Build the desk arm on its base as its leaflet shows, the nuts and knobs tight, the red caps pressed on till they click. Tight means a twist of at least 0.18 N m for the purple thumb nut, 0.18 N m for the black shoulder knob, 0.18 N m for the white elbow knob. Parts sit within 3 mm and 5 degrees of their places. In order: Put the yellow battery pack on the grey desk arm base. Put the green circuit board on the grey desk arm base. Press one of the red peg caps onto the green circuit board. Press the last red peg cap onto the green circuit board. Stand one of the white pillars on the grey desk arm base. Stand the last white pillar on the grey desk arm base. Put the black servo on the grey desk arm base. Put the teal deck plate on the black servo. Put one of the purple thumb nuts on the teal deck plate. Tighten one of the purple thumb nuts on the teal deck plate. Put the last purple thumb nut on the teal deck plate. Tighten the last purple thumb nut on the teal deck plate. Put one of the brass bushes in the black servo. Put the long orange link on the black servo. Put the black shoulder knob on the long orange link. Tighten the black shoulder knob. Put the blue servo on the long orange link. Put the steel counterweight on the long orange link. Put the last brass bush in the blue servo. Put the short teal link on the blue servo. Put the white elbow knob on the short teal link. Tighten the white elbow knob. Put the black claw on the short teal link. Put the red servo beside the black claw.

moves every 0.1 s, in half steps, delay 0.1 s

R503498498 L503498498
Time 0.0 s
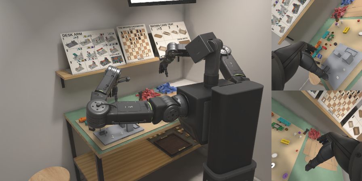C520 R543606608500600500465500594080t513490603i518589604m503589605r489590602l476588586e627572577 L464620543500600500535500406081t513510603i518411604m503410605r489410602l476412586e459599450

R503496498 L503496498
R504490499e498492501 L503488498e500486500
R503478500e498480501 L503478498e500476500
R503466500e498466501 L503464498e500464500
R503454498e498454501 L503454498e500452500
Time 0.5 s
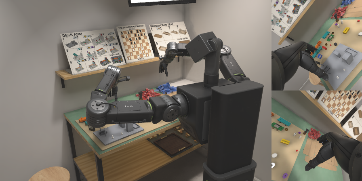C520 R543604608500600500465500594080t513490603i518589604m503589605r489590602l476588586e627569577 L464618543500600500535500406081t513510603i518411604m503410605r489410602l476412586e459596450

R503442498e497446500 L503442498e500438500
R503430498e496440498 L503430498e502424499
R503428498e496438498 L503428498e502424499
R503430498e496438498 L502430499e502426499
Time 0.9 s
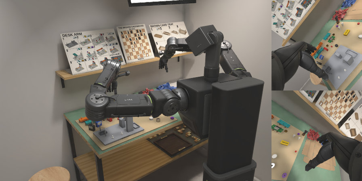C520 R543596608500600500465500594080t513490603i518589604m503589605r489590602l476588586e627563577 L464611543500600500535500406081t513510603i518411604m503410605r489410602l476412586e459589450

R503436498e497440500 L502434499e502432499
R502438499e497442500 L502438499e500434500
R503442500e498444501 L503442498e500440500
R503440500e498442501 L503440498e500440500
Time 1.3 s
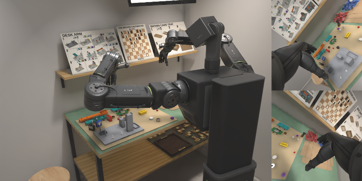C520 R543586608500600500465500594080t513490603i518589604m503589605r489590602l476588586e627553576 L464600543500600500535500406081t513510603i518411604m503410605r489410602l476412586e459578450

R504440499e498442501 L503440498e500438500
R503438498e497440500 L503436498e500434500
R503440498e498442501 L503440498e500438500
R503436498e497440500 L503436498e500434500
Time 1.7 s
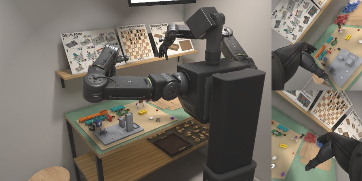C520 R543577608500600500465500594080t513490603i518589604m503589605r489590602l476588586e627544576 L464591543500600500535500406081t513510603i518411604m503410605r489410602l476412586e459569450

R503440498e498442501 L503440498e500438500
R503438498e497440500 L503436498e500434500
R503438498e497442500 L503438498e500436500
R504440499e497442500 L503440498e500438500
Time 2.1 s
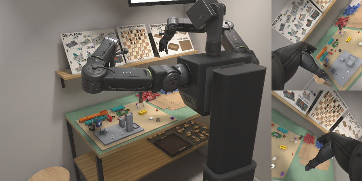C520 R543567608500600500465500594080t513490603i518589604m503589605r489590602l476588586e627534576 L464582543500600500535500406081t513510603i518411604m503410605r489410602l476412586e459560450

R504442499e498444501 L503444498e500442500
R504442499e498442501 L503442498e500440500
R503438498e498442501 L503438498e500436500
R503438498e497440500 L503438498e500436500
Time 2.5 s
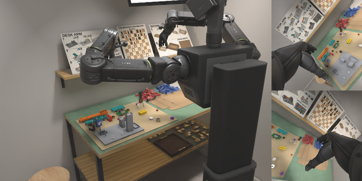C520 R543558608500600500465500594080t513490603i518589604m503589605r489590602l476588586e627525576 L464573543500600500535500406081t513510603i518411604m503410605r489410602l476412586e459551450

R503442498e498442501 L503440498e500438500
R503450498e500444503 L503448498e498448501
R504460499e500454503 L503460498e498460501
R504472499e500470503 L503472498e498472501
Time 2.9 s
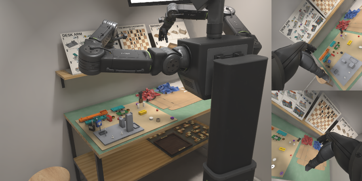C520 R543548608500600500465500594080t513490603i518589604m503589605r489590602l476588586e627514576 L464563543500600500535500406081t513510603i518411604m503410605r489410602l476412586e459540450

hold
hold
hold
hold
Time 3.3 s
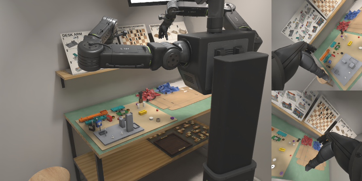C520 R543546608500600500465500594080t513490603i518589604m503589605r489590602l476588586e627512577 L464560543500600500535500406081t513510603i518411604m503410605r489410602l476412586e459539450

L503500498
L497520502500496500500
L486560508498492501500
L477614515498486501500
L479670521497484502500e493578510
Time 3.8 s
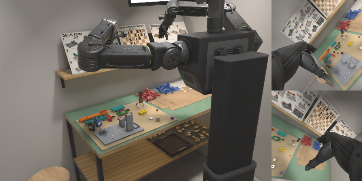C520 R543546608500600500465500594080t513490603i518589604m503589605r489590602l476588586e627512577 L463563544500600500537500407081t513510603i518411604m503410605r489410602l476412586e459540450

L497716522497488502500
L527740519e503612518
L567744515500502503500e510622520
L597722509503510500500e517618522
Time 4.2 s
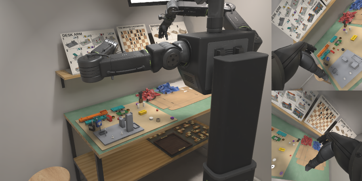C520 R543546608500600500465500594080t513490603i518589604m503589605r489590602l476588586e627512577 L461598548500600497544498410081t513510603i518411604m503410605r489410602l476412586e459558453

L611684504504516499500e520604520
L600634499504516499500e519578515
L572582498504512499500e513548510
Le508526507
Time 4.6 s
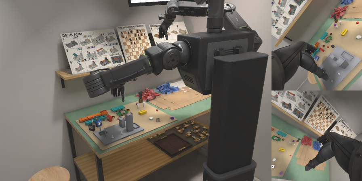C520 R543546608500600500465500594080t513490603i518589604m503589605r489590602l476588586e627512577 L475624549500600499538499408081t513510603i518411604m503410605r489410602l476412586e461570455

R502500499
L509504498
hold
hold
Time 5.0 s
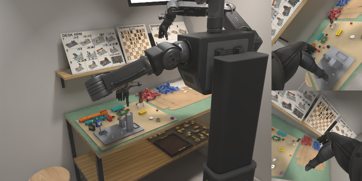C520 R543546608500600500465500594080t513490603i518589604m503589605r489590602l476588586e627512577 L479629548500600500535500406081t513510603i518411604m503410605r489410602l476412586e462573456

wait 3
L503496498
L505496496
hold
hold
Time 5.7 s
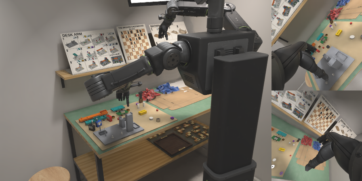C520 R543546608500600500465500594080t513490603i518589604m503589605r489590602l476588586e627512577 L480629548500600500535500406081t513510603i518411604m503410605r489410602l476412586e462573456

hold
hold
R518516494e517496499
R536534491e535490496
R556560485e557480492
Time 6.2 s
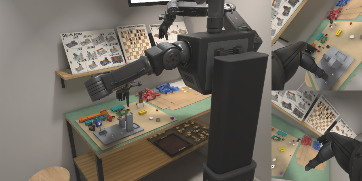C520 R544547608500600500465500594080t513490603i518589604m503589605r489590602l476588586e627512577 L480629548500600500535500406081t513510603i518411604m503410605r489410602l476412586e462573456

R574580481e569476485
R587594479e578490491
R596604477e583510497
R597608476
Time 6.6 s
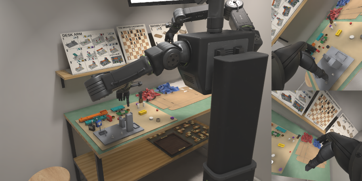C520 R556561605500600501465499594080t513490603i518589604m503589605r489590602l476588586e640509575 L480629548500600500535500406081t513510603i518411604m503410605r489410602l476412586e462573456

R597612476
R596612475
R598610473
R598610473
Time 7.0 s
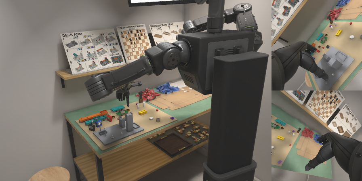C520 R569577602500600500465500594080t513490603i518589604m503589605r489590602l476588586e650514575 L480629548500600500535500406081t513510603i518411604m503410605r489410602l476412586e462573456

R598610473
R596610475
R596610475
R593608474500500500500e586586477
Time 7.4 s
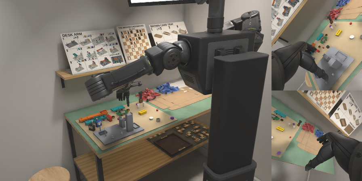C520 R584594598500600500465500594080t513490603i518589604m503590605r489590602l476588586e663525575 L480629548500600500535500406081t513510603i518411604m503410605r489410602l476412586e462573456

R592604475e584594469
R583596477e578594463
R574584479e568578461
R562568483e555560463
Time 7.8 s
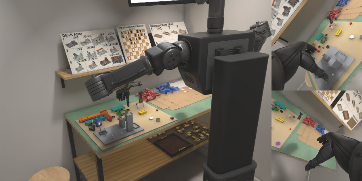C520 R598611594500600500465500594080t513490603i518589604m503590605r489590602l476588586e676538570 L480629548500600500535500406081t513510603i518411604m503410605r489410602l476412586e462573456

R548552486e540542470
R531534491
hold
hold
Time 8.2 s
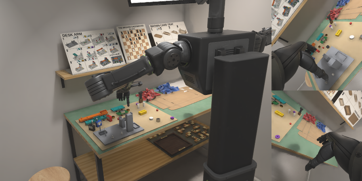C520 R605619592500600500465500594080t513490603i518589604m503590605r489590602l476588586e683547565 L480629548500600500535500406081t513510603i518411604m503410605r489410602l476412586e462573456

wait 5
R502498496
hold
hold
hold
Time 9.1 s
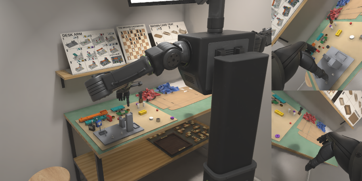C520 R605619592500600500465500594080t513490603i518589604m503590605r489590602l476588586e684547564 L480629548500600500535500406081t513510603i518411604m503410605r489410602l476412586e462573456

hold
B506499497
B516496492
B527493487
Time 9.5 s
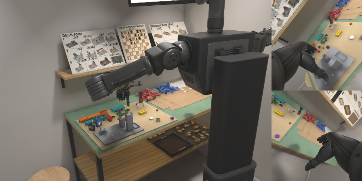C520 R606619593500600500466499594080t513490603i518589604m503590605r489590602l476588586e684547565 L480629550500600500535500406081t513510603i518411604m503410605r489410602l476412586e462573457

B537491482
B545488478
B551487475
B553486473
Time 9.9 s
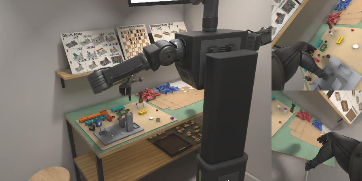C520 R610619609500600500471500596080t513490603i518589604m503590605r489590602l476588586e687547575 L483629573500600500530500404081t513510603i518411604m503410605r489410602l476412586e460573478

B553486473
B551486475
B547488477
B540490480
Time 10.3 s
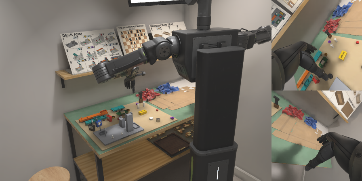C520 R619619630500600500478500598080t513490603i518589604m503590605r489590602l476588586e693547589 L489629604500600500522500402081t513510603i518411604m503410605r489410602l476412586e458573511

B530492485
B519495490
B509498496
hold
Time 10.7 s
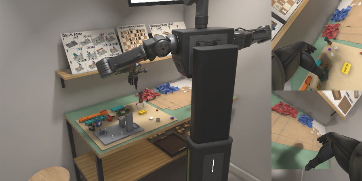C520 R624619641500600500482500598080t513490603i518589604m503590605r489590602l476588586e697547598 L493629620500600500518500402081t513510603i518411604m503410605r489410602l476412586e459573530

hold
hold
hold
hold
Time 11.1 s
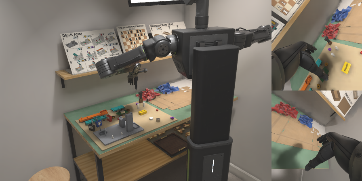C520 R624619640500600500482500598080t513490603i518589604m503590605r489590602l476588586e697547599 L493629619500600500518500402081t513510603i518411604m503410605r489410602l476412586e459573531

hold
hold
hold
hold
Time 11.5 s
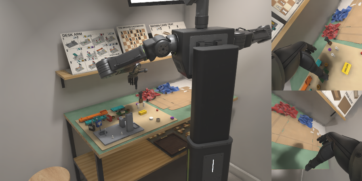C520 R624619640500600500482500598080t513490603i518589604m503590605r489590602l476588586e697547599 L493629619500600500518500402081t513510603i518411604m503410605r489410602l476412586e459573531

hold
hold
hold
Lr500501500
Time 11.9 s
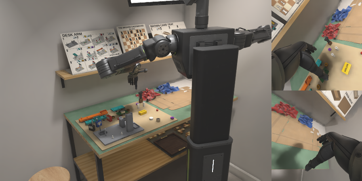C520 R624619640500600500482500598080t513490603i518589604m503590605r489590602l476588586e697547599 L493629619500600500518500402081t513510603i518411604m503410605r489410602l476412586e459573531

Li501500500m501500500r500517501l501507503
Li502500500r501544489l503531505
Lm502500500r502553464l506551488
Lr502536457l505545464
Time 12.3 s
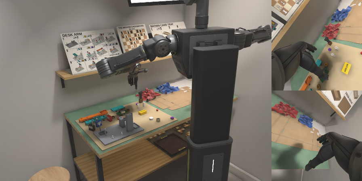C520 R624619640500600500482500598080t513490603i518589604m503590605r489590602l476588586e697547599 L493629619500600500518500402081t513510603i519411604m504410605r490454590l477445590e459573531

Ll505522461
Ll501503477
Ll500499493
Lr500499496l500500497
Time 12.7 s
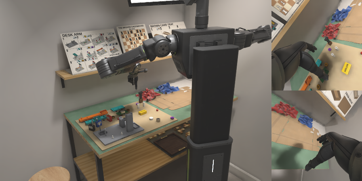C520 R624619640500600500482500598080t513490603i518589604m503590605r489590602l476588586e697547599 L493629619500600500518500402081t513511603i520411604m505410605r492467559l483467552e459573531

R508502497 Lr500500498
R526512495496500501500 Lr500500498l500500499
R556528490494498502500 Lr500500499
R589544482491498504500
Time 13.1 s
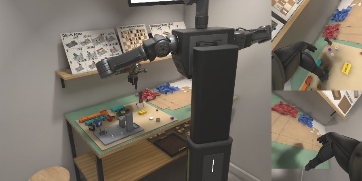C520 R625620640500600499482501598080t513490603i518589604m503590605r489590602l476588586e697547598 L493629619500600500518500402081t513511603i520411604m505410605r492467557l482467550e459573531

R621556468491498504500
R649564452492498506500
R669566434
R677562418500500503500
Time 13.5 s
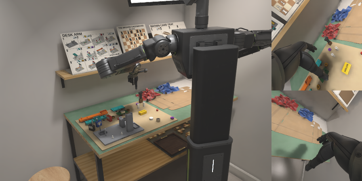C520 R644629635497600494480505598080t513490603i518589604m503590605r489590602l476588586e706550581 L493629619500600500518500402081t513511603i520411604m505410605r492467556l482467550e459573531

R676554404504502499500
R662542396508502497500
R642530399510502493500e494482346
R613518414508502491500e488480378
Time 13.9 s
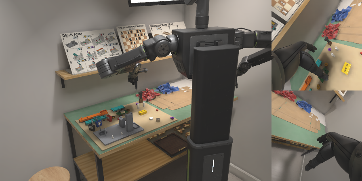C520 R670637620496600496481503598080t513490603i518589604m503590605r489590602l476588586e712551551 L493629619500600500518500402081t513511603i520411604m505410605r492467556l482467550e459573531

R576510437507502492500
R542506463
hold
hold
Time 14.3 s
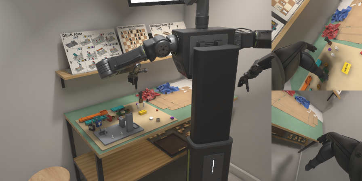C520 R682639611500600500482500598080t513490603i518589604m503590605r489590602l476588586e710548535 L493629619500600500518500402081t513511603i520411604m505410605r492467556l482467550e459573531

hold
hold
L505512496500512503500t500498501i500505501m500502500
L509526496501524504500t500495501i500508501m500505500
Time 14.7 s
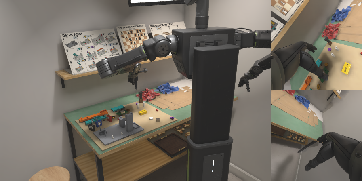C520 R683639611500600500482500598080t513490603i518589604m503590605r489590602l476588586e709548535 L493629619500600500518500402081t513511603i520411604m505410605r492467556l482467550e459573531

L517548492500542507500t500496501m500505500
L521562491500556510500t500494501m500505500
L526576491500568513500t500494501i500502500m500502500r500500499
L528584491502574513500t500482502i500508501m500508500r500500498l500500499
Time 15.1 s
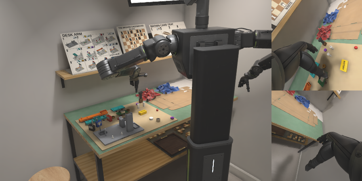C520 R683639610500600500482500598080t513490603i518589604m503590605r489590602l476588586e710548535 L495637618496600500496500400074t513504605i520419605m505416605r492467556l482467550e459575531

L532590489505578514500t500497500i500501500m500502500r500500499l500499500
L532592489505580514500t500503499i500497500l500500501
L529588488508580514500r500500501l500500501
L529586488508576511500
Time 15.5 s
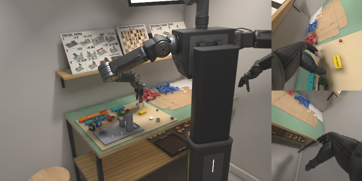C520 R683639610500600500482500598080t513490603i518589604m503590605r489590602l476588586e710548535 L501652617489599506450500413069t513500605i520419606m505419605r492467555l482467550e461579534

L524582489509566508500
L518578491508554507500t500501500
L512572493506538505500
L506562495504524505500
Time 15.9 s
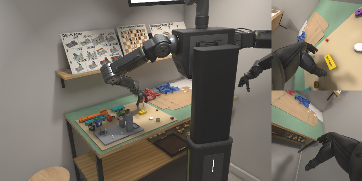C520 R683639611500600500482500598080t513490603i518589604m503590605r489590602l476588586e710548535 L504664616488598513427500432071t513502605i520419606m505419605r492467556l482467550e462582538

L503542498
R500498497
L500508497
hold
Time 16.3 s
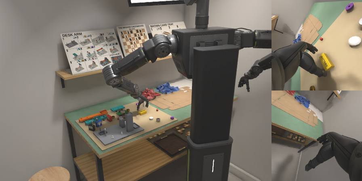C520 R683639611500600500482500598080t513490603i518589604m503590605r489590602l476588586e710548535 L504670615487598515422500437071t513502605i520419606m505419605r492467556l482467550e464585541

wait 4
L499500498
L497500500
hold
hold
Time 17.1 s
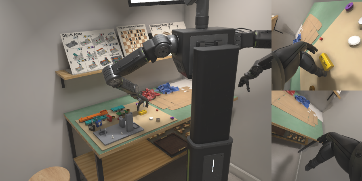C520 R683639610500600500482500598080t513490603i518589604m503590605r489590602l476588586e710548535 L504671615487598515422500437071t513502605i520419606m505419605r492467556l482467550e464585541

hold
L500510497
L502522499502500499500
L503530498
L502532499
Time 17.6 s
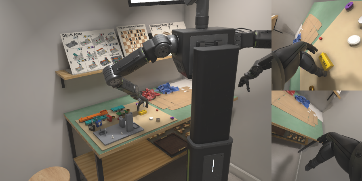C520 R683639610500600500482500598080t513490603i518589604m503590605r489590602l476588586e710548535 L504673615488598515422500437071t513502605i520419606m505419605r492467556l482467550e465586542

L500528497
L499522498
L499514498
hold
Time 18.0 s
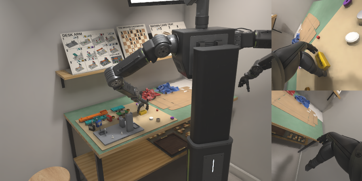C520 R683639610500600500482500598080t513490603i518589604m503590605r489590602l476588586e710548535 L504677615488598516422500437071t513502605i520419606m505419605r492467556l482467550e466588542

hold
hold
hold
Lt500495500i500504500m500505500
hold
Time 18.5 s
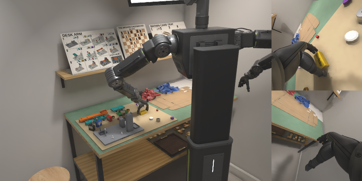C520 R683639610500600500482500598080t513490603i518589604m503590605r489590602l476588586e710548535 L504678615488598516422500437071t513502605i520419606m505419605r492467556l482467550e467589543

Li500504500m500505500
Lt500496500i500504500m500505500
Lt500496500m500505500
Lt500496500i500504500m500505500
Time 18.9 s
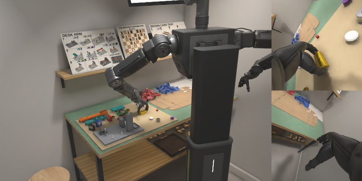C520 R683639610500600500482500598080t513490603i518589604m503590605r489590602l476588586e710548535 L504678615488598516422500437056t513495605i520426606m505427605r492467556l482467550e467589543

Lt500496500i500504500m500501500
Lt500501500
Lt500497500i501500500m500502500
Lt500488500i500504500m500507499r500499498l500500498
Lt501478498i499508500m500511498r500500497
Lt501476497i499511499m500512498l501500498
Lt501476497i499511499m500513498r500500498l501500498
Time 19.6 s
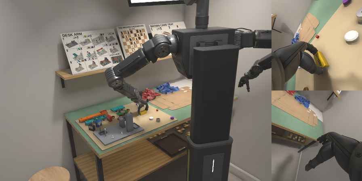C520 R683639610500600500482500598080t513490603i518589604m503590605r489590602l476588586e709548535 L504678615488598516422500437053t513493605i520428606m506428605r492466553l482467549e467589543

Li499512499r500500498
Lr500500498l500500498
L504488495500498500500r500500498l500500498
L506470488500492500500
L513460470500480500500r500500498l500500498
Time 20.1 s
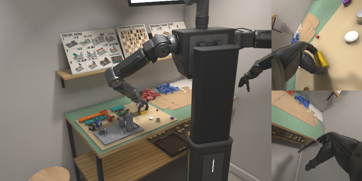C520 R683639611500600500482500598080t513490603i518589604m503590605r489590602l476588586e710548535 L504677615488598515422500437053t513493605i520428605m506428605r492467551l482467546e467588542

L521464449500464500500
L528472428500448500500
L526478412503434500500r500499499l500499499
L514480406503424500500
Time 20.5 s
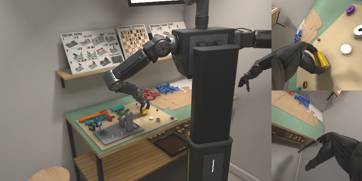C520 R683639610500600500482500598080t513490603i518589604m503590605r489590602l476588586e710548535 L509672605485598511439500421053t513493605i520428605m506428605r492466549l482467544e468591527

L498482401501418502500
L481486402501414502500m499512498r499499499l500499499
L467490404500414503500
L456492406500414503500
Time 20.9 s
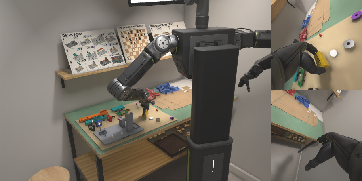C520 R683639610500600500482500598080t513490603i518589604m503590605r489590602l476588586e710548535 L508669592482598506473501404053t513493605i519428605m505428605r492465548l482465543e476595510

L447494407500414503500
L442494411500416503500r500499499
L442496414500420503500
L447498420498426504500
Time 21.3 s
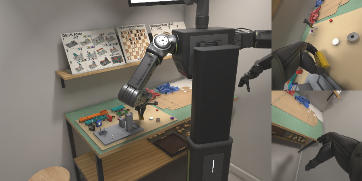C520 R683639610500600500482500598080t513490603i518589604m503590605r489590602l476588586e710548535 L500668578481598497518501402053t513493605i519428605m505428605r491465547l482465543e490597491

L453498428497434502500
L462506443498446501500
L471518459498462501500
L483524475500476500500
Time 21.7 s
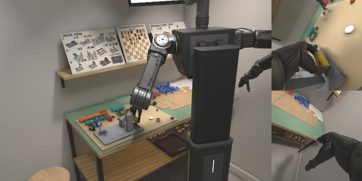C520 R683639610500600500482500598080t513490603i518589604m503590605r489590602l476588586e710548535 L492668567483598490552501415053t513493605i519428605m505428605r491464547l482465543e506597481

hold
hold
L499504498498498501500
hold
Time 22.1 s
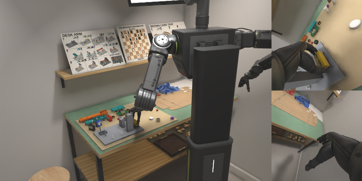C520 R683639610500600500482500598080t513490603i518589604m503590605r489590602l476588586e710548535 L491670565483598489557501418053t513493605i519428605m505428605r491464547l482465543e509598481

hold
hold
L497502500498500501500
L496506501495500504500
L496510501494500505500
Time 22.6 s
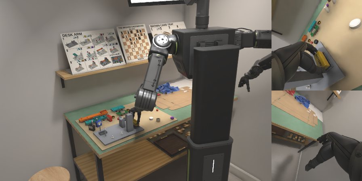C520 R683639610500600500482500598080t513490603i518589604m503590605r489590602l476588586e710548535 L491671565483598489557500418053t513493605i519428605m505428605r491464547l482465543e509599481

L498514501
L500516500497500502500
L500516500
L500516500
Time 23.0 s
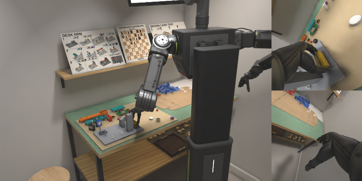C520 R683639610500600500482500598080t513490603i518589604m503590605r489590602l476588586e710548535 L491672565481597486557500418053t513493605i519428605m505428605r491464547l482465543e509600482

L498514501
hold
hold
hold
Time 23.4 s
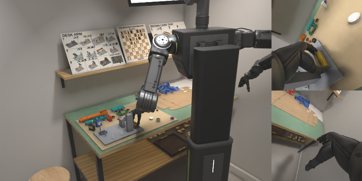C520 R683639610500600500482500598080t513490603i518589604m503590605r489590602l476588586e710548535 L491675565480597486557500418053t513493605i519428605m505428605r491464547l482465543e510601483

Lt501481498i500509500m500510499
Lt500493500i500503500m500504500
Lt500501500i500499500m500499500
Lt500501500i500499500m500499500
Lt500501500i500498500m500498500
Lt500502500i500498500m500498500
Lt500505500i500495500m500495500r500500501l500500501
Lt500506500i500494500m500494500r500500503l500500502
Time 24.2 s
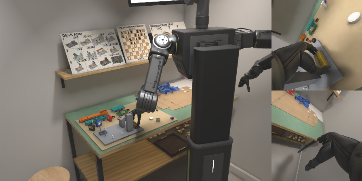C520 R683639610500600500482500598080t513490603i518589604m503590605r489590602l476588586e710548535 L491675565480597486557499418061t513498605i519424605m505424605r491464547l482465543e510601483

Lt500504500r500501503l500501503
Lr500502505l501502505
Lr500501503l500501503
Lr500500503l500500502
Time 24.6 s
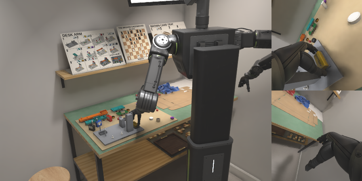C520 R683639610500600500482500598080t513490603i518589604m503590605r489590602l476588586e710548535 L491675565480597486557499418069t512502605i519420605m505420605r492466552l482467547e510601483

L499496498r500500502l500500501
L498480501r500501502l501501502
L498458504r500500502
L489442518500500497500
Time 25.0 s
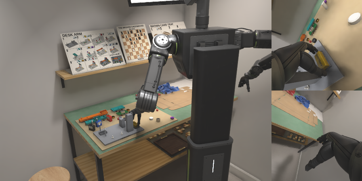C520 R683639610500600500482500598080t513490603i518589604m503590605r489590602l476588586e710548535 L491672565480597486557499418069t512502605i519420605m505420605r492466555l482467550e510600482

L481436537502500496500r500500501e457492513
L464450565505500494500e443508538
L453472591507500490500
L444490611509500488500
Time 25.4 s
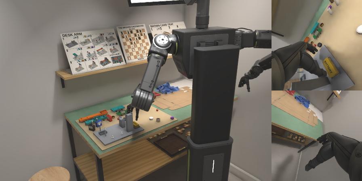C520 R683639610500600500482500598080t513490603i518589604m503590605r489590602l476588586e710548535 L487664573483598488557499418069t512502605i519420605m505420605r492466556l482468550e502601487

L438502623510500487500
L434506628512500486500
L434508628512500486500
L434508625512500486500
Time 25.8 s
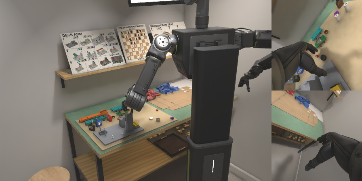C520 R683639610500600500482500598080t513490603i518589604m503590605r489590602l476588586e710548535 L479665591490599492557499418069t512502605i519420605m505420605r492466556l482468550e496606498

L438508623510500487500
L442506612510500487500e462512602
L448506600510500490500e469506591
L461514575508500491500
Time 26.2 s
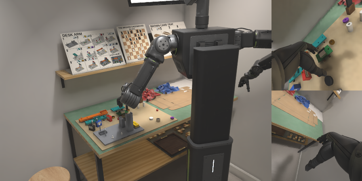C520 R683639610500600500482500598080t513490603i518589604m503590605r489590602l476588586e710548535 L469667612498600497557499418069t512502605i519420605m505420605r492466556l482468550e489610519

L473522551
L485522527
hold
L498506504
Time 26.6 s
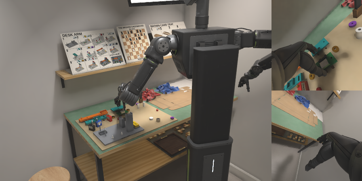C520 R683639610500600500482500598080t513490603i518589604m503590605r489590602l476588586e710548535 L466669618500600499557499418069t512502605i519420605m505420605r492466556l482468550e488610525

hold
hold
hold
L500506497t500496500i501505500m500505500
L500512497t500491500i501510500m500510500
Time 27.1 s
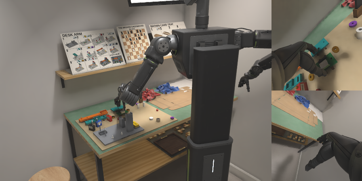C520 R683639610500600500482500598080t513490603i518589604m503590605r489590602l476588586e710548535 L466670619500600500557500418069t512502605i519420605m505420605r492466556l482468550e488611526

L500516497t500497500i500501500m500501500
L500518497t500493500i500503500m500503499r500500499
L499520498t500500499i500502500m500503500r500499500
L499524498t500497500i500504500m500505500r500500501
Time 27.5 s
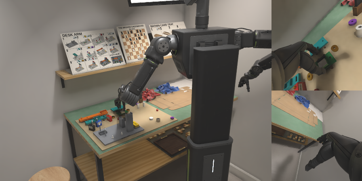C520 R683639610500600500482500598080t513490603i518589604m503590605r489590602l476588586e709548535 L466673618500600500557500418054t513493605i520427605m505427605r492466555l482468550e489611527

L499526498t500500499i499500500m500501500r500500501
L500522500t500490500i500504500m500504500r500500499l500499499
L500514497t500498500i500502500m500502500r500500499l500499500
Lt500494500i500503500m500504500
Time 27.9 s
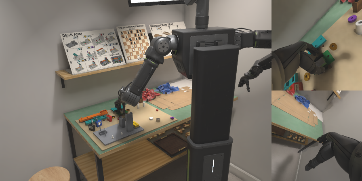C520 R683639610500600500482500598080t513490603i518589604m503590605r489590602l476588586e710548535 L466676618500600500557500418047t513489604i520430605m505430605r492466555l482467549e490612528

L500502497t500502500m501500500l500500501
Lm500499500r500500501
hold
L500500500
Lt500497500i500503500m500503500
Lt500495500i500505500m500505500
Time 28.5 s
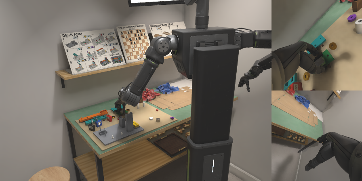C520 R683639610500600500482500598080t513490603i518589604m503590605r489590602l476588586e710548535 L466677618500600500557500418047t513490604i520431606m505431605r492466556l482467550e491612528

Lt500495500i500505500m500505500
Lt500496500i500505500m500505500
Lt500496500i500505500m500505500
Lt500496500i500506500m500505500
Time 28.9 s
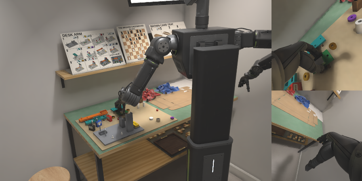C520 R683639610500600500482500598080t513490603i518589604m503590605r489590602l476588586e709548535 L466677618500600500557500418035t513485604i520437606m505437605r492466556l482467550e491612528

Lt500499500i500506500m500505500
Lt500497499i500502499m500501499
Lt501489498i500504499m500503499r500500498l500500498
Lt502481496i499506498m500506498
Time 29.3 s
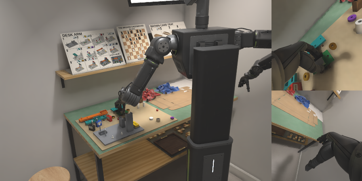C520 R683639610500600500482500598080t513490603i518589604m503590605r489590602l476588586e709548535 L466677618500600500557500418032t513484604i520440605m505440605r492466555l482467550e491612528

Lt502481496i499508498m500508498r500500497l501500498
Lt501482496i499510498m500509497l501499498
Lt501482496r500500498
Lr500500498l500500498
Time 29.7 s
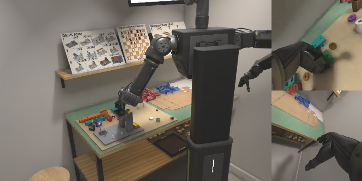C520 R683639610500600500482500598080t513490603i518589604m503590605r489590602l476588586e710548535 L466677618500600500557500418030t513483604i520440605m506440605r492466552l482466547e491612528

Lr500500498l500500498
hold
Lr500500498l500500498
L499496498
L497478492
L491460482r500499498l500499499
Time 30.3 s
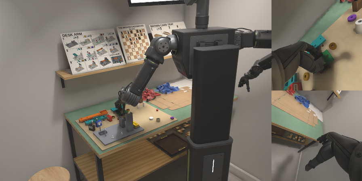C520 R683639610500600500482500598080t513490603i518589604m503590605r489590602l476588586e710548535 L466677618500600500557500418030t513483604i520440605m506440605r492466549l482466544e491612528

L480446455
L468444429
L461446402
L456446386
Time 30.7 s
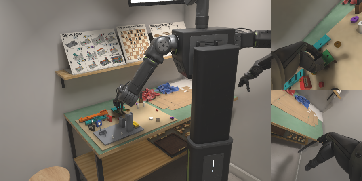C520 R683639611500600500482500598080t513490603i518589604m503590605r489590602l476588586e709548535 L463669611500600500557500418030t513483604i520440605m506440605r492465548l482465543e487609521

L462450373t502482495r500499499l500500499
L471452369
L484458364500500500500
L496464362
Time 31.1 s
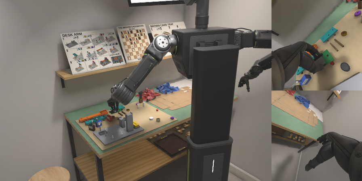C520 R683639610500600500482500598080t513490603i518589604m503590605r489590602l476588586e710548535 L457661592500600500557500418030t513483604i520440606m506440605r492465547l482465543e482599504

L508470358
L515474358
L522476357e582442393
L527478357e607456399
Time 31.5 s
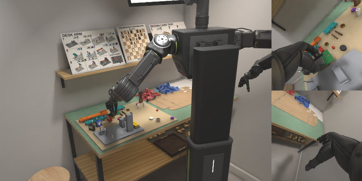C520 R683639610500600500482500598080t513490603i518589604m503590605r489590602l476588586e710548535 L458656568500600501557500418030t513483604i520440606m506440605r492464547l482465543e489585481

L528484358e624466408
L529492363e634478425
L525512378e627492449
L521534396e608506470
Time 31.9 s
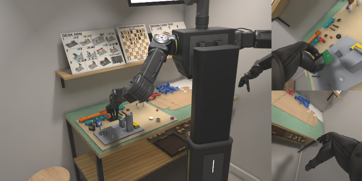C520 R683639610500600500482500598080t513490603i518589604m503590605r489590602l476588586e709548535 L462654549500600500557500418030t513483604i520440606m506440605r492464547l482465543e503581471

L516560425e584528494
L511576452e561546511
L506576475500500500500e545556523
L502564489e535552526
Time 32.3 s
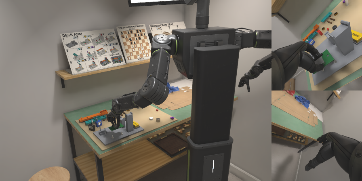C520 R683639610500600500482500598080t513490603i518589604m503590605r489590602l476588586e710548535 L464663537500600501557500418030t513483604i520440606m506440605r492464547l482465543e518584467

L500542497e523538520
hold
hold
hold
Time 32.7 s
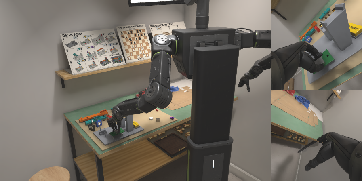C520 R683639610500600500482500598080t513490603i518589604m503590605r489590602l476588586e710548535 L464669536500600501557501418030t513483604i520440606m506440605r492464547l482465543e522590471

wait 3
L498502501
L497502502
hold
hold
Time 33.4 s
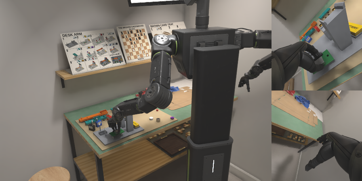C520 R683639610500600500482500598080t513490603i518589604m503590605r489590602l476588586e710548535 L464670537500600501557501418030t513483604i520440606m506440605r492464547l482465543e522591471

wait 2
L501504502
L501508502503498500500t503482496r499499500
L501512502
L500514503
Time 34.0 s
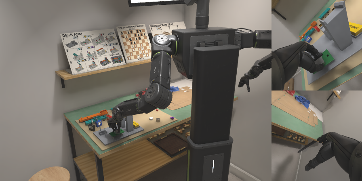C520 R683639610500600500482500598080t513490603i518589604m503590605r489590602l476588586e710548535 L464671537500600501557501418030t514483604i520440606m506440605r492464547l482465543e522591471

L500516503
L500516503
L498516501
L500516500
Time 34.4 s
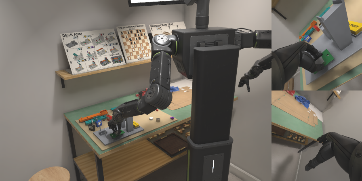C520 R683639610500600500482500598080t513490603i518589604m503590605r489590602l476588586e710548535 L464673537500600502557502418030t514483604i520440606m506440605r491464547l482465543e522592472

L498516501
hold
L498506501
hold
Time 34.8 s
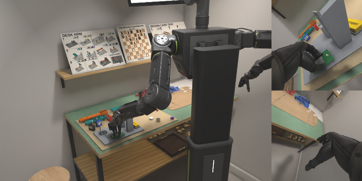C520 R683639610500600500482500598080t513490603i518589604m503590605r489590602l476588586e710548535 L464675537500600502557502418030t514483604i520440606m506440605r491464547l482465543e522593472

hold
Lt500489498i499506499m499505499
Lt500498500i500501500m500501500
Lt500501500i500499500m500499500
Lt500501500i500498500m500498500
Lt500502500i500498500m500498500
Lt500502500i500497500m500497500
Lt500506500i500493500m500494500r500501502l500500501
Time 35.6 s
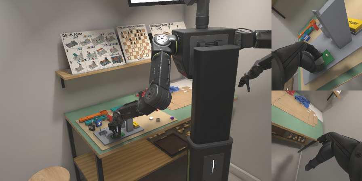C520 R683639610500600500482500598080t513490603i518589604m503590605r489590602l476588586e710548535 L464675537500600502557502418035t513485604i520438606m505438605r491464547l482465543e522593473

Lt500504500l500501503
Lt499502500i500496500r500502505l501502505
Lr500501503l501501503
hold
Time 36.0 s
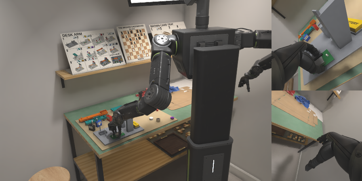C520 R683639610500600500482500598080t513490603i518589604m503590605r489590602l476588586e710548535 L464675537500600502557502418045t513490605i520432606m505433605r491465550l482467545e522593473

Lr500500502l500500501
L500490500
L500468500l500500501
L498440504500502500500r500500502l500500501
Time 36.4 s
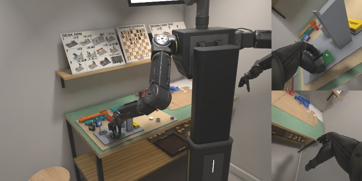C520 R683639610500600500482500598080t513490603i518589604m503590605r489590602l476588586e710548535 L464674537500600502557502418045t513489605i520432606m505432605r491466553l482467548e522593473

L500414513l500500501
L501402534500506500500l501500501
L503408560500510500500r500500501l501500501
L505428592499516498500e480528523
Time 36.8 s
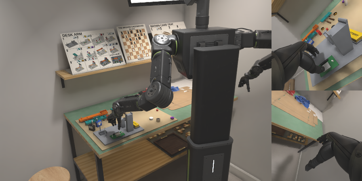C520 R683639610500600500482500598080t513490603i518589604m503590605r489590602l476588586e710548535 L465660541499600502555502417045t513489605i520432606m505432605r491466555l482467549e523589470

L506456621499520498500l500500501e473564553
L511480640500524500500e460580573
L518496649500528500500e452578582
L528506649500530500500e446570584
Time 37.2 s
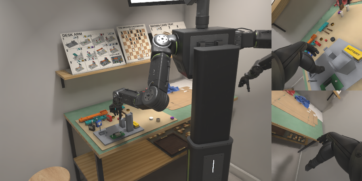C520 R683639610500600500482500598080t513490603i518589604m503590605r489590602l476588586e709548535 L467655561500600501545501411045t513489605i520432606m505432605r491466555l482467550e518599479

L546512646500530500500e442556579
L563516638500530500500
L580520628500530500500
L594524620500532500500
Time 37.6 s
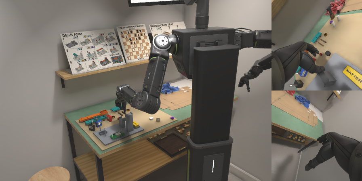C520 R683639610500600500482500598080t513490603i518589604m503590605r489590602l476588586e710548535 L474657580500600501532501405045t513489605i520432606m505432605r491466555l482467550e511606489

L604528610500532500500
L612530604502532499500
L617532597502530499500
L620534592502530499500
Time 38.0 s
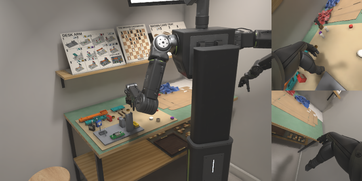C520 R683639610500600500482500598080t513490603i518589604m503590605r489590602l476588586e710548535 L490661597500600500515500401045t513489605i520432606m505432605r491466555l482467550e510613501

L623534590500530500500
L624534587500530500500
L625532586500530500500
L619530580502528499500
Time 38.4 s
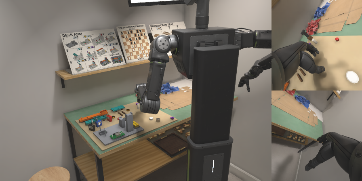C520 R683639610500600500482500598080t513490603i518589604m503590605r489590602l476588586e709548535 L512668613500600500498500400045t513489605i520432606m505432605r491466555l482467550e516621516

L609528573502526499500e511516574
L593526563500522497500e495508566
L573520550502518499500e492504556
L552516536500512500500
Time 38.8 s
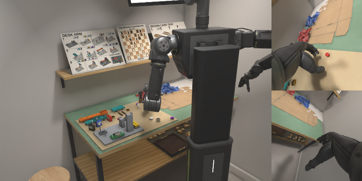C520 R683639610500600500482500598080t513490603i518589604m503590605r489590602l476588586e709548535 L527671622500600500486500401045t513489605i520432606m505432605r491466555l482467550e518623525

L530510520502508499500
L516504508
hold
hold
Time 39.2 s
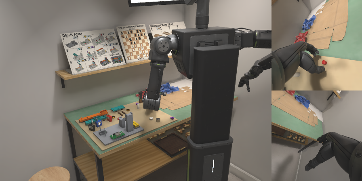C520 R683639611500600500482500598080t513490603i518589604m503590605r489590602l476588586e710548535 L532673626500600500481500402045t513489605i520432606m505432605r491466555l482467550e518623530

hold
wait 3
L496500495
hold
hold
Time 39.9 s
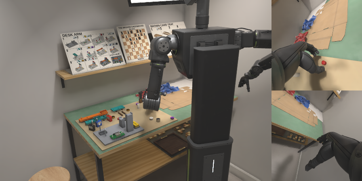C520 R683639610500600500482500598080t513490603i518589604m503590605r489590602l476588586e710548535 L532673626500600500481500402045t513489605i520432606m505432605r491466555l482467550e518623530

hold
hold
L499510498t500495500i500504500m500505500
L499520498497498500500i500505500
L499528498t500495500i500505500m500505500
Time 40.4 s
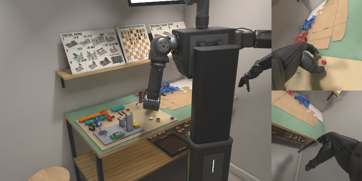C520 R683639610500600500482500598080t513490603i518589604m503590605r489590602l476588586e710548535 L532674625500600500481500402041t513487605i520433606m505435605r491466555l482467550e518623530

L499530498t500496500i500506500m500505500e492500506
L497528500t500499500i500502500m500501500
L497522500t500495499i499504499m500503499
Lt500498500i500501500m500501500
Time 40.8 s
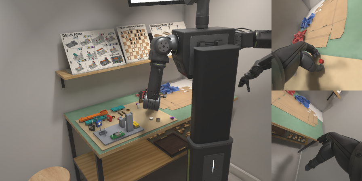C520 R683639610500600500482500598080t513490603i518589604m503590605r489590602l476588586e709548535 L532678625500600499482499402032t513483605i520439606m505439605r491466555l482467550e517623531

L499506498t500496499i500503499m500502499
Lt501491498i500506499m500505499r500500498l500500498
Lt500500501i500499500m500500501r500501500l501500500
Lt500503501i500498501l500500501
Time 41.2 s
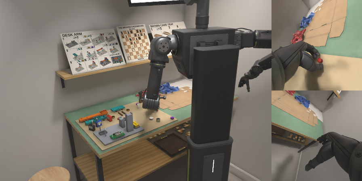C520 R683639610500600500482500598080t513490603i518589604m503590605r489590602l476588586e710548535 L532680625500600499482499402021t513476603i520444605m505443604r491466554l482467549e517623531

Lt499505501m500497501r500500501
Lt500498500i500503500m500503500
Lt500495500i500506500m500506500
Lt500495500i500506500
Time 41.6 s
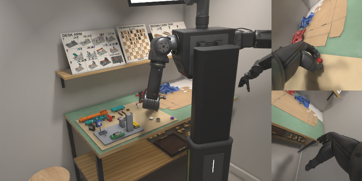C520 R683639610500600500482500598080t513490603i518589604m503590605r489590602l476588586e710548535 L532680625500600499482499402027t513480604i520441606m505441606r491466555l482467550e517623531

Lt500495500i500506500m500506500
Lt500496500i500506500m500506500
Lt500496500i500506500m500506500
Lt500496500i500506500m500506500
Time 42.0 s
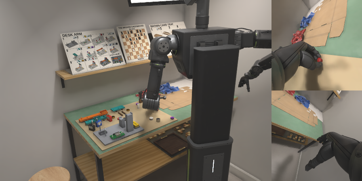C520 R683639610500600500482500598080t513490603i518589604m503590605r489590602l476588586e709548535 L532680625500600499482499402012t513474605i520449606m505449606r491466555l482467550e517623531

Lt500499499i500502499m500502499
Lt501490497i499505498m500504497r500500499l501500499
Lt502481493i498508496m499507495r500500497l501500498
L497496500t502476491i497511496m499510495
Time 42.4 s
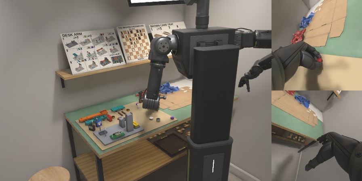C520 R683639610500600500482500598080t513490603i518589604m503590605r489590602l476588586e710548535 L532680625500600499482499402009t513474605i520452606m505452605r491466555l482467550e517623531

L492480496500498500500t502478491i497511495l501500498
L478460491500496500500i497512495r500500498l501500498
L451452479500490500500i498513495r500500498
L420452468500482500500t502480492r500500498l500500498
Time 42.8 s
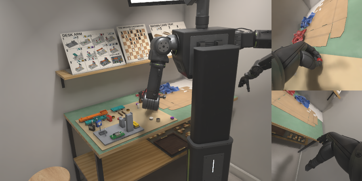C520 R683639611500600500482500598080t513490603i518589604m503590605r489590602l476588586e710548535 L530676625500600499483499401007t513471604i519451606m505452605r492466552l483467547e515623529

L392456457500476500500
L376456449500472500500r500500498l500500498
L371456442500468500500
L370458435500468500500
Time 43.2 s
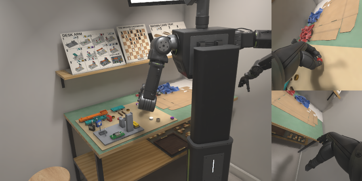C520 R683639610500600500482500598080t513490603i518589604m503590605r489590602l476588586e710548535 L517670620500600499494499400006t513471604i521452606m505452605r492466550l482467545e510621523

L376460423501466502500r500499498l500499499
L382462411501464502500
L391466400500464500500
L400470388498462501500
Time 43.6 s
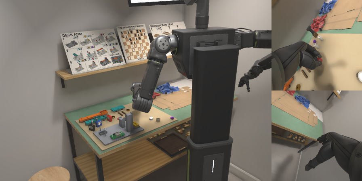C520 R683639610500600500482500598080t513490603i518589604m503590605r489590602l476588586e710548535 L497663609501600500512500401006t512471604i521452606m505452605r492466548l482466544e504616512

L411474379498462501500r500499499l500499499
L418476372498462501500e531456401
L428480366498462501500
L435482361498462501500
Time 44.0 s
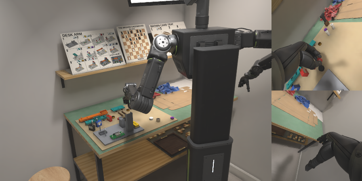C520 R683639610500600500482500598080t513490603i518589604m503590605r489590602l476588586e710548535 L482659592501600500532500405006t512471604i521452606m505453605r492465547l482465543e504609497

L439484358498462501500
L443486355498462501500
L445486356498462501500
L447488354498464501500t503481492i496513494r500499500
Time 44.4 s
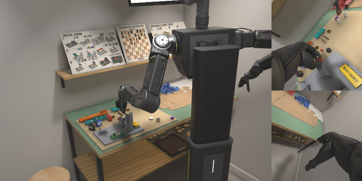C520 R683639610500600500482500598080t513490603i518589604m503590605r489590602l476588586e710548535 L471656568501600500552500415006t512471604i521452606m505453605r492465547l482465543e514599479

L448488356498464501500
L451494359498464501500
L453510372498466501500
L460534387498472501500
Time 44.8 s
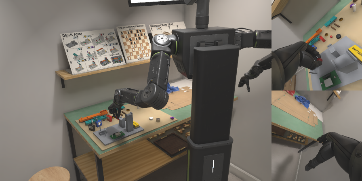C520 R683639610500600500482500598080t513490603i518589604m503590605r489590602l476588586e709548535 L464654548501600500566499425006t513471604i519451606m505453605r492464547l482465543e519591472

L470560417500480500500
L479576446500486500500
L488578471
L496568488
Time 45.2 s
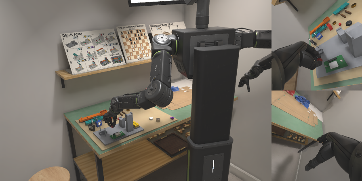C520 R683639610500600500482500598080t513490603i518589604m503590605r489590602l476588586e710548535 L458663533501600500575500434006t513471604i519451606m505453605r492464547l482465543e523589470

L498546497498498501500
hold
L500510500
hold
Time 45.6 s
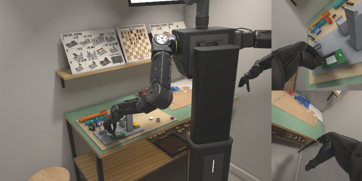C520 R683639610500600500482500598080t513490603i518589604m503590605r489590602l476588586e709548535 L458670532501600500576500435006t513471604i519451606m505453605r492464547l482465543e523592472

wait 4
L500500503
hold
Lt501480492
hold
hold
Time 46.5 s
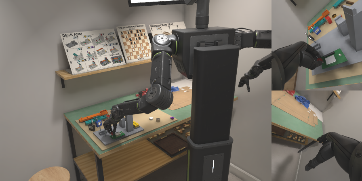C520 R683639610500600500482500598080t513490603i518589604m503590605r489590602l476588586e710548535 L458670532500600500576500435006t513471604i519451606m505453605r492464547l482465543e523592472

L498504501498500501500
L498508501497500502500
L498512501495500504500
L498514501
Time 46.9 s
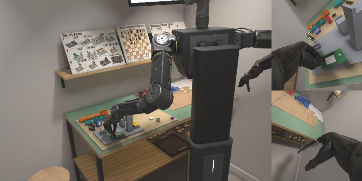C520 R683639610500600500482500598080t513490603i518589604m503590605r489590602l476588586e710548535 L458671532500600499576500435006t513471604i519451605m505453605r492464547l482465543e524593473

L498516501
L498516501
L498516501
L498516501
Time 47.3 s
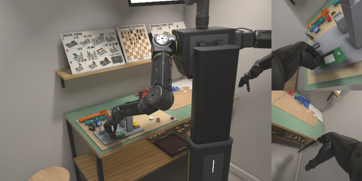C520 R683639610500600500482500598080t513490603i518589604m503590605r489590602l476588586e710548535 L458673532499600498576500435006t513471604i519451605m505453605r492464547l482465543e524595474

L498514501
hold
hold
L498502501
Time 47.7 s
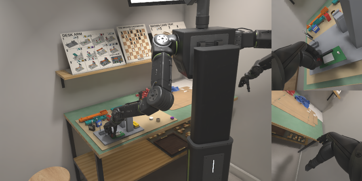C520 R683639610500600500482500598080t513490603i518589604m503590605r489590602l476588586e709548535 L458674532498600498576500435006t512471604i519452605m505453605r492464547l482465543e524595474

hold
hold
L498502501
hold
hold
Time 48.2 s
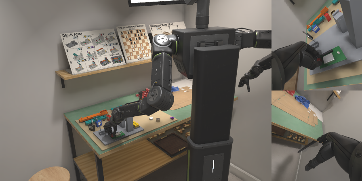C520 R683639610500600500482500598080t513490603i518589604m503590605r489590602l476588586e710548535 L458674532498600498576500435006t512471604i519452605m505453605r492464547l482465543e524595474

L498504501
L498508501
L498512501
L498516501
L500520500
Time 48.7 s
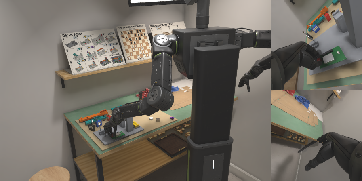C520 R683639610500600500482500598080t513490603i518589604m503590605r489590602l476588586e710548535 L458674532498600498576500435006t512471604i519452605m505453605r492464547l482465543e524595474

L498524501
L500526500t501479492m500507497
L496502501500500500500t503479492i499511496m500509496
L498500501499500498500
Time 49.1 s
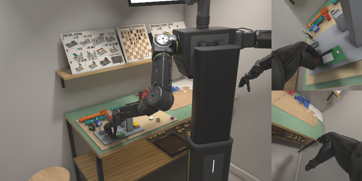C520 R683639610500600500482500598080t513490603i518589604m503590605r489590602l476588586e710548535 L458675532498600498576501435006t512472604i519452605m505454604r492464547l482465543e524596475

hold
hold
hold
hold
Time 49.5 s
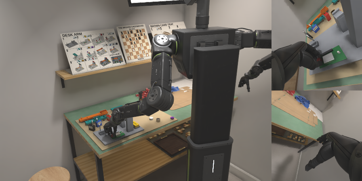C520 R683639610500600500482500598080t513490603i518589604m503590605r489590602l476588586e709548535 L458675532498600497576500435006t513472604i521453605m505454605r492464547l482465543e524596474

L498500501
hold
hold
hold
hold
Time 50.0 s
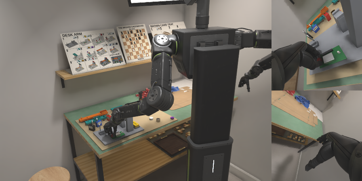C520 R683639610500600500482500598080t513490603i518589604m503590605r489590602l476588586e710548535 L458674532498600498576500435006t513472604i521453605m505454605r492464547l482465543e524595474

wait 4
Lt501487495i498507497m500506497
L498504501t500498500i500501500m500501500
L500504503t500501500i500499500m500499500
Lt500501500i500498500m500498500
Lt500501500i500498500m500497500
Lt500502500i500497500m500497500
Lt500507500i500492500m500489501r500501502l500501502
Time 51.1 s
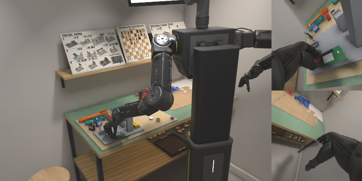C520 R683639610500600500482500598080t513490603i518589604m503590605r489590602l476588586e710548535 L458675532498600498576500435011t513475605i521450605m505452605r492464547l482465543e524596474

Lt500507500i499492500m500488500r500502503l501502503
Lt500504500m500492500r500502505l500502504
Lm500498500l500500503
Lt500499500l500500502
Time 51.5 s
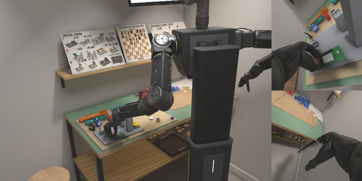C520 R683639610500600500482500598080t513490603i518589604m503590605r489590602l476588586e710548535 L458675532498600497576500435026t513481605i521443605m505441605r492466550l482467546e524596475

Lr500500502
Ll500500501
Lr500500502l500500501
L500492500l500500501
L498470501r500500502l501500502
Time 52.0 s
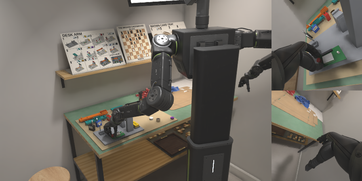C520 R683639610500600500482500598080t513490603i518589604m503590605r489590602l476588586e710548535 L458675532498600498576500435026t513480605i520442605m505442605r492466554l482467549e524596474

L499444508499502498500
L499422526500506497500
L500418550502512499500
L503432586502520499500
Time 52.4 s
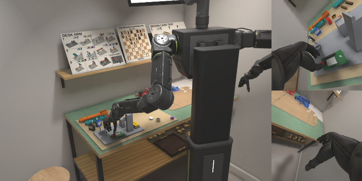C520 R683639610500600500482500598080t513490603i518589604m503590605r489590602l476588586e710548535 L458666534499600497575499434026t513480605i520442605m505442605r492466556l482467550e524593472

L503454613502526499500
L503476636502532499500
L504488648502534499500
L503494653502536499500
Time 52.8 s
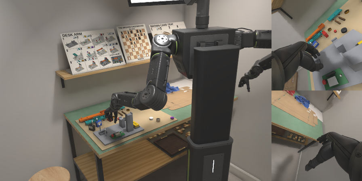C520 R683639610500600500482500598080t513490603i518589604m503590605r489590602l476588586e710548535 L459659554499600498563499423026t513480605i520442605m505442605r492466556l482467550e514596477

L503496653502536499500
L503496653502536499500
L504502650502536499500
L503512643502534499500
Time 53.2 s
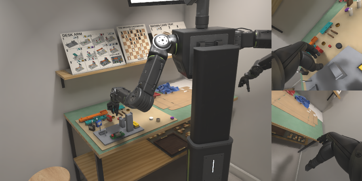C520 R683639610500600500482500598080t513490603i518589604m503590605r489590602l476588586e710548535 L460659575499600499549499413026t513480605i520442605m505442605r492466556l482467550e503601487

L503528626502530496500
L501552594502522499500
L502568562502514499500
L501572532
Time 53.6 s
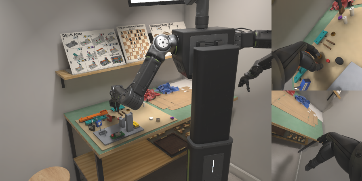C520 R683639610500600500482500598080t513490603i518589604m503590605r489590602l476588586e710548535 L461664594500600499536499407026t513480605i520442605m505442605r492466556l482467550e492606502

L502560513
L501540504
hold
hold
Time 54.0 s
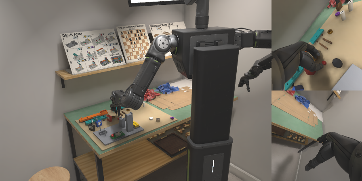C520 R683639610500600500482500598080t513490603i518589604m503590605r489590602l476588586e710548535 L461673597500600500534499406026t513480605i520442605m505442605r492466556l482467550e493609508

hold
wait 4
L500500497
hold
hold
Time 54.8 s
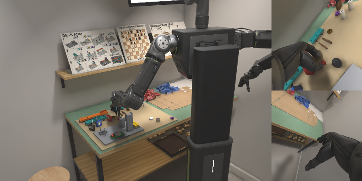C520 R683639610500600500482500598080t513490603i518589604m503590605r489590602l476588586e710548535 L461673597500600500534499406026t513480605i520442605m505442605r492466556l482467550e493609508

hold
L499510498
L498520497
L499528498500502500500
L499528498
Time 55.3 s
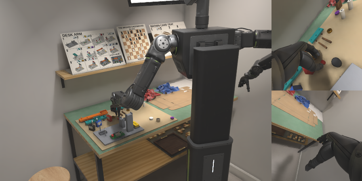C520 R683639610500600500482500598080t513490603i518589604m503590605r489590602l476588586e710548535 L461674597500600500534500406026t513480605i520442605m505442605r492466556l482467550e493609508

L499526498
L499520498
L500514500
hold
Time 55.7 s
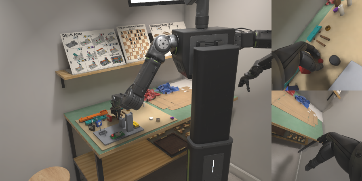C520 R683639610500600500482500598080t513490603i518589604m503590605r489590602l476588586e710548535 L461679596500600500533499406026t513480605i520442605m505442605r492466556l482467550e493610510

hold
hold
hold
Lt500495500i500505500m500505500
hold
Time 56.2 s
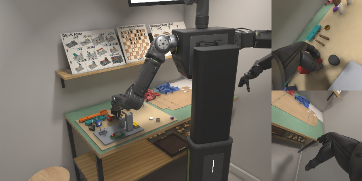C520 R683639610500600500482500598080t513490603i518589604m503590605r489590602l476588586e710548535 L461680597500600500533499406026t513480605i520442605m505442605r492466556l482467550e493610510

Lt500495500i500505500m500505500
Lt500495500i500506500m500505500
Lt500495500i500505500m500505500
Lt500495500i499506500m500505500
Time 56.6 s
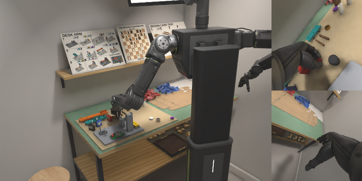C520 R683639610500600500482500598080t513490603i518589604m503590605r489590602l476588586e710548535 L461680597500600500533499406012t513473605i520449606m505449605r492466556l482467550e493610510

Lt500499500i499506500m500505500
Lt500494498i499503499m500502499
Lt501485495i499506497m500505497r500500498l500500498
Lt503476490i498509495m499508495
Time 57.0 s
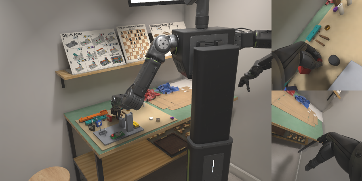C520 R683639610500600500482500598080t513490603i518589604m503590605r489590602l476588586e710548535 L461680597500600500533499406009t513473605i520452606m505451606r492466556l482467550e493610510

L499488496i498510495m499510494r500500497l500500498
L497468490t503478491i497512496m499511495l500500498
L489448473r500500498
L479436446t502480492r500500498l501500498
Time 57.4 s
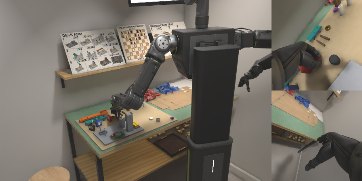C520 R683639610500600500482500598080t513490603i518589604m503590605r489590602l476588586e710548535 L460676595500600500533500406006t513470604i520451606m504451605r492466552l482467547e492608508

L473430418i498513495r500500498
L470428397e489430406
L480432385t501480492r500500498l500500498e501424396
L498436376
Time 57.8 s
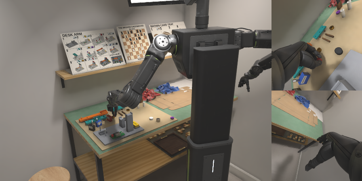C520 R683639610500600500482500598080t513490603i518589604m503590605r489590602l476588586e710548535 L456666584500600500533500406005t513470604i521452606m504452605r492466551l483467546e490602498

L519444373500500500500
L539452373m501510495r499499498l500499499e575442397
L551462376e609464409
L560470377e637482423
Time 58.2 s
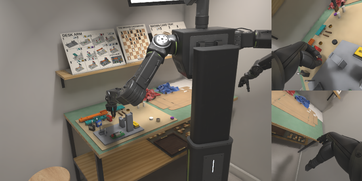C520 R683639610500600500482500598080t513490603i518589604m503590605r489590602l476588586e710548535 L459658564500600500533500406005t513470604i521452606m504452605r492466548l482466544e495590481

L560488384e646496444
L555514398r500499499l500499499e632502465
L543542422e598508483
L530566447
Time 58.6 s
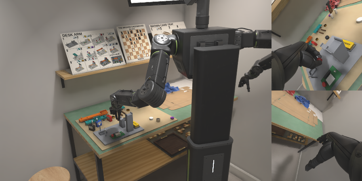C520 R683639610500600500482500598080t513490603i518589604m503590605r489590602l476588586e709548535 L469657545500600500533500406006t513470604i521452606m505451605r492465547l482465543e519589470

L517574469
L508572484
L504554495
L500532497
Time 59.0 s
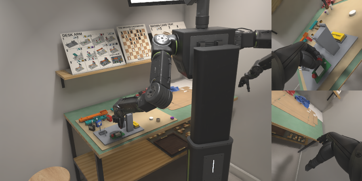C520 R683639610500600500482500598080t513490603i518589604m503590605r489590602l476588586e710548535 L471667541500600500533500406006t513470604i521452606m505451605r492465547l482465543e522591471

L500514500
hold
hold
hold
Lt501480492i496513494r500499500
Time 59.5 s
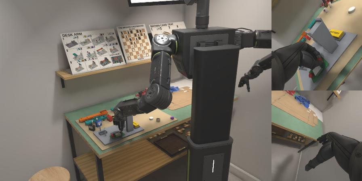C520 R683639610500600500482500598080t513490603i518589604m503590605r489590602l476588586e710548535 L471670541500600500533500406006t513470604i521452606m505451605r492465547l482465543e522592472

hold
L497502502
hold
hold
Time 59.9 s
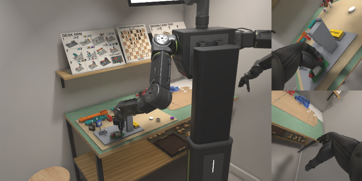C520 R683639610500600500482500598080t513490603i518589604m503590605r489590602l476588586e710548535 L471670541500600500533500406006t512470604i521453605m505451605r492464547l482465543e522592472

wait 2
L500502500
L501506502498500501500
L503510500497500500500
L501514502
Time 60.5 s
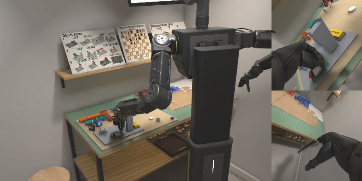C520 R683639610500600500482500598080t513490603i518589604m503590605r489590602l476588586e710548535 L471670541500600500533500406006t512470604i520453605m505451605r492464547l482465543e522592472

L500516500
L498516501
L498516501
L498516501
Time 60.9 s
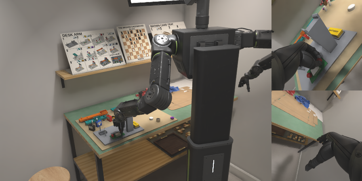C520 R683639610500600500482500598080t513490603i518589604m503590605r489590602l476588586e710548535 L471673541500600499533499406006t512470604i520453605m505451605r492464547l482465543e522594473

hold
Lt503479491i497511495
hold
L498500501
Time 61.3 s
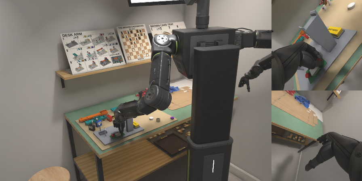C520 R683639610500600500482500598080t513490603i518589604m503590605r489590602l476588586e710548535 L471674541500600499533499406006t512471604i520453605m505451605r492464547l482465543e522594474

hold
hold
hold
hold
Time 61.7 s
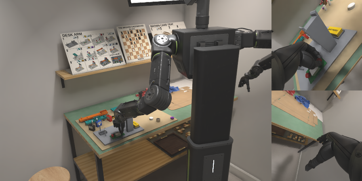C520 R683639610500600500482500598080t513490603i518589604m503590605r489590602l476588586e710548535 L471674541500600499533499406006t512471604i520453605m505451605r492464547l482465543e522594473

hold
L498504501
L500508500
L500512500
L500516500
L498520501
L498524501
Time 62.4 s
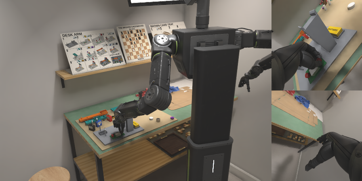C520 R683639610500600500482500598080t513490603i518589604m503590605r489590602l476588586e709548535 L471675541500600499533499406006t512471604i520453605m505451605r492464547l482465543e521594474

L499524498498500501500
L496502501500500500500
L497500500
hold
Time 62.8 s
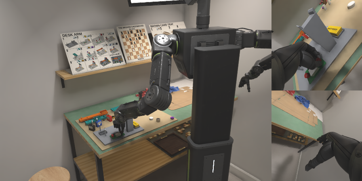C520 R683639610500600500482500598080t513490603i518589604m503590605r489590602l476588586e710548535 L471675541499600499533499406006t512471604i520454605m505452605r492464547l482465543e521595474

hold
hold
hold
L498502501
hold
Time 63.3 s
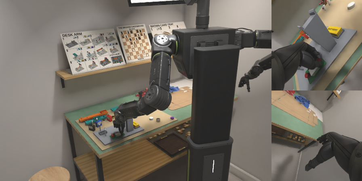C520 R683639610500600500482500598080t513490603i518589604m503590605r489590602l476588586e710548535 L471675541500600499533499406006t512471604i520453605m505452605r492464547l482465543e522594474

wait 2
Lt503479492i498509496m500509495
Lt501491497i499504499m500504498
Lt500501500i500499500m500499500
Lt500501500
L498504501499500498500t500501500i500499500m500498500
Lt500502500i500498500m500497500
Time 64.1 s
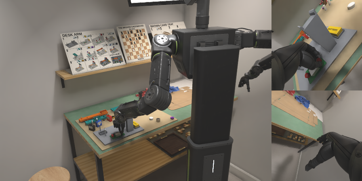C520 R683639610500600500482500598080t513490603i518589604m503590605r489590602l476588586e710548535 L471675541500600499533499406010t512473604i520452605m505451605r492464547l482465543e522594474

Lt500503500i500496500m500496500
Lt500510500i500488500m500490500r500500501l500501503
Lt501508500i500490500r500502505
Lt501505500r500501504l501502505
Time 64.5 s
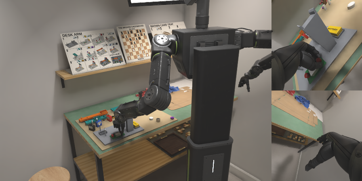C520 R683639610500600500482500598080t513490603i518589604m503590605r489590602l476588586e710548535 L471675541500600499533499406019t512477605i520447605m505445605r492464547l482465543e521594474

Lr500503504l500500503
Lr500502503l500500502
Ll500500501
Ll500500501
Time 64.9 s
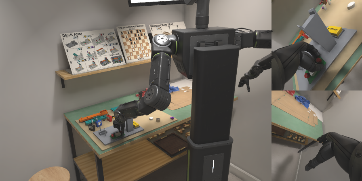C520 R683639610500600500482500598080t513490603i518589604m503590605r489590602l476588586e710548535 L471675541500600499533499406030t513482604i520440605m505439605r492467553l482466548e521594474

Lr500499501l500500501
L500484500
L500462500r500499502l501501501
L496432505
L492410513
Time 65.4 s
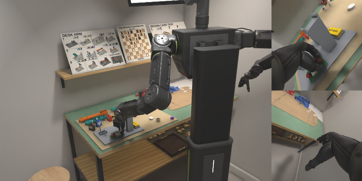C520 R683639610500600500482500598080t513490603i518589604m503590605r489590602l476588586e710548535 L471672541500600499533499406030t513482604i520440605m505439605r492467555l482467549e522593473

L484406532500502500500e493486490
L477414555500504500500e488518514
L466436584500506500500e467546540
L457460608500506500500e443560561
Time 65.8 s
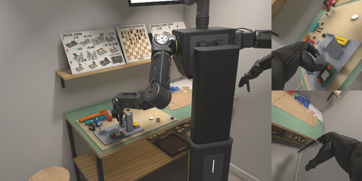C520 R683639610500600500482500598080t513490603i518589604m503590605r489590602l476588586e710548535 L469658546500600499532499405030t513482604i520440605m505439605r492466556l482467550e521591471

L453482626500508500500e423564577
L455494635500508500500
L469502641500510500500e412550589
L488508642501510502500e423546594
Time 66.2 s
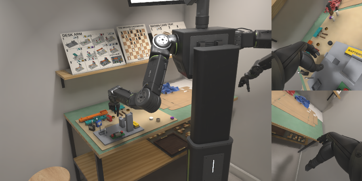C520 R683639610500600500482500598080t513490603i518589604m503590605r489590602l476588586e710548535 L463655566501600499528498404030t513482604i520440605m505439605r492466556l482467550e511600482

L508512642501510502500
L524516640501510502500
L540518638500510500500
L552520634502510499500
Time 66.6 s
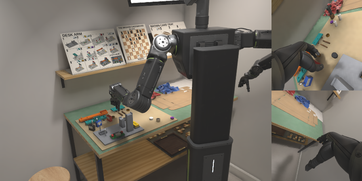C520 R683639610500600500482500598080t513490603i518589604m503590605r489590602l476588586e710548535 L465657590500600498522498402030t513482604i520440605m505439605r492466556l482467550e500610501

L561520630502510499500
L568522626503510500500
L574524624501510502500
L578524622503510500500
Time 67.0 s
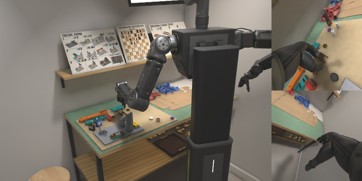C520 R683639610500600500482500598080t513490603i518589604m503590605r489590602l476588586e710548535 L475661610500600498517498401030t513482604i520440605m505439605r492466556l482467550e500616518

L578524619503510500500
L578524616502510499500
L573522606502510499500
L566518593e537510588
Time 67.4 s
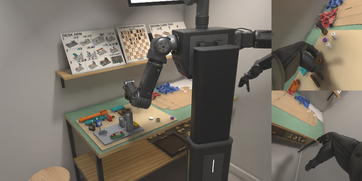C520 R683639610500600500482500598080t513490603i518589604m503590605r489590602l476588586e710548535 L487665629500600499512499401030t513482604i520440605m505439605r492466556l482467550e505620534

L554514577503506500500e533506573
L544510562501506502500e528504559
L529508541
hold
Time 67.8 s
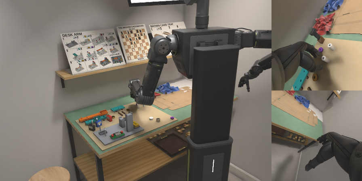C520 R683639611500600500482500598080t513490603i518589604m503590605r489590602l476588586e709548535 L495667639500600499509499400030t513482604i520440605m505439605r492466556l482467550e509620542

hold
L501500502502500499500
hold
hold
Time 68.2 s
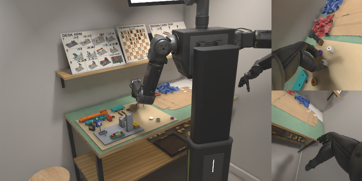C520 R683639611500600500482500598080t513490603i518589604m503590605r489590602l476588586e710548535 L496668641500600499508499400030t513482604i520440605m505439605r492466556l482467550e510621545

hold
hold
L499500496
L500500493
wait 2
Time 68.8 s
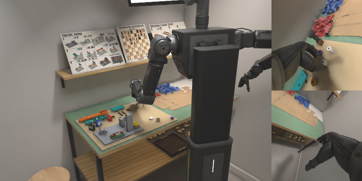C520 R683639611500600500482500598080t513490603i518589604m503590605r489590602l476588586e710548535 L496668640500600499508499400030t513482604i520440605m505439605r492466556l482467550e510621545

hold
L499498498
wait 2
L499510498
L499520498
L499530498
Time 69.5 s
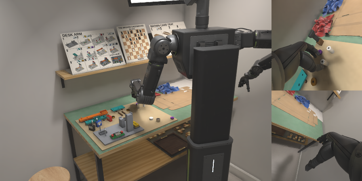C520 R683639611500600500482500598080t513490603i518589604m503590605r489590602l476588586e710548535 L496669640500600499508499400030t513482604i520440605m505439605r492466556l482467550e510621545

L500532500
L499528498
L499522498
L499514498
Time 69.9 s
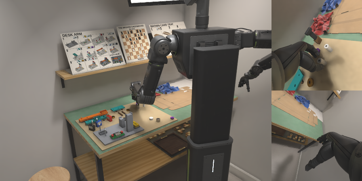C520 R683639611500600500482500598080t513490603i518589604m503590605r489590602l476588586e710548535 L496673641500600499508499400030t513482604i520440605m505439605r492466556l482467550e510621545

hold
hold
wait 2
Lt500495500i500504500m500504500
hold
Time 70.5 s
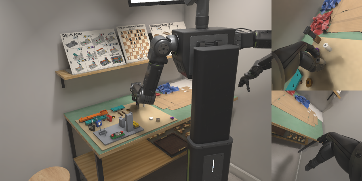C520 R683639611500600500482500598080t513490603i518589604m503590605r489590602l476588586e710548535 L496675641500600499508499400030t513482604i520440605m505439605r492466556l482467550e511621546

Lt500495500i500504500m500504500
Lt500496500i500504500m500504500
Lt500496500i500504500m500504500
Lt500496500i500504500m500504500
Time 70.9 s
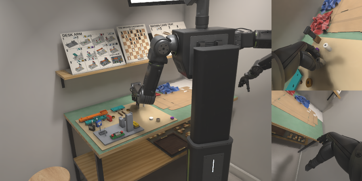C520 R683639611500600500482500598080t513490603i518589604m503590605r489590602l476588586e710548535 L496675641500600499508499400019t513476605i520445605m505445605r492466556l482467550e511621546

Lt500496500i500504500m500504500
Lt500495500i500504500m500504500
L495490494t500499500i500501500m501500500
L490470487501498502500t500491497i499503499m500503498r500500499
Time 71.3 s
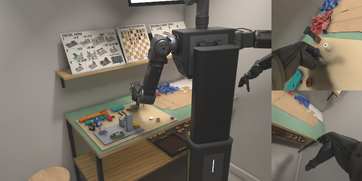C520 R683639611500600500482500598080t513490603i518589604m503590605r489590602l476588586e710548535 L496674641500600499508499400013t513474605i521449605m505448605r492466556l482467550e511621546

L477458467501492502500t501483494i498506498m500506497r500500497l500500498
L460458440500484500500t502479491i498510496m499510495
L442466414502478499500t502481492l500500498
L428472392502472499500t502481493i498511496m500511496r500500498l501500498
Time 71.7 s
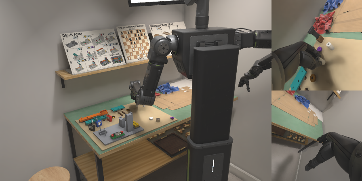C520 R683639611500600500482500598080t513490603i518589604m503590605r489590602l476588586e710548535 L494670637500600500511500401010t513471604i520449605m505448605r492466554l482467548e510621541

L419474381500470500500m500510496r500500498
L414474374500468500500r500500498l500500498
L413474373498468501500
L413474373500468500500r500500498l500500498e501482406
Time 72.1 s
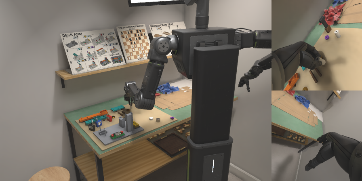C520 R683639610500600500482500598080t513490603i518589604m503590605r489590602l476588586e710548535 L482665620500600500526500404010t513472604i520449605m505449605r492467551l483467546e508620526

L413476373500468500500
L412476371500466500500t503480492r500500498l500499498
L412474371498466501500
L412474371497466500500
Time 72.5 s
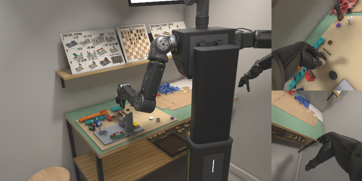C520 R683639610500600500482500598080t513490603i518589604m503590605r489590602l476588586e710548535 L466661598500600501545500411010t513471604i520449605m505449605r492467549l482466544e508616508

L412474371498468501500r500499499l500499499
L413474373500468500500
L413476373500468500500
L414476374498466501500
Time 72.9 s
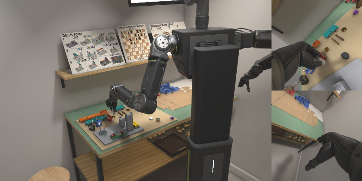C520 R683639610500600500482500598080t513490603i518589604m503590605r489590602l476588586e709548535 L454657581500600500558500418010t513471604i520449605m505449605r492466548l482465543e508612500

L420478382498468501500t502481492r499499499
L429478393498472501500
L442488414498478501500
L457504437498484501500
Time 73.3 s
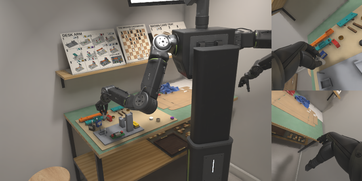C520 R683639610500600500482500598080t513490603i518589604m503590605r489590602l476588586e710548535 L441654563500600500571500429010t513471604i520449605m505449605r491465547l482465543e508608492

L473514461500490500500
L486514478500494500500
hold
hold
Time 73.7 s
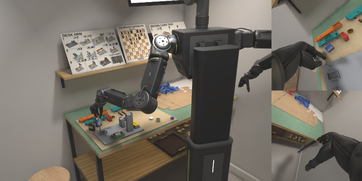C520 R683639610500600500482500598080t513490603i518589604m503590605r489590602l476588586e710548535 L436654554500600500576500435010t513471604i520449605m505449605r491465547l482465543e508606490

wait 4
L500500503
hold
L500500503
hold
hold
L500502500501500502500
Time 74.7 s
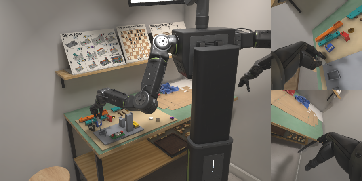C520 R683639610500600500482500598080t513490603i518589604m503590605r489590602l476588586e710548535 L436655554500600500576500435010t513471604i520449605m505449605r491465547l482465543e508606490

L503506498508500507500
L506510495510500510500
L506514495509500508500
L505516496
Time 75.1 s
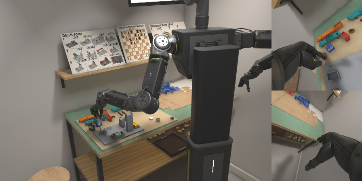C520 R683639610500600500482500598080t513490603i518589604m503590605r489590602l476588586e710548535 L436656554497600504576505435010t513471604i520449605m505449605r491465547l482465543e510607489

L502516499
L501516502
L500516503t501482493r500499500
L500516503
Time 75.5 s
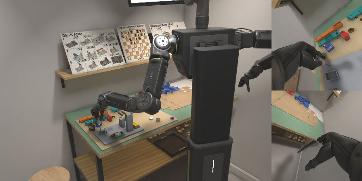C520 R683639610500600500482500598080t513490603i518589604m503590605r489590602l476588586e710548535 L436658554496600505576507435010t513471604i520449605m505449605r491465547l482465543e512607490

L500516500
L499516498
L499516498
L500516500
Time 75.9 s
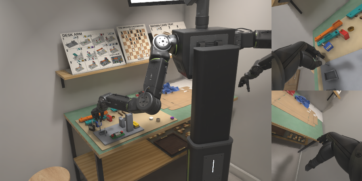C520 R683639610500600500482500598080t513490603i518589604m503590605r489590602l476588586e710548535 L436661554496600505576507435010t513471604i520449605m505449605r491464547l482465543e512608490

L500516500
L500516500
L500516500
L498516501
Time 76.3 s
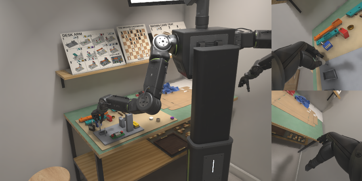C520 R683639610500600500482500598080t513490603i518589604m503590605r489590602l476588586e710548535 L436663554496600505576507435010t513471604i520449605m505449605r491464547l482465543e513608491

L498516501
L498516501
L500516500
L500516500
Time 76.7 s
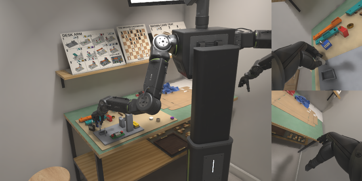C520 R683639610500600500482500598080t513490603i518589604m503590605r489590602l476588586e710548535 L436666554496600505576507435010t513471604i520449605m505449605r491464547l482465543e512609491

L500516500
L500516500
L500516500
L500516500
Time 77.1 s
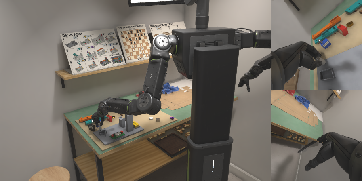C520 R683639610500600500482500598080t513490603i518589604m503590605r489590602l476588586e710548535 L436668554496600505576507435010t513471604i520449605m505449605r491464547l482465543e512609492

L500516500
L500516500
L498516501
L498512501
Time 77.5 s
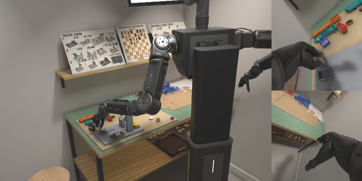C520 R683639610500600500482500598080t513490603i518589604m503590605r489590602l476588586e710548535 L436671554496600505576507435010t513471604i520449605m505449605r491464547l482465543e512610493

L500508500
hold
L500502500
hold
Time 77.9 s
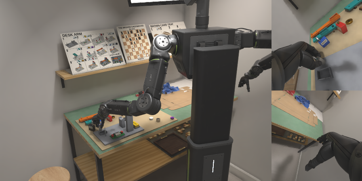C520 R683639610500600500482500598080t513490603i518589604m503590605r489590602l476588586e710548535 L436672554495600505576507435010t513471604i520449605m505449605r491464547l482465543e512610493

hold
Lt501489497i499507498m500506498
Lt500498500i500501500m500501500
Lt500501500i500499500m500499500
Lt500501500i500498500m500498500
Lt500502500i500498500m500498500
Li500497500m500498500
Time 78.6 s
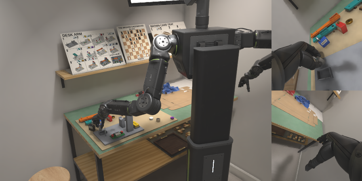C520 R683639610500600500482500598080t513490603i518589604m503590605r489590602l476588586e710548535 L436672554496600505576507435014t512473604i521447605m505447605r491464547l482465543e512610493

Lt500507500i500493500m500493500r500500501l500500501
Lt500507500r500501503l500501502
Li499496500m500496500r500503504l500502505
Lr500501505l500501503
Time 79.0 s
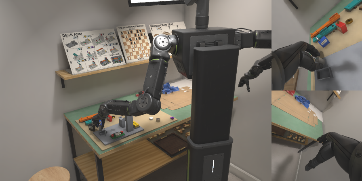C520 R683639610500600500482500598080t513490603i518589604m503590605r489590602l476588586e710548535 L436672554496600505576507435027t512480605i521441605m505440605r492465549l482466544e512610493

hold
Lr500499503l501500501
Lr500500502
Lr500500502l500500501
L500490500l500500501
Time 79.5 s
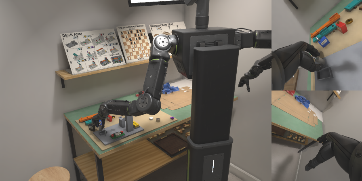C520 R683639610500600500482500598080t513490603i518589604m503590605r489590602l476588586e710548535 L436672554496600505576507435028t512481604i520440605m505440605r492466554l482467547e512610493

L500468500r500500501l500500501
L502442503l500500501
L506414511500502500500l500500501
L517404525500504500500l500500501e505492486
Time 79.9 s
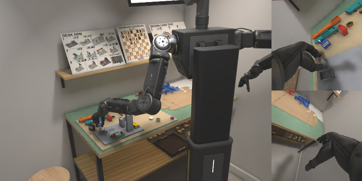C520 R683639610500600500482500598080t513490603i518589604m503590605r489590602l476588586e710548535 L437667554496600505576507435029t512481604i520440605m505440605r492466555l482467549e513609492

L534412547500508500500
L553438573499512498500
L568468596499514498500l501500501
L580492612498518497500
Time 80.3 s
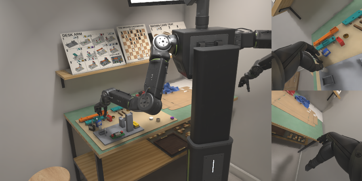C520 R683639610500600500482500598080t513490603i518589604m503590605r489590602l476588586e709548535 L442654562496600505573507432029t512481604i520440605m505440605r492466555l482467549e514609491

L586508620498518497500
L589514623499520498500
L590516625499520498500e507532565
L591516627499520498500e492524562
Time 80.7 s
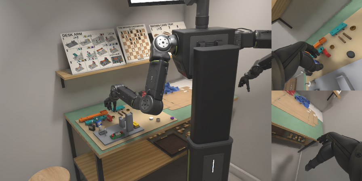C520 R683639610500600500482500598080t513490603i518589604m503590605r489590602l476588586e710548535 L456655580497600504566505425029t512481604i520440605m505440605r492466556l482467550e516614499

L590516625499520498500e490524566
L590516625499520498500
L589516623499520498500
L590516625499520498500e490520583
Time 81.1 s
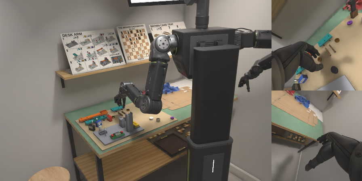C520 R683639610500600500482500598080t513490603i518589604m503590605r489590602l476588586e710548535 L470657599498600503558504419029t512481604i520440605m505440605r492466556l482467550e515619510

L590516625499520498500e487514585
L590516625499520498500e491512590
L589516623499520498500e486508594
L590516622499520498500e489504598
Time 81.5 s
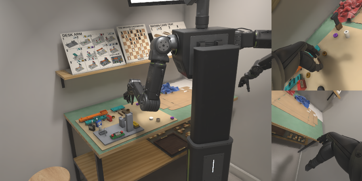C520 R683639610500600500482500598080t513490603i518589604m503590605r489590602l476588586e710548535 L487661621499600501548502412029t512481604i520440605m505440605r492466556l482467550e514622527

L589516621499520498500e489498601
L586516616499520498500e489492601
L578514606499518498500e493490596
L565516589500516497500e489486584
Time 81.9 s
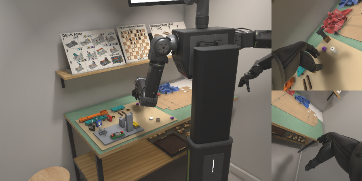C520 R683639611500600500482500598080t513490603i518589604m503590605r489590602l476588586e710548535 L501663640499600500538500408029t512481604i520440605m505440605r492466556l482467550e513622543

L547522565500512497500e489488561
L527526539e490490540
L515522519
hold
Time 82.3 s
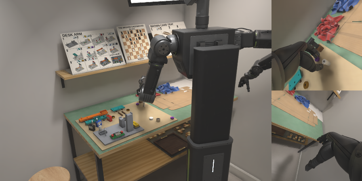C520 R683639611500600500482500598080t513490603i518589604m503590605r489590602l476588586e710548535 L507667648500600500534500406029t512481604i520440605m505440605r492466556l482467550e512620551

hold
hold
hold
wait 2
L496498495
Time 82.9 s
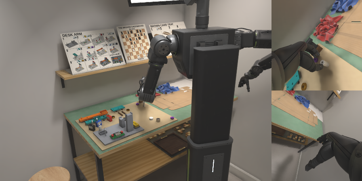C520 R683639611500600500482500598080t513490603i518589604m503590605r489590602l476588586e710548535 L508668649500600500534500406029t512481604i520440605m505440605r492466556l482467550e512620551

hold
hold
hold
hold
L498510497
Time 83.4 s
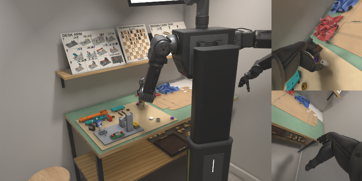C520 R683639611500600500482500598080t513490603i518589604m503590605r489590602l476588586e710548535 L508667648500600500534500406029t512481604i520440605m505440605r492466556l482467550e512620551

L499522496
L499530496
L500532497
L499528498
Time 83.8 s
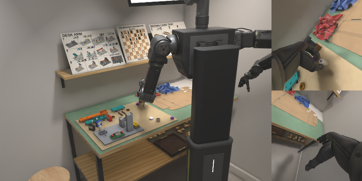C520 R683639611500600500482500598080t513490603i518589604m503590605r489590602l476588586e710548535 L507671648500600500534500406029t512481604i520440605m505440605r492466556l482467550e512620551

L499524498
hold
hold
hold
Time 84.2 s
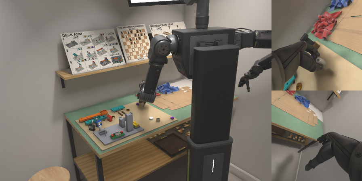C520 R683639611500600500482500598080t513490603i518589604m503590605r489590602l476588586e709548535 L507674648500600500534500406029t512481604i520440605m505440605r492466556l482467550e513620552

hold
Lt500497500i500503500m501503500
Lt500495500i500505500m501505500
Li500505500m500505500
Lt500495500i500505500m500505500
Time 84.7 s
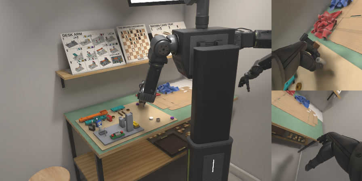C520 R683639611500600500482500598080t513490603i518589604m503590605r489590602l476588586e710548535 L508675648500600500534500406020t512477604i520444605m506444605r492466556l482467550e513620552

Lt500496500i500505500m500505500
Lt500496500i500505500m500505500
Li500506500m500505500
Lt501496499i500502499m500502499
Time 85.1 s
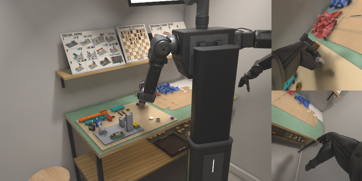C520 R683639611500600500482500598080t513490603i518589604m503590605r489590602l476588586e710548535 L508675648500600500534500406013t512475605i520449606m505449606r492466556l482467550e513620552

Lt501487496i499505498m500504497r500500498l500500498
Lt502479493i499507497m499507496
L498496497t502479492i498509497m499509496r500500497
L494480492t503479492i498511496m499510496l501500498
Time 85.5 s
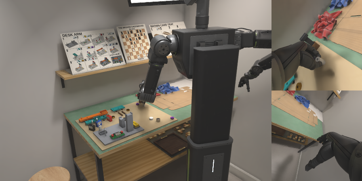C520 R683639611500600500482500598080t513490603i518589604m503590605r489590602l476588586e710548535 L507675648500600500534500406011t512472604i520449605m505449605r492466554l482467548e513620552

L485462481500498500500r500500498
L469456456500492500500t502481493r500500498l500500498
L450460430500486500500r500500498l500500498
L430466405500480500500
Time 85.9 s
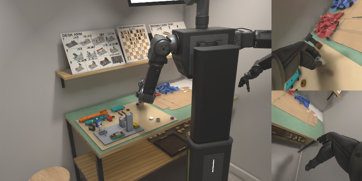C520 R683639611500600500482500598080t513490603i518589604m503590605r489590602l476588586e710548535 L505670645500600500536500407010t512472604i520449605m505450605r492466551l482467546e512620549

L419470391500476500500t502480492r500500498l500500498
L413470383500474500500
L411470377498472501500
L411470377498472501500r500499498l500499499
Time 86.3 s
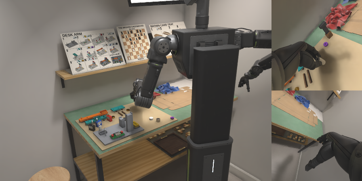C520 R683639610500600500482500598080t513490603i518589604m503590605r489590602l476588586e710548535 L491664626500600501548500413010t512472604i520450605m504449605r492466549l482467544e506620530

L410470375498472501500
L408472376498474501500
L408472376500474500500
L410472375500474500500
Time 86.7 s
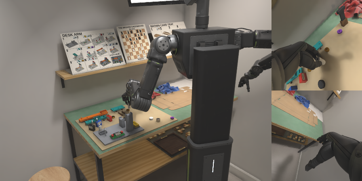C520 R683639610500600500482500598080t513490603i518589604m503590605r489590602l476588586e710548535 L477659608500600500561500420010t512472604i520449605m504449605r492465548l482466543e502616514

L414472374500472500500
L418474372498472501500
L421476369498472501500
L424478367498472501500
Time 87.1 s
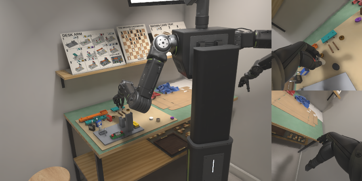C520 R683639610500600500482500598080t513490603i518589604m503590605r489590602l476588586e709548535 L464655588500600501571500430010t512472604i520449605m504449605r492465548l482466543e502610500

L429480363498472501500
L436484360498472501500e524448416
L445488356498472501500
L455492356498472501500i498512495r500499499l500499499
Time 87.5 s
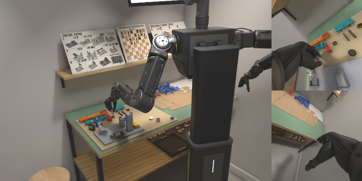C520 R683639610500600500482500598080t513490603i518589604m503590605r489590602l476588586e710548535 L453653567500600500581500441010t512472604i520449605m504449605r492465548l482466543e505602486

L464496357500474500500
L472498368498476501500
L476500383498480501500e559478462
L483510412498484501500e553494480
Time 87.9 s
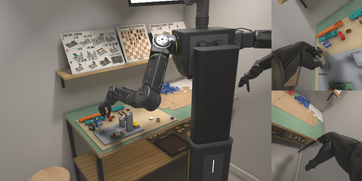C520 R683639610500600500482500598080t513490603i518589604m503590605r489590602l476588586e710548535 L448652548500600501587500451009t512472604i521450605m504449605r492464547l482465542e511596478

L488522438e539504495
L495522466499494498500
hold
hold
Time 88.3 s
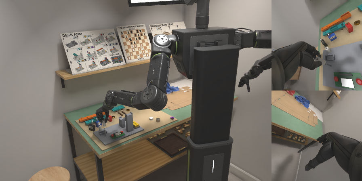C520 R683639610500600500482500598080t513490603i518589604m503590605r489590602l476588586e710548535 L446654539500600500590500456009t512472604i521450605m504449605r492464547l482465542e518595475

L499502498
hold
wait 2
Lt504481492m500510495r499499500
L498502504
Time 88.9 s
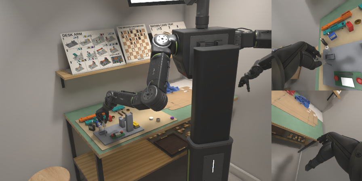C520 R683639610500600500482500598080t513490603i518589604m503590605r489590602l476588586e710548535 L446655538500600500590500457009t512472604i521450605m504449605r492464547l482465542e518595475

hold
hold
L500500503
Lt503481493i496512495
hold
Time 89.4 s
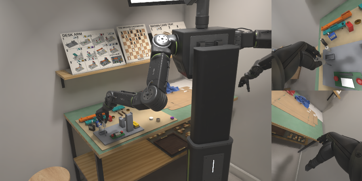C520 R683639610500600500482500598080t513490603i518589604m503590605r489590602l476588586e710548535 L446655539500600500590500457009t513472604i521450605m504450605r491464547l482465542e518596476

hold
L500500500501500502500
L502504499502500506500
L503508498503500508500
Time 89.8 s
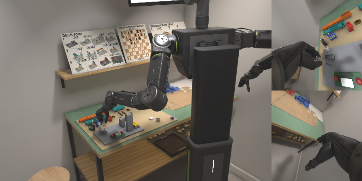C520 R683639610500600500482500598080t513490603i518589604m503590605r489590602l476588586e710548535 L446655539500600500590500457010t513473604i519450605m504450605r491464547l482465542e518596476

L504512499503500508500t501480492m501508496
L503516500
L500516500i499512496
L498518501
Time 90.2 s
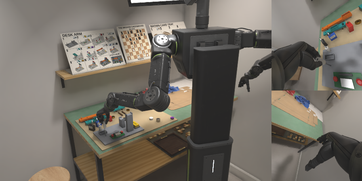C520 R683639610500600500482500598080t513490603i518589604m503590605r489590602l476588586e710548535 L447656538497600502590504457010t513473604i519450605m505450605r491464547l482465542e521597476

L498516501
L500518500
L500516500
L500516500
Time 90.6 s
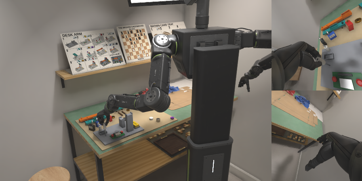C520 R683639610500600500482500598080t513490603i518589604m503590605r489590602l476588586e710548535 L447659538496600502590504457010t512473604i520450605m506449605r491464547l482465542e521598477

L498516501
L498516501
L498516501
L500516500
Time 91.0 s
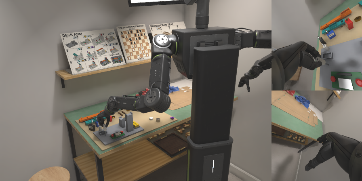C520 R683639610500600500482500598080t513490603i518589604m503590605r489590602l476588586e710548535 L447662538496600502590504457010t512473604i520450605m506449605r491464547l482465542e522599478

L500516500
L500516500
L498516501
L498516501
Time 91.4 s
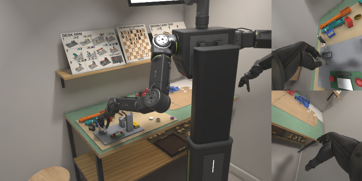C520 R683639610500600500482500598080t513490603i518589604m503590605r489590602l476588586e710548535 L447664538496600502590504457010t512473604i520450605m506449605r491464547l482465542e522600479

L498516501
L500516500
L500516500t504480492m499509496
L500516500
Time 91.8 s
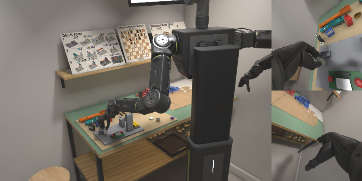C520 R683639610500600500482500598080t513490603i518589604m503590605r489590602l476588586e710548535 L447667538496600502590504457010t512473604i520450605m506449605r491464547l482465542e522601480

L498516501
L497518500
L498516501
L498516501
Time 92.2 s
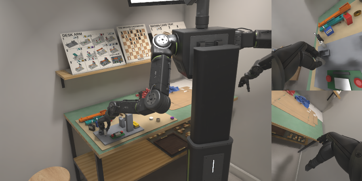C520 R683639610500600500482500598080t513490603i518589604m503590605r489590602l476588586e710548535 L447669538496600502590504457010t513472604i520450605m506449605r491464547l482465542e522602480

L500516500
L500514500
hold
hold
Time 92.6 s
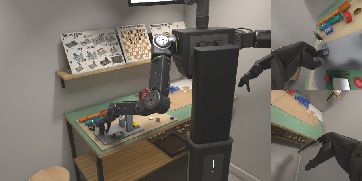C520 R683639610500600500482500598080t513490603i518589604m503590605r489590602l476588586e710548535 L447672538496600502590504457010t513472604i520450605m506449605r491464547l482465542e522603481

hold
Lt502487496i499508497m500506498
Lt500497499i500502499m500501499
Lt500501500i500499500m500499500
Lt500501500i499498500m500498500
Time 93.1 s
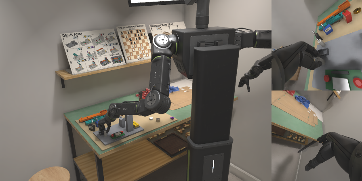C520 R683639610500600500482500598080t513490603i518589604m503590605r489590602l476588586e709548535 L447672538496600502590505457012t512473604i520449605m506449605r491464547l482465542e522603481

L498500501t500502500i499498500m500498500
Lt500502500i500498500m500498500
Lt500507500i500492500m500493500r500500501l500500501
Lt500511500i500488500m500488500r500500503l501502504
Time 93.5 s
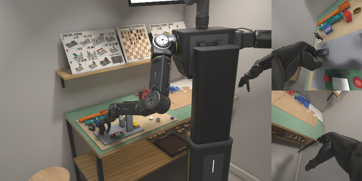C520 R683639610500600500482500598080t513490603i518589604m503590605r489590602l476588586e710548535 L447672539496600502590504457017t512476604i520447606m506446605r491464547l482465542e522603482

Lt500515500i500485500m500485500r500501503l500501503
Lr500502506l501502505
hold
Lr500500503l501501503
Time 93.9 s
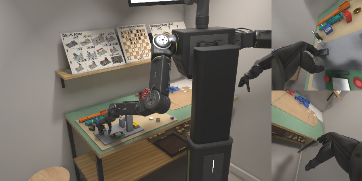C520 R683639610500600500482500598080t513490603i518589604m503590605r489590602l476588586e710548535 L447672539496600502590504457047t512490604i520431606m506431605r491465552l482467547e522603482

Lr500500502
Ll500500501
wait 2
L500494500
L500476500
L498454501
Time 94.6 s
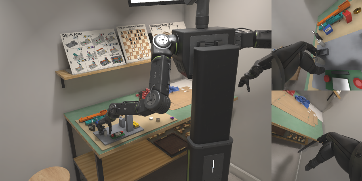C520 R683639610500600500482500598080t513490603i518589604m503590605r489590602l476588586e710548535 L447672539496600502590504457049t512492604i520430606m506430605r491466555l482468550e522603481

L494428505
L484412512
L469414526499502498500
L453430544499504496500
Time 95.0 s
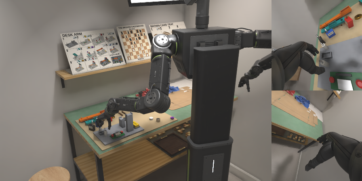C520 R683639610500600500482500598080t513490603i518589604m503590605r489590602l476588586e710548535 L446660539496600502590504457049t512492604i520430606m506430605r491466555l482468550e520599478

L432458562499506496500
L415482577499508496500
L406502584498508497500
L407510583498508497500e389506569
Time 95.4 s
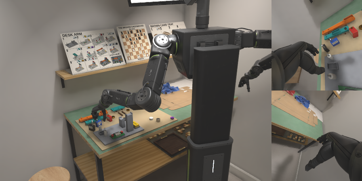C520 R683639610500600500482500598080t513490603i518589604m503590605r489590602l476588586e710548535 L438654547498600501589502454049t512492604i520430606m506430605r491466555l482468550e509599481

L415512577498508497500
L427514563
L447522546
L466526528500502500500
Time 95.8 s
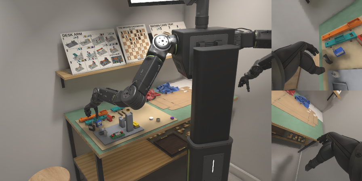C520 R683639610500600500482500598080t513490603i518589604m503590605r489590602l476588586e710548535 L424656560501600500587500451049t512492604i520430606m506430605r491466555l482468550e493600492

L482522516
hold
hold
hold
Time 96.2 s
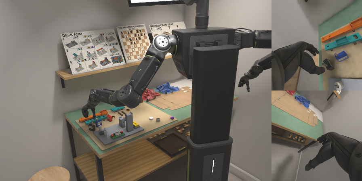C520 R683639610500600500482500598080t513490603i518589604m503590605r489590602l476588586e710548535 L420659563501600500587499450049t512492604i520430606m506430605r491466555l482468550e489601498

hold
hold
hold
L502500499
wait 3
L502514499
L503528500
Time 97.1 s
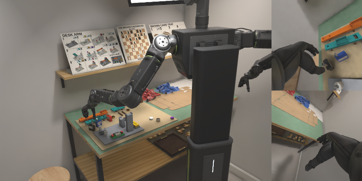C520 R683639610500600500482500598080t513490603i518589604m503590605r489590602l476588586e710548535 L420660563501600500587500450049t512492604i520430606m506430605r491466555l482468550e489601497

L503546500498502501500
L501554502
L500556500
L500552500
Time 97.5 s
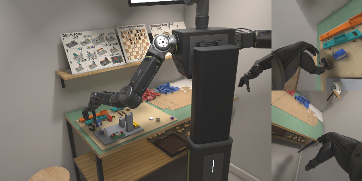C520 R683639610500600500482500598080t513490603i518589604m503590605r489590602l476588586e710548535 L420665563500600500586499449049t512492604i520430606m506430605r491466555l482468550e490602499

L500542500
L502532499
hold
L502510499
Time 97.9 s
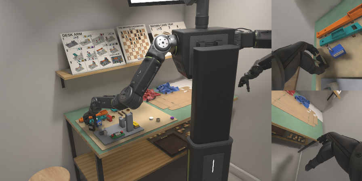C520 R683639610500600500482500598080t513490603i518589604m503590605r489590602l476588586e710548535 L420672563500600499586500449049t512492604i520430606m506430605r491466555l482468550e491605502

hold
hold
hold
Lt500496500i500502500m500503500
Lt500494500i500505500m500505500
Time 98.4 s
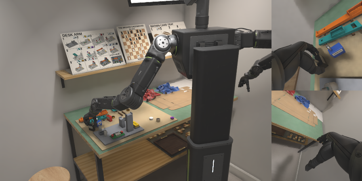C520 R683639610500600500482500598080t513490603i518589604m503590605r489590602l476588586e710548535 L420674563500600499586500449049t512492604i520430606m506430605r491466555l482468550e491605503

hold
Lt500495500i500505500m500505500
Lt500496500i500506500m500505500
Lt500501500m500505500
Lt501495499i500502499m500501499
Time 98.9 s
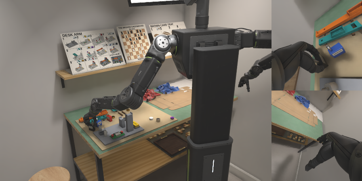C520 R683639610500600500482500598080t513490603i518589604m503590605r489590602l476588586e710548535 L420674563500600499586500449037t512487604i520437606m506437605r491466555l482468550e491605503

L500500500t501485498i499505499m499504499r500500498l500499499
Lt502476495i499508498m499507498l501500498
Lt502477495i499510498m499509498r500500498
Lt502477494i499513497m500512496r500500498l501500498
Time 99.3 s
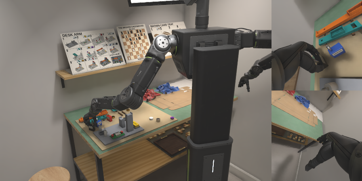C520 R683639610500600500482500598080t513490603i518589604m503590605r489590602l476588586e710548535 L420674563500600499586500449035t512484604i520437605m505437605r491466553l482467548e491605503

Lr500500498l501500498
Lr500500498
Lm500511497r500500498l500500498
hold
Lr500500498l500500498
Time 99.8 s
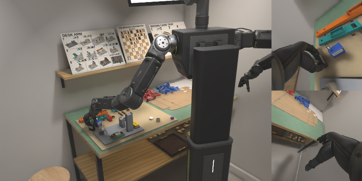C520 R683639610500600500482500598080t513490603i518589604m503590605r489590602l476588586e710548535 L420674563500600499586500449035t512484604i520437605m506437605r492466550l482467546e491605503

hold
L499496498
L497480492500496500500m499511497r500499498l500499499
L493464480501490502500
L486460452500478500500
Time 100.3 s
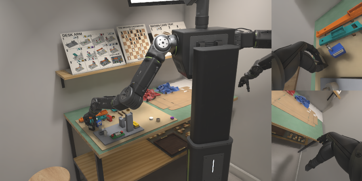C520 R683639610500600500482500598080t513490603i518589604m503590605r489590602l476588586e710548535 L420672563500600499587500450035t512484604i520437605m506437605r492465548l482467544e491605502

L477464424500466500500
L477472404500454500500
L481476399500444500500
L500480414500436500500
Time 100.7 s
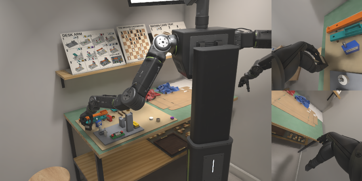C520 R683639610500600500482500598080t513490603i518589604m503590605r489590602l476588586e710548535 L417667552500600500594500466035t512484604i520437605m505437605r492465547l482466543e494604498

L523484435500428500500
L551486464498424501500
L573488490498422501500
L587490509498422501500e577554555
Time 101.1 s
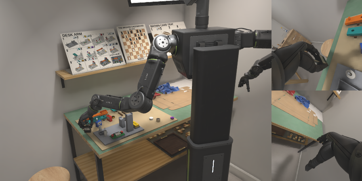C520 R683639610500600500482500598080t513490603i518589604m503590605r489590602l476588586e710548535 L422664542500600500600500508035t512484604i520437605m505437605r492465547l482466543e506612500

L593490523498426501500e574550564
L583490527498432501500e581552589
L573494527500442500500e603560645
L560508522499456498500e595550644
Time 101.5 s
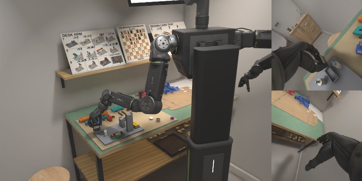C520 R683639610500600500482500598080t513490603i518589604m503590605r489590602l476588586e710548535 L434663544499600500591501541035t512484604i520437605m505437605r492465547l482466543e515618507

L548522516498470497500e571530610
L530522510498482497500
hold
hold
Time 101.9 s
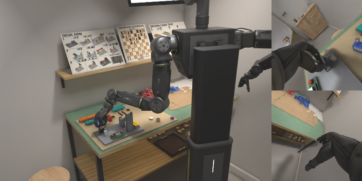C520 R683639611500600500482500598080t513490603i518589604m503590605r489590602l476588586e710548535 L441665546500600500583500555035t512484604i520437605m505437605r492465547l482466543e528624524

hold
hold
hold
L501500502498500501500
L501504502497498502500
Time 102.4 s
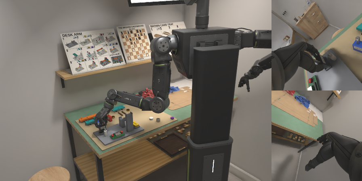C520 R683639610500600500482500598080t513490603i518589604m503590605r489590602l476588586e710548535 L441665546500600500583500556035t512484604i520437605m505437605r492465547l482466543e528624526

L501506502494496505500
L500510500
L500512500
L500516497e497500490
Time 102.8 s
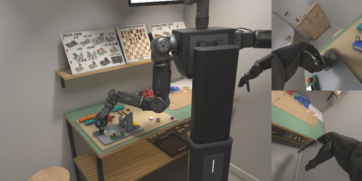C520 R683639610500600500482500598080t513490603i518589604m503590605r489590602l476588586e710548535 L441666547498600497582503558035t512484604i520437605m505437605r492465547l482466543e529624527

L500516497e496498488
L500518497e497498490
L499518498e499500496
L498516501e499500498
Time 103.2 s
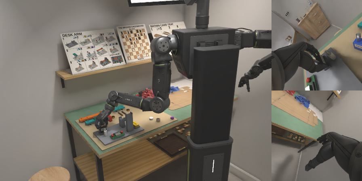C520 R683639610500600500482500598080t513490603i518589604m503590605r489590602l476588586e710548535 L441669546498600497582503558035t512484604i520437605m505437605r492465547l482466543e528624525

hold
hold
hold
hold
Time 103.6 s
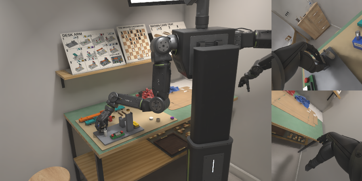C520 R683639610500600500482500598080t513490603i518589604m503590605r489590602l476588586e710548535 L441670546498600497582503558035t512484604i520437605m505437605r492465547l482466543e528624525

hold
Lt501487497i499507499m500506498r500499500l500499500
Lt500499500i500501500m500501500r500500499l500499500
Lt500501500i500499500m500499500r500501500l500501500
Lt500501500i500499500m500499500r500501500l500501500
Lt500502500i500498500m500498500
Lt500503500i500498500m500498500
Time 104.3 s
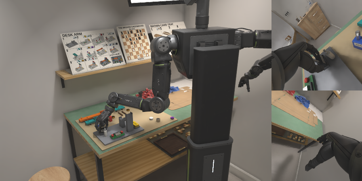C520 R683639610500600500482500598080t513490603i518589604m503590605r489590602l476588586e710548535 L441670546498600497582503558039t512486604i520435605m506435605r492466547l482466543e528624525

Lt500508500i500492500m500492500r500500503l500500502
Lt501510500i500490500m500490500r500501503l501500503
Li500493500m500493500r500499504l500499504
Lt500504500r500500504l501501504
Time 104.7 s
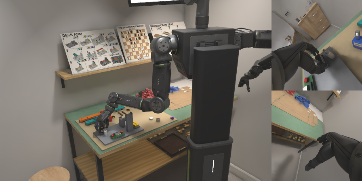C520 R683639610500600500482500598080t513490603i518589604m503590605r489590602l476588586e710548535 L441671547498600497582503558053t512493604i520428605m506428605r492466550l482467545e528624525

Lt500501500
Lr500501503l501501502
Lr500500502
Ll500500501
L499490498
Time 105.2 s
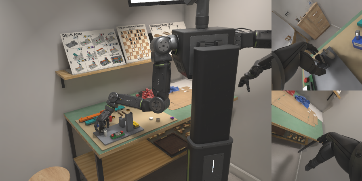C520 R683639610500600500482500598080t513490603i518589604m503590605r489590602l476588586e710548535 L441670547498600497582503558059t512497604i520425605m506425605r492466555l482467549e528624525

L499470498
L500444503500502500500e508502514
L498418511501506502500e522504556
L503410528500514500500e530504583
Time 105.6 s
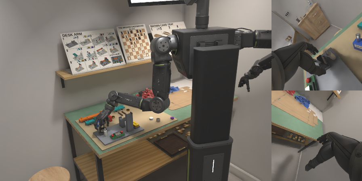C520 R683639610500600500482500598080t513490603i518589604m503590605r489590602l476588586e710548535 L441665547498600497582503557059t512497604i520425605m506425605r492466555l482468550e529624527

L508420550500524500500e528502579
L512444579499538498500e515500543
L514476608500554500500e494500492
L518502629500566500500e470500455
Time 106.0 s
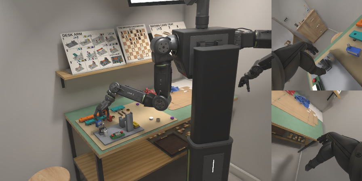C520 R683639611500600500482500598080t513490603i518589604m503590605r489590602l476588586e710548535 L443653555498600498589503545059t513497604i520425605m506425605r492466555l482468550e532624536

L521522643502574499500e459500453
L524532650500578497500e449498463
L525536655502580496500e446496486
L525536659502580496500e440494500
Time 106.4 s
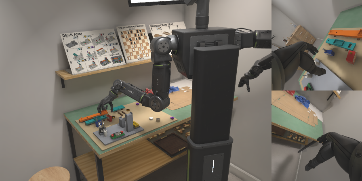C520 R683639610500600500482500598080t513490603i518589604m503590605r489590602l476588586e710548535 L445655574497600498599503513059t513497604i520425605m506425605r492466555l482468550e528624531

L524534660503582498500e416486499
L524534660503582498500e406482509
L523536656502582496500e407480526
L522536651502580496500e418478547
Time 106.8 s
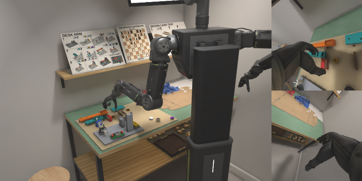C520 R683639610500600500482500598080t513490603i518589604m503590605r489590602l476588586e710548535 L450661603497600499594502465059t513497604i520425605m506425605r492466555l482468550e512622532

L521534647502576496500
L520530635503570498500
L515524619503562498500
L511524594503550498500
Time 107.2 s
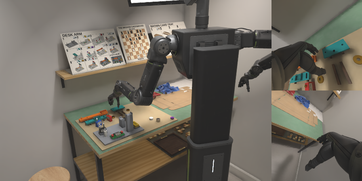C520 R683639610500600500482500598080t513490603i518589604m503590605r489590602l476588586e710548535 L454666623499600499575500434059t513497604i520425605m506425605r492466555l482468550e504619540

L508528567502536499500
L506530541502522499500
L502522519
hold
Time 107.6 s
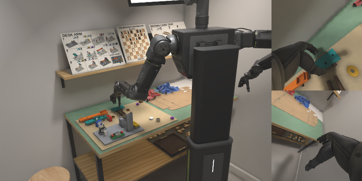C520 R683639611500600500482500598080t513490603i518589604m503590605r489590602l476588586e709548535 L456671637500600500558500418059t513497604i520425605m506425605r492466555l482468550e499615550

hold
hold
hold
L499510498
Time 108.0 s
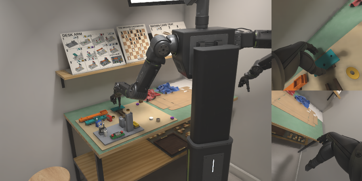C520 R683639610500600500482500598080t513490603i518589604m503590605r489590602l476588586e709548535 L456672637500600500557500418059t513497604i520425605m506425605r492466555l482468550e499615551

L500522497
L502530499
L500530497
L499526498
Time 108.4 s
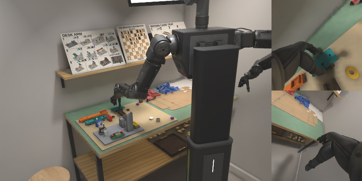C520 R683639611500600500482500598080t513490603i518589604m503590605r489590602l476588586e710548535 L456676637500600500557500418059t513497604i520425605m506425605r492466555l482468550e499615552

L499522498
hold
hold
L500502497
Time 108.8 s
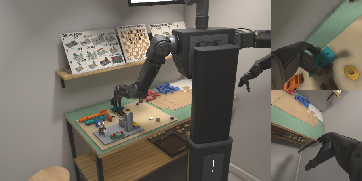C520 R683639611500600500482500598080t513490603i518589604m503590605r489590602l476588586e710548535 L456678637500600500557500418059t513497604i520425605m506425605r492466555l482468550e500615553

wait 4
L498498497
hold
hold
hold
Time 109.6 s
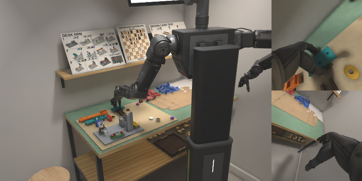C520 R683639611500600500482500598080t513490603i518589604m503590605r489590602l476588586e710548535 L456679637500600500557500418059t513497604i520425605m506425605r492466555l482468550e500615553

hold
Lt500495500i500505500m500505500
hold
Lt500495500i500505500m500505500
Lt500495500i500505500m500505500
Li500505500m500505500
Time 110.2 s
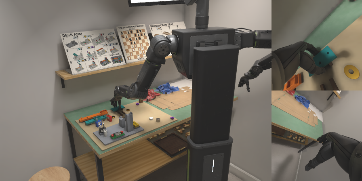C520 R683639611500600500482500598080t513490603i518589604m503590605r489590602l476588586e710548535 L456679637500600500557500418050t513492604i520430605m506430605r492466555l482468550e500615553

Lt500496500i500505500m500505500
Li500501500m500501500
Lt501487499i499505500m500505499r500500499l500499499
Lt501478497i499509499m499508498r500500497l501500498
Lt502476495i499511498m499510497l501500498
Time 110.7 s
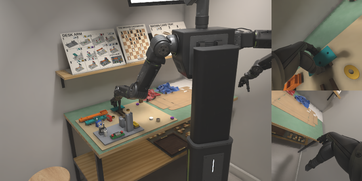C520 R683639611500600500482500598080t513490603i518589604m503590605r489590602l476588586e710548535 L456679637500600500557500418045t513490605i520433606m506433605r492466555l482467550e500615553

Lt502476495i499513498m500512497l501500498
Lm500513497r500500498l500500498
Lt501477495r500500498l500500498
Lr500500498l500500498
hold
Lr500500498l500500498
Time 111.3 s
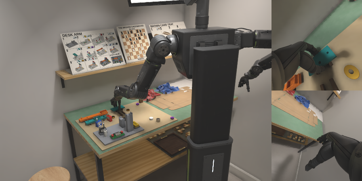C520 R683639611500600500482500598080t513490603i518589604m503590605r489590602l476588586e710548535 L456679637500600500557500418043t513489605i520434606m505434605r492466550l482467545e500615553

hold
L500488493502498499500
L499468486502496499500m500512497r499499499l500499499
L495456464500484500500
L491454432500468500500
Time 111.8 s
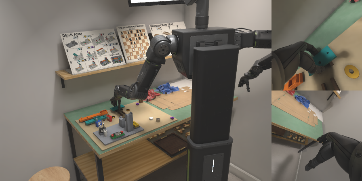C520 R683639611500600500482500598080t513490603i518589604m503590605r489590602l476588586e709548535 L456675636500600501559500419043t513489605i520434606m506434605r491466548l482466543e500616550

L487458400500452500500
L482460371500436500500m499512497r500499499l500499499
L477462351499426498500
L475460338500422500500
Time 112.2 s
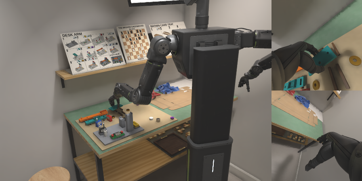C520 R683639610500600500482500598080t513490603i518589604m503590605r489590602l476588586e709548535 L454669622500600501576500435043t512489605i520434606m505434605r491465548l482466543e504619541

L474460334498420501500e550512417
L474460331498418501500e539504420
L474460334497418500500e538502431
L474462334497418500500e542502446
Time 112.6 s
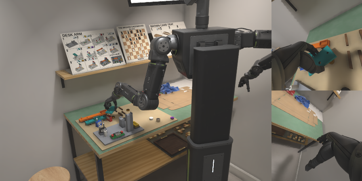C520 R683639610500600500482500598080t513490603i518589604m503590605r489590602l476588586e710548535 L449662593500600501598500478043t512489605i520434606m505434605r491465547l482465542e514622524

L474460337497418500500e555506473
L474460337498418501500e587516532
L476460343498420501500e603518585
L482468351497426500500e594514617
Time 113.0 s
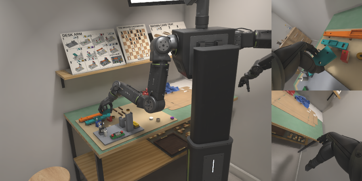C520 R683639610500600500482500598080t513490603i518589604m503590605r489590602l476588586e710548535 L444656572499600502599500516043t512489605i520434606m505434605r491465547l482465542e520623521

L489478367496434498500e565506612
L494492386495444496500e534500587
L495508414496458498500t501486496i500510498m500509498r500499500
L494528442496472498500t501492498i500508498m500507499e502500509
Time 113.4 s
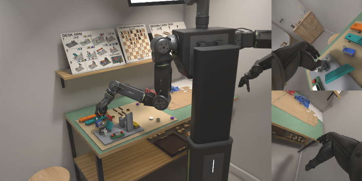C520 R683639611500600500482500598080t513490603i518589604m503590605r489590602l476588586e709548535 L442653550499600502586500550006t514465600i519447604m505446602r491464547l482465542e533624539

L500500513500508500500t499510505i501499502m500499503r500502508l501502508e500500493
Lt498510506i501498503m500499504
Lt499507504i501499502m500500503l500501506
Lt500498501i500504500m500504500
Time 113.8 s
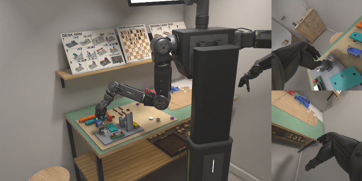C520 R683639610500600500482500598080t513490603i518589604m503590605r489590602l476588586e710548535 L442653551499600501587500549012t513472604i520448606m505447605r492466554l482467549e533624538

Lt500495500i500506500m500506500r500500501
L497496500t500505500i500496500m500496500
L497490500t500512500i500489500m500489500e503498520
L497480500t500518500i500483500m500483500e505496539
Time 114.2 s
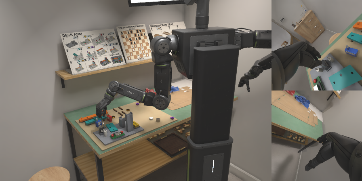C520 R683639610500600500482500598080t513490603i518589604m503590605r489590602l476588586e710548535 L442652552499600501588500547010t513471605i520449605m505449605r492466556l482467550e533624538

L499472498t500519500i500482500m500482500e508494554
L500472500t500518500i500483500m500483500e506494554
L500480500e505496539
hold
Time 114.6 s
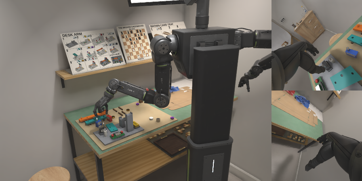C520 R683639610500600500482500598080t513490603i518589604m503590605r489590602l476588586e710548535 L442648552499600502588500547057t513495605i520426606m505426605r492466556l482467550e534623546

hold
hold
L499500498
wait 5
L511516512e512500489
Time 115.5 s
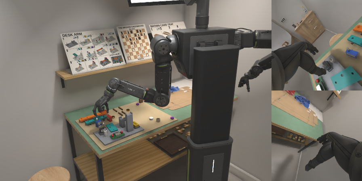C520 R683639610500600500482500598080t513490603i518589604m503590605r489590602l476588586e710548535 L442647552499600501588500547061t513498605i520424606m505424605r492466556l482467550e534623547

L525534526e525502476
L543556543499502498500e533504455
L553572553499504498500e531504439
L550584550e521504431
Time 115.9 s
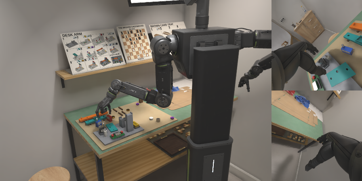C520 R683639610500600500482500598080t513490603i518589604m503590605r489590602l476588586e710548535 L446653556500600501588500547061t513498605i520424606m505424605r492466556l482467550e537623544

L541590537e506502432
L527584522e491502439
L514572509e483502448
L505548504e483500465
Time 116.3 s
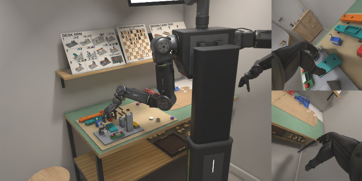C520 R683639610500600500482500598080t513490603i518589604m503590605r489590602l476588586e710548535 L452666562500600500589500546061t513498605i520424606m505424605r492466556l482467550e538624534

hold
hold
hold
hold
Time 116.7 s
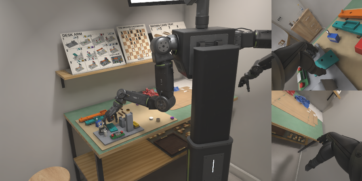C520 R683639610500600500482500598080t513490603i518589604m503590605r489590602l476588586e710548535 L453670562500600501589500546061t513498605i520424606m505424605r492466556l482467550e536624530

hold
L499512498499502498500
L499522498e490500487
L499530498e485500481
L499532498e483500478
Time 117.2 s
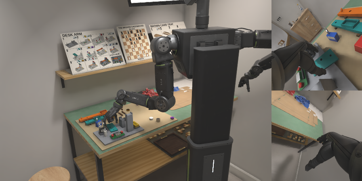C520 R683639610500600500482500598080t513490603i518589604m503590605r489590602l476588586e710548535 L453673563501600500589499545061t513498605i520424606m505424605r492466556l482467550e535624529

L499528498e483500481
L499524498e484500482
L499516498500500500500e488500487
hold
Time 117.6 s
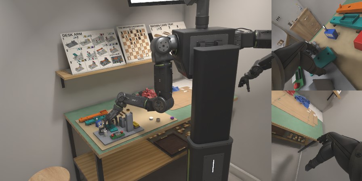C520 R683639610500600500482500598080t513490603i518589604m503590605r489590602l476588586e710548535 L453677562501600500589500545061t513498605i520424606m505424605r492466556l482467550e533624526

hold
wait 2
Lt500498500i500502500m500503500
Lt500496500i500504500m500505500
Lt500496500
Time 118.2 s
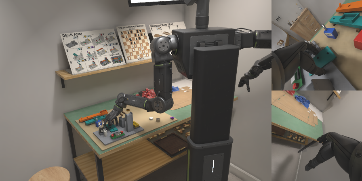C520 R683639610500600500482500598080t513490603i518589604m503590605r489590602l476588586e710548535 L453677562500600500589500545059t513497605i520425606m505425605r492466556l482467550e532624525

Lt500496500i500504500m500505500
Lt500496500i500504500m500505500
Lt500496500i500504500m500505500
Lt500496500i500505500m500505500
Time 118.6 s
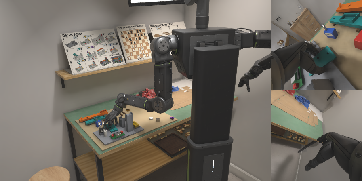C520 R683639610500600500482500598080t513490603i518589604m503590605r489590602l476588586e710548535 L453677562500600500589500545048t513492605i520431606m505432605r492466556l482467550e532624525

Lt500496500i500505500m501500500
Lt500501500i500505500
Lt500495499i500502499m500503499
Lt501485498i499506499m499508498r500500498l500500498
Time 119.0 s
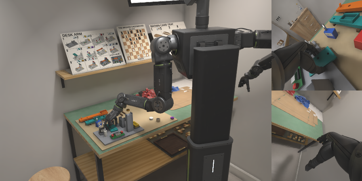C520 R683639610500600500482500598080t513490603i518589604m503590605r489590602l476588586e710548535 L453677562500600500589500545046t513492605i520434606m506433605r492466556l482467550e532624525

Lt501476496i499509498m499511497l501500498
Lt502477496i499511498m500511497r500500497
Lt502476495i499512498m500513497l501499498
Lr500500498
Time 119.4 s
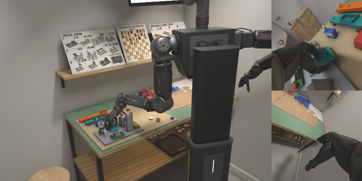C520 R683639610500600500482500598080t513490603i518589604m503590605r489590602l476588586e710548535 L453677562501600500589500545042t513489604i520434605m505435605r492466553l483467548e532624525

L497498500r500500498l500500498
L497480500t501477496i499512498r500500498l500500498e493498488
L498456501t501480496i499512498m500512497r500500498e490496480
L496418501498502501500t501478495r500500498l500500498e514500512
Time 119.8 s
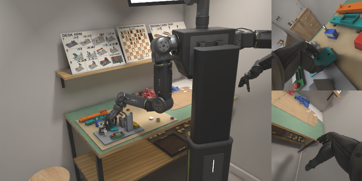C520 R683639610500600500482500598080t513490603i518589604m503590605r489590602l476588586e709548535 L453676562501600500589499545037t513486604i520437605m505437605r492466551l482466546e532624525

L497390500500506500500e546502560
L499386496500518500500e554502572
L498396491498530501500t503477495r500499498l500499499e543500550
L495422486498548501500e511498482
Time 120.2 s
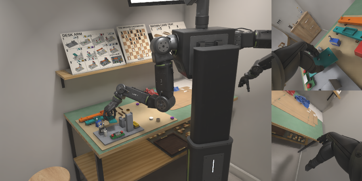C520 R683639610500600500482500598080t513490603i518589604m503590605r489590602l476588586e710548535 L452658562500600500592500538036t512487604i520438605m506438605r492466549l482466544e538624532

L489450483498560501500e477494414
L487474482500572500500e447480354
L487490482500578500500e424460321
L489498483500584500500t504476494r500499499l500499499e409436311
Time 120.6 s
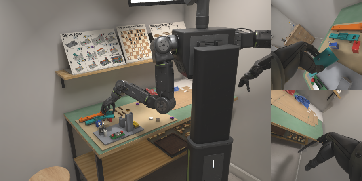C520 R683639610500600500482500598080t513490603i518589604m503590605r489590602l476588586e710548535 L451652560499600499600501510036t512487604i520438605m506438605r492466548l482466543e535623522

L492502483500584497500e413422330
L492504483500586497500e419416358
L491504484502584496500
L489504483503584498500
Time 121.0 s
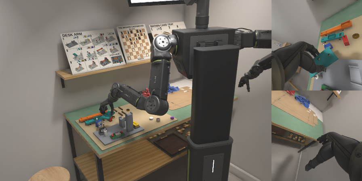C520 R683639610500600500482500598080t513490603i518589604m503590605r489590602l476588586e710548535 L449652558499600499594500465036t513487605i520438605m506438605r492465547l482465542e522613496

L488502484502584499500
L488502484502584499500
L487502482502584499500e420408448
L487502482502582499500e435434471
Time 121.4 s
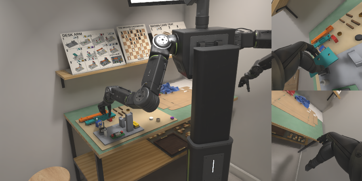C520 R683639610500600500482500598080t513490603i518589604m503590605r489590602l476588586e710548535 L448652556499600499569500427036t513487605i520438605m506438605r492465547l482465542e509599481

L485502484502582499500e458468494
L485500484503582500500e468492511
L486500485503584500500e463498518
L488500487503584500500e454494522
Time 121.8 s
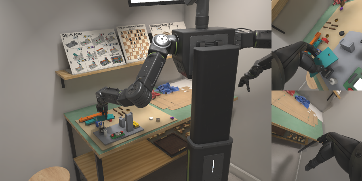C520 R683639610500600500482500598080t513490603i518589604m503590605r489590602l476588586e710548535 L446653553500600499531499405036t513487605i520438605m506438605r492465547l482465542e501591479

L488500487502586499500
L486500485502584499500
L486500485500584500500
L488500487500584500500e431474535
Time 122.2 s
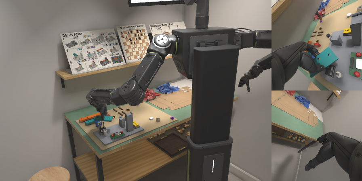C520 R683639610500600500482500598080t513490603i518589604m503590605r489590602l476588586e710548535 L444653550500600500480500402036t513487605i520438605m506438605r492465547l482465542e491590484

L489500486500584500500e429470539
L489500486500582500500e425458540
L489500486500578500500e425450540
L490500487500570500500e427444540
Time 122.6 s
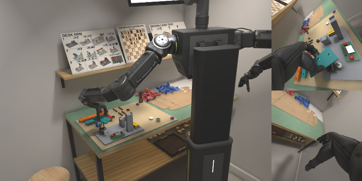C520 R683639610500600500482500598080t513490603i518589604m503590605r489590602l476588586e710548535 L442653548500600500444500417036t513487605i520438605m506438605r492465547l482465542e483586488

L492502489500560500500e435444540
L494512492500546500500i499509499m499509498r499499500e448458537
L495520494500532500500e463476533
L498518497e478490524
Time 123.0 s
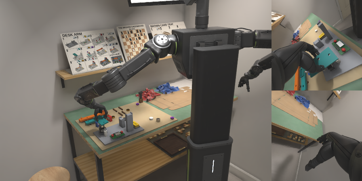C520 R683639610500600500482500598080t513490603i518589604m503590605r489590602l476588586e709548535 L441655547500600501421500439036t513487604i520438605m506438605r491464547l482465542e473578494

hold
L500504500
hold
hold
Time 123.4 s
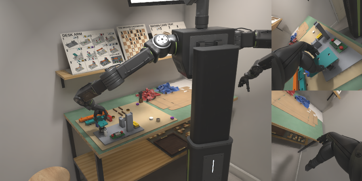C520 R683639610500600500482500598080t513490603i518589604m503590605r489590602l476588586e710548535 L441656547500600501417500444037t513486604i520437605m505437605r491464547l481465542e470577497

hold
hold
hold
L503498500
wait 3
L503496500494500502500
L505494504491500504500
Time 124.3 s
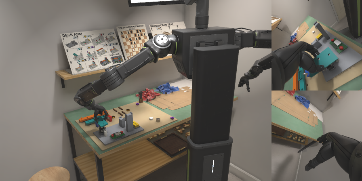C520 R683639610500600500482500598080t513490603i518589604m503590605r489590602l476588586e710548535 L441656547500600501418500443037t513486604i520437605m505437605r491464547l481465542e470577497

L506494505486502508500t501476494i499510498
L509494506484500509500
L509496506486500508500
L506498505488500507500
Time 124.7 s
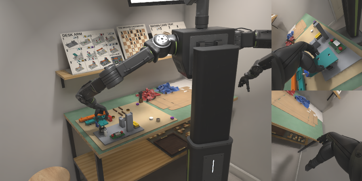C520 R683639610500600500482500598080t513490603i518589604m503590605r489590602l476588586e710548535 L442656547496600493418493444036t512486604i520438605m505437605r491464547l481465542e470574497

hold
hold
hold
hold
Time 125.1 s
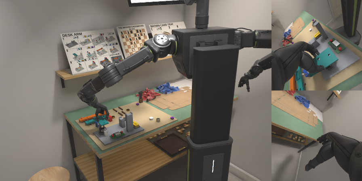C520 R683639610500600500482500598080t513490603i518589604m503590605r489590602l476588586e710548535 L442656547493599489418488444036t512486604i520438605m505437605r491464547l481465542e469573497

hold
L502504499501496502500
L502508499501492502500
L502512499
L503514500t504476494
L501514502
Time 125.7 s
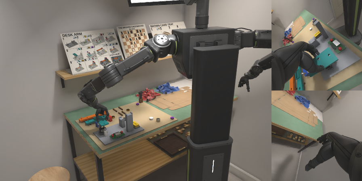C520 R683639610500600500482500598080t513490603i518589604m503590605r489590602l476588586e710548535 L442657547493599489419488442036t512486604i520438605m505437605r491464547l481465542e469574496

L500514500
L500514500
L500514500
L502516499
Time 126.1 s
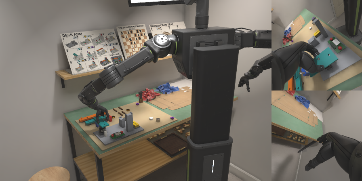C520 R683639610500600500482500598080t513490603i518589604m503590605r489590602l476588586e710548535 L442659547493599489420488442036t513486604i520438605m505437605r491464547l481465542e469575497

L500516500
L501516502
L501514502
L500514500
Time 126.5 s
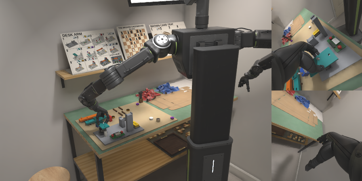C520 R683639610500600500482500598080t513490603i518589604m503590605r489590602l476588586e710548535 L442662547493599489420488442036t513486604i520437605m505437605r491464547l481465542e470576498

L502514499
L502516499
L500516500
L500516500
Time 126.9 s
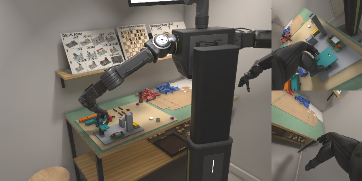C520 R683639610500600500482500598080t513490603i518589604m503590605r489590602l476588586e710548535 L442664547493599489420488442037t513486604i520438605m505437605r491464547l481465542e470578499

L500514500e498504507
L501514502
hold
hold
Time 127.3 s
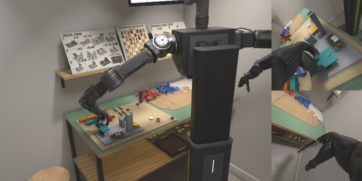C520 R683639610500600500482500598080t513490603i518589604m503590605r489590602l476588586e709548535 L442667547493599489420488442037t513486604i520438605m505437605r491464547l481465542e470579500

L502502499
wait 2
Lt502486498i499505499m500506499
Lt500499500i500501500m500501500
Lt500501500i500499500m500499500
Lt500502500i500498500m500498500
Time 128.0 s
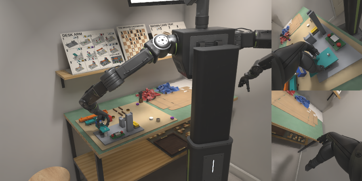C520 R683639610500600500482500598080t513490603i518589604m503590605r489590602l476588586e710548535 L443667547493599489420488442039t513488605i520437605m505437605r491464547l481465542e470579501

Lt500502500i500497500m500497500
Lt500503500i500497500m500497500
Lt500508500i500493500m500493500r500500501l500501501
Lt500512500i500490500m500491500r500502505l501502504
Lt500512499r500501504l500501503
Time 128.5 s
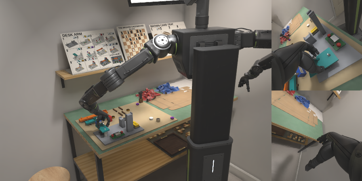C520 R683639610500600500482500598080t513490603i518589604m503590605r489590602l476588586e710548535 L442667547493599489420488442045t513490605i520433605m505433605r491464547l481465543e470579501

Lt500505500l501501505
Lt500499500r501502503
Lt500496500m500499500r501502503l501501503
Ll500501502
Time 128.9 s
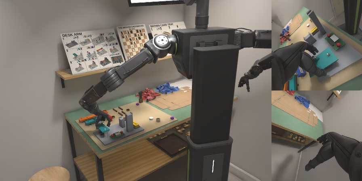C520 R683639610500600500482500598080t513490603i518589604m503590605r489590602l476588586e710548535 L442667547493599489420488442062t512500604i520425605m506425605r491466552l482467548e470579501

Ll500500501
L500488500r500499501l500500501
L501468502
L508444504
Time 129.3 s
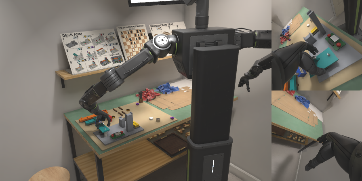C520 R683639610500600500482500598080t513490603i518589604m503590605r489590602l476588586e710548535 L442667547493599489420488442059t513496604i520425605m506425605r492467554l482467550e470579500

L522424509500504500500r499500501
L546422518502506499500
L575440529502510499500e520484460
L600464539503514498500e525500466
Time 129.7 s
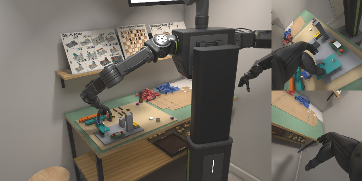C520 R682639610500600500482500598080t513490603i518589604m503590605r489590602l476588586e710548535 L446656549493599490419488443059t513496604i520425605m506425605r491467555l482467550e470573496

L619486548503518498500e531526474
L630500552505518496500e525532486
L635510555505520496500e518532497
L638512556504518495500e506526508
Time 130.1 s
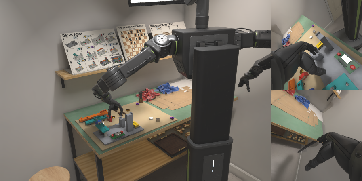C520 R683639610500600500482500598080t513490603i518589604m503590605r489590602l476588586e710548535 L464654556493599492414489450059t513496604i520425605m506425605r491467555l482467550e474575491

L638514556504520495500e497524520
L638514556504520495500e493526528
L640514555505520494500e492530536
L640512555505520494500e491536544
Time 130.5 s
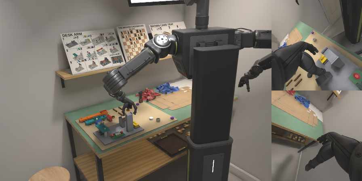C520 R683639610500600500482500598080t513490603i518589604m503590605r489590602l476588586e709548535 L486656564493600494409491460059t513496604i520425605m506425605r491467555l482467550e474579493

L640512555506518495500e491540554
L637512554505520496500e499556558
L637512554504520495500e516572561
L638512556504520495500e534588562
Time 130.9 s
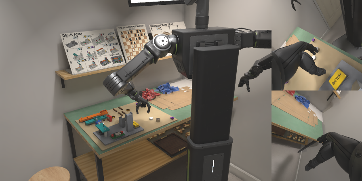C520 R683639610500600500482500598080t513490603i518589604m503590605r489590602l476588586e710548535 L507658572495600496405494469059t513496604i520425605m506425605r491467555l482467550e473585501

L638512556505520494500e548594564
L638514556505520494500e561596567
L638514556504520495500e569594571
L637514554504518495500e566582580
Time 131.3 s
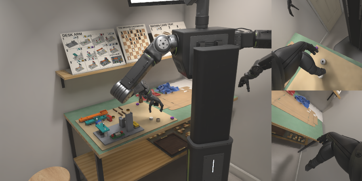C520 R683639610500600500482500598080t513490603i518589604m503590605r489590602l476588586e709548535 L529661580497600498402497479059t513496604i520425605m506425605r491467555l482467550e479599511

L631514554504518495500e557568588
L616522547504516495500e555554579
L593538537503514498500
L565552526503510498500
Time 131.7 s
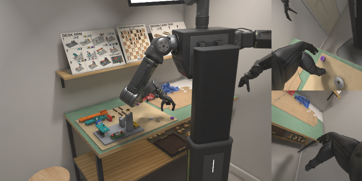C520 R683639610500600500482500598080t513490603i518589604m503590605r489590602l476588586e710548535 L549664588499600499401499488059t513496604i520425605m506425605r491467555l482467550e489611523

L538558514
L516550505
L506532501
hold
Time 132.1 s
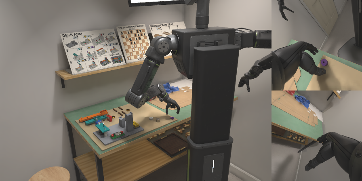C520 R683639610500600500482500598080t513490603i518589604m503590605r489590602l476588586e710548535 L556673591500600500400500492059t513496604i520425605m506425605r491467555l482467550e496616529

hold
hold
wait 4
L496500498
hold
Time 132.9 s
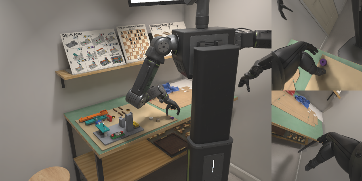C520 R683639610500600500482500598080t513490603i518589604m503590605r489590602l476588586e710548535 L556673590500600500400500492059t513496604i520425605m506425605r491467555l482467550e496616528

hold
hold
L499504498t500496500i500502500m500502500
L499510498t500494500i500507500m500505500
L499514498t500494500i500510500
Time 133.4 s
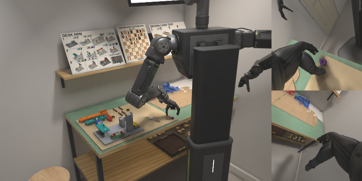C520 R683639610500600500482500598080t513490603i518589604m503590605r489590602l476588586e710548535 L555674590500600500400500492056t513495604i520426605m506426605r491467555l482467550e496616528

L499516498499502498500t500495500i500505500m500505500
L499520498t500495500i500504500m500505500
L499524498t500500501i500501500m500502500
L499524498t500495500i500504500m500503500l500500499
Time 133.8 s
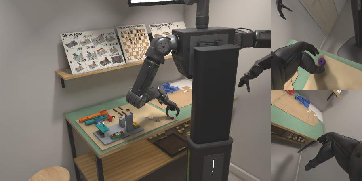C520 R683639610500600500482500598080t513490603i518589604m503590605r489590602l476588586e710548535 L555676590500600500400500492044t513489604i520433605m505432605r491467555l482467550e497616529

L497522500t500499500i500501500l501500500
Lt500494499i500503499m500504499
Lt499500500i500499500m500501500
Lt500501500
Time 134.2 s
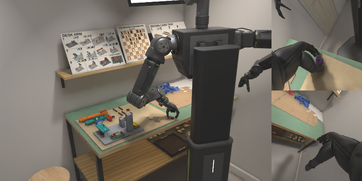C520 R683639610500600500482500598080t513490603i518589604m503590605r489590602l476588586e709548535 L555679590501600500400501493038t513486604i520436605m505435605r491467555l482467550e498616529

hold
L499500498
hold
Lt500497500i500503500m500503500
Lt500495500i500505500m500505500
Li500505500m500505500
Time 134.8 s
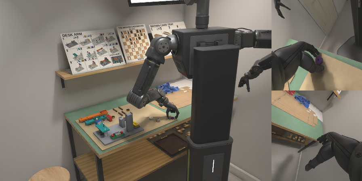C520 R683639610500600500482500598080t513490603i518589604m503590605r489590602l476588586e710548535 L555680590500600500400500493036t513485604i520436605m505436605r491467555l482467550e498616529

Lt500496500i500506500m500505500
Lt500496500i500506500m500505500
Lt500496500i500506500m500505500
Lt500496500i500506500m500505500
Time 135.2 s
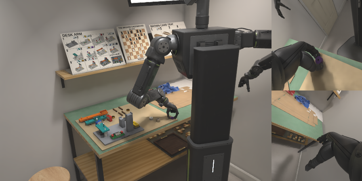C520 R683639610500600500482500598080t513490603i518589604m503590605r489590602l476588586e710548535 L555680590500600500400500493024t513480604i520444606m505443605r491467555l482467550e498616529

Lt500498500i500506500m500505500
Lt500497499i499502499m500502499
Lt501489497i499504498m500504498r500499498l500500499
Lt502482495i499507497m499506497r500500497l500500498
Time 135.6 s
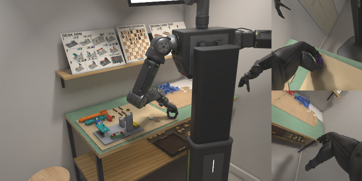C520 R683639610500600500482500598080t513490603i518589604m503590605r489590602l476588586e710548535 L555680590500600500400500493021t513480605i520447606m505446605r491467555l482467550e498616529

Lt502481495m499507497
L499496498i499509497m500509497r500500498l501500498
L492480499500498500500t501483495i498510497r500500498l501500498
L480462497500496500500r500500498
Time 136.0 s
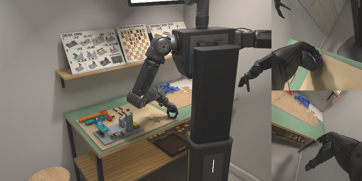C520 R683639610500600500482500598080t513490603i518589604m503590605r489590602l476588586e710548535 L555680590500600500400500493018t513477604i521447605m505446605r491467552l482467548e498616529

L450452498500488500500m499509496r500500498l500500498
L422450497500482500500
L392452494500476500500r500500498l500500498e436456456
L374454493500472500500e432446451
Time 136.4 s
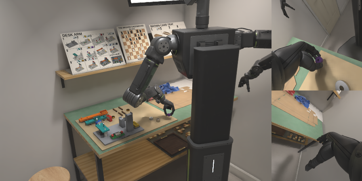C520 R683639610500600500482500598080t513490603i518589604m503590605r489590602l476588586e710548535 L548673590500600500401500486018t513477604i520447605m505446605r492467550l482467545e493613527

L363454491500468500500
L360456488500468500500m500508497r500499499l500499499
L358458482500466500500
L359462477500466500500
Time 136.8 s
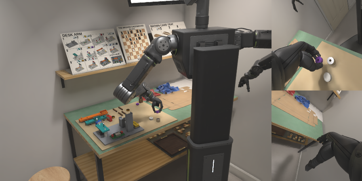C520 R683639610500600500482500598080t513490603i518589604m503590605r489590602l476588586e710548535 L527665589500600500405500470018t513477604i520447605m505446605r492466549l482467544e482604519

L360466468500466500500e448414442
L361468463500466500500r500499499l500499499e458416441
L360472455500466500500e471420439
L361474450498464501500e481428439
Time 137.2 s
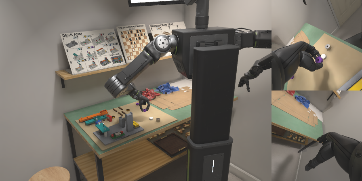C520 R683639610500600500482500598080t513490603i518589604m503590605r489590602l476588586e710548535 L505660585501600500412501453018t513477604i520447605m505446605r492465548l482466543e473591510

L363478446498464501500
L364480443500464503500r500499499
L366482439500466503500
L365484435500466503500
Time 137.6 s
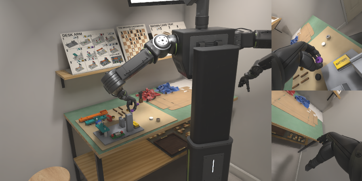C520 R683639610500600500482500598080t513490603i518589604m503590605r489590602l476588586e710548535 L482656576501600500424501436018t513477604i520447605m505446605r492464547l482465543e472580498

L365486435498464501500
L365486432498464501500e532508463
L365486432498464501500e529514473
L368486432498464501500e522512483
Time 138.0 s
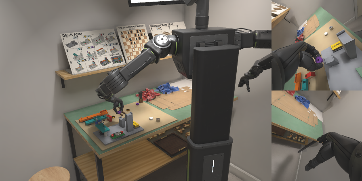C520 R683639610500600500482500598080t513490603i518589604m503590605r489590602l476588586e710548535 L463654568501600500435501424018t513477604i520447605m505446605r492464547l482465543e475579493

L374488433498466501500e510504493
L383494438498468501500e500500503
L402510447498474501500
L421530459498478501500
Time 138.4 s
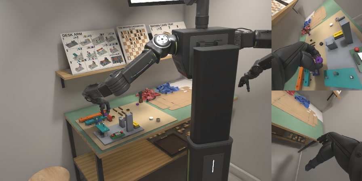C520 R683639610500600500482500598080t513490603i518589604m503590605r489590602l476588586e710548535 L442652557501600500451501413018t513477604i520447605m505446605r492464547l482465543e477581491

L449544473
L472548486
L490538493
hold
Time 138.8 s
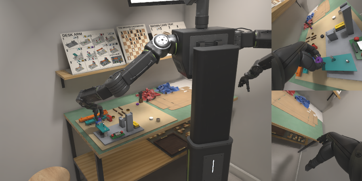C520 R682639610500600500482500598080t513490603i518589604m503590605r489590602l476588586e710548535 L436658554501600500456501410018t513477604i520447605m505446605r492464547l482465543e476584495

hold
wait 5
L501500502
hold
hold
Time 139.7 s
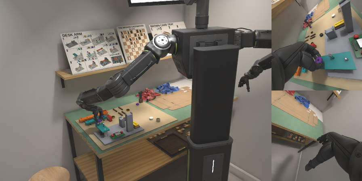C520 R683639610500600500482500598080t513490603i518589604m503590605r489590602l476588586e710548535 L436660554500600500456500410018t513477604i520447605m505446605r492464547l482465543e476585496

L501500502502500499500
L504502502503500498500
L504508502505500496500
L504512502
L503514500
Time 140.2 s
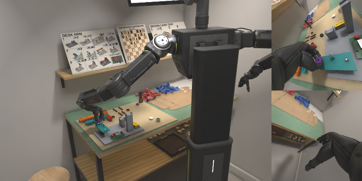C520 R683639610500600500482500598080t513490603i518589604m503590605r489590602l476588586e710548535 L436661554502600502456502410018t513477604i520447605m505446605r492464547l482465543e477586496

L503514500
L502514499
L502516499
L500498500
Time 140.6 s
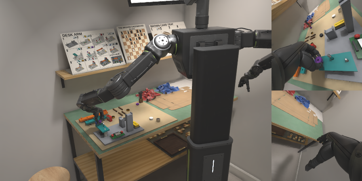C520 R683639610500600500482500598080t513490603i518589604m503590605r489590602l476588586e710548535 L436663555502600502456503410018t513477604i520447605m505446605r492464547l482465543e477588497

hold
hold
hold
hold
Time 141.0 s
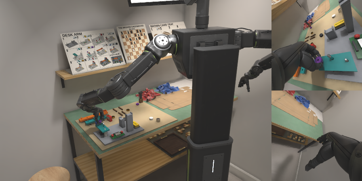C520 R683639610500600500482500598080t513490603i518589604m503590605r489590602l476588586e710548535 L436662555502600502456503410018t512477604i520447605m504446605r492464547l482465543e477587497

hold
L500500497503500500500
L499498496506500498500
L498496494509500498500
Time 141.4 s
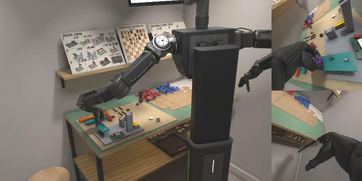C520 R683639610500600500482500598080t513490603i518589604m503590605r489590602l476588586e710548535 L436662555502600503456503410018t512477604i520447605m504446605r492464547l482465543e477588497

hold
hold
L502504499
L500510500
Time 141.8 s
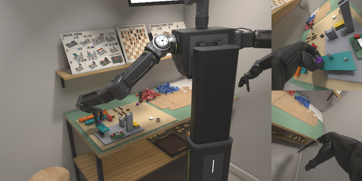C520 R683639610500600500482500598080t513490603i518589604m503590605r489590602l476588586e710548535 L436662554503600506456507410018t512477604i520447605m504446605r492464547l482465543e478588497

L500514500
L500514500
L500516500
L502514499
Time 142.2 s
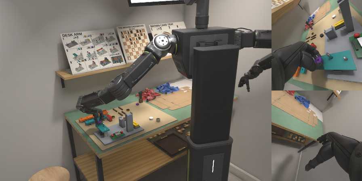C520 R683639610500600500482500598080t513490603i518589604m503590605r489590602l476588586e710548535 L436664554503600506456507410018t512477604i520447605m504446605r492464547l482465543e478589498

L502510499
L500498500
L500498500
hold
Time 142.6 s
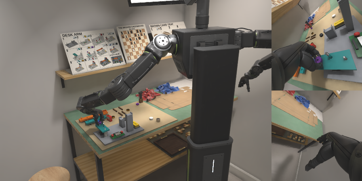C520 R683639610500600500482500598080t513490603i518589604m503590605r489590602l476588586e710548535 L436664554503600506456507410018t512477604i520447605m504446605r492464547l482465543e478590498

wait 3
Lt501487497i498508498m500506498
Lt500495499i499503499m500502499
L502500499t500501500i500499500m500499500
Lt500501500m500499500
Lt500502500i500498500m500498500
Lt500502500i500498500m500498500
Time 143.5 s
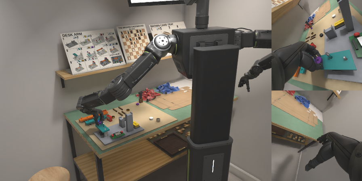C520 R683639610500600500482500598080t513490603i518589604m503590605r489590602l476588586e710548535 L436664554503600506456507410022t512479604i520445606m504444605r492464547l482465543e478590498

Lt500505500i500493500m500494500r500501501l500500501
Lt501508500i500490500m500490500r500502503l501502502
Lt501506500m501492500r500501505l501502504
Lm501496500l500501503
Lr500500502l500500502
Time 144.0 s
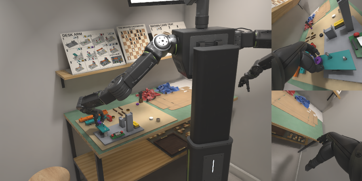C520 R683639610500600500482500598080t513490603i518589604m503590605r489590602l476588586e710548535 L436664554503600506456507410038t513486604i520436606m504435605r492466550l482467545e478590498

Lr500500502l500500501
Ll500500501
Lr500500502l500500501
L500498500r500500502l500500501
Ll500500501
L503498500r500500502l501500502
L524500505494498502500
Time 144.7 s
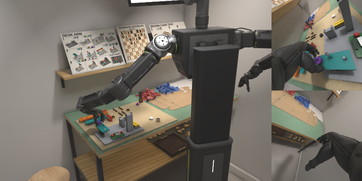C520 R683639610500600500482500598080t513490603i518589604m503590605r489590602l476588586e710548535 L436664554503600506456507410040t513487604i520435606m505434605r492466555l482467548e478590498

L540500510488498504500
L524498515488498504500
L491498522492500503500
L467498530
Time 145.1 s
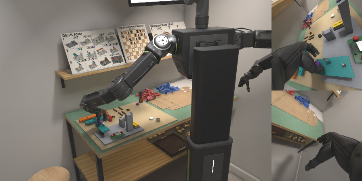C520 R683639610500600500482500598080t513490603i518589604m503590605r489590602l476588586e710548535 L440664555501600501457501410040t513487604i520435606m505434605r492466556l482467550e479588495

L464500542
L480500563t498498500
L505500576t496494500
L546498550t497490500
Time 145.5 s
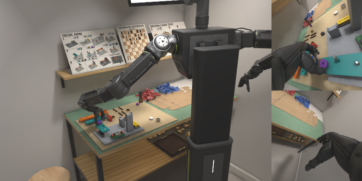C520 R682639610500600500482500598080t513490603i518589604m503590605r489590602l476588586e710548535 L435664561501600500457500410049t513496604i520435606m505434605r492466556l482467550e476589501

L574498509t501488500e524490452
L554496459t501497500
L512498433t501500500
L471498442t501502500
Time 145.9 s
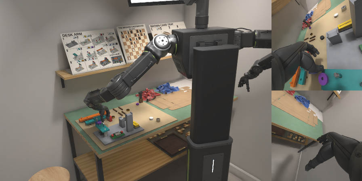C520 R683639611500600500482500598080t513490603i518589604m503590605r489590602l476588586e710548535 L444664563500600500457500410038t512485605i520435606m505434605r492466556l482467550e477589498

L452502466
L449502499t498504500
L455502527t495505500
L475500557t490503500
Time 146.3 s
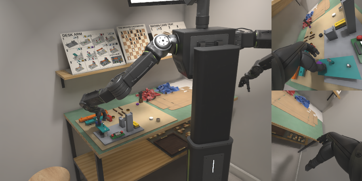C520 R683639610500600500482500598080t513490603i518589604m503590605r489590602l476588586e710548535 L438664557501600500457501410041t520488605i520435606m505434605r492466556l482467550e477588497

L503500576t489497500
L543500553t491491500
L574498511t498488500
L555498460t502495500e529486443
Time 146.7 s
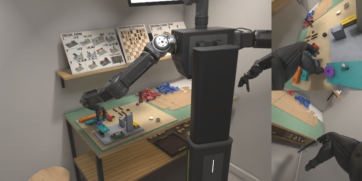C520 R682639610500600500482500598080t513490603i518589604m503590605r489590602l476588586e709548535 L439665566501600500457500410043t508490605i520435606m505434605r492466556l482467550e475590503

L512496433t504498500
L471498442t504501500
L451502465
L449502499
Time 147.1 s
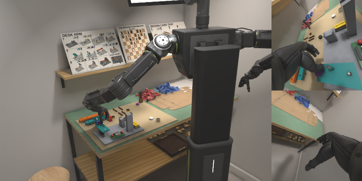C520 R683639610500600500482500598080t513490603i518589604m503590605r489590602l476588586e710548535 L442664558500600500457500410035t516482604i520435606m505434605r492466556l482467550e478588496

L455502527t495507501
L476502558t493504500
L501500574t492498500
L543498553t493492500
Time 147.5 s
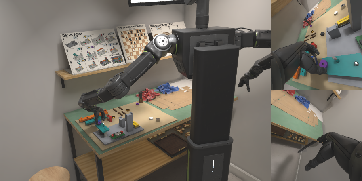C520 R682639610500600500482500598080t513490603i518589604m503590605r489590602l476588586e710548535 L436665561501600500457500410051t513498605i520435606m505434605r492466556l482467550e476589501

L574498511t499488500
L554498462t501494500
L510496434t503498500
L470498440e500490487
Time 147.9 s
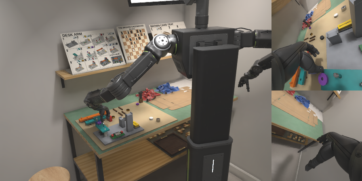C520 R683639610500600500482500598080t513490603i518589604m503590605r489590602l476588586e710548535 L444664562500600500457500410039t510486605i520435606m505434605r492466556l482467550e479589496

L451502465
L448502497t499506500
L455502527t495507500
L476502558t493505500
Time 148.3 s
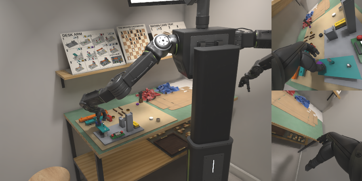C520 R683639610500600500482500598080t513490603i518589604m503590605r489590602l476588586e710548535 L438664557501600500457501410040t518487605i520435606m505434605r492466556l482467550e477588497

L503500576t492500500
L544500552t493493500
L573498510t499490500
L554498459t502494500
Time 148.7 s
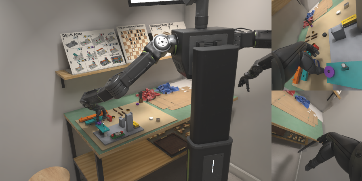C520 R682639611500600500482500598080t513490603i518589604m503590605r489590602l476588586e709548535 L441665566500600500457500410042t509489605i520435606m505434605r492466556l482467550e476589500

L510496434t503498500
L471498442
L452502466
L449502499t498504500
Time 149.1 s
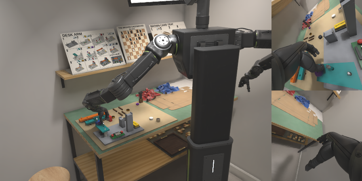C520 R683639610500600500482500598080t513490603i518589604m503590605r489590602l476588586e710548535 L442664558500600500457501410036t516483604i520435606m505434605r492466556l482467550e479588496

L453502524t495505500
L461500535t492503500e473498543
L470500530t490497500
L481500502t493493500
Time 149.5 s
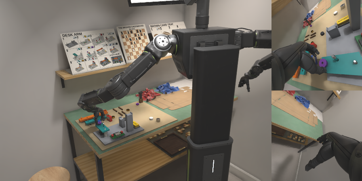C520 R683639610500600500482500598080t513490603i518589604m503590605r489590602l476588586e710548535 L435665560501600500457501410046t514493605i520435606m505434605r492466556l482467550e476589501

L491500472t498495500
L507500457t502498500
L519500458t503499500
L521500471
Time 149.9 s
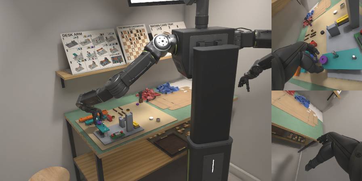C520 R683639610500600500482500598080t513490603i518589604m503590605r489590602l476588586e710548535 L434665556501600500457501410040t511487605i520435606m505434605r492466556l482467550e476588500

hold
hold
hold
hold
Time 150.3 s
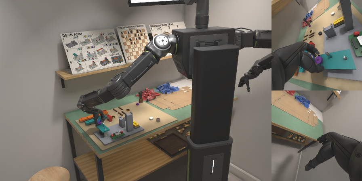C520 R683639610500600500482500598080t513490603i518589604m503590605r489590602l476588586e710548535 L436665554500600500457500410040t512487605i520435606m505434605r492466556l482467550e477588498

hold
L525500503
L543498507
L525498513500502500500
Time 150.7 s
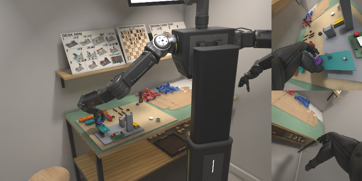C520 R682639610500600500482500598080t513490603i518589604m503590605r489590602l476588586e710548535 L437665554500600500457500410040t512487605i520435606m505434605r492466556l482467550e477588497

L493498520
L467500530
L463500541500500500500
L480500563
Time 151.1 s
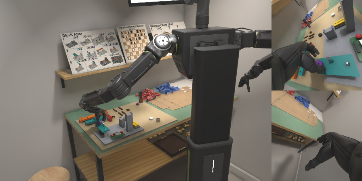C520 R683639610500600500482500598080t513490603i518589604m503590605r489590602l476588586e710548535 L437665558501600500456500410045t516492605i520435606m505434605r492466556l482467550e476589500

L505500576t496494500e481502535
L546498553t497489500
L574498509t501489500
L554498459t501497500
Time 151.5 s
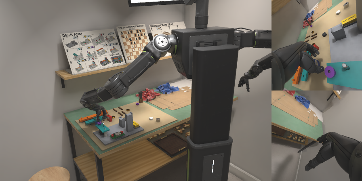C520 R682639611500600500482500598080t513490603i518589604m503590605r489590602l476588586e709548535 L440665567500600500456500410039t511486605i520435606m505434605r492466556l482467550e475588501

L511498432t501501500
L470498440
L452502466
L449502499t498505500
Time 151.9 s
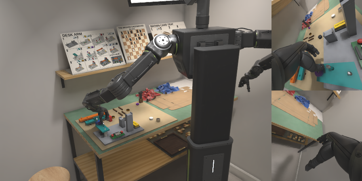C520 R683639610500600500482500598080t513490603i518589604m503590605r489590602l476588586e710548535 L442665558500600500456500410035t516482604i520435606m505434605r492466556l482467550e478588496

L455502527t494506500
L476502558t492503500
L501500574t491498500
L544498552t494492499
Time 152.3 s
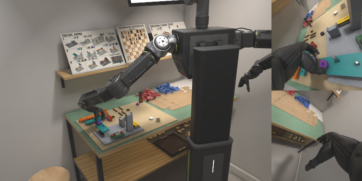C520 R682639610500600500482500598080t513490603i518589604m503590605r489590602l476588586e710548535 L436665563501600500456500410048t510495605i520435606m505434605r492466556l482467550e475589503

L573498507t499491499e522490453
L554498452t502496500
L509498420t503499501
L469498436
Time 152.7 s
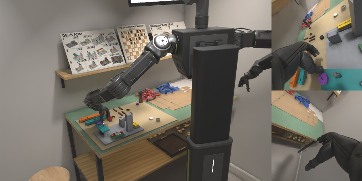C520 R683639610500600500482500598080t513490603i518589604m503590605r489590602l476588586e710548535 L444665561500600500456500410037t511484604i520435606m505434605r492466556l482467550e478588496

L447502473t502503500
L448502512
L459500539t497503500
L482498562t494500500
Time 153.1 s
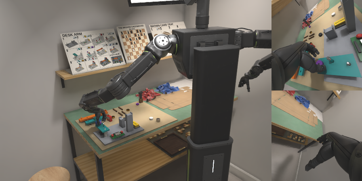C520 R683639610500600500482500598080t513490603i518589604m503590605r489590602l476588586e710548535 L437665558501600500457500410046t518493605i520435606m505434605r492466556l482467550e476588500

L509498574t493495500
L546498548t495489500
L574498504t500488500e524490452
L552498450t501496500e528484438
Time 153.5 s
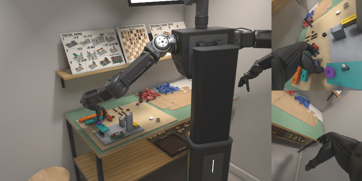C520 R682639611500600500482500598080t513490603i518589604m503590605r489590602l476588586e710548535 L441665566500600500456500410040t510487605i520435606m505434605r492466556l482467550e476589501

L508498421t502500500
L467500437
L446502476t501502500
L448502514
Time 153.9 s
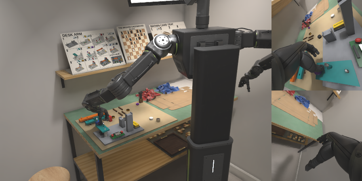C520 R683639610500600500482500598080t513490603i518589604m503590605r489590602l476588586e710548535 L441665557500600500456500410038t514485605i520435606m505434605r492466556l482467550e478587495

L460500540t498502500
L484500562t495499500
L509498574t494494500
L548498546t496489499
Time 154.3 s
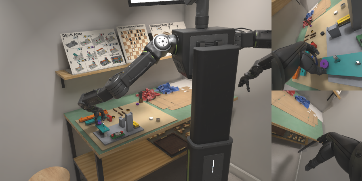C520 R682639610500600500482500598080t513490603i518589604m503590605r489590602l476588586e710548535 L436665563501600500456500410048t510495605i520435606m505434605r492466556l482467550e474589503

L575498503t500489499
L552498450t501497500e530484437
L508498421t502500501
L466498438t502502501
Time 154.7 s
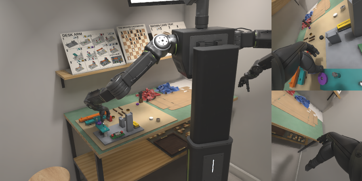C520 R683639610500600500482500598080t513490603i518589604m503590605r489590602l476588586e710548535 L444665560500600500456500410039t511486604i520435606m505434605r492466556l482467550e478587496

L446502476t501501500
L448502514t500502500
L462500539
L484498562t495499500
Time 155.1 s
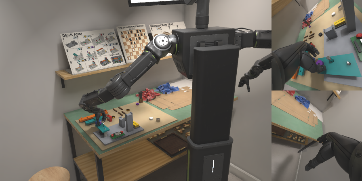C520 R683639610500600500482500598080t513490603i518589604m503590605r489590602l476588586e710548535 L437665557501600500457501410044t517491605i520435606m505434605r492466556l482467550e476588498

L509498574t494494499
L548498549t495489499
L574498504t500487499
L552498450t501496500
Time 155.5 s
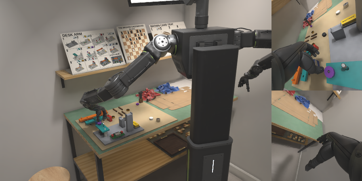C520 R682639610500600500482500598080t513490603i518589604m503590605r489590602l476588586e709548535 L439665566500600500456500410041t510488604i520435606m505434605r492466556l482467550e474589503

L508498421t502500501e522486453
L466498438t502502501
L446502476
L448502514t499503500
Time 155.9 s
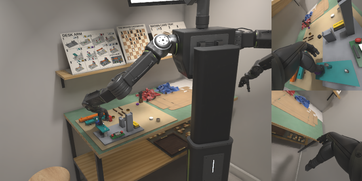C520 R683639610500600500482500598080t513490603i518589604m503590605r489590602l476588586e710548535 L440665556500600500456500410039t515485605i520435606m505434605r492466556l482467550e477587496

L459500536
L469498539
L476498528t494495499
L484498499t496492499
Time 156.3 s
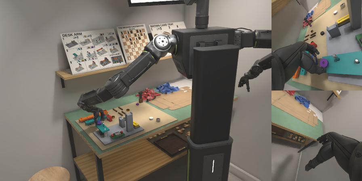C520 R682639610500600500482500598080t513490603i518589604m503590605r489590602l476588586e710548535 L434665561501600500456500410043t512490605i520435606m505434605r492466556l482467550e474588503

L491498469
L506500455t501499500
L520502457
L521502471
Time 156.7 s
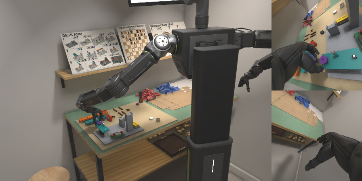C520 R683639610500600500482500598080t513490603i518589604m503590605r489590602l476588586e710548535 L434665556500600500456500410040t512487604i520435606m505434605r492466556l482467550e475588500

hold
hold
hold
hold
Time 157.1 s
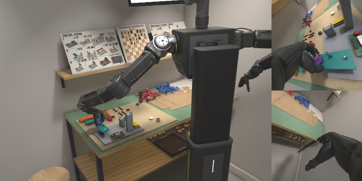C520 R683639610500600500482500598080t513490603i518589604m503590605r489590602l476588586e710548535 L436665554500600500456500410040t512487604i520435606m505434605r492466556l482467550e477588498

hold
Lt500497501i500503500m500503500
Lt500492501i500509500m500509500
Lt500488500i500513500m500512500
Lt501497499i500502499m500502499
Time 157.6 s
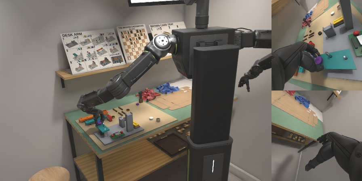C520 R683639610500600500482500598080t513490603i518589604m503590605r489590602l476588586e710548535 L436665554500600500456500410030t512482605i520440606m505440606r492466556l482467550e477588498

Lt501486496i499507498m500507497r500500498l500500499
Lt503475491i498511496m499511495l500500498
Lt503468487i498516495m499515494r500500497
Lt503470487l500500498
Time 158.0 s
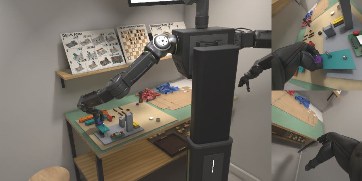C520 R682639610500600500482500598080t513490603i518589604m503590605r489590602l476588586e710548535 L436666554500600500456500410018t513476604i520446605m504446604r492466553l482467548e477588498

Lr500500498l501500498
Lr500500498
Lr500500498l500500498
Lr500500498l500500498
hold
L501498502500502500500r500500498l500499498
L502498503500514500500
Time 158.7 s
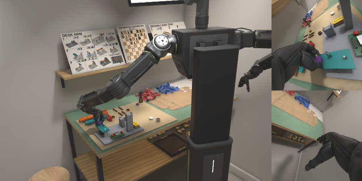C520 R682639610500600500482500598080t513490603i518589604m503590605r489590602l476588586e710548535 L436665554500600500456500410017t513476604i521446605m504446604r492466550l482467544e477588498

L501498504500528500500
L501498504498538501500t502471487r499499499l500499499
L501498504500544500500e474490535
L502498503500544500500
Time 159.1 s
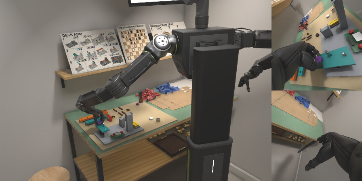C520 R682639610500600500482500598080t513490603i518589604m503590605r489590602l476588586e710548535 L436666554500600500442500418017t514476604i520446605m504446604r492465548l482465543e474588502

L502498503500546500500e466478538
L502498503500546500500r500499499e465476539
L502498503500546500500e464474542
L502498503500546500500
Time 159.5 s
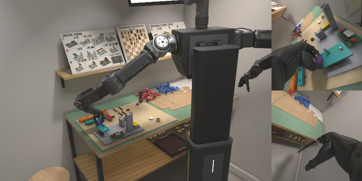C520 R682639610500600500482500598080t513490603i518589604m503590605r489590602l476588586e710548535 L436666554500600500424500435017t515476604i520446605m504447604r491465547l482465543e469584508

L501498502500546500500t500470487m501511496r500499499e473480543
L501498502500546500500
L501498502500546500500e475482544
L501498502500546500500t498470486
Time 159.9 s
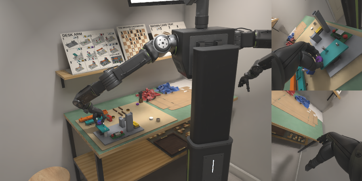C520 R682639610500600500482500598080t513490603i518589604m503590605r489590602l476588586e710548535 L436665555500600500412500452018t515476604i520446605m505447604r492464547l482465543e466582513

L501498502500548500500e480482543
L501498502500548500500e481480545
L502498503500548500500e478474547
L502498503500546500500e480474546
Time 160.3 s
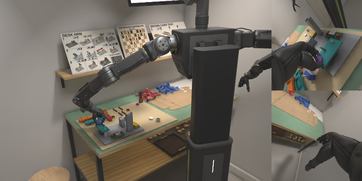C520 R682639610500600500482500598080t513490603i518589604m503590605r489590602l476588586e710548535 L436665554500600500402500478017t516476604i521446605m505446604r492464547l482465543e462579521

L501498502500544500500e483476543
L501498502500532500500t495470486
hold
Lt493471487
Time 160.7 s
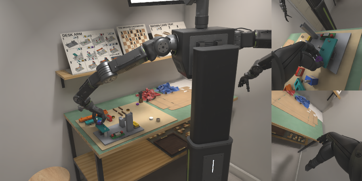C520 R682639610500600500482500598080t513490603i518589604m503590605r489590602l476588586e709548535 L436665555500600500400500496017t517476604i521446605m505447604r492464547l482465543e461577526

hold
hold
hold
L503498498500516500500e496490511
L503498498500528500500e493486520
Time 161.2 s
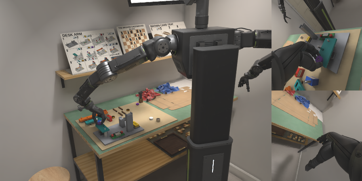C520 R682639610500600500482500598080t513490603i518589604m503590605r489590602l476588586e710548535 L436665555500600500400500498017t513476604i521445605m505447604r492464547l482465543e460576527

L503498498500540500500e492480529
L503498498500542500500
L503498498500532500500
hold
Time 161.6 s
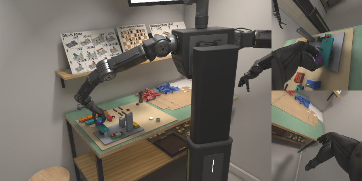C520 R682639610500600500482500598080t513490603i518589604m503590605r489590602l476588586e710548535 L436665555500600500401500514017t513476604i521445605m505447604r492464547l482465543e459574530

hold
hold
hold
Lt498485495i498508498m500505498
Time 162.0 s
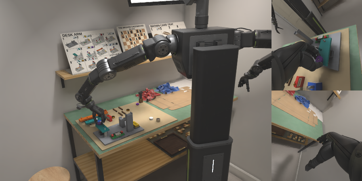C520 R682639610500600500482500598080t513490603i518589604m503590605r489590602l476588586e710548535 L436665555500600500402500521018t513476604i520445605m505447604r492464547l482465543e459574531

Lt501500500i500501500m500501500
Lt500501500i500499500m500499500
Lt499501500i500498500m500498500
Lt499501500i500498500m500497500
Li500497500m500497500
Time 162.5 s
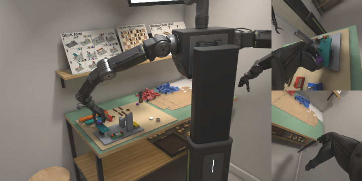C520 R683639610500600500482500598080t513490603i518589604m503590605r489590602l476588586e710548535 L436665554500600500402500522022t514479604i520443605m505445605r492464547l482465543e459574531

Lt499508499i500492500m500491500r500501503l500500502
Lt499509500i500492500m500491501l500501503
Lt499507500r500502506l500502505
Lt499502500r500500503l500501503
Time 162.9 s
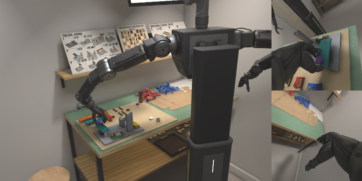C520 R683639610500600500482500598080t513490603i518589604m503590605r489590602l476588586e710548535 L436665554500600500402500522039t513487604i520435605m505436605r492465550l482466546e459574531

Lr500500503l500500503
Lr500500502
hold
Ll500500501
Lr500500501
hold
Ll501500501
Lr500501501
hold
L502488499i499501500l500501500
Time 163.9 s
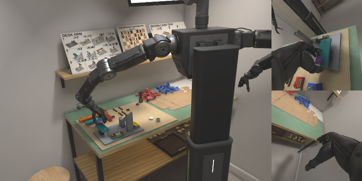C520 R682639610500600500482500598080t513490603i518589604m503590605r489590602l476588586e710548535 L436665554500600500402500522040t512487604i520434605m505435606r492466555l482467550e459574531

L503466500500498500500
L508450514500492500500
L521444534500480500500
L535458559500464500500
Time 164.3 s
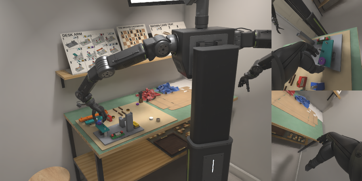C520 R682639610500600500482500598080t513490603i518589604m503590605r489590602l476588586e710548535 L436661556500600500402500520040t512487604i519435605m505435606r492467556l482467550e458570530

L550478585500448500500e493472500
L561496607502436499500
L569506621502428499500
L572510628502424499500
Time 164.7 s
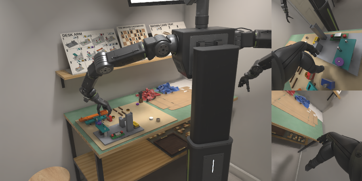C520 R683639610500600500482500598080t513490603i518589604m503590605r489590602l476588586e710548535 L444657568499600499400499493040t512487604i519435605m505435606r492467556l482467550e457565529

L575512631502420499500
L576512633502420499500
L576512633503418500500
L576512636503418500500
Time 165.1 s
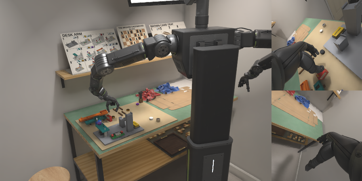C520 R682639610500600500482500598080t513490603i518589604m503590605r489590602l476588586e710548535 L455659588499600498412499453040t512487604i519435605m505435606r492467556l482467550e457567530

L577512635503418500500
L576512636503420500500
L576512633504420499500e509524558
L574510630506424501500e510520573
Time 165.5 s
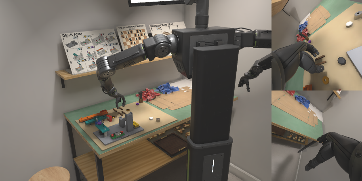C520 R683639610500600500482500598080t513490603i518589604m503590605r489590602l476588586e710548535 L467662608499600497439497420040t512487604i519435605m505435606r492467556l482467550e458571535

L572506624506430501500e516526573
L570504618507434500500e525544566
L572506621507432500500e543574560
L570508628506426501500
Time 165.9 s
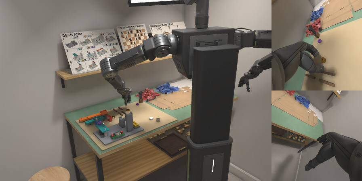C520 R683639611500600500482500598080t513490603i518589604m503590605r489590602l476588586e710548535 L480664629500600498477498403040t512487604i519435605m505435606r492467556l482467550e462578547

L567508628504424502500
L563508623504424502500
L556516606504432502500
L548524589504444502500
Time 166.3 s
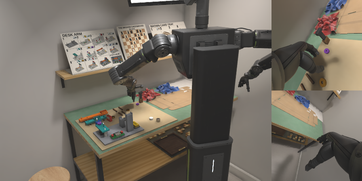C520 R683639611500600500482500598080t513490603i518589604m503590605r489590602l476588586e710548535 L489666646501600498511498401040t512487604i519435605m505435606r492467556l482467550e471590556

L533534560502460503500
L522540536
L509534516
hold
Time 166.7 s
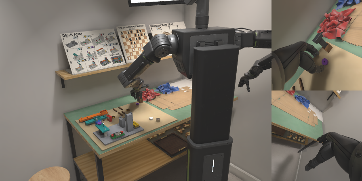C520 R683639611500600500482500598080t513490603i518589604m503590605r489590602l476588586e709548535 L495671656501600499532499405039t512487604i519435605m505435606r492467556l482467550e483599565

L501508502501498502500
hold
hold
hold
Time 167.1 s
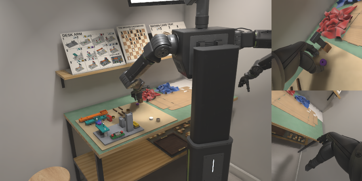C520 R683639610500600500482500598080t513490603i518589604m503590605r489590602l476588586e709548535 L495673656500600499533499406039t512487604i519435605m505435606r492467556l482467550e486600566

L499510498
L498522497
L498530497
L499532496
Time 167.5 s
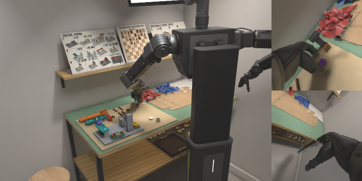C520 R683639610500600500482500598080t513490603i518589604m503590605r489590602l476588586e710548535 L495675656500600500533500406039t512487604i519435605m505435606r492467556l482467550e487601567

L498528497
L500522497
L499514498
hold
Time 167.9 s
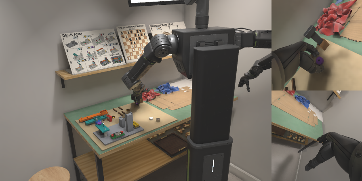C520 R683639611500600500482500598080t513490603i518589604m503590605r489590602l476588586e709548535 L495679656500600500533500406039t512487604i519435605m505435606r492467556l482467550e489602568

L499502498
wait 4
L499498496
hold
hold
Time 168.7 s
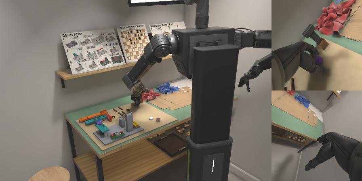C520 R683639611500600500482500598080t513490603i518589604m503590605r489590602l476588586e709548535 L495680656500600500533500406039t512487604i519435605m505435606r492467556l482467550e490602568

hold
Lt500497500i500503500m500503499
Lt500495500i500505500m500506499
Lm500505500
Lt500496500i500505500m500504500
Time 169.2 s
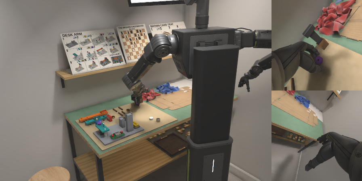C520 R683639611500600500482500598080t513490603i518589604m503590605r489590602l476588586e709548535 L495680656500600500533500406035t512485604i519438605m505438605r492467556l482467550e489602568

Lt500497500i500505500m500504500
Lt500497500i500505500m500505500
Lt500497500i500505500m500504500
Lt500496500i500505500m500504500
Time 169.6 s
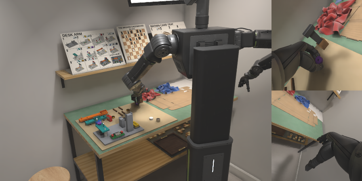C520 R683639611500600500482500598080t513490603i518589604m503590605r489590602l476588586e709548535 L495680656500600500533500406024t513480604i519444605m505444605r492467556l482467550e489602568

L498496497t500501500i500505500m500505500
L496480491502502499500t500497499i500502499m500501499
L491462479502506499500t501489497i500504498m500503498r500499498l500499499
L481456452500518500500t502481495i499506497m500505497r500500497l501500498e436470448
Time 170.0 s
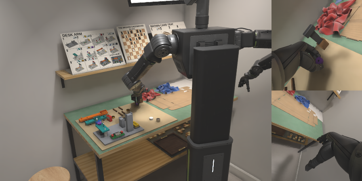C520 R683639611500600500482500598080t513490603i518589604m503590605r489590602l476588586e709548535 L495679656500600500533500406022t512482604i520448606m505447605r492467556l482467550e489602567

L469458420500530500500t502482495i499507497m500507497l501500498e416456429
L458464391500540500500i499508498m500508497r500500498l501500498e402438411
L452468374499546498500r500500498l501500498
L447468364499550498500i498509498r500500498
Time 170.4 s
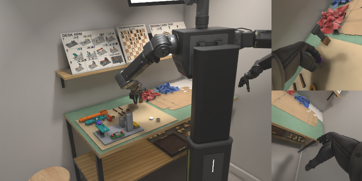C520 R683639611500600500482500598080t513490603i518589604m503590605r489590602l476588586e710548535 L491673647499600500521501402019t513478604i520447605m505446605r492466553l483467548e477597558

L446468360499552498500r500500498l500500498
L445468358499554498500
L449468363499552498500r500500498l500500498
L456472383499544498500
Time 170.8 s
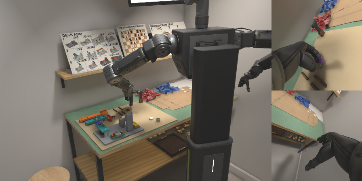C520 R683639610500600500482500598080t513490603i518589604m503590605r489590602l476588586e710548535 L481667623499600500490500401019t513478604i520447605m505446605r492466550l482467545e461578541

L464478407499534498500
L473482425499526498500r500499499l500499499
L476486435499522498500
L474486437499522498500
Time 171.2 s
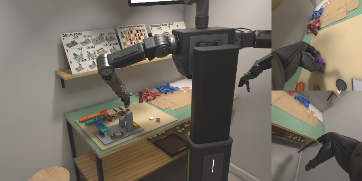C520 R683639610500600500482500598080t513490603i518589604m503590605r489590602l476588586e710548535 L475664609500600500471500404019t513478604i520447605m505446605r492466549l482467544e457566536

L471484426499526498500
L467480414502530499500i499509497r499499499l500499499
L463474402502538499500
L456470390502544499500
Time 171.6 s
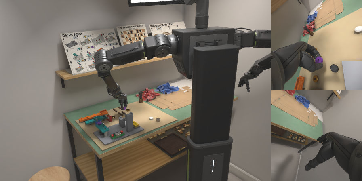C520 R683639611500600500482500598080t513490603i518589604m503590605r489590602l476588586e710548535 L471662599500600499460499408019t513478604i520447605m505446605r492466548l482466543e456562531

L456468393502544499500
L463474412502538499500
L472480436502528499500
L478486449502520499500
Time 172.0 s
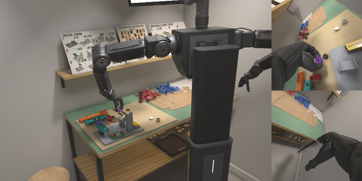C520 R683639610500600500482500598080t513490603i518589604m503590605r489590602l476588586e710548535 L464657581500600500439499421019t513478604i520447605m505446605r491465547l482465543e455552524

L482490453502516499500t502486497i498508498m500507498r500499499e502484483
L485490457502516499500t501489498i499506498m500505499e506492478
L485490457502516499500
L479488436500524500500
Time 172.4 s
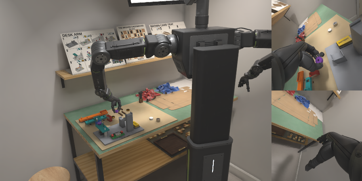C520 R683639610500600500482500598080t513490603i518589604m503590605r489590602l476588586e710548535 L461655575500600500432500427019t513478604i520447605m505446605r491464547l482465543e455550521

L465480408500534500500
L456474386500544500500
L450470372500548500500t502487496m500506497
L450474372499548498500t502485496i498507498m499507497
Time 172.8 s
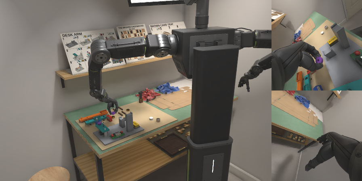C520 R683639610500600500482500598080t513490603i518589604m503590605r489590602l476588586e710548535 L456653564500600501422500438019t513478604i520447605m505446605r491464547l482465542e456547517

L455482378497546500500t502483495i498508497m499508497
L460506397497538500500
L471534422497530500500m500507497
L481554449500520500500
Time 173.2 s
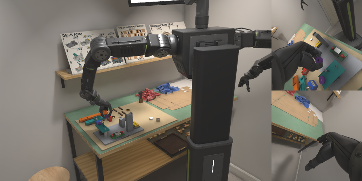C520 R683639610500600500482500598080t513490603i518589604m503590605r489590602l476588586e710548535 L448651543500600500408500460018t513478604i520447605m504447605r491464547l482465542e457546515

L491556472498512501500
L496544491
hold
hold
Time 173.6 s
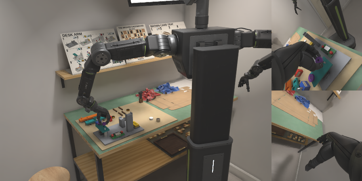C520 R682639610500600500482500598080t513490603i518589604m503590605r489590602l476588586e710548535 L446658539500600500406501466018t513478604i520447605m504447605r491464547l482465542e456551518

Lt500489497i499506498m501504498
hold
hold
Lt501489497
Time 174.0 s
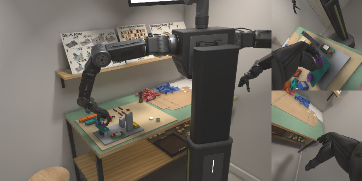C520 R683639610500600500482500598080t513490603i518589604m503590605r489590602l476588586e710548535 L446660538500600500406500467019t513478604i520447605m505446605r491464547l482465542e456552518

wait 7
L503500500
hold
hold
hold
hold
L502496499502500499500
L503494498502500496500
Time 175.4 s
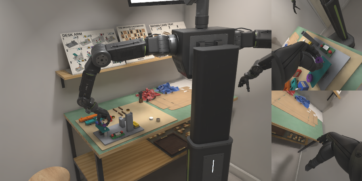C520 R683639610500600500482500598080t513490603i518589604m503590605r489590602l476588586e710548535 L446660539500600500406500467019t512478604i520447605m506446605r491464547l482465542e456552518

hold
L502496499
Lt503488497
hold
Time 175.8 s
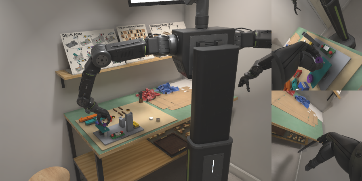C520 R683639610500600500482500598080t513490603i518589604m503590605r489590602l476588586e710548535 L447659538501600501406502467019t512478604i520447605m506446605r491464547l482465542e456553518

hold
R500502500
R500508500e500508500 Le505506484
R502516499e500516500 Le508510471
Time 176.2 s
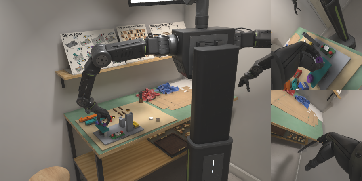C520 R682639610500600500482500598080t513490603i518589604m503590605r489590602l476588586e710548535 L447659538502600500406502467019t514478604i520447605m505446605r491464547l482465542e456553518

R502526499e500526500 L502498499t500488497i499506499e511516459
R502534499e500534500 Le512520456
R502542499e500542500 Le513522455
R501548502e500548500 Le513524458
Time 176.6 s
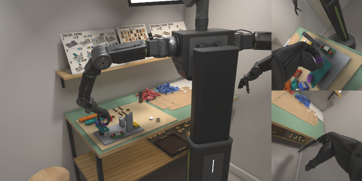C520 R682643610500600500482500598080t513490603i518589604m503590605r489590602l476588586e710553535 L447659538502600501406502467019t513478604i520447606m506446605r491464547l482465542e458555511

R501552502e501552502 Le514526459
R501554502e500554500 Le515528461
R500552500e500552500 Lt501488497e515530463
R502548499e500548500 L500500500t501486496i499507497m499506498e514528469
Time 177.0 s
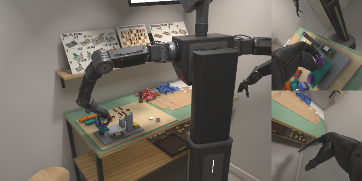C520 R683652610500600500482500598080t513490603i518589604m503590605r489590602l476588586e710561535 L447659538501600500406501467019t513478604i520447606m506446605r491464547l482465542e460560504

R502542499e500542500 Lt501489497i499506498m499505499e514528472
R500534500e500536497 Le513528475
R500524500 L500500500
hold
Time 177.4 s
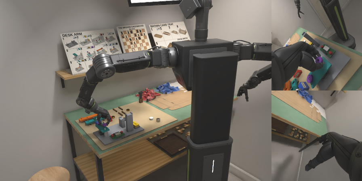C520 R683658610500600500482500598080t513490603i518589604m503590605r489590602l476588586e710567535 L447659538501600500406501467019t513478604i520447605m504446605r491464547l482465542e462564500

hold
hold
hold
hold
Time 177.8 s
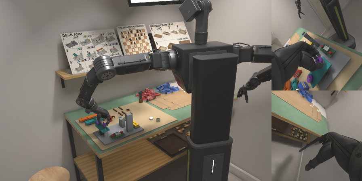C520 R683659610500600500482500598080t513490603i518589604m503590605r489590602l476588586e710568535 L447659538502600501406502467019t513478604i520447605m504446605r491464547l482465542e462564500

L500504500
L500508500
L500512500
L500514500
L501514502
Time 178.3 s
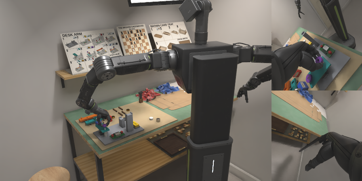C520 R683659610500600500482500598080t513490603i518589604m503590605r489590602l476588586e710568535 L447660538502600501406502467019t513478604i520447605m504446605r491464547l482465542e462564500

L501516502
L501516502
L500516500
L500516500
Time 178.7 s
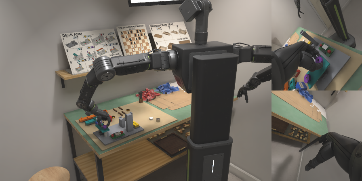C520 R683659610500600500482500598080t513490603i518589604m503590605r489590602l476588586e710568535 L447663538502600501406502467019t513478604i520447605m504446605r491464547l482465542e461566502

L500514500
L502512499
Lt500488497i499507498m501506498
L500498500t500486496i499508497m501507497
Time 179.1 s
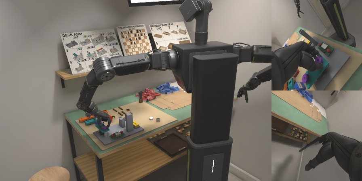C520 R683659610500600500482500598080t513490603i518589604m503590605r489590602l476588586e710568535 L447665538502600501406502467019t513478604i520447605m504446605r491464547l482465542e461566503

hold
Lt501485496
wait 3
Lt501491498i499505499m500504499
Lt500498500i500501500m500501500
Lt500501500i500499500m500499500
Lt500501500i500499500m500499500
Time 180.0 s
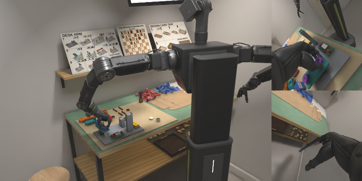C520 R683659610500600500482500598080t513490603i518589604m503590605r489590602l476588586e710568535 L447664539502600501406502467021t513479604i521446605m506445605r491464547l482465542e461566503

Lt500502500i500498500m500498500
Lt500502500i500498500m500498500
Lt500507500i500492500m500492500r500500501l500500501
Lt500507500i499491500m500491500r500502505l500502504
Lt500505500i499492500r500501504l500501503
Lr500502504l501502503
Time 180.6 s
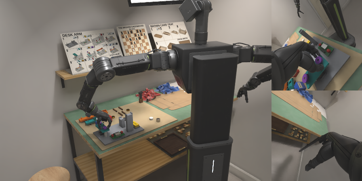C520 R683659610500600500482500598080t513490603i518589604m503590605r489590602l476588586e710568535 L447664538502600500406502467034t513485604i521439605m506437605r491465548l482466544e461566503

Lr500500504l501501504
Lr500500504
hold
hold
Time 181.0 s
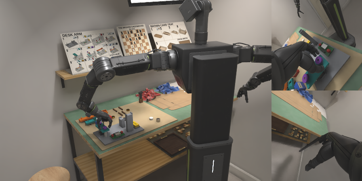C520 R683659610500600500482500598080t513490603i518589604m503590605r489590602l476588586e710568535 L447664538502600501406502467040t513487604i520435605m506434605r492466554l482468549e461566503

Ll500500501
hold
L506498495
L523500480500500503500
L533500477
L523500497
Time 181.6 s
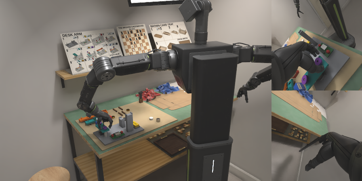C520 R682659610500600500482500598080t513490603i518589604m503590605r489590602l476588586e710568535 L449664536501600500406501467040t513487604i520435605m506434605r492466555l482468550e462565501

L507500525
L498500547
L505500556
L535500559
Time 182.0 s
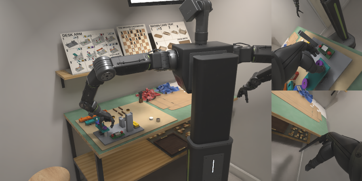C520 R682659610500600500482500598080t513490603i518589604m503590605r489590602l476588586e710568535 L450665541500600500406500466045t516492605i520435605m506434605r492466555l482468550e461566502

L561500544t495494500
L571498494t497489500
L553496447t501489500
L500498434501500502500t501496500
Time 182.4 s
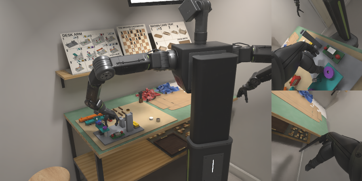C520 R682659611500600500482500598080t513490603i518589604m503590605r489590602l476588586e710568535 L457665544500600500406500467040t511487604i520435605m506434605r492466555l482468550e461565502

L456500453t501501500
L438502487
L445502517
L466500541t498505500
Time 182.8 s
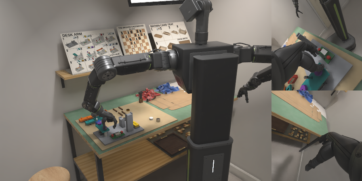C520 R683659610500600500482500598080t513490603i518589604m503590605r489590602l476588586e710568535 L452665537500600500406500466037t517483604i520435605m506434605r492466555l482468550e462565500

L493500553t494505500
L530500560t491502500
L560500545t490496500
L569498495t493490500
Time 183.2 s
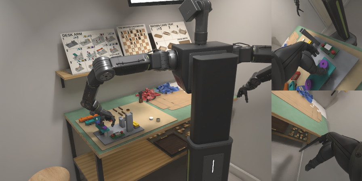C520 R682659610500600500482500598080t513490603i518589604m503590605r489590602l476588586e710568535 L452665544500600500406500467050t512497604i520435605m506434605r492466555l482468550e461566503

L551496448t498490500
L502496436t502496500
L456498453t504499500
L438502487
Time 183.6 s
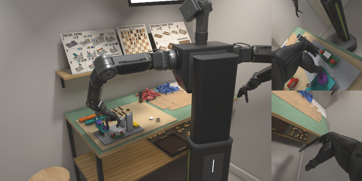C520 R683659610500600500482500598080t513490603i518589604m503590605r489590602l476588586e710568535 L458664538499600501406499467039t510486604i520435605m506434605r492466555l482468550e463563498

L443502518
L466502541t498505500
L493500553t494505500
L530500560t491503500
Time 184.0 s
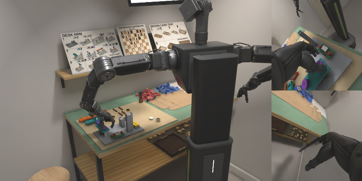C520 R682659610500600500482500598080t513490603i518589604m503590605r489590602l476588586e710568535 L450665540500600500406500466045t519492604i520435605m506434605r492466555l482468550e461566502

L560500545t490496500
L571498494t493490500
L553498447t498490500
L502498436t502496500
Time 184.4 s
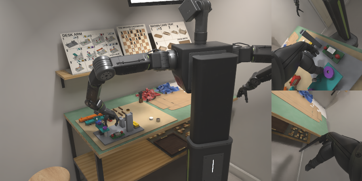C520 R683659611500600500482500598080t513490603i518589604m503590605r489590602l476588586e710568535 L458665543499600500406499467041t509488604i520435605m506434605r492466555l482468550e462564500

L456498455t504499500
L436500488
L443502518t502502500
L466502538t498506501
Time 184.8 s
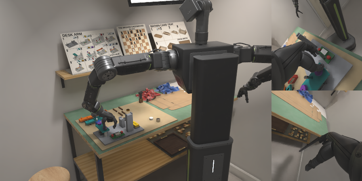C520 R683659610500600500482500598080t513490603i518589604m503590605r489590602l476588586e710568535 L453665537500600501406500467036t516482604i520435605m506434605r492466555l482468550e463564499

L485502549t495506500
L499500548t493503500
L501500537t492498500
L486498508t495495500
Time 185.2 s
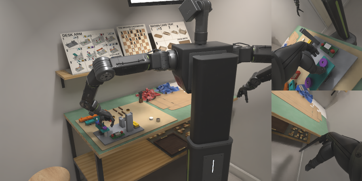C520 R682659610500600500482500598080t513490603i518589604m503590605r489590602l476588586e710568535 L450665544500600500406500467045t513492605i520435605m506434605r492466555l482468550e461566503

L473498481t500496500
L477500463t502497500
L487502460
L497502470
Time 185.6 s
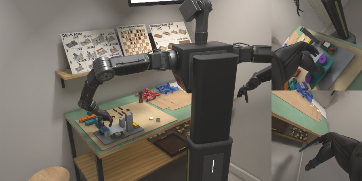C520 R683659610500600500482500598080t513490603i518589604m503590605r489590602l476588586e710568535 L447665541500600501406500467041t511487605i520435605m506434605r492466555l482468550e460567504

Lt501500500
hold
hold
hold
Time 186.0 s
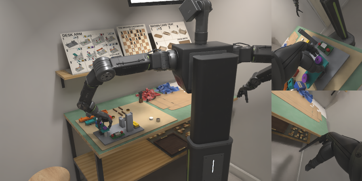C520 R683659610500600500482500598080t513490603i518589604m503590605r489590602l476588586e710568535 L446665538500600501406500467040t513487605i520435605m506434605r492466555l482468550e461566503

L519498485
L533496475499500498500
L528494491
L510496520
L500498543
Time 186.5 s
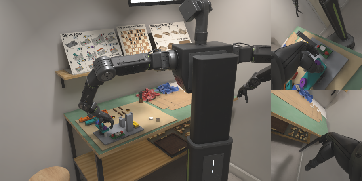C520 R682659610500600500482500598080t513490603i518589604m503590605r489590602l476588586e710568535 L450665536500600500406500467040t513487605i520435605m506434605r492466555l482468550e462565500

L504500555
L529500558
L557500552t496494499
L571498504t496489499
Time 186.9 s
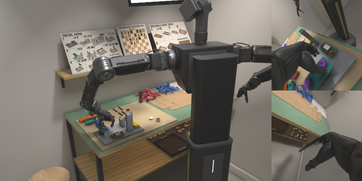C520 R682659610500600500482500598080t513490603i518589604m503590605r489590602l476588586e710568535 L450665543500600500406500466049t515495605i520435605m506434605r492466555l482468550e461566503

L560496454t500488499
L510496434t501497500
L462498446t501501501
L437500480
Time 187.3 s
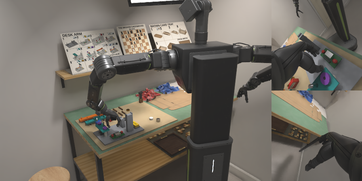C520 R683659610500600500482500598080t513490603i518589604m503590605r489590602l476588586e710568535 L459664540500600500406500467038t511484604i520435605m506434605r492466555l482468550e463563499

L441502512t501502500
L462502536
L488502550t495505500
L524500557t493503500
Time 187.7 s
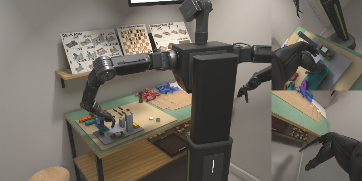C520 R683659610500600500482500598080t513490603i518589604m503590605r489590602l476588586e710568535 L451665539501600500406501466039t518486604i520435605m506434605r492466555l482468550e462565501

L554500552t492498500
L569498505t494492500
L560498454t499491500
L510498434t502496500
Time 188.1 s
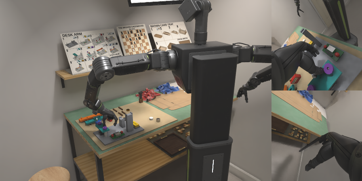C520 R682659610500600500482500598080t513490603i518589604m503590605r489590602l476588586e709568535 L456665546500600500406500467043t510490605i520435605m506434605r492466555l482468550e461565503

L463498448t503499500
L438500482
L441502512
L462502536t498504500
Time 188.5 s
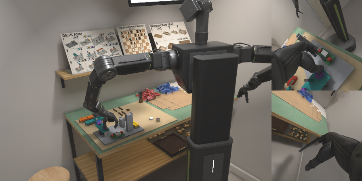C520 R683659610500600500482500598080t513490603i518589604m503590605r489590602l476588586e710568535 L453665537501600500406501467036t516483604i520435605m506434605r492466555l482468550e462565500

L486502551t495505500
L524500557t494503500
L554500552t492498500
L569498505t494493500
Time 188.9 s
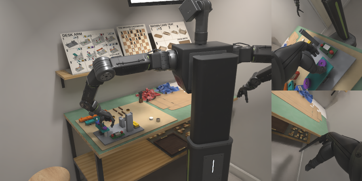C520 R682659610500600500482500598080t513490603i518589604m503590605r489590602l476588586e710568535 L450665542500600500406500466048t515495605i520435605m506434605r492466555l482468550e461566503

L559498452t499490500
L506496428t502496500
L453498438
L433500481t503500500
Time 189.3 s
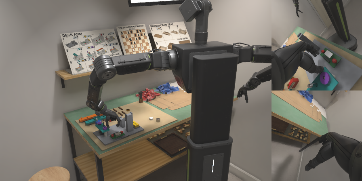C520 R683659610500600500482500598080t513490603i518589604m503590605r489590602l476588586e710568535 L458665538500600500406500467040t510487604i520435605m506434605r492466555l482468550e463564498

L444502522
L472502546
L498500554t498501500
L532498556t495499500
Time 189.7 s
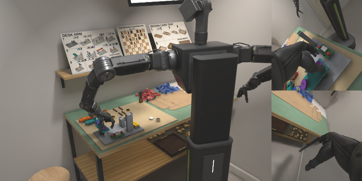C520 R682659610500600500482500598080t513490603i518589604m503590605r489590602l476588586e710568535 L450665539501600500406501467042t517488605i520435605m506434605r492466555l482468550e461566502

L558498546t494495500
L568498501t495489500
L557498449t500488500e525484451
L504498429t501496500e523494455
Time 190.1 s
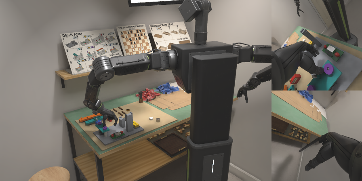C520 R682659610500600500482500598080t513490603i518589604m503590605r489590602l476588586e710568535 L456665545500600500406500467042t510489605i520435605m506434605r492466555l482468550e461565503

L452500441t502500500e508508484
L434500482t502502500
L446502521
L472500546t500502500
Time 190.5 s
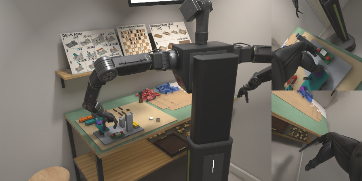C520 R683659610500600500482500598080t513490603i518589604m503590605r489590602l476588586e710568535 L453665536500600500406500467038t512485605i520435605m506434605r492466555l482468550e463565498

L498500554
L532498556t495499500
L559500548t494495499
L568498501t496490499
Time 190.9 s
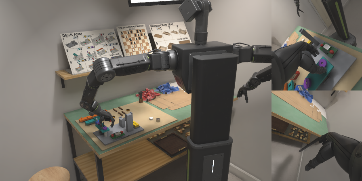C520 R682659610500600500482500598080t513490603i518589604m503590605r489590602l476588586e710568535 L451665544500600500406500467049t512496605i520435605m506434605r492466555l482468550e461567503

L555498450t500489499
L504498429t501496500
L452500441t502500501
L434500482t502502501
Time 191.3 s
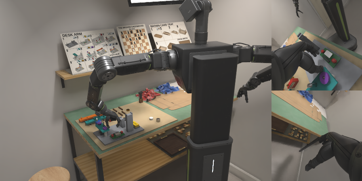C520 R683659610500600500482500598080t513490603i518589604m503590605r489590602l476588586e710568535 L458665538500600500406500467038t511485604i520435605m506434605r492466555l482468550e463565498

L446500521
L472500546
L498500554
L532500556
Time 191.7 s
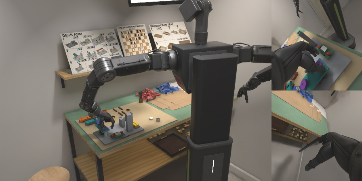C520 R682659610500600500482500598080t513490603i518589604m503590605r489590602l476588586e710568535 L450665540501600500406501467043t517490605i520435605m506434605r492466555l482468550e461567502

L558500546t494495499
L568498501t496490499
L557498449t500489499
L504496429t501496500
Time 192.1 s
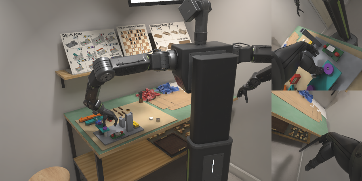C520 R682659610500600500482500598080t513490603i518589604m503590605r489590602l476588586e710568535 L456665545500600500406500467042t511489604i520435605m506434605r492466555l482468550e461566502

L452498441t502500501
L434500482t502502501
L446502521
L472500546
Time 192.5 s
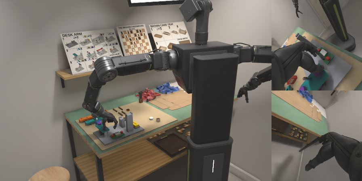C520 R683659610500600500482500598080t513490603i518589604m503590605r489590602l476588586e710568535 L453665536500600500406500467039t513486605i520435605m506434605r492466555l482468550e463565498

L494500552
L505498549t495499499
L503498538t494495499
L490498513t494492499
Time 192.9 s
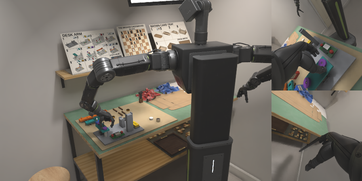C520 R682659610500600500482500598080t513490603i518589604m503590605r489590602l476588586e710568535 L450665542500600500406500466047t516494605i520435605m506434605r492466555l482468550e461567503

L473500485t498495500
L473502465t501499500
L485502457
L495500466
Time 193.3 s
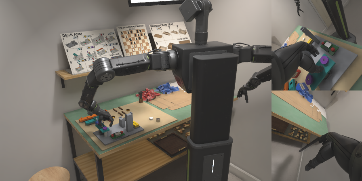C520 R683659610500600500482500598080t513490603i518589604m503590605r489590602l476588586e710568535 L447665543500600500406500467039t511486604i520435605m506434605r492466555l482468550e460568504

hold
hold
hold
hold
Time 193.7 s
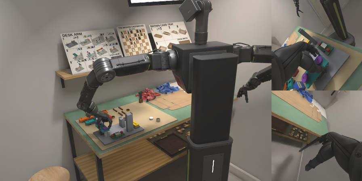C520 R683659610500600500482500598080t513490603i518589604m503590605r489590602l476588586e710568535 L446665539500600500406500467040t512487604i520435605m506434605r492466555l482468550e461567503

Lt501498500i500503500m500503500
Lt501492500i500508500m500509500
Lt500489500i500512500m500512500
Lt500489500i500510500m500508500
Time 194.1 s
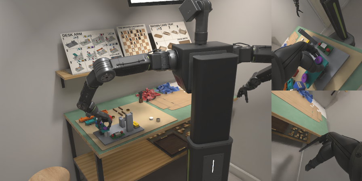C520 R683659610500600500482500598080t513490603i518589604m503590605r489590602l476588586e710568535 L446665538500600500406500467030t513482604i520440605m506440606r492466555l482468550e461567503

Lt500493499i500504499m500504498l500499499
Lt502484495i499507497m499508496r500500498l500499498
Lt503473489i498512495m499513494l501500498
Lt503472488i498513495m499514494r500500498l501500498
Lt503471487i498515495m499516493r500500498l501500498
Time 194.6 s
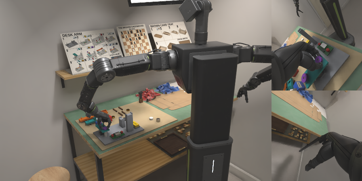C520 R682659610500600500482500598080t513490603i518589604m503590605r489590602l476588586e710568535 L446665538500600500406500467018t513476604i520445605m505445605r492466554l482467548e461567503

Lr500500498
Li497515495m500515494r500500498l500500498
Lr500500498l500500498
hold
Lr500500498l500499498
hold
L501500502500502500500
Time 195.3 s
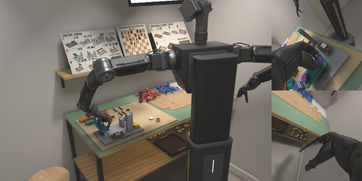C520 R682659610500600500482500598080t513490603i518589604m503590605r489590602l476588586e710568535 L446665538500600500406500467017t512475604i520446605m504445605r492466549l482466544e461567503

L502500503501514502500r500499498l500499499
L502500503501528502500
L502500503501540502500
L502500503500546500500
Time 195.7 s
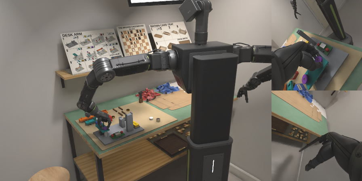C520 R682659610500600500482500598080t513490603i518589604m503590605r489590602l476588586e710568535 L446665538500600501403500475017t513476604i519446605m504446605r492465548l482465543e461567503

L504500502500548500500
L503500500500548500500
L503500500498550501500
L503500500498550501500t499471486m500512494r500499499
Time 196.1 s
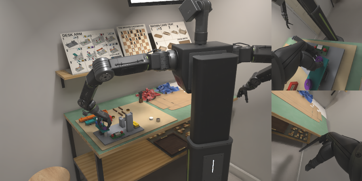C520 R682659610500600500482500598080t513490603i518589604m503590605r489590602l476588586e710568535 L446665539500600501400500500017t516476604i519445605m504447605r492465547l482465543e459568507

L503500500500550500500
L503500500500550500500
L503500500499550498500t497471487m501512495
L503500500500550500500
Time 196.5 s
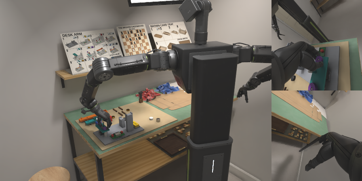C520 R682659610500600500482500598080t513490603i518589604m503590605r489590602l476588586e710568535 L446665539500600501404500529017t516476604i519445605m504447604r492464547l482465543e458568511

L503500500500550500500
L502500499500550500500
L502500499498550501500
L500500500498546501500
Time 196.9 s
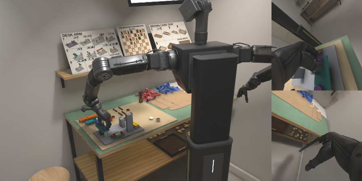C520 R682659610500600500482500598080t513490603i518589604m503590605r489590602l476588586e710568535 L447665539500600501413500550017t515476604i519445605m505447605r492464547l482465543e457568512

L500500500498534501500t496471487
L500500500500520500500
hold
hold
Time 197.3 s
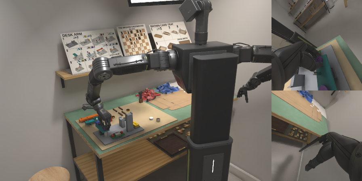C520 R683659610500600500482500598080t513490603i518589604m503590605r489590602l476588586e710568535 L447665539500600501424500564018t515476604i519445605m505446605r492464547l482465543e457569514

hold
L502500499500512500500t495472487m499512495
L502500499500522500500
L502500499498530501500
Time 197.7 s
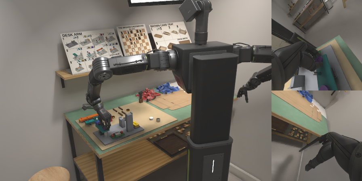C520 R683659610500600500482500598080t513490603i518589604m503590605r489590602l476588586e710568535 L446665539500600501425500566017t514476604i519445605m504446605r492464547l482465543e457569514

L502500499498534501500
L502500499500534500500
L502500499500534500500t496471487m501513494
L502500499500526500500
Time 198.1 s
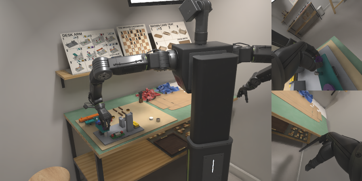C520 R683659610500600500482500598080t513490603i518589604m503590605r489590602l476588586e710568535 L446665539500600500438500578017t514476604i519445605m504446605r492464547l482465543e457568514

hold
hold
hold
Lt494471487i499515495m500512495
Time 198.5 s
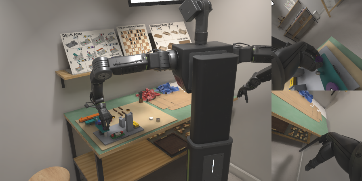C520 R683659610500600500482500598080t513490603i518589604m503590605r489590602l476588586e710568535 L447665539500600500445500583018t514476604i519445605m505446605r492464547l482465543e457568515

hold
hold
Lt497485495i499507498m500506498
Lt501500500i499500500m500501500
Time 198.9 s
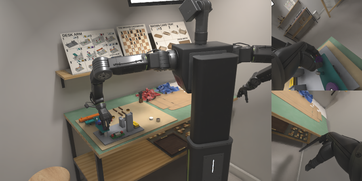C520 R683659610500600500482500598080t513490603i518589604m503590605r489590602l476588586e710568535 L447665539500600500445500583018t513477604i520446605m505446605r492464547l482465543e457568515

Lt501501500i499499500m500499500
Lt500501500i499498500m500498500
Lt499501500i500498500m500498500
Lt499502500i500497500m500497500
Lt499508500i500492500m500491500r500500502l500500502
Lt499508500i500492500m500490500r500501503l500501503
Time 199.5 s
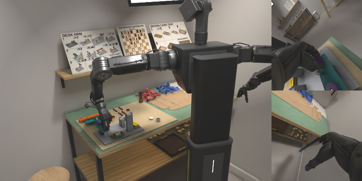C520 R683659610500600500482500598080t513490603i518589604m503590605r489590602l476588586e710568535 L447666539500600500445500584025t514480604i520442605m505443605r492464547l482465543e457568515

Lm500493500r500502506l500502505
Lr500500504
Lr500500502l500500502
Lr500500502l501500501
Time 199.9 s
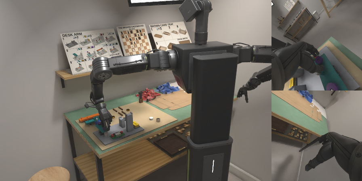C520 R683659610500600500482500598080t513490603i518589604m503590605r489590602l476588586e710568535 L447666538500600500445500584039t513486604i520435605m505434605r492466552l482467548e457568515

Ll501500501
hold
Lt499501500r500500502l500500501
Ll500500501
Lt498502500
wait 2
L501478502
L501456502
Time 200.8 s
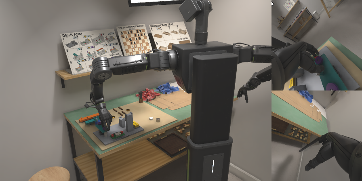C520 R683659610500600500482500598080t513490603i518589604m503590605r489590602l476588586e710568535 L446666538500600500445500583040t513487604i520435605m505434605r492466555l482467550e457568515

Re502500499 L502428499e506442491
L502410499e506418498
L502396499t501499500e509396508
L501386502e516388511
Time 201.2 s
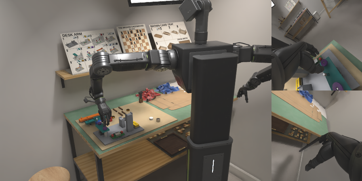C520 R683659610500600500482500598080t513490603i518589604m503590605r489590602l476588586e709568535 L447653538500600500445499583041t512488604i520435605m505434605r492466555l482467550e458558512

L500386503e521390514
L501394504e523398517
L502410503499500498500e524416515
L504428502e521434511
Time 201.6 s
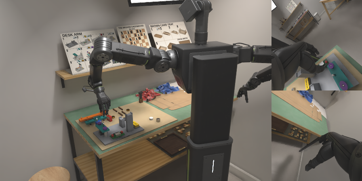C520 R683659610500600500482500598080t513490603i518589604m503590605r489590602l476588586e709568534 L447638539499600500445499583041t513487604i520435605m505434605r492466555l482467550e460545513

L503452500e516456508
L503474500500500500500
hold
L500496500
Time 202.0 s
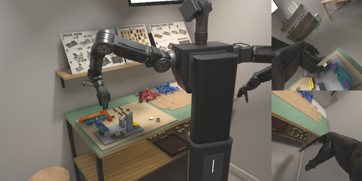C520 R683659610500600500482500598080t513490603i518589604m503590605r489590602l476588586e709568534 L447630539500600500445500583041t513487604i520435605m505434605r492466555l482467550e463536515

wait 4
L501502502
L502506513501498504500
L505512534503498510500
L510520560505496516500
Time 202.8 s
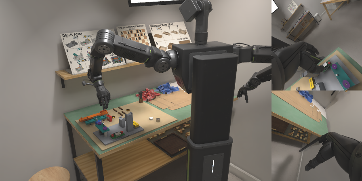C520 R683659610500600500482500598080t513490603i518589604m503590605r489590602l476588586e709568534 L447630539499600500445499583041t513487604i520435605m505434605r492466555l482467550e463536515

L521530587508494524500e479532529
L533536613513488528500e475542537
L547540638521482531500e472554539
L566540656531472531500e471564542
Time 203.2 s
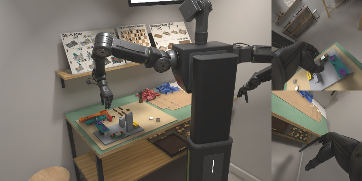C520 R683659610500600500482500598080t513490603i518589604m503590605r489590602l476588586e709568534 L450635553486599504442489581040t513487604i520435605m505434605r492466555l482467550e459543520

L587534670541460527500e473576541
L609528673549448521500e475590534
L628516664552434508500e481604527
Re498500501 L640506647552420496500e488622514
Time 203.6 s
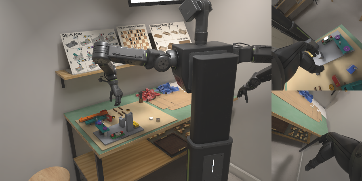C520 R683659610500600500482500598080t513490603i518589604m503590605r489590602l476588586e709568535 L461640576471594517433468567040t513487604i520435605m505434605r492466555l482467550e456552525

L642498618547404482500e498634497
L631490586538390471500e512650476
L608482553529376463500e526648452
L573476527522364456500e544644429
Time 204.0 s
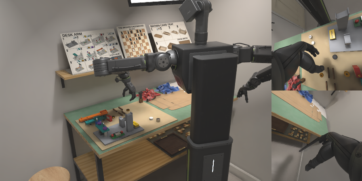C520 R683659610500600500482500598080t513490603i518589604m503590605r489590602l476588586e710568535 L482641597465591524411460520040t513487604i520435605m505434605r492466555l482467550e455573526

L537472502515356453500e559634405
L499470478512352453500e576620392
L467470460509350456500e585596380
L445472444505354461500e589570379
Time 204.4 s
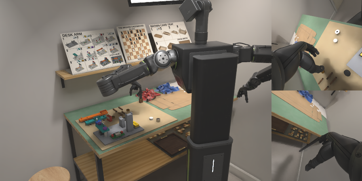C520 R683659610500600500482500598080t513490603i518589604m503590605r489590602l476588586e710568535 L491637598477597508420486441040t513487604i520435605m505434605r492466555l482467550e465598510

L431474432505362466500e588546385
L426476426504376472500e586528395
L429478426504392479500e577514409
L438480432503410485500e564502426
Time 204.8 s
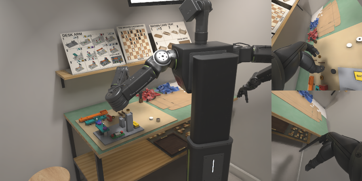C520 R683659610500600500482500598080t513490603i518589604m503590605r489590602l476588586e710568535 L483633590492600500471498404040t513487604i520435605m505434605r492466555l482467550e475604496

L450484445503432490500e549498445
L465490461501454494500e533496465
L480494477
L492498489500488500500
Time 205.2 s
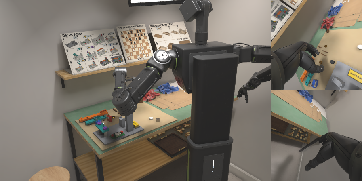C520 R683659610500600500482500598080t513490603i518589604m503590605r489590602l476588586e710568535 L475630581500600500513500401040t513487604i520435605m505434605r492466555l482467550e484604486

hold
hold
hold
L501512517498506501500t500499500m500501500
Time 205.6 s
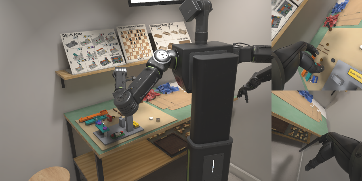C520 R683659610500600500482500598080t513490603i518589604m503590605r489590602l476588586e710568535 L474630579500600500518500402040t513487604i520435605m505434605r492466555l482467550e486604485

L499528536500512500500
L502546562500522500500
L501560580500528500500
L501572594500532500500
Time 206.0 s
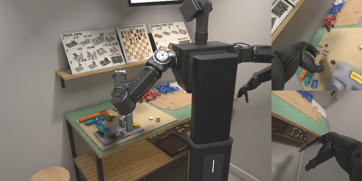C520 R683659610500600500482500598080t513490603i518589604m503590605r489590602l476588586e710568535 L474634585500600500511500401039t513486604i520435605m505435605r492466555l482467550e482604488

L502578604500536500500
L504582608500538500500
L504584610501538502500
L502584609501538502500
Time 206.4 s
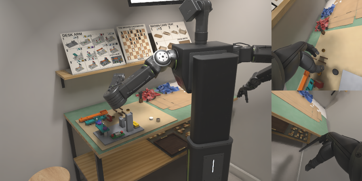C520 R683659610500600500482500598080t513490603i518589604m503590605r489590602l476588586e710568535 L475648603501600499489499401039t513486604i520435605m505435605r492466555l482467550e468602507

L500582608501536502500
L499580604503536500500
L500576603503534500500
L504570595503532500500
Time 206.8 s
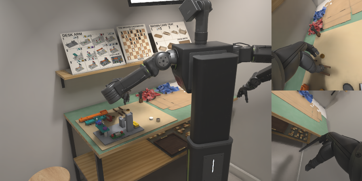C520 R683659610500600500482500598080t513490603i518589604m503590605r489590602l476588586e710568535 L475660618500600498473499404039t513486604i520435605m505435605r492466555l482467550e465604521

L506562584503530500500
L507554562503522500500
L506546541503514500500
L503532520
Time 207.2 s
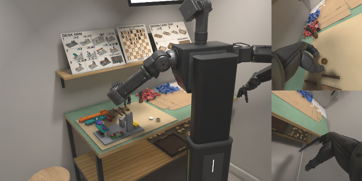C520 R683659611500600500482500598080t513490603i518589604m503590605r489590602l476588586e710568535 L476670630500600499459499409039t513486604i520435605m505435605r492466555l482467550e470613537

hold
L501506502501502502500
hold
hold
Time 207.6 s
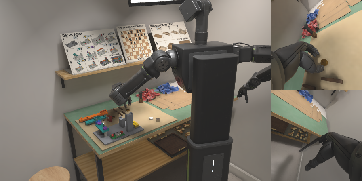C520 R683659610500600500482500598080t513490603i518589604m503590605r489590602l476588586e710568535 L476673632500600500457499410039t513486604i520435605m505435605r492466555l482467550e472616540

hold
hold
hold
L499498496
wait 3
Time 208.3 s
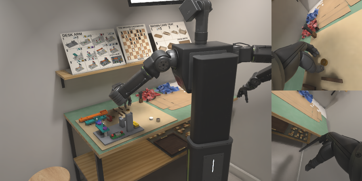C520 R683659610500600500482500598080t513490603i518589604m503590605r489590602l476588586e710568535 L476673632499600500457499410039t513486604i520435605m505435605r492466555l482467550e472616540

L500510497502500499500
L500522497
L500530497
L500532497
L502528499
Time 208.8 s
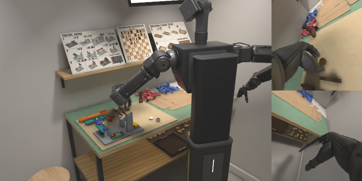C520 R683659610500600500482500598080t513490603i518589604m503590605r489590602l476588586e710568535 L476676632500600500457500410039t513486604i520435605m505435605r492466555l482467550e473617540

L500524500
hold
hold
L500502497
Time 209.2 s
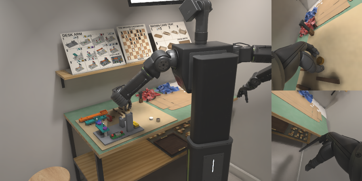C520 R683659610500600500482500598080t513490603i518589604m503590605r489590602l476588586e710568535 L476680632500600500457500410039t513486604i520435605m505435605r492466555l482467550e475618541

hold
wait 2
Lt500498500i500503500m501503500
Lt500495500i500505500m501505500
Lm500505500
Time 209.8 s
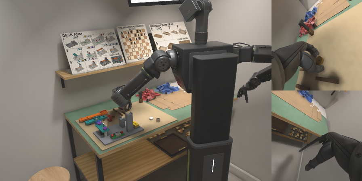C520 R683659610500600500482500598080t513490603i518589604m503590605r489590602l476588586e710568535 L476680632500600500457500410038t513486604i520435605m505435605r492466555l482467550e475618541

Lt500496500i500505500m500505500
Lt500496500i500505500m500505500
Lt500496500m500505500
Lt500496500i500505500m500506500
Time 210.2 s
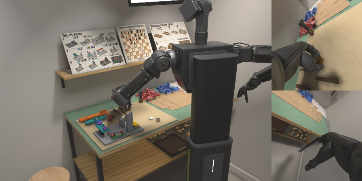C520 R683659610500600500482500598080t513490603i518589604m503590605r489590602l476588586e710568535 L476680632500600500457500410027t513481604i520442605m505442605r492466555l482467550e475618541

Lt500496500i500504500m500506500
L500496497t500501500i500503500m500501499
L498480491500498500500t500492498i500503499m500504498r500500499
L494462482t501483495i499506498m499507496r500500497l500500498
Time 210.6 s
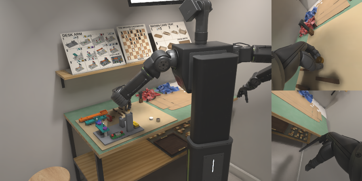C520 R683659610500600500482500598080t513490603i518589604m503590605r489590602l476588586e710568535 L476680632500600500457500410022t513480605i520445606m506446606r492466555l482467550e475618541

L482454456500496500500t502477492i499508497m499510496
L473454428502494499500t502479493l501500498
L464460399500492500500i498510497m500510496r500500498l501500498
L457460384500490500500i498511497m500511496r500500498e463430392
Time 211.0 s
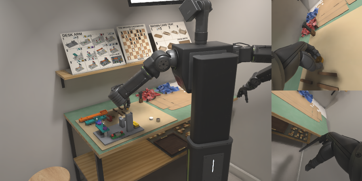C520 R683659611500600500482500598080t513490603i518589604m503590605r489590602l476588586e710568535 L473674625500600500459500409019t513477604i520445605m505446605r492466553l482467548e469612531

L456460376499490498500r500500498l500500498
L453460372499490498500
L455460371499490498500r499500498l500500498e494422389
L456460373499490498500e515446388
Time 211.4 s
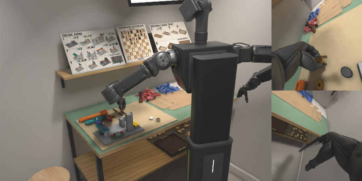C520 R683659610500600500482500598080t513490603i518589604m503590605r489590602l476588586e710568535 L467668608500600501464501407019t513477604i520445605m505447605r492466551l482467546e465603517

L453460372500488500500e540474387
L449460370498488501500r500499498l500499499e565508388
L447460367498488501500e587536396
L448462366498488501500e601554411
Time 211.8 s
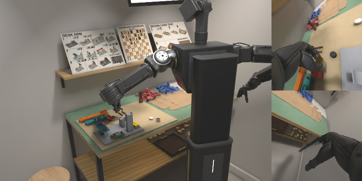C520 R683659610500600500482500598080t513490603i518589604m503590605r489590602l476588586e710568535 L459661587501600501470502405019t513477604i520445605m505447605r492465548l482466544e473599495

L448462366498488501500e601558428
L451464366497488500500e588538441
L455466371497488500500
L456470380497490500500
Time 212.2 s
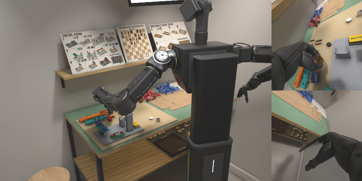C520 R683659610500600500482500598080t513490603i518589604m503590605r489590602l476588586e710568535 L451656569500600502475502403019t513477604i520445605m505447605r492465548l482466544e484605486

L461480396497492500500
L467492414497492500500
L478514439
L488528464
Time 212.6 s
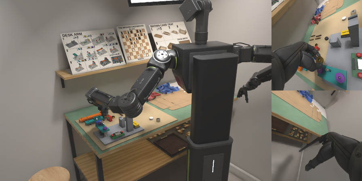C520 R683659610500600500482500598080t513490603i518589604m503590605r489590602l476588586e710568535 L445652552500600501480501402019t513477604i520445605m505447605r492465548l482466544e491604480

L494528482
hold
hold
hold
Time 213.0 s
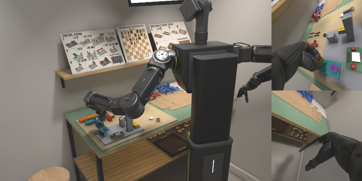C520 R683659610500600500482500598080t513490603i518589604m503590605r489590602l476588586e710568535 L443656548500600500482500402019t513477604i520445605m505447605r492465548l482466544e493605479

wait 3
L500500503
hold
hold
L500502503503500500500
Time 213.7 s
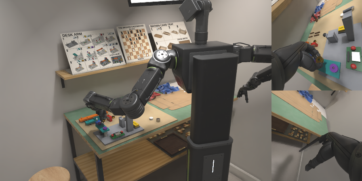C520 R683659610500600500482500598080t513490603i518589604m503590605r489590602l476588586e710568535 L443656548500600500482500402019t513477604i520445605m505447605r492465548l482466544e493605480

L501506502507500502500
L501512502510500503500
L501514502
L500516500
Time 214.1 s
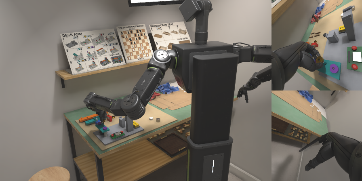C520 R683659610500600500482500598080t513490603i518589604m503590605r489590602l476588586e710568535 L443657548499600503482503402019t513477604i520445605m505447605r492465548l482466544e494606480

L500516500
L500516500
L501516502
L501516502
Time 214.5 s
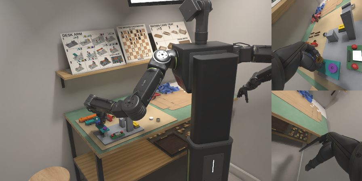C520 R683659610500600500482500598080t513490603i518589604m503590605r489590602l476588586e710568535 L443660548499600505482504402019t513477604i520445605m505447605r492465548l482466544e495608480

L501516502
L500516500
L501516502
L500514503
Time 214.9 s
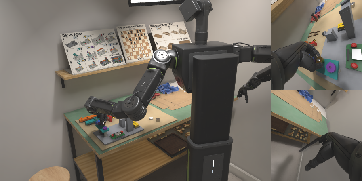C520 R683659610500600500482500598080t513490603i518589604m503590605r489590602l476588586e710568535 L443662548499600505482504402019t513477604i520446605m505447605r492465548l482466544e495609481

L500514503
L501516502
L501516502
L500512500
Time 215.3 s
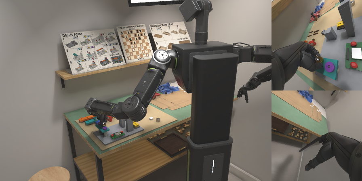C520 R683659610500600500482500598080t513490603i518589604m503590605r489590602l476588586e710568535 L443665548499600505482504402019t513478604i520446605m505447605r492465548l482466544e495610481

hold
hold
L501502502
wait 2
Lt501486496i499508497m500507497r500499499l500499499
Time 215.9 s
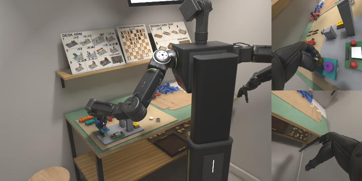C520 R683659610500600500482500598080t513490603i518589604m503590605r489590602l476588586e710568535 L443666548499600505482504402019t513477604i520446605m505447605r492465548l482466544e495610482

Lt500496499i500502499m500502499r500499500l500499500
Lt500501500i500499500m500499500r500501500l500500501
Lt500501500i500498500m500499500r500501500l500501501
Lt500501500i500498500m500498500
Lt500502500i500497500m500498500
Lt501506500i500494500m500492500r500500501l501500501
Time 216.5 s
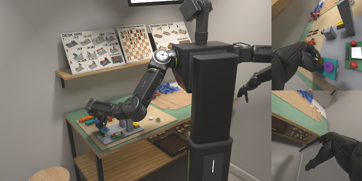C520 R683659610500600500482500598080t513490603i518589604m503590605r489590602l476588586e710568535 L443666548499600505482504402023t512480604i520444605m505445606r492465548l481466544e495610482

Lt501511500i500491500m500489500r500502502l500500502
Lt501512500r500501505l500500503
Lt500510500
Lt500507500
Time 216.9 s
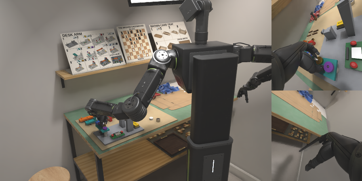C520 R683659610500600500482500598080t513490603i518589604m503590605r489590602l476588586e710568535 L443666548499600504482504402040t513487604i520435605m505435606r492467550l481466546e495610482

Lr500500502l500500501
Lt500502501r500500502l500500501
Ll500500501
L499496498t500500501r500500502l501501502
L499476498t500499500l501501502
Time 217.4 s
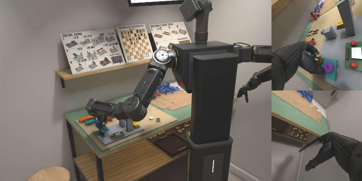C520 R683659610500600500482500598080t513490603i518589604m503590605r489590602l476588586e710568535 L443666548499600504482504402046t513492605i520434605m505433606r492467554l481466548e495610482

L497450502
L494422509500496500500t500496500
L490408523499492498500t500496500
L478418544499482498500e466472501
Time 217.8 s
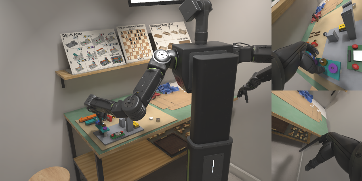C520 R683659610500600500482500598080t513490603i518589604m503590605r489590602l476588586e710568535 L443658549499600505483504402044t513490605i520434605m505433606r492467556l482467550e495608480

L466444568499474498500e452480519
L453480596497464500500
L444508615497456500500
L440528626497452500500
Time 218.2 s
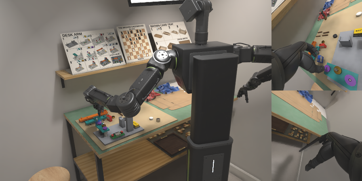C520 R683659610500600500482500598080t513490603i518589604m503590605r489590602l476588586e710568535 L438650559499600503497503400042t513488605i520434605m505433606r492467556l482467550e488605482

L438536630500450500500
L436540631500450500500
L436542631498450501500
L435542630498450501500
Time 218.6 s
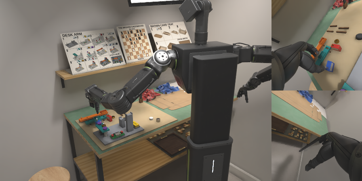C520 R683659610500600500482500598080t513490603i518589604m503590605r489590602l476588586e710568535 L429656580501600501523501403042t513488605i520434605m505433606r492467556l482467550e477606496

L437540626498450501500
L442534615500454503500
L449532599500460503500
L464534572500472503500
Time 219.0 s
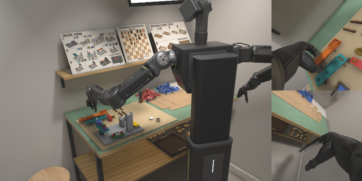C520 R682659610500600500482500598080t513490603i518589604m503590605r489590602l476588586e710568535 L419662599501600500547499412042t513488605i520434605m505433606r492467556l482467550e469608514

L478534550501482502500
L489526526501490502500
hold
hold
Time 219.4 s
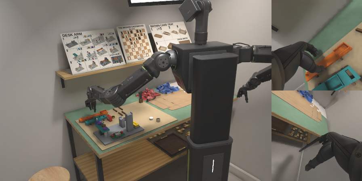C520 R683659610500600500482500598080t513490603i518589604m503590605r489590602l476588586e710568535 L416667607501600500556499417042t513488605i520434605m505433606r492467556l482467550e469612527

L500502500
hold
hold
L502516499t500502500i500498501m500498500
L500532497500500503500
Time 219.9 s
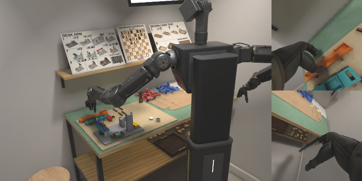C520 R683659610500600500482500598080t513490603i518589604m503590605r489590602l476588586e710568535 L415668607501600500557500418042t513488605i520434605m505433606r492467556l482467550e469612527

L500544497i500498500
L500548497
L502544499
L502536499
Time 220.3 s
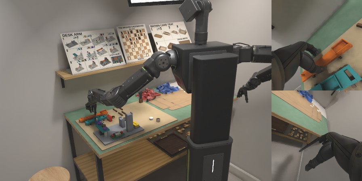C520 R683659610500600500482500598080t513490603i518589604m503590605r489590602l476588586e710568535 L415674607500600500557500418045t513490605i520432605m505432606r492467556l482467550e471615529

L502522499
hold
hold
hold
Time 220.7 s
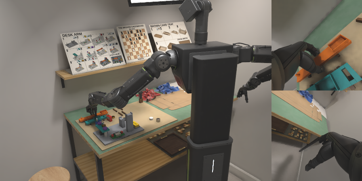C520 R683659610500600500482500598080t513490603i518589604m503590605r489590602l476588586e710568535 L415678607500600500557500418045t513490605i520432605m505432606r492467556l482467550e472616530

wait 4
L500498497
hold
hold
hold
Lt500495500i500505500m500505500
hold
Lt500495500i500505500m500505500
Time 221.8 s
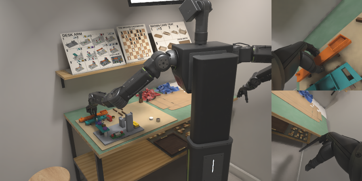C520 R683659610500600500482500598080t513490603i518589604m503590605r489590602l476588586e710568535 L415678607499600500557500418039t513486605i520435605m505435606r492467556l482467550e472616530

Lt500495500i500505500m500506500
Lt500496500i500505500m500506500
Lt500495500i500505500m500506500
Lt499500500i500505500m500501500
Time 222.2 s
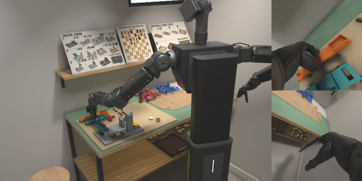C520 R683659610500600500482500598080t513490603i518589604m503590605r489590602l476588586e710568535 L415678607499600500557500418030t513483605i520441606m505441606r492467556l482467550e472616530

Lt500495499i500502500m500503499
Lt501486497i499505499m500506498r500499498l500500499
Lt502477493i499509497m500510496r500500497l500500498
Lt502476493i498511497m500511496l501500498
Lt502476493i498512497m500513496r500500498l501500498
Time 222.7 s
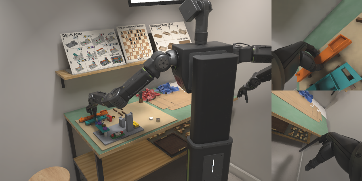C520 R683659610500600500482500598080t513490603i518589604m503590605r489590602l476588586e710568535 L415678607499600500557500418027t513481605i520441606m505441606r492466554l482467549e472616530

Lt502477493m499513495r500500498l501500498
Li499512497r500500498l500500498
Lr500500498l500500498
hold
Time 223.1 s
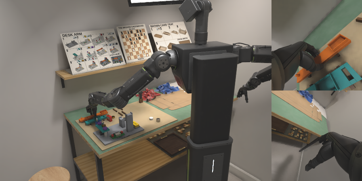C520 R683659610500600500482500598080t513490603i518589604m503590605r489590602l476588586e710568535 L415678607499600500557500418027t513481605i520442605m505442605r492467550l482467545e472616530

Lm500512496r500500498l500500498
L502488499
L502468499
L507442492r500499499l500499499
L514422479
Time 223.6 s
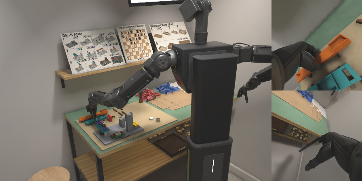C520 R682659610500600500482500598080t513490603i518589604m503590605r489590602l476588586e710568535 L416674607499600500557500418027t513481605i520442605m505442606r492467549l482467544e471614528

L530416460
L547424439
L564442419r499499499l500499499
L576460405
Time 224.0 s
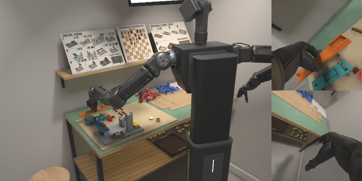C520 R682659610500600500482500598080t513490603i518589604m503590605r489590602l476588586e710568535 L420664601499600500557501418027t513481605i520442605m505442606r492466548l482466543e470611519

L583470394
L584474389
L585476387r500499499
L585478387
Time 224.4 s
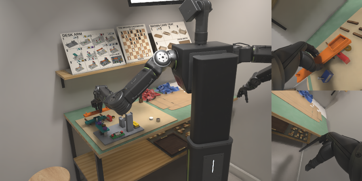C520 R683659610500600500482500598080t513490603i518589604m503590605r489590602l476588586e710568535 L432659585499600500557501418027t513481605i520442605m505442606r491465547l482465542e477610501

L582478390e595492400
L580480391e613508414
L575482400e626526434
L568484411e630538456
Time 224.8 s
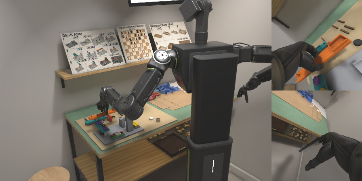C520 R683659610500600500482500598080t513490603i518589604m503590605r489590602l476588586e710568535 L446655566499600500557501418027t513481605i520442605m505442606r491464547l482465542e496611481

L554494429e611534474
L540508450e583524484
L524518469
L512516483
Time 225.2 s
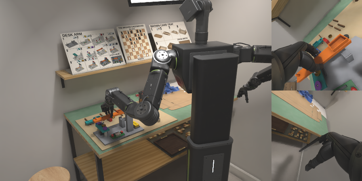C520 R683659610500600500482500598080t513490603i518589604m503590605r489590602l476588586e710568535 L453655557499600500557501418027t513481605i520442605m505442606r491464547l482465542e509615478

hold
hold
hold
hold
hold
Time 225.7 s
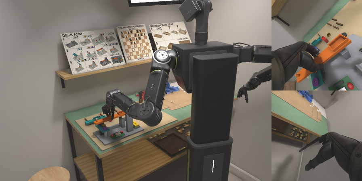C520 R683659610500600500482500598080t513490603i518589604m503590605r489590602l476588586e710568535 L454656555499600500557500418027t513481605i520442605m505442606r491464547l482465542e512615477

hold
L498500501
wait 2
L498502504
L498506504500502500500
L496510505
L497514502
L498516501
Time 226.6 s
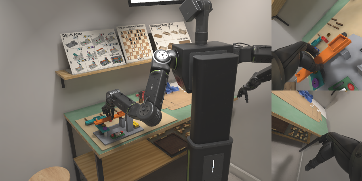C520 R683659610500600500482500598080t513490603i518589604m503590605r489590602l476588586e710568535 L454657556499600500556500417027t513481605i520442605m505442606r491464547l482465542e512616478

L500516500
L500516500
L500516500
L500516500
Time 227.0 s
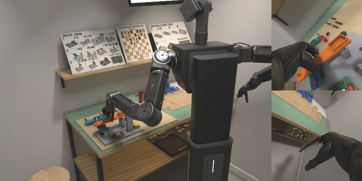C520 R683659610500600500482500598080t513490603i518589604m503590605r489590602l476588586e710568535 L454660556499600500556500417027t513481605i520442605m505442606r491464547l482465542e512617478

L500516500
L500516500
L498514501
L498512501
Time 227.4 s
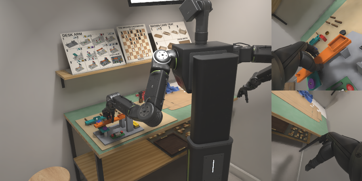C520 R683659610500600500482500598080t513490603i518589604m503590605r489590602l476588586e710568535 L454662556499600500556500417027t513481605i520442605m505442606r491464547l482465542e513617479

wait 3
Lt500483496i499508498m500508497
Lt500495499i500502499m500503499
Lt500501500i500499500m500499500
Lt500501500i500499500m500499500
Lt500501500i500498500m500498500
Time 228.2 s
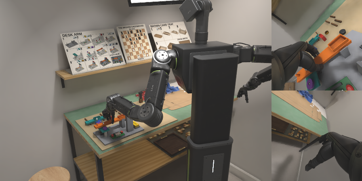C520 R683659610500600500482500598080t513490603i518589604m503590605r489590602l476588586e710568535 L454664556499600500556500417030t513483605i520441605m505441606r491464547l482465542e513618479

Lt500502500i500497500m500498500
Lt500506500i500494500m500493500r500500501l500500501
Lt500506500i500493500m500493500r500501503l500502504
Lt500504500i500495500r500501506l500501503
Lt500501500i500498500r500500504l501501505
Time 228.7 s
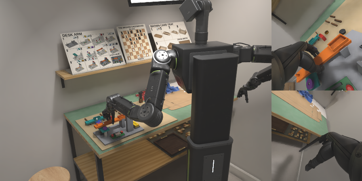C520 R683659610500600500482500598080t513490603i518589604m503590605r489590602l476588586e710568535 L454664556499600500556500417041t513488605i520435605m505435606r491465548l482466544e513618479

Lr500500502
Lr500500502l501501503
L500494500
L500476500r500500502l500500502
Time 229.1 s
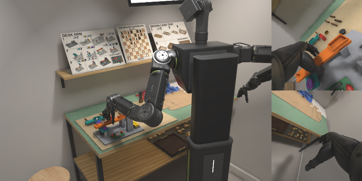C520 R683659610500600500482500598080t513490603i518589604m503590605r489590602l476588586e710568535 L454664556499600500556500417044t513489605i520433605m505433606r492465553l482467549e513618479

L501456504500504500500l500500501
L504434515501510502500
L513428530500518500500r500501501
L524442552500530500500
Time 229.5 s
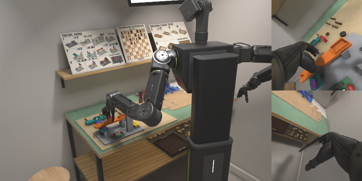C520 R683659610500600500482500598080t513490603i518589604m503590605r489590602l476588586e710568535 L454658556499600500555500416044t513489605i520433605m505433606r492465554l482467550e512616478

L535466576502544499500
L544494597500556497500
L550514612500566497500
L555528622500570497500
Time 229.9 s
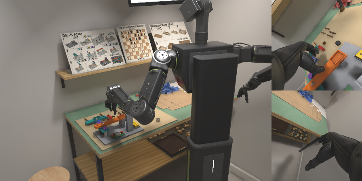C520 R683659610500600500482500598080t513490603i518589604m503590605r489590602l476588586e710568535 L459651566499600500537501407044t513489605i520433605m505433606r492466555l482467550e502613480

L555536622502572499500
L552550611502566499500
L544562594500556500500
L532574566500540500500
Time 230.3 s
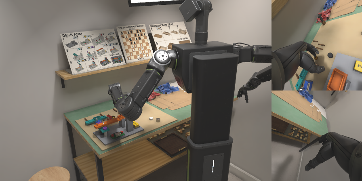C520 R683659610500600500482500598080t513490603i518589604m503590605r489590602l476588586e710568535 L468656585500600500500500400044t513489605i520433605m505433606r492466555l482467550e488614491

L520578543502526499500
L511574522
L504560509
L502540503
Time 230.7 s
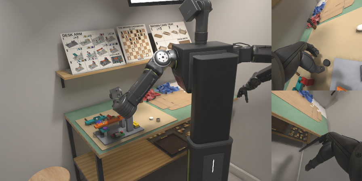C520 R683659610500600500482500598080t513490603i518589604m503590605r489590602l476588586e710568535 L472668593501600500482500402044t513489605i520433605m505433606r492466555l482467550e483616500

hold
hold
hold
hold
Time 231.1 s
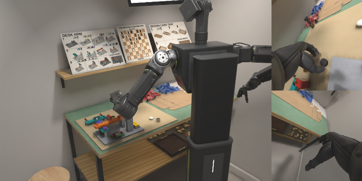C520 R683659610500600500482500598080t513490603i518589604m503590605r489590602l476588586e710568535 L472673594501600500481500402044t513489605i520433605m505433606r492466555l482467550e484618501

L499502498
L500510497500500503500
L500522497
L500530497
L499532498498498501500
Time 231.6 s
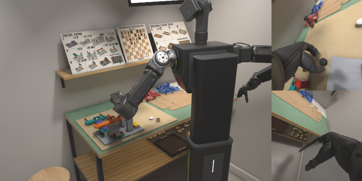C520 R683659610500600500482500598080t513490603i518589604m503590605r489590602l476588586e710568535 L472675594500600500481500402044t513489605i520433605m505433606r492466555l482467550e484618501

L499528498
L500524500
L500514500
L500508500
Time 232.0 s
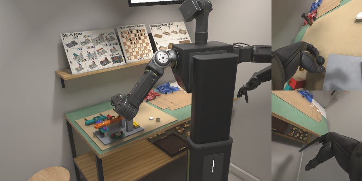C520 R683659610500600500482500598080t513490603i518589604m503590605r489590602l476588586e710568535 L472679593500600499482499402044t513489605i520433605m505433606r492466555l482467550e485620502

hold
hold
hold
Lt500497500i500503500m500504500
Lt500495500i500505500m500506500
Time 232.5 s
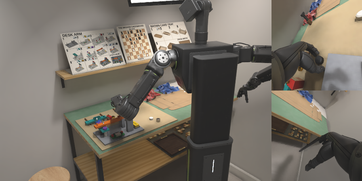C520 R683659610500600500482500598080t513490603i518589604m503590605r489590602l476588586e710568535 L472680594499600499482499402044t513489605i520433605m505433606r492466555l482467550e485620502

Lt500495500i500505500
Lt500495500i500505500m500506500
Lt500495500i500505500m500506500
Lt500495500i500505500m500506500
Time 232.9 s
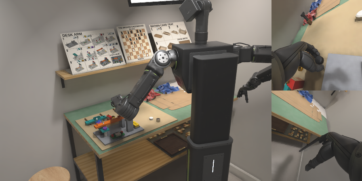C520 R683659610500600500482500598080t513490603i518589604m503590605r489590602l476588586e710568535 L472680594499600499482499402031t513483605i520439605m505440606r492466555l482467550e485620502

Lt500495500i500506500m500506500
Lt500495500i500506500m500506500
Lt500499500i500506500m500501499
Lt500493498i499502499m500503498
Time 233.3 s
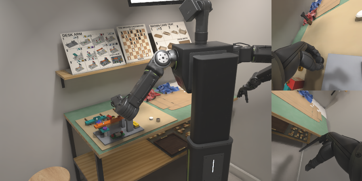C520 R683659610500600500482500598080t513490603i518589604m503590605r489590602l476588586e710568535 L472680594499600499482499402023t513481605i521445606m505445606r492466555l482467550e485620502

Lt501486496i499504498m500506497r500500498l500500498
Lt502481495i499506498m500508497
Li499507498m500509497r500500497l501500498
Li498508498l501499498
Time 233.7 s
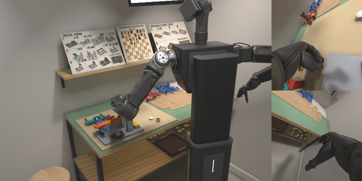C520 R683659610500600500482500598080t513490603i518589604m503590605r489590602l476588586e710568535 L472680593499600499482499402021t513478604i521445605m505445606r492466553l482467548e485620502

Lt501484495i498509497r500500498
L499498498t501483495m499510496r500500498l500500498
L496482498500498500500r500500498l500500498
L488462494500494500500r500500498
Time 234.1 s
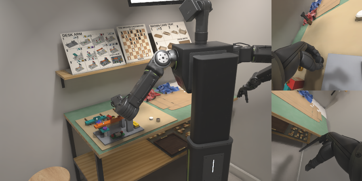C520 R683659610500600500482500598080t513490603i518589604m503590605r489590602l476588586e710568535 L472680593500600499482499402021t513478605i520445605m505446605r492466550l482467546e485620502

L465444484500484500500t502482494r500500498l500500498
L441434472500470500500t502481494r500499498l500499498e503484470
L418430455500456500500
L407428440500446500500
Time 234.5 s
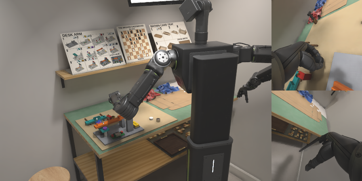C520 R683659610500600500482500598080t513490603i518589604m503590605r489590602l476588586e710568535 L467672591500600500492500400020t513478604i520445605m504446605r492466548l482466544e485617499

L408432419500436500500
L418438402500430500500i499509497r500499499l500499499
L433448385501426502500
L447456374498426501500
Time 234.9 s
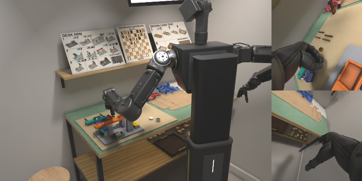C520 R683659610500600500482500598080t513490603i518589604m503590605r489590602l476588586e710568535 L451660577500600500530500405020t513478604i520445605m504446605r492465547l482465543e492615489

L460466372498428501500
L468472376498432501500
L474476389498440501500
L479482406498448501500
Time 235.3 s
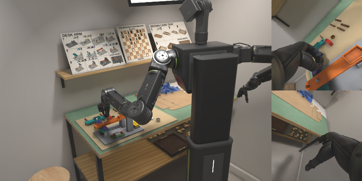C520 R683659610500600500482500598080t513490603i518589604m503590605r489590602l476588586e710568535 L446655560500600500559500419020t513478604i520445605m504446605r492465547l482465542e501615482

L484496427498462501500
L490512450498472501500
L494516472t501482495r499499500
hold
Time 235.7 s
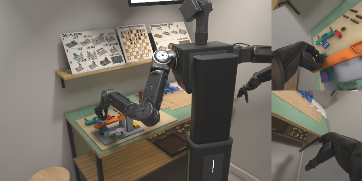C520 R683659610500600500482500598080t513490603i518589604m503590605r489590602l476588586e710568535 L443655549500600500575500434020t513478604i520445605m504446605r492464547l482465542e510616478

hold
hold
L499502498
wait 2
L500504500
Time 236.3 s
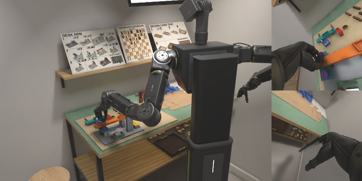C520 R683659610500600500482500598080t513490603i518589604m503590605r489590602l476588586e710568535 L443656548499600500576500435020t512478604i520445605m504446605r491464547l482465542e512617478

L500510500498500501500
L500514500497500502500
L500516500
L500516500
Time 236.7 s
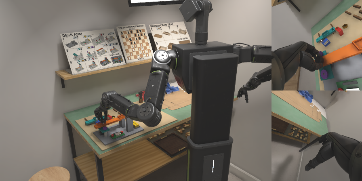C520 R683659610500600500482500598080t513490603i518589604m503590605r489590602l476588586e710568535 L443658547499600499576500435020t512478604i520445605m504446605r491464547l482465542e512617479

L498516501
L498516501
L498498501
hold
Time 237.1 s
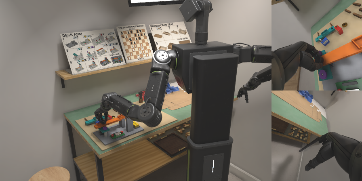C520 R683659610500600500482500598080t513490603i518589604m503590605r489590602l476588586e710568535 L443659548498600498576500435020t512478604i521445605m504446605r491464547l482465542e512618479

hold
hold
hold
hold
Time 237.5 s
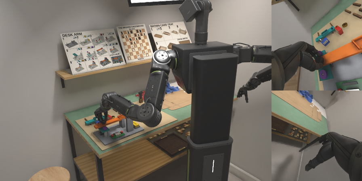C520 R683659610500600500482500598080t513490603i518589604m503590605r489590602l476588586e710568535 L443659548498600498576500435020t513478605i521445605m504446605r491464547l482465542e512618479

hold
L500498500
L500496500498500501500
hold
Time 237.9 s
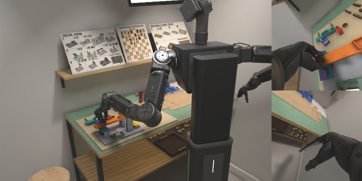C520 R683659610500600500482500598080t513490603i518589604m503590605r489590602l476588586e710568535 L443658548498600498576500435020t513478604i521445605m504446605r491464547l482465542e512617479

hold
L500504500
L500510500
L500514500
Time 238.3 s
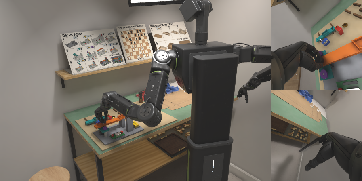C520 R683659610500600500482500598080t513490603i518589604m503590605r489590602l476588586e710568535 L443658548498600498576500435020t513478604i521445605m504446605r491464547l482465542e512618479

L499514498
hold
L500500500
hold
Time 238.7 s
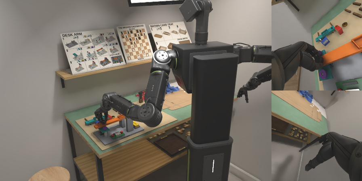C520 R683659610500600500482500598080t513490603i518589604m503590605r489590602l476588586e710568535 L443659548497600498576500435020t513478604i521445605m504446605r491464547l482465542e513618479

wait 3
Li498510497
L499500498
L499498498497500500500
L499496498
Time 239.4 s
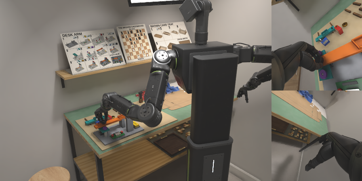C520 R683659610500600500482500598080t513490603i518589604m503590605r489590602l476588586e710568535 L443659548498600497576500435020t513478604i520445605m504446605r491464547l482465542e512618479

hold
hold
L499502498
L500500500
L499500498
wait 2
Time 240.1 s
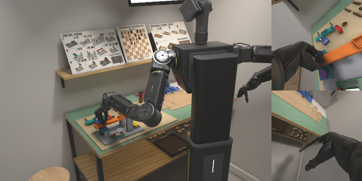C520 R683659610500600500482500598080t513490603i518589604m503590605r489590602l476588586e710568535 L443659548498600496576499435020t513478604i520445605m504446605r491464547l482465542e512618479

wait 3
L499496498498500501500
L499494498
hold
L499496498
L500500500
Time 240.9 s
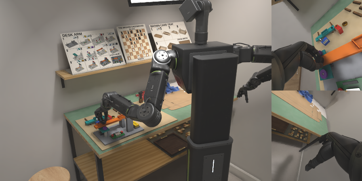C520 R683659610500600500482500598080t513490603i518589604m503590605r489590602l476588586e710568535 L443659548497600496576499435020t513478605i520445605m504446605r491464547l482465542e512618479

L499500498
hold
L499502498
hold
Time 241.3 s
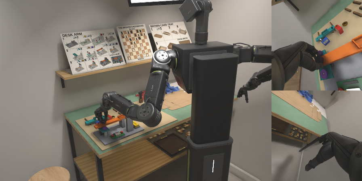C520 R683659610500600500482500598080t513490603i518589604m503590605r489590602l476588586e710568535 L443659547497600496576499435020t513478605i520445605m504446605r491464547l482465542e512618479

hold
L499502498498500501500
L499504498497500502500
hold
L499504498
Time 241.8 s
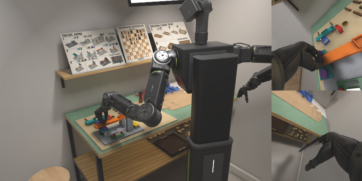C520 R683659610500600500482500598080t513490603i518589604m503590605r489590602l476588586e710568535 L443659547496600495576499435020t513478605i520445605m504446605r491464547l482465542e512618479

L499504498
L499506498t500482494m501509497
hold
hold
L497500500
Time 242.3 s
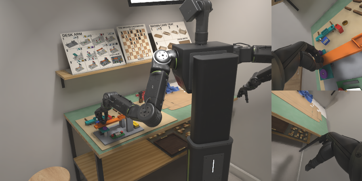C520 R683659610500600500482500598080t513490603i518589604m503590605r489590602l476588586e710568535 L443659547496600495576500435020t513478604i520445605m506445606r491464547l482465542e512618479

hold
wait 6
Lt501483495m500508497
Lt500492498i499505499m500504499
L499504498t500501500i500499500m499500500
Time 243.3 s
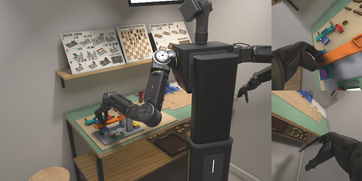C520 R683659610500600500482500598080t513490603i518589604m503590605r489590602l476588586e710568535 L443659547496600494576499435021t513478604i521445605m506445606r491464547l482465542e512618479

Lm500499500
Lt500501500i500498500m500498500
Lt500502500i500498500m500498500
Lt500503500i500497500m500497500
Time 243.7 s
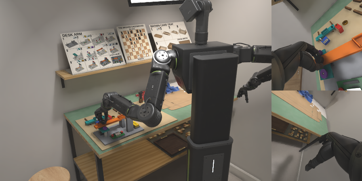C520 R683659610500600500482500598080t513490603i518589604m503590605r489590602l476588586e710568535 L443659547496600494576499435025t513480604i521442605m506443606r491464547l482465542e512618479

Lt500508500i499490500m500490499r500500502l500501501
Li499492500r500502505l500502504
Lr500501503l500501503
Lr500501505l501501505
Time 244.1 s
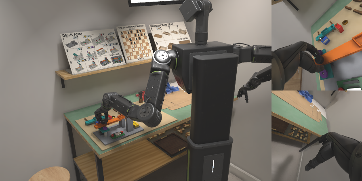C520 R683659610500600500482500598080t513490603i518589604m503590605r489590602l476588586e710568535 L443660547496600494576499435041t513488604i520434605m506434605r491465551l481466545e512618479

Lr500501504
Ll501501503
hold
Lr500500501l500500501
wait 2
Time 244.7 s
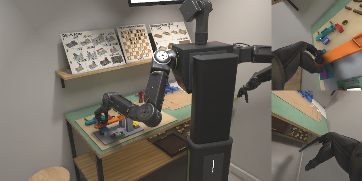C520 R683659610500600500482500598080t513490603i518589604m503590605r489590602l476588586e710568535 L443659547496600494576499435043t513488604i520433605m506433605r491466555l482467550e512618479

L502498516503500498500
L506496541510498493500
L499496538511498492500
L483496511
L465498481505500496500
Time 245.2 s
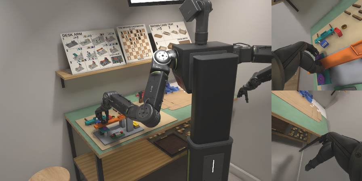C520 R683659610500600500482500598080t513490603i518589604m503590605r489590602l476588586e710568535 L443659552500600499577500436043t513488604i520433605m506433605r491466555l482467550e510619482

L455500471
L439500486t499498500
L425500514
L445500550t499493500
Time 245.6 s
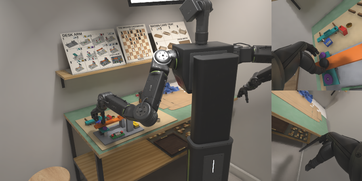C520 R683659610500600500482500598080t513490603i518589604m503590605r489590602l476588586e710568535 L437659549501600500576499435048t513494605i520433605m506433605r491466555l482467550e508618481

L491500577t500492500
L539500561t500497500
L567498512t501500500
L560498467501500502500t500501500
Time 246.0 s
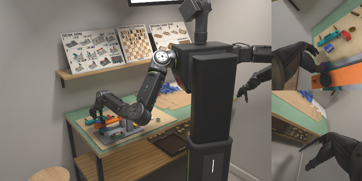C520 R682659610500600500482500598080t513490603i518589604m503590605r489590602l476588586e710568535 L437659558500600500576500435041t512487605i520433605m506433605r491466555l482467550e503620486

L535498443
L502500443t498504500
L471502452t495507500
L445502477t490506500
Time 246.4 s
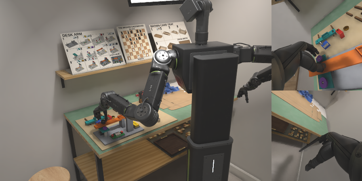C520 R683659610500600500482500598080t513490603i518589604m503590605r489590602l476588586e710568535 L441659551500600500576500435041t521487604i520433605m506433605r491466555l482467550e508619482

L422502507t489501500
L441502545t489493499
L490502576t495490500
L538500559t500495500
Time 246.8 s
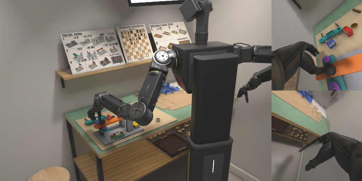C520 R683659610500600500482500598080t513490603i518589604m503590605r489590602l476588586e710568535 L432659552500600500576500435046t509491604i520433605m506433605r491466555l482467550e502617483

L565498513t504498500
L559498465
L535498443t503500500
L502500443t499505501
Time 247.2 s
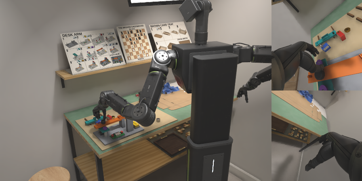C520 R683659610500600500482500598080t513490603i518589604m503590605r489590602l476588586e710568535 L440659555500600500576500435037t515482604i520433605m506433605r491466555l482467550e505620484

L471502452t495507501
L445502477t491506501
L422502507t490501500
L440502543t489494499
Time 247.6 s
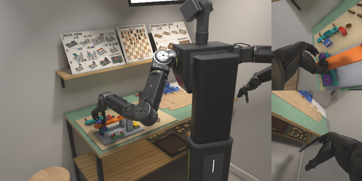C520 R683659610500600500482500598080t513490603i518589604m503590605r489590602l476588586e710568535 L436659549500600500576500436052t513498605i520433605m506433605r491466555l482467550e505617481

L488502577t494490499
L536500561t498493500
L565498513t503497500
L559498465
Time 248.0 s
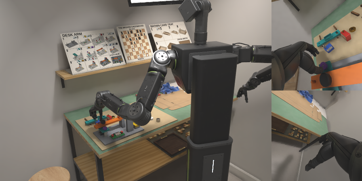C520 R682659611500600500482500598080t513490603i518589604m503590605r489590602l476588586e710568535 L437659558500600500576500435042t509488604i520433605m506433605r491466555l482467550e502619485

L535498443t504500500
L502500443t501507501
L472502451t496510501
L446502476t491509501
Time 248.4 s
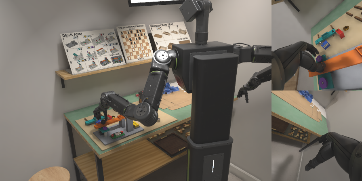C520 R683659610500600500482500598080t513490603i518589604m503590605r489590602l476588586e710568535 L441659552500600500576500435039t523484604i520433605m506433605r491466555l482467550e508618481

L421504505t487504500
L439502542t489496500
L487502575t492490500
L536500561t497491500
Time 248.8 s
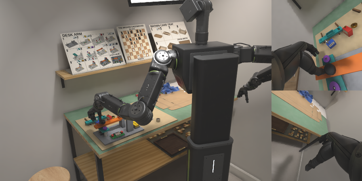C520 R683659610500600500482500598080t513490603i518589604m503590605r489590602l476588586e710568535 L432659552500600500576500435048t510494604i520433605m506433605r491466555l482467550e502617483

L567498515t501495500e538504484
L560496467t504498500
L535498441t504500500
L502500440t502507500
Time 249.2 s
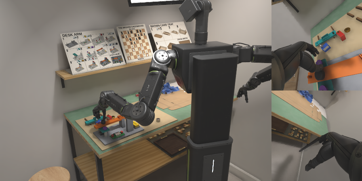C520 R683659611500600500482500598080t513490603i518589604m503590605r489590602l476588586e710568535 L440659556500600500576500435035t514481604i520433605m506433605r491466555l482467550e504618483

L472502451t496509501
L445502477t491509500
L422502507t490504500
L440502543t489495500
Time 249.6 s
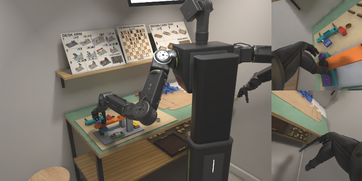C520 R683659610500600500482500598080t513490603i518589604m503590605r489590602l476588586e710568535 L436659549500600500576500436053t515499604i520433605m506433605r491466555l482467550e504615480

L485502577t493490500
L536500561t497491500
L565498513t501495500
L560498467t504498500
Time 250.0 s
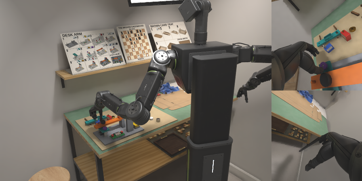C520 R682659610500600500482500598080t513490603i518589604m503590605r489590602l476588586e710568535 L435660558500600500576500435043t508489604i520433605m506433605r491466555l482467550e500617485

L534498442
L501500442t501507501
L472502451t496510501
L458502464t491509500
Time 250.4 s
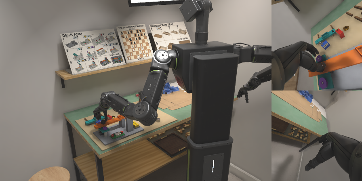C520 R683659610500600500482500598080t513490603i518589604m503590605r489590602l476588586e710568535 L440659551500600500576500435043t523489605i520433605m506433605r491466555l482467550e507615479

L455504474t490504500
L477502480t489496500
L513502480t494494500e524500489
L540500490t499495500e549518495
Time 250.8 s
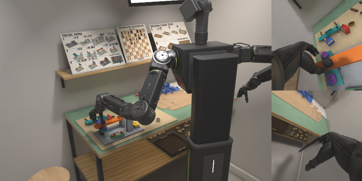C520 R682659610500600500482500598080t513490603i518589604m503590605r489590602l476588586e710568535 L435659547500600500576500435047t511492605i520433605m506433605r491466555l482467550e505614479

L551500504t502497500e550530507
L540500513t503498500
L522502513
hold
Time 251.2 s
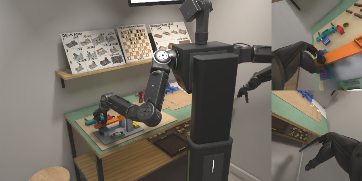C520 R683659610500600500482500598080t513490603i518589604m503590605r489590602l476588586e710568535 L442659547500600500576500435043t512488604i520433605m506433605r491466555l482467550e512617479

hold
hold
hold
L505498526
L507496545
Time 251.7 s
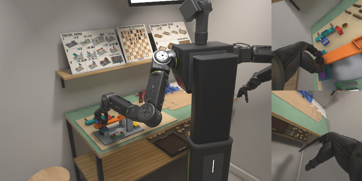C520 R683659610500600500482500598080t513490603i518589604m503590605r489590602l476588586e710568535 L443660548500600500576500435042t513488604i520433605m506433605r491466555l482467550e512618480

L494496532
L477498500
L461500475
L449500473
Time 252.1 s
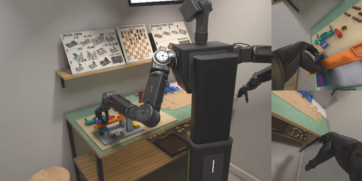C520 R683659610500600500482500598080t513490603i518589604m503590605r489590602l476588586e710568535 L443659552500600500576500435042t513488604i520433605m506433605r491466555l482467550e510619482

L434500495
L425500524t495494500
L459502561t496489500
L509502578t500488500
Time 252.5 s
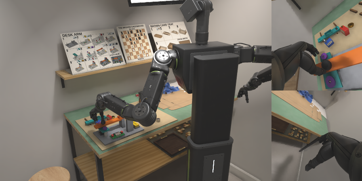C520 R683659610500600500482500598080t513490603i518589604m503590605r489590602l476588586e710568535 L435659550500600500576500435050t511496604i520433605m506433605r491466555l482467550e504618483

L551500544t501496500
L570496492t501501500
L550496454
L522498440t501502500
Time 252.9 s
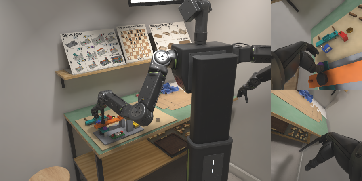C520 R682659611500600500482500598080t513490603i518589604m503590605r489590602l476588586e710568535 L438659557500600500576500435040t512486605i520433605m506433605r491466555l482467550e504621486

L487502447t498505500
L461502462t494506500
L434502490t490504500
L423502521t489497500
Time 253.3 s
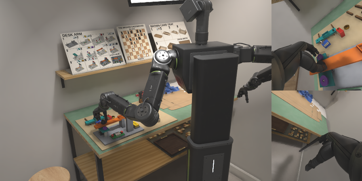C520 R683659610500600500482500598080t513490603i518589604m503590605r489590602l476588586e710568535 L439659549500600500576500436050t519496604i520433605m506433605r491466555l482467550e507618481

L456502558t491491500
L509502578t497489500
L551500544t502495500
L568496494t504498500
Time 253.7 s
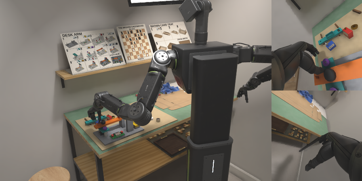C520 R682659610500600500482500598080t513490603i518589604m503590605r489590602l476588586e710568535 L433660556501600500576500435044t508490604i520433605m506433605r491466555l482467550e501619486

L550498454t504500500
L522498440
L489502446t498506500
L463502461t494507500
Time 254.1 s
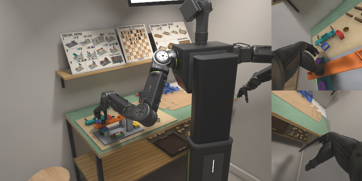C520 R683659610500600500482500598080t513490603i518589604m503590605r489590602l476588586e710568535 L441659553500600500576500435038t519484604i520433605m506433605r491466555l482467550e509618481

L434502490t490505500
L423502521t489498500
L456502558t491491500
L508502577t497489500
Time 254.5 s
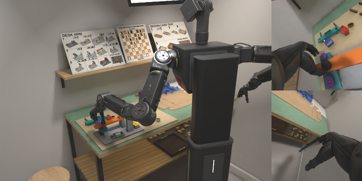C520 R683659610500600500482500598080t513490603i518589604m503590605r489590602l476588586e710568535 L435659550500600500576500436052t511498604i520433605m506433605r491466555l482467550e504617482

L559500541t501494500
L580496489t504498500
L557496449
L516498438
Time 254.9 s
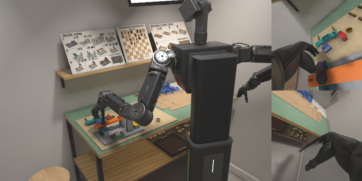C520 R683659611500600500482500598080t513490603i518589604m503590605r489590602l476588586e710568535 L440660556500600500576500435038t513484604i520433605m506433605r491466555l482467550e507619483

L477500450t500504500
L451504469t497504500
L430502498t493502500
L425502524
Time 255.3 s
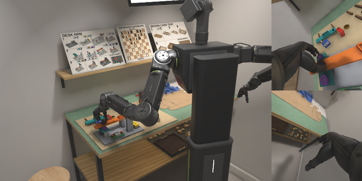C520 R683659610500600500482500598080t513490603i518589604m503590605r489590602l476588586e710568535 L440659550500600500576500435046t522492604i520433605m506433605r491466555l482467550e508617480

L458502554t489490501
L503502570t486481501
L544506542t485474501e520514503
L562508496t487468499
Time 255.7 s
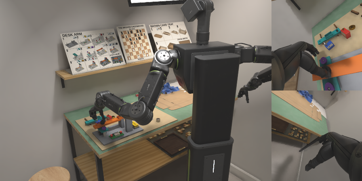C520 R684659610500600500482500598080t513490603i518589604m503590605r489590602l476588586e710568535 L435659554501600500577499436064t518510603i520433605m506433605r491466555l482467550e501618485

L541508459t492469497
L509502443t495480496
L476500448
L451500465t493499499
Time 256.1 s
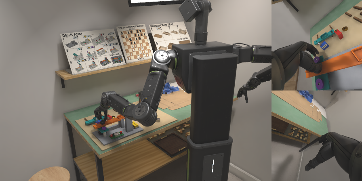C520 R683659611500600500482500598080t513490603i518589604m503590605r489590602l476588586e709568535 L442660553500600500576500435029t513475602i520433605m506433605r491466555l482467550e508617481

L428502492t487505500
L421504518t482508501
L455506547t479508501
L507508562t478509501
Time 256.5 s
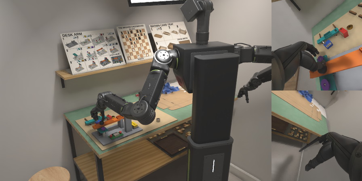C520 R683660611500600500482500598080t513490603i518589604m503590605r489590602l476588586e710568535 L434659552500600500577500436031t513477602i520433605m506433605r491466555l482467550e500616483

L559500535t499508501
L582496488t507506502
L554494452t509504501
L512498440t506502501
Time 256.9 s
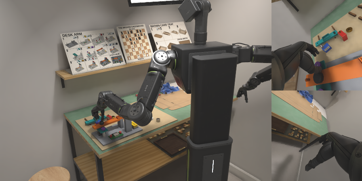C520 R682659610500600500482500598080t513490603i518589604m503590605r489590602l476588586e709568535 L439660557500600500576500436040t507486604i520433605m506433605r491466555l482467550e503618483

L474500452
L453504471
L436502501
L432500529
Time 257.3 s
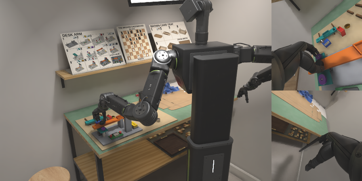C520 R683659610500600500482500598080t513490603i518589604m503590605r489590602l476588586e710568535 L438660549500600500576500435047t516493605i520433605m506433605r491466555l482467550e505615480

L466500561t496491499
L511500577t497482500
L552500546t501479500
L573500500t507478499
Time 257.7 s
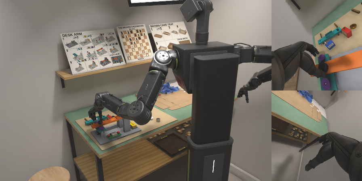C520 R683659610500600500482500598080t513490603i518589604m503590605r489590602l476588586e710568535 L434660554500600500576500435055t506501604i520433605m506433605r491466555l482467550e500616484

L550498460t506480499
L514498442t502498500
L477498450t500506501
L457502467t499508501
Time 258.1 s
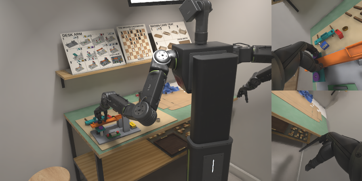C520 R683659610500600500482500598080t513490603i518589604m503590605r489590602l476588586e709568535 L442659553500600500576500435034t513479603i520433605m506433605r491466555l482467550e507616480

L455502481
L469502486t500503500
L501500484e512500496
L532500483e544514495
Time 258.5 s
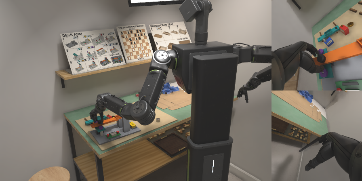C520 R682659610500600500482500598080t513490603i518589604m503590605r489590602l476588586e710568535 L435660548500600500576500435042t512487604i520433605m506433605r491466555l482467550e505614479

L548500494e552522498
L547500509
L535502513
Li500510500
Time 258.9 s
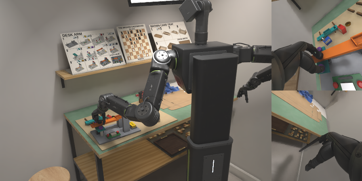C520 R683659610500600500482500598080t513490603i518589604m503590605r489590602l476588586e710568535 L440660546499600500577501436048t512488604i520425605m505430605r491466555l482467550e511616478

Li500511500m501508499
Li500511500m501511499
Lm501514499
Li499508499m501516498
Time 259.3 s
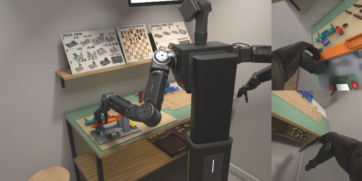C520 R682659610500600500482500598080t513490603i518589604m503590605r489590602l476588586e710568535 L443660548499600500576501435047t512488604i521432606m505424606r491466555l482467550e512617479

Li498507499m500517498
Lm500519497
Lm500520497
L502502496m500521497
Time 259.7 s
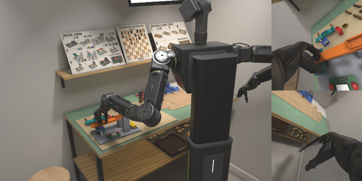C520 R682659610500600500482500598080t513490603i518589604m503590605r489590602l476588586e710568535 L443660548500600500576501435046t512488604i521435605m505425606r491466555l482467550e512617479

L486502501499500498500i498505499m500522496
L472502506498500497500m500523495
L472502506i498502500m500522495
hold
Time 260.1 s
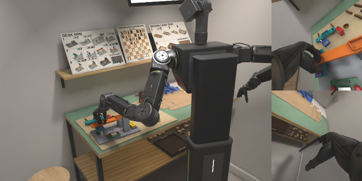C520 R683659610500600500482500598080t513490603i518589604m503590605r489590602l476588586e710568535 L440660550500600500576500435039t512488604i520439604m506435605r491466555l482467550e510617480

Li500498501m499513496
L496500498i501496501m499509497
Li501496500m499506497
Li501497500m499504498
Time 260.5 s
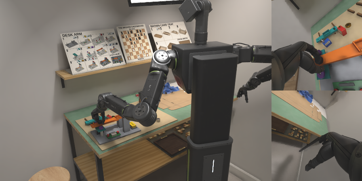C520 R682659610500600500482500598080t513490603i518589604m503590605r489590602l476588586e710568535 L438660550501600500576499435037t512488604i519436606m506442604r491466555l482467550e507617481

Lt500497501i501504500m499504500
Lt500491500i500510500m500499501
Lt500487500i500512500m500498501
Lt500496499i500500499m500501500
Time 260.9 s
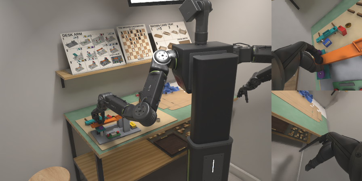C520 R683659610500600500482500598080t513490603i518589604m503590605r489590602l476588586e710568535 L438660550501600499576499435027t513481605i520442606m505440605r491466555l482467550e507617481

Lt501490497i499502498m500506498r500500498l500500499
Lt502481493i498508497m499512496l501500498
Lt502483495r500500497
Lt501483495i499510498m500513497l501499498
Li499510498r500500498l501500498
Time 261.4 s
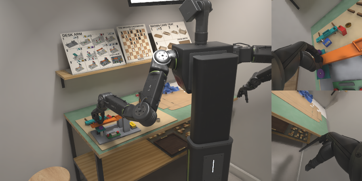C520 R683659610500600500482500598080t513490603i518589604m503590605r489590602l476588586e710568535 L438660550501600499576499435021t513476603i519442605m505442605r491466552l482467547e507617481

Lm500513496r500500498l500500498
Lt501481493i499510497m499513495r500500498l500500498
Lt502477491i499512496m499515494r500500498l500500498
Lt502474489i499513496m499516493r500499498
L502500499500502500500t502473489i499513496m499517493r500499498l500499498
L500500500500514500500r500499498
L498500501501526502500t501477491i498512497m500515494r500499498
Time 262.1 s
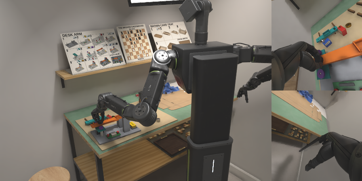C520 R683659610500600500482500598080t513490603i518589604m503590605r489590602l476588586e710568535 L438660550501600499576499435020t513476604i520443605m504443605r492465549l482466544e507617481

L498500501501538502500t502474489i498513496m501516493l500499499
L498500501500542500500t501477490i498512496m501514494r500499499e477476490
L498500501500544500500t500482494i499509498m501511496e482486499
L498500501500546500500
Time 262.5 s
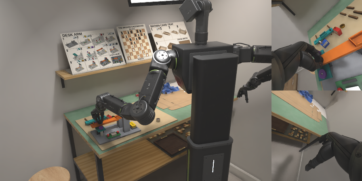C520 R683659610500600500482500598080t513490603i518589604m503590605r489590602l476588586e710568535 L438660550500600500564500423020t513476604i520443605m504444605r492464547l482465543e504614479

L498500501500546500500i499508498e483498508
L500500500500546500500e484506512
L500500500502546499500
L500500500502546499500
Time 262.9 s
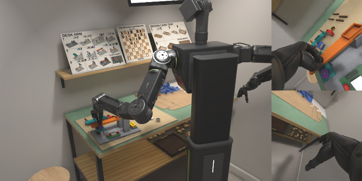C520 R683659610500600500482500598080t513490603i518589604m503590605r489590602l476588586e710568535 L438660550500600499544499410021t513477604i520444605m505444605r492464547l482465542e501613480

L498500501502546499500
L500500500500546500500
L500500500500546500500
L500500500500546500500
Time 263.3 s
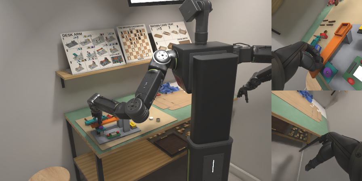C520 R683659610500600500482500598080t513490603i518589604m503590605r489590602l476588586e710568535 L438660550500600500517500401021t514477604i520444605m505444605r492464547l482465542e496611481

L500500500500546500500
L500500500500546500500t499480492i499509497m500512495e463480511
L501500502500546500500t499477491i498511497m500514494
L501500502500544500500t499474489i498512496m500515493
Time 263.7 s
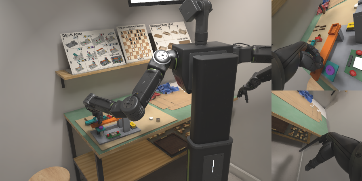C520 R683659610500600500482500598080t513490603i518589604m503590605r489590602l476588586e710568535 L438660550500600500496500400021t514477604i520443605m505444605r492464547l482465542e493610483

L500500500500532500500t499472488i498513496
hold
hold
hold
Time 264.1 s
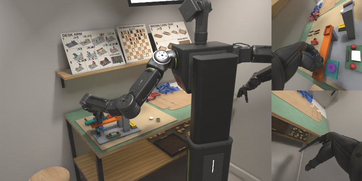C520 R682659610500600500482500598080t513490603i518589604m503590605r489590602l476588586e710568535 L438660550500600500477500403020t514476604i520443605m505444605r492464547l482465542e488608485

hold
hold
L502500503499510498500
L502500503497518500500
L502500503497524500500e475478507
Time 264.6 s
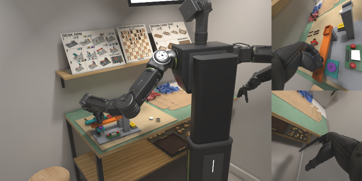C520 R683659610500600500482500598080t513490603i518589604m503590605r489590602l476588586e710568535 L438660550500600500475500403020t514476604i520443605m505444605r492464547l482465542e488607485

L502500503500526500500e470468503
L502498503500520500500t498473489
hold
hold
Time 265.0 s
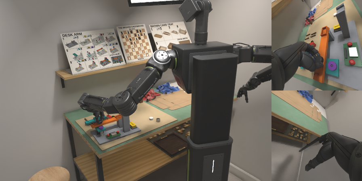C520 R682659610500600500482500598080t513490603i518589604m503590605r489590602l476588586e710568535 L438660550500600499463499407020t514477604i520444605m505445605r492464547l482465542e484604486

hold
hold
L504498502500516500500
L504498502500528500500e477484513
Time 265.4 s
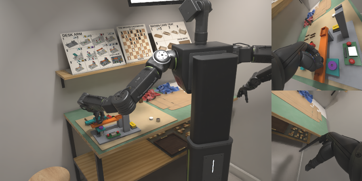C520 R682659610500600500482500598080t513490603i518589604m503590605r489590602l476588586e710568535 L438660550500600499462499408020t514477604i520444605m505445605r492464547l482465542e483603486

L504498502500528500500t497472488
hold
hold
hold
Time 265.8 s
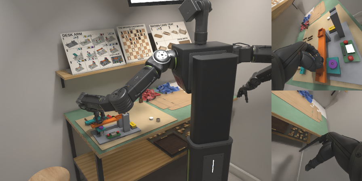C520 R682659610500600500482500598080t513490603i518589604m503590605r489590602l476588586e710568535 L438660550500600499450500413020t514477604i520444605m505445605r492464547l482465542e480601487

hold
L503498500500500500500
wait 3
Lt497476491i499510497m500512495
Lt498490497i500504499m500505498
Lt500501500i500499500m500499500
Lt500501500
Lt499501500i500498500m500498500
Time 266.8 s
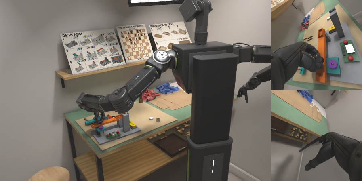C520 R682659610500600500482500598080t513490603i518589604m503590605r489590602l476588586e710568535 L438660550500600500451500413023t514479604i520443605m505444605r492464547l482465542e480601487

Lt499501500i500498500m500498500
Lt499504500i500495500m500495500
Lt499509500i500491500m500491500r500502502l500501501
L498500501i500494500r500502506l500502504
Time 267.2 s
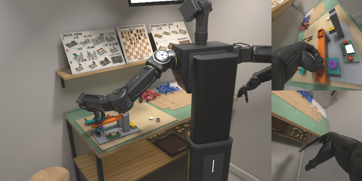C520 R683659610500600500482500598080t513490603i518589604m503590605r489590602l476588586e710568535 L438660550500600500450500413030t514482604i520439605m505440605r492464547l482465542e480601487

Lt499505500i500496500l500501503
Lt500501500r500500503l501501505
Lr500500502
Lr500500502l501500503
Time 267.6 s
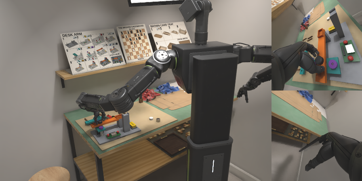C520 R683659610500600500482500598080t513490603i518589604m503590605r489590602l476588586e710568535 L438660550500600500450500413042t513488604i520434605m505434605r492466553l482467547e480601488

hold
Lr500500502l500500501
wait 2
L501474502t500504500i500495500m500495500
L501452502502496499500t500505500i500494500m500494500
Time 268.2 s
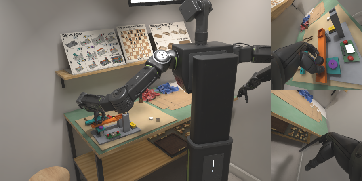C520 R683659610500600500482500598080t513490603i518589604m503590605r489590602l476588586e710568535 L438660550500600499450500413042t513488604i520433605m505433605r492466555l482467550e480601488

L499442506502482499500
L497448510504466499500
L497466515504450499500
L495484519506436498500
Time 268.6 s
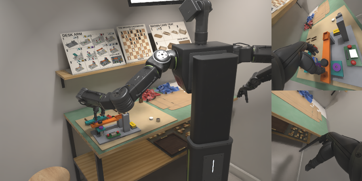C520 R683659610500600500482500598080t513490603i518589604m503590605r489590602l476588586e710568535 L438651551500600501463501407052t513493604i520428605m505428605r492466555l482467550e482600484

L493496523507426500500e548534481
L493502523507420500500e560558492
L492502526508418501500e566568500
L492504526508416501500e562562503
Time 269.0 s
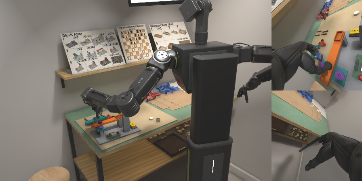C520 R683659610500600500482500598080t513490603i518589604m503590605r489590602l476588586e710568535 L437651554500600503498503400053t513493604i520428605m505428605r492466555l482467550e488604482

L492504526510416503500e555552503
L492504526508416504500e552550508
L494504525508416504500
L493502528506416505500
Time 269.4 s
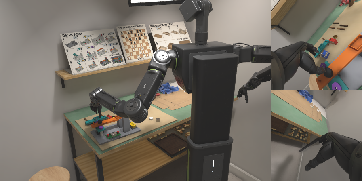C520 R683659610500600500482500598080t513490603i518589604m503590605r489590602l476588586e710568535 L435652558497600506542507409053t513493604i520428605m505428605r492466555l482467550e497613483

L493504528506416505500
L493504528505416506500
L493504528505416506500
L493504528503414508500
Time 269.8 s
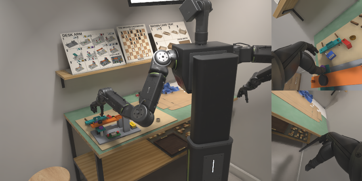C520 R683659610500600500482500598080t513490603i518589604m503590605r489590602l476588586e710568535 L434653562491599507577511437053t513493604i520428605m505428605r492466555l482467550e504623489

L492504529503414508500
L492504529502414509500
L491504527502416509500e534562640
L491504527499416508500e558560689
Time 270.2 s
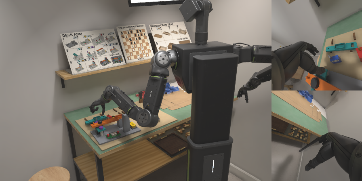C520 R683659610500600500482500598080t513490603i518589604m503590605r489590602l476588586e710568535 L432653567484599503597516483053t513493604i520428605m505428605r492466556l482467550e512637510

L493506528498416507500e572546724
L496506531496414505500e567522733
L497508532495416504500e550494718
L497508532494416505500e532470697
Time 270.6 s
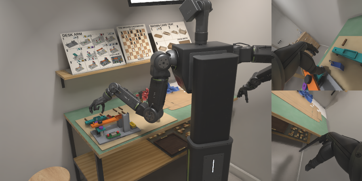C520 R683659610500600500482500598080t513490603i518589604m503590605r489590602l476588586e710568535 L431654570481598497595520523053t513493604i520428605m505428605r492466556l482467550e520643535

L495508529494420505500e515454675
L493508528494426505500e502444654
L495512524492434503500e492442629
L496518521494446502500e486446601
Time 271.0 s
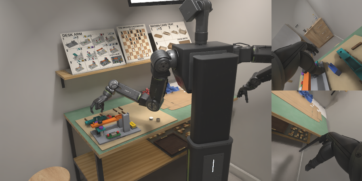C520 R683659610500600500482500598080t513490603i518589604m503590605r489590602l476588586e710568535 L430655574482597487576523560053t513493604i520428605m505428605r492466556l482467550e524638563

L498532517496462501500e486462561
L497540510497476500500e487482525
L498534504
L500522500
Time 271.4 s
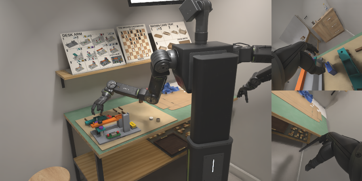C520 R683659610500600500482500598080t513490603i518589604m503590605r489590602l476588586e710568535 L430660577484597480561525575053t513493604i520428605m505428605r492466556l482467550e522631575

hold
hold
hold
hold
hold
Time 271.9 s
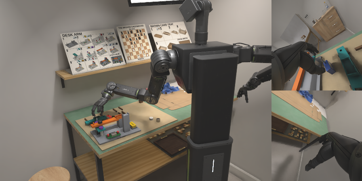C520 R683659610500600500482500598080t513490603i518589604m503590605r489590602l476588586e710568535 L430661577485597480561525575053t513493604i520428605m505428605r492466556l482467550e522631575

hold
L498500494
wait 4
L498512497501500502500
L498526497501498502500
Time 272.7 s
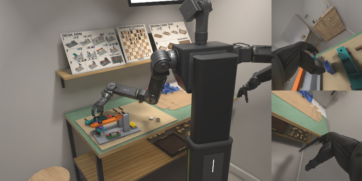C520 R683659610500600500482500598080t513490603i518589604m503590605r489590602l476588586e710568535 L430662576485597480561525575053t513493604i520428605m505428605r492466556l482467550e522631575

L498540497
L498548497
L498548497
L498544497
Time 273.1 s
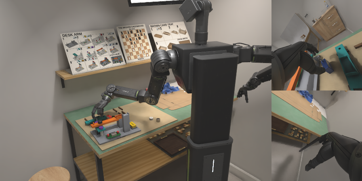C520 R683659610500600500482500598080t513490603i518589604m503590605r489590602l476588586e710568535 L429667576484597480560525576053t513493604i520428605m505428605r492466556l482467550e521632574

L500536497
L500528497
hold
L499508498
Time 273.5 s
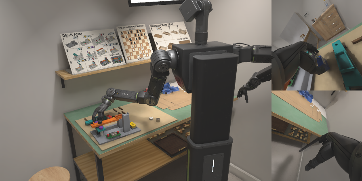C520 R683659610500600500482500598080t513490603i518589604m503590605r489590602l476588586e710568535 L429673576484597480560525576053t513493604i520428605m505428605r492466556l482467550e521633572

hold
hold
hold
Lt500494500i500506500m500505500
hold
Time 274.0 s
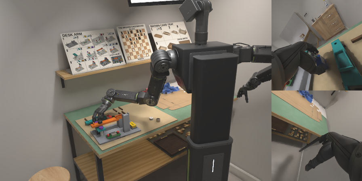C520 R683659610500600500482500598080t513490603i518589604m503590605r489590602l476588586e710568535 L429674576484597480560525576053t513493604i520428605m505428605r492466556l482467550e520633572

Lt500494500i500506500m500505500
Lt500495500i500505500m500505500
Li500505500m500505500
Lt500501500i500505500m500504500
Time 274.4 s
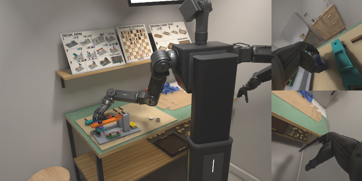C520 R683659610500600500482500598080t513490603i518589604m503590605r489590602l476588586e710568535 L429674576484597480560525576039t513487604i520435605m505435605r492466556l482467550e520633572

Lt500497500i500501500m500501500
Lt500488498i499504499m500504499r500500498l500500499
Lt501478496i499508499m500507498l500500498
Lt502477494i499510498m500509497r500500497l501500498
Lt502477494i499512498m500511497l501500498
Li499513498m500512497r500500498l501500498
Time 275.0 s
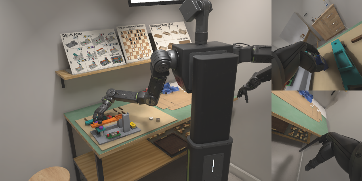C520 R683659611500600500482500598080t513490603i518589604m503590605r489590602l476588586e710568535 L429674576484597480560525576035t513484604i520436605m505436605r492466553l482467548e520633572

Lt501481495i499510498r500500498l500500498
L500494497502502499500t501480495i499511498m500512497r500500498l500500498e501506492
L502476499502506499500e505512481
L506464501500520500500t502480495r500500498l500499498e515522463
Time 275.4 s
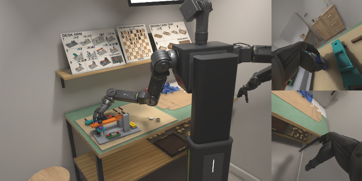C520 R683659611500600500482500598080t513490603i518589604m503590605r489590602l476588586e710568535 L430673576484597481561525576031t512482604i520439605m505437605r492466551l482467545e521634571

L515462503500536500500e525532441
L524468509500552500500e531540411
L530472513500566500500m499513496r500499498l500499499e526546382
L535474516500576500500e521542366
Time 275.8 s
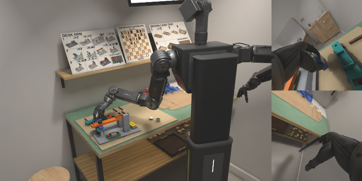C520 R683659610500600500482500598080t513490603i518589604m503590605r489590602l476588586e710568535 L431668577481597483571525566031t512481604i520439605m506437606r492466549l482466544e524637564

L538476517502582499500e517534364
L539476518502584499500e519522373
L539476518502584499500i499510498r499499499e514512383
L539474518500584500500e508504388
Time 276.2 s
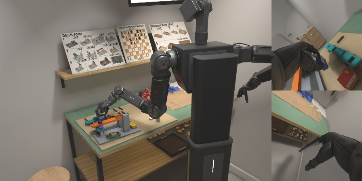C520 R683659610500600500482500598080t513490603i518589604m503590605r489590602l476588586e710568535 L437663580476597493593525526031t512482604i520439605m505437606r492465547l482465543e527644540

L538472517500584500500e498498388
L536472518500584500500e472488373
L535472516502584499500e433468350
L535472516502584499500e410450342
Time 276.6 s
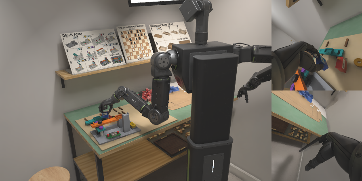C520 R683659610500600500482500598080t513490603i518589604m503590605r489590602l476588586e710568535 L442660583475597502596525489031t513482604i520439605m505437606r491465547l482465543e526644527

L535474516500584497500e407438355
L536476518500584497500e411430377
L536474518500584497500e412422394
L535474516502584499500e407412405
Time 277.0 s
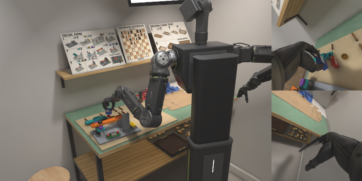C520 R683659610500600500482500598080t513490603i518589604m503590605r489590602l476588586e710568535 L448656586478597512582525448031t513481604i520439605m505437606r491465547l482465543e513636505

L534474515502584499500e408408419
L531474511502584499500e404398430
L529474505502584499500
L527476499503582498500t502478494i499508499m500517494r500499500e403380455
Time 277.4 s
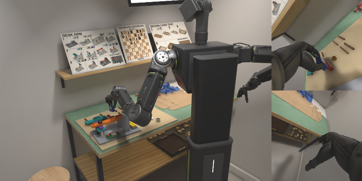C520 R683659610500600500482500598080t513490603i518589604m503590605r489590602l476588586e710568535 L454652589486597520551524417028t513480604i520442605m504437606r491465547l482465543e499622491

L524478495502582496500e425406474
L520482487500582497500t501485495i499508498m501509497e456450495
L518482481502582499500t500494498i499506498m501504500e476482508
L500500500500498500500t500496499i499506498m500504500e500500500
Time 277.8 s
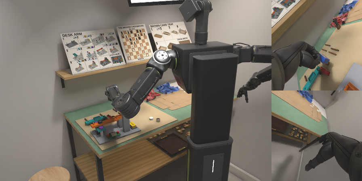C520 R683659610500600500482500598080t513490603i518589604m503590605r489590602l476588586e710568535 L459649588498597523510523403000t515460599i519451603m504452601r491464547l482465543e486607486

L493504508t500496499m500504500
Lt500495498i499506499m500505499
Lt501494498i499507499m500505499
Lt501493497i499507498m500505498
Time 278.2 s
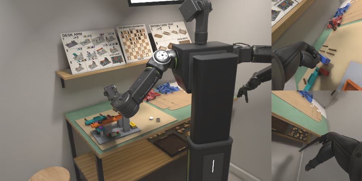C520 R683659610500600500482500598080t513490603i518589604m503590605r489590602l476588586e710568535 L459649588498597523509523403000t514459599i519453603m504454602r491464547l482465543e486607486

Lt501492497i499508497m500505498
Lt501492497m500505498
hold
Lt501492496i499508497m500505498
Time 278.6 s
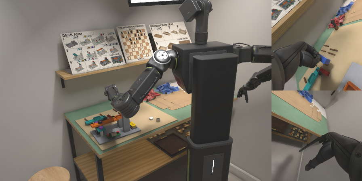C520 R683659610500600500482500598080t513490603i518589604m503590605r489590602l476588586e710568535 L459649588497597523511523403000t514458600i519454604m504456602r491464547l482465543e486607486

hold
Lt501492496i498509497
Lt501492496
Lm500504498
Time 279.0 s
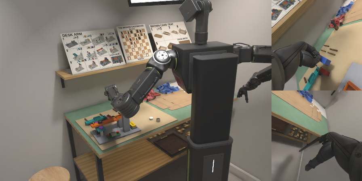C520 R683659610500600500482500598080t513490603i518589604m503590605r489590602l476588586e710568535 L459649588497597523511523403000t514458600i520454604m504457602r491464547l482465543e486607486

Lt501491496m500505498
hold
hold
Li498509496
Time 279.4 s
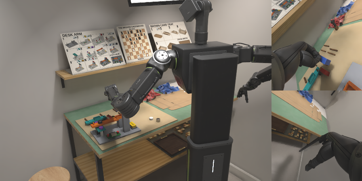C520 R683659610500600500482500598080t513490603i518589604m503590605r489590602l476588586e710568535 L459649588497597523511523403000t513458600i519454605m504458602r491464547l482465543e486607486

Lt502490496
L502502503497502500500
L508506507494508499500i499510496
L512512513490514500500t502490495m501505498
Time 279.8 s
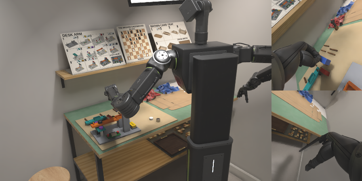C520 R683659610500600500482500598080t513490603i518589604m503590605r489590602l476588586e710568535 L459649588497597523511523403000t513458601i519454605m504458603r491464547l482465543e486607486

L517516519487520500500
L521518524484524499500m500506497
L525520526483528501500t501490495
L525522526481530502500
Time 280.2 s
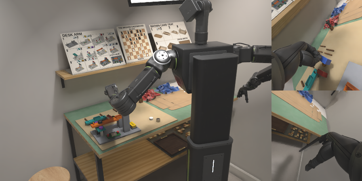C520 R683659610500600500482500598080t513490603i518589604m503590605r489590602l476588586e710568535 L462652591500599516500516401000t514457601i521455605m504458603r491464547l482465543e480605491

L526522528481530502500
L526522528481530502500
L528522527481528502500
L528524527481530505500
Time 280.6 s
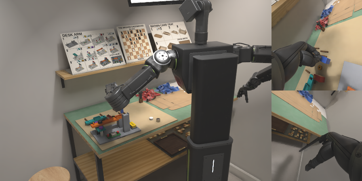C520 R683659610500600500482500598080t513490603i518589604m503590605r489590602l476588586e710568535 L466656594500600507486507401000t514457601i521455605m504459602r491464547l482465543e474602497

L528526527481530505500
L524532525484526505500
L519536518486522505500
L512538513491516504500
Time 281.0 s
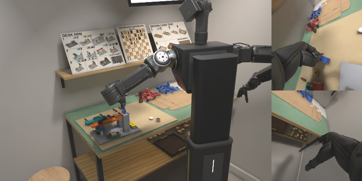C520 R683659610500600500482500598080t513490603i518589604m503590605r489590602l476588586e710568535 L470661599498600496469495405000t514457601i521455605m504459602r491464547l482465543e466599508

L508536507
L505526504
L503516500
hold
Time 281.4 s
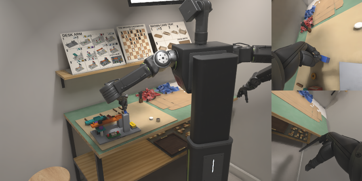C520 R683659610500600500482500598080t513490603i518589604m503590605r489590602l476588586e710568535 L472666600496600493465492407000t514457601i521455605m504459602r491464547l482465543e465599511

hold
hold
hold
hold
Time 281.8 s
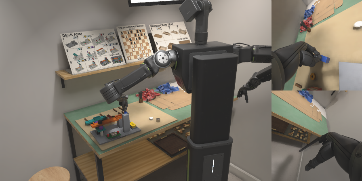C520 R683659610500600500482500598080t513490603i518589604m503590605r489590602l476588586e710568535 L472667600496600493464492407000t514457601i521455605m504459602r491464547l482465543e465600512

hold
L501498502
hold
hold
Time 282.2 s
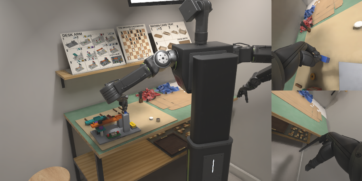C520 R683659610500600500482500598080t513490603i518589604m503590605r489590602l476588586e710568535 L472667600496600493464492407000t514457601i521455605m504459602r491464547l482465543e465600512

hold
L502502499
L502506499
L500510500
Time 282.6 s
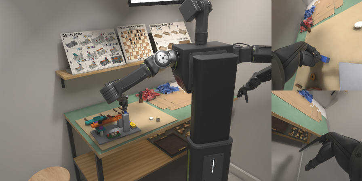C520 R683659610500600500482500598080t513490603i518589604m503590605r489590602l476588586e710568535 L472667600496600493464492407000t514457601i521455605m504459602r491464547l482465543e465600512

L501510502
L501510504
L503508508
L503506510
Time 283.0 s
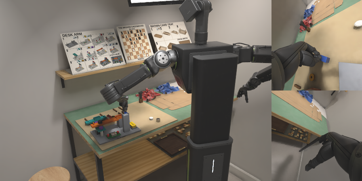C520 R683659610500600500482500598080t513490603i518589604m503590605r489590602l476588586e710568535 L472668601496600493464492407000t514457601i521455605m504459602r491464547l482465543e466601512

L504506509
Lt501493497i497508497m501503499
Lt500496498i497507498m501501500
hold
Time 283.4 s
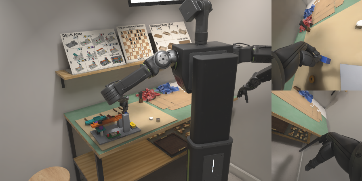C520 R683659610500600500482500598080t513490603i518589604m503590605r489590602l476588586e710568535 L473669602496600493464492407000t514458601i521455605m505459603r491464547l482465543e466603514

Lt500495498m500502499
Lm500503499
Lt501492496i498509496m500504498
Lt501489495i497511496m500505498
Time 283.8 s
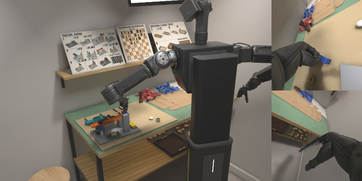C520 R683659610500600500482500598080t513490603i518589604m503590605r489590602l476588586e710568535 L473669602496600493464492407000t514458601i520454605m505459603r491464547l482465543e466603514

hold
Lt497513503i500496501
Lt498514503m500503499
Lt497514503i500496501m500502499
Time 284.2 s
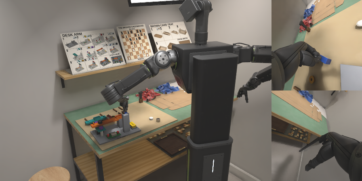C520 R683659610500600500482500598080t513490603i518589604m503590605r489590602l476588586e710568535 L473669602496600493464492407000t514459602i520455606m505460603r491464547l482465543e466603514

Lt496514502i499495501
Lt496514501i499495500
Lt497513500m500499500
Lt498510500i500496500
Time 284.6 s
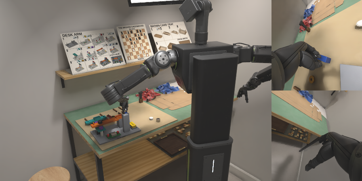C520 R683659610500600500482500598080t513490603i518589604m503590605r489590602l476588586e710568535 L473669602496600493464492407011t511479605i520449606m505463601r491464547l482465543e466603514

Li501496500
Li501496500
Li502496500
Li502496500
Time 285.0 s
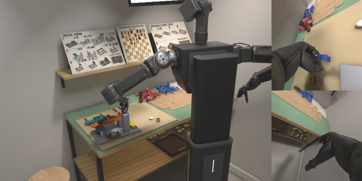C520 R683659610500600500482500598080t513490603i518589604m503590605r489590602l476588586e710568535 L473669602496600493464492407020t509486605i521446606m505462602r491464547l482465543e466603514

hold
Li501496500
Li499496500
Li498495500
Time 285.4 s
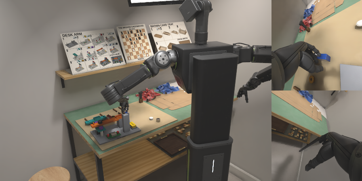C520 R683659610500600500482500598080t513490603i518589604m503590605r489590602l476588586e710568535 L473669602496600493464492407021t509487605i523443605m505462602r491464547l482465543e466603514

Li498494500
Li498494500
L500500500i499493500
Li501492500
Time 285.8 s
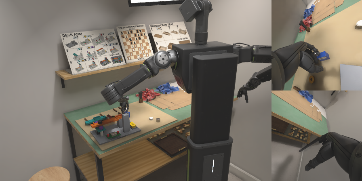C520 R683659610500600500482500598080t513490603i518589604m503590605r489590602l476588586e710568535 L473669602496600493464492407025t509487605i521436606m505463601r491464547l482465543e466603514

Li504492500
Li505494500
Li503501500
Li500505500
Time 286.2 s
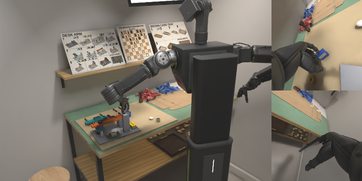C520 R683659610500600500482500598080t513490603i518589604m503590605r489590602l476588586e710568535 L473669602496600493464492407029t509487605i524428606m505463601r491464547l482465543e466603514

Li495508500m499505496
hold
Li496506500m499505496
Li496506500m499502497
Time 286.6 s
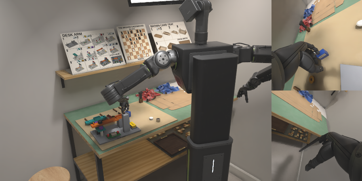C520 R683659610500600500482500598080t513490603i518589604m503590605r489590602l476588586e710568535 L473669602496600493464492407024t509487605i521435606m504466598r491464547l482465543e466603514

Li497506500m500501497
Li498506500m500501498
Li498506500m500500498
Li499507499m500500498
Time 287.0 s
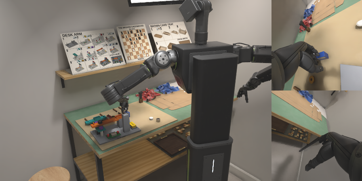C520 R683659610500600500482500598080t513490603i518589604m503590605r489590602l476588586e710568535 L473669602496600493464492407019t509487605i518441606m504469594r491464547l482465543e466603514

Li500503499
Li501500499m501500498
Li501498500
Lm501500498
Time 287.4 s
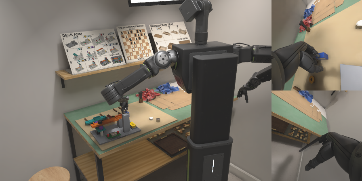C520 R683659610500600500482500598080t513490603i518589604m503590605r489590602l476588586e710568535 L473669602496600493464492407016t509487605i517446605m504470591r491464547l482465543e466603514

Lm501500498
Lm501500497
Lm501500497
L499498498m500501497
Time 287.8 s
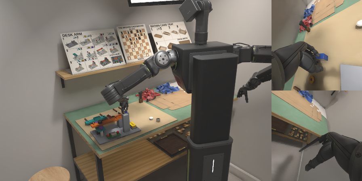C520 R683659610500600500482500598080t513490603i518589604m503590605r489590602l476588586e710568535 L473669602496600493464492407016t509487605i518445605m505471588r491464547l482465543e466603514

L499494498m499501496
L499486496
L498476494m500501497
L498468494m500500497
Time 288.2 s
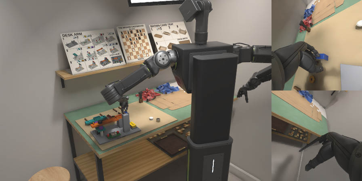C520 R683659610500600500482500598080t513490603i518589604m503590605r489590602l476588586e710568535 L473669602496600493464492407016t509487605i518445605m505472583r491464547l482465543e466602514

L499460496m500500497
L500458497505500496500m500500497
L500460497512500493500m500500497
L499470498514500492500m500500497
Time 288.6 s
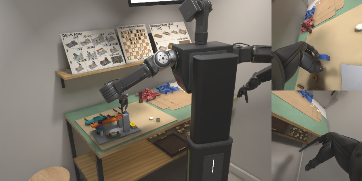C520 R683659610500600500482500598080t513490603i518589604m503590605r489590602l476588586e710568535 L472663602496600493464492407016t509487605i518445605m505472580r491464547l482465543e465599512

L500482497512500493500
L499492498
hold
hold
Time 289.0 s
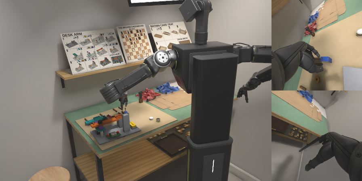C520 R683659610500600500482500598080t513490603i518589604m503590605r489590602l476588586e710568535 L472660602500600500464500407016t509487605i518445605m505472577r491464547l482465543e466599509

hold
hold
L501498502500488500500t504499500i502491501m500471527r500502508l501502507
L502498503500476500500t504505500i502485500m501465527
L505498506498458501500t503507500i502485500m501461521
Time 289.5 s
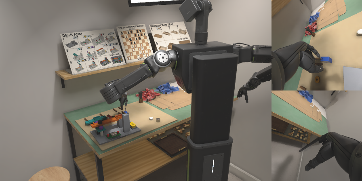C520 R683659610500600500482500598080t513490603i518589604m503590605r489590602l476588586e710568535 L472659602500600500467500406024t511487605i519440606m504460594r491466551l482467547e466599508

L507498510498444501500m501477506
L507496512500432500500r500500501
L507496515500424500500i500499500m500496500
L505494516503420500500
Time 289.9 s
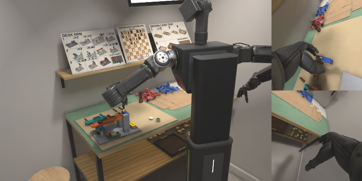C520 R683659610500600500482500598080t513490603i518589604m503590605r489590602l476588586e710568535 L473659603500600499496499400052t513493605i520428605m505429606r491466555l483467550e471607507

L508494517501422502500
L507494515501430502500
L507498512500438500500
L504508509500454500500
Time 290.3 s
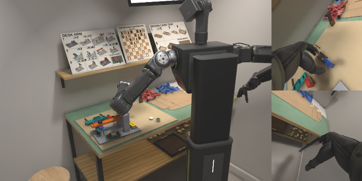C520 R683659610500600500482500598080t513490603i518589604m503590605r489590602l476588586e710568535 L474659605500600499531499405053t513494605i520428605m505428605r491466555l483467550e478617508

L502520506500468500500
L502520503500482500500
hold
hold
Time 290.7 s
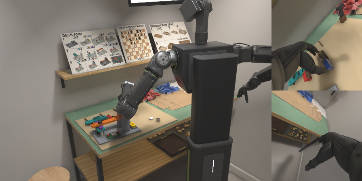C520 R683659610500600500482500598080t513490603i518589604m503590605r489590602l476588586e710568535 L475661607501600499551499414053t513494605i520428605m505428605r491466555l483467550e484623511

hold
hold
L499514498
L499530498501498502500
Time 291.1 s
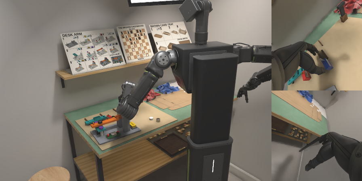C520 R683659610500600500482500598080t513490603i518589604m503590605r489590602l476588586e710568535 L475661607500600499552499415053t513494605i520428605m505428605r491466555l483467550e484624512

L499546498
L500554500
L499556498
L500550500
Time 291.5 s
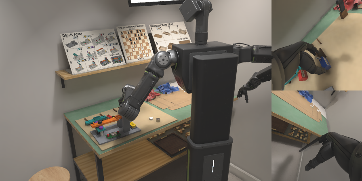C520 R683659610500600500482500598080t513490603i518589604m503590605r489590602l476588586e710568535 L475669607500600500553500415053t513494605i520428605m505428605r491466555l483467550e487626511

L499542498
L500532500
L500520500
L500510500
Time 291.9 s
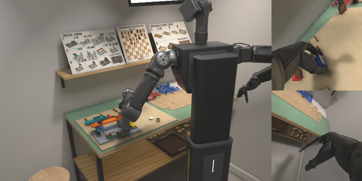C520 R683659610500600500482500598080t513490603i518589604m503590605r489590602l476588586e710568535 L475675607500600500553500415053t513494605i520428605m505428605r491466555l483467550e489627512

hold
hold
hold
L499500498t500495500i500505500m500505500
hold
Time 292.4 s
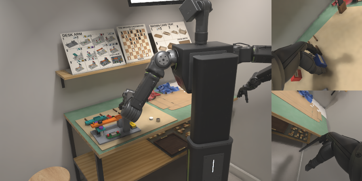C520 R683659610500600500482500598080t513490603i518589604m503590605r489590602l476588586e710568535 L475676607500600500553500415053t513494605i520428605m505428605r491466555l483467550e490628512

Li500505500m500505500
Lt500496500i500505500m500505500
Lt500496500i500505500m500505500
Lt500496500i500505500m500505500
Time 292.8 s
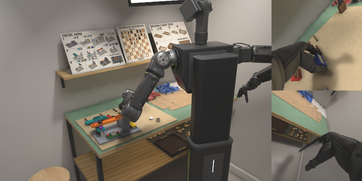C520 R683659610500600500482500598080t513490603i518589604m503590605r489590602l476588586e710568535 L475676607500600500553500415041t513488605i520435605m505435606r491466555l483467550e490628512

Lt500496500i500505500m500505500
Lt500495499i499503499m500503499
Lt501484497i499507499m500507498r500500498l500500498
Lt502474493i498511497m500511496
Lt502473492i499513497m499512495r500500497
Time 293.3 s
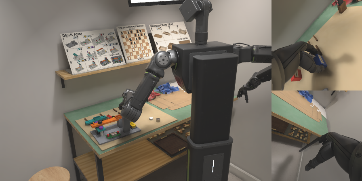C520 R683659610500600500482500598080t513490603i518589604m503590605r489590602l476588586e710568535 L475676607500600500553500415036t513486605i520438605m505438605r491466555l482467550e490628512

Lt502472492i499515496m499514495l501500498
Lr500500498
Lr500500498l501500498
Li498514497r500500498l500500498
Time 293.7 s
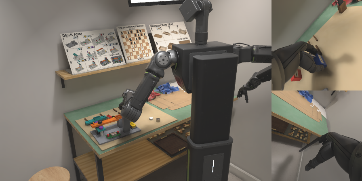C520 R683659610500600500482500598080t513490603i518589604m503590605r489590602l476588586e710568535 L475676607500600500553500415034t512485604i520438605m505438605r492466552l483467547e490628512

hold
Lr500500498l500500498
L500488497500502500500
L502466493500506500500
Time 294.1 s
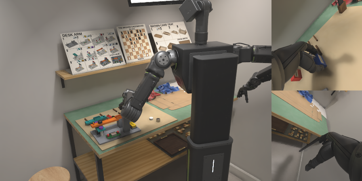C520 R683659610500600500482500598080t513490603i518589604m503590605r489590602l476588586e710568535 L475676607500600500553500415034t512485604i520438605m505438605r492466550l482467545e489628512

L504450482500518500500r500499498l500499499
L506446465500534500500
L508448448500550500500
L512448436500564500500
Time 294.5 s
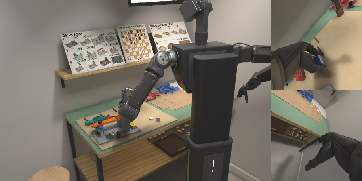C520 R683659610500600500482500598080t513490603i518589604m503590605r489590602l476588586e710568535 L475669604499600500543500410034t512485604i520438605m505438605r492465548l482466543e483621506

L514446429500572497500
L516446428499576498500
L517446429499578498500e456376445
L515446431499578498500e487414447
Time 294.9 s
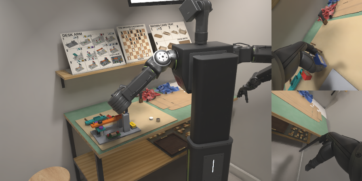C520 R683659610500600500482500598080t513490603i518589604m503590605r489590602l476588586e710568535 L477662594499600500512500401034t512485604i520438605m505438605r492465548l482466543e475605498

L510448430502578499500e517458449
L502450430502578499500e535496453
L494454429502578499500e541520464
L485460431500578497500e533528480
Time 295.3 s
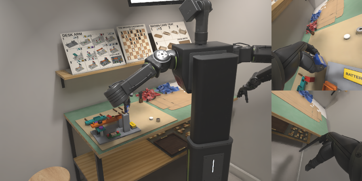C520 R683659610500600500482500598080t513490603i518589604m503590605r489590602l476588586e710568535 L478654583499600500471500404034t512485604i520438605m505438605r492465548l482466543e475595489

L473468435500578497500e514514495
L460478440500574497500
L450488450500568497500
L447494457499558498500e469476521
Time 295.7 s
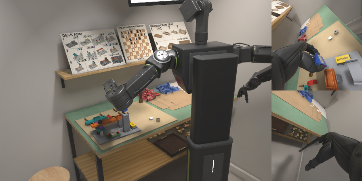C520 R683659610500600500482500598080t513490603i518589604m503590605r489590602l476588586e710568535 L475649573500600500435500424034t512485604i520438605m505438605r492465548l482466543e479598487

L453504468500548500500e464466522
L463516475498534501500e468464517
L476520485498522501500
L488516491
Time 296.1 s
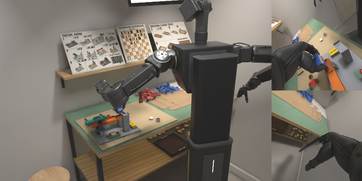C520 R683659610500600500482500598080t513490603i518589604m503590605r489590602l476588586e710568535 L467649567500600501417501445034t512485604i520438605m505438605r492465548l482466543e474594490

L495508496
hold
hold
hold
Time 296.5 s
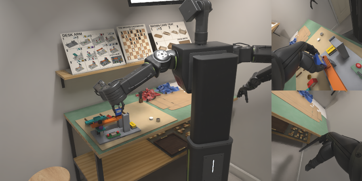C520 R683659610500600500482500598080t513490603i518589604m503590605r489590602l476588586e710568535 L466651566500600500414500449034t512485604i520438605m505438605r492465548l482466543e473592491

hold
L503504500500502497500
L503508500501504494500
L503512500
L501514502499502496500
L501514502
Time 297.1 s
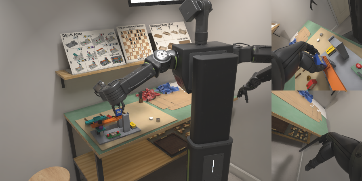C520 R683659610500600500482500598080t513490603i518589604m503590605r489590602l476588586e710568535 L466652566502600500413502450034t512485604i520438605m505438605r492465548l482466543e472593492

L500514500
L500514500
L502516499
hold
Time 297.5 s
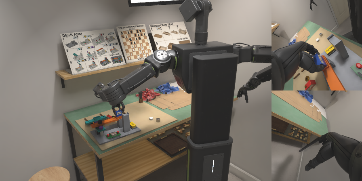C520 R683659610500600500482500598080t513490603i518589604m503590605r489590602l476588586e710568535 L466654566503600500413503451034t512485604i520438605m505438605r492465548l482466543e472593493

hold
L500502500
hold
hold
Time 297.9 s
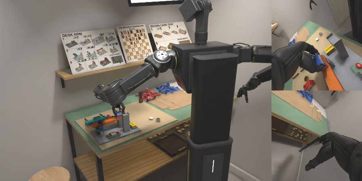C520 R683659610500600500482500598080t513490603i518589604m503590605r489590602l476588586e710568535 L466656566503600500413502450034t512485604i520438605m505438605r492465548l482466543e472594493

Lt501482496i500510498m500509498r500499500l500499500
Lt500496500i500502500m500502500r500499500l500499500
Lt500501500i500499500m500499500r500501500l500501500
Lt500501500i499499500m500499500r500501500l500501500
Lt500501500i500498500m500498500
Lt500502500i500498500m500498500
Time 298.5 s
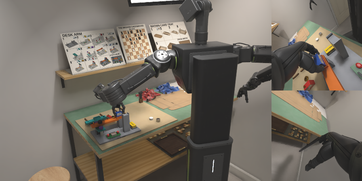C520 R683659610500600500482500598080t513490603i518589604m503590605r489590602l476588586e710568535 L466656566503600500413502450039t512487605i520436606m505436605r492466548l482467543e472594493

Lt500506500i500493500m500493500r500500501l501500501
Ll501501504
Lr500500504
Lt501501500
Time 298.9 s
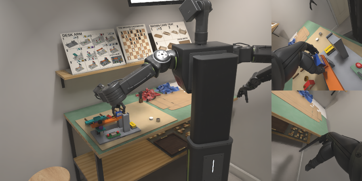C520 R683659610500600500482500598080t513490603i518589604m503590605r489590602l476588586e710568535 L466656566503600500413502450050t512492605i520430606m505430605r492466549l482467546e472594493

hold
Lr500500502l500500501
L500492500l500500502
L500470500r500500502
L503446500
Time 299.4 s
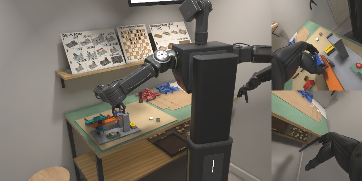C520 R683659610500600500482500598080t513490603i518589604m503590605r489590602l476588586e710568535 L466655566503600500413502450051t513493605i520429606m505429605r492466553l482468549e472594493

L513418500r500500502l500500501
L528408501500498500500e509482478
L556418500e515486473
L583444500500496500500e523492467
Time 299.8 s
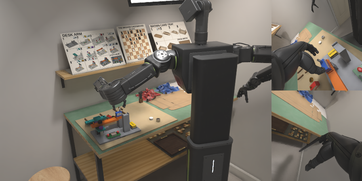C520 R683659610500600500482500598080t513490603i518589604m503590605r489590602l476588586e710568535 L470642566503600500413502450051t513493605i520429606m505429605r492466555l482468550e473591489

L610478502e525500471
L631506504500496500500
L642526505500496500500e535528476
L647536509501494502500e535538483
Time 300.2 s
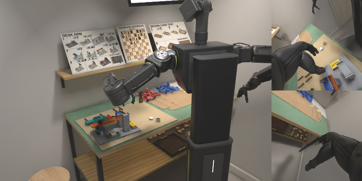C520 R683659610500600500482500598080t513490603i518589604m503590605r489590602l476588586e710568535 L485640567502600499414501448051t513493605i520429606m505429605r492466555l482468550e476591486

L647544514e529548498
L642550525503494500500e527564515
L635560538e515574536
L626566553502494499500e500578560
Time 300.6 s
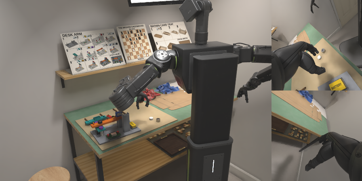C520 R683659610500600500482500598080t513490603i518589604m503590605r489590602l476588586e710568535 L510649569500600499416500446051t513493605i520429606m505429605r492466555l482468550e481601486

L611576566e493582580
L593580573503496500500
L575582569
L556578558
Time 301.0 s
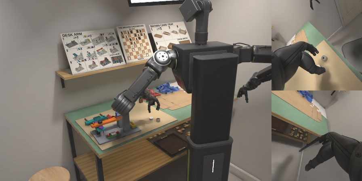C520 R683659610500600500482500598080t513490603i518589604m503590605r489590602l476588586e710568535 L524659578500600499417499444051t513493605i520429606m505429605r492466555l482468550e481611496

L538572537
L521560521
L509540508
L502522503
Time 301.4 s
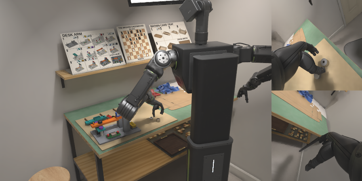C520 R683659610500600500482500598080t513490603i518589604m503590605r489590602l476588586e710568535 L530670584500600500417500444051t513493605i520429606m505429605r492466555l482468550e485621503

hold
hold
hold
hold
L499512498t500496500i500503500m500504500
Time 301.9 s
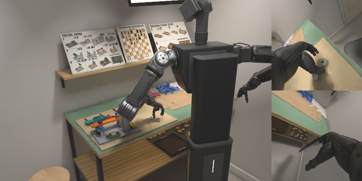C520 R683659610500600500482500598080t513490603i518589604m503590605r489590602l476588586e710568535 L531672584500600500417500444051t513493605i520429606m505429605r492466555l482468550e486622503

L500522497497498500500t500495500i500504500m500505500
L500530497t500499500i500501500m500501500
L499532498t500493499i500503499m500503499
L499528498500500500500t500498500i500502500m500501500
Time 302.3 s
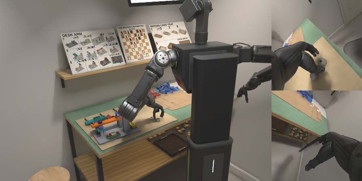C520 R683659610500600500482500598080t513490603i518589604m503590605r489590602l476588586e710568535 L531675584500600499418500443045t513490605i520432606m505432605r492466555l482468550e487622503

L499524498t500493499i500504499m500505499
Lt499501500i501500500m500500501
L500508500i500499500m500499500
hold
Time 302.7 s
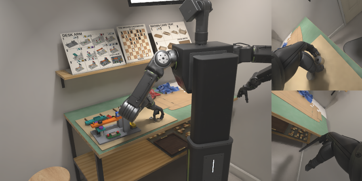C520 R683659610500600500482500598080t513490603i518589604m503590605r489590602l476588586e710568535 L531679584500600500418500443038t513485604i520435605m505435605r492466555l482468550e488623504

hold
Lt500501500
hold
Lt500497500i500502500m500503500
Lt500495500i500505500m500505500
hold
Lt500496500i500504500m500505500
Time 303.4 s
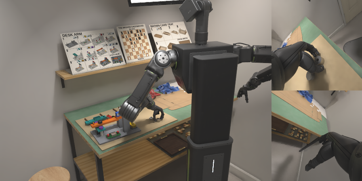C520 R683659610500600500482500598080t513490603i518589604m503590605r489590602l476588586e710568535 L531679584500600500418500443037t512485604i520436605m505436605r492466555l482468550e488623504

Lt500496500i500504500m500505500
Li500504500m500505500
Lt500496500i500504500m500505500
Lt500501500i500504500m500505500
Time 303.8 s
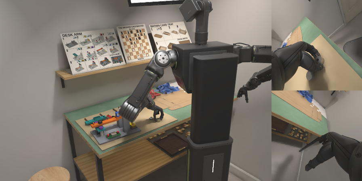C520 R683659610500600500482500598080t513490603i518589604m503590605r489590602l476588586e710568535 L531679584500600500418500443026t512481604i520442605m505443605r492466555l482468550e488623504

L497496500i500504500m501500500
L492478499500496500500i500504500m500499500
L478458497500492500500i500505500e490484487
L449442496500480500500t501494499i500502499m500504499e482468473
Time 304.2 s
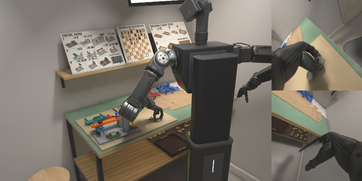C520 R683659610500600500482500598080t513490603i518589604m503590605r489590602l476588586e710568535 L530677584500600499418500442026t512483604i520445605m505443606r492466555l482468550e487622503

L415438494500468500500t501487498i499504499m500508498r500500498l500499498e479456459
L390438491500458500500t502482496i499506498m500510497l501500498e480446450
L374436490500452500500t501482495i499508498m499509497r500500497l501500498e486444445
L367436491500448500500t499505502i501499501m500499502r500500502l500500502
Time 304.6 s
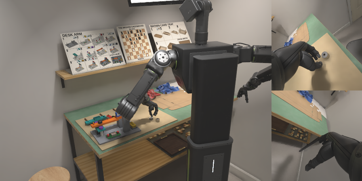C520 R683659610500600500482500598080t513490603i518589604m503590605r489590602l476588586e710568535 L518668583500600499429500430004t514468602i519452604m505452603r492466553l482467548e484615496

L364434490500446500500t499506504i501500502m500500503
L363436491498446501500t499505503m501501502
L362434490500446503500t500498501i500504500m500505500
L362436490500446503500t500495500i500506500m500506500
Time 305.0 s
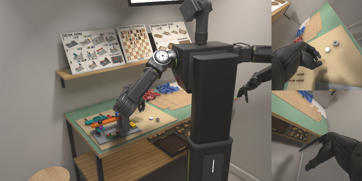C520 R683659610500600500482500598080t513490603i518589604m503590605r489590602l476588586e710568535 L500659582501600500448500414006t513471604i520452606m505453606r492466555l482467550e484609490

L363436489500446503500t500495500m500504500
L365438485498446501500t500495500
L366440479500446500500t500497499i499503499m500502499
L370442471500446500500t501488496i498507498m499506497r500500498l500500498
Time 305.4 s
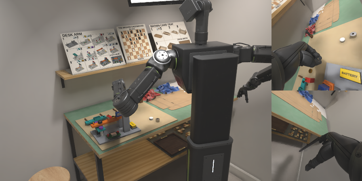C520 R683659610500600500482500598080t513490603i518589604m503590605r489590602l476588586e710568535 L479649581501600500475500403000t513466605i520457606m505458606r492466556l482467550e484606487

L372446464501444502500t502480491i497510495m499510494
L378452455500444503500t502478490i497511495m499510494r500500497l501500498
L381458442498444501500t503480490l501499498
L387466428498446501500t503483491r500500498
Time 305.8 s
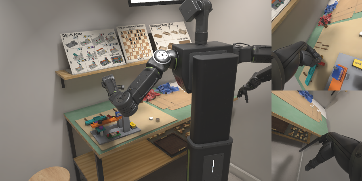C520 R683659610500600500482500598080t513490603i518589604m503590605r489590602l476588586e710568535 L459640577501600500504500400000t512461603i519458605m503462603r492466553l482467548e485606486

L395474412498446501500r500500498l500500498
L404486394498446501500r500500498l500500498
L413498383498448501500r500500498
L424520384498452501500r499500498l500500498
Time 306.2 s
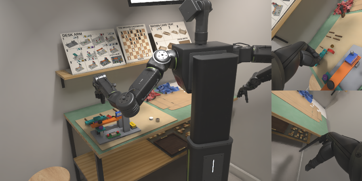C520 R683659610500600500482500598080t513490603i518589604m503590605r489590602l476588586e710568535 L442636565501600500532500405000t512461603i518457606m504462603r492466551l482466546e488605483

L436542396498458501500r499500498l500500498
L452568421498470501500r500499498
L467584447498480501500l500499499e538540507
L483584471500488500500r500499499l500499499e533552520
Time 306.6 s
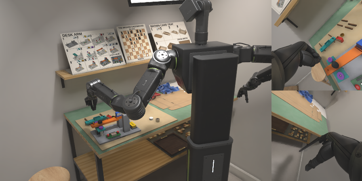C520 R683659610500600500482500598080t513490603i518589604m503590605r489590602l476588586e710568535 L431640549501600500553500415000t512461603i518457606m504462603r492466548l482466544e495607479

L492572486r500499499e527548522
L499548496
Lr500499499
hold
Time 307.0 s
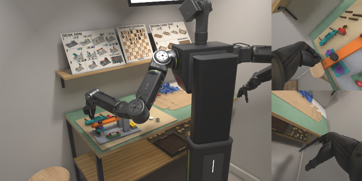C520 R683659610500600500482500598080t513490603i518589604m503590605r489590602l476588586e710568535 L428652545501600500557500418000t512461603i518457606m504462603r492465547l482465543e499614482

L500504500
hold
hold
hold
hold
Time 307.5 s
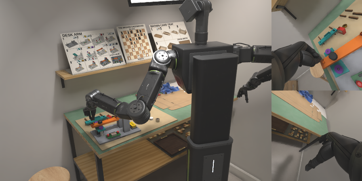C520 R683659610500600500482500598080t513490603i518589604m503590605r489590602l476588586e710568535 L429653545501600500557500418000t512461603i518457606m504462603r492464547l482465543e500615482

hold
L498500501
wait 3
L500492500t503484492
L500482500t502493497i500506498m501499499r500501501l500500501
L500466500t501512501i502489500m501485502r500501505l501501505
L501456502t500525502i502479500m501474502r500503506l500501504
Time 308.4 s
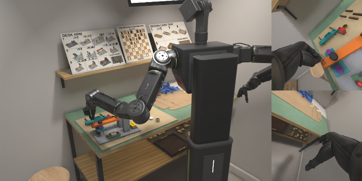C520 R683659610500600500482500598080t513490603i518589604m503590605r489590602l476588586e710568535 L428651545501600500557500418000t513462603i519455606m504458604r492465548l482466544e499614482

L501454502t499525502i502480500r500501506l500501505
L501460502i500486499m500486500
L498472501r500500503l501501502
L498484501m500498500l501500501
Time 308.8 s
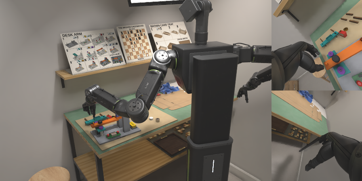C520 R683659610500600500482500598080t513490603i518589604m503590605r489590602l476588586e710568535 L429645545501600500557500418038t512486605i520436605m505435605r492466554l482467549e498612481

Li500499500
hold
L500500500
hold
L501496502
L505480504498502501500
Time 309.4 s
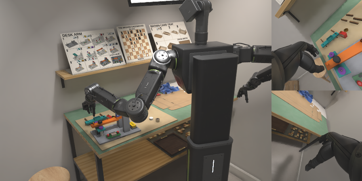C520 R683659610500600500482500598080t513490603i518589604m503590605r489590602l476588586e710568535 L428644545501600500557500418041t512487605i520434605m505434605r492467556l483467550e498612481

L514464509498508501500
L534464522500518500500
L557476535500528500500
L580492549500538500500
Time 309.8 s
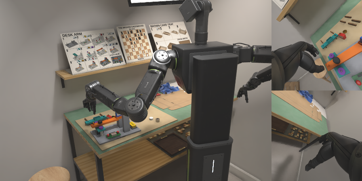C520 R683659610500600500482500598080t513490603i518589604m503590605r489590602l476588586e710568535 L430640546500600500554500416041t512487605i520434605m505434605r492467556l483467550e497610480

L596504557500546500500
L604510564502550499500
L608512566502552499500
L609512568502554499500
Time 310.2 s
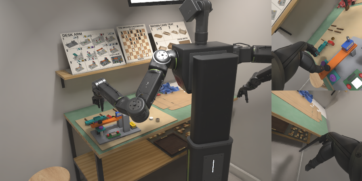C520 R683659610500600500482500598080t513490603i518589604m503590605r489590602l476588586e710568535 L444639554500600499534500406041t512487605i520434605m505434605r492467556l483467550e499611479

L609512568502554499500
L611512566502554499500
L611514566502554499500
L612514565502554499500
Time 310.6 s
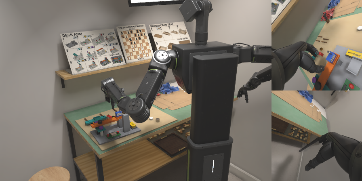C520 R683659610500600500482500598080t513490603i518589604m503590605r489590602l476588586e710568535 L463642565499600500503500400041t512487605i520434605m505434605r492467556l483467550e498611480

L613516562500554497500
L613516560500554497500
L615518556502554499500
L614520551502554499500
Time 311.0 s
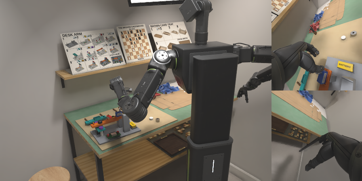C520 R683659610500600500482500598080t513490603i518589604m503590605r489590602l476588586e710568535 L479644574500600500478499402041t512487605i520434605m505434605r492467556l483467550e495612483

L618522546502554499500
L620524542502554499500e437486546
L624528534500554500500e433484551
L627532524502554499500e444494555
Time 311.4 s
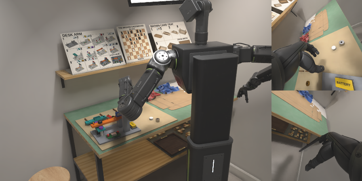C520 R683659610500600500482500598080t513490603i518589604m503590605r489590602l476588586e710568535 L499648582499600500448500415041t512487605i520434605m505434605r492467556l483467550e485611491

L628540513500552497500e464512558
L625552506500550497500e484530558
L617566502500546497500e501542554
L591580501502536499500e516544541
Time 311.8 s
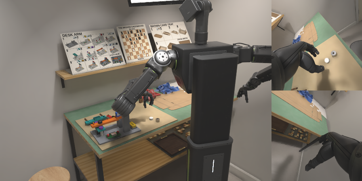C520 R683659610500600500482500598080t513490603i518589604m503590605r489590602l476588586e710568535 L517653584499600500429499430041t512487605i520434605m505434605r492467556l483467550e481613498

L563588500502526499500e525540526
L537582499
L519570498
L507546500
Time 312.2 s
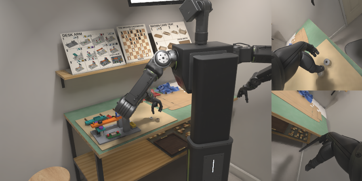C520 R683659610500600500482500598080t513490603i518589604m503590605r489590602l476588586e710568535 L529666584500600500418500442041t512487605i520434605m505434605r492467556l483467550e484619503

hold
L500510500
hold
hold
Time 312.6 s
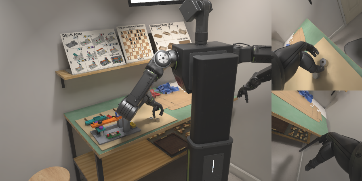C520 R683659610500600500482500598080t513490603i518589604m503590605r489590602l476588586e710568535 L530672584500600501418500443041t512487605i520434605m505434605r492467556l483467550e486621503

hold
L497512500
L497524500497502500500
L497534500
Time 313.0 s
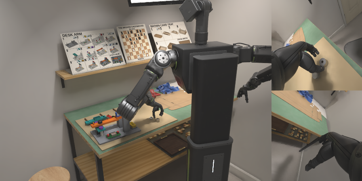C520 R683659610500600500482500598080t513490603i518589604m503590605r489590602l476588586e710568535 L530673584500600500418500443041t512487605i520434605m505434605r492467556l483467550e486621503

L499536498
L499532498500500500500
L499526498
L499516498
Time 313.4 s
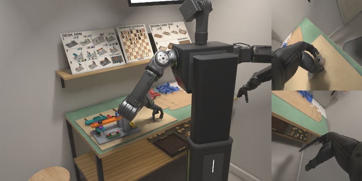C520 R683659610500600500482500598080t513490603i518589604m503590605r489590602l476588586e710568535 L529678584500600499417500444041t512487605i520434605m505434605r492467556l483467550e486622504

hold
hold
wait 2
Lt500494500i500505500m500505500
hold
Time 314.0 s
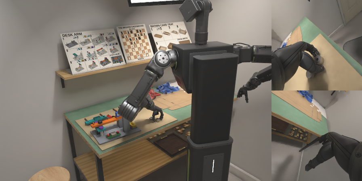C520 R683659610500600500482500598080t513490603i518589604m503590605r489590602l476588586e710568535 L529679584500600500417500444041t512487605i520434605m505434605r492467556l483467550e487622504

Li500505500m500505500
Lt500495500i500505500m500505500
Lt500495500i500504500m500505500
Lt500495500i500504500m500505500
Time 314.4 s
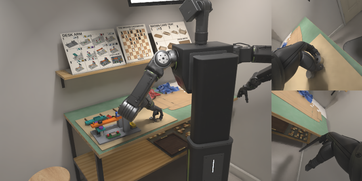C520 R683659610500600500482500598080t513490603i518589604m503590605r489590602l476588586e710568535 L529679584500600500417500444028t512481605i520440605m505440605r492467556l483467550e487622504

Lt500500499i500504500m500505500
Lt500498499i500501500m500501499
Lt501488497i499504499m500505498r500499499
Lt502477493i499508497m500508496r500500497l500500498
Lt503472490i498512496m500512495
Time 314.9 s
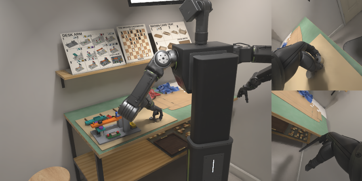C520 R683659610500600500482500598080t513490603i518589604m503590605r489590602l476588586e710568535 L529679584500600500417500444022t512478604i520443605m505444605r492466555l483467550e487622504

Lm500513495l500500498
Li498513496r500500498l500500498
Lr500500498
Lr500500498l500500498
Lr500500498
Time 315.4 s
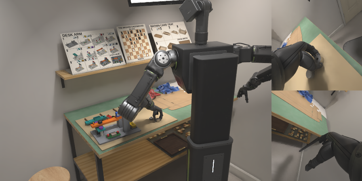C520 R683659610500600500482500598080t513490603i518589604m503590605r489590602l476588586e710568535 L529679584500600500417500444021t513477604i520443605m505444605r492467551l482467546e487622504

hold
Lr500500498l500499498
hold
L497488500
L497466500r499499499l500499499
L484440499500494500500
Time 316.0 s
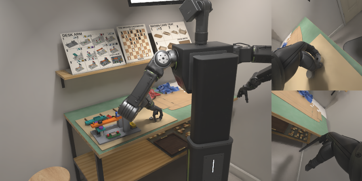C520 R683659610500600500482500598080t513490603i518589604m503590605r489590602l476588586e710568535 L529679584500600500417500444021t513477604i520443605m505444605r492467549l482466544e487622504

L462420496500484500500e476466478
L434414495500474500500e475452464
L406424491500464500500r500499499e481446452
L387434490500456500500
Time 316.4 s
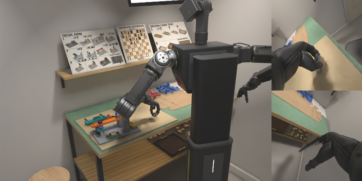C520 R683659610500600500482500598080t513490603i518589604m503590605r489590602l476588586e710568535 L523667583500600500423500437020t513477604i520443605m505444605r491466548l482465543e483618501

L376442492500450500500
L371446492500448500500
L370448491500448500500
L369448489500448500500
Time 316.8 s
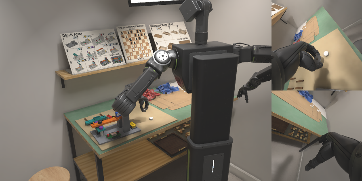C520 R683659610500600500482500598080t513490603i518589604m503590605r489590602l476588586e710568535 L504658583501600500441500419020t513477604i520443605m505444605r492465547l482465543e482610493

L369448489498448501500
L369448489500448503500
L369450486500448503500
L372450484500448503500
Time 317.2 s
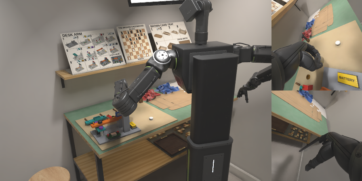C520 R683659610500600500482500598080t513490603i518589604m503590605r489590602l476588586e710568535 L484650582501600500466500406020t513477604i520443605m505444605r492465547l482465543e484606488

L373452478498448501500
L377454473500448500500
L378458465500448500500
L382462457501448502500
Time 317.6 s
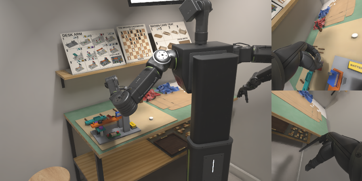C520 R683659610500600500482500598080t513490603i518589604m503590605r489590602l476588586e710568535 L463641578501600500496500400020t513477604i520443605m505444605r492465547l482465543e485605486

L386466446500448503500
L392472431498446501500
L400478415498446501500
L408486399498448501500
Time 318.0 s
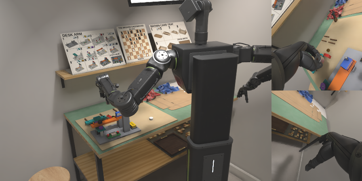C520 R683659610500600500482500598080t513490603i518589604m503590605r489590602l476588586e710568535 L448637571501600500520500402020t513477604i520443605m505444605r492465547l482465543e486605485

L415496389500450500500
L426514386498454501500
L437536394498458501500
L450558415498466501500e545530493
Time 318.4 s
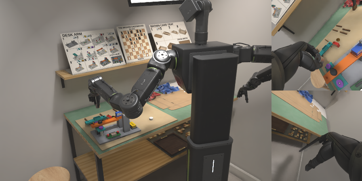C520 R683659610500600500482500598080t513490603i518589604m503590605r489590602l476588586e710568535 L433638553501600500547500412020t513477604i520443605m505444605r492465547l482465543e493606479

L465578441498476501500e541550511
L481584465e535552519
L491578484
L497558492
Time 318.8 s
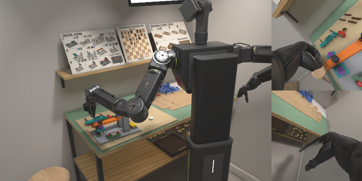C520 R683659610500600500482500598080t513490603i518589604m503590605r489590602l476588586e710568535 L429649545500600500556500417020t513477604i520443605m505444605r492465547l482465543e499613481

hold
hold
L500506500
hold
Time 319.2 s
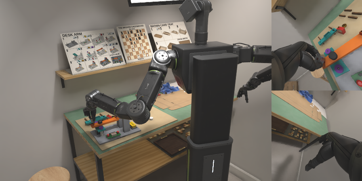C520 R683659610500600500482500598080t513490603i518589604m503590605r489590602l476588586e710568535 L429653545500600500556500417020t513477604i520443605m505444605r492465547l482465543e500614482

hold
hold
L502500499501498502500
L503504498503500508500
L504508499
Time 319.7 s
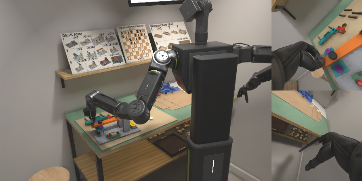C520 R683659610500600500482500598080t513490603i518589604m503590605r489590602l476588586e710568535 L429654545500600500556500417020t513477604i520443605m505444605r492465547l482465543e501615482

L503512500503500508500
L503514500
L500516500t502476491m499513494r500499500
L500516500
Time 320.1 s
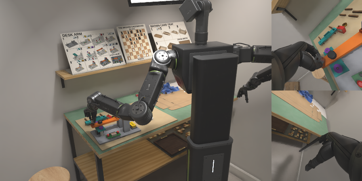C520 R683659610500600500482500598080t513490603i518589604m503590605r489590602l476588586e710568535 L429655544496600502556503417020t513477604i520443605m505444605r492465547l482465543e503616482

L500516500
L500516500
L500514500
L500512500
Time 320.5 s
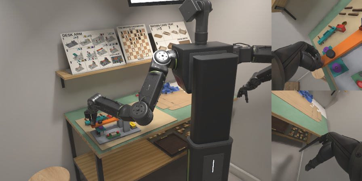C520 R683659610500600500482500598080t513490603i518589604m503590605r489590602l476588586e710568535 L429658544496600502556504417020t513477604i520443605m504444605r492464547l482465543e503617482

hold
hold
hold
hold
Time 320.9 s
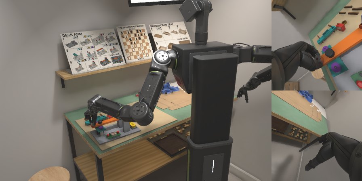C520 R683659610500600500482500598080t513490603i518589604m503590605r489590602l476588586e710568535 L429659544496600502556504417020t512477604i520443605m504444605r492464547l482465543e504617483

Lm500512495
Lt501488497i499506498m500506498
Lt500501500i500499500m501500500
Lm500499500
Lt500501500i500499500m500499500
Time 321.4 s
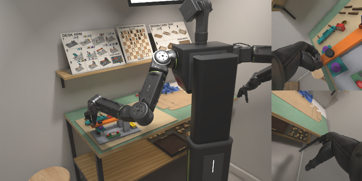C520 R683659610500600500482500598080t513490603i518589604m503590605r489590602l476588586e710568535 L429659544496600502556504417024t512479604i520442605m504443605r492464547l482465543e504617483

L498500501t500502500i500498500m500498500
Lt500503500i500497500m500497500
Lt500508500i500492500m500492500r500501503l500500502
Li500495500m501494500l500502504
Lt500505500r500502504l500501503
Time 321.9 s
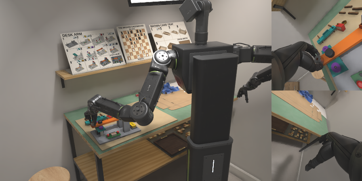C520 R683659610500600500482500598080t513490603i518589604m503590605r489590602l476588586e710568535 L429660544496600502556504417031t512482604i520438605m504439605r492465548l482465543e503617483

Lr500501505l501501504
Ll501501503
Lt501500500
L501486502r500500502l500500501
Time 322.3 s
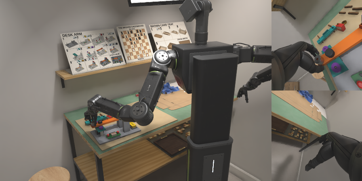C520 R683659610500600500482500598080t513490603i518589604m503590605r489590602l476588586e710568535 L429659544496600502556504417039t512487604i520435605m505435605r492466554l482467548e503617483

L501464502r500500501l500500501
L504440512499502498500
L508426527499506498500
L517440552499514498500
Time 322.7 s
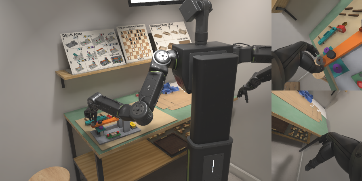C520 R683659610500600500482500598080t513490603i518589604m503590605r489590602l476588586e710568535 L429655545496600502556504417039t513487604i520435605m505435605r492466555l482467550e503616482

L525468579499520498500
L533502603499526498500
L538526619499530498500
L542540629499532498500
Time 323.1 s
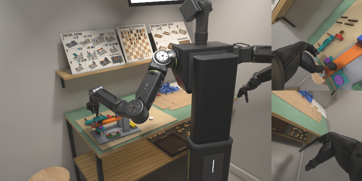C520 R683659610500600500482500598080t513490603i518589604m503590605r489590602l476588586e710568535 L433649555497600501549502413039t513487604i520435605m505435605r492466555l482467550e497615484

L545548632500532497500
L545550632500532497500
L546552633500532497500
L543550633499532498500
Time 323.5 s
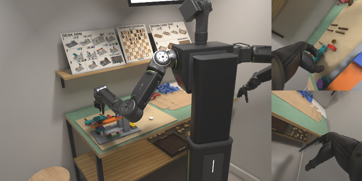C520 R683659610500600500482500598080t513490603i518589604m503590605r489590602l476588586e710568535 L441657577499600501531501405039t513487604i520435605m505435605r492466555l482467550e488618496

L544550630499532498500
L540550618499530498500
L535552602499526498500
L524552575500520500500
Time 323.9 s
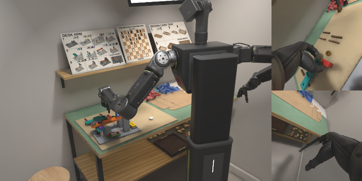C520 R683659610500600500482500598080t513490603i518589604m503590605r489590602l476588586e710568535 L447664595500600499517499401039t513487604i520435605m505435605r492466555l482467550e483620506

L515554546
L508544524
hold
hold
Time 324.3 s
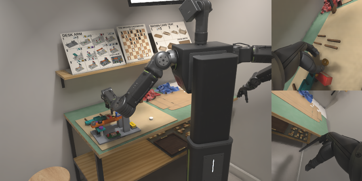C520 R683659610500600500482500598080t513490603i518589604m503590605r489590602l476588586e710568535 L450672605500600499508499400039t513487604i520435605m505435605r492466555l482467550e481622515

L502504499
hold
hold
hold
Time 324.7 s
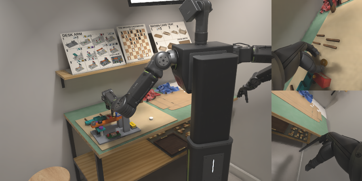C520 R683659610500600500482500598080t513490603i518589604m503590605r489590602l476588586e710568535 L450673605499600499508499400039t513487604i520435605m505435605r492466555l482467550e482623515

L499510498502500499500
L500520497
L500528497
L500530497
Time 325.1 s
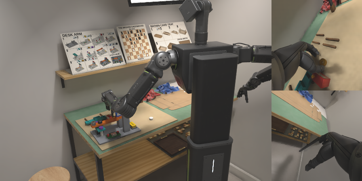C520 R683659610500600500482500598080t513490603i518589604m503590605r489590602l476588586e710568535 L450675605500600500508500400039t513487604i520435605m505435605r492466555l482467550e482623516

L499528498
L499524498
hold
hold
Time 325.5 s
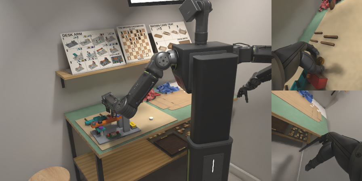C520 R683659610500600500482500598080t513490603i518589604m503590605r489590602l476588586e710568535 L450680605500600500508500400039t513487604i520435605m505435605r492466555l482467550e483624516

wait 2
Lt500497500i500502500m500503500
Lt500495500i500504500m500505500
Li500504500m500505500
Lt500496500i500505500m500505500
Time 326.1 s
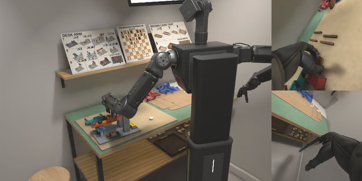C520 R683659610500600500482500598080t513490603i518589604m503590605r489590602l476588586e710568535 L450680605500600500508500400033t513484604i520438605m505439605r492466555l482467550e483625517

Lt500496500i500504500m500505500
Lt500496500i500504500m500505500
Lt500496500i500504500m500505500
Lt500496500i500504500m500505500
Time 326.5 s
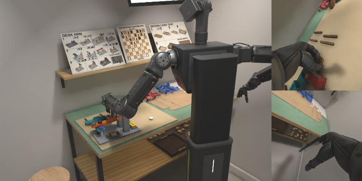C520 R683659610500600500482500598080t513490603i518589604m503590605r489590602l476588586e710568535 L450680605500600500508500400025t513480604i520442605m505444605r492466555l482467550e483625517

Lt500501500i500504500m500501500
Lt500496499i500501500m500502499
Lt501487497i499504499m500506497r500500498l500500499
Lt501480494i499507498m500509496l500500498
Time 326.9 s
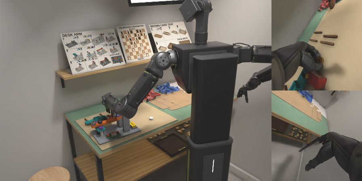C520 R683659610500600500482500598080t513490603i518589604m503590605r489590602l476588586e710568535 L450680605500600500508500400022t513480605i520445605m505446606r492466555l482467550e483625517

Lr500500497l501500498
Li499509497m500510496l501500498
Lr500500498l501500498
L500496500r500500498l500500498
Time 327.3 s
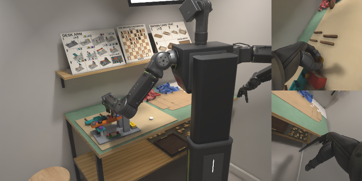C520 R683659610500600500482500598080t513490603i518589604m503590605r489590602l476588586e710568535 L450680605500600500508500400019t513477604i520445605m506446605r492466552l483467547e483625517

L502478499r500500498l500500498
L502454496500502500500
L506426488500504500500t502482495r500500498l500499498
L512406476500506500500
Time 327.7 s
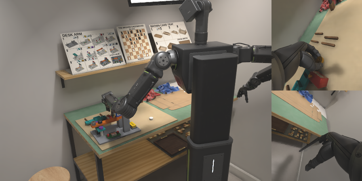C520 R683659610500600500482500598080t513490603i518589604m503590605r489590602l476588586e710568535 L450676604500600500508500400019t513478604i520446605m506447605r492467550l482467545e483624516

L522394456500510500500t502481494r500499498e492466443
L533394435499514498500t502479493i498510497m499510496l500499499
L541400416499518498500
L547408404499520498500r500499499l500499499
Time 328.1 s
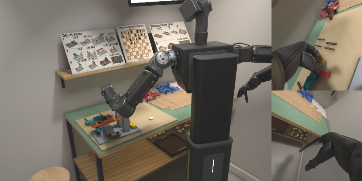C520 R683659610500600500482500598080t513490603i518589604m503590605r489590602l476588586e710568535 L454660598500600500503500400019t513477604i520446605m506447605r492466548l482466544e481619508

L549414400499520498500
L551418398499520498500
L547422404499520498500e531450416
L543430412499520498500r499499499e529446423
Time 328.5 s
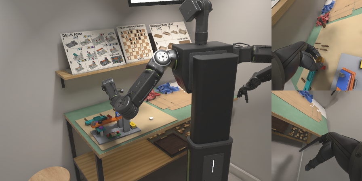C520 R683659610500600500482500598080t513490603i518589604m503590605r489590602l476588586e710568535 L461647582500600501492500400019t513477604i520445605m505447605r492465547l482465543e485614494

L537446424499518498500e529454435
L532464436499514498500
L523492455499510498500
L514516472
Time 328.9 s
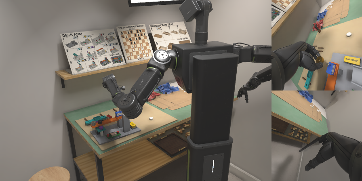C520 R683659610500600500482500598080t513490603i518589604m503590605r489590602l476588586e710568535 L467639570500600500483500401019t513477604i520445605m505447605r491464547l482465543e492607481

L508522487
hold
hold
hold
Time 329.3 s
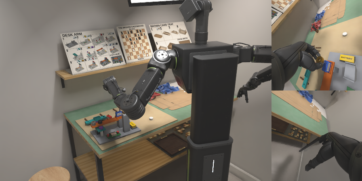C520 R683659610500600500482500598080t513490603i518589604m503590605r489590602l476588586e710568535 L468641568500600500482500402019t513477604i520445605m505447605r491464547l482465543e493607480

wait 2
L497504500502500503500
L497508500506500505500
L497512500506500505500
L500514500
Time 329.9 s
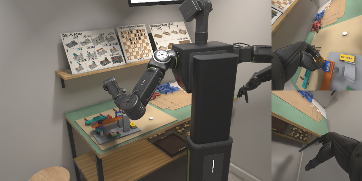C520 R683659610500600500482500598080t513490603i518589604m503590605r489590602l476588586e710568535 L468642568499600501482501402019t513477604i520445605m505447605r491464547l482465543e494607480

L500516500
L500516500
L500516500
L500516500
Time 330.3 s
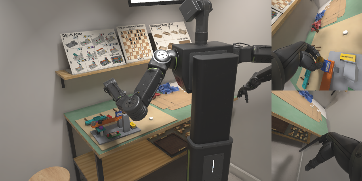C520 R683659610500600500482500598080t513490603i518589604m503590605r489590602l476588586e710568535 L468644568498600503481503402019t513477604i520445605m505447605r491464547l482465543e496608479

L500516500
L500516500
L500516500
L500516500
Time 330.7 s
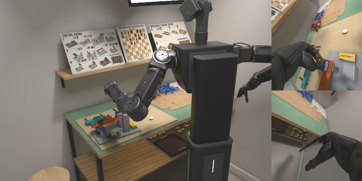C520 R683659610500600500482500598080t513490603i518589604m503590605r489590602l476588586e710568535 L468647568498600503482503402019t513477604i520445605m505447605r491464547l482465543e497609480

L500516500
L498516501
L498514501
L498512501
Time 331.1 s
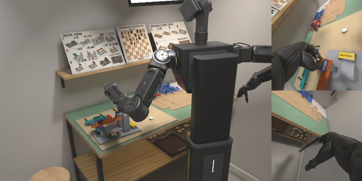C520 R683659610500600500482500598080t513490603i518589604m503590605r489590602l476588586e710568535 L468649568498600503482503402019t513477604i520445605m505447605r491464547l482465543e497610480

L500508500
hold
hold
Lt501484496i499508498m500507498
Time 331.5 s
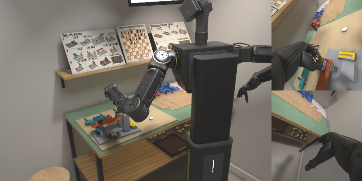C520 R683659610500600500482500598080t513490603i518589604m503590605r489590602l476588586e710568535 L468651568498600503482503402019t513477604i520445605m505447605r491464547l482465543e498610480

Lt500495499i500503499m500503499
Lt500501500i500499500m500499500
Lt500501500
Lt500501500i500498500m500498500
L497500500t500502500i500498500m500498500
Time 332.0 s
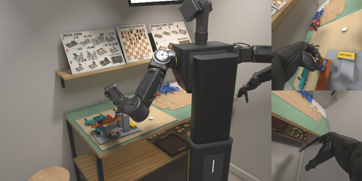C520 R683659610500600500482500598080t513490603i518589604m503590605r489590602l476588586e710568535 L468651568498600503482503402022t513479605i520444605m505445605r491464547l482465543e498610480

Lt500505500i500494500m500493500r500501501l500500501
Lt500507500i500493500m500492500r500502503
L500500500t500505500r500501505l500502504
Ll501503504
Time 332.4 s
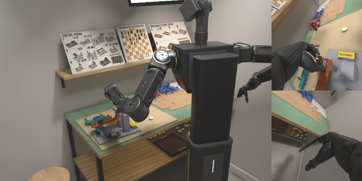C520 R683659610500600500482500598080t513490603i518589604m503590605r489590602l476588586e710568535 L468651568498600503482503402035t513485605i520437605m505438606r491466549l481465544e498610480

Lr500500502l501501504
Lr500499503l501500503
hold
Lr500500502
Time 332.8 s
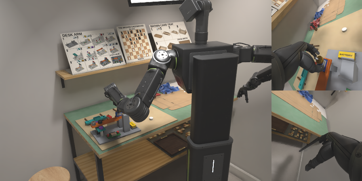C520 R683659610500600500482500598080t513490603i518589604m503590605r489590602l476588586e710568535 L468651568498600503482503402038t513486605i520436605m505436606r491465553l482467549e498610480

L500496500l500500501
L498476501r500501501
L497454502501498502500
L486438508501494504500
L471436515500486507500r500500501
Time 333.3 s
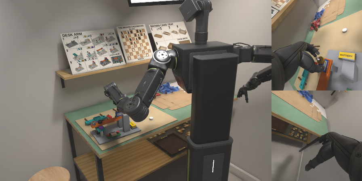C520 R683659610500600500482500598080t513490603i518589604m503590605r489590602l476588586e710568535 L468648568498600503482503402038t513486605i520436605m505436606r491466555l482467550e497609480

L452460526500476510500
L437490536499468516500
L424522543499460518500
L415542547499456521500
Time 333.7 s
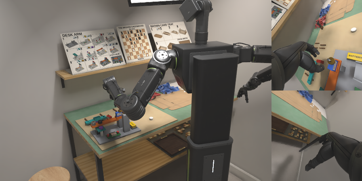C520 R683659610500600500482500598080t513490603i518589604m503590605r489590602l476588586e710568535 L462641571493600503492502400038t513486605i520436605m505436606r491466556l482467550e493609482

L411554548497454522500
L410560551495454524500
L409562552495452524500
L410564551493452523500
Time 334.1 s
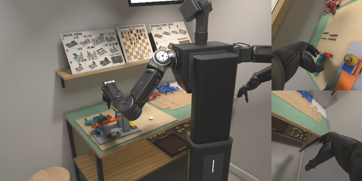C520 R683659610500600500482500598080t513490603i518589604m503590605r489590602l476588586e710568535 L448648578482598498515501401038t513486605i520436605m505436606r491466556l482467550e489614490

L412562552493454523500
L413560551491456522500
L421554548490458520500
L430550540491464517500
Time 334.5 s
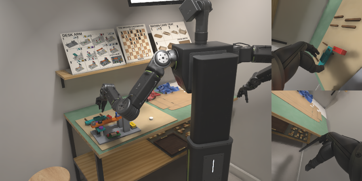C520 R683659610500600500482500598080t513490603i518589604m503590605r489590602l476588586e710568535 L434658586473596488540500408038t513486605i520436605m505436606r491466556l482467550e486621503

L449548532492472513500
L466546521494482509500
L481534512
hold
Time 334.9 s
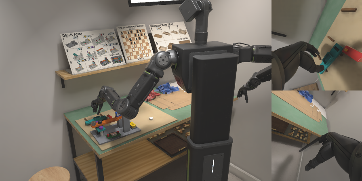C520 R683659610500600500482500598080t513490603i518589604m503590605r489590602l476588586e710568535 L424666592469592478555499417038t513486605i520436605m505436606r491466556l482467550e485626516

hold
hold
hold
L500512497501498502500
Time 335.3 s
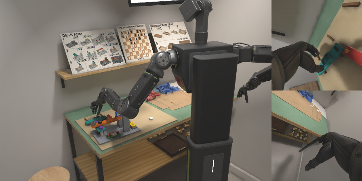C520 R683659610500600500482500598080t513490603i518589604m503590605r489590602l476588586e710568535 L423668592468592478556500417038t513486605i520436605m505436606r491466556l482467550e485626517

L500524497
L502532499
L500532500
L502528499
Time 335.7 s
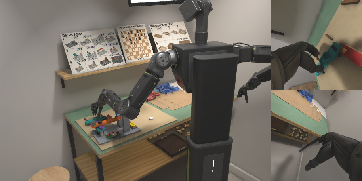C520 R683659610500600500482500598080t513490603i518589604m503590605r489590602l476588586e710568535 L423671592468592478557500418038t513486605i520436605m505436606r491466556l482467550e486627517

L500524500
hold
hold
hold
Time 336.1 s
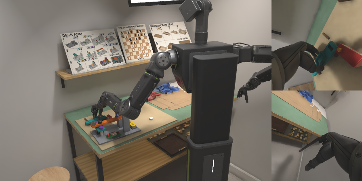C520 R683659610500600500482500598080t513490603i518589604m503590605r489590602l476588586e710568535 L423675592468592478557500418038t513486605i520436605m505436606r491466556l482467550e487628518

hold
Lt500497500i499503500m500503500
Lt500495500i499505500m500506500
Li500505500
Lt499495500i500505500m500506500
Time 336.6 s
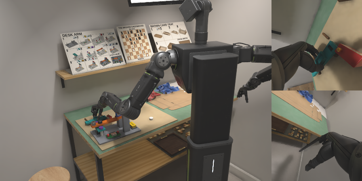C520 R683659610500600500482500598080t513490603i518589604m503590605r489590602l476588586e710568535 L423675592468592478557500418031t513483605i520439605m505440606r491466556l482467550e487628518

Lt499496500i500505500m500506500
Lt500496500i500505500m500506500
Lt500501500i500503500m500501499
Lt501490498i500503499m500504498r500500499
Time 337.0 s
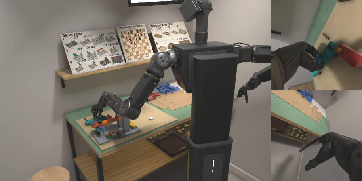C520 R683659610500600500482500598080t513490603i518589604m503590605r489590602l476588586e710568535 L423675592467592478557500418025t513482605i520444606m505445606r491466556l482467550e487628518

Lt502481495i499506498m500508496r500500497l500500498
Lt502475492i499509497m499511496
Li499510497m499511495l501500498
Li499511497m499513495r500500498l501499498
Lr500500498
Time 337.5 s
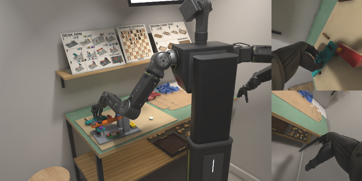C520 R683659610500600500482500598080t513490603i518589604m503590605r489590602l476588586e710568535 L423675592468592478557500418022t513479604i520444605m505444606r492466553l482467548e487628518

L499496498r500500498l500500498
L500478497
L500454497r500500498l500500498
L504420489500506500500
L510398480500514500500
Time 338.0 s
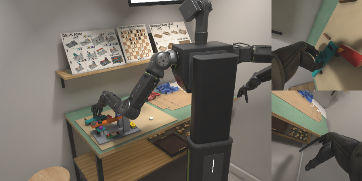C520 R683659610500600500482500598080t513490603i518589604m503590605r489590602l476588586e710568535 L423672592467592478557500418022t513479604i520445605m505445606r492466550l482466545e487628518

L520386457500528500500r500499498l500499498
L533390435499544498500
L546404415499560498500
L557420406499570498500
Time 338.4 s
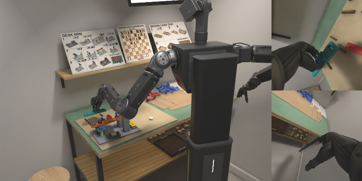C520 R683659610500600500482500598080t513490603i518589604m503590605r489590602l476588586e710568535 L425656587465592482547501412022t513479604i520445605m505445606r492465548l482465543e484621507

L567436406500576500500e536424372
L576448415500578500500r500499499e556450395
L583458424500578500500e572484423
L588464433500580500500e578508448
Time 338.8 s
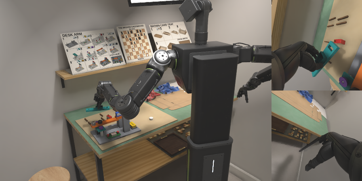C520 R683659610500600500482500598080t513490603i518589604m503590605r489590602l476588586e710568535 L436645572461592498505500400022t513479604i520445605m505445606r492465547l482465543e491610485

L594472441500580500500e570506457
L598476448500582500500e557492459
L602480452500582500500
L603480457502580499500
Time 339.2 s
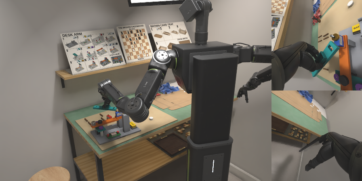C520 R683659610500600500482500598080t513490603i518589604m503590605r489590602l476588586e710568535 L449641564462592512468500405022t513479604i520445605m505445606r492464547l482465543e499610479

L599482462500578497500e523458460
L595484466500572497500e515456466
L584486469500566497500
L572490473500556497500
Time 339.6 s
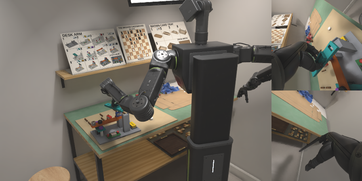C520 R683659610500600500482500598080t513490603i518589604m503590605r489590602l476588586e710568535 L465637558470592527432500426022t513479604i520445605m505445606r492464547l482465543e504605473

L555504480500544497500
L538516487499530498500
L522518493499518498500
hold
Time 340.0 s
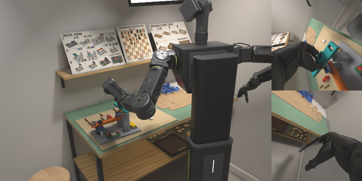C520 R683659610500600500482500598080t513490603i518589604m503590605r489590602l476588586e710568535 L475637554479592534415500447022t513479604i520445605m505445606r492464547l482465543e505602470

hold
hold
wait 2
L498504501502500496500e496494498
L500508503502502493500e490490497
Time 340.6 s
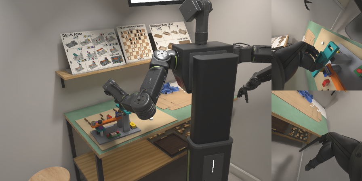C520 R683659610500600500482500598080t513490603i518589604m503590605r489590602l476588586e710568535 L476639554481592534413500450022t513479604i520445605m505445606r492464547l482465543e506602470

L500512503e490488497
L501514502e493490498
L500514500e496492498
L500514500e498492497
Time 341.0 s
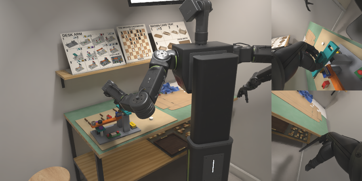C520 R683659610500600500482500598080t513490603i518589604m503590605r489590602l476588586e710568535 L476641554484592535413503451022t513479604i520445605m505445606r492464547l482465543e504600470

L500516500e498494497
L500516500
L500516500
L500516500
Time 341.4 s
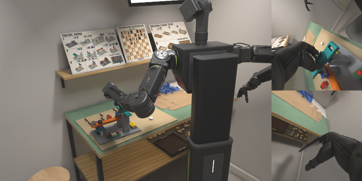C520 R683659610500600500482500598080t513490603i518589604m503590605r489590602l476588586e710568535 L476643554484592535413503451022t513479604i520445605m505445606r492464547l482465543e504600470

L500516500
L498512501
L498508501
hold
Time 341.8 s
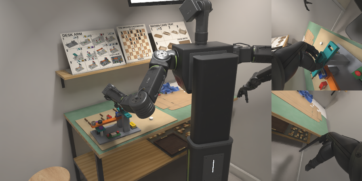C520 R683659610500600500482500598080t513490603i518589604m503590605r489590602l476588586e710568535 L476645554484592535413503451022t513479604i520445605m505445606r492464547l482465543e504600470

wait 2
Lt501488497i499506498m500506498
Lt501500500i500500501m500501500
L498500501t500501500i500499500m500499500
Lt500501500i500498500m500498500
Lt500501500i500498500m500498500
Lt500502500i500497500m500497500
Lt500507500i500492500m500492500r500500502l500500502
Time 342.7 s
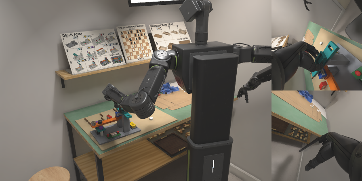C520 R683659610500600500482500598080t513490603i518589604m503590605r489590602l476588586e710568535 L476645554484592535413503451027t513482605i520442606m505442606r492464547l482465543e504600470

Lt500505500r500501503l500501503
Lt500503500i500496500m500496500r500502506l500502505
Lm500499499
Lr500500503l500500503
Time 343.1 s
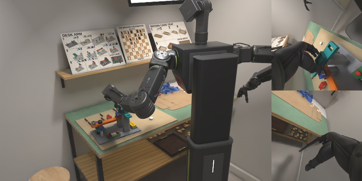C520 R683659610500600500482500598080t513490603i518589604m503590605r489590602l476588586e710568535 L476645554484592535413503451039t513486605i520435606m505435606r492466550l482466546e504600470

Lr500500503l501500501
L500488500r500500502l501500501
L500466500l500500501
L505446506499500498500r500500501l500500501
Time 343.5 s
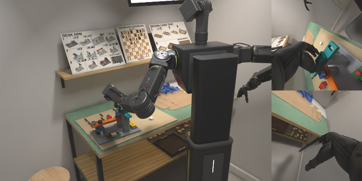C520 R683659610500600500482500598080t513490603i518589604m503590605r489590602l476588586e710568535 L476645554484592535413503451039t513487605i520436606m505435605r492466555l482467549e504600470

L514436515496498498500l500500501
L529450531492498496500
L545480546490498493500
L562518561486498491500
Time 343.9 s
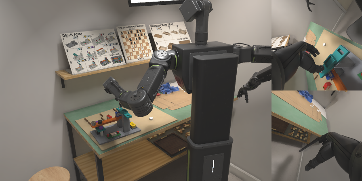C520 R683659610500600500482500598080t513490603i518589604m503590605r489590602l476588586e710568535 L480636557485594532414503450039t513487605i520436606m505435605r492466556l482467550e500597470

L573550573483496491500e452526539
L581570579482496489500e452548556
L586578583482494489500e449556572
L588582586479494489500e443558581
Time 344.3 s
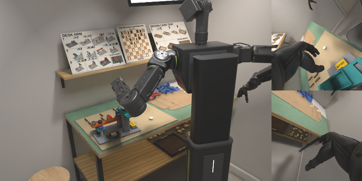C520 R683659610500600500482500598080t513490603i518589604m503590605r489590602l476588586e710568535 L490644567489597523415502448039t513487605i520436606m505435605r492466556l482467550e495601475

L591584587479496489500e437554593
L588584586479496489500e438552603
L587584585480496487500
L582580578482496489500
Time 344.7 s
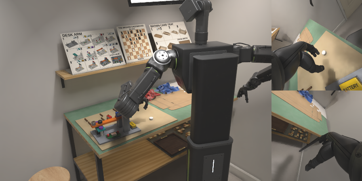C520 R683659610500600500482500598080t513490603i518589604m503590605r489590602l476588586e710568535 L505657580494599511416501445039t513487605i520436606m505435605r492466556l482467550e485609489

L574572571484496489500
L561564557487498492500
L543558540491498494500
L527546525
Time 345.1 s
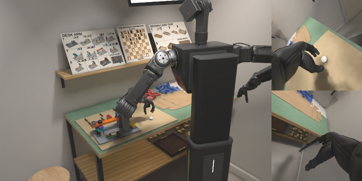C520 R683659610500600500482500598080t513490603i518589604m503590605r489590602l476588586e710568535 L517669591499600501417499444039t513487605i520436606m505435605r492466556l482467550e484621507

hold
hold
hold
hold
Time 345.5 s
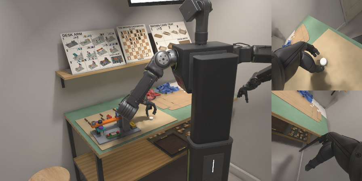C520 R683659610500600500482500598080t513490603i518589604m503590605r489590602l476588586e710568535 L519673592500600500418500443039t513487605i520436606m505435605r492466556l482467550e485623509

hold
L500512497
L500524497500500497500
L500532497
L499534498
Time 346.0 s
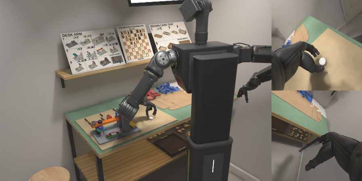C520 R683659610500600500482500598080t513490603i518589604m503590605r489590602l476588586e710568535 L519676592501600500418500443039t513487605i520436606m505435605r492466556l482467550e486624509

L500530500
L500524500
L500516500
hold
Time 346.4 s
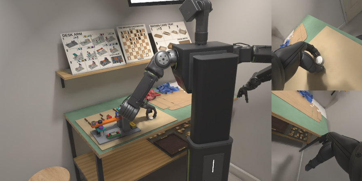C520 R683659610500600500482500598080t513490603i518589604m503590605r489590602l476588586e710568535 L519680592501600500418501443039t513487605i520436606m505435605r492466556l482467550e487625509

hold
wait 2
Lt500495500i500506500m500505500
hold
Lt500495500i500506500m500505500
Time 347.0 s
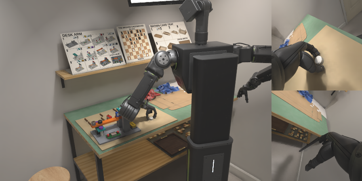C520 R683659610500600500482500598080t513490603i518589604m503590605r489590602l476588586e710568535 L519680592501600500418501443034t513484605i520439606m505438605r492466556l482467550e487625509

Lt500495500i500506500m500505500
Lt500495500i500506500m500505500
Lt500495500i499506500m500505500
Lt500500499i499501499m500505500
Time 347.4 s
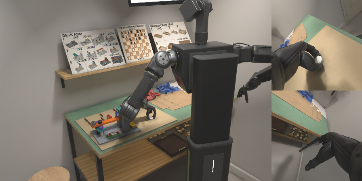C520 R683659610500600500482500598080t513490603i518589604m503590605r489590602l476588586e710568535 L519680592501600500418501443024t513480605i521444606m505443605r492466556l482467550e487625509

Lt500494498i499504498m500501499
Lt501486497i499507498m500503498r500500498l500500498
Lt502479494i499510497m500506497
Lm500508497r500500497l501500498
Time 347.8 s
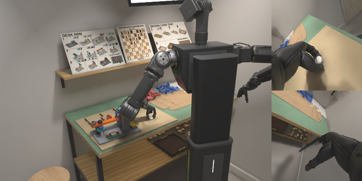C520 R683659610500600500482500598080t513490603i518589604m503590605r489590602l476588586e710568535 L519680592501600500418501443023t512480604i520445605m505444605r492466555l482467549e487625509

Lt502482495i498511497l501499498
Lr500500498
Lr500500498l500500498
Lm499508497r500500498l500500498
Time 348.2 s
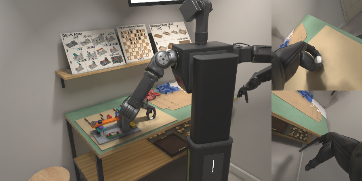C520 R683659610500600500482500598080t513490603i518589604m503590605r489590602l476588586e710568535 L519680592501600500418501443021t512478604i520446606m506444605r492466552l483466547e487625509

hold
Lt503482495r500500498l500500498
L496488498
L491468494500496500500e496492488
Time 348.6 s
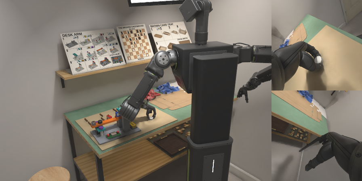C520 R683659610500600500482500598080t513490603i518589604m503590605r489590602l476588586e710568535 L519680592501600500418501443021t512478604i520446606m505444605r492466550l482466545e487625509

L478448487500486500500r500499498l500499499
L457438477500474500500
L439434469500464500500
L425434461500456500500
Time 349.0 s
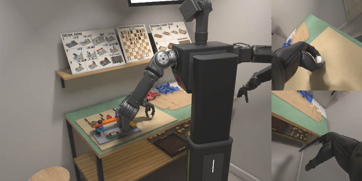C520 R683659610500600500482500598080t513490603i518589604m503590605r489590602l476588586e710568535 L516674591501600500421501438021t513478604i520446606m505444605r492466548l482466543e486623506

L419434459500452500500t502482495r499499499
L415434457500450500500e521460426
L415434457498450501500e529466433
L413434455498448501500
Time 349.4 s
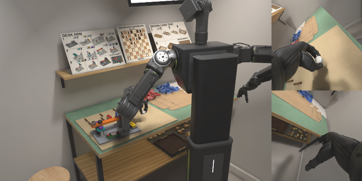C520 R683659610500600500482500598080t513490603i518589604m503590605r489590602l476588586e710568535 L504664585501600501438501421021t512478604i520446606m505444605r491465547l482465543e486616494

L413434455498448501500
L413434455498448501500
L413434455498448501500
L415434457498450501500
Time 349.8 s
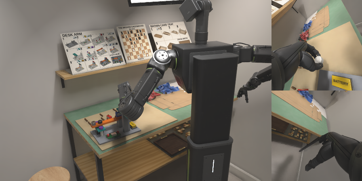C520 R683659610500600500482500598080t513490603i518589604m503590605r489590602l476588586e710568535 L491653579501600501462501407021t512478604i520446606m505444605r491465547l482465543e491611485

L416436459500450500500
L420438461500452500500
L427448463500456500500
L436460468498462501500
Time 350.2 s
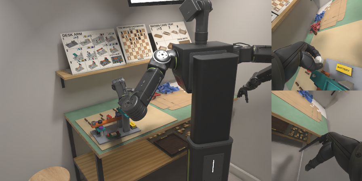C520 R683659610500600500482500598080t513490603i518589604m503590605r489590602l476588586e710568535 L478643572501600501488501401021t512478604i520446606m505444605r491465547l482465543e496609480

L449482476498470501500
L465510484498480501500
L480524490500488500500
hold
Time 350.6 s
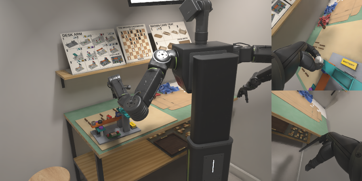C520 R683659610500600500482500598080t513490603i518589604m503590605r489590602l476588586e710568535 L469639568500600500506500400021t512478604i520446606m505444605r491465547l482465543e497608478

hold
hold
hold
hold
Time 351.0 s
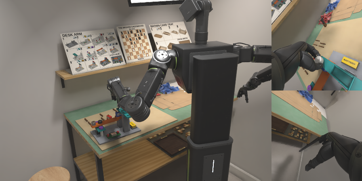C520 R683659610500600500482500598080t513490603i518589604m503590605r489590602l476588586e710568535 L468641568500600501508501400021t512478604i520446606m505444605r491465547l482465543e499609478

L500502503
L500508503501500494500
L500512503500500493500t501482495i499510497r500499500
L501514502
L500516500
L500516500
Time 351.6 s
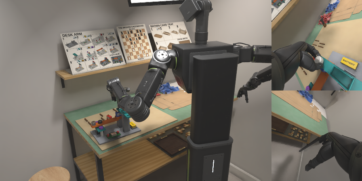C520 R683659610500600500482500598080t513490603i518589604m503590605r489590602l476588586e710568535 L468643568503600500508500400021t512478604i520446606m505444605r491464547l482465543e498609479

L500516500
L500512500
L500500500
hold
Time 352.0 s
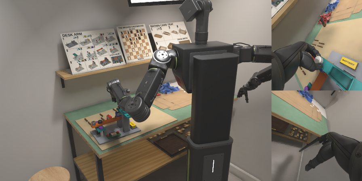C520 R683659610500600500482500598080t513490603i518589604m503590605r489590602l476588586e710568535 L468644568503600501508500400020t511478604i520446605m505445604r491464547l482465543e499610479

hold
hold
hold
hold
L497500500500520500500
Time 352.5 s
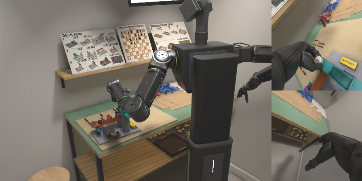C520 R683659610500600500482500598080t513490603i518589604m503590605r489590602l476588586e710568535 L468644568503600500508500400021t511479604i520446605m505445605r491464547l482465543e499610479

L497500500500542500500t503483495i498509497
L497502500500574500500
L498502501500600500500t502484496i499508498m500507498
L498502501500618500500m500506498e400446541
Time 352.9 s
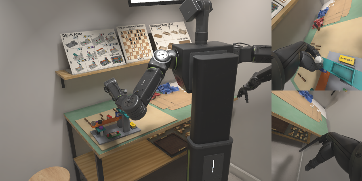C520 R683659610500600500482500598080t513490603i518589604m503590605r489590602l476588586e710568535 L468644568503600499484500401021t513479604i520446605m505445604r491464547l482465543e495607480

L498500501500626500500e386422552
L498500501499628498500e383414564
L498500501499626498500e390412574
L498502501499610498500e407418573
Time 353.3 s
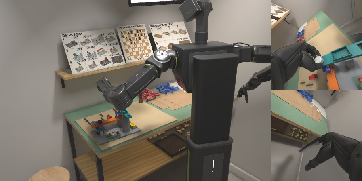C520 R683659610500600500482500598080t513490603i518589604m503590605r489590602l476588586e710568535 L468644568502600497421499439021t513479605i521446606m505445605r491464547l482465543e475594490

L500502500500588497500e425422567
L501502502499556498500
L501502502499530498500
hold
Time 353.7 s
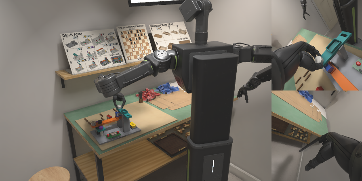C520 R683659610500600500482500598080t513490603i518589604m503590605r489590602l476588586e710568535 L468644568501600497404500472021t513479605i521446606m505445605r491464547l482465543e466585497

L500502500
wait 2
Lt500488497i498507498m500504499
Lt500496499i499502499m500502499
L500500500t500501500i500499500m500499500
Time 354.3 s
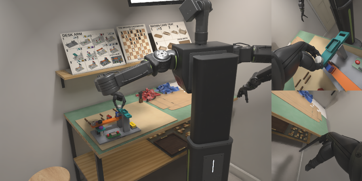C520 R683659610500600500482500598080t513490603i518589604m503590605r489590602l476588586e710568535 L468644568502600496403501475021t513479605i521446606m505445605r491464547l482465543e465584499

Lt500501500
Lt500501500i500498500m500498500
Lt500502500i500497500m500497500
Lt500505500i500493500m500494500r500501501l500500501
Lt499509500i500490500m500491501r500501504l501502502
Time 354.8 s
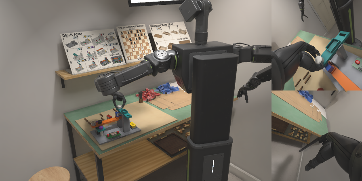C520 R683659610500600500482500598080t513490603i518589604m503590605r489590602l476588586e710568535 L468644568501600496403500475027t513482605i521442606m505441605r491464547l482465543e465584499

Lt499506500r500501503l500501504
Lr500501505l500501503
Li499499500m500499500r500501504
Lr500501504l500500501
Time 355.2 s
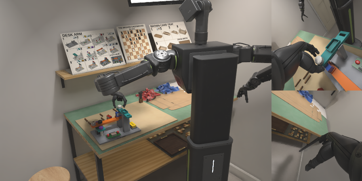C520 R683659610500600500482500598080t513490603i518589604m503590605r489590602l476588586e710568535 L468644568501600496403500475043t513488605i521433606m505434606r492466552l482467547e465584499

Lr500500502l500500501
Lr500500502l500500501
L500500500500494500500t500499500r500500501l500500501
L499500498501462502500l501500501
L499500498501424502500l501500501
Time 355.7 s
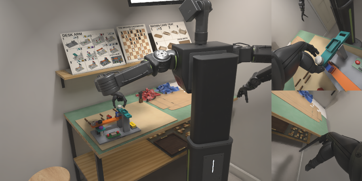C520 R683659610500600500482500598080t513490603i518589604m503590605r489590602l476588586e710568535 L468644568501600496404500473042t513488605i520433606m505434605r492466555l482467548e465584499

L500500497501394502500l500500501e578556418
L500498497501378502500l500500501e603580414
L500498497504372502500l500500501e619596425
L500498500504370502500e629604442
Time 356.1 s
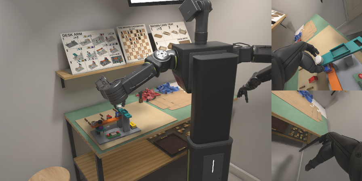C520 R683659610500600500482500598080t513490603i518589604m503590605r489590602l476588586e710568535 L468644568502600497438499422042t513488605i520433606m505434605r492466556l482467549e479595485

L500498500502370503500e624592456
L500498503501370502500
L501498502501370502500e603568484
L500498503502370503500
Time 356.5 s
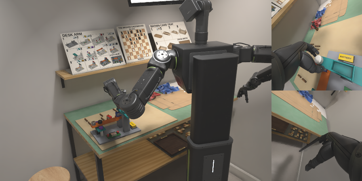C520 R683659610500600500482500598080t513490603i518589604m503590605r489590602l476588586e710568535 L468644568502600498494498400042t513488605i520433606m505434605r492466556l482467550e493605479

L498496501501370504500e582572518
L498496501501376504500e551558524
L498494501502408503500e523534520
hold
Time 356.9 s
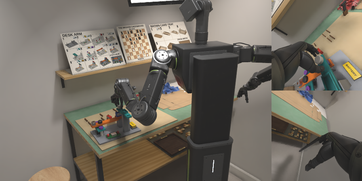C520 R683659610500600500482500598080t513490603i518589604m503590605r489590602l476588586e710568535 L468644568501600499559499419042t513488605i520433606m505434605r492466556l482467550e506616480

hold
hold
hold
hold
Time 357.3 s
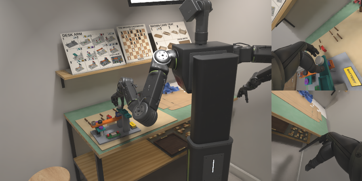C520 R683659610500600500482500598080t513490603i518589604m503590605r489590602l476588586e710568535 L468644568500600501571500429042t513488605i520433606m505434605r492466556l482467550e507618482

Lt500497500i500503500m500503500
Lt500495500i500505500m500505500
Lt500495500i500506500m500505500
Lt500495500i500507500m500505500
Lt500495500i500507500m500505500
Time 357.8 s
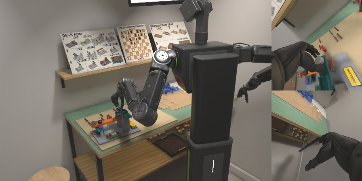C520 R683659610500600500482500598080t513490603i518589604m503590605r489590602l476588586e710568535 L468644568500600500570500429032t513483605i520439606m505439605r492466556l482467550e507618482

Lt500495500i500507500m500505500
Lt500495500i500507500m500505500
Lt500500499i500502500m500505500
L498502501500502500500t500498500i500504499m500501500
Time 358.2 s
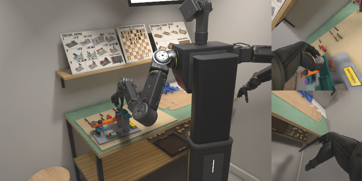C520 R683659610500600500482500598080t513490603i518589604m503590605r489590602l476588586e710568535 L468644568500600500570500429024t513480605i520445607m505444606r492466556l482467550e507618482

L500502500497518500500t501491498i499506498m500502499r500500499
L500502500497542500500t501484497i499508498m500504498r500500497l500500498
L500502500497574500500t501481495i499509497m500506497l501500498e464442469
L499502498500600500500t501483495i499510497e467454480
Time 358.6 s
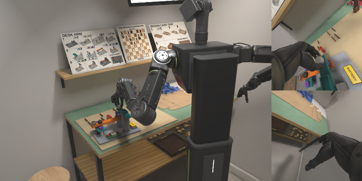C520 R683659610500600500482500598080t513490603i518589604m503590605r489590602l476588586e710568535 L468644568500600499561499421022t513479605i520445606m505445605r492466554l482467549e505616480

L499502498500616500500r500500498l501499498e458460491
L497502500502624499500i498510497m500507498r500500498
L497500500502628499500r500500498l500500498e422454514
L496500501502630499500
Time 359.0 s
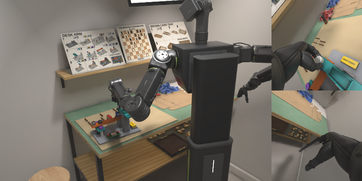C520 R683659610500600500482500598080t513490603i518589604m503590605r489590602l476588586e710568535 L468644568499600498496498400021t513479604i521446606m506445605r492466551l482466546e495606479

L497500500502630499500r500500498l500500498e405452540
L497500500502630499500e398444550
L497500500502630499500e392428560
L497500500502628499500r500499498l500499498e395426570
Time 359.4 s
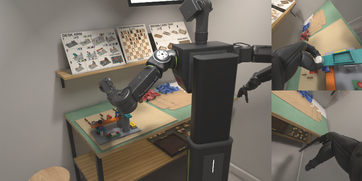C520 R683659610500600500482500598080t513490603i518589604m503590605r489590602l476588586e710568535 L468644568498600499440498420021t513479604i520445606m506444605r492466549l482466545e484601483

L497500500500612497500e406422571
L498502501499590498500e424426563
L498502501499558498500
L500502500m499507497r500499499
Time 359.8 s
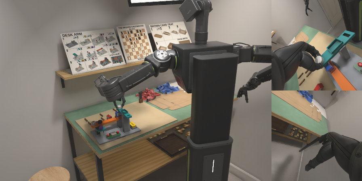C520 R683659610500600500482500598080t513490603i518589604m503590605r489590602l476588586e710568535 L468644568499600500405499470021t513478604i520445606m506444605r492466548l482465543e468587495

hold
hold
hold
hold
Lt501492499i499505499m500503499
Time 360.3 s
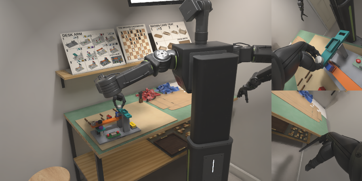C520 R683659610500600500482500598080t513490603i518589604m503590605r489590602l476588586e710568535 L468644568499600500403500475023t513480605i520445606m505444605r492465547l482465543e467586497

L499500498t499500500i500501500m500501500
Lt500501500i500499500m500499500
Lt500501500i500498500m500498500
Lt500502500i500498500m500498500
Lt500503500i500498500m500497500
Lt500508500i500490499m500492500r500500502l500500502
Lm500492500r500501503l500501502
Lt500504500i499493499r500501506l500502505
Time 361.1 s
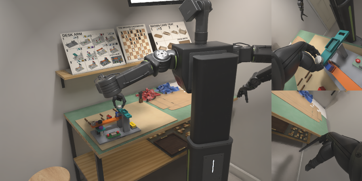C520 R683659610500600500482500598080t513490603i518589604m503590605r489590602l476588586e710568535 L468644568499600500403500475036t513485605i521437606m505437605r492465548l482465544e467586496

Ll500501503
hold
Lr500500502l500500501
Lr500500502l501500503
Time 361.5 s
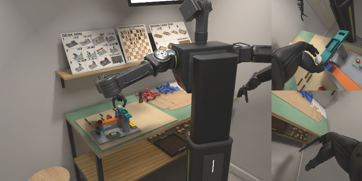C520 R683659610500600500482500598080t513490603i518589604m503590605r489590602l476588586e710568535 L468644568499600500403499475042t513488605i520433605m505434605r492466553l482467547e467586496

hold
L500498500500480500500e509500486
L500500500500442500500r500500501
L500500500500406500500e560536434
L500500497500384500500e587564423
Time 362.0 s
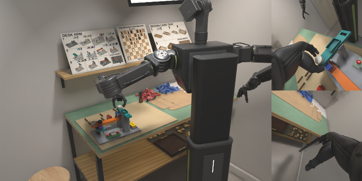C520 R683659610500600500482500598080t513490603i518589604m503590605r489590602l476588586e710568535 L468644568499600500408499460042t513488605i520433605m505434605r492466555l482467550e470588492

L500498497500376500500e606584427
L502498499502372499500e617592439
L501498502503372500500e624598456
L501498502503370500500e622594472
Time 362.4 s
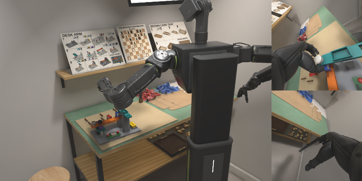C520 R683659610500600500482500598080t513490603i518589604m503590605r489590602l476588586e710568535 L468644567499600499452498412042t513488605i520433605m505433605r492466556l482467550e487601481

L500498503503370500500
L500498503503370500500
L500498503503370500500e584568511
L498498501503370500500e557554519
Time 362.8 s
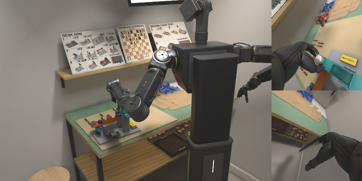C520 R683659610500600500482500598080t513490603i518589604m503590605r489590602l476588586e710568535 L468644567500600499520499402042t513488605i520433605m505433605r492466556l482467550e503613479

L498498501503390500500e528534517
L498498501501428502500
L498498501501464502500
hold
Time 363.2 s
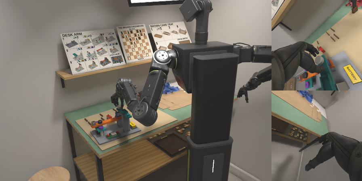C520 R683659610500600500482500598080t513490603i518589604m503590605r489590602l476588586e710568535 L468644568501600500566500425042t513488605i520433605m505433605r492466556l482467550e507617481

hold
hold
hold
Lt500495500i500505500m500505500
hold
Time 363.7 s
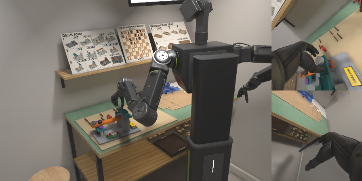C520 R683659610500600500482500598080t513490603i518589604m503590605r489590602l476588586e710568535 L468644568500600500570500429042t513488605i520433605m505434605r492466556l482467550e507618482

Lt500495500i500505500m500505500
Lt500495500i500504500m500505500
Lt500495500i500504500m501505500
Lt500495500i500504500m501505500
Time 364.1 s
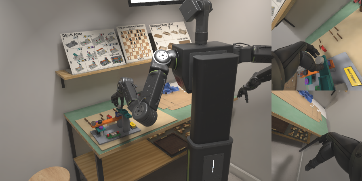C520 R683659610500600500482500598080t513490603i518589604m503590605r489590602l476588586e710568535 L468644568500600500570500429029t513481605i520439605m505441605r492466556l482467550e507618482

Lt500495500i500504500m500505500
Lt500500499i500504500m500501500
L500500500500510500500i500504500
L500502500500530500500t500494499i500501500m500503499
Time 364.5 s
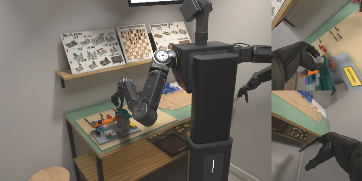C520 R683659610500600500482500598080t513490603i518589604m503590605r489590602l476588586e710568535 L468644568500600500570500429024t513480605i520443605m505443606r492466556l482467550e507618482

L500502500499558498500t501487497i500502499m500506498r500500498l500500498e474452472
L500502500499586498500t501486497i500503499e471458479
L500500500500608500500i499505499m500506498r500500497l500500498e463462488
L498500501502622499500t500487497i499507499m499507498l500500498e445458497
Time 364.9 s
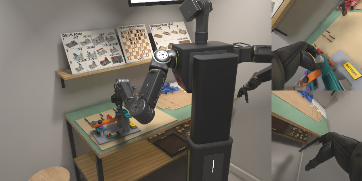C520 R683659610500600500482500598080t513490603i518589604m503590605r489590602l476588586e710568535 L468644568500600499544499410022t514478604i520443605m506444605r492466554l482467548e504613479

L497500500503626500500t500486496i499508498m499508497r500500498
L497500500502628499500t500485496r499500498l500500498
L497500500502630499500r499500498
L498500501502630499500r500500498l500499498e398448548
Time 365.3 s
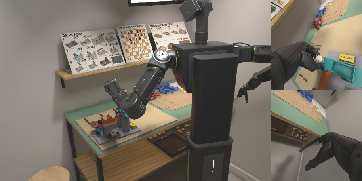C520 R683659610500600500482500598080t513490603i518589604m503590605r489590602l476588586e710568535 L468644568499600499470499405021t514478604i520443605m505445605r491466551l482467546e490604480

L498500501502630499500t499485496r500500498e392436557
L498500501502630499500e392428567
L498500501502620499500r500499498l500499498e400424571
L498500501500600500500e415420567
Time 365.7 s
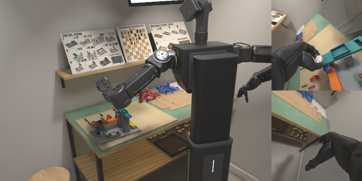C520 R683659610500600500482500598080t513490603i518589604m503590605r489590602l476588586e710568535 L468644568499600500421499439021t513478604i520443605m505445605r492466549l482466545e478596487

L500500500500572500500
L500500500499542498500
Lr500499499e482476516
hold
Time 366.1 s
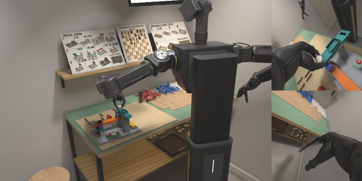C520 R683659610500600500482500598080t513490603i518589604m503590605r489590602l476588586e710568535 L468644568500600500404500474021t513478604i520443605m505445605r492465548l482465543e467587496

hold
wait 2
Lt500492498i500504499m500504499
Lt501500500i500501500m500501500
Lt500501500i500499500m500499500
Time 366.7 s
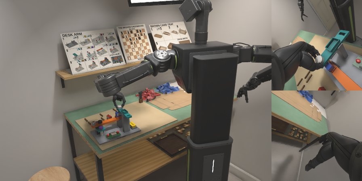C520 R683659610500600500482500598080t513490603i518589604m503590605r489590602l476588586e710568535 L468644568500600500403500475024t513479605i520442605m505444605r492464547l482465543e466585497

Lt500501500i500498500m500498500
Lt499502500i500498500m500498500
Lt499503500i500497500m500497500
Lt500508500i500492500m500491500r500500502l500501502
Li500493500r500501503l501502503
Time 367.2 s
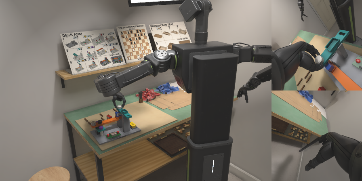C520 R683659610500600500482500598080t513490603i518589604m503590605r489590602l476588586e710568535 L468644568500600500403500475029t513481605i520439605m505441605r492464547l482465543e466585497

L500498500t500505500r500502504l501502505
Lr500500504l500500503
Lm501499500r500500503l500500503
Lr500500503
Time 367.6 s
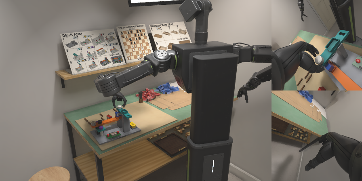C520 R683659610500600500482500598080t513490603i518589604m503590605r489590602l476588586e710568535 L468644568500600500403500475041t513487605i520433605m505434605r492465552l482467548e466585497

hold
Ll500500501
L502500499501480502500r500500501
L502500499501442502500
L502500499500406500500e565544430
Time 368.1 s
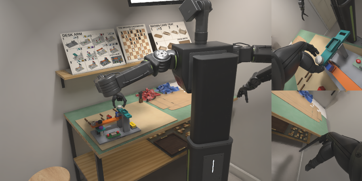C520 R683659610500600500482500598080t513490603i518589604m503590605r489590602l476588586e710568535 L468644568500600500404500471042t513488605i520433605m506433605r492466555l482467550e466585497

L500500497500384500500e587564423
L502498499500376500500e604582426
L500498500502372499500e617594439
L501498502502370499500e626604457
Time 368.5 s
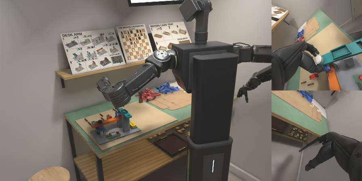C520 R683659610500600500482500598080t513490603i518589604m503590605r489590602l476588586e710568535 L468644567499600499445498417042t513488605i520433605m506433605r492466555l482467550e482597483

L501498502502370499500e623592470
L501500502503370500500
L501498502501370502500
L500498503501370502500e583568510
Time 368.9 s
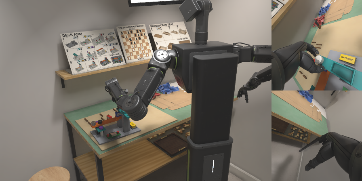C520 R683659610500600500482500598080t513490603i518589604m503590605r489590602l476588586e710568535 L468644567500600499512499401042t513488605i520433605m506433605r492466555l482467550e500610479

L500498503501370502500e555554519
L498496501503392500500e526534518
L498496501503428500500
L498498501501464502500
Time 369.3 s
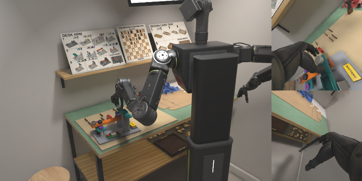C520 R683659610500600500482500598080t513490603i518589604m503590605r489590602l476588586e710568535 L468644568501600500566499425042t513488605i520433605m506433605r492466555l482467550e507617481

L498500501
hold
hold
hold
Lt500495500i500505500m500505500
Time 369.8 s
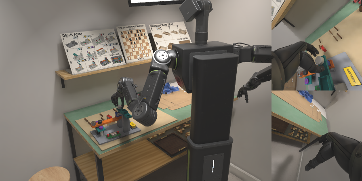C520 R683659610500600500482500598080t513490603i518589604m503590605r489590602l476588586e710568535 L468644568500600500570500429042t513488605i520433605m506433605r492466555l482467550e507618482

hold
Lt500495500i500505500m500505500
Lt500496500i500506500m500505500
Lt500496500i500506500m500505500
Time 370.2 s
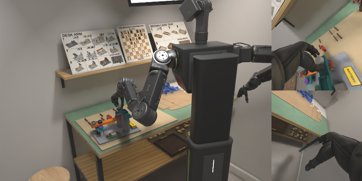C520 R683659610500600500482500598080t513490603i518589604m503590605r489590602l476588586e710568535 L468644568500600500570500429032t513483605i520439605m506438605r492466555l482467550e506618482

Lt500496500i500506500m500505500
Lt500495500i500506500m500506500
Lt500499500i500501500m500506500
L500502500500510500500t500497499i499503499m500501499
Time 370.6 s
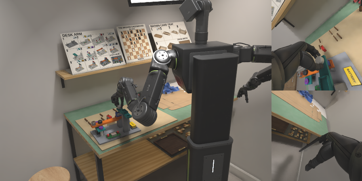C520 R683659610500600500482500598080t513490603i518589604m503590605r489590602l476588586e710568535 L468644568500600500570500429023t513480605i520444606m506445606r492466555l482467550e506618482

L500502500500528500500t501490497i499505498m499503498r500500499
L500502500500558500500t501485496i499507498m499505497r500500498l500500498
L499502498500588500500t501488497i499506498m500504498l501500498e472454476
L499502498500610500500i499507498m500505498r500500498e465462487
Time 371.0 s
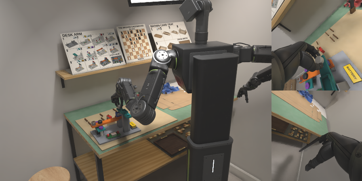C520 R683659610500600500482500598080t513490603i518589604m503590605r489590602l476588586e710568535 L468644568500600499556499417021t513479604i520445605m505445605r492466554l482467549e505614480

L497500500502622499500t500487497i499508498r500500498l501500498e454470502
L498500501503626500500t500486496m500506498r500500498
L498500501502628499500t500485496r500500498l500500498
L497500500502630499500r500500498l500500498
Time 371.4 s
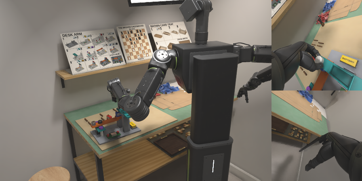C520 R683659610500600500482500598080t513490603i518589604m503590605r489590602l476588586e710568535 L468644568499600499496499400021t513478604i520445605m505445605r492466551l483467546e498608479

L497500500502630499500r499500498e393438544
L497500500502630499500e386422554
L498500501502630499500t499486496r500499498l500499498e388420565
L498500501500620497500e399422572
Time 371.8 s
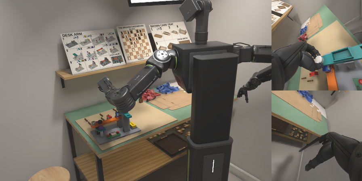C520 R683659610500600500482500598080t513490603i518589604m503590605r489590602l476588586e710568535 L468644568499600500427499432021t513478604i520445605m505445605r492466549l482466544e478596487

L498500501500602497500e415424570
L500500500499574498500
L500500500499544498500i499509497r499499499l500499499e462458536
hold
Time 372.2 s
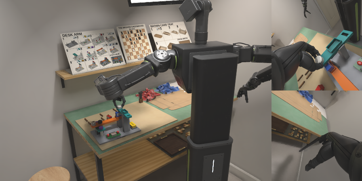C520 R683659610500600500482500598080t513490603i518589604m503590605r489590602l476588586e710568535 L468644568500600500404500472021t513478604i520445605m505445605r492465548l482465543e467586496

hold
hold
hold
hold
Lt500493498i499504499m500503499
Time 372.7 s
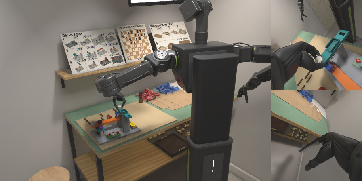C520 R683659610500600500482500598080t513490603i518589604m503590605r489590602l476588586e710568535 L468644568500600500403500475023t513479604i521444605m505444605r491464547l482465542e466585497

Lt501500500i500501500m500501500
Lt500501500i500499500m500499500
Lt500501500i500498500m500498500
Lt499502500i500498500m500498500
Lt499502500i500497500m500497500
Lt500508500i500491500m500491500r500500502l500501503
Lt500507500i499492500r500501503
Lr500501506l501502505
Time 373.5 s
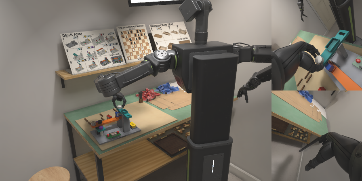C520 R683659610500600500482500598080t513490603i518589604m503590605r489590602l476588586e710568535 L468644568500600500403500475038t513486604i521435605m505435605r491465549l482466544e466585497

Lr500501505l500501502
Lr500500503l500500501
Lr500500502l500500501
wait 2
L500500500500478500500r500500501l500500501
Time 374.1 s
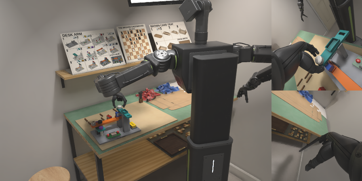C520 R683659610500600500482500598080t513490603i518589604m503590605r489590602l476588586e710568535 L468644568500600500403500475042t513488604i520434605m505434605r491466554l482467548e466585497

L500500500500442500500l500500501
L500500497500406500500l501500501e565544430
L500500497500384500500r500501501l501500501e591570421
L500498497501374502500e609586425
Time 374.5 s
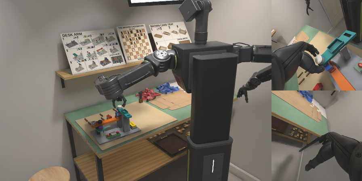C520 R682659610500600500482500598080t513490603i518589604m503590605r489590602l476588586e710568535 L468644568500600499415499447042t513488604i520434605m505433605r491466555l482467549e474590489

L502498499501372502500l500500501e618592438
L501498502503370500500e627600456
L501498502502370499500e621590471
L502498503503370500500
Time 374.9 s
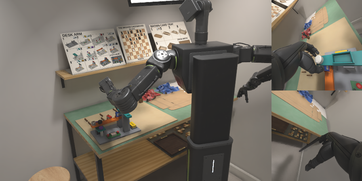C520 R683659610500600500482500598080t513490603i518589604m503590605r489590602l476588586e710568535 L468644567499600499460498408042t513488604i520434605m505433605r491467556l482467550e487601481

L501498502503370500500
L500498503503370500500
L500498503503370500500e559558521
L500498503501392502500e526534518
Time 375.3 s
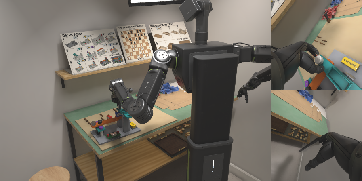C520 R683659610500600500482500598080t513490603i518589604m503590605r489590602l476588586e710568535 L468644567500600499529499404042t513488604i520434605m505433605r491467556l482467550e504613479

L498498501501428502500
hold
hold
hold
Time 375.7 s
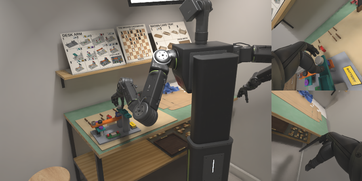C520 R683659610500600500482500598080t513490603i518589604m503590605r489590602l476588586e710568535 L468644568500600500569500428042t513488604i520434605m505433605r491467556l482467550e507618482

hold
hold
Lt500495500i500505500m500505500
hold
Lt500495500i500505500m500505500
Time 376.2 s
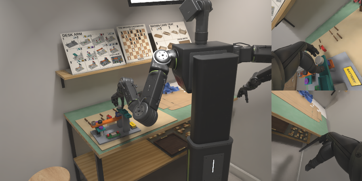C520 R683659610500600500482500598080t513490603i518589604m503590605r489590602l476588586e710568535 L468644568500600500571500429040t513487604i520435605m505434605r491467556l482467550e507618482

Lt500496500i500505500m500505500
Lt500496500i500505500m500505500
Li500505500m500505500
Lt500496500i500505500m500505500
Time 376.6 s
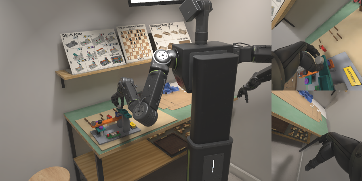C520 R683659610500600500482500598080t513490603i518589604m503590605r489590602l476588586e710568535 L468644568500600500570500429027t513481604i520442605m505441605r491467556l482467550e507618482

Lt500496500i500506500m500505500
L498500501500510500500t500499500i500502500m500501500
L498500501500528500500t501493498i499503498m500502498r500500498l500500499
L498500501500558500500t501486497i499505498m500505498l501500498
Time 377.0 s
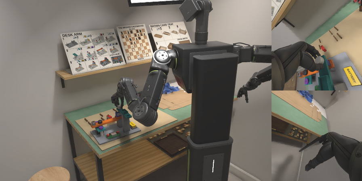C520 R683659610500600500482500598080t513490603i518589604m503590605r489590602l476588586e710568535 L468644568500600500569500427023t513481605i520445606m505445606r491467556l482467550e506617481

L500500500500588500500t501485496i499507498m500506498r500500497e468452474
L500500500500610500500t500486496i499508498m500507498l501500498e462460486
L498500501502622499500t500486496i499509497r500500498l500500498e446460498
L498500501502626499500m500508497r500500498l500500498
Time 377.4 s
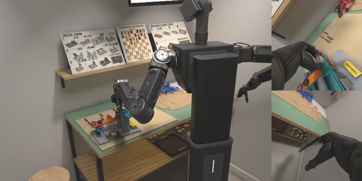C520 R683659610500600500482500598080t513490603i518589604m503590605r489590602l476588586e710568535 L468644568500600499537499407021t514478604i520444605m505445605r492467553l482467548e502611478

L497500500502628499500i499509498r500500498l500500498
L497500500502630499500
L498500501502630499500i498508498m500507498r500500498l500499498e400450546
L498500501502630499500e392436557
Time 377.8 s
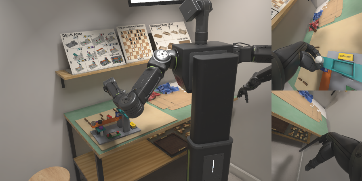C520 R683659610500600500482500598080t513490603i518589604m503590605r489590602l476588586e710568535 L468644568499600499470498405021t513478604i521445605m505445605r492467551l482467545e490604480

L498500501502630499500e392428567
L498500501500620497500r500499498l500499499e400424571
L498500501500600497500e416426569
L498500501499572498500e438436554
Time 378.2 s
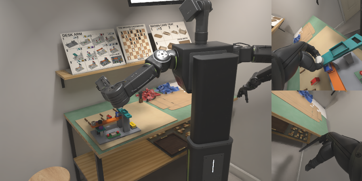C520 R683659610500600500482500598080t513490603i518589604m503590605r489590602l476588586e710568535 L468644568499600500412499452021t514478604i520445605m505445605r492466548l482465544e471591493

L500500500500542500500
hold
hold
hold
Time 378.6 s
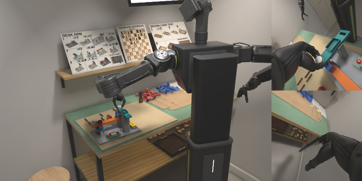C520 R683659610500600500482500598080t513490603i518589604m503590605r489590602l476588586e710568535 L468644568500600500403500474021t514478604i520445605m505445605r492466548l482465543e467586497

hold
Lt499489497i499506498m500505498r500499500
Lt500496499i500502499m500502499
L499498498t500501500i500499500m500499500r500501500
Lt500501500i500499500m500499500r500501500
Lt500502500i500498500m500498500
Lt500502500i500498500m500498500
L500500500t500505500i500493500m500493500r500500501l500501501
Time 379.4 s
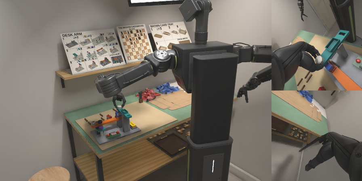C520 R683659610500600500482500598080t513490603i518589604m503590605r489590602l476588586e710568535 L468644568500600500403500475026t514481604i520442605m505442605r492466548l482465543e467586497

Lt499508500i500491500m500489500r500500502l500502502
Lt499506500m500492500r500499504l500501502
Lr500500504l501501505
Lr500500502
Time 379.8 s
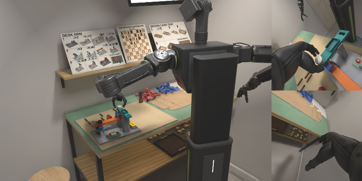C520 R683659610500600500482500598080t513490603i518589604m503590605r489590602l476588586e710568535 L468644568500600500403500475042t513487604i520434605m505433605r492466551l482467545e467586497

Lr500500502
Lr500500502
Ll500500501
L500498500500494500500r500500502
L500500500500462500500e519506473
L500500500500424500500e549532445
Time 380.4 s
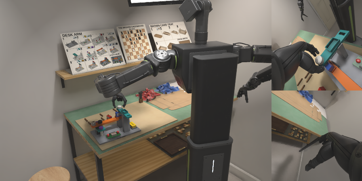C520 R683659610500600500482500598080t513490603i518589604m503590605r489590602l476588586e710568535 L468644568500600500403500474043t513488604i520433605m505433605r492466554l482467550e467586497

L500500497500394500500e574550426
L500500497500378500500e596572422
L502498499502372499500e614588431
L500498500502370499500e619590445
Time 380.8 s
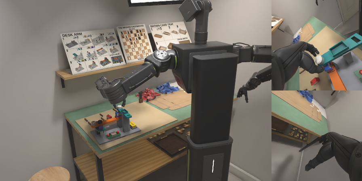C520 R683659610500600500482500598080t513490603i518589604m503590605r489590602l476588586e710568535 L468644568499600499431499427043t513488604i520433605m505433605r492466555l482467550e480595484

L501498502502370499500e625596463
L501498502502370499500
L500498503503370500500e608582490
L500498503503372500500e592570503
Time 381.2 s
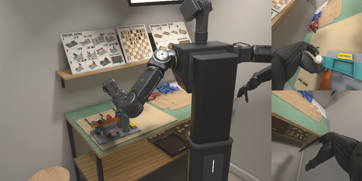C520 R683659610500600500482500598080t513490603i518589604m503590605r489590602l476588586e710568535 L468644567500600499486499401043t513488604i520433605m505433605r492466555l482467550e494606479

L498498501501372502500
L498498501501376502500e553558527
L498498501501408502500e529536521
hold
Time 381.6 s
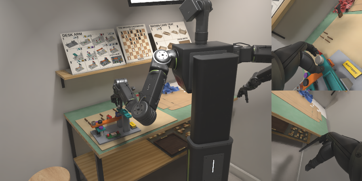C520 R683659610500600500482500598080t513490603i518589604m503590605r489590602l476588586e710568535 L468644568501600499558499419043t513488604i520433605m505433605r492466555l482467550e508618482

L498498501501476502500
hold
L500500500500498500500
hold
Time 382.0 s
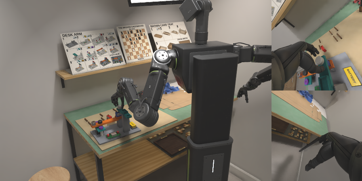C520 R683659610500600500482500598080t513490603i518589604m503590605r489590602l476588586e710568535 L468644568500600501571500429043t513488604i520433605m505433605r492466555l482467550e508619482

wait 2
Lt500495500i500505500m500505500
L497500500
Lt500495500i500505500m500505500
Lt500496500i500505500m500505500
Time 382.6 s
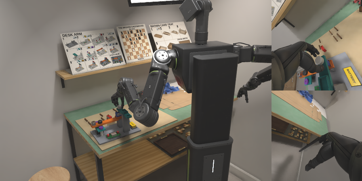C520 R683659610500600500482500598080t513490603i518589604m503590605r489590602l476588586e710568535 L468644568500600500570500429036t513485604i520437605m505437605r492466555l482467550e508619482

Lt500496500i500505500m500505500
Li500505500m500505500
Lt500496500i500506500m500505500
Li500506500m500505500
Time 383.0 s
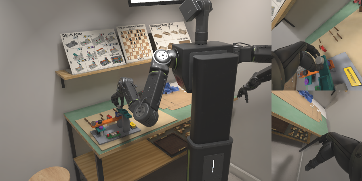C520 R683659610500600500482500598080t513490603i518589604m503590605r489590602l476588586e710568535 L468644568500600500570500429026t513481604i520442605m505442605r492466555l482467550e508619482

Lt500501500i500504500m500503500
Lt500495499i499502499m500502499
Lt501488497i499504498m500504498r500500498l500500498
Lt501483496i498506498m500506497
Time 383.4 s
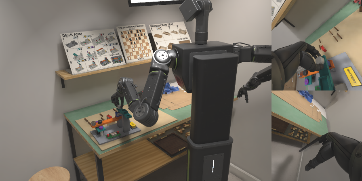C520 R683659610500600500482500598080t513490603i518589604m503590605r489590602l476588586e710568535 L468644568500600500570500429023t513481604i520446606m505445605r492466555l482467550e508619482

L500502500500510500500t501485496r500500497l501500498
L500502500498530501500t501485496i499508498m499507497l501499498
L500504500498558501500r500500498
L499504498498588501500r500500498l500500498e457440467
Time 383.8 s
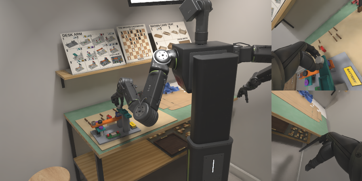C520 R683659610500600500482500598080t513490603i518589604m503590605r489590602l476588586e710568535 L468644568500600500564500423021t513479604i520445605m505445605r492466552l483467547e506616480

L499504498499608498500e455456484
L497502500502620499500r500500498l500500498e447464500
L497502500502626499500
L497502500502630499500r500500498l500499498
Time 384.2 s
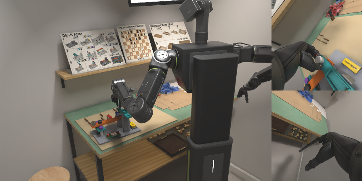C520 R683659610500600500482500598080t513490603i518589604m503590605r489590602l476588586e710568535 L468644568500600498522498402020t513478604i520445605m504445605r492466550l482467545e500610478

L497502500502630499500
L497502500502630499500e394440546
L497502500502630499500r499499499l500499499e390432556
L497502500500630497500e388422568
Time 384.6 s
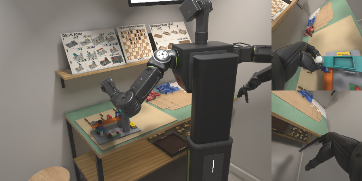C520 R683659610500600500482500598080t513490603i518589604m503590605r489590602l476588586e710568535 L468644568499600499447499416020t513478604i521445605m504445605r492466548l482466543e482600484

L497502500500620497500e399422572
L497502500499602498500e414420568
L497502500499574498500t500486496i498509497m501507498r500499499e437434556
L500502500499544498500
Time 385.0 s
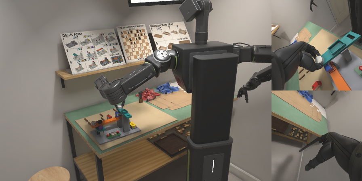C520 R683659610500600500482500598080t513490603i518589604m503590605r489590602l476588586e710568535 L468644568499600500410500457020t513478604i521445605m504445605r491465548l482465543e471591492

hold
L499502498500508500500
hold
hold
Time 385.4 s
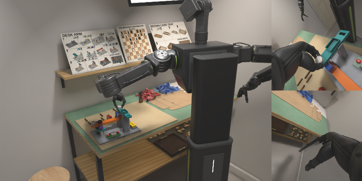C520 R683659610500600500482500598080t513490603i518589604m503590605r489590602l476588586e710568535 L468644568500600500403500475021t513478604i520445605m506445605r491465547l482465543e466585497

hold
Lt500493499i499504499m500504499
Lt500499500i500501500m500501500
Lt500501500i500499500m500499500
Lt500501500i500498500m500498500
Lt500502500i500498500m500498500
L499500498t500503500i500498500m500497500
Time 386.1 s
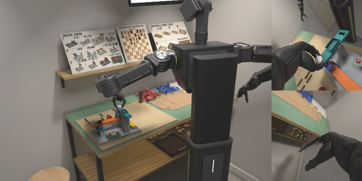C520 R683659610500600500482500598080t513490603i518589604m503590605r489590602l476588586e710568535 L468644568500600500403500475025t513480604i520443605m505443605r491465547l482465543e466585497

Lt500508500i500490500m500490500r500500502l500501503
Lm500489500r500501503
Li500494500m500493500r500501506l500502505
Lm500499500l500500503
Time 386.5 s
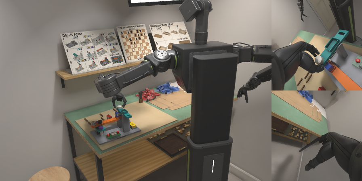C520 R683659610500600500482500598080t513490603i518589604m503590605r489590602l476588586e710568535 L468644568500600500403500475041t513487604i520434606m505433605r492465549l482466545e466586497

Ll500500502
Lr500500502l500500501
Lr500500502l500500501
hold
L500500500500480500500l501500501
L500500500500442500500
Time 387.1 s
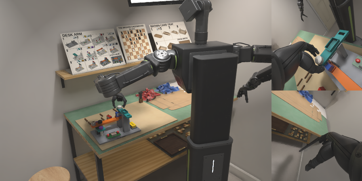C520 R683659610500600500482500598080t513490603i518589604m503590605r489590602l476588586e710568535 L468644568500600500403500475042t513488604i520434606m505433605r492466555l481466549e467586497

L500500500500406500500e562542433
L500500497500384500500l500501501e589566422
L500500497500374500500e607584426
L502500499502372499500e616588437
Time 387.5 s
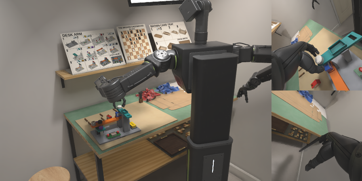C520 R683659610500600500482500598080t513490603i518589604m503590605r489590602l476588586e710568535 L468645568499600499420499440042t513488604i520434606m505433605r492466555l482467549e474591489

L501500502503370500500e623594454
L501498502503370500500e621590471
L500498503503370500500
L500498503502370499500
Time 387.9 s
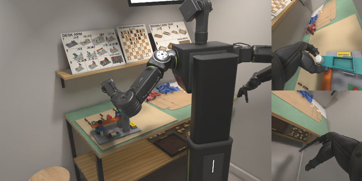C520 R683659610500600500482500598080t513490603i518589604m503590605r489590602l476588586e710568535 L468645567500600499485499401042t513488604i520434606m505433605r492466555l482467550e496608479

L500498503502370499500
L500498503501370502500e561558521
L498498501501390502500e532536519
L498498501501428502500
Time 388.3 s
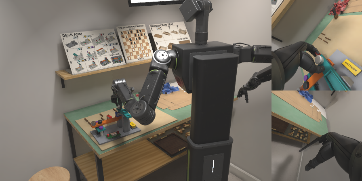C520 R683659610500600500482500598080t513490603i518589604m503590605r489590602l476588586e710568535 L468645568501600499545499411042t513488604i520434606m505433605r492466555l482467550e506616480

L498498501501464502500
hold
hold
hold
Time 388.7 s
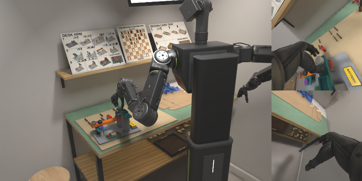C520 R683659610500600500482500598080t513490603i518589604m503590605r489590602l476588586e710568535 L468644568500600500570500429042t513488604i520434606m505433605r492466555l482467550e507618482

hold
Lt500495500i499505500m500505500
hold
Lt499495500i500506500m500505500
Lt499496500i500506500m500505500
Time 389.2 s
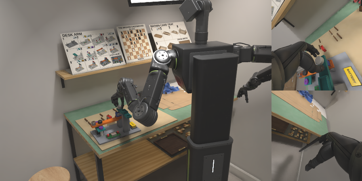C520 R683659610500600500482500598080t513490603i518589604m503590605r489590602l476588586e710568535 L468644568500600500570500429036t513485604i520437606m505437605r492466555l482467550e507618482

Lt500496500i500506500m500505500
Li500506500m500506500
Lt500496500i500506500m500506500
Lt500496500i500502500m500506500
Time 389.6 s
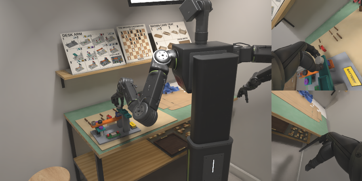C520 R683659610500600500482500598080t513490603i518589604m503590605r489590602l476588586e710568535 L468644568500600500570500429025t513481604i520444606m505443606r492466555l482467550e507618482

L499500498500510500500t500497500i500503499m500502499
L500500500500528500500t501491498i499505498m500503498r500500499l501500499
L502502499500556500500t501486496i499508497m499506496r500500497l501500498
L500500500500586500500t501485496e472456476
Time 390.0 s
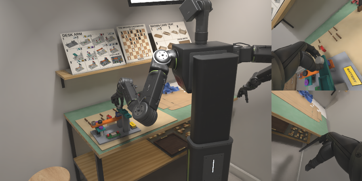C520 R683659610500600500482500598080t513490603i518589604m503590605r489590602l476588586e710568535 L468644568500600500567500426023t513481605i520446606m505445605r492466555l482467550e507617481

L499500498500610500500t500484496i499509498m500507498l501500498e462460486
L497500500500622500500t500485496r500500498l501500498e451470502
L497500500503628500500r500500498
L497500500503628500500r500500498l500500498
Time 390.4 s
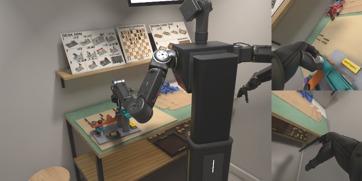C520 R683659610500600500482500598080t513490603i518589604m503590605r489590602l476588586e710568535 L468645568500600498513498401021t513479604i521446606m505446605r492466552l483467547e498609479

L497500500503630498500
L497500500502630499500i498509497r500500498l500500498e394442546
L497500500500630497500e383422554
L497500500502630499500e384414566
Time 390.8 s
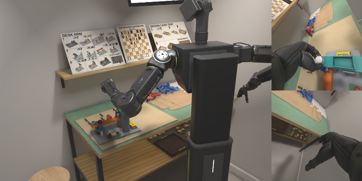C520 R683659610500600500482500598080t513490603i518589604m503590605r489590602l476588586e710568535 L468644568499600499454499411021t513479604i521446606m505445605r492466550l482467545e487603482

L497500500500620497500r500499498l500499499e396420572
L498500501499602498500e415426570
L498500501499574498500e436438558
hold
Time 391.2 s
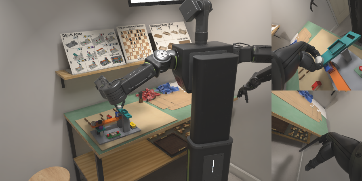C520 R683659610500600500482500598080t513490603i518589604m503590605r489590602l476588586e710568535 L468644568500600500407500462021t513479604i520446606m505445605r492465548l482466544e469588495

L499500498500520500500
L499500498
hold
hold
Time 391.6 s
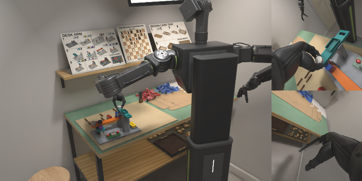C520 R683659610500600500482500598080t513490603i518589604m503590605r489590602l476588586e710568535 L468644568500600500403500475021t513479604i520446606m505445605r492465548l482466544e467586497

Lt500489497i499507498m500506498r500499499l500499500
Lt500496499i500502499m500502499r500499500
Lt500501500i500499500m500499500r500501500l500501500
Lt500501500i500499500r500501500l500501500
Lt500502500i500498500m500498500
Lt500502500i500498500m500498500
Lt500505500i499493500m500493500r500500501l500500501
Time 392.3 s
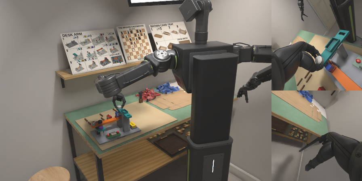C520 R683659610500600500482500598080t513490603i518589604m503590605r489590602l476588586e710568535 L468644568500600500403500475026t513481604i521443606m505443606r492466547l482467543e467586497

Lt500508500i499488499m500488499r500500503l500500503
Lt500505500i499491499m500491499r499499504
Lt500503500i500496500m500496500r500501505l501501504
Lr500501504
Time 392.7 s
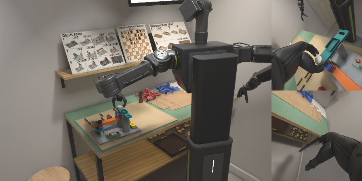C520 R683659610500600500482500598080t513490603i518589604m503590605r489590602l476588586e710568535 L468644568500600500403500475042t513487604i520433605m505432605r492465551l482467546e467586497

Lr500501504l501500503
L500498500500494500500m500501500r500500502l500500501
L500500500500462500500l500500501
L500500500500424500500l500500501
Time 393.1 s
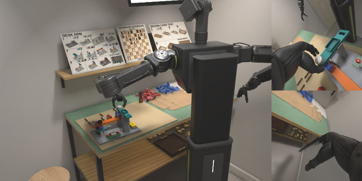C520 R683659610500600500482500598080t513490603i518589604m503590605r489590602l476588586e710568535 L468644568500600500405500470043t513488604i520433606m505433605r492466555l482467549e467586496

L500500497500394500500e574546426
L500498497500378500500e596570422
L502498499502374499500e614590431
L501500502502372499500e620594444
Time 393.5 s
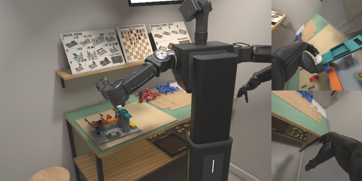C520 R683659610500600500482500598080t513490603i518589604m503590605r489590602l476588586e710568535 L468645568499600499431499427043t513488604i520433606m505433605r492466555l482467550e476592487

L501498502503372500500e625598463
L501498502503370500500
L501498502503370500500e610580492
L500498503503370500500e594570504
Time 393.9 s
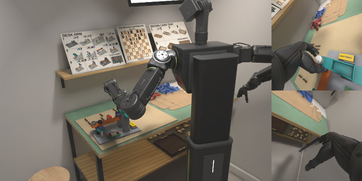C520 R683659610500600500482500598080t513490603i518589604m503590605r489590602l476588586e710568535 L468645567500600499494499400043t513488604i520433606m505433605r492466555l482467550e494606479

L500498503500370500500
L500498503501376502500e553558527
L498498501501408502500
Le510516513
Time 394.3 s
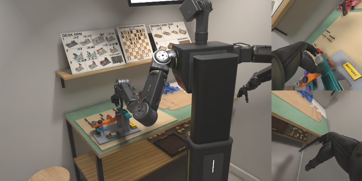C520 R683659610500600500482500598080t513490603i518589604m503590605r489590602l476588586e710568535 L468645568501600499558499419043t513488604i520433606m505433605r492466555l482467550e507617481

L497498500
L497500500500492500500
hold
hold
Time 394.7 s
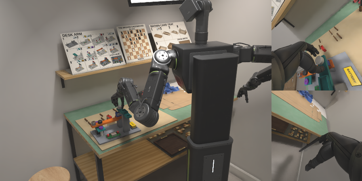C520 R683659610500600500482500598080t513490603i518589604m503590605r489590602l476588586e710568535 L468644568500600500570500429043t513488604i520433606m505433605r492466555l482467550e509620483

hold
Lt500497500i500503500m500503500
Lt500495500i500505500m500505500
Li500505500m500505500
Lt500496500i500506500m500505500
Lt500496500i500506500m500505500
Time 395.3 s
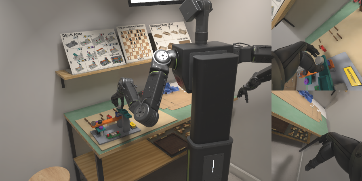C520 R683659610500600500482500598080t513490603i518589604m503590605r489590602l476588586e710568535 L468644568500600500570500429035t513484604i520437606m505438605r492466555l482467550e508620483

Li500506500m500505500
Lt500496500i500506500m500505500
Lt500496500i500506500m500505500
Lt500501500i500502500m500505500
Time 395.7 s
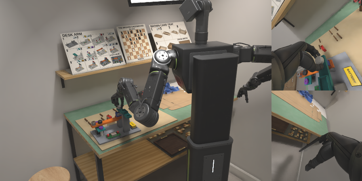C520 R683659610500600500482500598080t513490603i518589604m503590605r489590602l476588586e710568535 L468644568500600500570500429024t513481604i520444606m505444605r492466555l482467550e508620483

L500500500t500495499i499503499m500502499
Lt501489497i499505498m500503498r500500498l500500498
Lt501483495i499507497m500505497l501500498
L500500500500504500500t501485496r500500497
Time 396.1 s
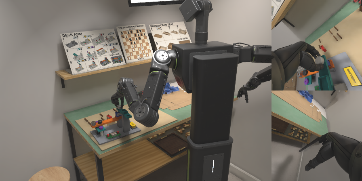C520 R683659610500600500482500598080t513490603i518589604m503590605r489590602l476588586e710568535 L468644568500600500570500429022t513480604i520446606m505445605r492466554l482467549e509620483

L500500500500520500500t501485497i499509498m499507498l501500498
L500500500500542500500t501486497r500500498
L500500500500574500500r500500498l500500498e462442466
L500500500500600500500e455444474
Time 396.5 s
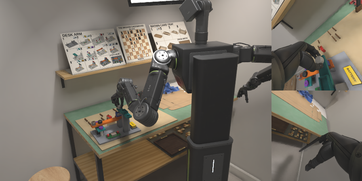C520 R683659610500600500482500598080t513490603i518589604m503590605r489590602l476588586e710568535 L468644568500600500564500423021t513479604i520446606m505445605r492466552l483467547e507618481

L497500500500616500500r500500498l500500498e450458490
L497500500502624499500e436462506
L497500500502628499500r500500498l500499498
L498500501502630499500
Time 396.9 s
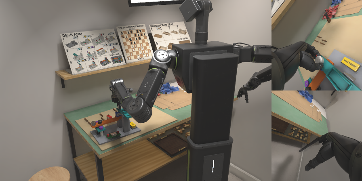C520 R683659610500600500482500598080t513490603i518589604m503590605r489590602l476588586e710568535 L468645568500600499504499400021t513479604i520446606m505446605r492467550l482467545e496608479

L498500501502630499500e398444538
L497500500502630499500t500486496r500499499l500499499e388428548
L497500500502630499500e385418560
L497500500502628499500e390418571
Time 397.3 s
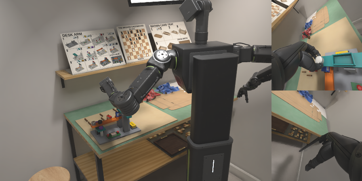C520 R683659610500600500482500598080t513490603i518589604m503590605r489590602l476588586e710568535 L468644568499600499446499416021t513479604i520446606m505446605r492466548l482466544e485602484

L498500501500612497500e406422571
L498500501499590498500i498509497r499499499l500499500e424424563
L500500500499558498500
hold
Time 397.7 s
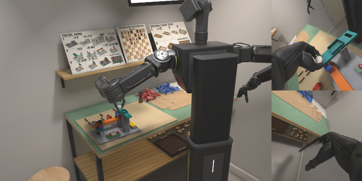C520 R683659610500600500482500598080t513490603i518589604m503590605r489590602l476588586e710568535 L468644568500600500406500467021t513479604i520446606m505446605r492465547l482465543e468587496

hold
hold
hold
hold
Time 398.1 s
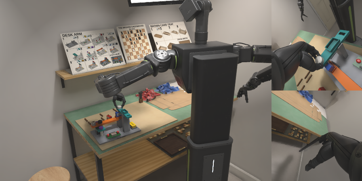C520 R683659610500600500482500598080t513490603i518589604m503590605r489590602l476588586e710568535 L468644568500600500403500475021t513479604i520446606m504446605r491465547l482465543e466586497

Lt500493499i499505499m500503499
Lt500501500i500501500m500501500
L499500498i500499500m500499500
Lt500501500i500498500m500498500
Lt500501500i500498500m500497500
Lt500503500i500497500m500497500
Lt500508500i500490499m500490500r500501503l500502502
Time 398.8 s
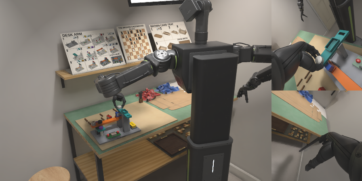C520 R683659610500600500482500598080t513490603i518589604m503590605r489590602l476588586e710568535 L468644568500600500403500475026t513481604i520443606m504443606r491465547l482465543e466586497

Li500490499l500501502
Lt500504500i500493500m501494500r500501506l500502504
Li500498500l500500503
Ll500500502
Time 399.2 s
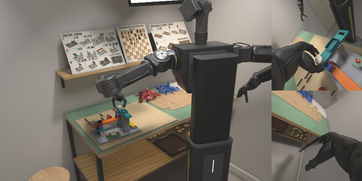C520 R683659610500600500482500598080t513490603i518589604m503590605r489590602l476588586e710568535 L468645568500600500403500475042t513488604i520433605m505434606r491466552l482467546e466586497

Lr500500502l501500501
Lr500500502l500500501
Ll500500501
L500500500500480500500l500500501
L500500500500442500500e531512459
L500500500500406500500e562538433
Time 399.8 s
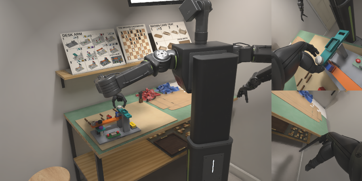C520 R683659610500600500482500598080t513490603i518589604m503590605r489590602l476588586e710568535 L468645568500600500403500474042t513488604i520433605m505434606r491466555l481466549e467586497

L500500497500384500500l501500501e586560422
L500498497500374500500e609588425
L502498499501372502500e620594436
L500498500503370500500l500501501e626600454
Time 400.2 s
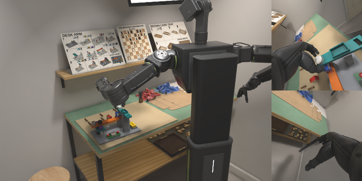C520 R683659610500600500482500598080t513490603i518589604m503590605r489590602l476588586e710568535 L468645568500600499431499428042t513488604i520433605m505434606r491466555l482467549e477593486

L501500502503370500500e623592470
L501500502503370500500
L501500502502370499500
L498498501503370500500
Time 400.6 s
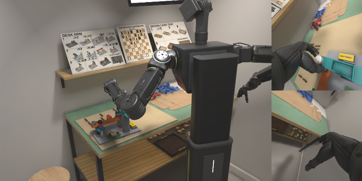C520 R683659610500600500482500598080t513490603i518589604m503590605r489590602l476588586e710568535 L468645567500600499494499400042t513488604i520433605m505434606r491466555l482467550e496608479

L498498501501370502500e563560523
L498496501501390502500e533538520
L498496501501428502500
hold
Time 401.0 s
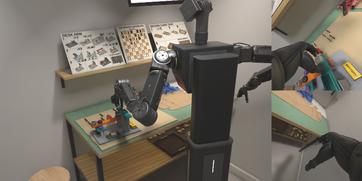C520 R683659610500600500482500598080t513490603i518589604m503590605r489590602l476588586e710568535 L468645568501600500563499422042t513488604i520433605m505434606r491466555l482467550e508618481

hold
L498500501500496500500
hold
hold
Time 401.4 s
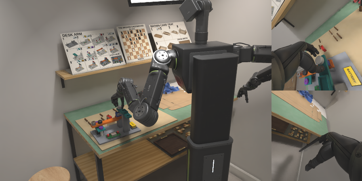C520 R683659610500600500482500598080t513490603i518589604m503590605r489590602l476588586e710568535 L468644568500600500570500429042t513488604i520433605m505434606r491466555l482467550e508618482

L500502500
Lt499495500i500505500m500506500
hold
Lt500495500i500505500m500506500
Lt500496500i500505500m500506500
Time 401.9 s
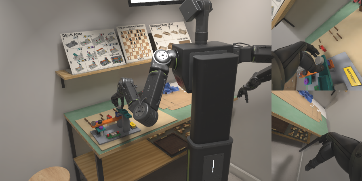C520 R683659610500600500482500598080t513490603i518589604m503590605r489590602l476588586e710568535 L468645568500600500570500429033t512484604i520437605m505439606r491466555l482467550e508618482

Lt500496500i500505500m500506500
Lt500496500i500505500m500506500
Lt500496500i500505500
Lt500501500i500505500m500501499
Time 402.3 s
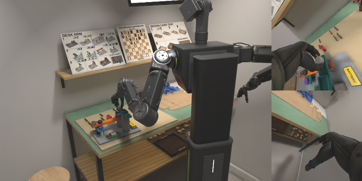C520 R683659610500600500482500598080t513490603i518589604m503590605r489590602l476588586e710568535 L468645568500600500570500429025t513481605i520443605m505444606r491466555l482467550e508618482

L500500500500510500500t500501500
L500500500500528500500t500493498i499502499m500505498l500500499
L500502500498558501500t501486497i499503499m500507498r500500498l501500498
L500502500500588500500e467456477
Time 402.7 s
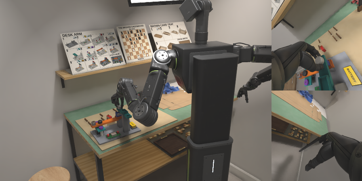C520 R683659610500600500482500598080t513490603i518589604m503590605r489590602l476588586e710568535 L468645568500600500565500424023t513480604i520445605m505445605r491466555l482467550e506615480

L499502498500610500500i500505498r500500497l501500498e459458486
L497500500502622499500t500487497i499506498m499508497l501500498e447464500
L497500500502626499500t500486496i499507498m499509497r500500498e431462512
L496500501502628499500t500485496r500500498l500500498
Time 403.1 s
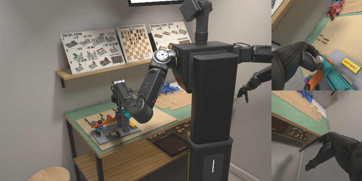C520 R683659610500600500482500598080t513490603i518589604m503590605r489590602l476588586e710568535 L468645567500600498521498402021t513479604i520445605m505445605r492466553l483467548e501610478

L496500501502630499500r500500498l500500498
L497500500502630499500r500500498e393438544
L497500500502630499500r500500498l500500498e384420553
L497500500502630499500e386416564
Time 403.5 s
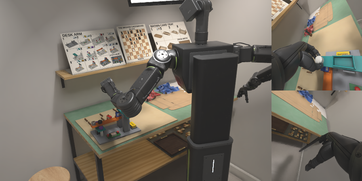C520 R683659610500600500482500598080t513490603i518589604m503590605r489590602l476588586e710568535 L468645568499600499454499411021t513479604i520445605m505446605r492467550l482467545e487603483

L498500501500620497500e398420570
L498500501500602497500t499486496i499508498r500499499l500499499e414424568
L500500500499574498500e437436556
hold
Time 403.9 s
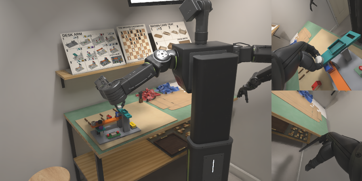C520 R683659610500600500482500598080t513490603i518589604m503590605r489590602l476588586e710568535 L468645568499600500410500457021t513478604i520445605m505445606r492466549l482467544e471591492

L500500500500520500500
Lt499488497i499506498m501507497r500499499l500499499
Lt498490498i499505499m501506498
hold
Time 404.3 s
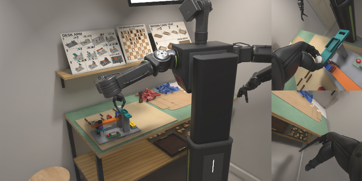C520 R683659610500600500482500598080t513490603i518589604m503590605r489590602l476588586e710568535 L468645568500600500403500475021t513478604i520445605m505445606r492466548l482466543e467586497

Lr499499499l500499500
Lt500495499i500503499m500503499r500499500
L499500498t501500500i500500499m500501500r500501500l500501500
Lt500501500i500499500m500499500r500501500l500501500
Lt500501500i500498500m500499500
Lt500502499i500498500m500498499
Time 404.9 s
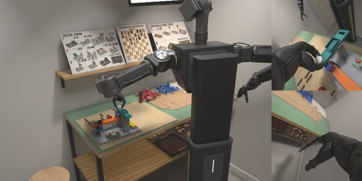C520 R683659610500600500482500598080t513490603i518589604m503590605r489590602l476588586e710568535 L468645568500600500403500475024t512480605i520444605m506444606r492465547l481466543e467586497

Lt500503500i500497500m500498500
Lt500508500i500492500m500490499r500500503l501500501
Li500492500m500489499l501501504
Lt500504500m500493499r500501506
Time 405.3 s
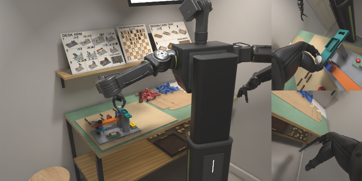C520 R683659610500600500482500598080t513490603i518589604m503590605r489590602l476588586e710568535 L468645568500600500403500475032t512484604i520439605m506439606r492466548l481466543e467586497

Lm500499500
Lr500500502l500500504
Lr500500502
Ll500501502
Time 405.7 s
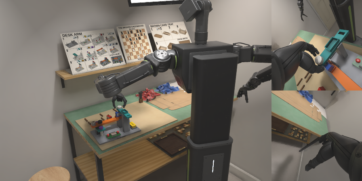C520 R683659610500600500482500598080t513490603i518589604m503590605r489590602l476588586e710568535 L468645568500600500403500475042t512488604i520434605m506433605r492466553l482467547e467586497

Lr500500502l500500501
L500500500500480500500
L500500500500442500500e531512459
L500500500500406500500e560536434
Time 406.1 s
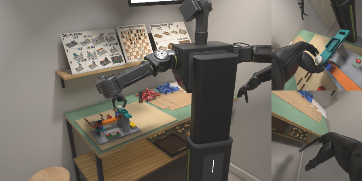C520 R683659610500600500482500598080t513490603i518589604m503590605r489590602l476588586e710568535 L468645568500600500404500471042t512488604i520434605m506433605r492466555l482467550e467586496

L500498497500384500500e588560421
L500498497502376499500e607584426
L502498499502372499500e618594438
L501498502502372499500e624600456
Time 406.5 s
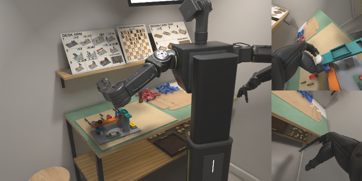C520 R683659610500600500482500598080t513490603i518589604m503590605r489590602l476588586e710568535 L468645567499600499445499417042t512488604i520434605m506433605r492466555l482467550e482597483

L501498502502370499500e624594471
L501498502502370499500
L501498502503370500500
L500498503503370500500
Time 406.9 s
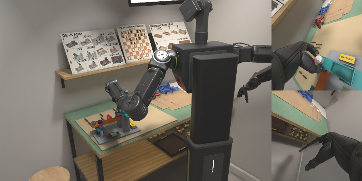C520 R683659610500600500482500598080t513490603i518589604m503590605r489590602l476588586e710568535 L468645567501600499503499400042t512488604i520434605m506433605r492466555l482467550e496608479

L498498501501370502500e571568527
L498498501501390502500e542548526
L498496501501428502500
hold
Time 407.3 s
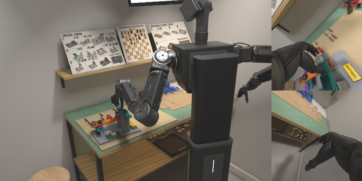C520 R683659610500600500482500598080t513490603i518589604m503590605r489590602l476588586e710568535 L468645568501600500566500425042t512488604i520434605m506433605r492466555l482467550e509619482

hold
L498500501500496500500
hold
hold
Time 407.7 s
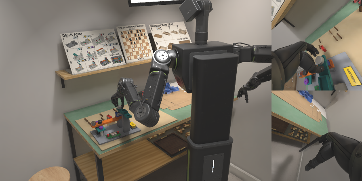C520 R683659610500600500482500598080t513490603i518589604m503590605r489590602l476588586e710568535 L468644568500600500570500429042t512488604i520434605m506433605r492466555l482467550e509620483

L500502500
Lt500495500i500505500m500505500
hold
Lt500495500i500505500m500505500
Lt500496500i500505500m500505500
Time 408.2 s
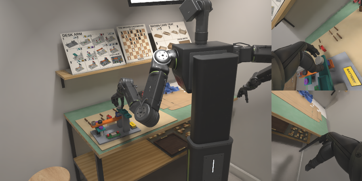C520 R683659610500600500482500598080t513490603i518589604m503590605r489590602l476588586e710568535 L468645568500600500570500429032t512483604i520438605m506438605r492466555l482467550e509620483

Lt500496500i500505500m500505500
Lt500496500i500505500m500505500
Lt500496500i500505500m500505500
Lt500499500i500505500m499500500
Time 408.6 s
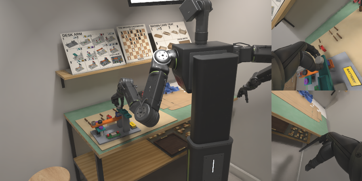C520 R683659610500600500482500598080t513490603i518589604m503590605r489590602l476588586e710568535 L468645568500600500570500429024t513480604i520443605m506443605r492466555l482467550e509620483

L498500501500510500500t500498499i499501499m500501499
L498502501498528501500t501491498i499503499m500504498r500500499l501500499
L498502501498558501500t501486496i499505498m500506498r500500497l501500498
L500502500498588501500t501489498i499505499m500505499e456442468
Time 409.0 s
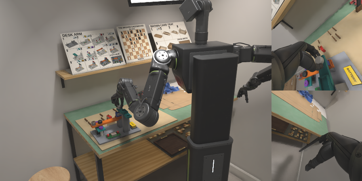C520 R683659610500600500482500598080t513490603i518589604m503590605r489590602l476588586e710568535 L468645568500600500564500424023t513479604i520444605m506444605r492466555l482467549e508619482

L499502498500610500500l501500498e453452481
L497502500502620499500t500488497i499506498m500506498r500500498l500500498e445460497
L497500500502626499500t500487497i499507498m499507498r500500498
L497500500502628499500i499508498r500500498l500500498
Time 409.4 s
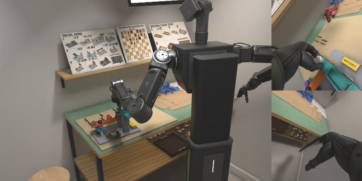C520 R683659610500600500482500598080t513490603i518589604m503590605r489590602l476588586e710568535 L468645568499600499504499400021t513478604i520444605m505444605r492466551l482467547e498609479

L497500500502630499500t500486496i499507498r500500498
L497500500502630499500r500500498l500499498e393438544
L498502501502630499500r500499498e387428556
L498500501500630497500e385418567
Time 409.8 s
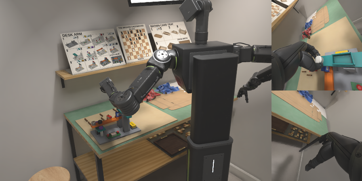C520 R683659610500600500482500598080t513490603i518589604m503590605r489590602l476588586e710568535 L468645568499600500446499416021t513478604i520444605m504444605r492466549l482466545e487603482

L498500501500620497500e396418572
L498500501499602498500t499487496r500499499l500499499e414424568
L498502501499574498500e438440554
hold
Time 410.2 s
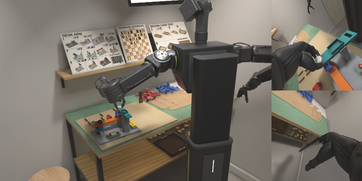C520 R683659610500600500482500598080t513490603i518589604m503590605r489590602l476588586e710568535 L468645568500600501406500467021t513478604i520444605m504444605r492465548l482465543e469588495

hold
L499502498500508500500t498487497r499499499l500500499
hold
hold
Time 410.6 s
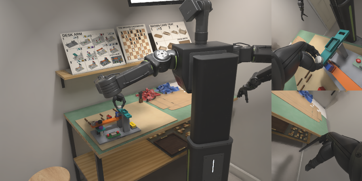C520 R683659610500600500482500598080t513490603i518589604m503590605r489590602l476588586e710568535 L468645568500600500403500475021t512478604i520445605m504444605r492464547l482465543e467586497

L500502500
L500500500t500493499i500503500m500504499
Lt501500500i500499500m500501500
Lt500501500m500499500
Lt500501500i500498500m500498500
Lt500502500i500498500m500498500
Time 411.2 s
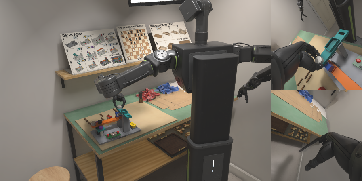C520 R683659610500600500482500598080t513490603i518589604m503590605r489590602l476588586e710568535 L468645568500600500403500475024t512480604i520443605m504443605r491464547l481465542e467586497

Lt500503500i500497500m500497500
Lt500508500i500492500m500492500r500501503l501502502
Ll501502504
Lm501495500r500501506l500501503
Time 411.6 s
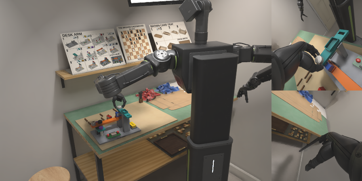C520 R683659610500600500482500598080t513490603i518589604m503590605r489590602l476588586e710568535 L468645568500600500403500475035t512485605i520437605m504437605r491465548l482466544e467586497

Li500498500r500501504l500500502
Li500499500r500500503l500500504
Lr500500502
hold
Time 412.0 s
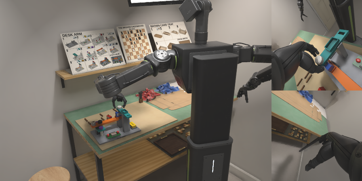C520 R683659610500600500482500598080t513490603i518589604m503590605r489590602l476588586e710568535 L468645568500600500403500475042t512488604i520434605m505434605r491466554l482467549e467586497

Lr500500501
L500500500500478500500r500500501
L500500500500442500500e531512459
L500500500500406500500e562538433
L500500497500384500500e586560425
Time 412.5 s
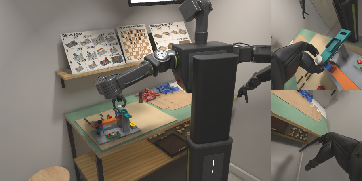C520 R683659610500600500482500598080t513490603i518589604m503590605r489590602l476588586e710568535 L468645568500600500408500460042t512488604i520434605m505434605r491466555l482467550e470588492

L500498497500374500500e610586426
L502498499502372499500e620594439
L501498502502372499500e626600454
L501498502502370499500e622594472
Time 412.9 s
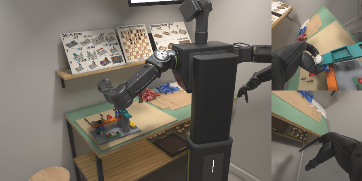C520 R683659610500600500482500598080t513490603i518589604m503590605r489590602l476588586e710568535 L468645567500600499445499417042t512488604i520434605m505434605r491466555l482467550e482598483

L500498503502370499500
L500498503503370500500
L500498503501370502500
L500498503501370502500e564560522
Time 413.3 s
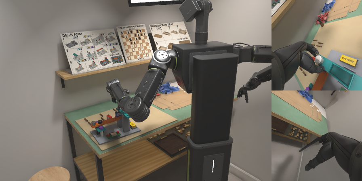C520 R683659610500600500482500598080t513490603i518589604m503590605r489590602l476588586e710568535 L468645568501600499511499401042t512488604i520434605m505434605r491466555l482467550e500611479

L500496503501390502500e533536520
L498496501501428502500
L498496501501464502500
L497500500501486502500
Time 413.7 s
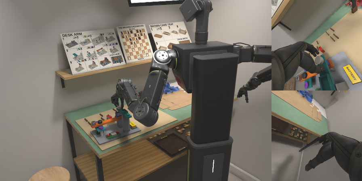C520 R683659610500600500482500598080t513490603i518589604m503590605r489590602l476588586e710568535 L468645568501600500566499425042t512488604i520434605m505434605r491466555l482467550e508618482

hold
hold
hold
hold
Lt501495500i500505500m500505500
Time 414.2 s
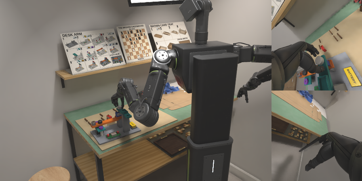C520 R683659610500600500482500598080t513490603i518589604m503590605r489590602l476588586e710568535 L468645568500600500571500429042t512488604i520434605m505434605r491466555l482467550e508619482

hold
Lt500495500i500505500m500505500
L500500500t500496500i500504500m500505500
Lt500496500i500504500m500505500
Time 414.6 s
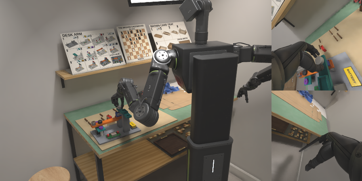C520 R683659610500600500482500598080t513490603i518589604m503590605r489590602l476588586e710568535 L468645568500600500571500429030t513483605i520440605m505440605r491466555l482467550e508619482

Lt500496500i500504500m500506500
Lt500496500i500504500m500506500
Lt500495500i500504500m500501500
L500500500499510498500t500500499i500504500
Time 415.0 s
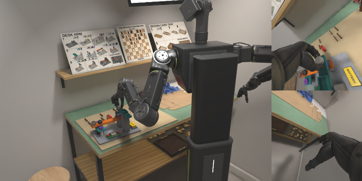C520 R683659610500600500482500598080t513490603i518589604m503590605r489590602l476588586e710568535 L468645568500600500571500429024t513480605i520444605m506444606r491466555l482467550e508619482

L500500500499530498500t500497499i500501500m500503499
L500502500499558498500t500492498i499503499m500507498
L500502500500588500500t501486497i499505498m500508497r500500498l501500498e460446470
L499502498500608500500t501484496i499507498m499509497e458458484
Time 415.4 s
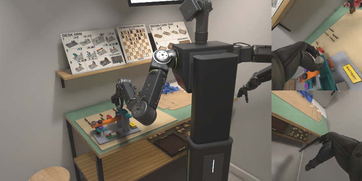C520 R683659610500600500482500598080t513490603i518589604m503590605r489590602l476588586e710568535 L468645568501600499556499417022t513480604i520445605m506445606r491466555l482467550e506615480

L497500500502622499500t500484496r500500498e445460497
L497500500502626499500r500500498l501500498
L497500500502630499500r500500498
L497500500502630499500r500500498l500500498
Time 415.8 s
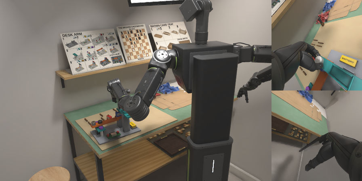C520 R683659610500600500482500598080t513490603i518589604m503590605r489590602l476588586e710568535 L468645568500600498496498400021t514479604i520445605m505445606r491466552l483467547e498608479

L497500500502630499500e397446546
L498500501502630499500t499485496r500500498l500500498e390432556
L498500501502630499500e388422568
L498500501500620497500e399422572
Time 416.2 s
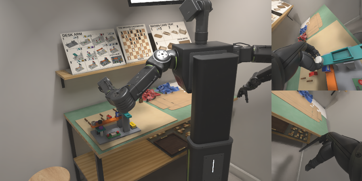C520 R683659610500600500482500598080t513490603i518589604m503590605r489590602l476588586e710568535 L468645568499600499426499432021t513478604i520445605m505445606r492466550l482467545e478596487

L498500501500602497500r500499498l500499499e416426569
L498500501500574497500e440442556
hold
L500500500500520500500t498487497i499506498m501508497r500499499l500499499
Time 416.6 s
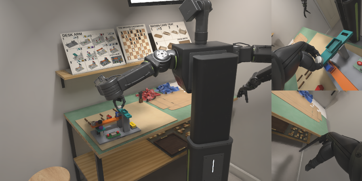C520 R683659610500600500482500598080t513490603i518589604m503590605r489590602l476588586e710568535 L468645568500600500404500472021t513479604i520445605m505445606r492465548l482466544e467587496

Lt498489497i499505498m501507497
Li500505499m500506498
Li500504499
hold
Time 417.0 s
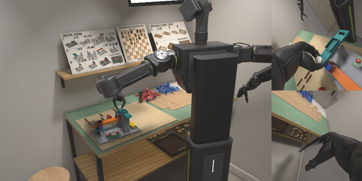C520 R683659610500600500482500598080t513490603i518589604m503590605r489590602l476588586e710568535 L468645568500600500403500475022t512479604i520445605m505445606r492464547l482465543e467586497

Lt499495499i499502499m500503499
Lt500501500i499500500m501500500
Li500499500m500499500
Lt500501500i500498500m500499500
Lt500502500i500498500m500498500
Lt500503500i500497500m500497500
Lt500508500i500492500m500490499r500500501l500501502
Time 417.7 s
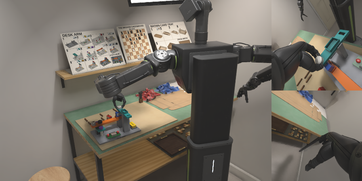C520 R683659610500600500482500598080t513490603i518589604m503590605r489590602l476588586e710568535 L468645568500600500403500475027t513482604i520443605m505442606r492464547l482465543e467586497

Lt500506500i500492500r500502505l501502503
Ll500501503
Li500497500m500498500r500501503
Lr500500502l500500501
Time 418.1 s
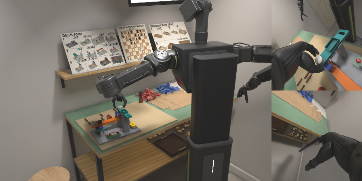C520 R683659610500600500482500598080t513490603i518589604m503590605r489590602l476588586e710568535 L468645568500600500403500475042t513488604i520434605m505433605r492466553l482467546e467586497

Lr500500502l500500501
Ll500500501
Lr500500502l500500501
L500498500500480500500r500500502l500500501
L500500500500442500500l501501503e531512459
L499500498500406500500e560536434
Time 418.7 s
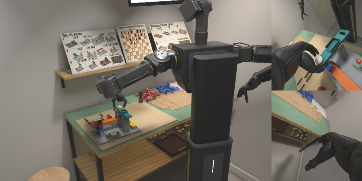C520 R683659610500600500482500598080t513490603i518589604m503590605r489590602l476588586e710568535 L468645568500600500406500466042t513488604i520434605m505433605r492466555l482467548e468587495

L500500497500384500500e586560422
L500498497500376500500e607584426
L502498499502372499500e618592438
L500498500502372499500e626598454
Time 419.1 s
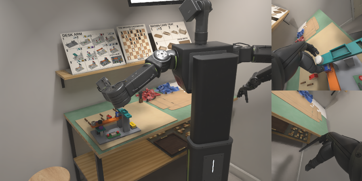C520 R683659610500600500482500598080t513490603i518589604m503590605r489590602l476588586e710568535 L468645567500600499445499417042t513488604i520434605m505433605r492466556l482468550e482597483

L501498502502370499500e625594470
L500498503503370500500
L500498503503370500500
L500498503503370500500e588570511
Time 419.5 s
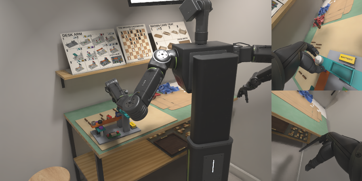C520 R683659610500600500482500598080t513490603i518589604m503590605r489590602l476588586e710568535 L468645567501600499503499400042t513488604i520434605m505433605r492466556l482468550e496608479

L501498502501370502500e562556518
L498498501501390502500e532538519
L498496501501428502500
hold
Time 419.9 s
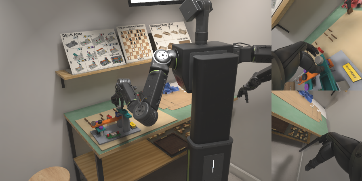C520 R683659610500600500482500598080t513490603i518589604m503590605r489590602l476588586e710568535 L468645568501600500566499425042t513488604i520434605m505433605r492466556l482468550e508618481

L497500500501486502500
hold
hold
L500500500
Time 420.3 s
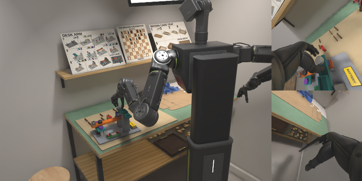C520 R683659610500600500482500598080t513490603i518589604m503590605r489590602l476588586e710568535 L468645568500600501571500429042t513488604i520434605m505433605r492466556l482468550e508619482

hold
Lt500495500i500505500m500505500
hold
Lt500495500i500505500m500505500
Lt500496500i500504500m500505500
Lt500496500i500504500m500505500
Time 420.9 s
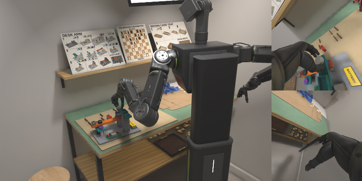C520 R683659610500600500482500598080t513490603i518589604m503590605r489590602l476588586e710568535 L468645568500600501570500429032t513483605i520439605m505438605r492466556l482468550e508619482

Lt500496500i500504500m500505500
Lt500496500i500504500m500505500
Lt500495500i500504500m500505500
L498500501500512500500t499500500i500505500m500500499
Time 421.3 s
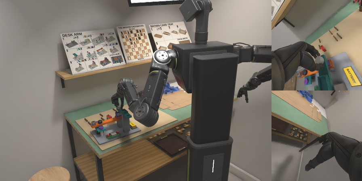C520 R683659610500600500482500598080t513490603i518589604m503590605r489590602l476588586e710568535 L468645568500600500570500429024t513480605i520444605m505444606r492466556l482468550e508619482

L500502500499530498500t500495499i500501500m500502499
L500502500497558500500t501489497i499503499m500505498r500500498l500499498
L500502500497586500500t501488497l501500498e465454477
L498502501500608500500t500489497i499505498m500506498r500500497l501500498e458460487
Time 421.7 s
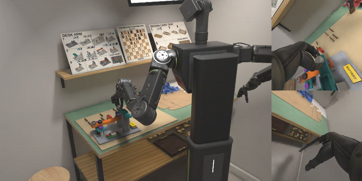C520 R683659610500600500482500598080t513490603i518589604m503590605r489590602l476588586e710568535 L468645568500600499551499414022t514478604i520443605m506444605r492466554l482467549e504613479

L498500501502622499500t500488497i500506498m499507498l501500498e445458497
L498500501502628499500t500487496i500507498r500500498l500500498
L498500501502628499500t500486496m500508497r500500498l500500498
L497500500502630499500r500500498l500500498
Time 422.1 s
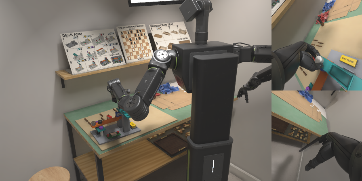C520 R683659610500600500482500598080t513490603i518589604m503590605r489590602l476588586e710568535 L468645568500600498495498400021t514478604i520444605m505444605r492466552l483467547e497608479

L497500500503630498500r500500498e401452548
L498498501503630498500m500507498r500500498l500500498e392436557
L498498501502630499500e390422566
L498500501502618499500e399420572
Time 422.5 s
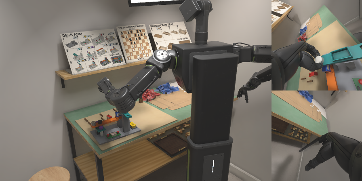C520 R683659610500600500482500598080t513490603i518589604m503590605r489590602l476588586e710568535 L468645568499600500432499427021t514478604i520444605m506444605r492467550l482467544e482600485

L498500501500600500500r500499498l500499499e416426569
L501500502499572498500e440438553
L500500500499542498500
Lt499488497i499505499m499506498r499499499l500499500
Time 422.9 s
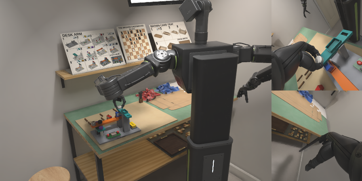C520 R683659610500600500482500598080t513490603i518589604m503590605r489590602l476588586e710568535 L468645568499600500405499470021t514478604i520444605m506444605r492466548l482466543e468588495

L500500500t499491498i499504499m499505498
hold
Lr500499499
hold
Lt499495499i500502500m500503500
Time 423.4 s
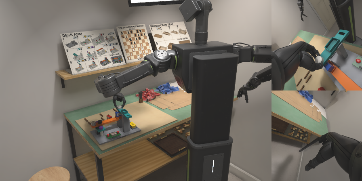C520 R683659610500600500482500598080t513490603i518589604m503590605r489590602l476588586e710568535 L468645568500600500403500475024t513479605i521443605m505443606r492465547l482465543e466585497

Lt500499500i501500500m500500501r500501500
L500498500t500501500i500499500m500499500
Lt500501500i500498500m500498499
Lt500502500i499498500m500498499
Lt500503500i500497500m500497500
Lt500508500i500492500m500492500r500500501l500500501
Lt499507500r500501505l500502504
Lr500501504
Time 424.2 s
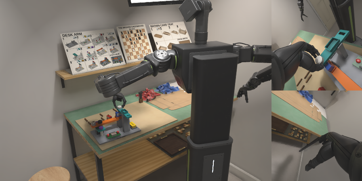C520 R683659610500600500482500598080t513490603i518589604m503590605r489590602l476588586e710568535 L468645568500600500403500475032t513483605i520439605m505439605r492465547l482465543e466586497

Ll500501502
Lr500499503l501500501
Lr500499503l501500501
hold
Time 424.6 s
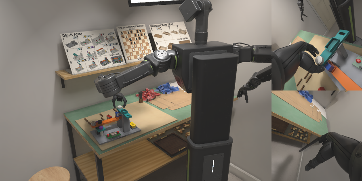C520 R683659610500600500482500598080t513490603i518589604m503590605r489590602l476588586e710568535 L468645568500600500403500475042t513488605i520434605m505434605r492466553l482467547e466586497

Lr500500502l500500501
L500500500501480502500l500500501
L500500500501442502500l500500501
L500500497501406502500r500501501l500500502e565542430
L500500497500384500500e588562421
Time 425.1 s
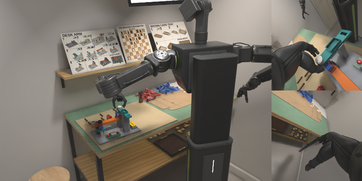C520 R683659610500600500482500598080t513490603i518589604m503590605r489590602l476588586e710568535 L468645568500600500406499466042t513488605i520434605m505434605r492466555l482467549e468587495

L500500497500376500500e607584426
L502498499502372499500e618592438
L501500502503372500500e627600456
L501498502503370500500e624594471
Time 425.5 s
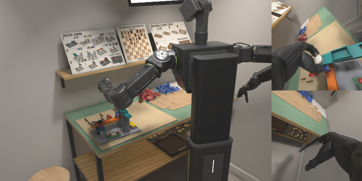C520 R683659610500600500482500598080t513490603i518589604m503590605r489590602l476588586e710568535 L468645568499600499445498417042t513488605i520434605m505434605r492467556l482467550e482598483

L500498503503370500500
L500498503503370500500
L500498503501370502500
L500498503501370502500e563560523
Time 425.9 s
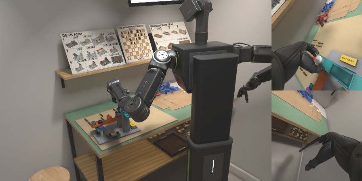C520 R683659610500600500482500598080t513490603i518589604m503590605r489590602l476588586e710568535 L468645568500600499511499401042t513488605i520434605m505434605r492467556l482467550e500611479

L498496501501390502500e531536521
L498496501501426502500
hold
hold
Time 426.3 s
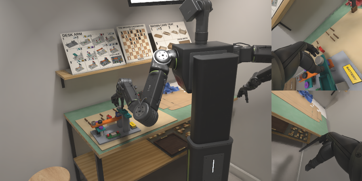C520 R683659610500600500482500598080t513490603i518589604m503590605r489590602l476588586e710568535 L468645568500600499566499425042t513488605i520434605m505434605r492467556l482467550e508618482

hold
L499502498500500500500
hold
hold
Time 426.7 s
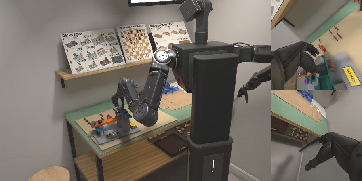C520 R683659610500600500482500598080t513490603i518589604m503590605r489590602l476588586e710568535 L468645568500600499571500429042t513488605i520434605m505434605r492467556l482467550e508619482

L498500501
Lt500495500i500505500m500504500
hold
Lt500495500i500505500m500504500
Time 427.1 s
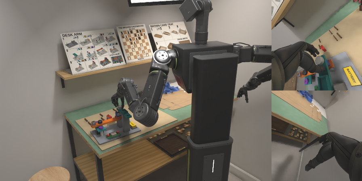C520 R683659610500600500482500598080t513490603i518589604m503590605r489590602l476588586e710568535 L468645568500600499570500429036t513485605i520437605m505437605r492467556l482467550e508619482

Lt500495500i500505500m500504500
Lt500495500i500505500m500504500
Lt500496500i500505500m500504500
Lt500495500i500505500m500504500
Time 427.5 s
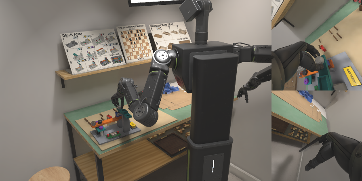C520 R683659610500600500482500598080t513490603i518589604m503590605r489590602l476588586e710568535 L468645568500600499570500429026t513481605i520443605m505441605r492467556l482467550e508619482

Lt500499500i500505500m500504500
L500500500500510500500i499500500m500504501
L498502501500530500500t500496499i499502499m501500500
L500504500500558500500t501489498i499504499m500502499r500500499l500500499
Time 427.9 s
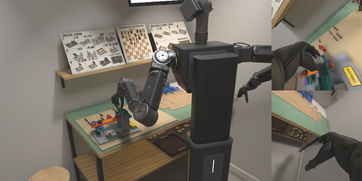C520 R683659610500600500482500598080t513490603i518589604m503590605r489590602l476588586e710568535 L468645568500600499567500426024t513481605i520444606m505444606r492467556l482467550e507618482

L499504498500588500500t501484496i499508498m500504497r500500497l501500498e467452473
L499502498502608499500t500487497i499507498m500504498e459458483
L497500500502622499500t500487496i499508498m500505498l501500498e444458495
L496500501502626499500t500486496i499509497m500506498r500500498l501500498
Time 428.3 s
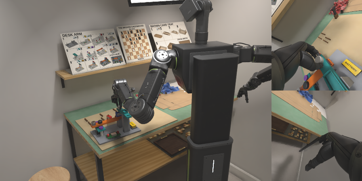C520 R683659610500600500482500598080t513490603i518589604m503590605r489590602l476588586e710568535 L468645568500600499529499404022t513478605i520444605m505444605r492467553l482467548e503612478

L496500501502628499500t500485496r500500498
L497500500502630499500r500500498l500500498
L498500501502630499500i499509498r500500498l500500498e398448548
L498500501502630499500r500500498e391434558
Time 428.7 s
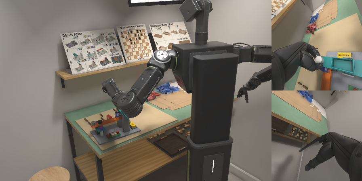C520 R683659610500600500482500598080t513490603i518589604m503590605r489590602l476588586e710568535 L468645568499600499454499411021t513478604i520444605m505444605r492467551l482467546e486602482

L498500501500630497500e388422570
L498500501500620497500r500499498l500499499e399422572
L498500501500602497500e415426570
L500500500499574498500e440440553
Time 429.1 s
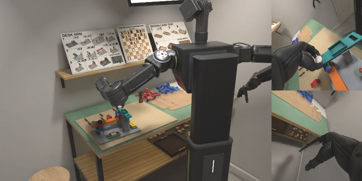C520 R683659610500600500482500598080t513490603i518589604m503590605r489590602l476588586e710568535 L468645568499600500412500452021t514478604i520444605m505444604r492466549l482467544e474594490

L500500500
L500500500500520500500t498486496r499499499l500499499
L500500500500508500500
hold
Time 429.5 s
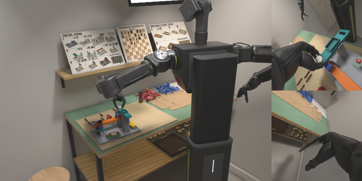C520 R683659610500600500482500598080t513490603i518589604m503590605r489590602l476588586e710568535 L468645568500600500403500475021t515477604i520444606m505445604r491465548l482465543e467586497

hold
Lt496486496r500499499
Lt498493498i499505499m500503499r500499500
Lt501500500i500501500m500501500r500501500
L499500498t500501500i500499500m500499500r500501500
Lt500501500i500498500m500498500
L499500498t499502500i500498500m500497500
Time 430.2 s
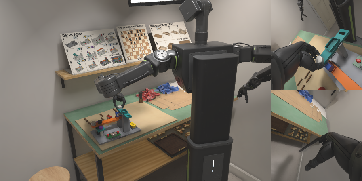C520 R683659610500600500482500598080t513490603i518589604m503590605r489590602l476588586e710568535 L468645568500600500403500475024t516479605i521442606m505443605r491466547l482465543e466586497

Lt499503500i500497500m500497500
Lt499508500i500492499m500491500r500500502l500500502
Lt498507500r500501505l500501503
Lr500501504
Ll500501504
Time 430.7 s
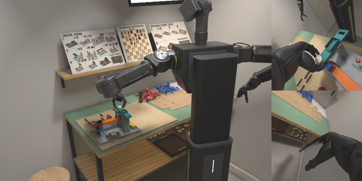C520 R683659610500600500482500598080t513490603i518589604m503590605r489590602l476588586e710568535 L468645568500600500403500475038t514486605i520435605m505435605r491466550l482466545e467586497

Lt499501500r500500502
Ll501501503
Lr500500502
Lr500500502
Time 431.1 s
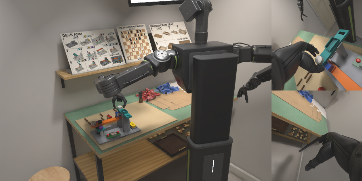C520 R683659610500600500482500598080t513490603i518589604m503590605r489590602l476588586e710568535 L468645568500600500403500475042t513488605i521434605m505433605r492467554l482467549e467586497

L500500500500478500500l500500501
L500500500500442500500e531512459
L502500499500406500500e562538433
L500500497500384500500e588560421
L500498497500376500500e610588424
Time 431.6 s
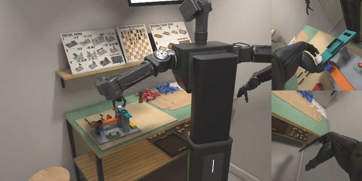C520 R682659610500600500482500598080t513490603i518589604m503590605r489590602l476588586e710568535 L468645568500600500411499454042t513488605i520434605m505433605r492467555l482467550e470588492

L502498499503372500500e621594438
L501500502503370500500e629600455
L501500502503370500500e625594470
L501498502502370499500
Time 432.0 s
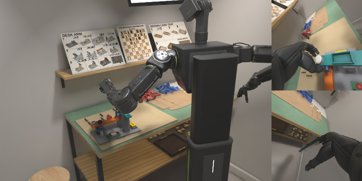C520 R683659610500600500482500598080t513490603i518589604m503590605r489590602l476588586e710568535 L468645567500600499460499408042t513488605i520433605m505433605r492467555l482467550e487601481

L501498502502370499500
L500498503503370500500
L498498501501370502500e567560522
L498496501501390502500e536538521
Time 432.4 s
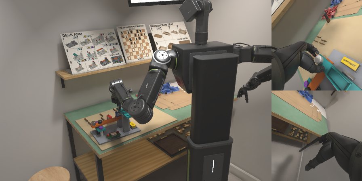C520 R683659610500600500482500598080t513490603i518589604m503590605r489590602l476588586e710568535 L468645567501600499537499407042t513488605i520433605m505433605r492467555l482467550e507617480

L498496501501428502500
hold
hold
hold
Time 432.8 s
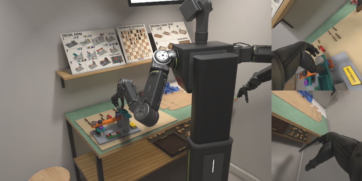C520 R683659610500600500482500598080t513490603i518589604m503590605r489590602l476588586e710568535 L468645568500600500570500428042t513488605i520433605m505433605r492467555l482467550e509619482

hold
hold
L500500500500500500500t500495500i499505501m501504501
hold
Lt500495500i500505500m500505500
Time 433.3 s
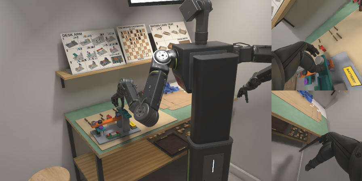C520 R683659610500600500482500598080t513490603i518589604m503590605r489590602l476588586e710568535 L468645568500600500570500429038t513486605i520436606m505435605r492467555l482467550e509619482

Lt500495500i500506500m500506500
Lt500495500i500506500m500506500
Lt500495500i500506500m500505500
Lt500495500i500506500m500506500
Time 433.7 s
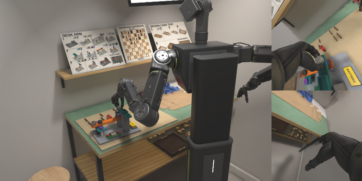C520 R683659610500600500482500598080t513490603i518589604m503590605r489590602l476588586e710568535 L468645568500600500570500429025t513480605i520442606m505442606r492467555l482467550e509619482

Lt500497500i500501500m500501500
L498502501500508500500t500494499i499504499m500503499l500500499
L498502501500524500500t501488497i499507498m500505498r500499498l500500498
L498502501498550501500t501484495i499509497m500508497r500500497l501500498
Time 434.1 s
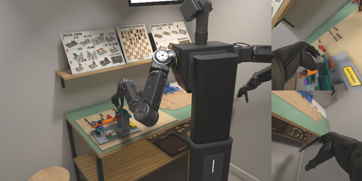C520 R683659610500600500482500598080t513490603i518589604m503590605r489590602l476588586e710568535 L468645568500600500569500428022t513479605i520444606m505444606r492467555l482467550e509619482

L500502500500576500500l501499498e463448471
L497502500500596500500t500484495i499510497m500508497r500500498l501499498e463458481
L497502500502606499500t498484495r500500498e457464493
L498500501502610499500t496485495r500500498l500500498
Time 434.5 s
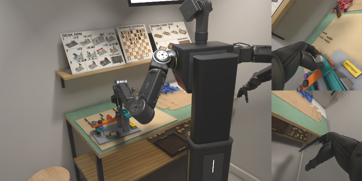C520 R683659610500600500482500598080t513490603i518589604m503590605r489590602l476588586e710568535 L468645568500600499529499404020t517477604i521444606m505445605r492466551l482466547e502611478

L500500500502612499500
L500500500503604500500r500500498l500500498
L499500498503588500500t493485496r500499498
L499500498502564499500
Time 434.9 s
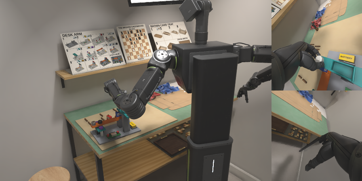C520 R683659610500600500482500598080t513490603i518589604m503590605r489590602l476588586e710568535 L468645568500600500479500402020t519477604i521444606m505445605r492466550l482466545e494606479

L499500498500538500500t490485496i498511497r500499498l500499498
hold
L502500499
hold
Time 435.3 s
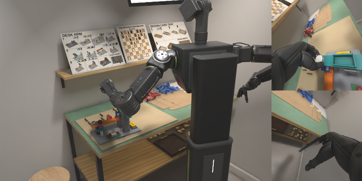C520 R683659610500600500482500598080t513490603i518589604m503590605r489590602l476588586e710568535 L468645568499600500458500409020t517477605i520443606m505446605r492465547l482465543e488603482

Lt491485495m500505498r500499500
hold
Lt495492498i499506499m500503499
Lt501500500i501500500m501500500r500501500
Lt501501500i500499500m501499500
Lt500502500i500499500m500498500
Lt499502500i499498500m500498500
Lt499503500i500498500m500497500
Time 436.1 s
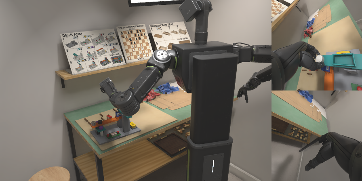C520 R683659610500600500482500598080t513490603i518589604m503590605r489590602l476588586e710568535 L468645568500600500458500409024t518479605i520441606m505444605r492466547l482465543e488603482

Lt498508500i500493499m501490500r500500502l500500502
Lt497508500i500493499m501487500r500501505l500501502
Lt497506500m500492500r500501504l500502505
Lt497503500m500498500l500501503
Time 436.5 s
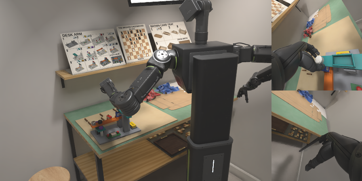C520 R683659610500600500482500598080t513490603i518589604m503590605r489590602l476588586e710568535 L468645568500600500458500409037t516485605i520435605m505435605r492466549l482466544e488603482

Lr500499503
Ll501500501
Lr500500503l501500503
Ll500500501
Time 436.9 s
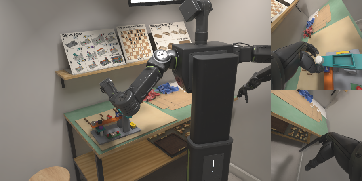C520 R683659610500600500482500598080t513490603i518589604m503590605r489590602l476588586e710568535 L468645568500600500458500409043t513488605i520433605m505433605r492466553l482467547e488603482

L500500500500482500500l500500502
L500500500500450500500e541520484
L500500500500420500500e575552486
L502500499500400500500e591568491
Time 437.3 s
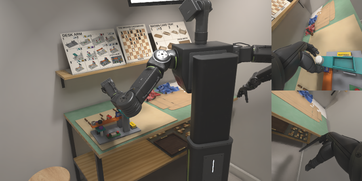C520 R683659610500600500482500598080t513490603i518589604m503590605r489590602l476588586e710568535 L468645568500600500471499404043t513488605i520433605m505433605r492466555l482467550e489604481

L502498499502392499500
L500498500502388499500e584558504
L500498500502388499500
L500500500500388500500e553546520
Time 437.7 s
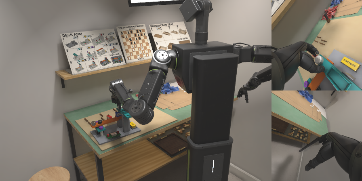C520 R683659610500600500482500598080t513490603i518589604m503590605r489590602l476588586e710568535 L468645567501600499527499404043t513488605i520433605m505433605r492466555l482467550e503614480

L500498500501406502500e528530517
L498498501501438502500
L498498501501468502500
hold
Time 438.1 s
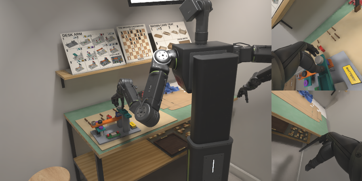C520 R683659610500600500482500598080t513490603i518589604m503590605r489590602l476588586e710568535 L468645568500600500569500428043t513488605i520433605m505433605r492466555l482467550e510620482

hold
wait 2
Lt500495500i500505500m500505500
hold
Lt500495500i500505500m500505500
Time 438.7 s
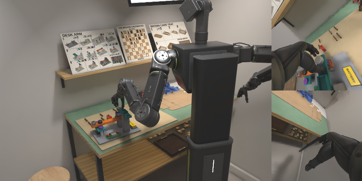C520 R683659610500600500482500598080t513490603i518589604m503590605r489590602l476588586e710568535 L468645568500600500570500429038t513486605i520435605m505436605r492466555l482467550e510620483

Lt500495500i500505500m500505500
Lt499495500i500505500m500505500
Lt499495500i500505500m500505500
Lt500494500i500505500m500505500
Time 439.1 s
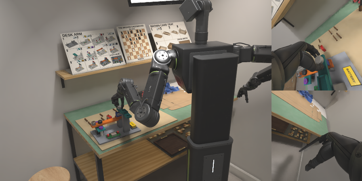C520 R683659610500600500482500598080t513490603i518589604m503590605r489590602l476588586e710568535 L468645568500600500570500429028t513481605i520441605m505441605r492466555l482467550e510620483

Lt500494500i500505500m500500499
Lt500496499i500501500m500502499
Lt501491497i499504499m500505498r500500499l500500499
Lt501489496i499505498m500506498r500500497l500500498
Ll501500498
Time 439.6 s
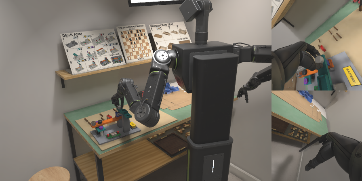C520 R683659610500600500482500598080t513490603i518589604m503590605r489590602l476588586e710568535 L468645568500600500570500429022t513478605i520443606m505443605r492466555l482467550e510620483

L498500501500508500500t501489497i499506498m500506498l501500498
L498498501500524500500r500500498l501500498
L498498501500548500500i499506499m500506499r500500498l500500498
L498500501500572500500e460444467
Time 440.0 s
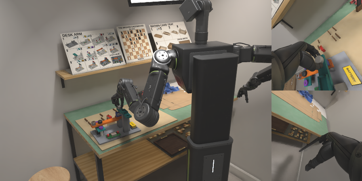C520 R683659610500600500482500598080t513490603i518589604m503590605r489590602l476588586e710568535 L468645568500600500562500422021t514478604i520444605m505444605r492467551l483467547e508617481

L497500500500590500500t499489498r499500498l500500498e457452477
L497500500500600500500t497488497r499500498e460468493
L498500501502604499500t494486496i499508498m500505498l500499498
L500500500502606499500t494485495i499510497m500505498r500499498e436464508
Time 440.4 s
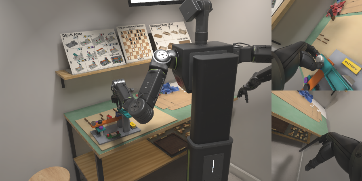C520 R683659610500600500482500598080t513490603i518589604m503590605r489590602l476588586e710568535 L468645568500600499517499401021t517477604i520442606m505446605r492467549l482467545e501611479

L500500500502598499500i499511497
L500498500502584499500t493486496i499512497r500499499l500499499
L502498499502560499500r500499499
L503498498500536500500m501502499l500499499
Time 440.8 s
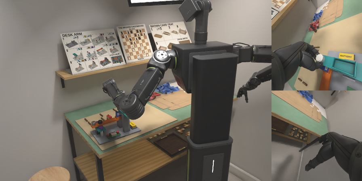C520 R682659610500600500482500598080t513490603i518589604m503590605r489590602l476588586e710568535 L467645568500600500474500403019t514475604i519441606m505448604r492466548l482466544e493607480

hold
Lt501491497i499514496r500499500
hold
Li500513496
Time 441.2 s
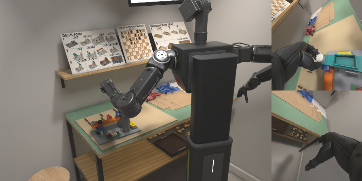C520 R682659610500600500482500598080t513490603i518589604m503590605r489590602l476588586e710568535 L467645568500600500464500407015t511473603i520441606m505449603r492464547l482465543e490605482

Li500512497
L503498498500500500500
hold
L503498498
Lt501491497i499513496m500500501
Lt501494498i499508498
L505500496t500499500i500501500m500500499
L506500495t500501500i500499500m500499499
Lt500501500i500498500m500498500
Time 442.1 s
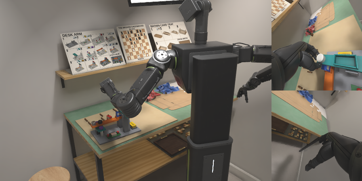C520 R682659610500600500482500598080t513490603i518589604m503590605r489590602l476588586e710568535 L467645568500600500464500407018t511474604i520440606m505448603r492464547l482465543e490605482

Lt500502500i500498500m500497500
Lt500502500i500498500m501497500
Lt500508501i500494500m501489501r500500501l500501502
Lt501511500i500493499m501484501r500501503l501502503
Lt501510500i500496499m500484501r500503504l501502505
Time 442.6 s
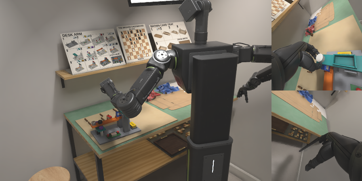C520 R682659610500600500482500598080t513490603i518589604m503590605r489590602l476588586e710568535 L467645568500600500464500407025t511478604i520436606m505444604r492464547l482465543e490605482

Li500500499m500494501r500501505l500500503
L500500500i500501500m499501500l500500503
Lm500503500r500499503
Lm500502500r500500502l500501502
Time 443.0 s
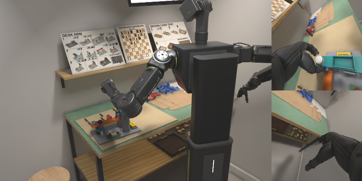C520 R683659610500600500482500598080t513490603i518589604m503590605r489590602l476588586e710568535 L468645568500600500464500407042t512487604i520433605m506431605r492466553l482466548e490605482

Lr500500502l500500501
L500500500500484500500l500500501
L502500499500446500500
L502502499500406500500
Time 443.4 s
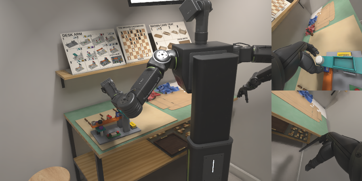C520 R683659610500600500482500598080t513490603i518589604m503590605r489590602l476588586e710568535 L468645568500600500467500405042t512487604i520433605m506433605r492466555l482467550e490605481

L503500498500378500500e593552484
L504498499501364502500
L504496499501358502500e593578523
L503496500503372500500e559558525
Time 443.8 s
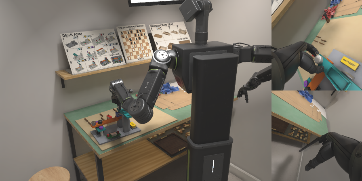C520 R683659610500600500482500598080t513490603i518589604m503590605r489590602l476588586e710568535 L469646567501600498529498404042t512487604i520433605m506433605r492466555l482467550e502612479

L500494503504412502500
L497496502504452502500
hold
hold
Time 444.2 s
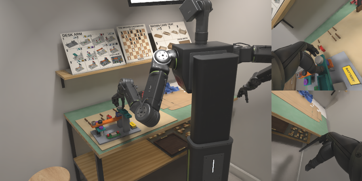C520 R683659610500600500482500598080t513490603i518589604m503590605r489590602l476588586e710568535 L469645567500600501570500428042t512487604i520433605m506433605r492466555l482467550e510620482

hold
L500500500
Le490492497
L497502502497500500500e482488493
Le478484494
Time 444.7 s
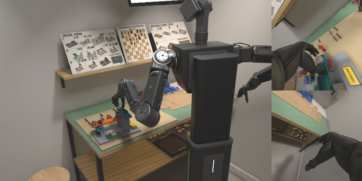C520 R683659610500600500482500598080t513490603i518589604m503590605r489590602l476588586e710568535 L469645567500600501570500429042t512487604i520433605m506433605r492466555l482467550e510619482

hold
hold
hold
hold
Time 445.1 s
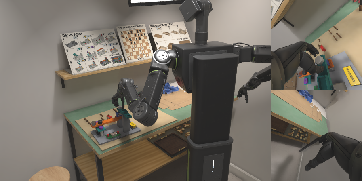C520 R683659610500600500482500598080t513490603i518589604m503590605r489590602l476588586e710568535 L468645568500600500570500429042t512487604i520433605m506433605r492466555l482467550e507618481

Lt501496500i500504500m500504500
Lt501490500i500510500m500510500
Lt501488500i500512500m500512500
Lt500495500i500506500m500505500
Lt501492498i499504499m499504498r500500499l501500499
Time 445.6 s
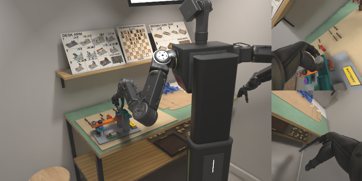C520 R683659610500600500482500598080t513490603i518589604m503590605r489590602l476588586e710568535 L468645568500600500570500429024t513479604i520443605m506443605r492466555l482467550e507617481

Lt502480494i499508497m499509496r500500497l501500498
Lt503471488i498514495m499514494
Ll500500498
Lt503472488i498515495m500515494r500500498l500500498
Lr500500498
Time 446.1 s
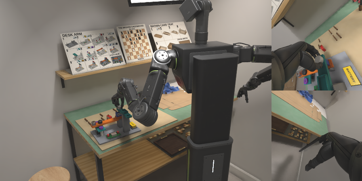C520 R683659610500600500482500598080t513490603i518589604m503590605r489590602l476588586e710568535 L468645568500600500570500429020t513476603i520444605m504443604r492466552l482467547e507617481

Lr500500498l500500498
Lr500500498
hold
Lr500500498l500499498
hold
L498500501500504500500
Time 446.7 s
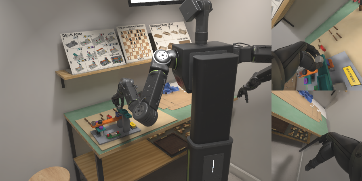C520 R683659610500600500482500598080t513490603i518589604m503590605r489590602l476588586e710568535 L468645568500600500570500429020t513476604i520444605m505444605r492466549l482466544e507618481

L497500502500516500500r499499499l500499499
L497498502500528500500
L497498502501538502500
L498498501501540502500
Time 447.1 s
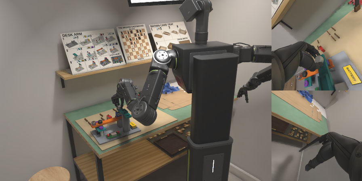C520 R683659610500600500482500598080t513490603i518589604m503590605r489590602l476588586e710568535 L468645568500600499562500421020t515476604i520444605m505444605r491465548l482465543e505615479

L497500500502542499500t500472488r500499499e488476487
L498500501502542499500e491486492
L498500501502542499500e492490496
L498500501500538500500t496471488i498516495m500512495e492494499
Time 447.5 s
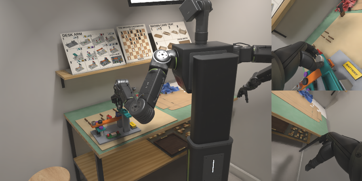C520 R683659610500600500482500598080t513490603i518589604m503590605r489590602l476588586e710568535 L468645568500600500543500410019t519476604i520444605m504446604r491465547l482465543e503611478

Lt494471487r500499500
L498500501500514500500
Lt491472487
hold
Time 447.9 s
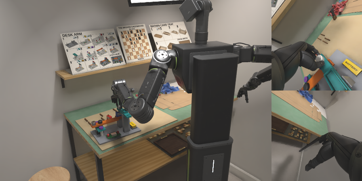C520 R683659610500600500482500598080t513490603i518589604m503590605r489590602l476588586e710568535 L468645568500600500533500406018t520476604i520443605m504446604r491464547l482465543e503611478

Lt490472487m501511495
hold
Lt488472487
hold
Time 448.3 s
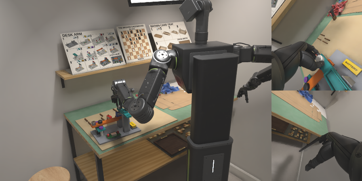C520 R683659610500600500482500598080t513490603i518589604m503590605r489590602l476588586e710568535 L468645568500600500533500406019t519476604i520443605m504446604r491464547l482465543e503611478

Lt493483494i499510497m501507497
Lt499497499i500502499m500502499
Lt501501500i500499500m500499500
Lt500501500i500498500m500498500
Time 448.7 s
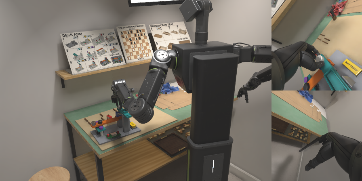C520 R683659610500600500482500598080t513490603i518589604m503590605r489590602l476588586e710568535 L468645568500600500533500405021t520478604i520442605m504446605r491464547l482465543e503611478

L500500500t500501500i500498500m500498500
Lt499502500i500497500m500497500
Lt497508500i500493500m500492500r500501502l500500501
Lt495510500i500493500m501491500r500502503l501502503
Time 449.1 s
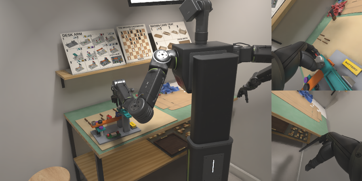C520 R683659610500600500482500598080t513490603i518589604m503590605r489590602l476588586e710568535 L468645568500600500532500405029t519481604i520438605m504441605r492464548l482465543e502611478

Lt495507500r500502506l500502504
Lt496503500m501496500l500501502
Lr500500503l500500501
Lt498500500r500500502l500500501
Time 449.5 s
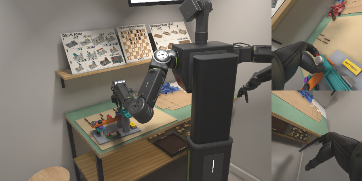C520 R683659610500600500482500598080t513490603i518589604m503590605r489590602l476588586e710568535 L468645568500600500532500405042t513488604i520433605m505434605r492466554l482467547e503611478

Lr500500502
Ll500500501
Ll501500501
Ll501500501
Ll500500501
Ll500500502
hold
L498492501t500496500i500504500m500504500
L500472503t500495500i500505500
L502454513i500505500m500504500
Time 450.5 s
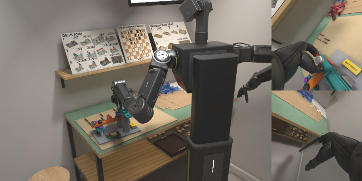C520 R683659610500600500482500598080t513490603i518589604m503590605r489590602l476588586e710568535 L468644568500600500532500405038t513486604i520435605m505435605r492466555l482467550e502611478

L510448533500498500500t500499500i500501500m500501500
L518460559500496500500t500494500i500503500m500503500l500500499
L527482588500492500500t500501500i500501500m500500501l501500500e416502559
L534502610500490500500t500496500i500503500m500502500e394492578
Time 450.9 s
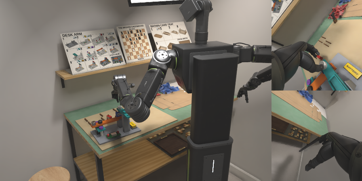C520 R683659610500600500482500598080t513490603i518589604m503590605r489590602l476588586e710568535 L469638572500600500533500406032t513483604i520438605m505438605r492466555l482467550e497611480

L538514627500490500500t501484496i499509498m500508498r500500498l500500499e371468595
L543520633500490500500t500498500i500501500m500502500r500500501l500501500e364456616
L543522636502490499500t499504501i500498501m500499501r500500501l500500501e364438639
L546524636502490499500t499509502r500500501l500500501e377436656
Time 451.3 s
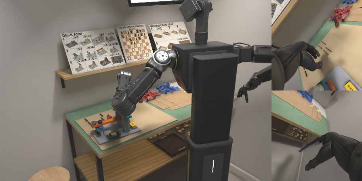C520 R683659610500600500482500598080t513490603i518589604m503590605r489590602l476588586e710568535 L476639590500600499538499407016t513473603i519445604m505444604r492466554l482467549e479608495

L541524633503490500500i500498500e411454663
L536524631501488502500e451494660
L536522631501488502500e489530654
L539520634503488500500e513546653
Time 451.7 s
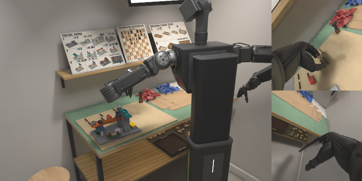C520 R683659610500600500482500598080t513490603i518589604m503590605r489590602l476588586e710568535 L483643611500600499543499410028t512481605i520440605m505440605r492466556l482467550e464601520

L544520637503490500500e525542652
L548520639503492500500e532530651
L549520641503492500500e538516649
L547520638501492502500e542502644
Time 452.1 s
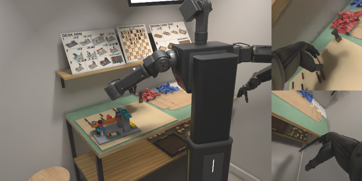C520 R683659610500600500482500598080t513490603i518589604m503590605r489590602l476588586e710568535 L489647632500600499549499413029t512481605i520440605m505440606r492466556l482467550e467608543

L546518633503492500500e553502636
L543518626503492500500e562504624
L540516613503492500500
L535514596
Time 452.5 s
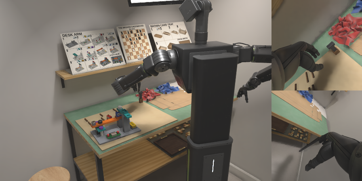C520 R683659611500600500482500598080t513490603i518589604m503590605r489590602l476588586e710568535 L497651655500600499554499416029t512481605i520440605m505440606r492466556l482467550e477609569

L529512578503494500500
L522508559
L514504535
hold
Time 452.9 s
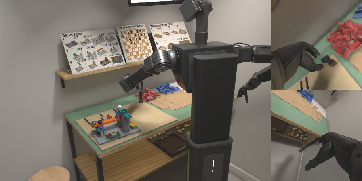C520 R683659611500600500482500598080t513490603i518589604m503590605r489590602l476588586e710568535 L501652667500600500557500418029t512481605i520440605m505440606r492466556l482467550e484610577

L504500505500500500500
hold
hold
hold
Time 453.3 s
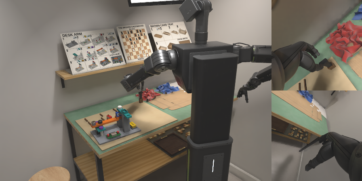C520 R683659610500600500482500598080t513490603i518589604m503590605r489590602l476588586e710568535 L502653669500600500557500418029t512481605i520440605m505440606r492466556l482467550e486610579

L500510497
L499520496
L499530496
L499532496
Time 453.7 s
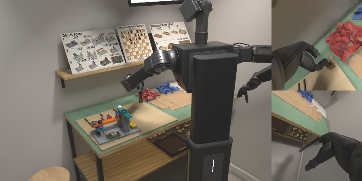C520 R683659610500600500482500598080t513490603i518589604m503590605r489590602l476588586e710568535 L502655669500600500557500418029t512481605i520440605m505440606r492466556l482467550e486611579

L500528497
L500522497
L499514498
hold
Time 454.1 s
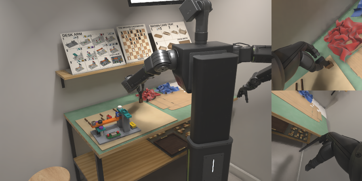C520 R683659610500600500482500598080t513490603i518589604m503590605r489590602l476588586e710568535 L502659669500600500557500418029t512481605i520440605m505440606r492466556l482467550e487612578

hold
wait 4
L499498496
hold
hold
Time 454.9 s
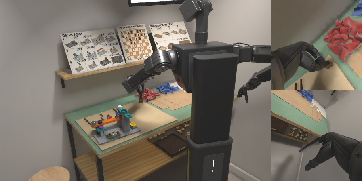C520 R683659610500600500482500598080t513490603i518589604m503590605r489590602l476588586e710568535 L502660669500600500557500418029t512481605i520440605m505440606r492466556l482467550e488612578

L498498497
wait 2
Lt500494500i500504500m500505500
hold
Lt500494500i500504500m500506500
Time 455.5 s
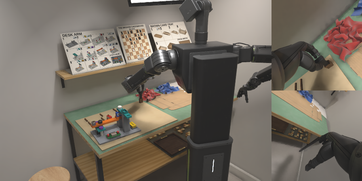C520 R683659610500600500482500598080t513490603i518589604m503590605r489590602l476588586e710568535 L502660668500600500557500418024t512479605i520442605m505443606r492466556l482467550e487612578

Lt500495500i500504500m500506500
Lt500496500i500504500m500506500
Lt500496500i500504500m500506500
Lt500501500i500504500m500500499
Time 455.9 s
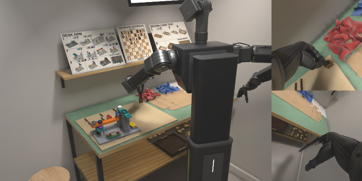C520 R683659610500600500482500598080t513490603i518589604m503590605r489590602l476588586e710568535 L502660668500600500557500418014t513474605i520447605m505448606r492466556l482467550e487612578

Li500505500
Lt501492498i500502499m500505498
Lt502480494i499505498m500511497r500500498l500500498
Lt503471488i498509496m500514494l501500498
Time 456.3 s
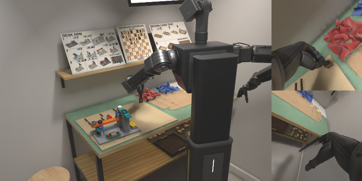C520 R683659610500600500482500598080t513490603i518589604m503590605r489590602l476588586e710568535 L502660668500600500557500418013t513474605i520449605m505450605r492466556l482467550e487612578

Lt503470486i498512495m499515492r500500497
Lt503471487i498513495m498516492l501500498
Lt503472487r500500498
Lr500500498l500500498
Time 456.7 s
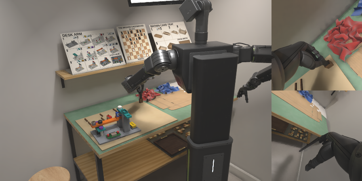C520 R683659610500600500482500598080t513490603i518589604m503590605r489590602l476588586e710568535 L502660668500600500557500418010t512472605i520449605m500451605r492466552l483467547e487612578

L500486497r500500498l500500498
L500462497
L500428497m505516492r500500498l500499498e480472507
L501394494502502499500e467450513
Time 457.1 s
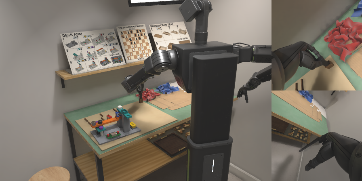C520 R683659611500600500482500598080t513490603i518589604m503590605r489590602l476588586e710568535 L502657668500600500557500418010t512473605i520449605m500451605r492466550l482467545e487612578

L502376483500510500500e446426506
L503372465499522498500t502471487r500499498l500499499e432418489
L505392441499540498500e425426464
L508420418497554500500e422442437
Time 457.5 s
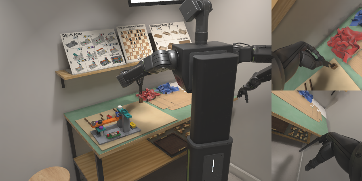C520 R683659610500600500482500598080t513490603i518589604m503590605r489590602l476588586e710568535 L503639666500600501551501414010t514473605i520449605m500452605r492466548l482466544e480603579

L512446400497568500500
L512466388497576500500
L515476381499582498500t499471487m504515492r499499499l500499499
L515482378499584498500
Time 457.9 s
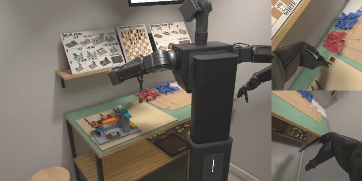C520 R683659610500600500482500598080t513490603i518589604m503590605r489590602l476588586e710568535 L504630649499600500513500401010t514473605i520449605m501452605r492465547l482465543e465593563

L517484377499586498500
L516484379499586498500t498471487m501514492r500499500
L516484379499586498500
L516482379499584498500
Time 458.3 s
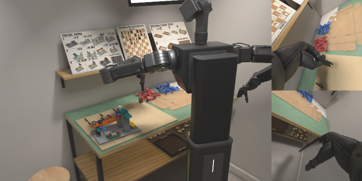C520 R683659610500600500482500598080t513490603i518589604m503590605r489590602l476588586e710568535 L506627633499600500473500404010t511473605i520451605m509450606r491464547l482464543e459587550

L516482379499584498500t504472487i498509496m495515492
L517482377498584497500t508473488m495517492
L516484379498586497500t511473488i498507497m495518491
L515482381499586498500t512473488m495519490
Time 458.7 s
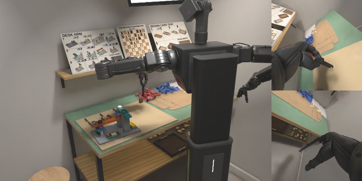C520 R683659610500600500482500598080t513490603i518589604m503590605r489590602l476588586e710568535 L508625614499600500434499425008t505471604i520453604m510448606r491464547l482464543e455576536

L512484380499586498500
L508484381499584498500
L500486382498584497500
L496486382498586497500t509472487m495519490
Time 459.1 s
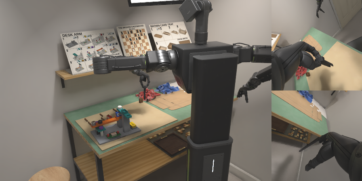C520 R683659610500600500482500598080t513490603i518589604m503590605r489590602l476588586e710568535 L510623596499600501408499462010t509472604i520451604m510448606r491464547l482464543e455567525

L487488384498586497500
L480488385499586498500
L468490386499586498500i498513495m501516491
L460492387497586500500
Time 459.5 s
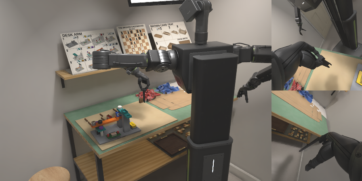C520 R683659610500600500482500598080t513490603i518589604m503590605r489590602l476588586e710568535 L507621578499600501400499506009t516473605i519449605m502453605r491464547l482464543e456559518

L448494389497586500500t500472487m501513493
L435496391497584500500e526432465
L424496394497582500500t497472487e533412475
L420498398497580500500e540394490
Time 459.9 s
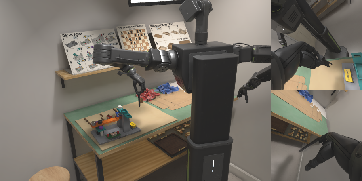C520 R683659610500600500482500598080t513490603i518589604m503590605r489590602l476588586e710568535 L499620561500600501413499549009t518472605i518448605m503453605r491464547l482464543e460550511

L423498405497576500500t497472487e543392500
L430498418497568500500e542398513
L442504434498556501500e535416523
L457516450498542501500t497472487m502513492e523440533
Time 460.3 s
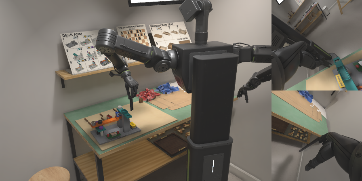C520 R683659610500600500482500598080t513490603i518589604m503590605r489590602l476588586e710568535 L486620546501600501441499581009t516473605i518448605m502453605r491464547l482464543e468531510

L473520468498528501500e511462532
L484516482
Lt497472487m502514492
hold
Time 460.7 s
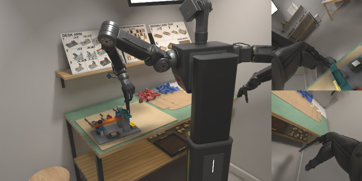C520 R683659610500600500482500598080t513490603i518589604m503590605r489590602l476588586e710568535 L483623542500600500451500587010t515472605i518449605m502452605r491464547l482464543e469527513

hold
Lt497473487m501516491
hold
hold
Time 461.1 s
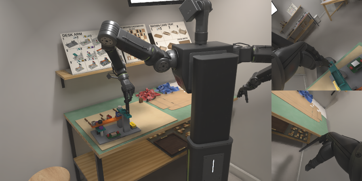C520 R683659610500600500482500598080t513490603i518589604m503590605r489590602l476588586e710568535 L483623542500600500451500587010t512473604i518449605m503451605r491464547l482464543e469526514

Lt499472488i500511496
L500500500
hold
hold
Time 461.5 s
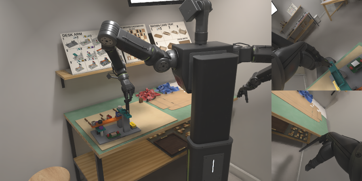C520 R683659610500600500482500598080t513490603i518589604m503590605r489590602l476588586e710568535 L483623542500600500451500587010t509474605i520451604m503450605r491464547l482464543e469526514

L500504500497492500500t503471487i498508497
L502508499496486498500e495500514
Le497498515
hold
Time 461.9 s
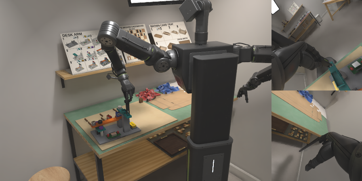C520 R683659610500600500482500598080t513490603i518589604m503590605r489590602l476588586e710568535 L483624542500600499448501585010t509474605i519451605m503450605r491464547l482464543e469527514

hold
hold
hold
L499500498500496500500t504471488
L499502498502492499500
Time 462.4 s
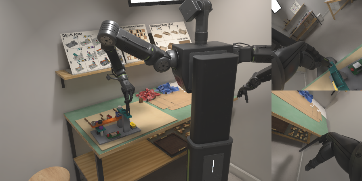C520 R683659610500600500482500598080t513490603i518589604m503590605r489590602l476588586e710568535 L483624542501600498446502584010t509473604i519451605m503450605r491464547l482464543e468526515

L498504497502492499500
L500508497502494499500
L500512497
L500514497
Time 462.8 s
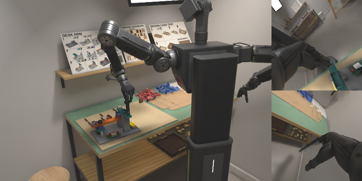C520 R683659610500600500482500598080t513490603i518589604m503590605r489590602l476588586e710568535 L483625542501600499443502582010t510473605i519451605m503450605r491464547l482464543e469526515

L500516500t504471487m501517490
L500516500
L500516500
L499516498
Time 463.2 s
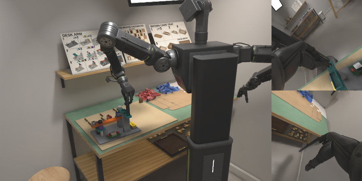C520 R683659610500600500482500598080t513490603i518589604m503590605r489590602l476588586e710568535 L483627541502600499443502582010t511473605i519451605m503451605r491464547l482464543e467528516

L499516498
L500516500
L500514500
L500514500
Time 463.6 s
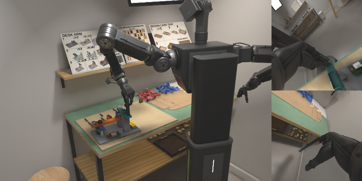C520 R683659610500600500482500598080t513490603i518589604m503590605r489590602l476588586e710568535 L483630541502600499443502582010t511473605i519451605m503451605r491464547l482464543e466530517

L502516499
L502516499
L502516499
L499516498
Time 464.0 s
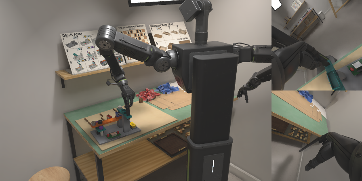C520 R683659610500600500482500598080t513490603i518589604m503590605r489590602l476588586e710568535 L483632541502600499443502582010t511473605i519451605m503451605r491464547l482464543e464532518

L499516498
L500516500
L500514500
L500514500
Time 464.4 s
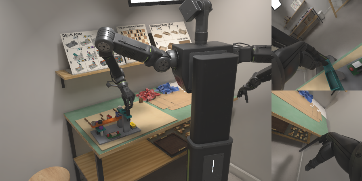C520 R683659610500600500482500598080t513490603i518589604m503590605r489590602l476588586e710568535 L483635541502600499443502582010t511473605i519451605m503451605r491464547l482464543e463534518

L500516500
L500516500
L500516500
L499516498t504471487i498510496m501518490
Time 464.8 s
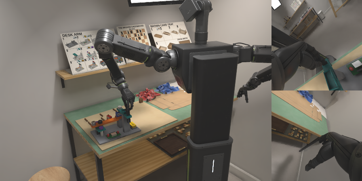C520 R683659610500600500482500598080t513490603i518589604m503590605r489590602l476588586e710568535 L483637541502600499443502582010t511473605i519451605m503451605r491464547l482464543e462536519

L502516499
L502516499
L500516500m499517490
L499514498
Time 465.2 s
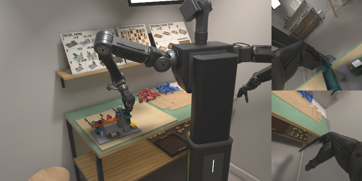C520 R683659610500600500482500598080t513490603i518589604m503590605r489590602l476588586e710568535 L483640541502600499443502582010t511473605i518451605m505451605r491464547l482464543e461538519

L499514498m498516491
L499516498
L500516500
L499516498i499508497m495515492
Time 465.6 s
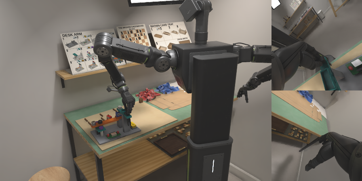C520 R683659610500600500482500598080t513490603i518589604m503590605r489590602l476588586e710568535 L483642541502600499443502582010t512474605i519451604m509451605r491464547l482464543e460540520

L499516498
L499512498
hold
L499504498t504471487m496516491
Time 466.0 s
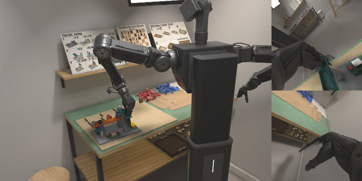C520 R683659610500600500482500598080t513490603i518589604m503590605r489590602l476588586e710568535 L483644542502600499443502582010t512473605i519451605m508450605r491464547l482464543e459543521

L499502498
hold
Lt505471487m499518490
Lt504474489m500516491
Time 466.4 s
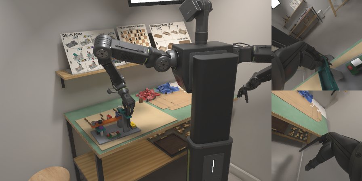C520 R683659610500600500482500598080t513490603i518589604m503590605r489590602l476588586e710568535 L483645541502600499443502582010t512473605i519450605m504450605r491464547l482464543e459543521

Lt502488497i500504499m500508497
Lt499500500i500499500m498500500
Lt499501500m496499500
Lt499501500i500498500m498498500
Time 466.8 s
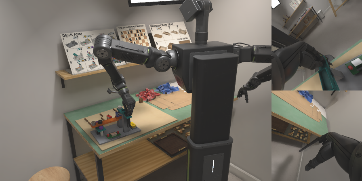C520 R683659610500600500482500598080t513490603i518589604m503590605r489590602l476588586e710568535 L483645541501600499443501582012t512475605i519450605m506450605r491464547l482464543e459543521

Lt500501500i500498500m499498500
Lt500503499i500496500m499496500
Lt501507499i500493500m500493500r500502502l500501503
Lt501505500m501494500r500502505l501502504
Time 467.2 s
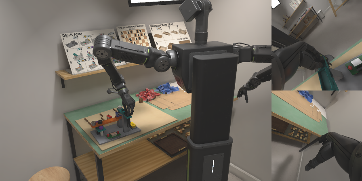C520 R683659610500600500482500598080t513490603i518589604m503590605r489590602l476588586e710568535 L483645541502600499443502582019t511477605i519446605m504446605r491464547l482464543e459543521

Li501496500r500501504l500501503
Lt501500500r500500502l500501504
Lt500499500r500500502l500501503
L500498500
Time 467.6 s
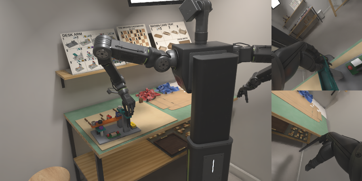C520 R683659610500600500482500598080t513490603i518589604m503590605r489590602l476588586e710568535 L483645541502600499443502582028t513481605i520441605m505441605r491466551l481466548e459543521

L500482500r500500502l501501502
L500462500r500500502l501500501
L501434504500498500500
L504410512502494499500r500500502
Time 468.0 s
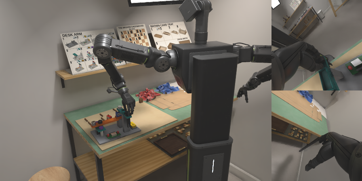C520 R683659610500600500482500598080t513490603i518589604m503590605r489590602l476588586e710568535 L483642542501600499443501582027t512480605i520441605m505441605r492466554l482467550e461539520

L507404532504482499500
L512414556507470500500e528454481
L517440582509454498500
L520466605512442499500
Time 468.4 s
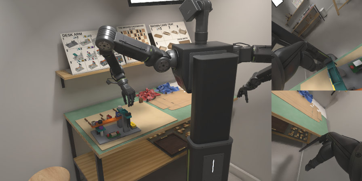C520 R683659610500600500482500598080t513490603i518589604m503590605r489590602l476588586e710568535 L484629546501600501437500578027t512480605i520441605m505441605r492466556l482467550e465531516

L514494618513432500500
L500514618515426503500
L481532607516424505500
L463544596518422507500e481540515
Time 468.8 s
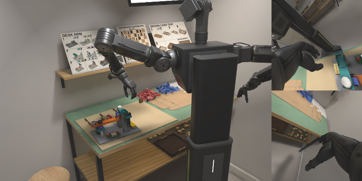C520 R683659610500600500482500598080t513490603i518589604m503590605r489590602l476588586e710568535 L486626562499600507415495553027t512480605i520441605m505441605r492466556l482467550e463535517

L445554582516422508500
L432562572516420511500
L417570563514420512500
L408574557512420513500
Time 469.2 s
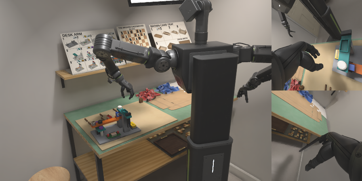C520 R683659610500600500482500598080t513490603i518589604m503590605r489590602l476588586e710568535 L479633577491599513402489514027t512480605i520441605m505441605r492466556l482467550e460542520

L400580551511422514500
L396582549509422516500
L398580545508424517500
L401576542506428518500
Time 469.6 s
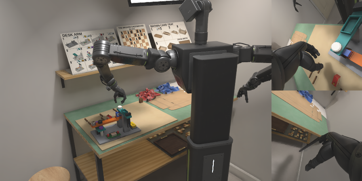C520 R683659610500600500482500598080t513490603i518589604m503590605r489590602l476588586e710568535 L462647587477597511407482467027t512480605i520441605m505441605r492466556l482467550e456553522

L415574537505436516500
L429572532502446513500
L450568520503462510500
L468562511502476506500
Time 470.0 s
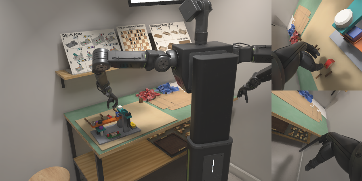C520 R683659610500600500482500598080t513490603i518589604m503590605r489590602l476588586e710568535 L450657592468595504423477440027t512480605i520441605m505441605r492466556l482467550e455561525

L485546504
L494528502
hold
hold
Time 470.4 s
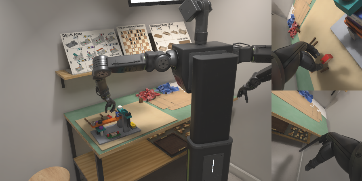C520 R682659610500600500482500598080t513490603i518589604m503590605r489590602l476588586e710568535 L446665594466594501430476433027t512480605i520441605m505441605r492466556l482467550e455569525

hold
hold
L503516498t500503500i500497501m500497500
L503530498
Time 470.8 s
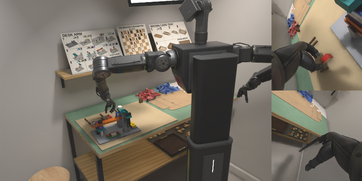C520 R683659610500600500482500598080t513490603i518589604m503590605r489590602l476588586e710568535 L445666594466594502430476432027t512480605i520441605m505441605r492466556l482467550e455569525

L503544498i500498500
L502548499501498502500
L502544499
L502536499
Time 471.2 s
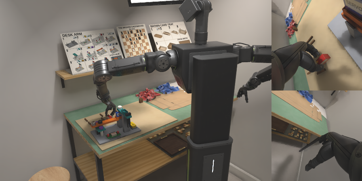C520 R683659610500600500482500598080t513490603i518589604m503590605r489590602l476588586e710568535 L446672594466594502431476432032t512483605i520438605m505438606r492466556l482467550e455575526

hold
hold
hold
hold
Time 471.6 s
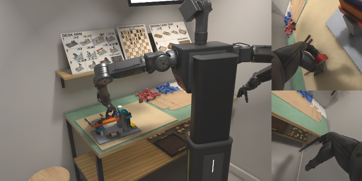C520 R683659610500600500482500598080t513490603i518589604m503590605r489590602l476588586e710568535 L446676594465594502431476432033t512483605i520438605m505438606r492466556l482467550e456579526

hold
Lt500494500i500505500m500505500
hold
Lt500494500i500505500m500506500
Lt500495500i500505500m500506500
Lt500495500i500505500m500506500
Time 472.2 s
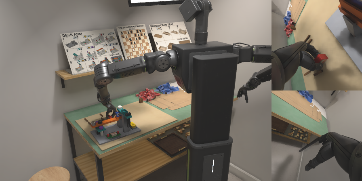C520 R683659610500600500482500598080t513490603i518589604m503590605r489590602l476588586e710568535 L446676594465594502431476432022t512478605i520443605m505443606r492466556l482467550e456579526

Lt500500499i500505500m500506500
Lt501494498i500502499m500503498
Lt502484495i499505498m500505497r500500498l500500498
Lt502476492i498508497m500508495
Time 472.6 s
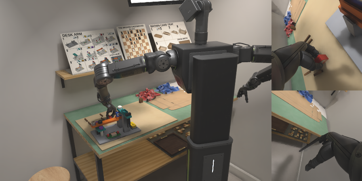C520 R683659610500600500482500598080t513490603i518589604m503590605r489590602l476588586e710568535 L446676594465594502431476432018t512478605i520447606m505447606r492466556l482467550e456579526

Lt502477492i498510497m500510496r500500497
L502500499m500511495l501500498
Lr500500498
Lm499511495r500500498l501500498
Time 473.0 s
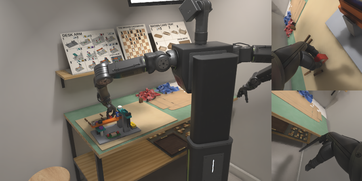C520 R683659610500600500482500598080t513490603i518589604m503590605r489590602l476588586e710568535 L446676594465594502431476432015t512474604i520446605m506446605r492466552l482467547e456579526

Lr500500498l500500498
L500496497
L499478496500496500500r500500498l500500498
L501458492500488500500
L505444484500472500500
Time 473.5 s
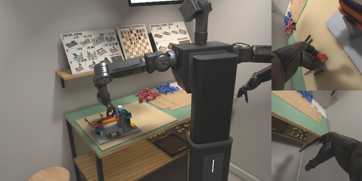C520 R682659610500600500482500598080t513490603i518589604m503590605r489590602l476588586e710568535 L446674593465594501432476431015t512474604i520446605m505446605r492466550l482467545e455578526

L509442473500456500500i499511496r500499498l500499499
L512444466500444500500
L517446462499436498500
L518444461500430497500
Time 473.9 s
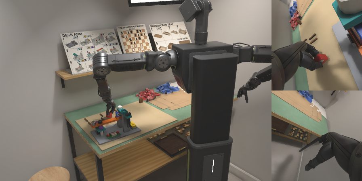C520 R683659610500600500482500598080t513490603i518589604m503590605r489590602l476588586e710568535 L446666589465593493450475417015t512474604i520447605m505446605r492465548l482466543e455565525

L520442460502424499500
L517438457502420499500
L516438455503418500500
L513438455503418500500
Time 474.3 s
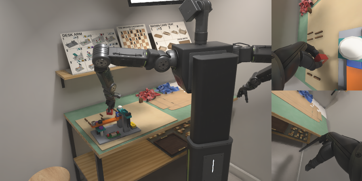C520 R683659610500600500482500598080t513490603i518589604m503590605r489590602l476588586e710568535 L449657582471594480485475404015t512474604i520447605m505446605r492465548l482466543e456554522

L514438452501418502500
L512438453500418500500
L514438452500418500500
L515440453500418500500
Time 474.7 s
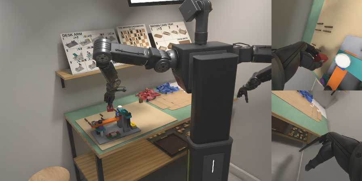C520 R683659610500600500482500598080t513490603i518589604m503590605r489590602l476588586e710568535 L452647574482594470528476407015t512474604i520447605m505446605r492465548l482466543e459546515

L516442452500418500500
L518444454499418498500
L518446454499420498500
L522450456499420498500
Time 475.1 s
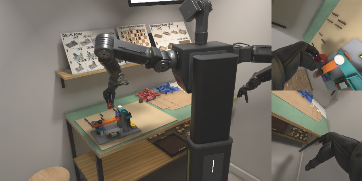C520 R683659610500600500482500598080t513490603i518589604m503590605r489590602l476588586e710568535 L454638567497594466565476428015t512474604i520447605m505446605r492465548l482466543e463540510

L523454457499420498500
L528458461499418498500
L532462463497418500500
L537470467497418500500e505482506
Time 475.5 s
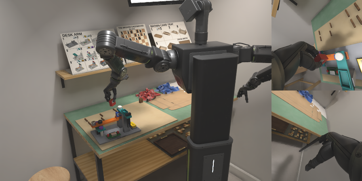C520 R683659610500600500482500598080t513490603i518589604m503590605r489590602l476588586e710568535 L459631560512594468589476462015t512474604i520447605m505446605r492465548l482466543e466536507

L540476470497420500500e505468524
L546484475499420498500e505456544
L551490478499420498500e505452556
L554496482499424498500e506454561
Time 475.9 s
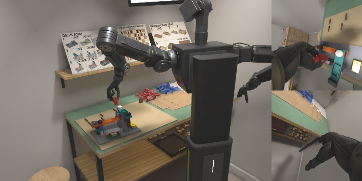C520 R683659610500600500482500598080t513490603i518589604m503590605r489590602l476588586e710568535 L466627555525594477597476508015t512474604i520447605m505446605r492465548l482466543e467530511

L552500486499428498500e506458561
L546514488499438498500e496482554
L537532489499448498500e483510543
L527546492499464498500
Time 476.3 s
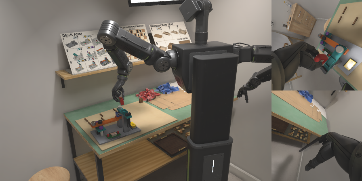C520 R683659610500600500482500598080t513490603i518589604m503590605r489590602l476588586e710568535 L473628554531594486589476539015t512474604i520447605m505446605r492465548l482466543e468526518

L516554495500478500500
L508542497
L503526498
hold
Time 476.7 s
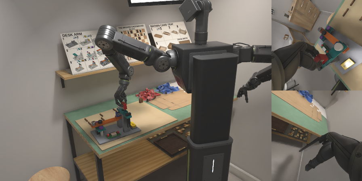C520 R683659610500600500482500598080t513490603i518589604m503590605r489590602l476588586e710568535 L476635553533594490583476550015t512474604i520447605m505446605r492465548l482466543e464532522

L502504499
hold
hold
L500498500498500504500t504479492r500499499l500499499
L501496502496500508500e496502518
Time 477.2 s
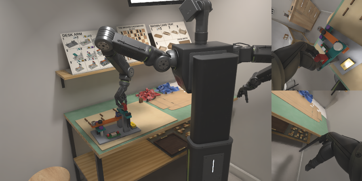C520 R683659610500600500482500598080t513490603i518589604m503590605r489590602l476588586e710568535 L476636553533594490583476550015t512474604i520447605m505447605r492465548l482466543e463533523

L503498500491500512500
L503500500491500514500e491512534
L503502500490500513500e490514533
L503502500491500512500e493510533
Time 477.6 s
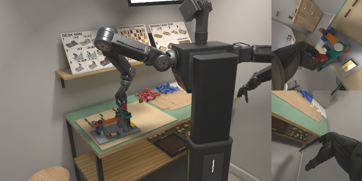C520 R683659610500600500482500598080t513490603i518589604m503590605r489590602l476588586e710568535 L476636553527595487585483551015t514474604i520446605m505447605r492465547l482465542e462534526

Lt502480492r499499500
hold
L500500500500500503500
hold
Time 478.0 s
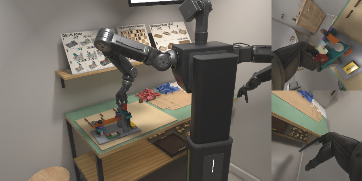C520 R683659610500600500482500598080t513490603i518589604m503590605r489590602l476588586e710568535 L476636553523596484585488551015t514474604i520446605m505447605r491464547l482465542e461536530

hold
hold
hold
L502504499500502500500e499500508
L502508499500504503500t501480493e498502517
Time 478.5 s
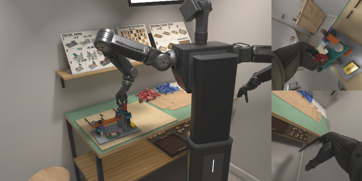C520 R683659610500600500482500598080t513490603i518589604m503590605r489590602l476588586e710568535 L476636553522596484585489551015t514474604i520446605m505447605r491464547l482465542e461536530

L502510499e497504515
L500512497e498506517
L502514496501502502500e497506512
L500514497e497506512
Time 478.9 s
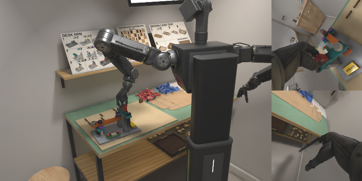C520 R683659610500600500482500598080t513490603i518589604m503590605r489590602l476588586e710568535 L476638553521596483586490550015t513474604i520447605m505447605r491464547l482465542e460537533

L502516499e497508515
L502514499e497508515
L502512499e497508512
hold
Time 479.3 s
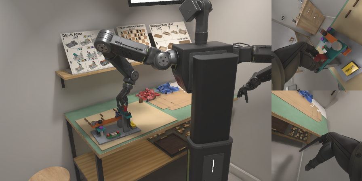C520 R683659610500600500482500598080t513490603i518589604m503590605r489590602l476588586e710568535 L477640553520596483587490549015t513474604i520447605m505447605r491464547l482465542e460538535

hold
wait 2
Lt501487496i499507498m500507498
Lt500497499i500502499m500502499e502496506
Lt500501500i500499500m500499500
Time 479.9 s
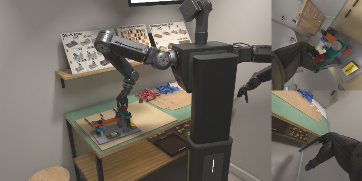C520 R683659610500600500482500598080t513490603i518589604m503590605r489590602l476588586e710568535 L477641553520596483587490549015t513474604i520446605m505447605r491464547l482465542e460538535

Lt500501500i500499500m500499500
Lt500502500i500498500m500498500
Lt500502500i500498500m500498500
Lt500506500i500494500m500494500r500500501l500500501
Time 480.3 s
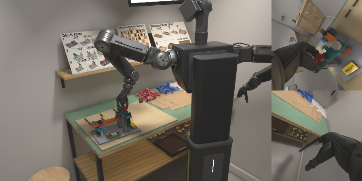C520 R683659610500600500482500598080t513490603i518589604m503590605r489590602l476588586e710568535 L477641553520596483587490549020t513477604i521444605m505444605r491464547l482465542e460538536

Lr501503503l500501502
Li500497500r500501504l501502505
Lm500499500r500502504l500501503
Lr500500505e503494508
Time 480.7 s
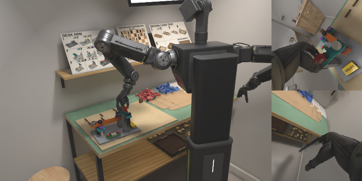C520 R683659610500600500482500598080t513490603i518589604m503590605r489590602l476588586e710568535 L477641553520596483587490549031t513482604i521439605m505439605r491466551l482467546e460538536

L499498498l500500501
L499492498i499500500l500500502e509480516
L497478500r500500502e516466511
L498474501e516464505
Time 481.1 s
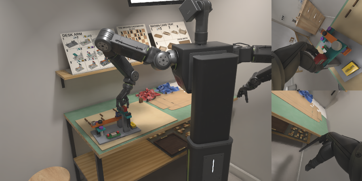C520 R683659610500600500482500598080t513490603i518589604m503590605r489590602l476588586e710568535 L477641553520596483587490549031t513482604i520439605m505439605r492466554l481467548e461537537

Ll501501502e512474503
hold
L499496498499500498500
hold
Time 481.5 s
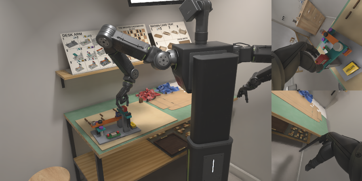C520 R683659610500600500482500598080t513490603i518589604m503590605r489590602l476588586e710568535 L476638553520596483587490549031t513482604i520439605m505439605r492466556l482467550e463532538

hold
hold
R500498500 L500498500
R500490500e500490500 L500490500e500492500
R499474498e500476500 L500476500e500476500
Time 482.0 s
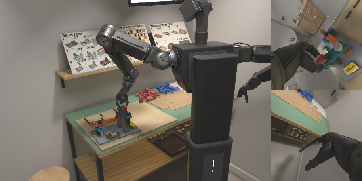C520 R683659610500600500482500598080t513490603i518589604m503590605r489590602l476588586e710568535 L476637553521596483586490549031t513482604i520439605m505439605r492466556l482468550e463532538

R500456497e499458498 L500458497e502458499
R500440497e500442497 L500440497e505440496
R502432499e499436498 L500432497e506432498
R500432500e500434500 L499432498e504432499
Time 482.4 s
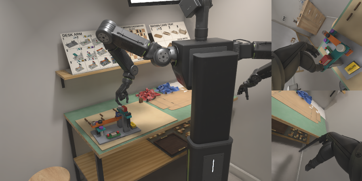C520 R683652610500600500482500598080t513490603i518589604m503590605r489590602l476588586e710562535 L476631553521596483586490549031t513482604i520439605m505439605r492466556l482468550e463526538

R500434500e500436500 L500434500e503434500
R499438498e500438500 L500438500e500440500
R499440498e500440500 L500440500e500440500
R500442497e500442500 L500442497e500442500
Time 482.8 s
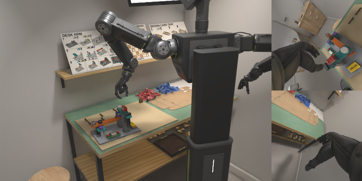C520 R683642610500600500482500598080t513490603i518589604m503590605r489590602l476588586e710552535 L476620553521596483586490549031t513482604i520439605m505439605r492466556l482468550e464516538

R502442499e500442500 L500442497e500442500
R502442499e500444500 L500444497e498444501
R500448500e501448502 L499448498e494450502
R499460498e500458503 L499460498e492464503
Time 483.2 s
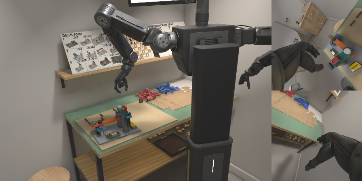C520 R683632610500600500482500598080t513490603i518589604m503590605r489590602l476588586e710541535 L476610553521596483586490549031t513482604i520439605m505439605r492466556l482468550e464504538

R499476498
hold
hold
hold
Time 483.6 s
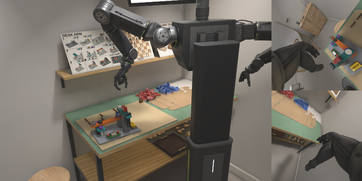C520 R683629610500600500482500598080t513490603i518589604m503590605r489590602l476588586e710538535 L476608553521596483586490549031t513482604i520439605m505439605r492466556l482468550e463502538

hold
hold
hold
hold
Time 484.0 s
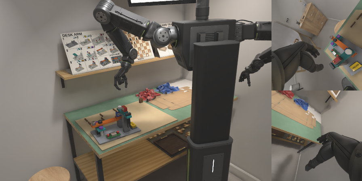C520 R683629610500600500482500598080t513490603i518589604m503590605r489590602l476588586e710538535 L476608553521596483586490549031t513482604i520439605m505439605r492466556l482468550e463502538

hold
hold
hold
hold
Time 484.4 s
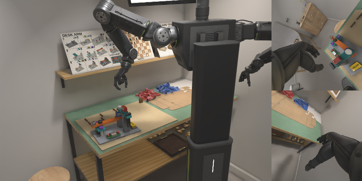C520 R683629610500600500482500598080t513490603i518589604m503590605r489590602l476588586e710538535 L476608553521596483586490549031t513482604i520439605m505439605r492466556l482468550e463502538

done
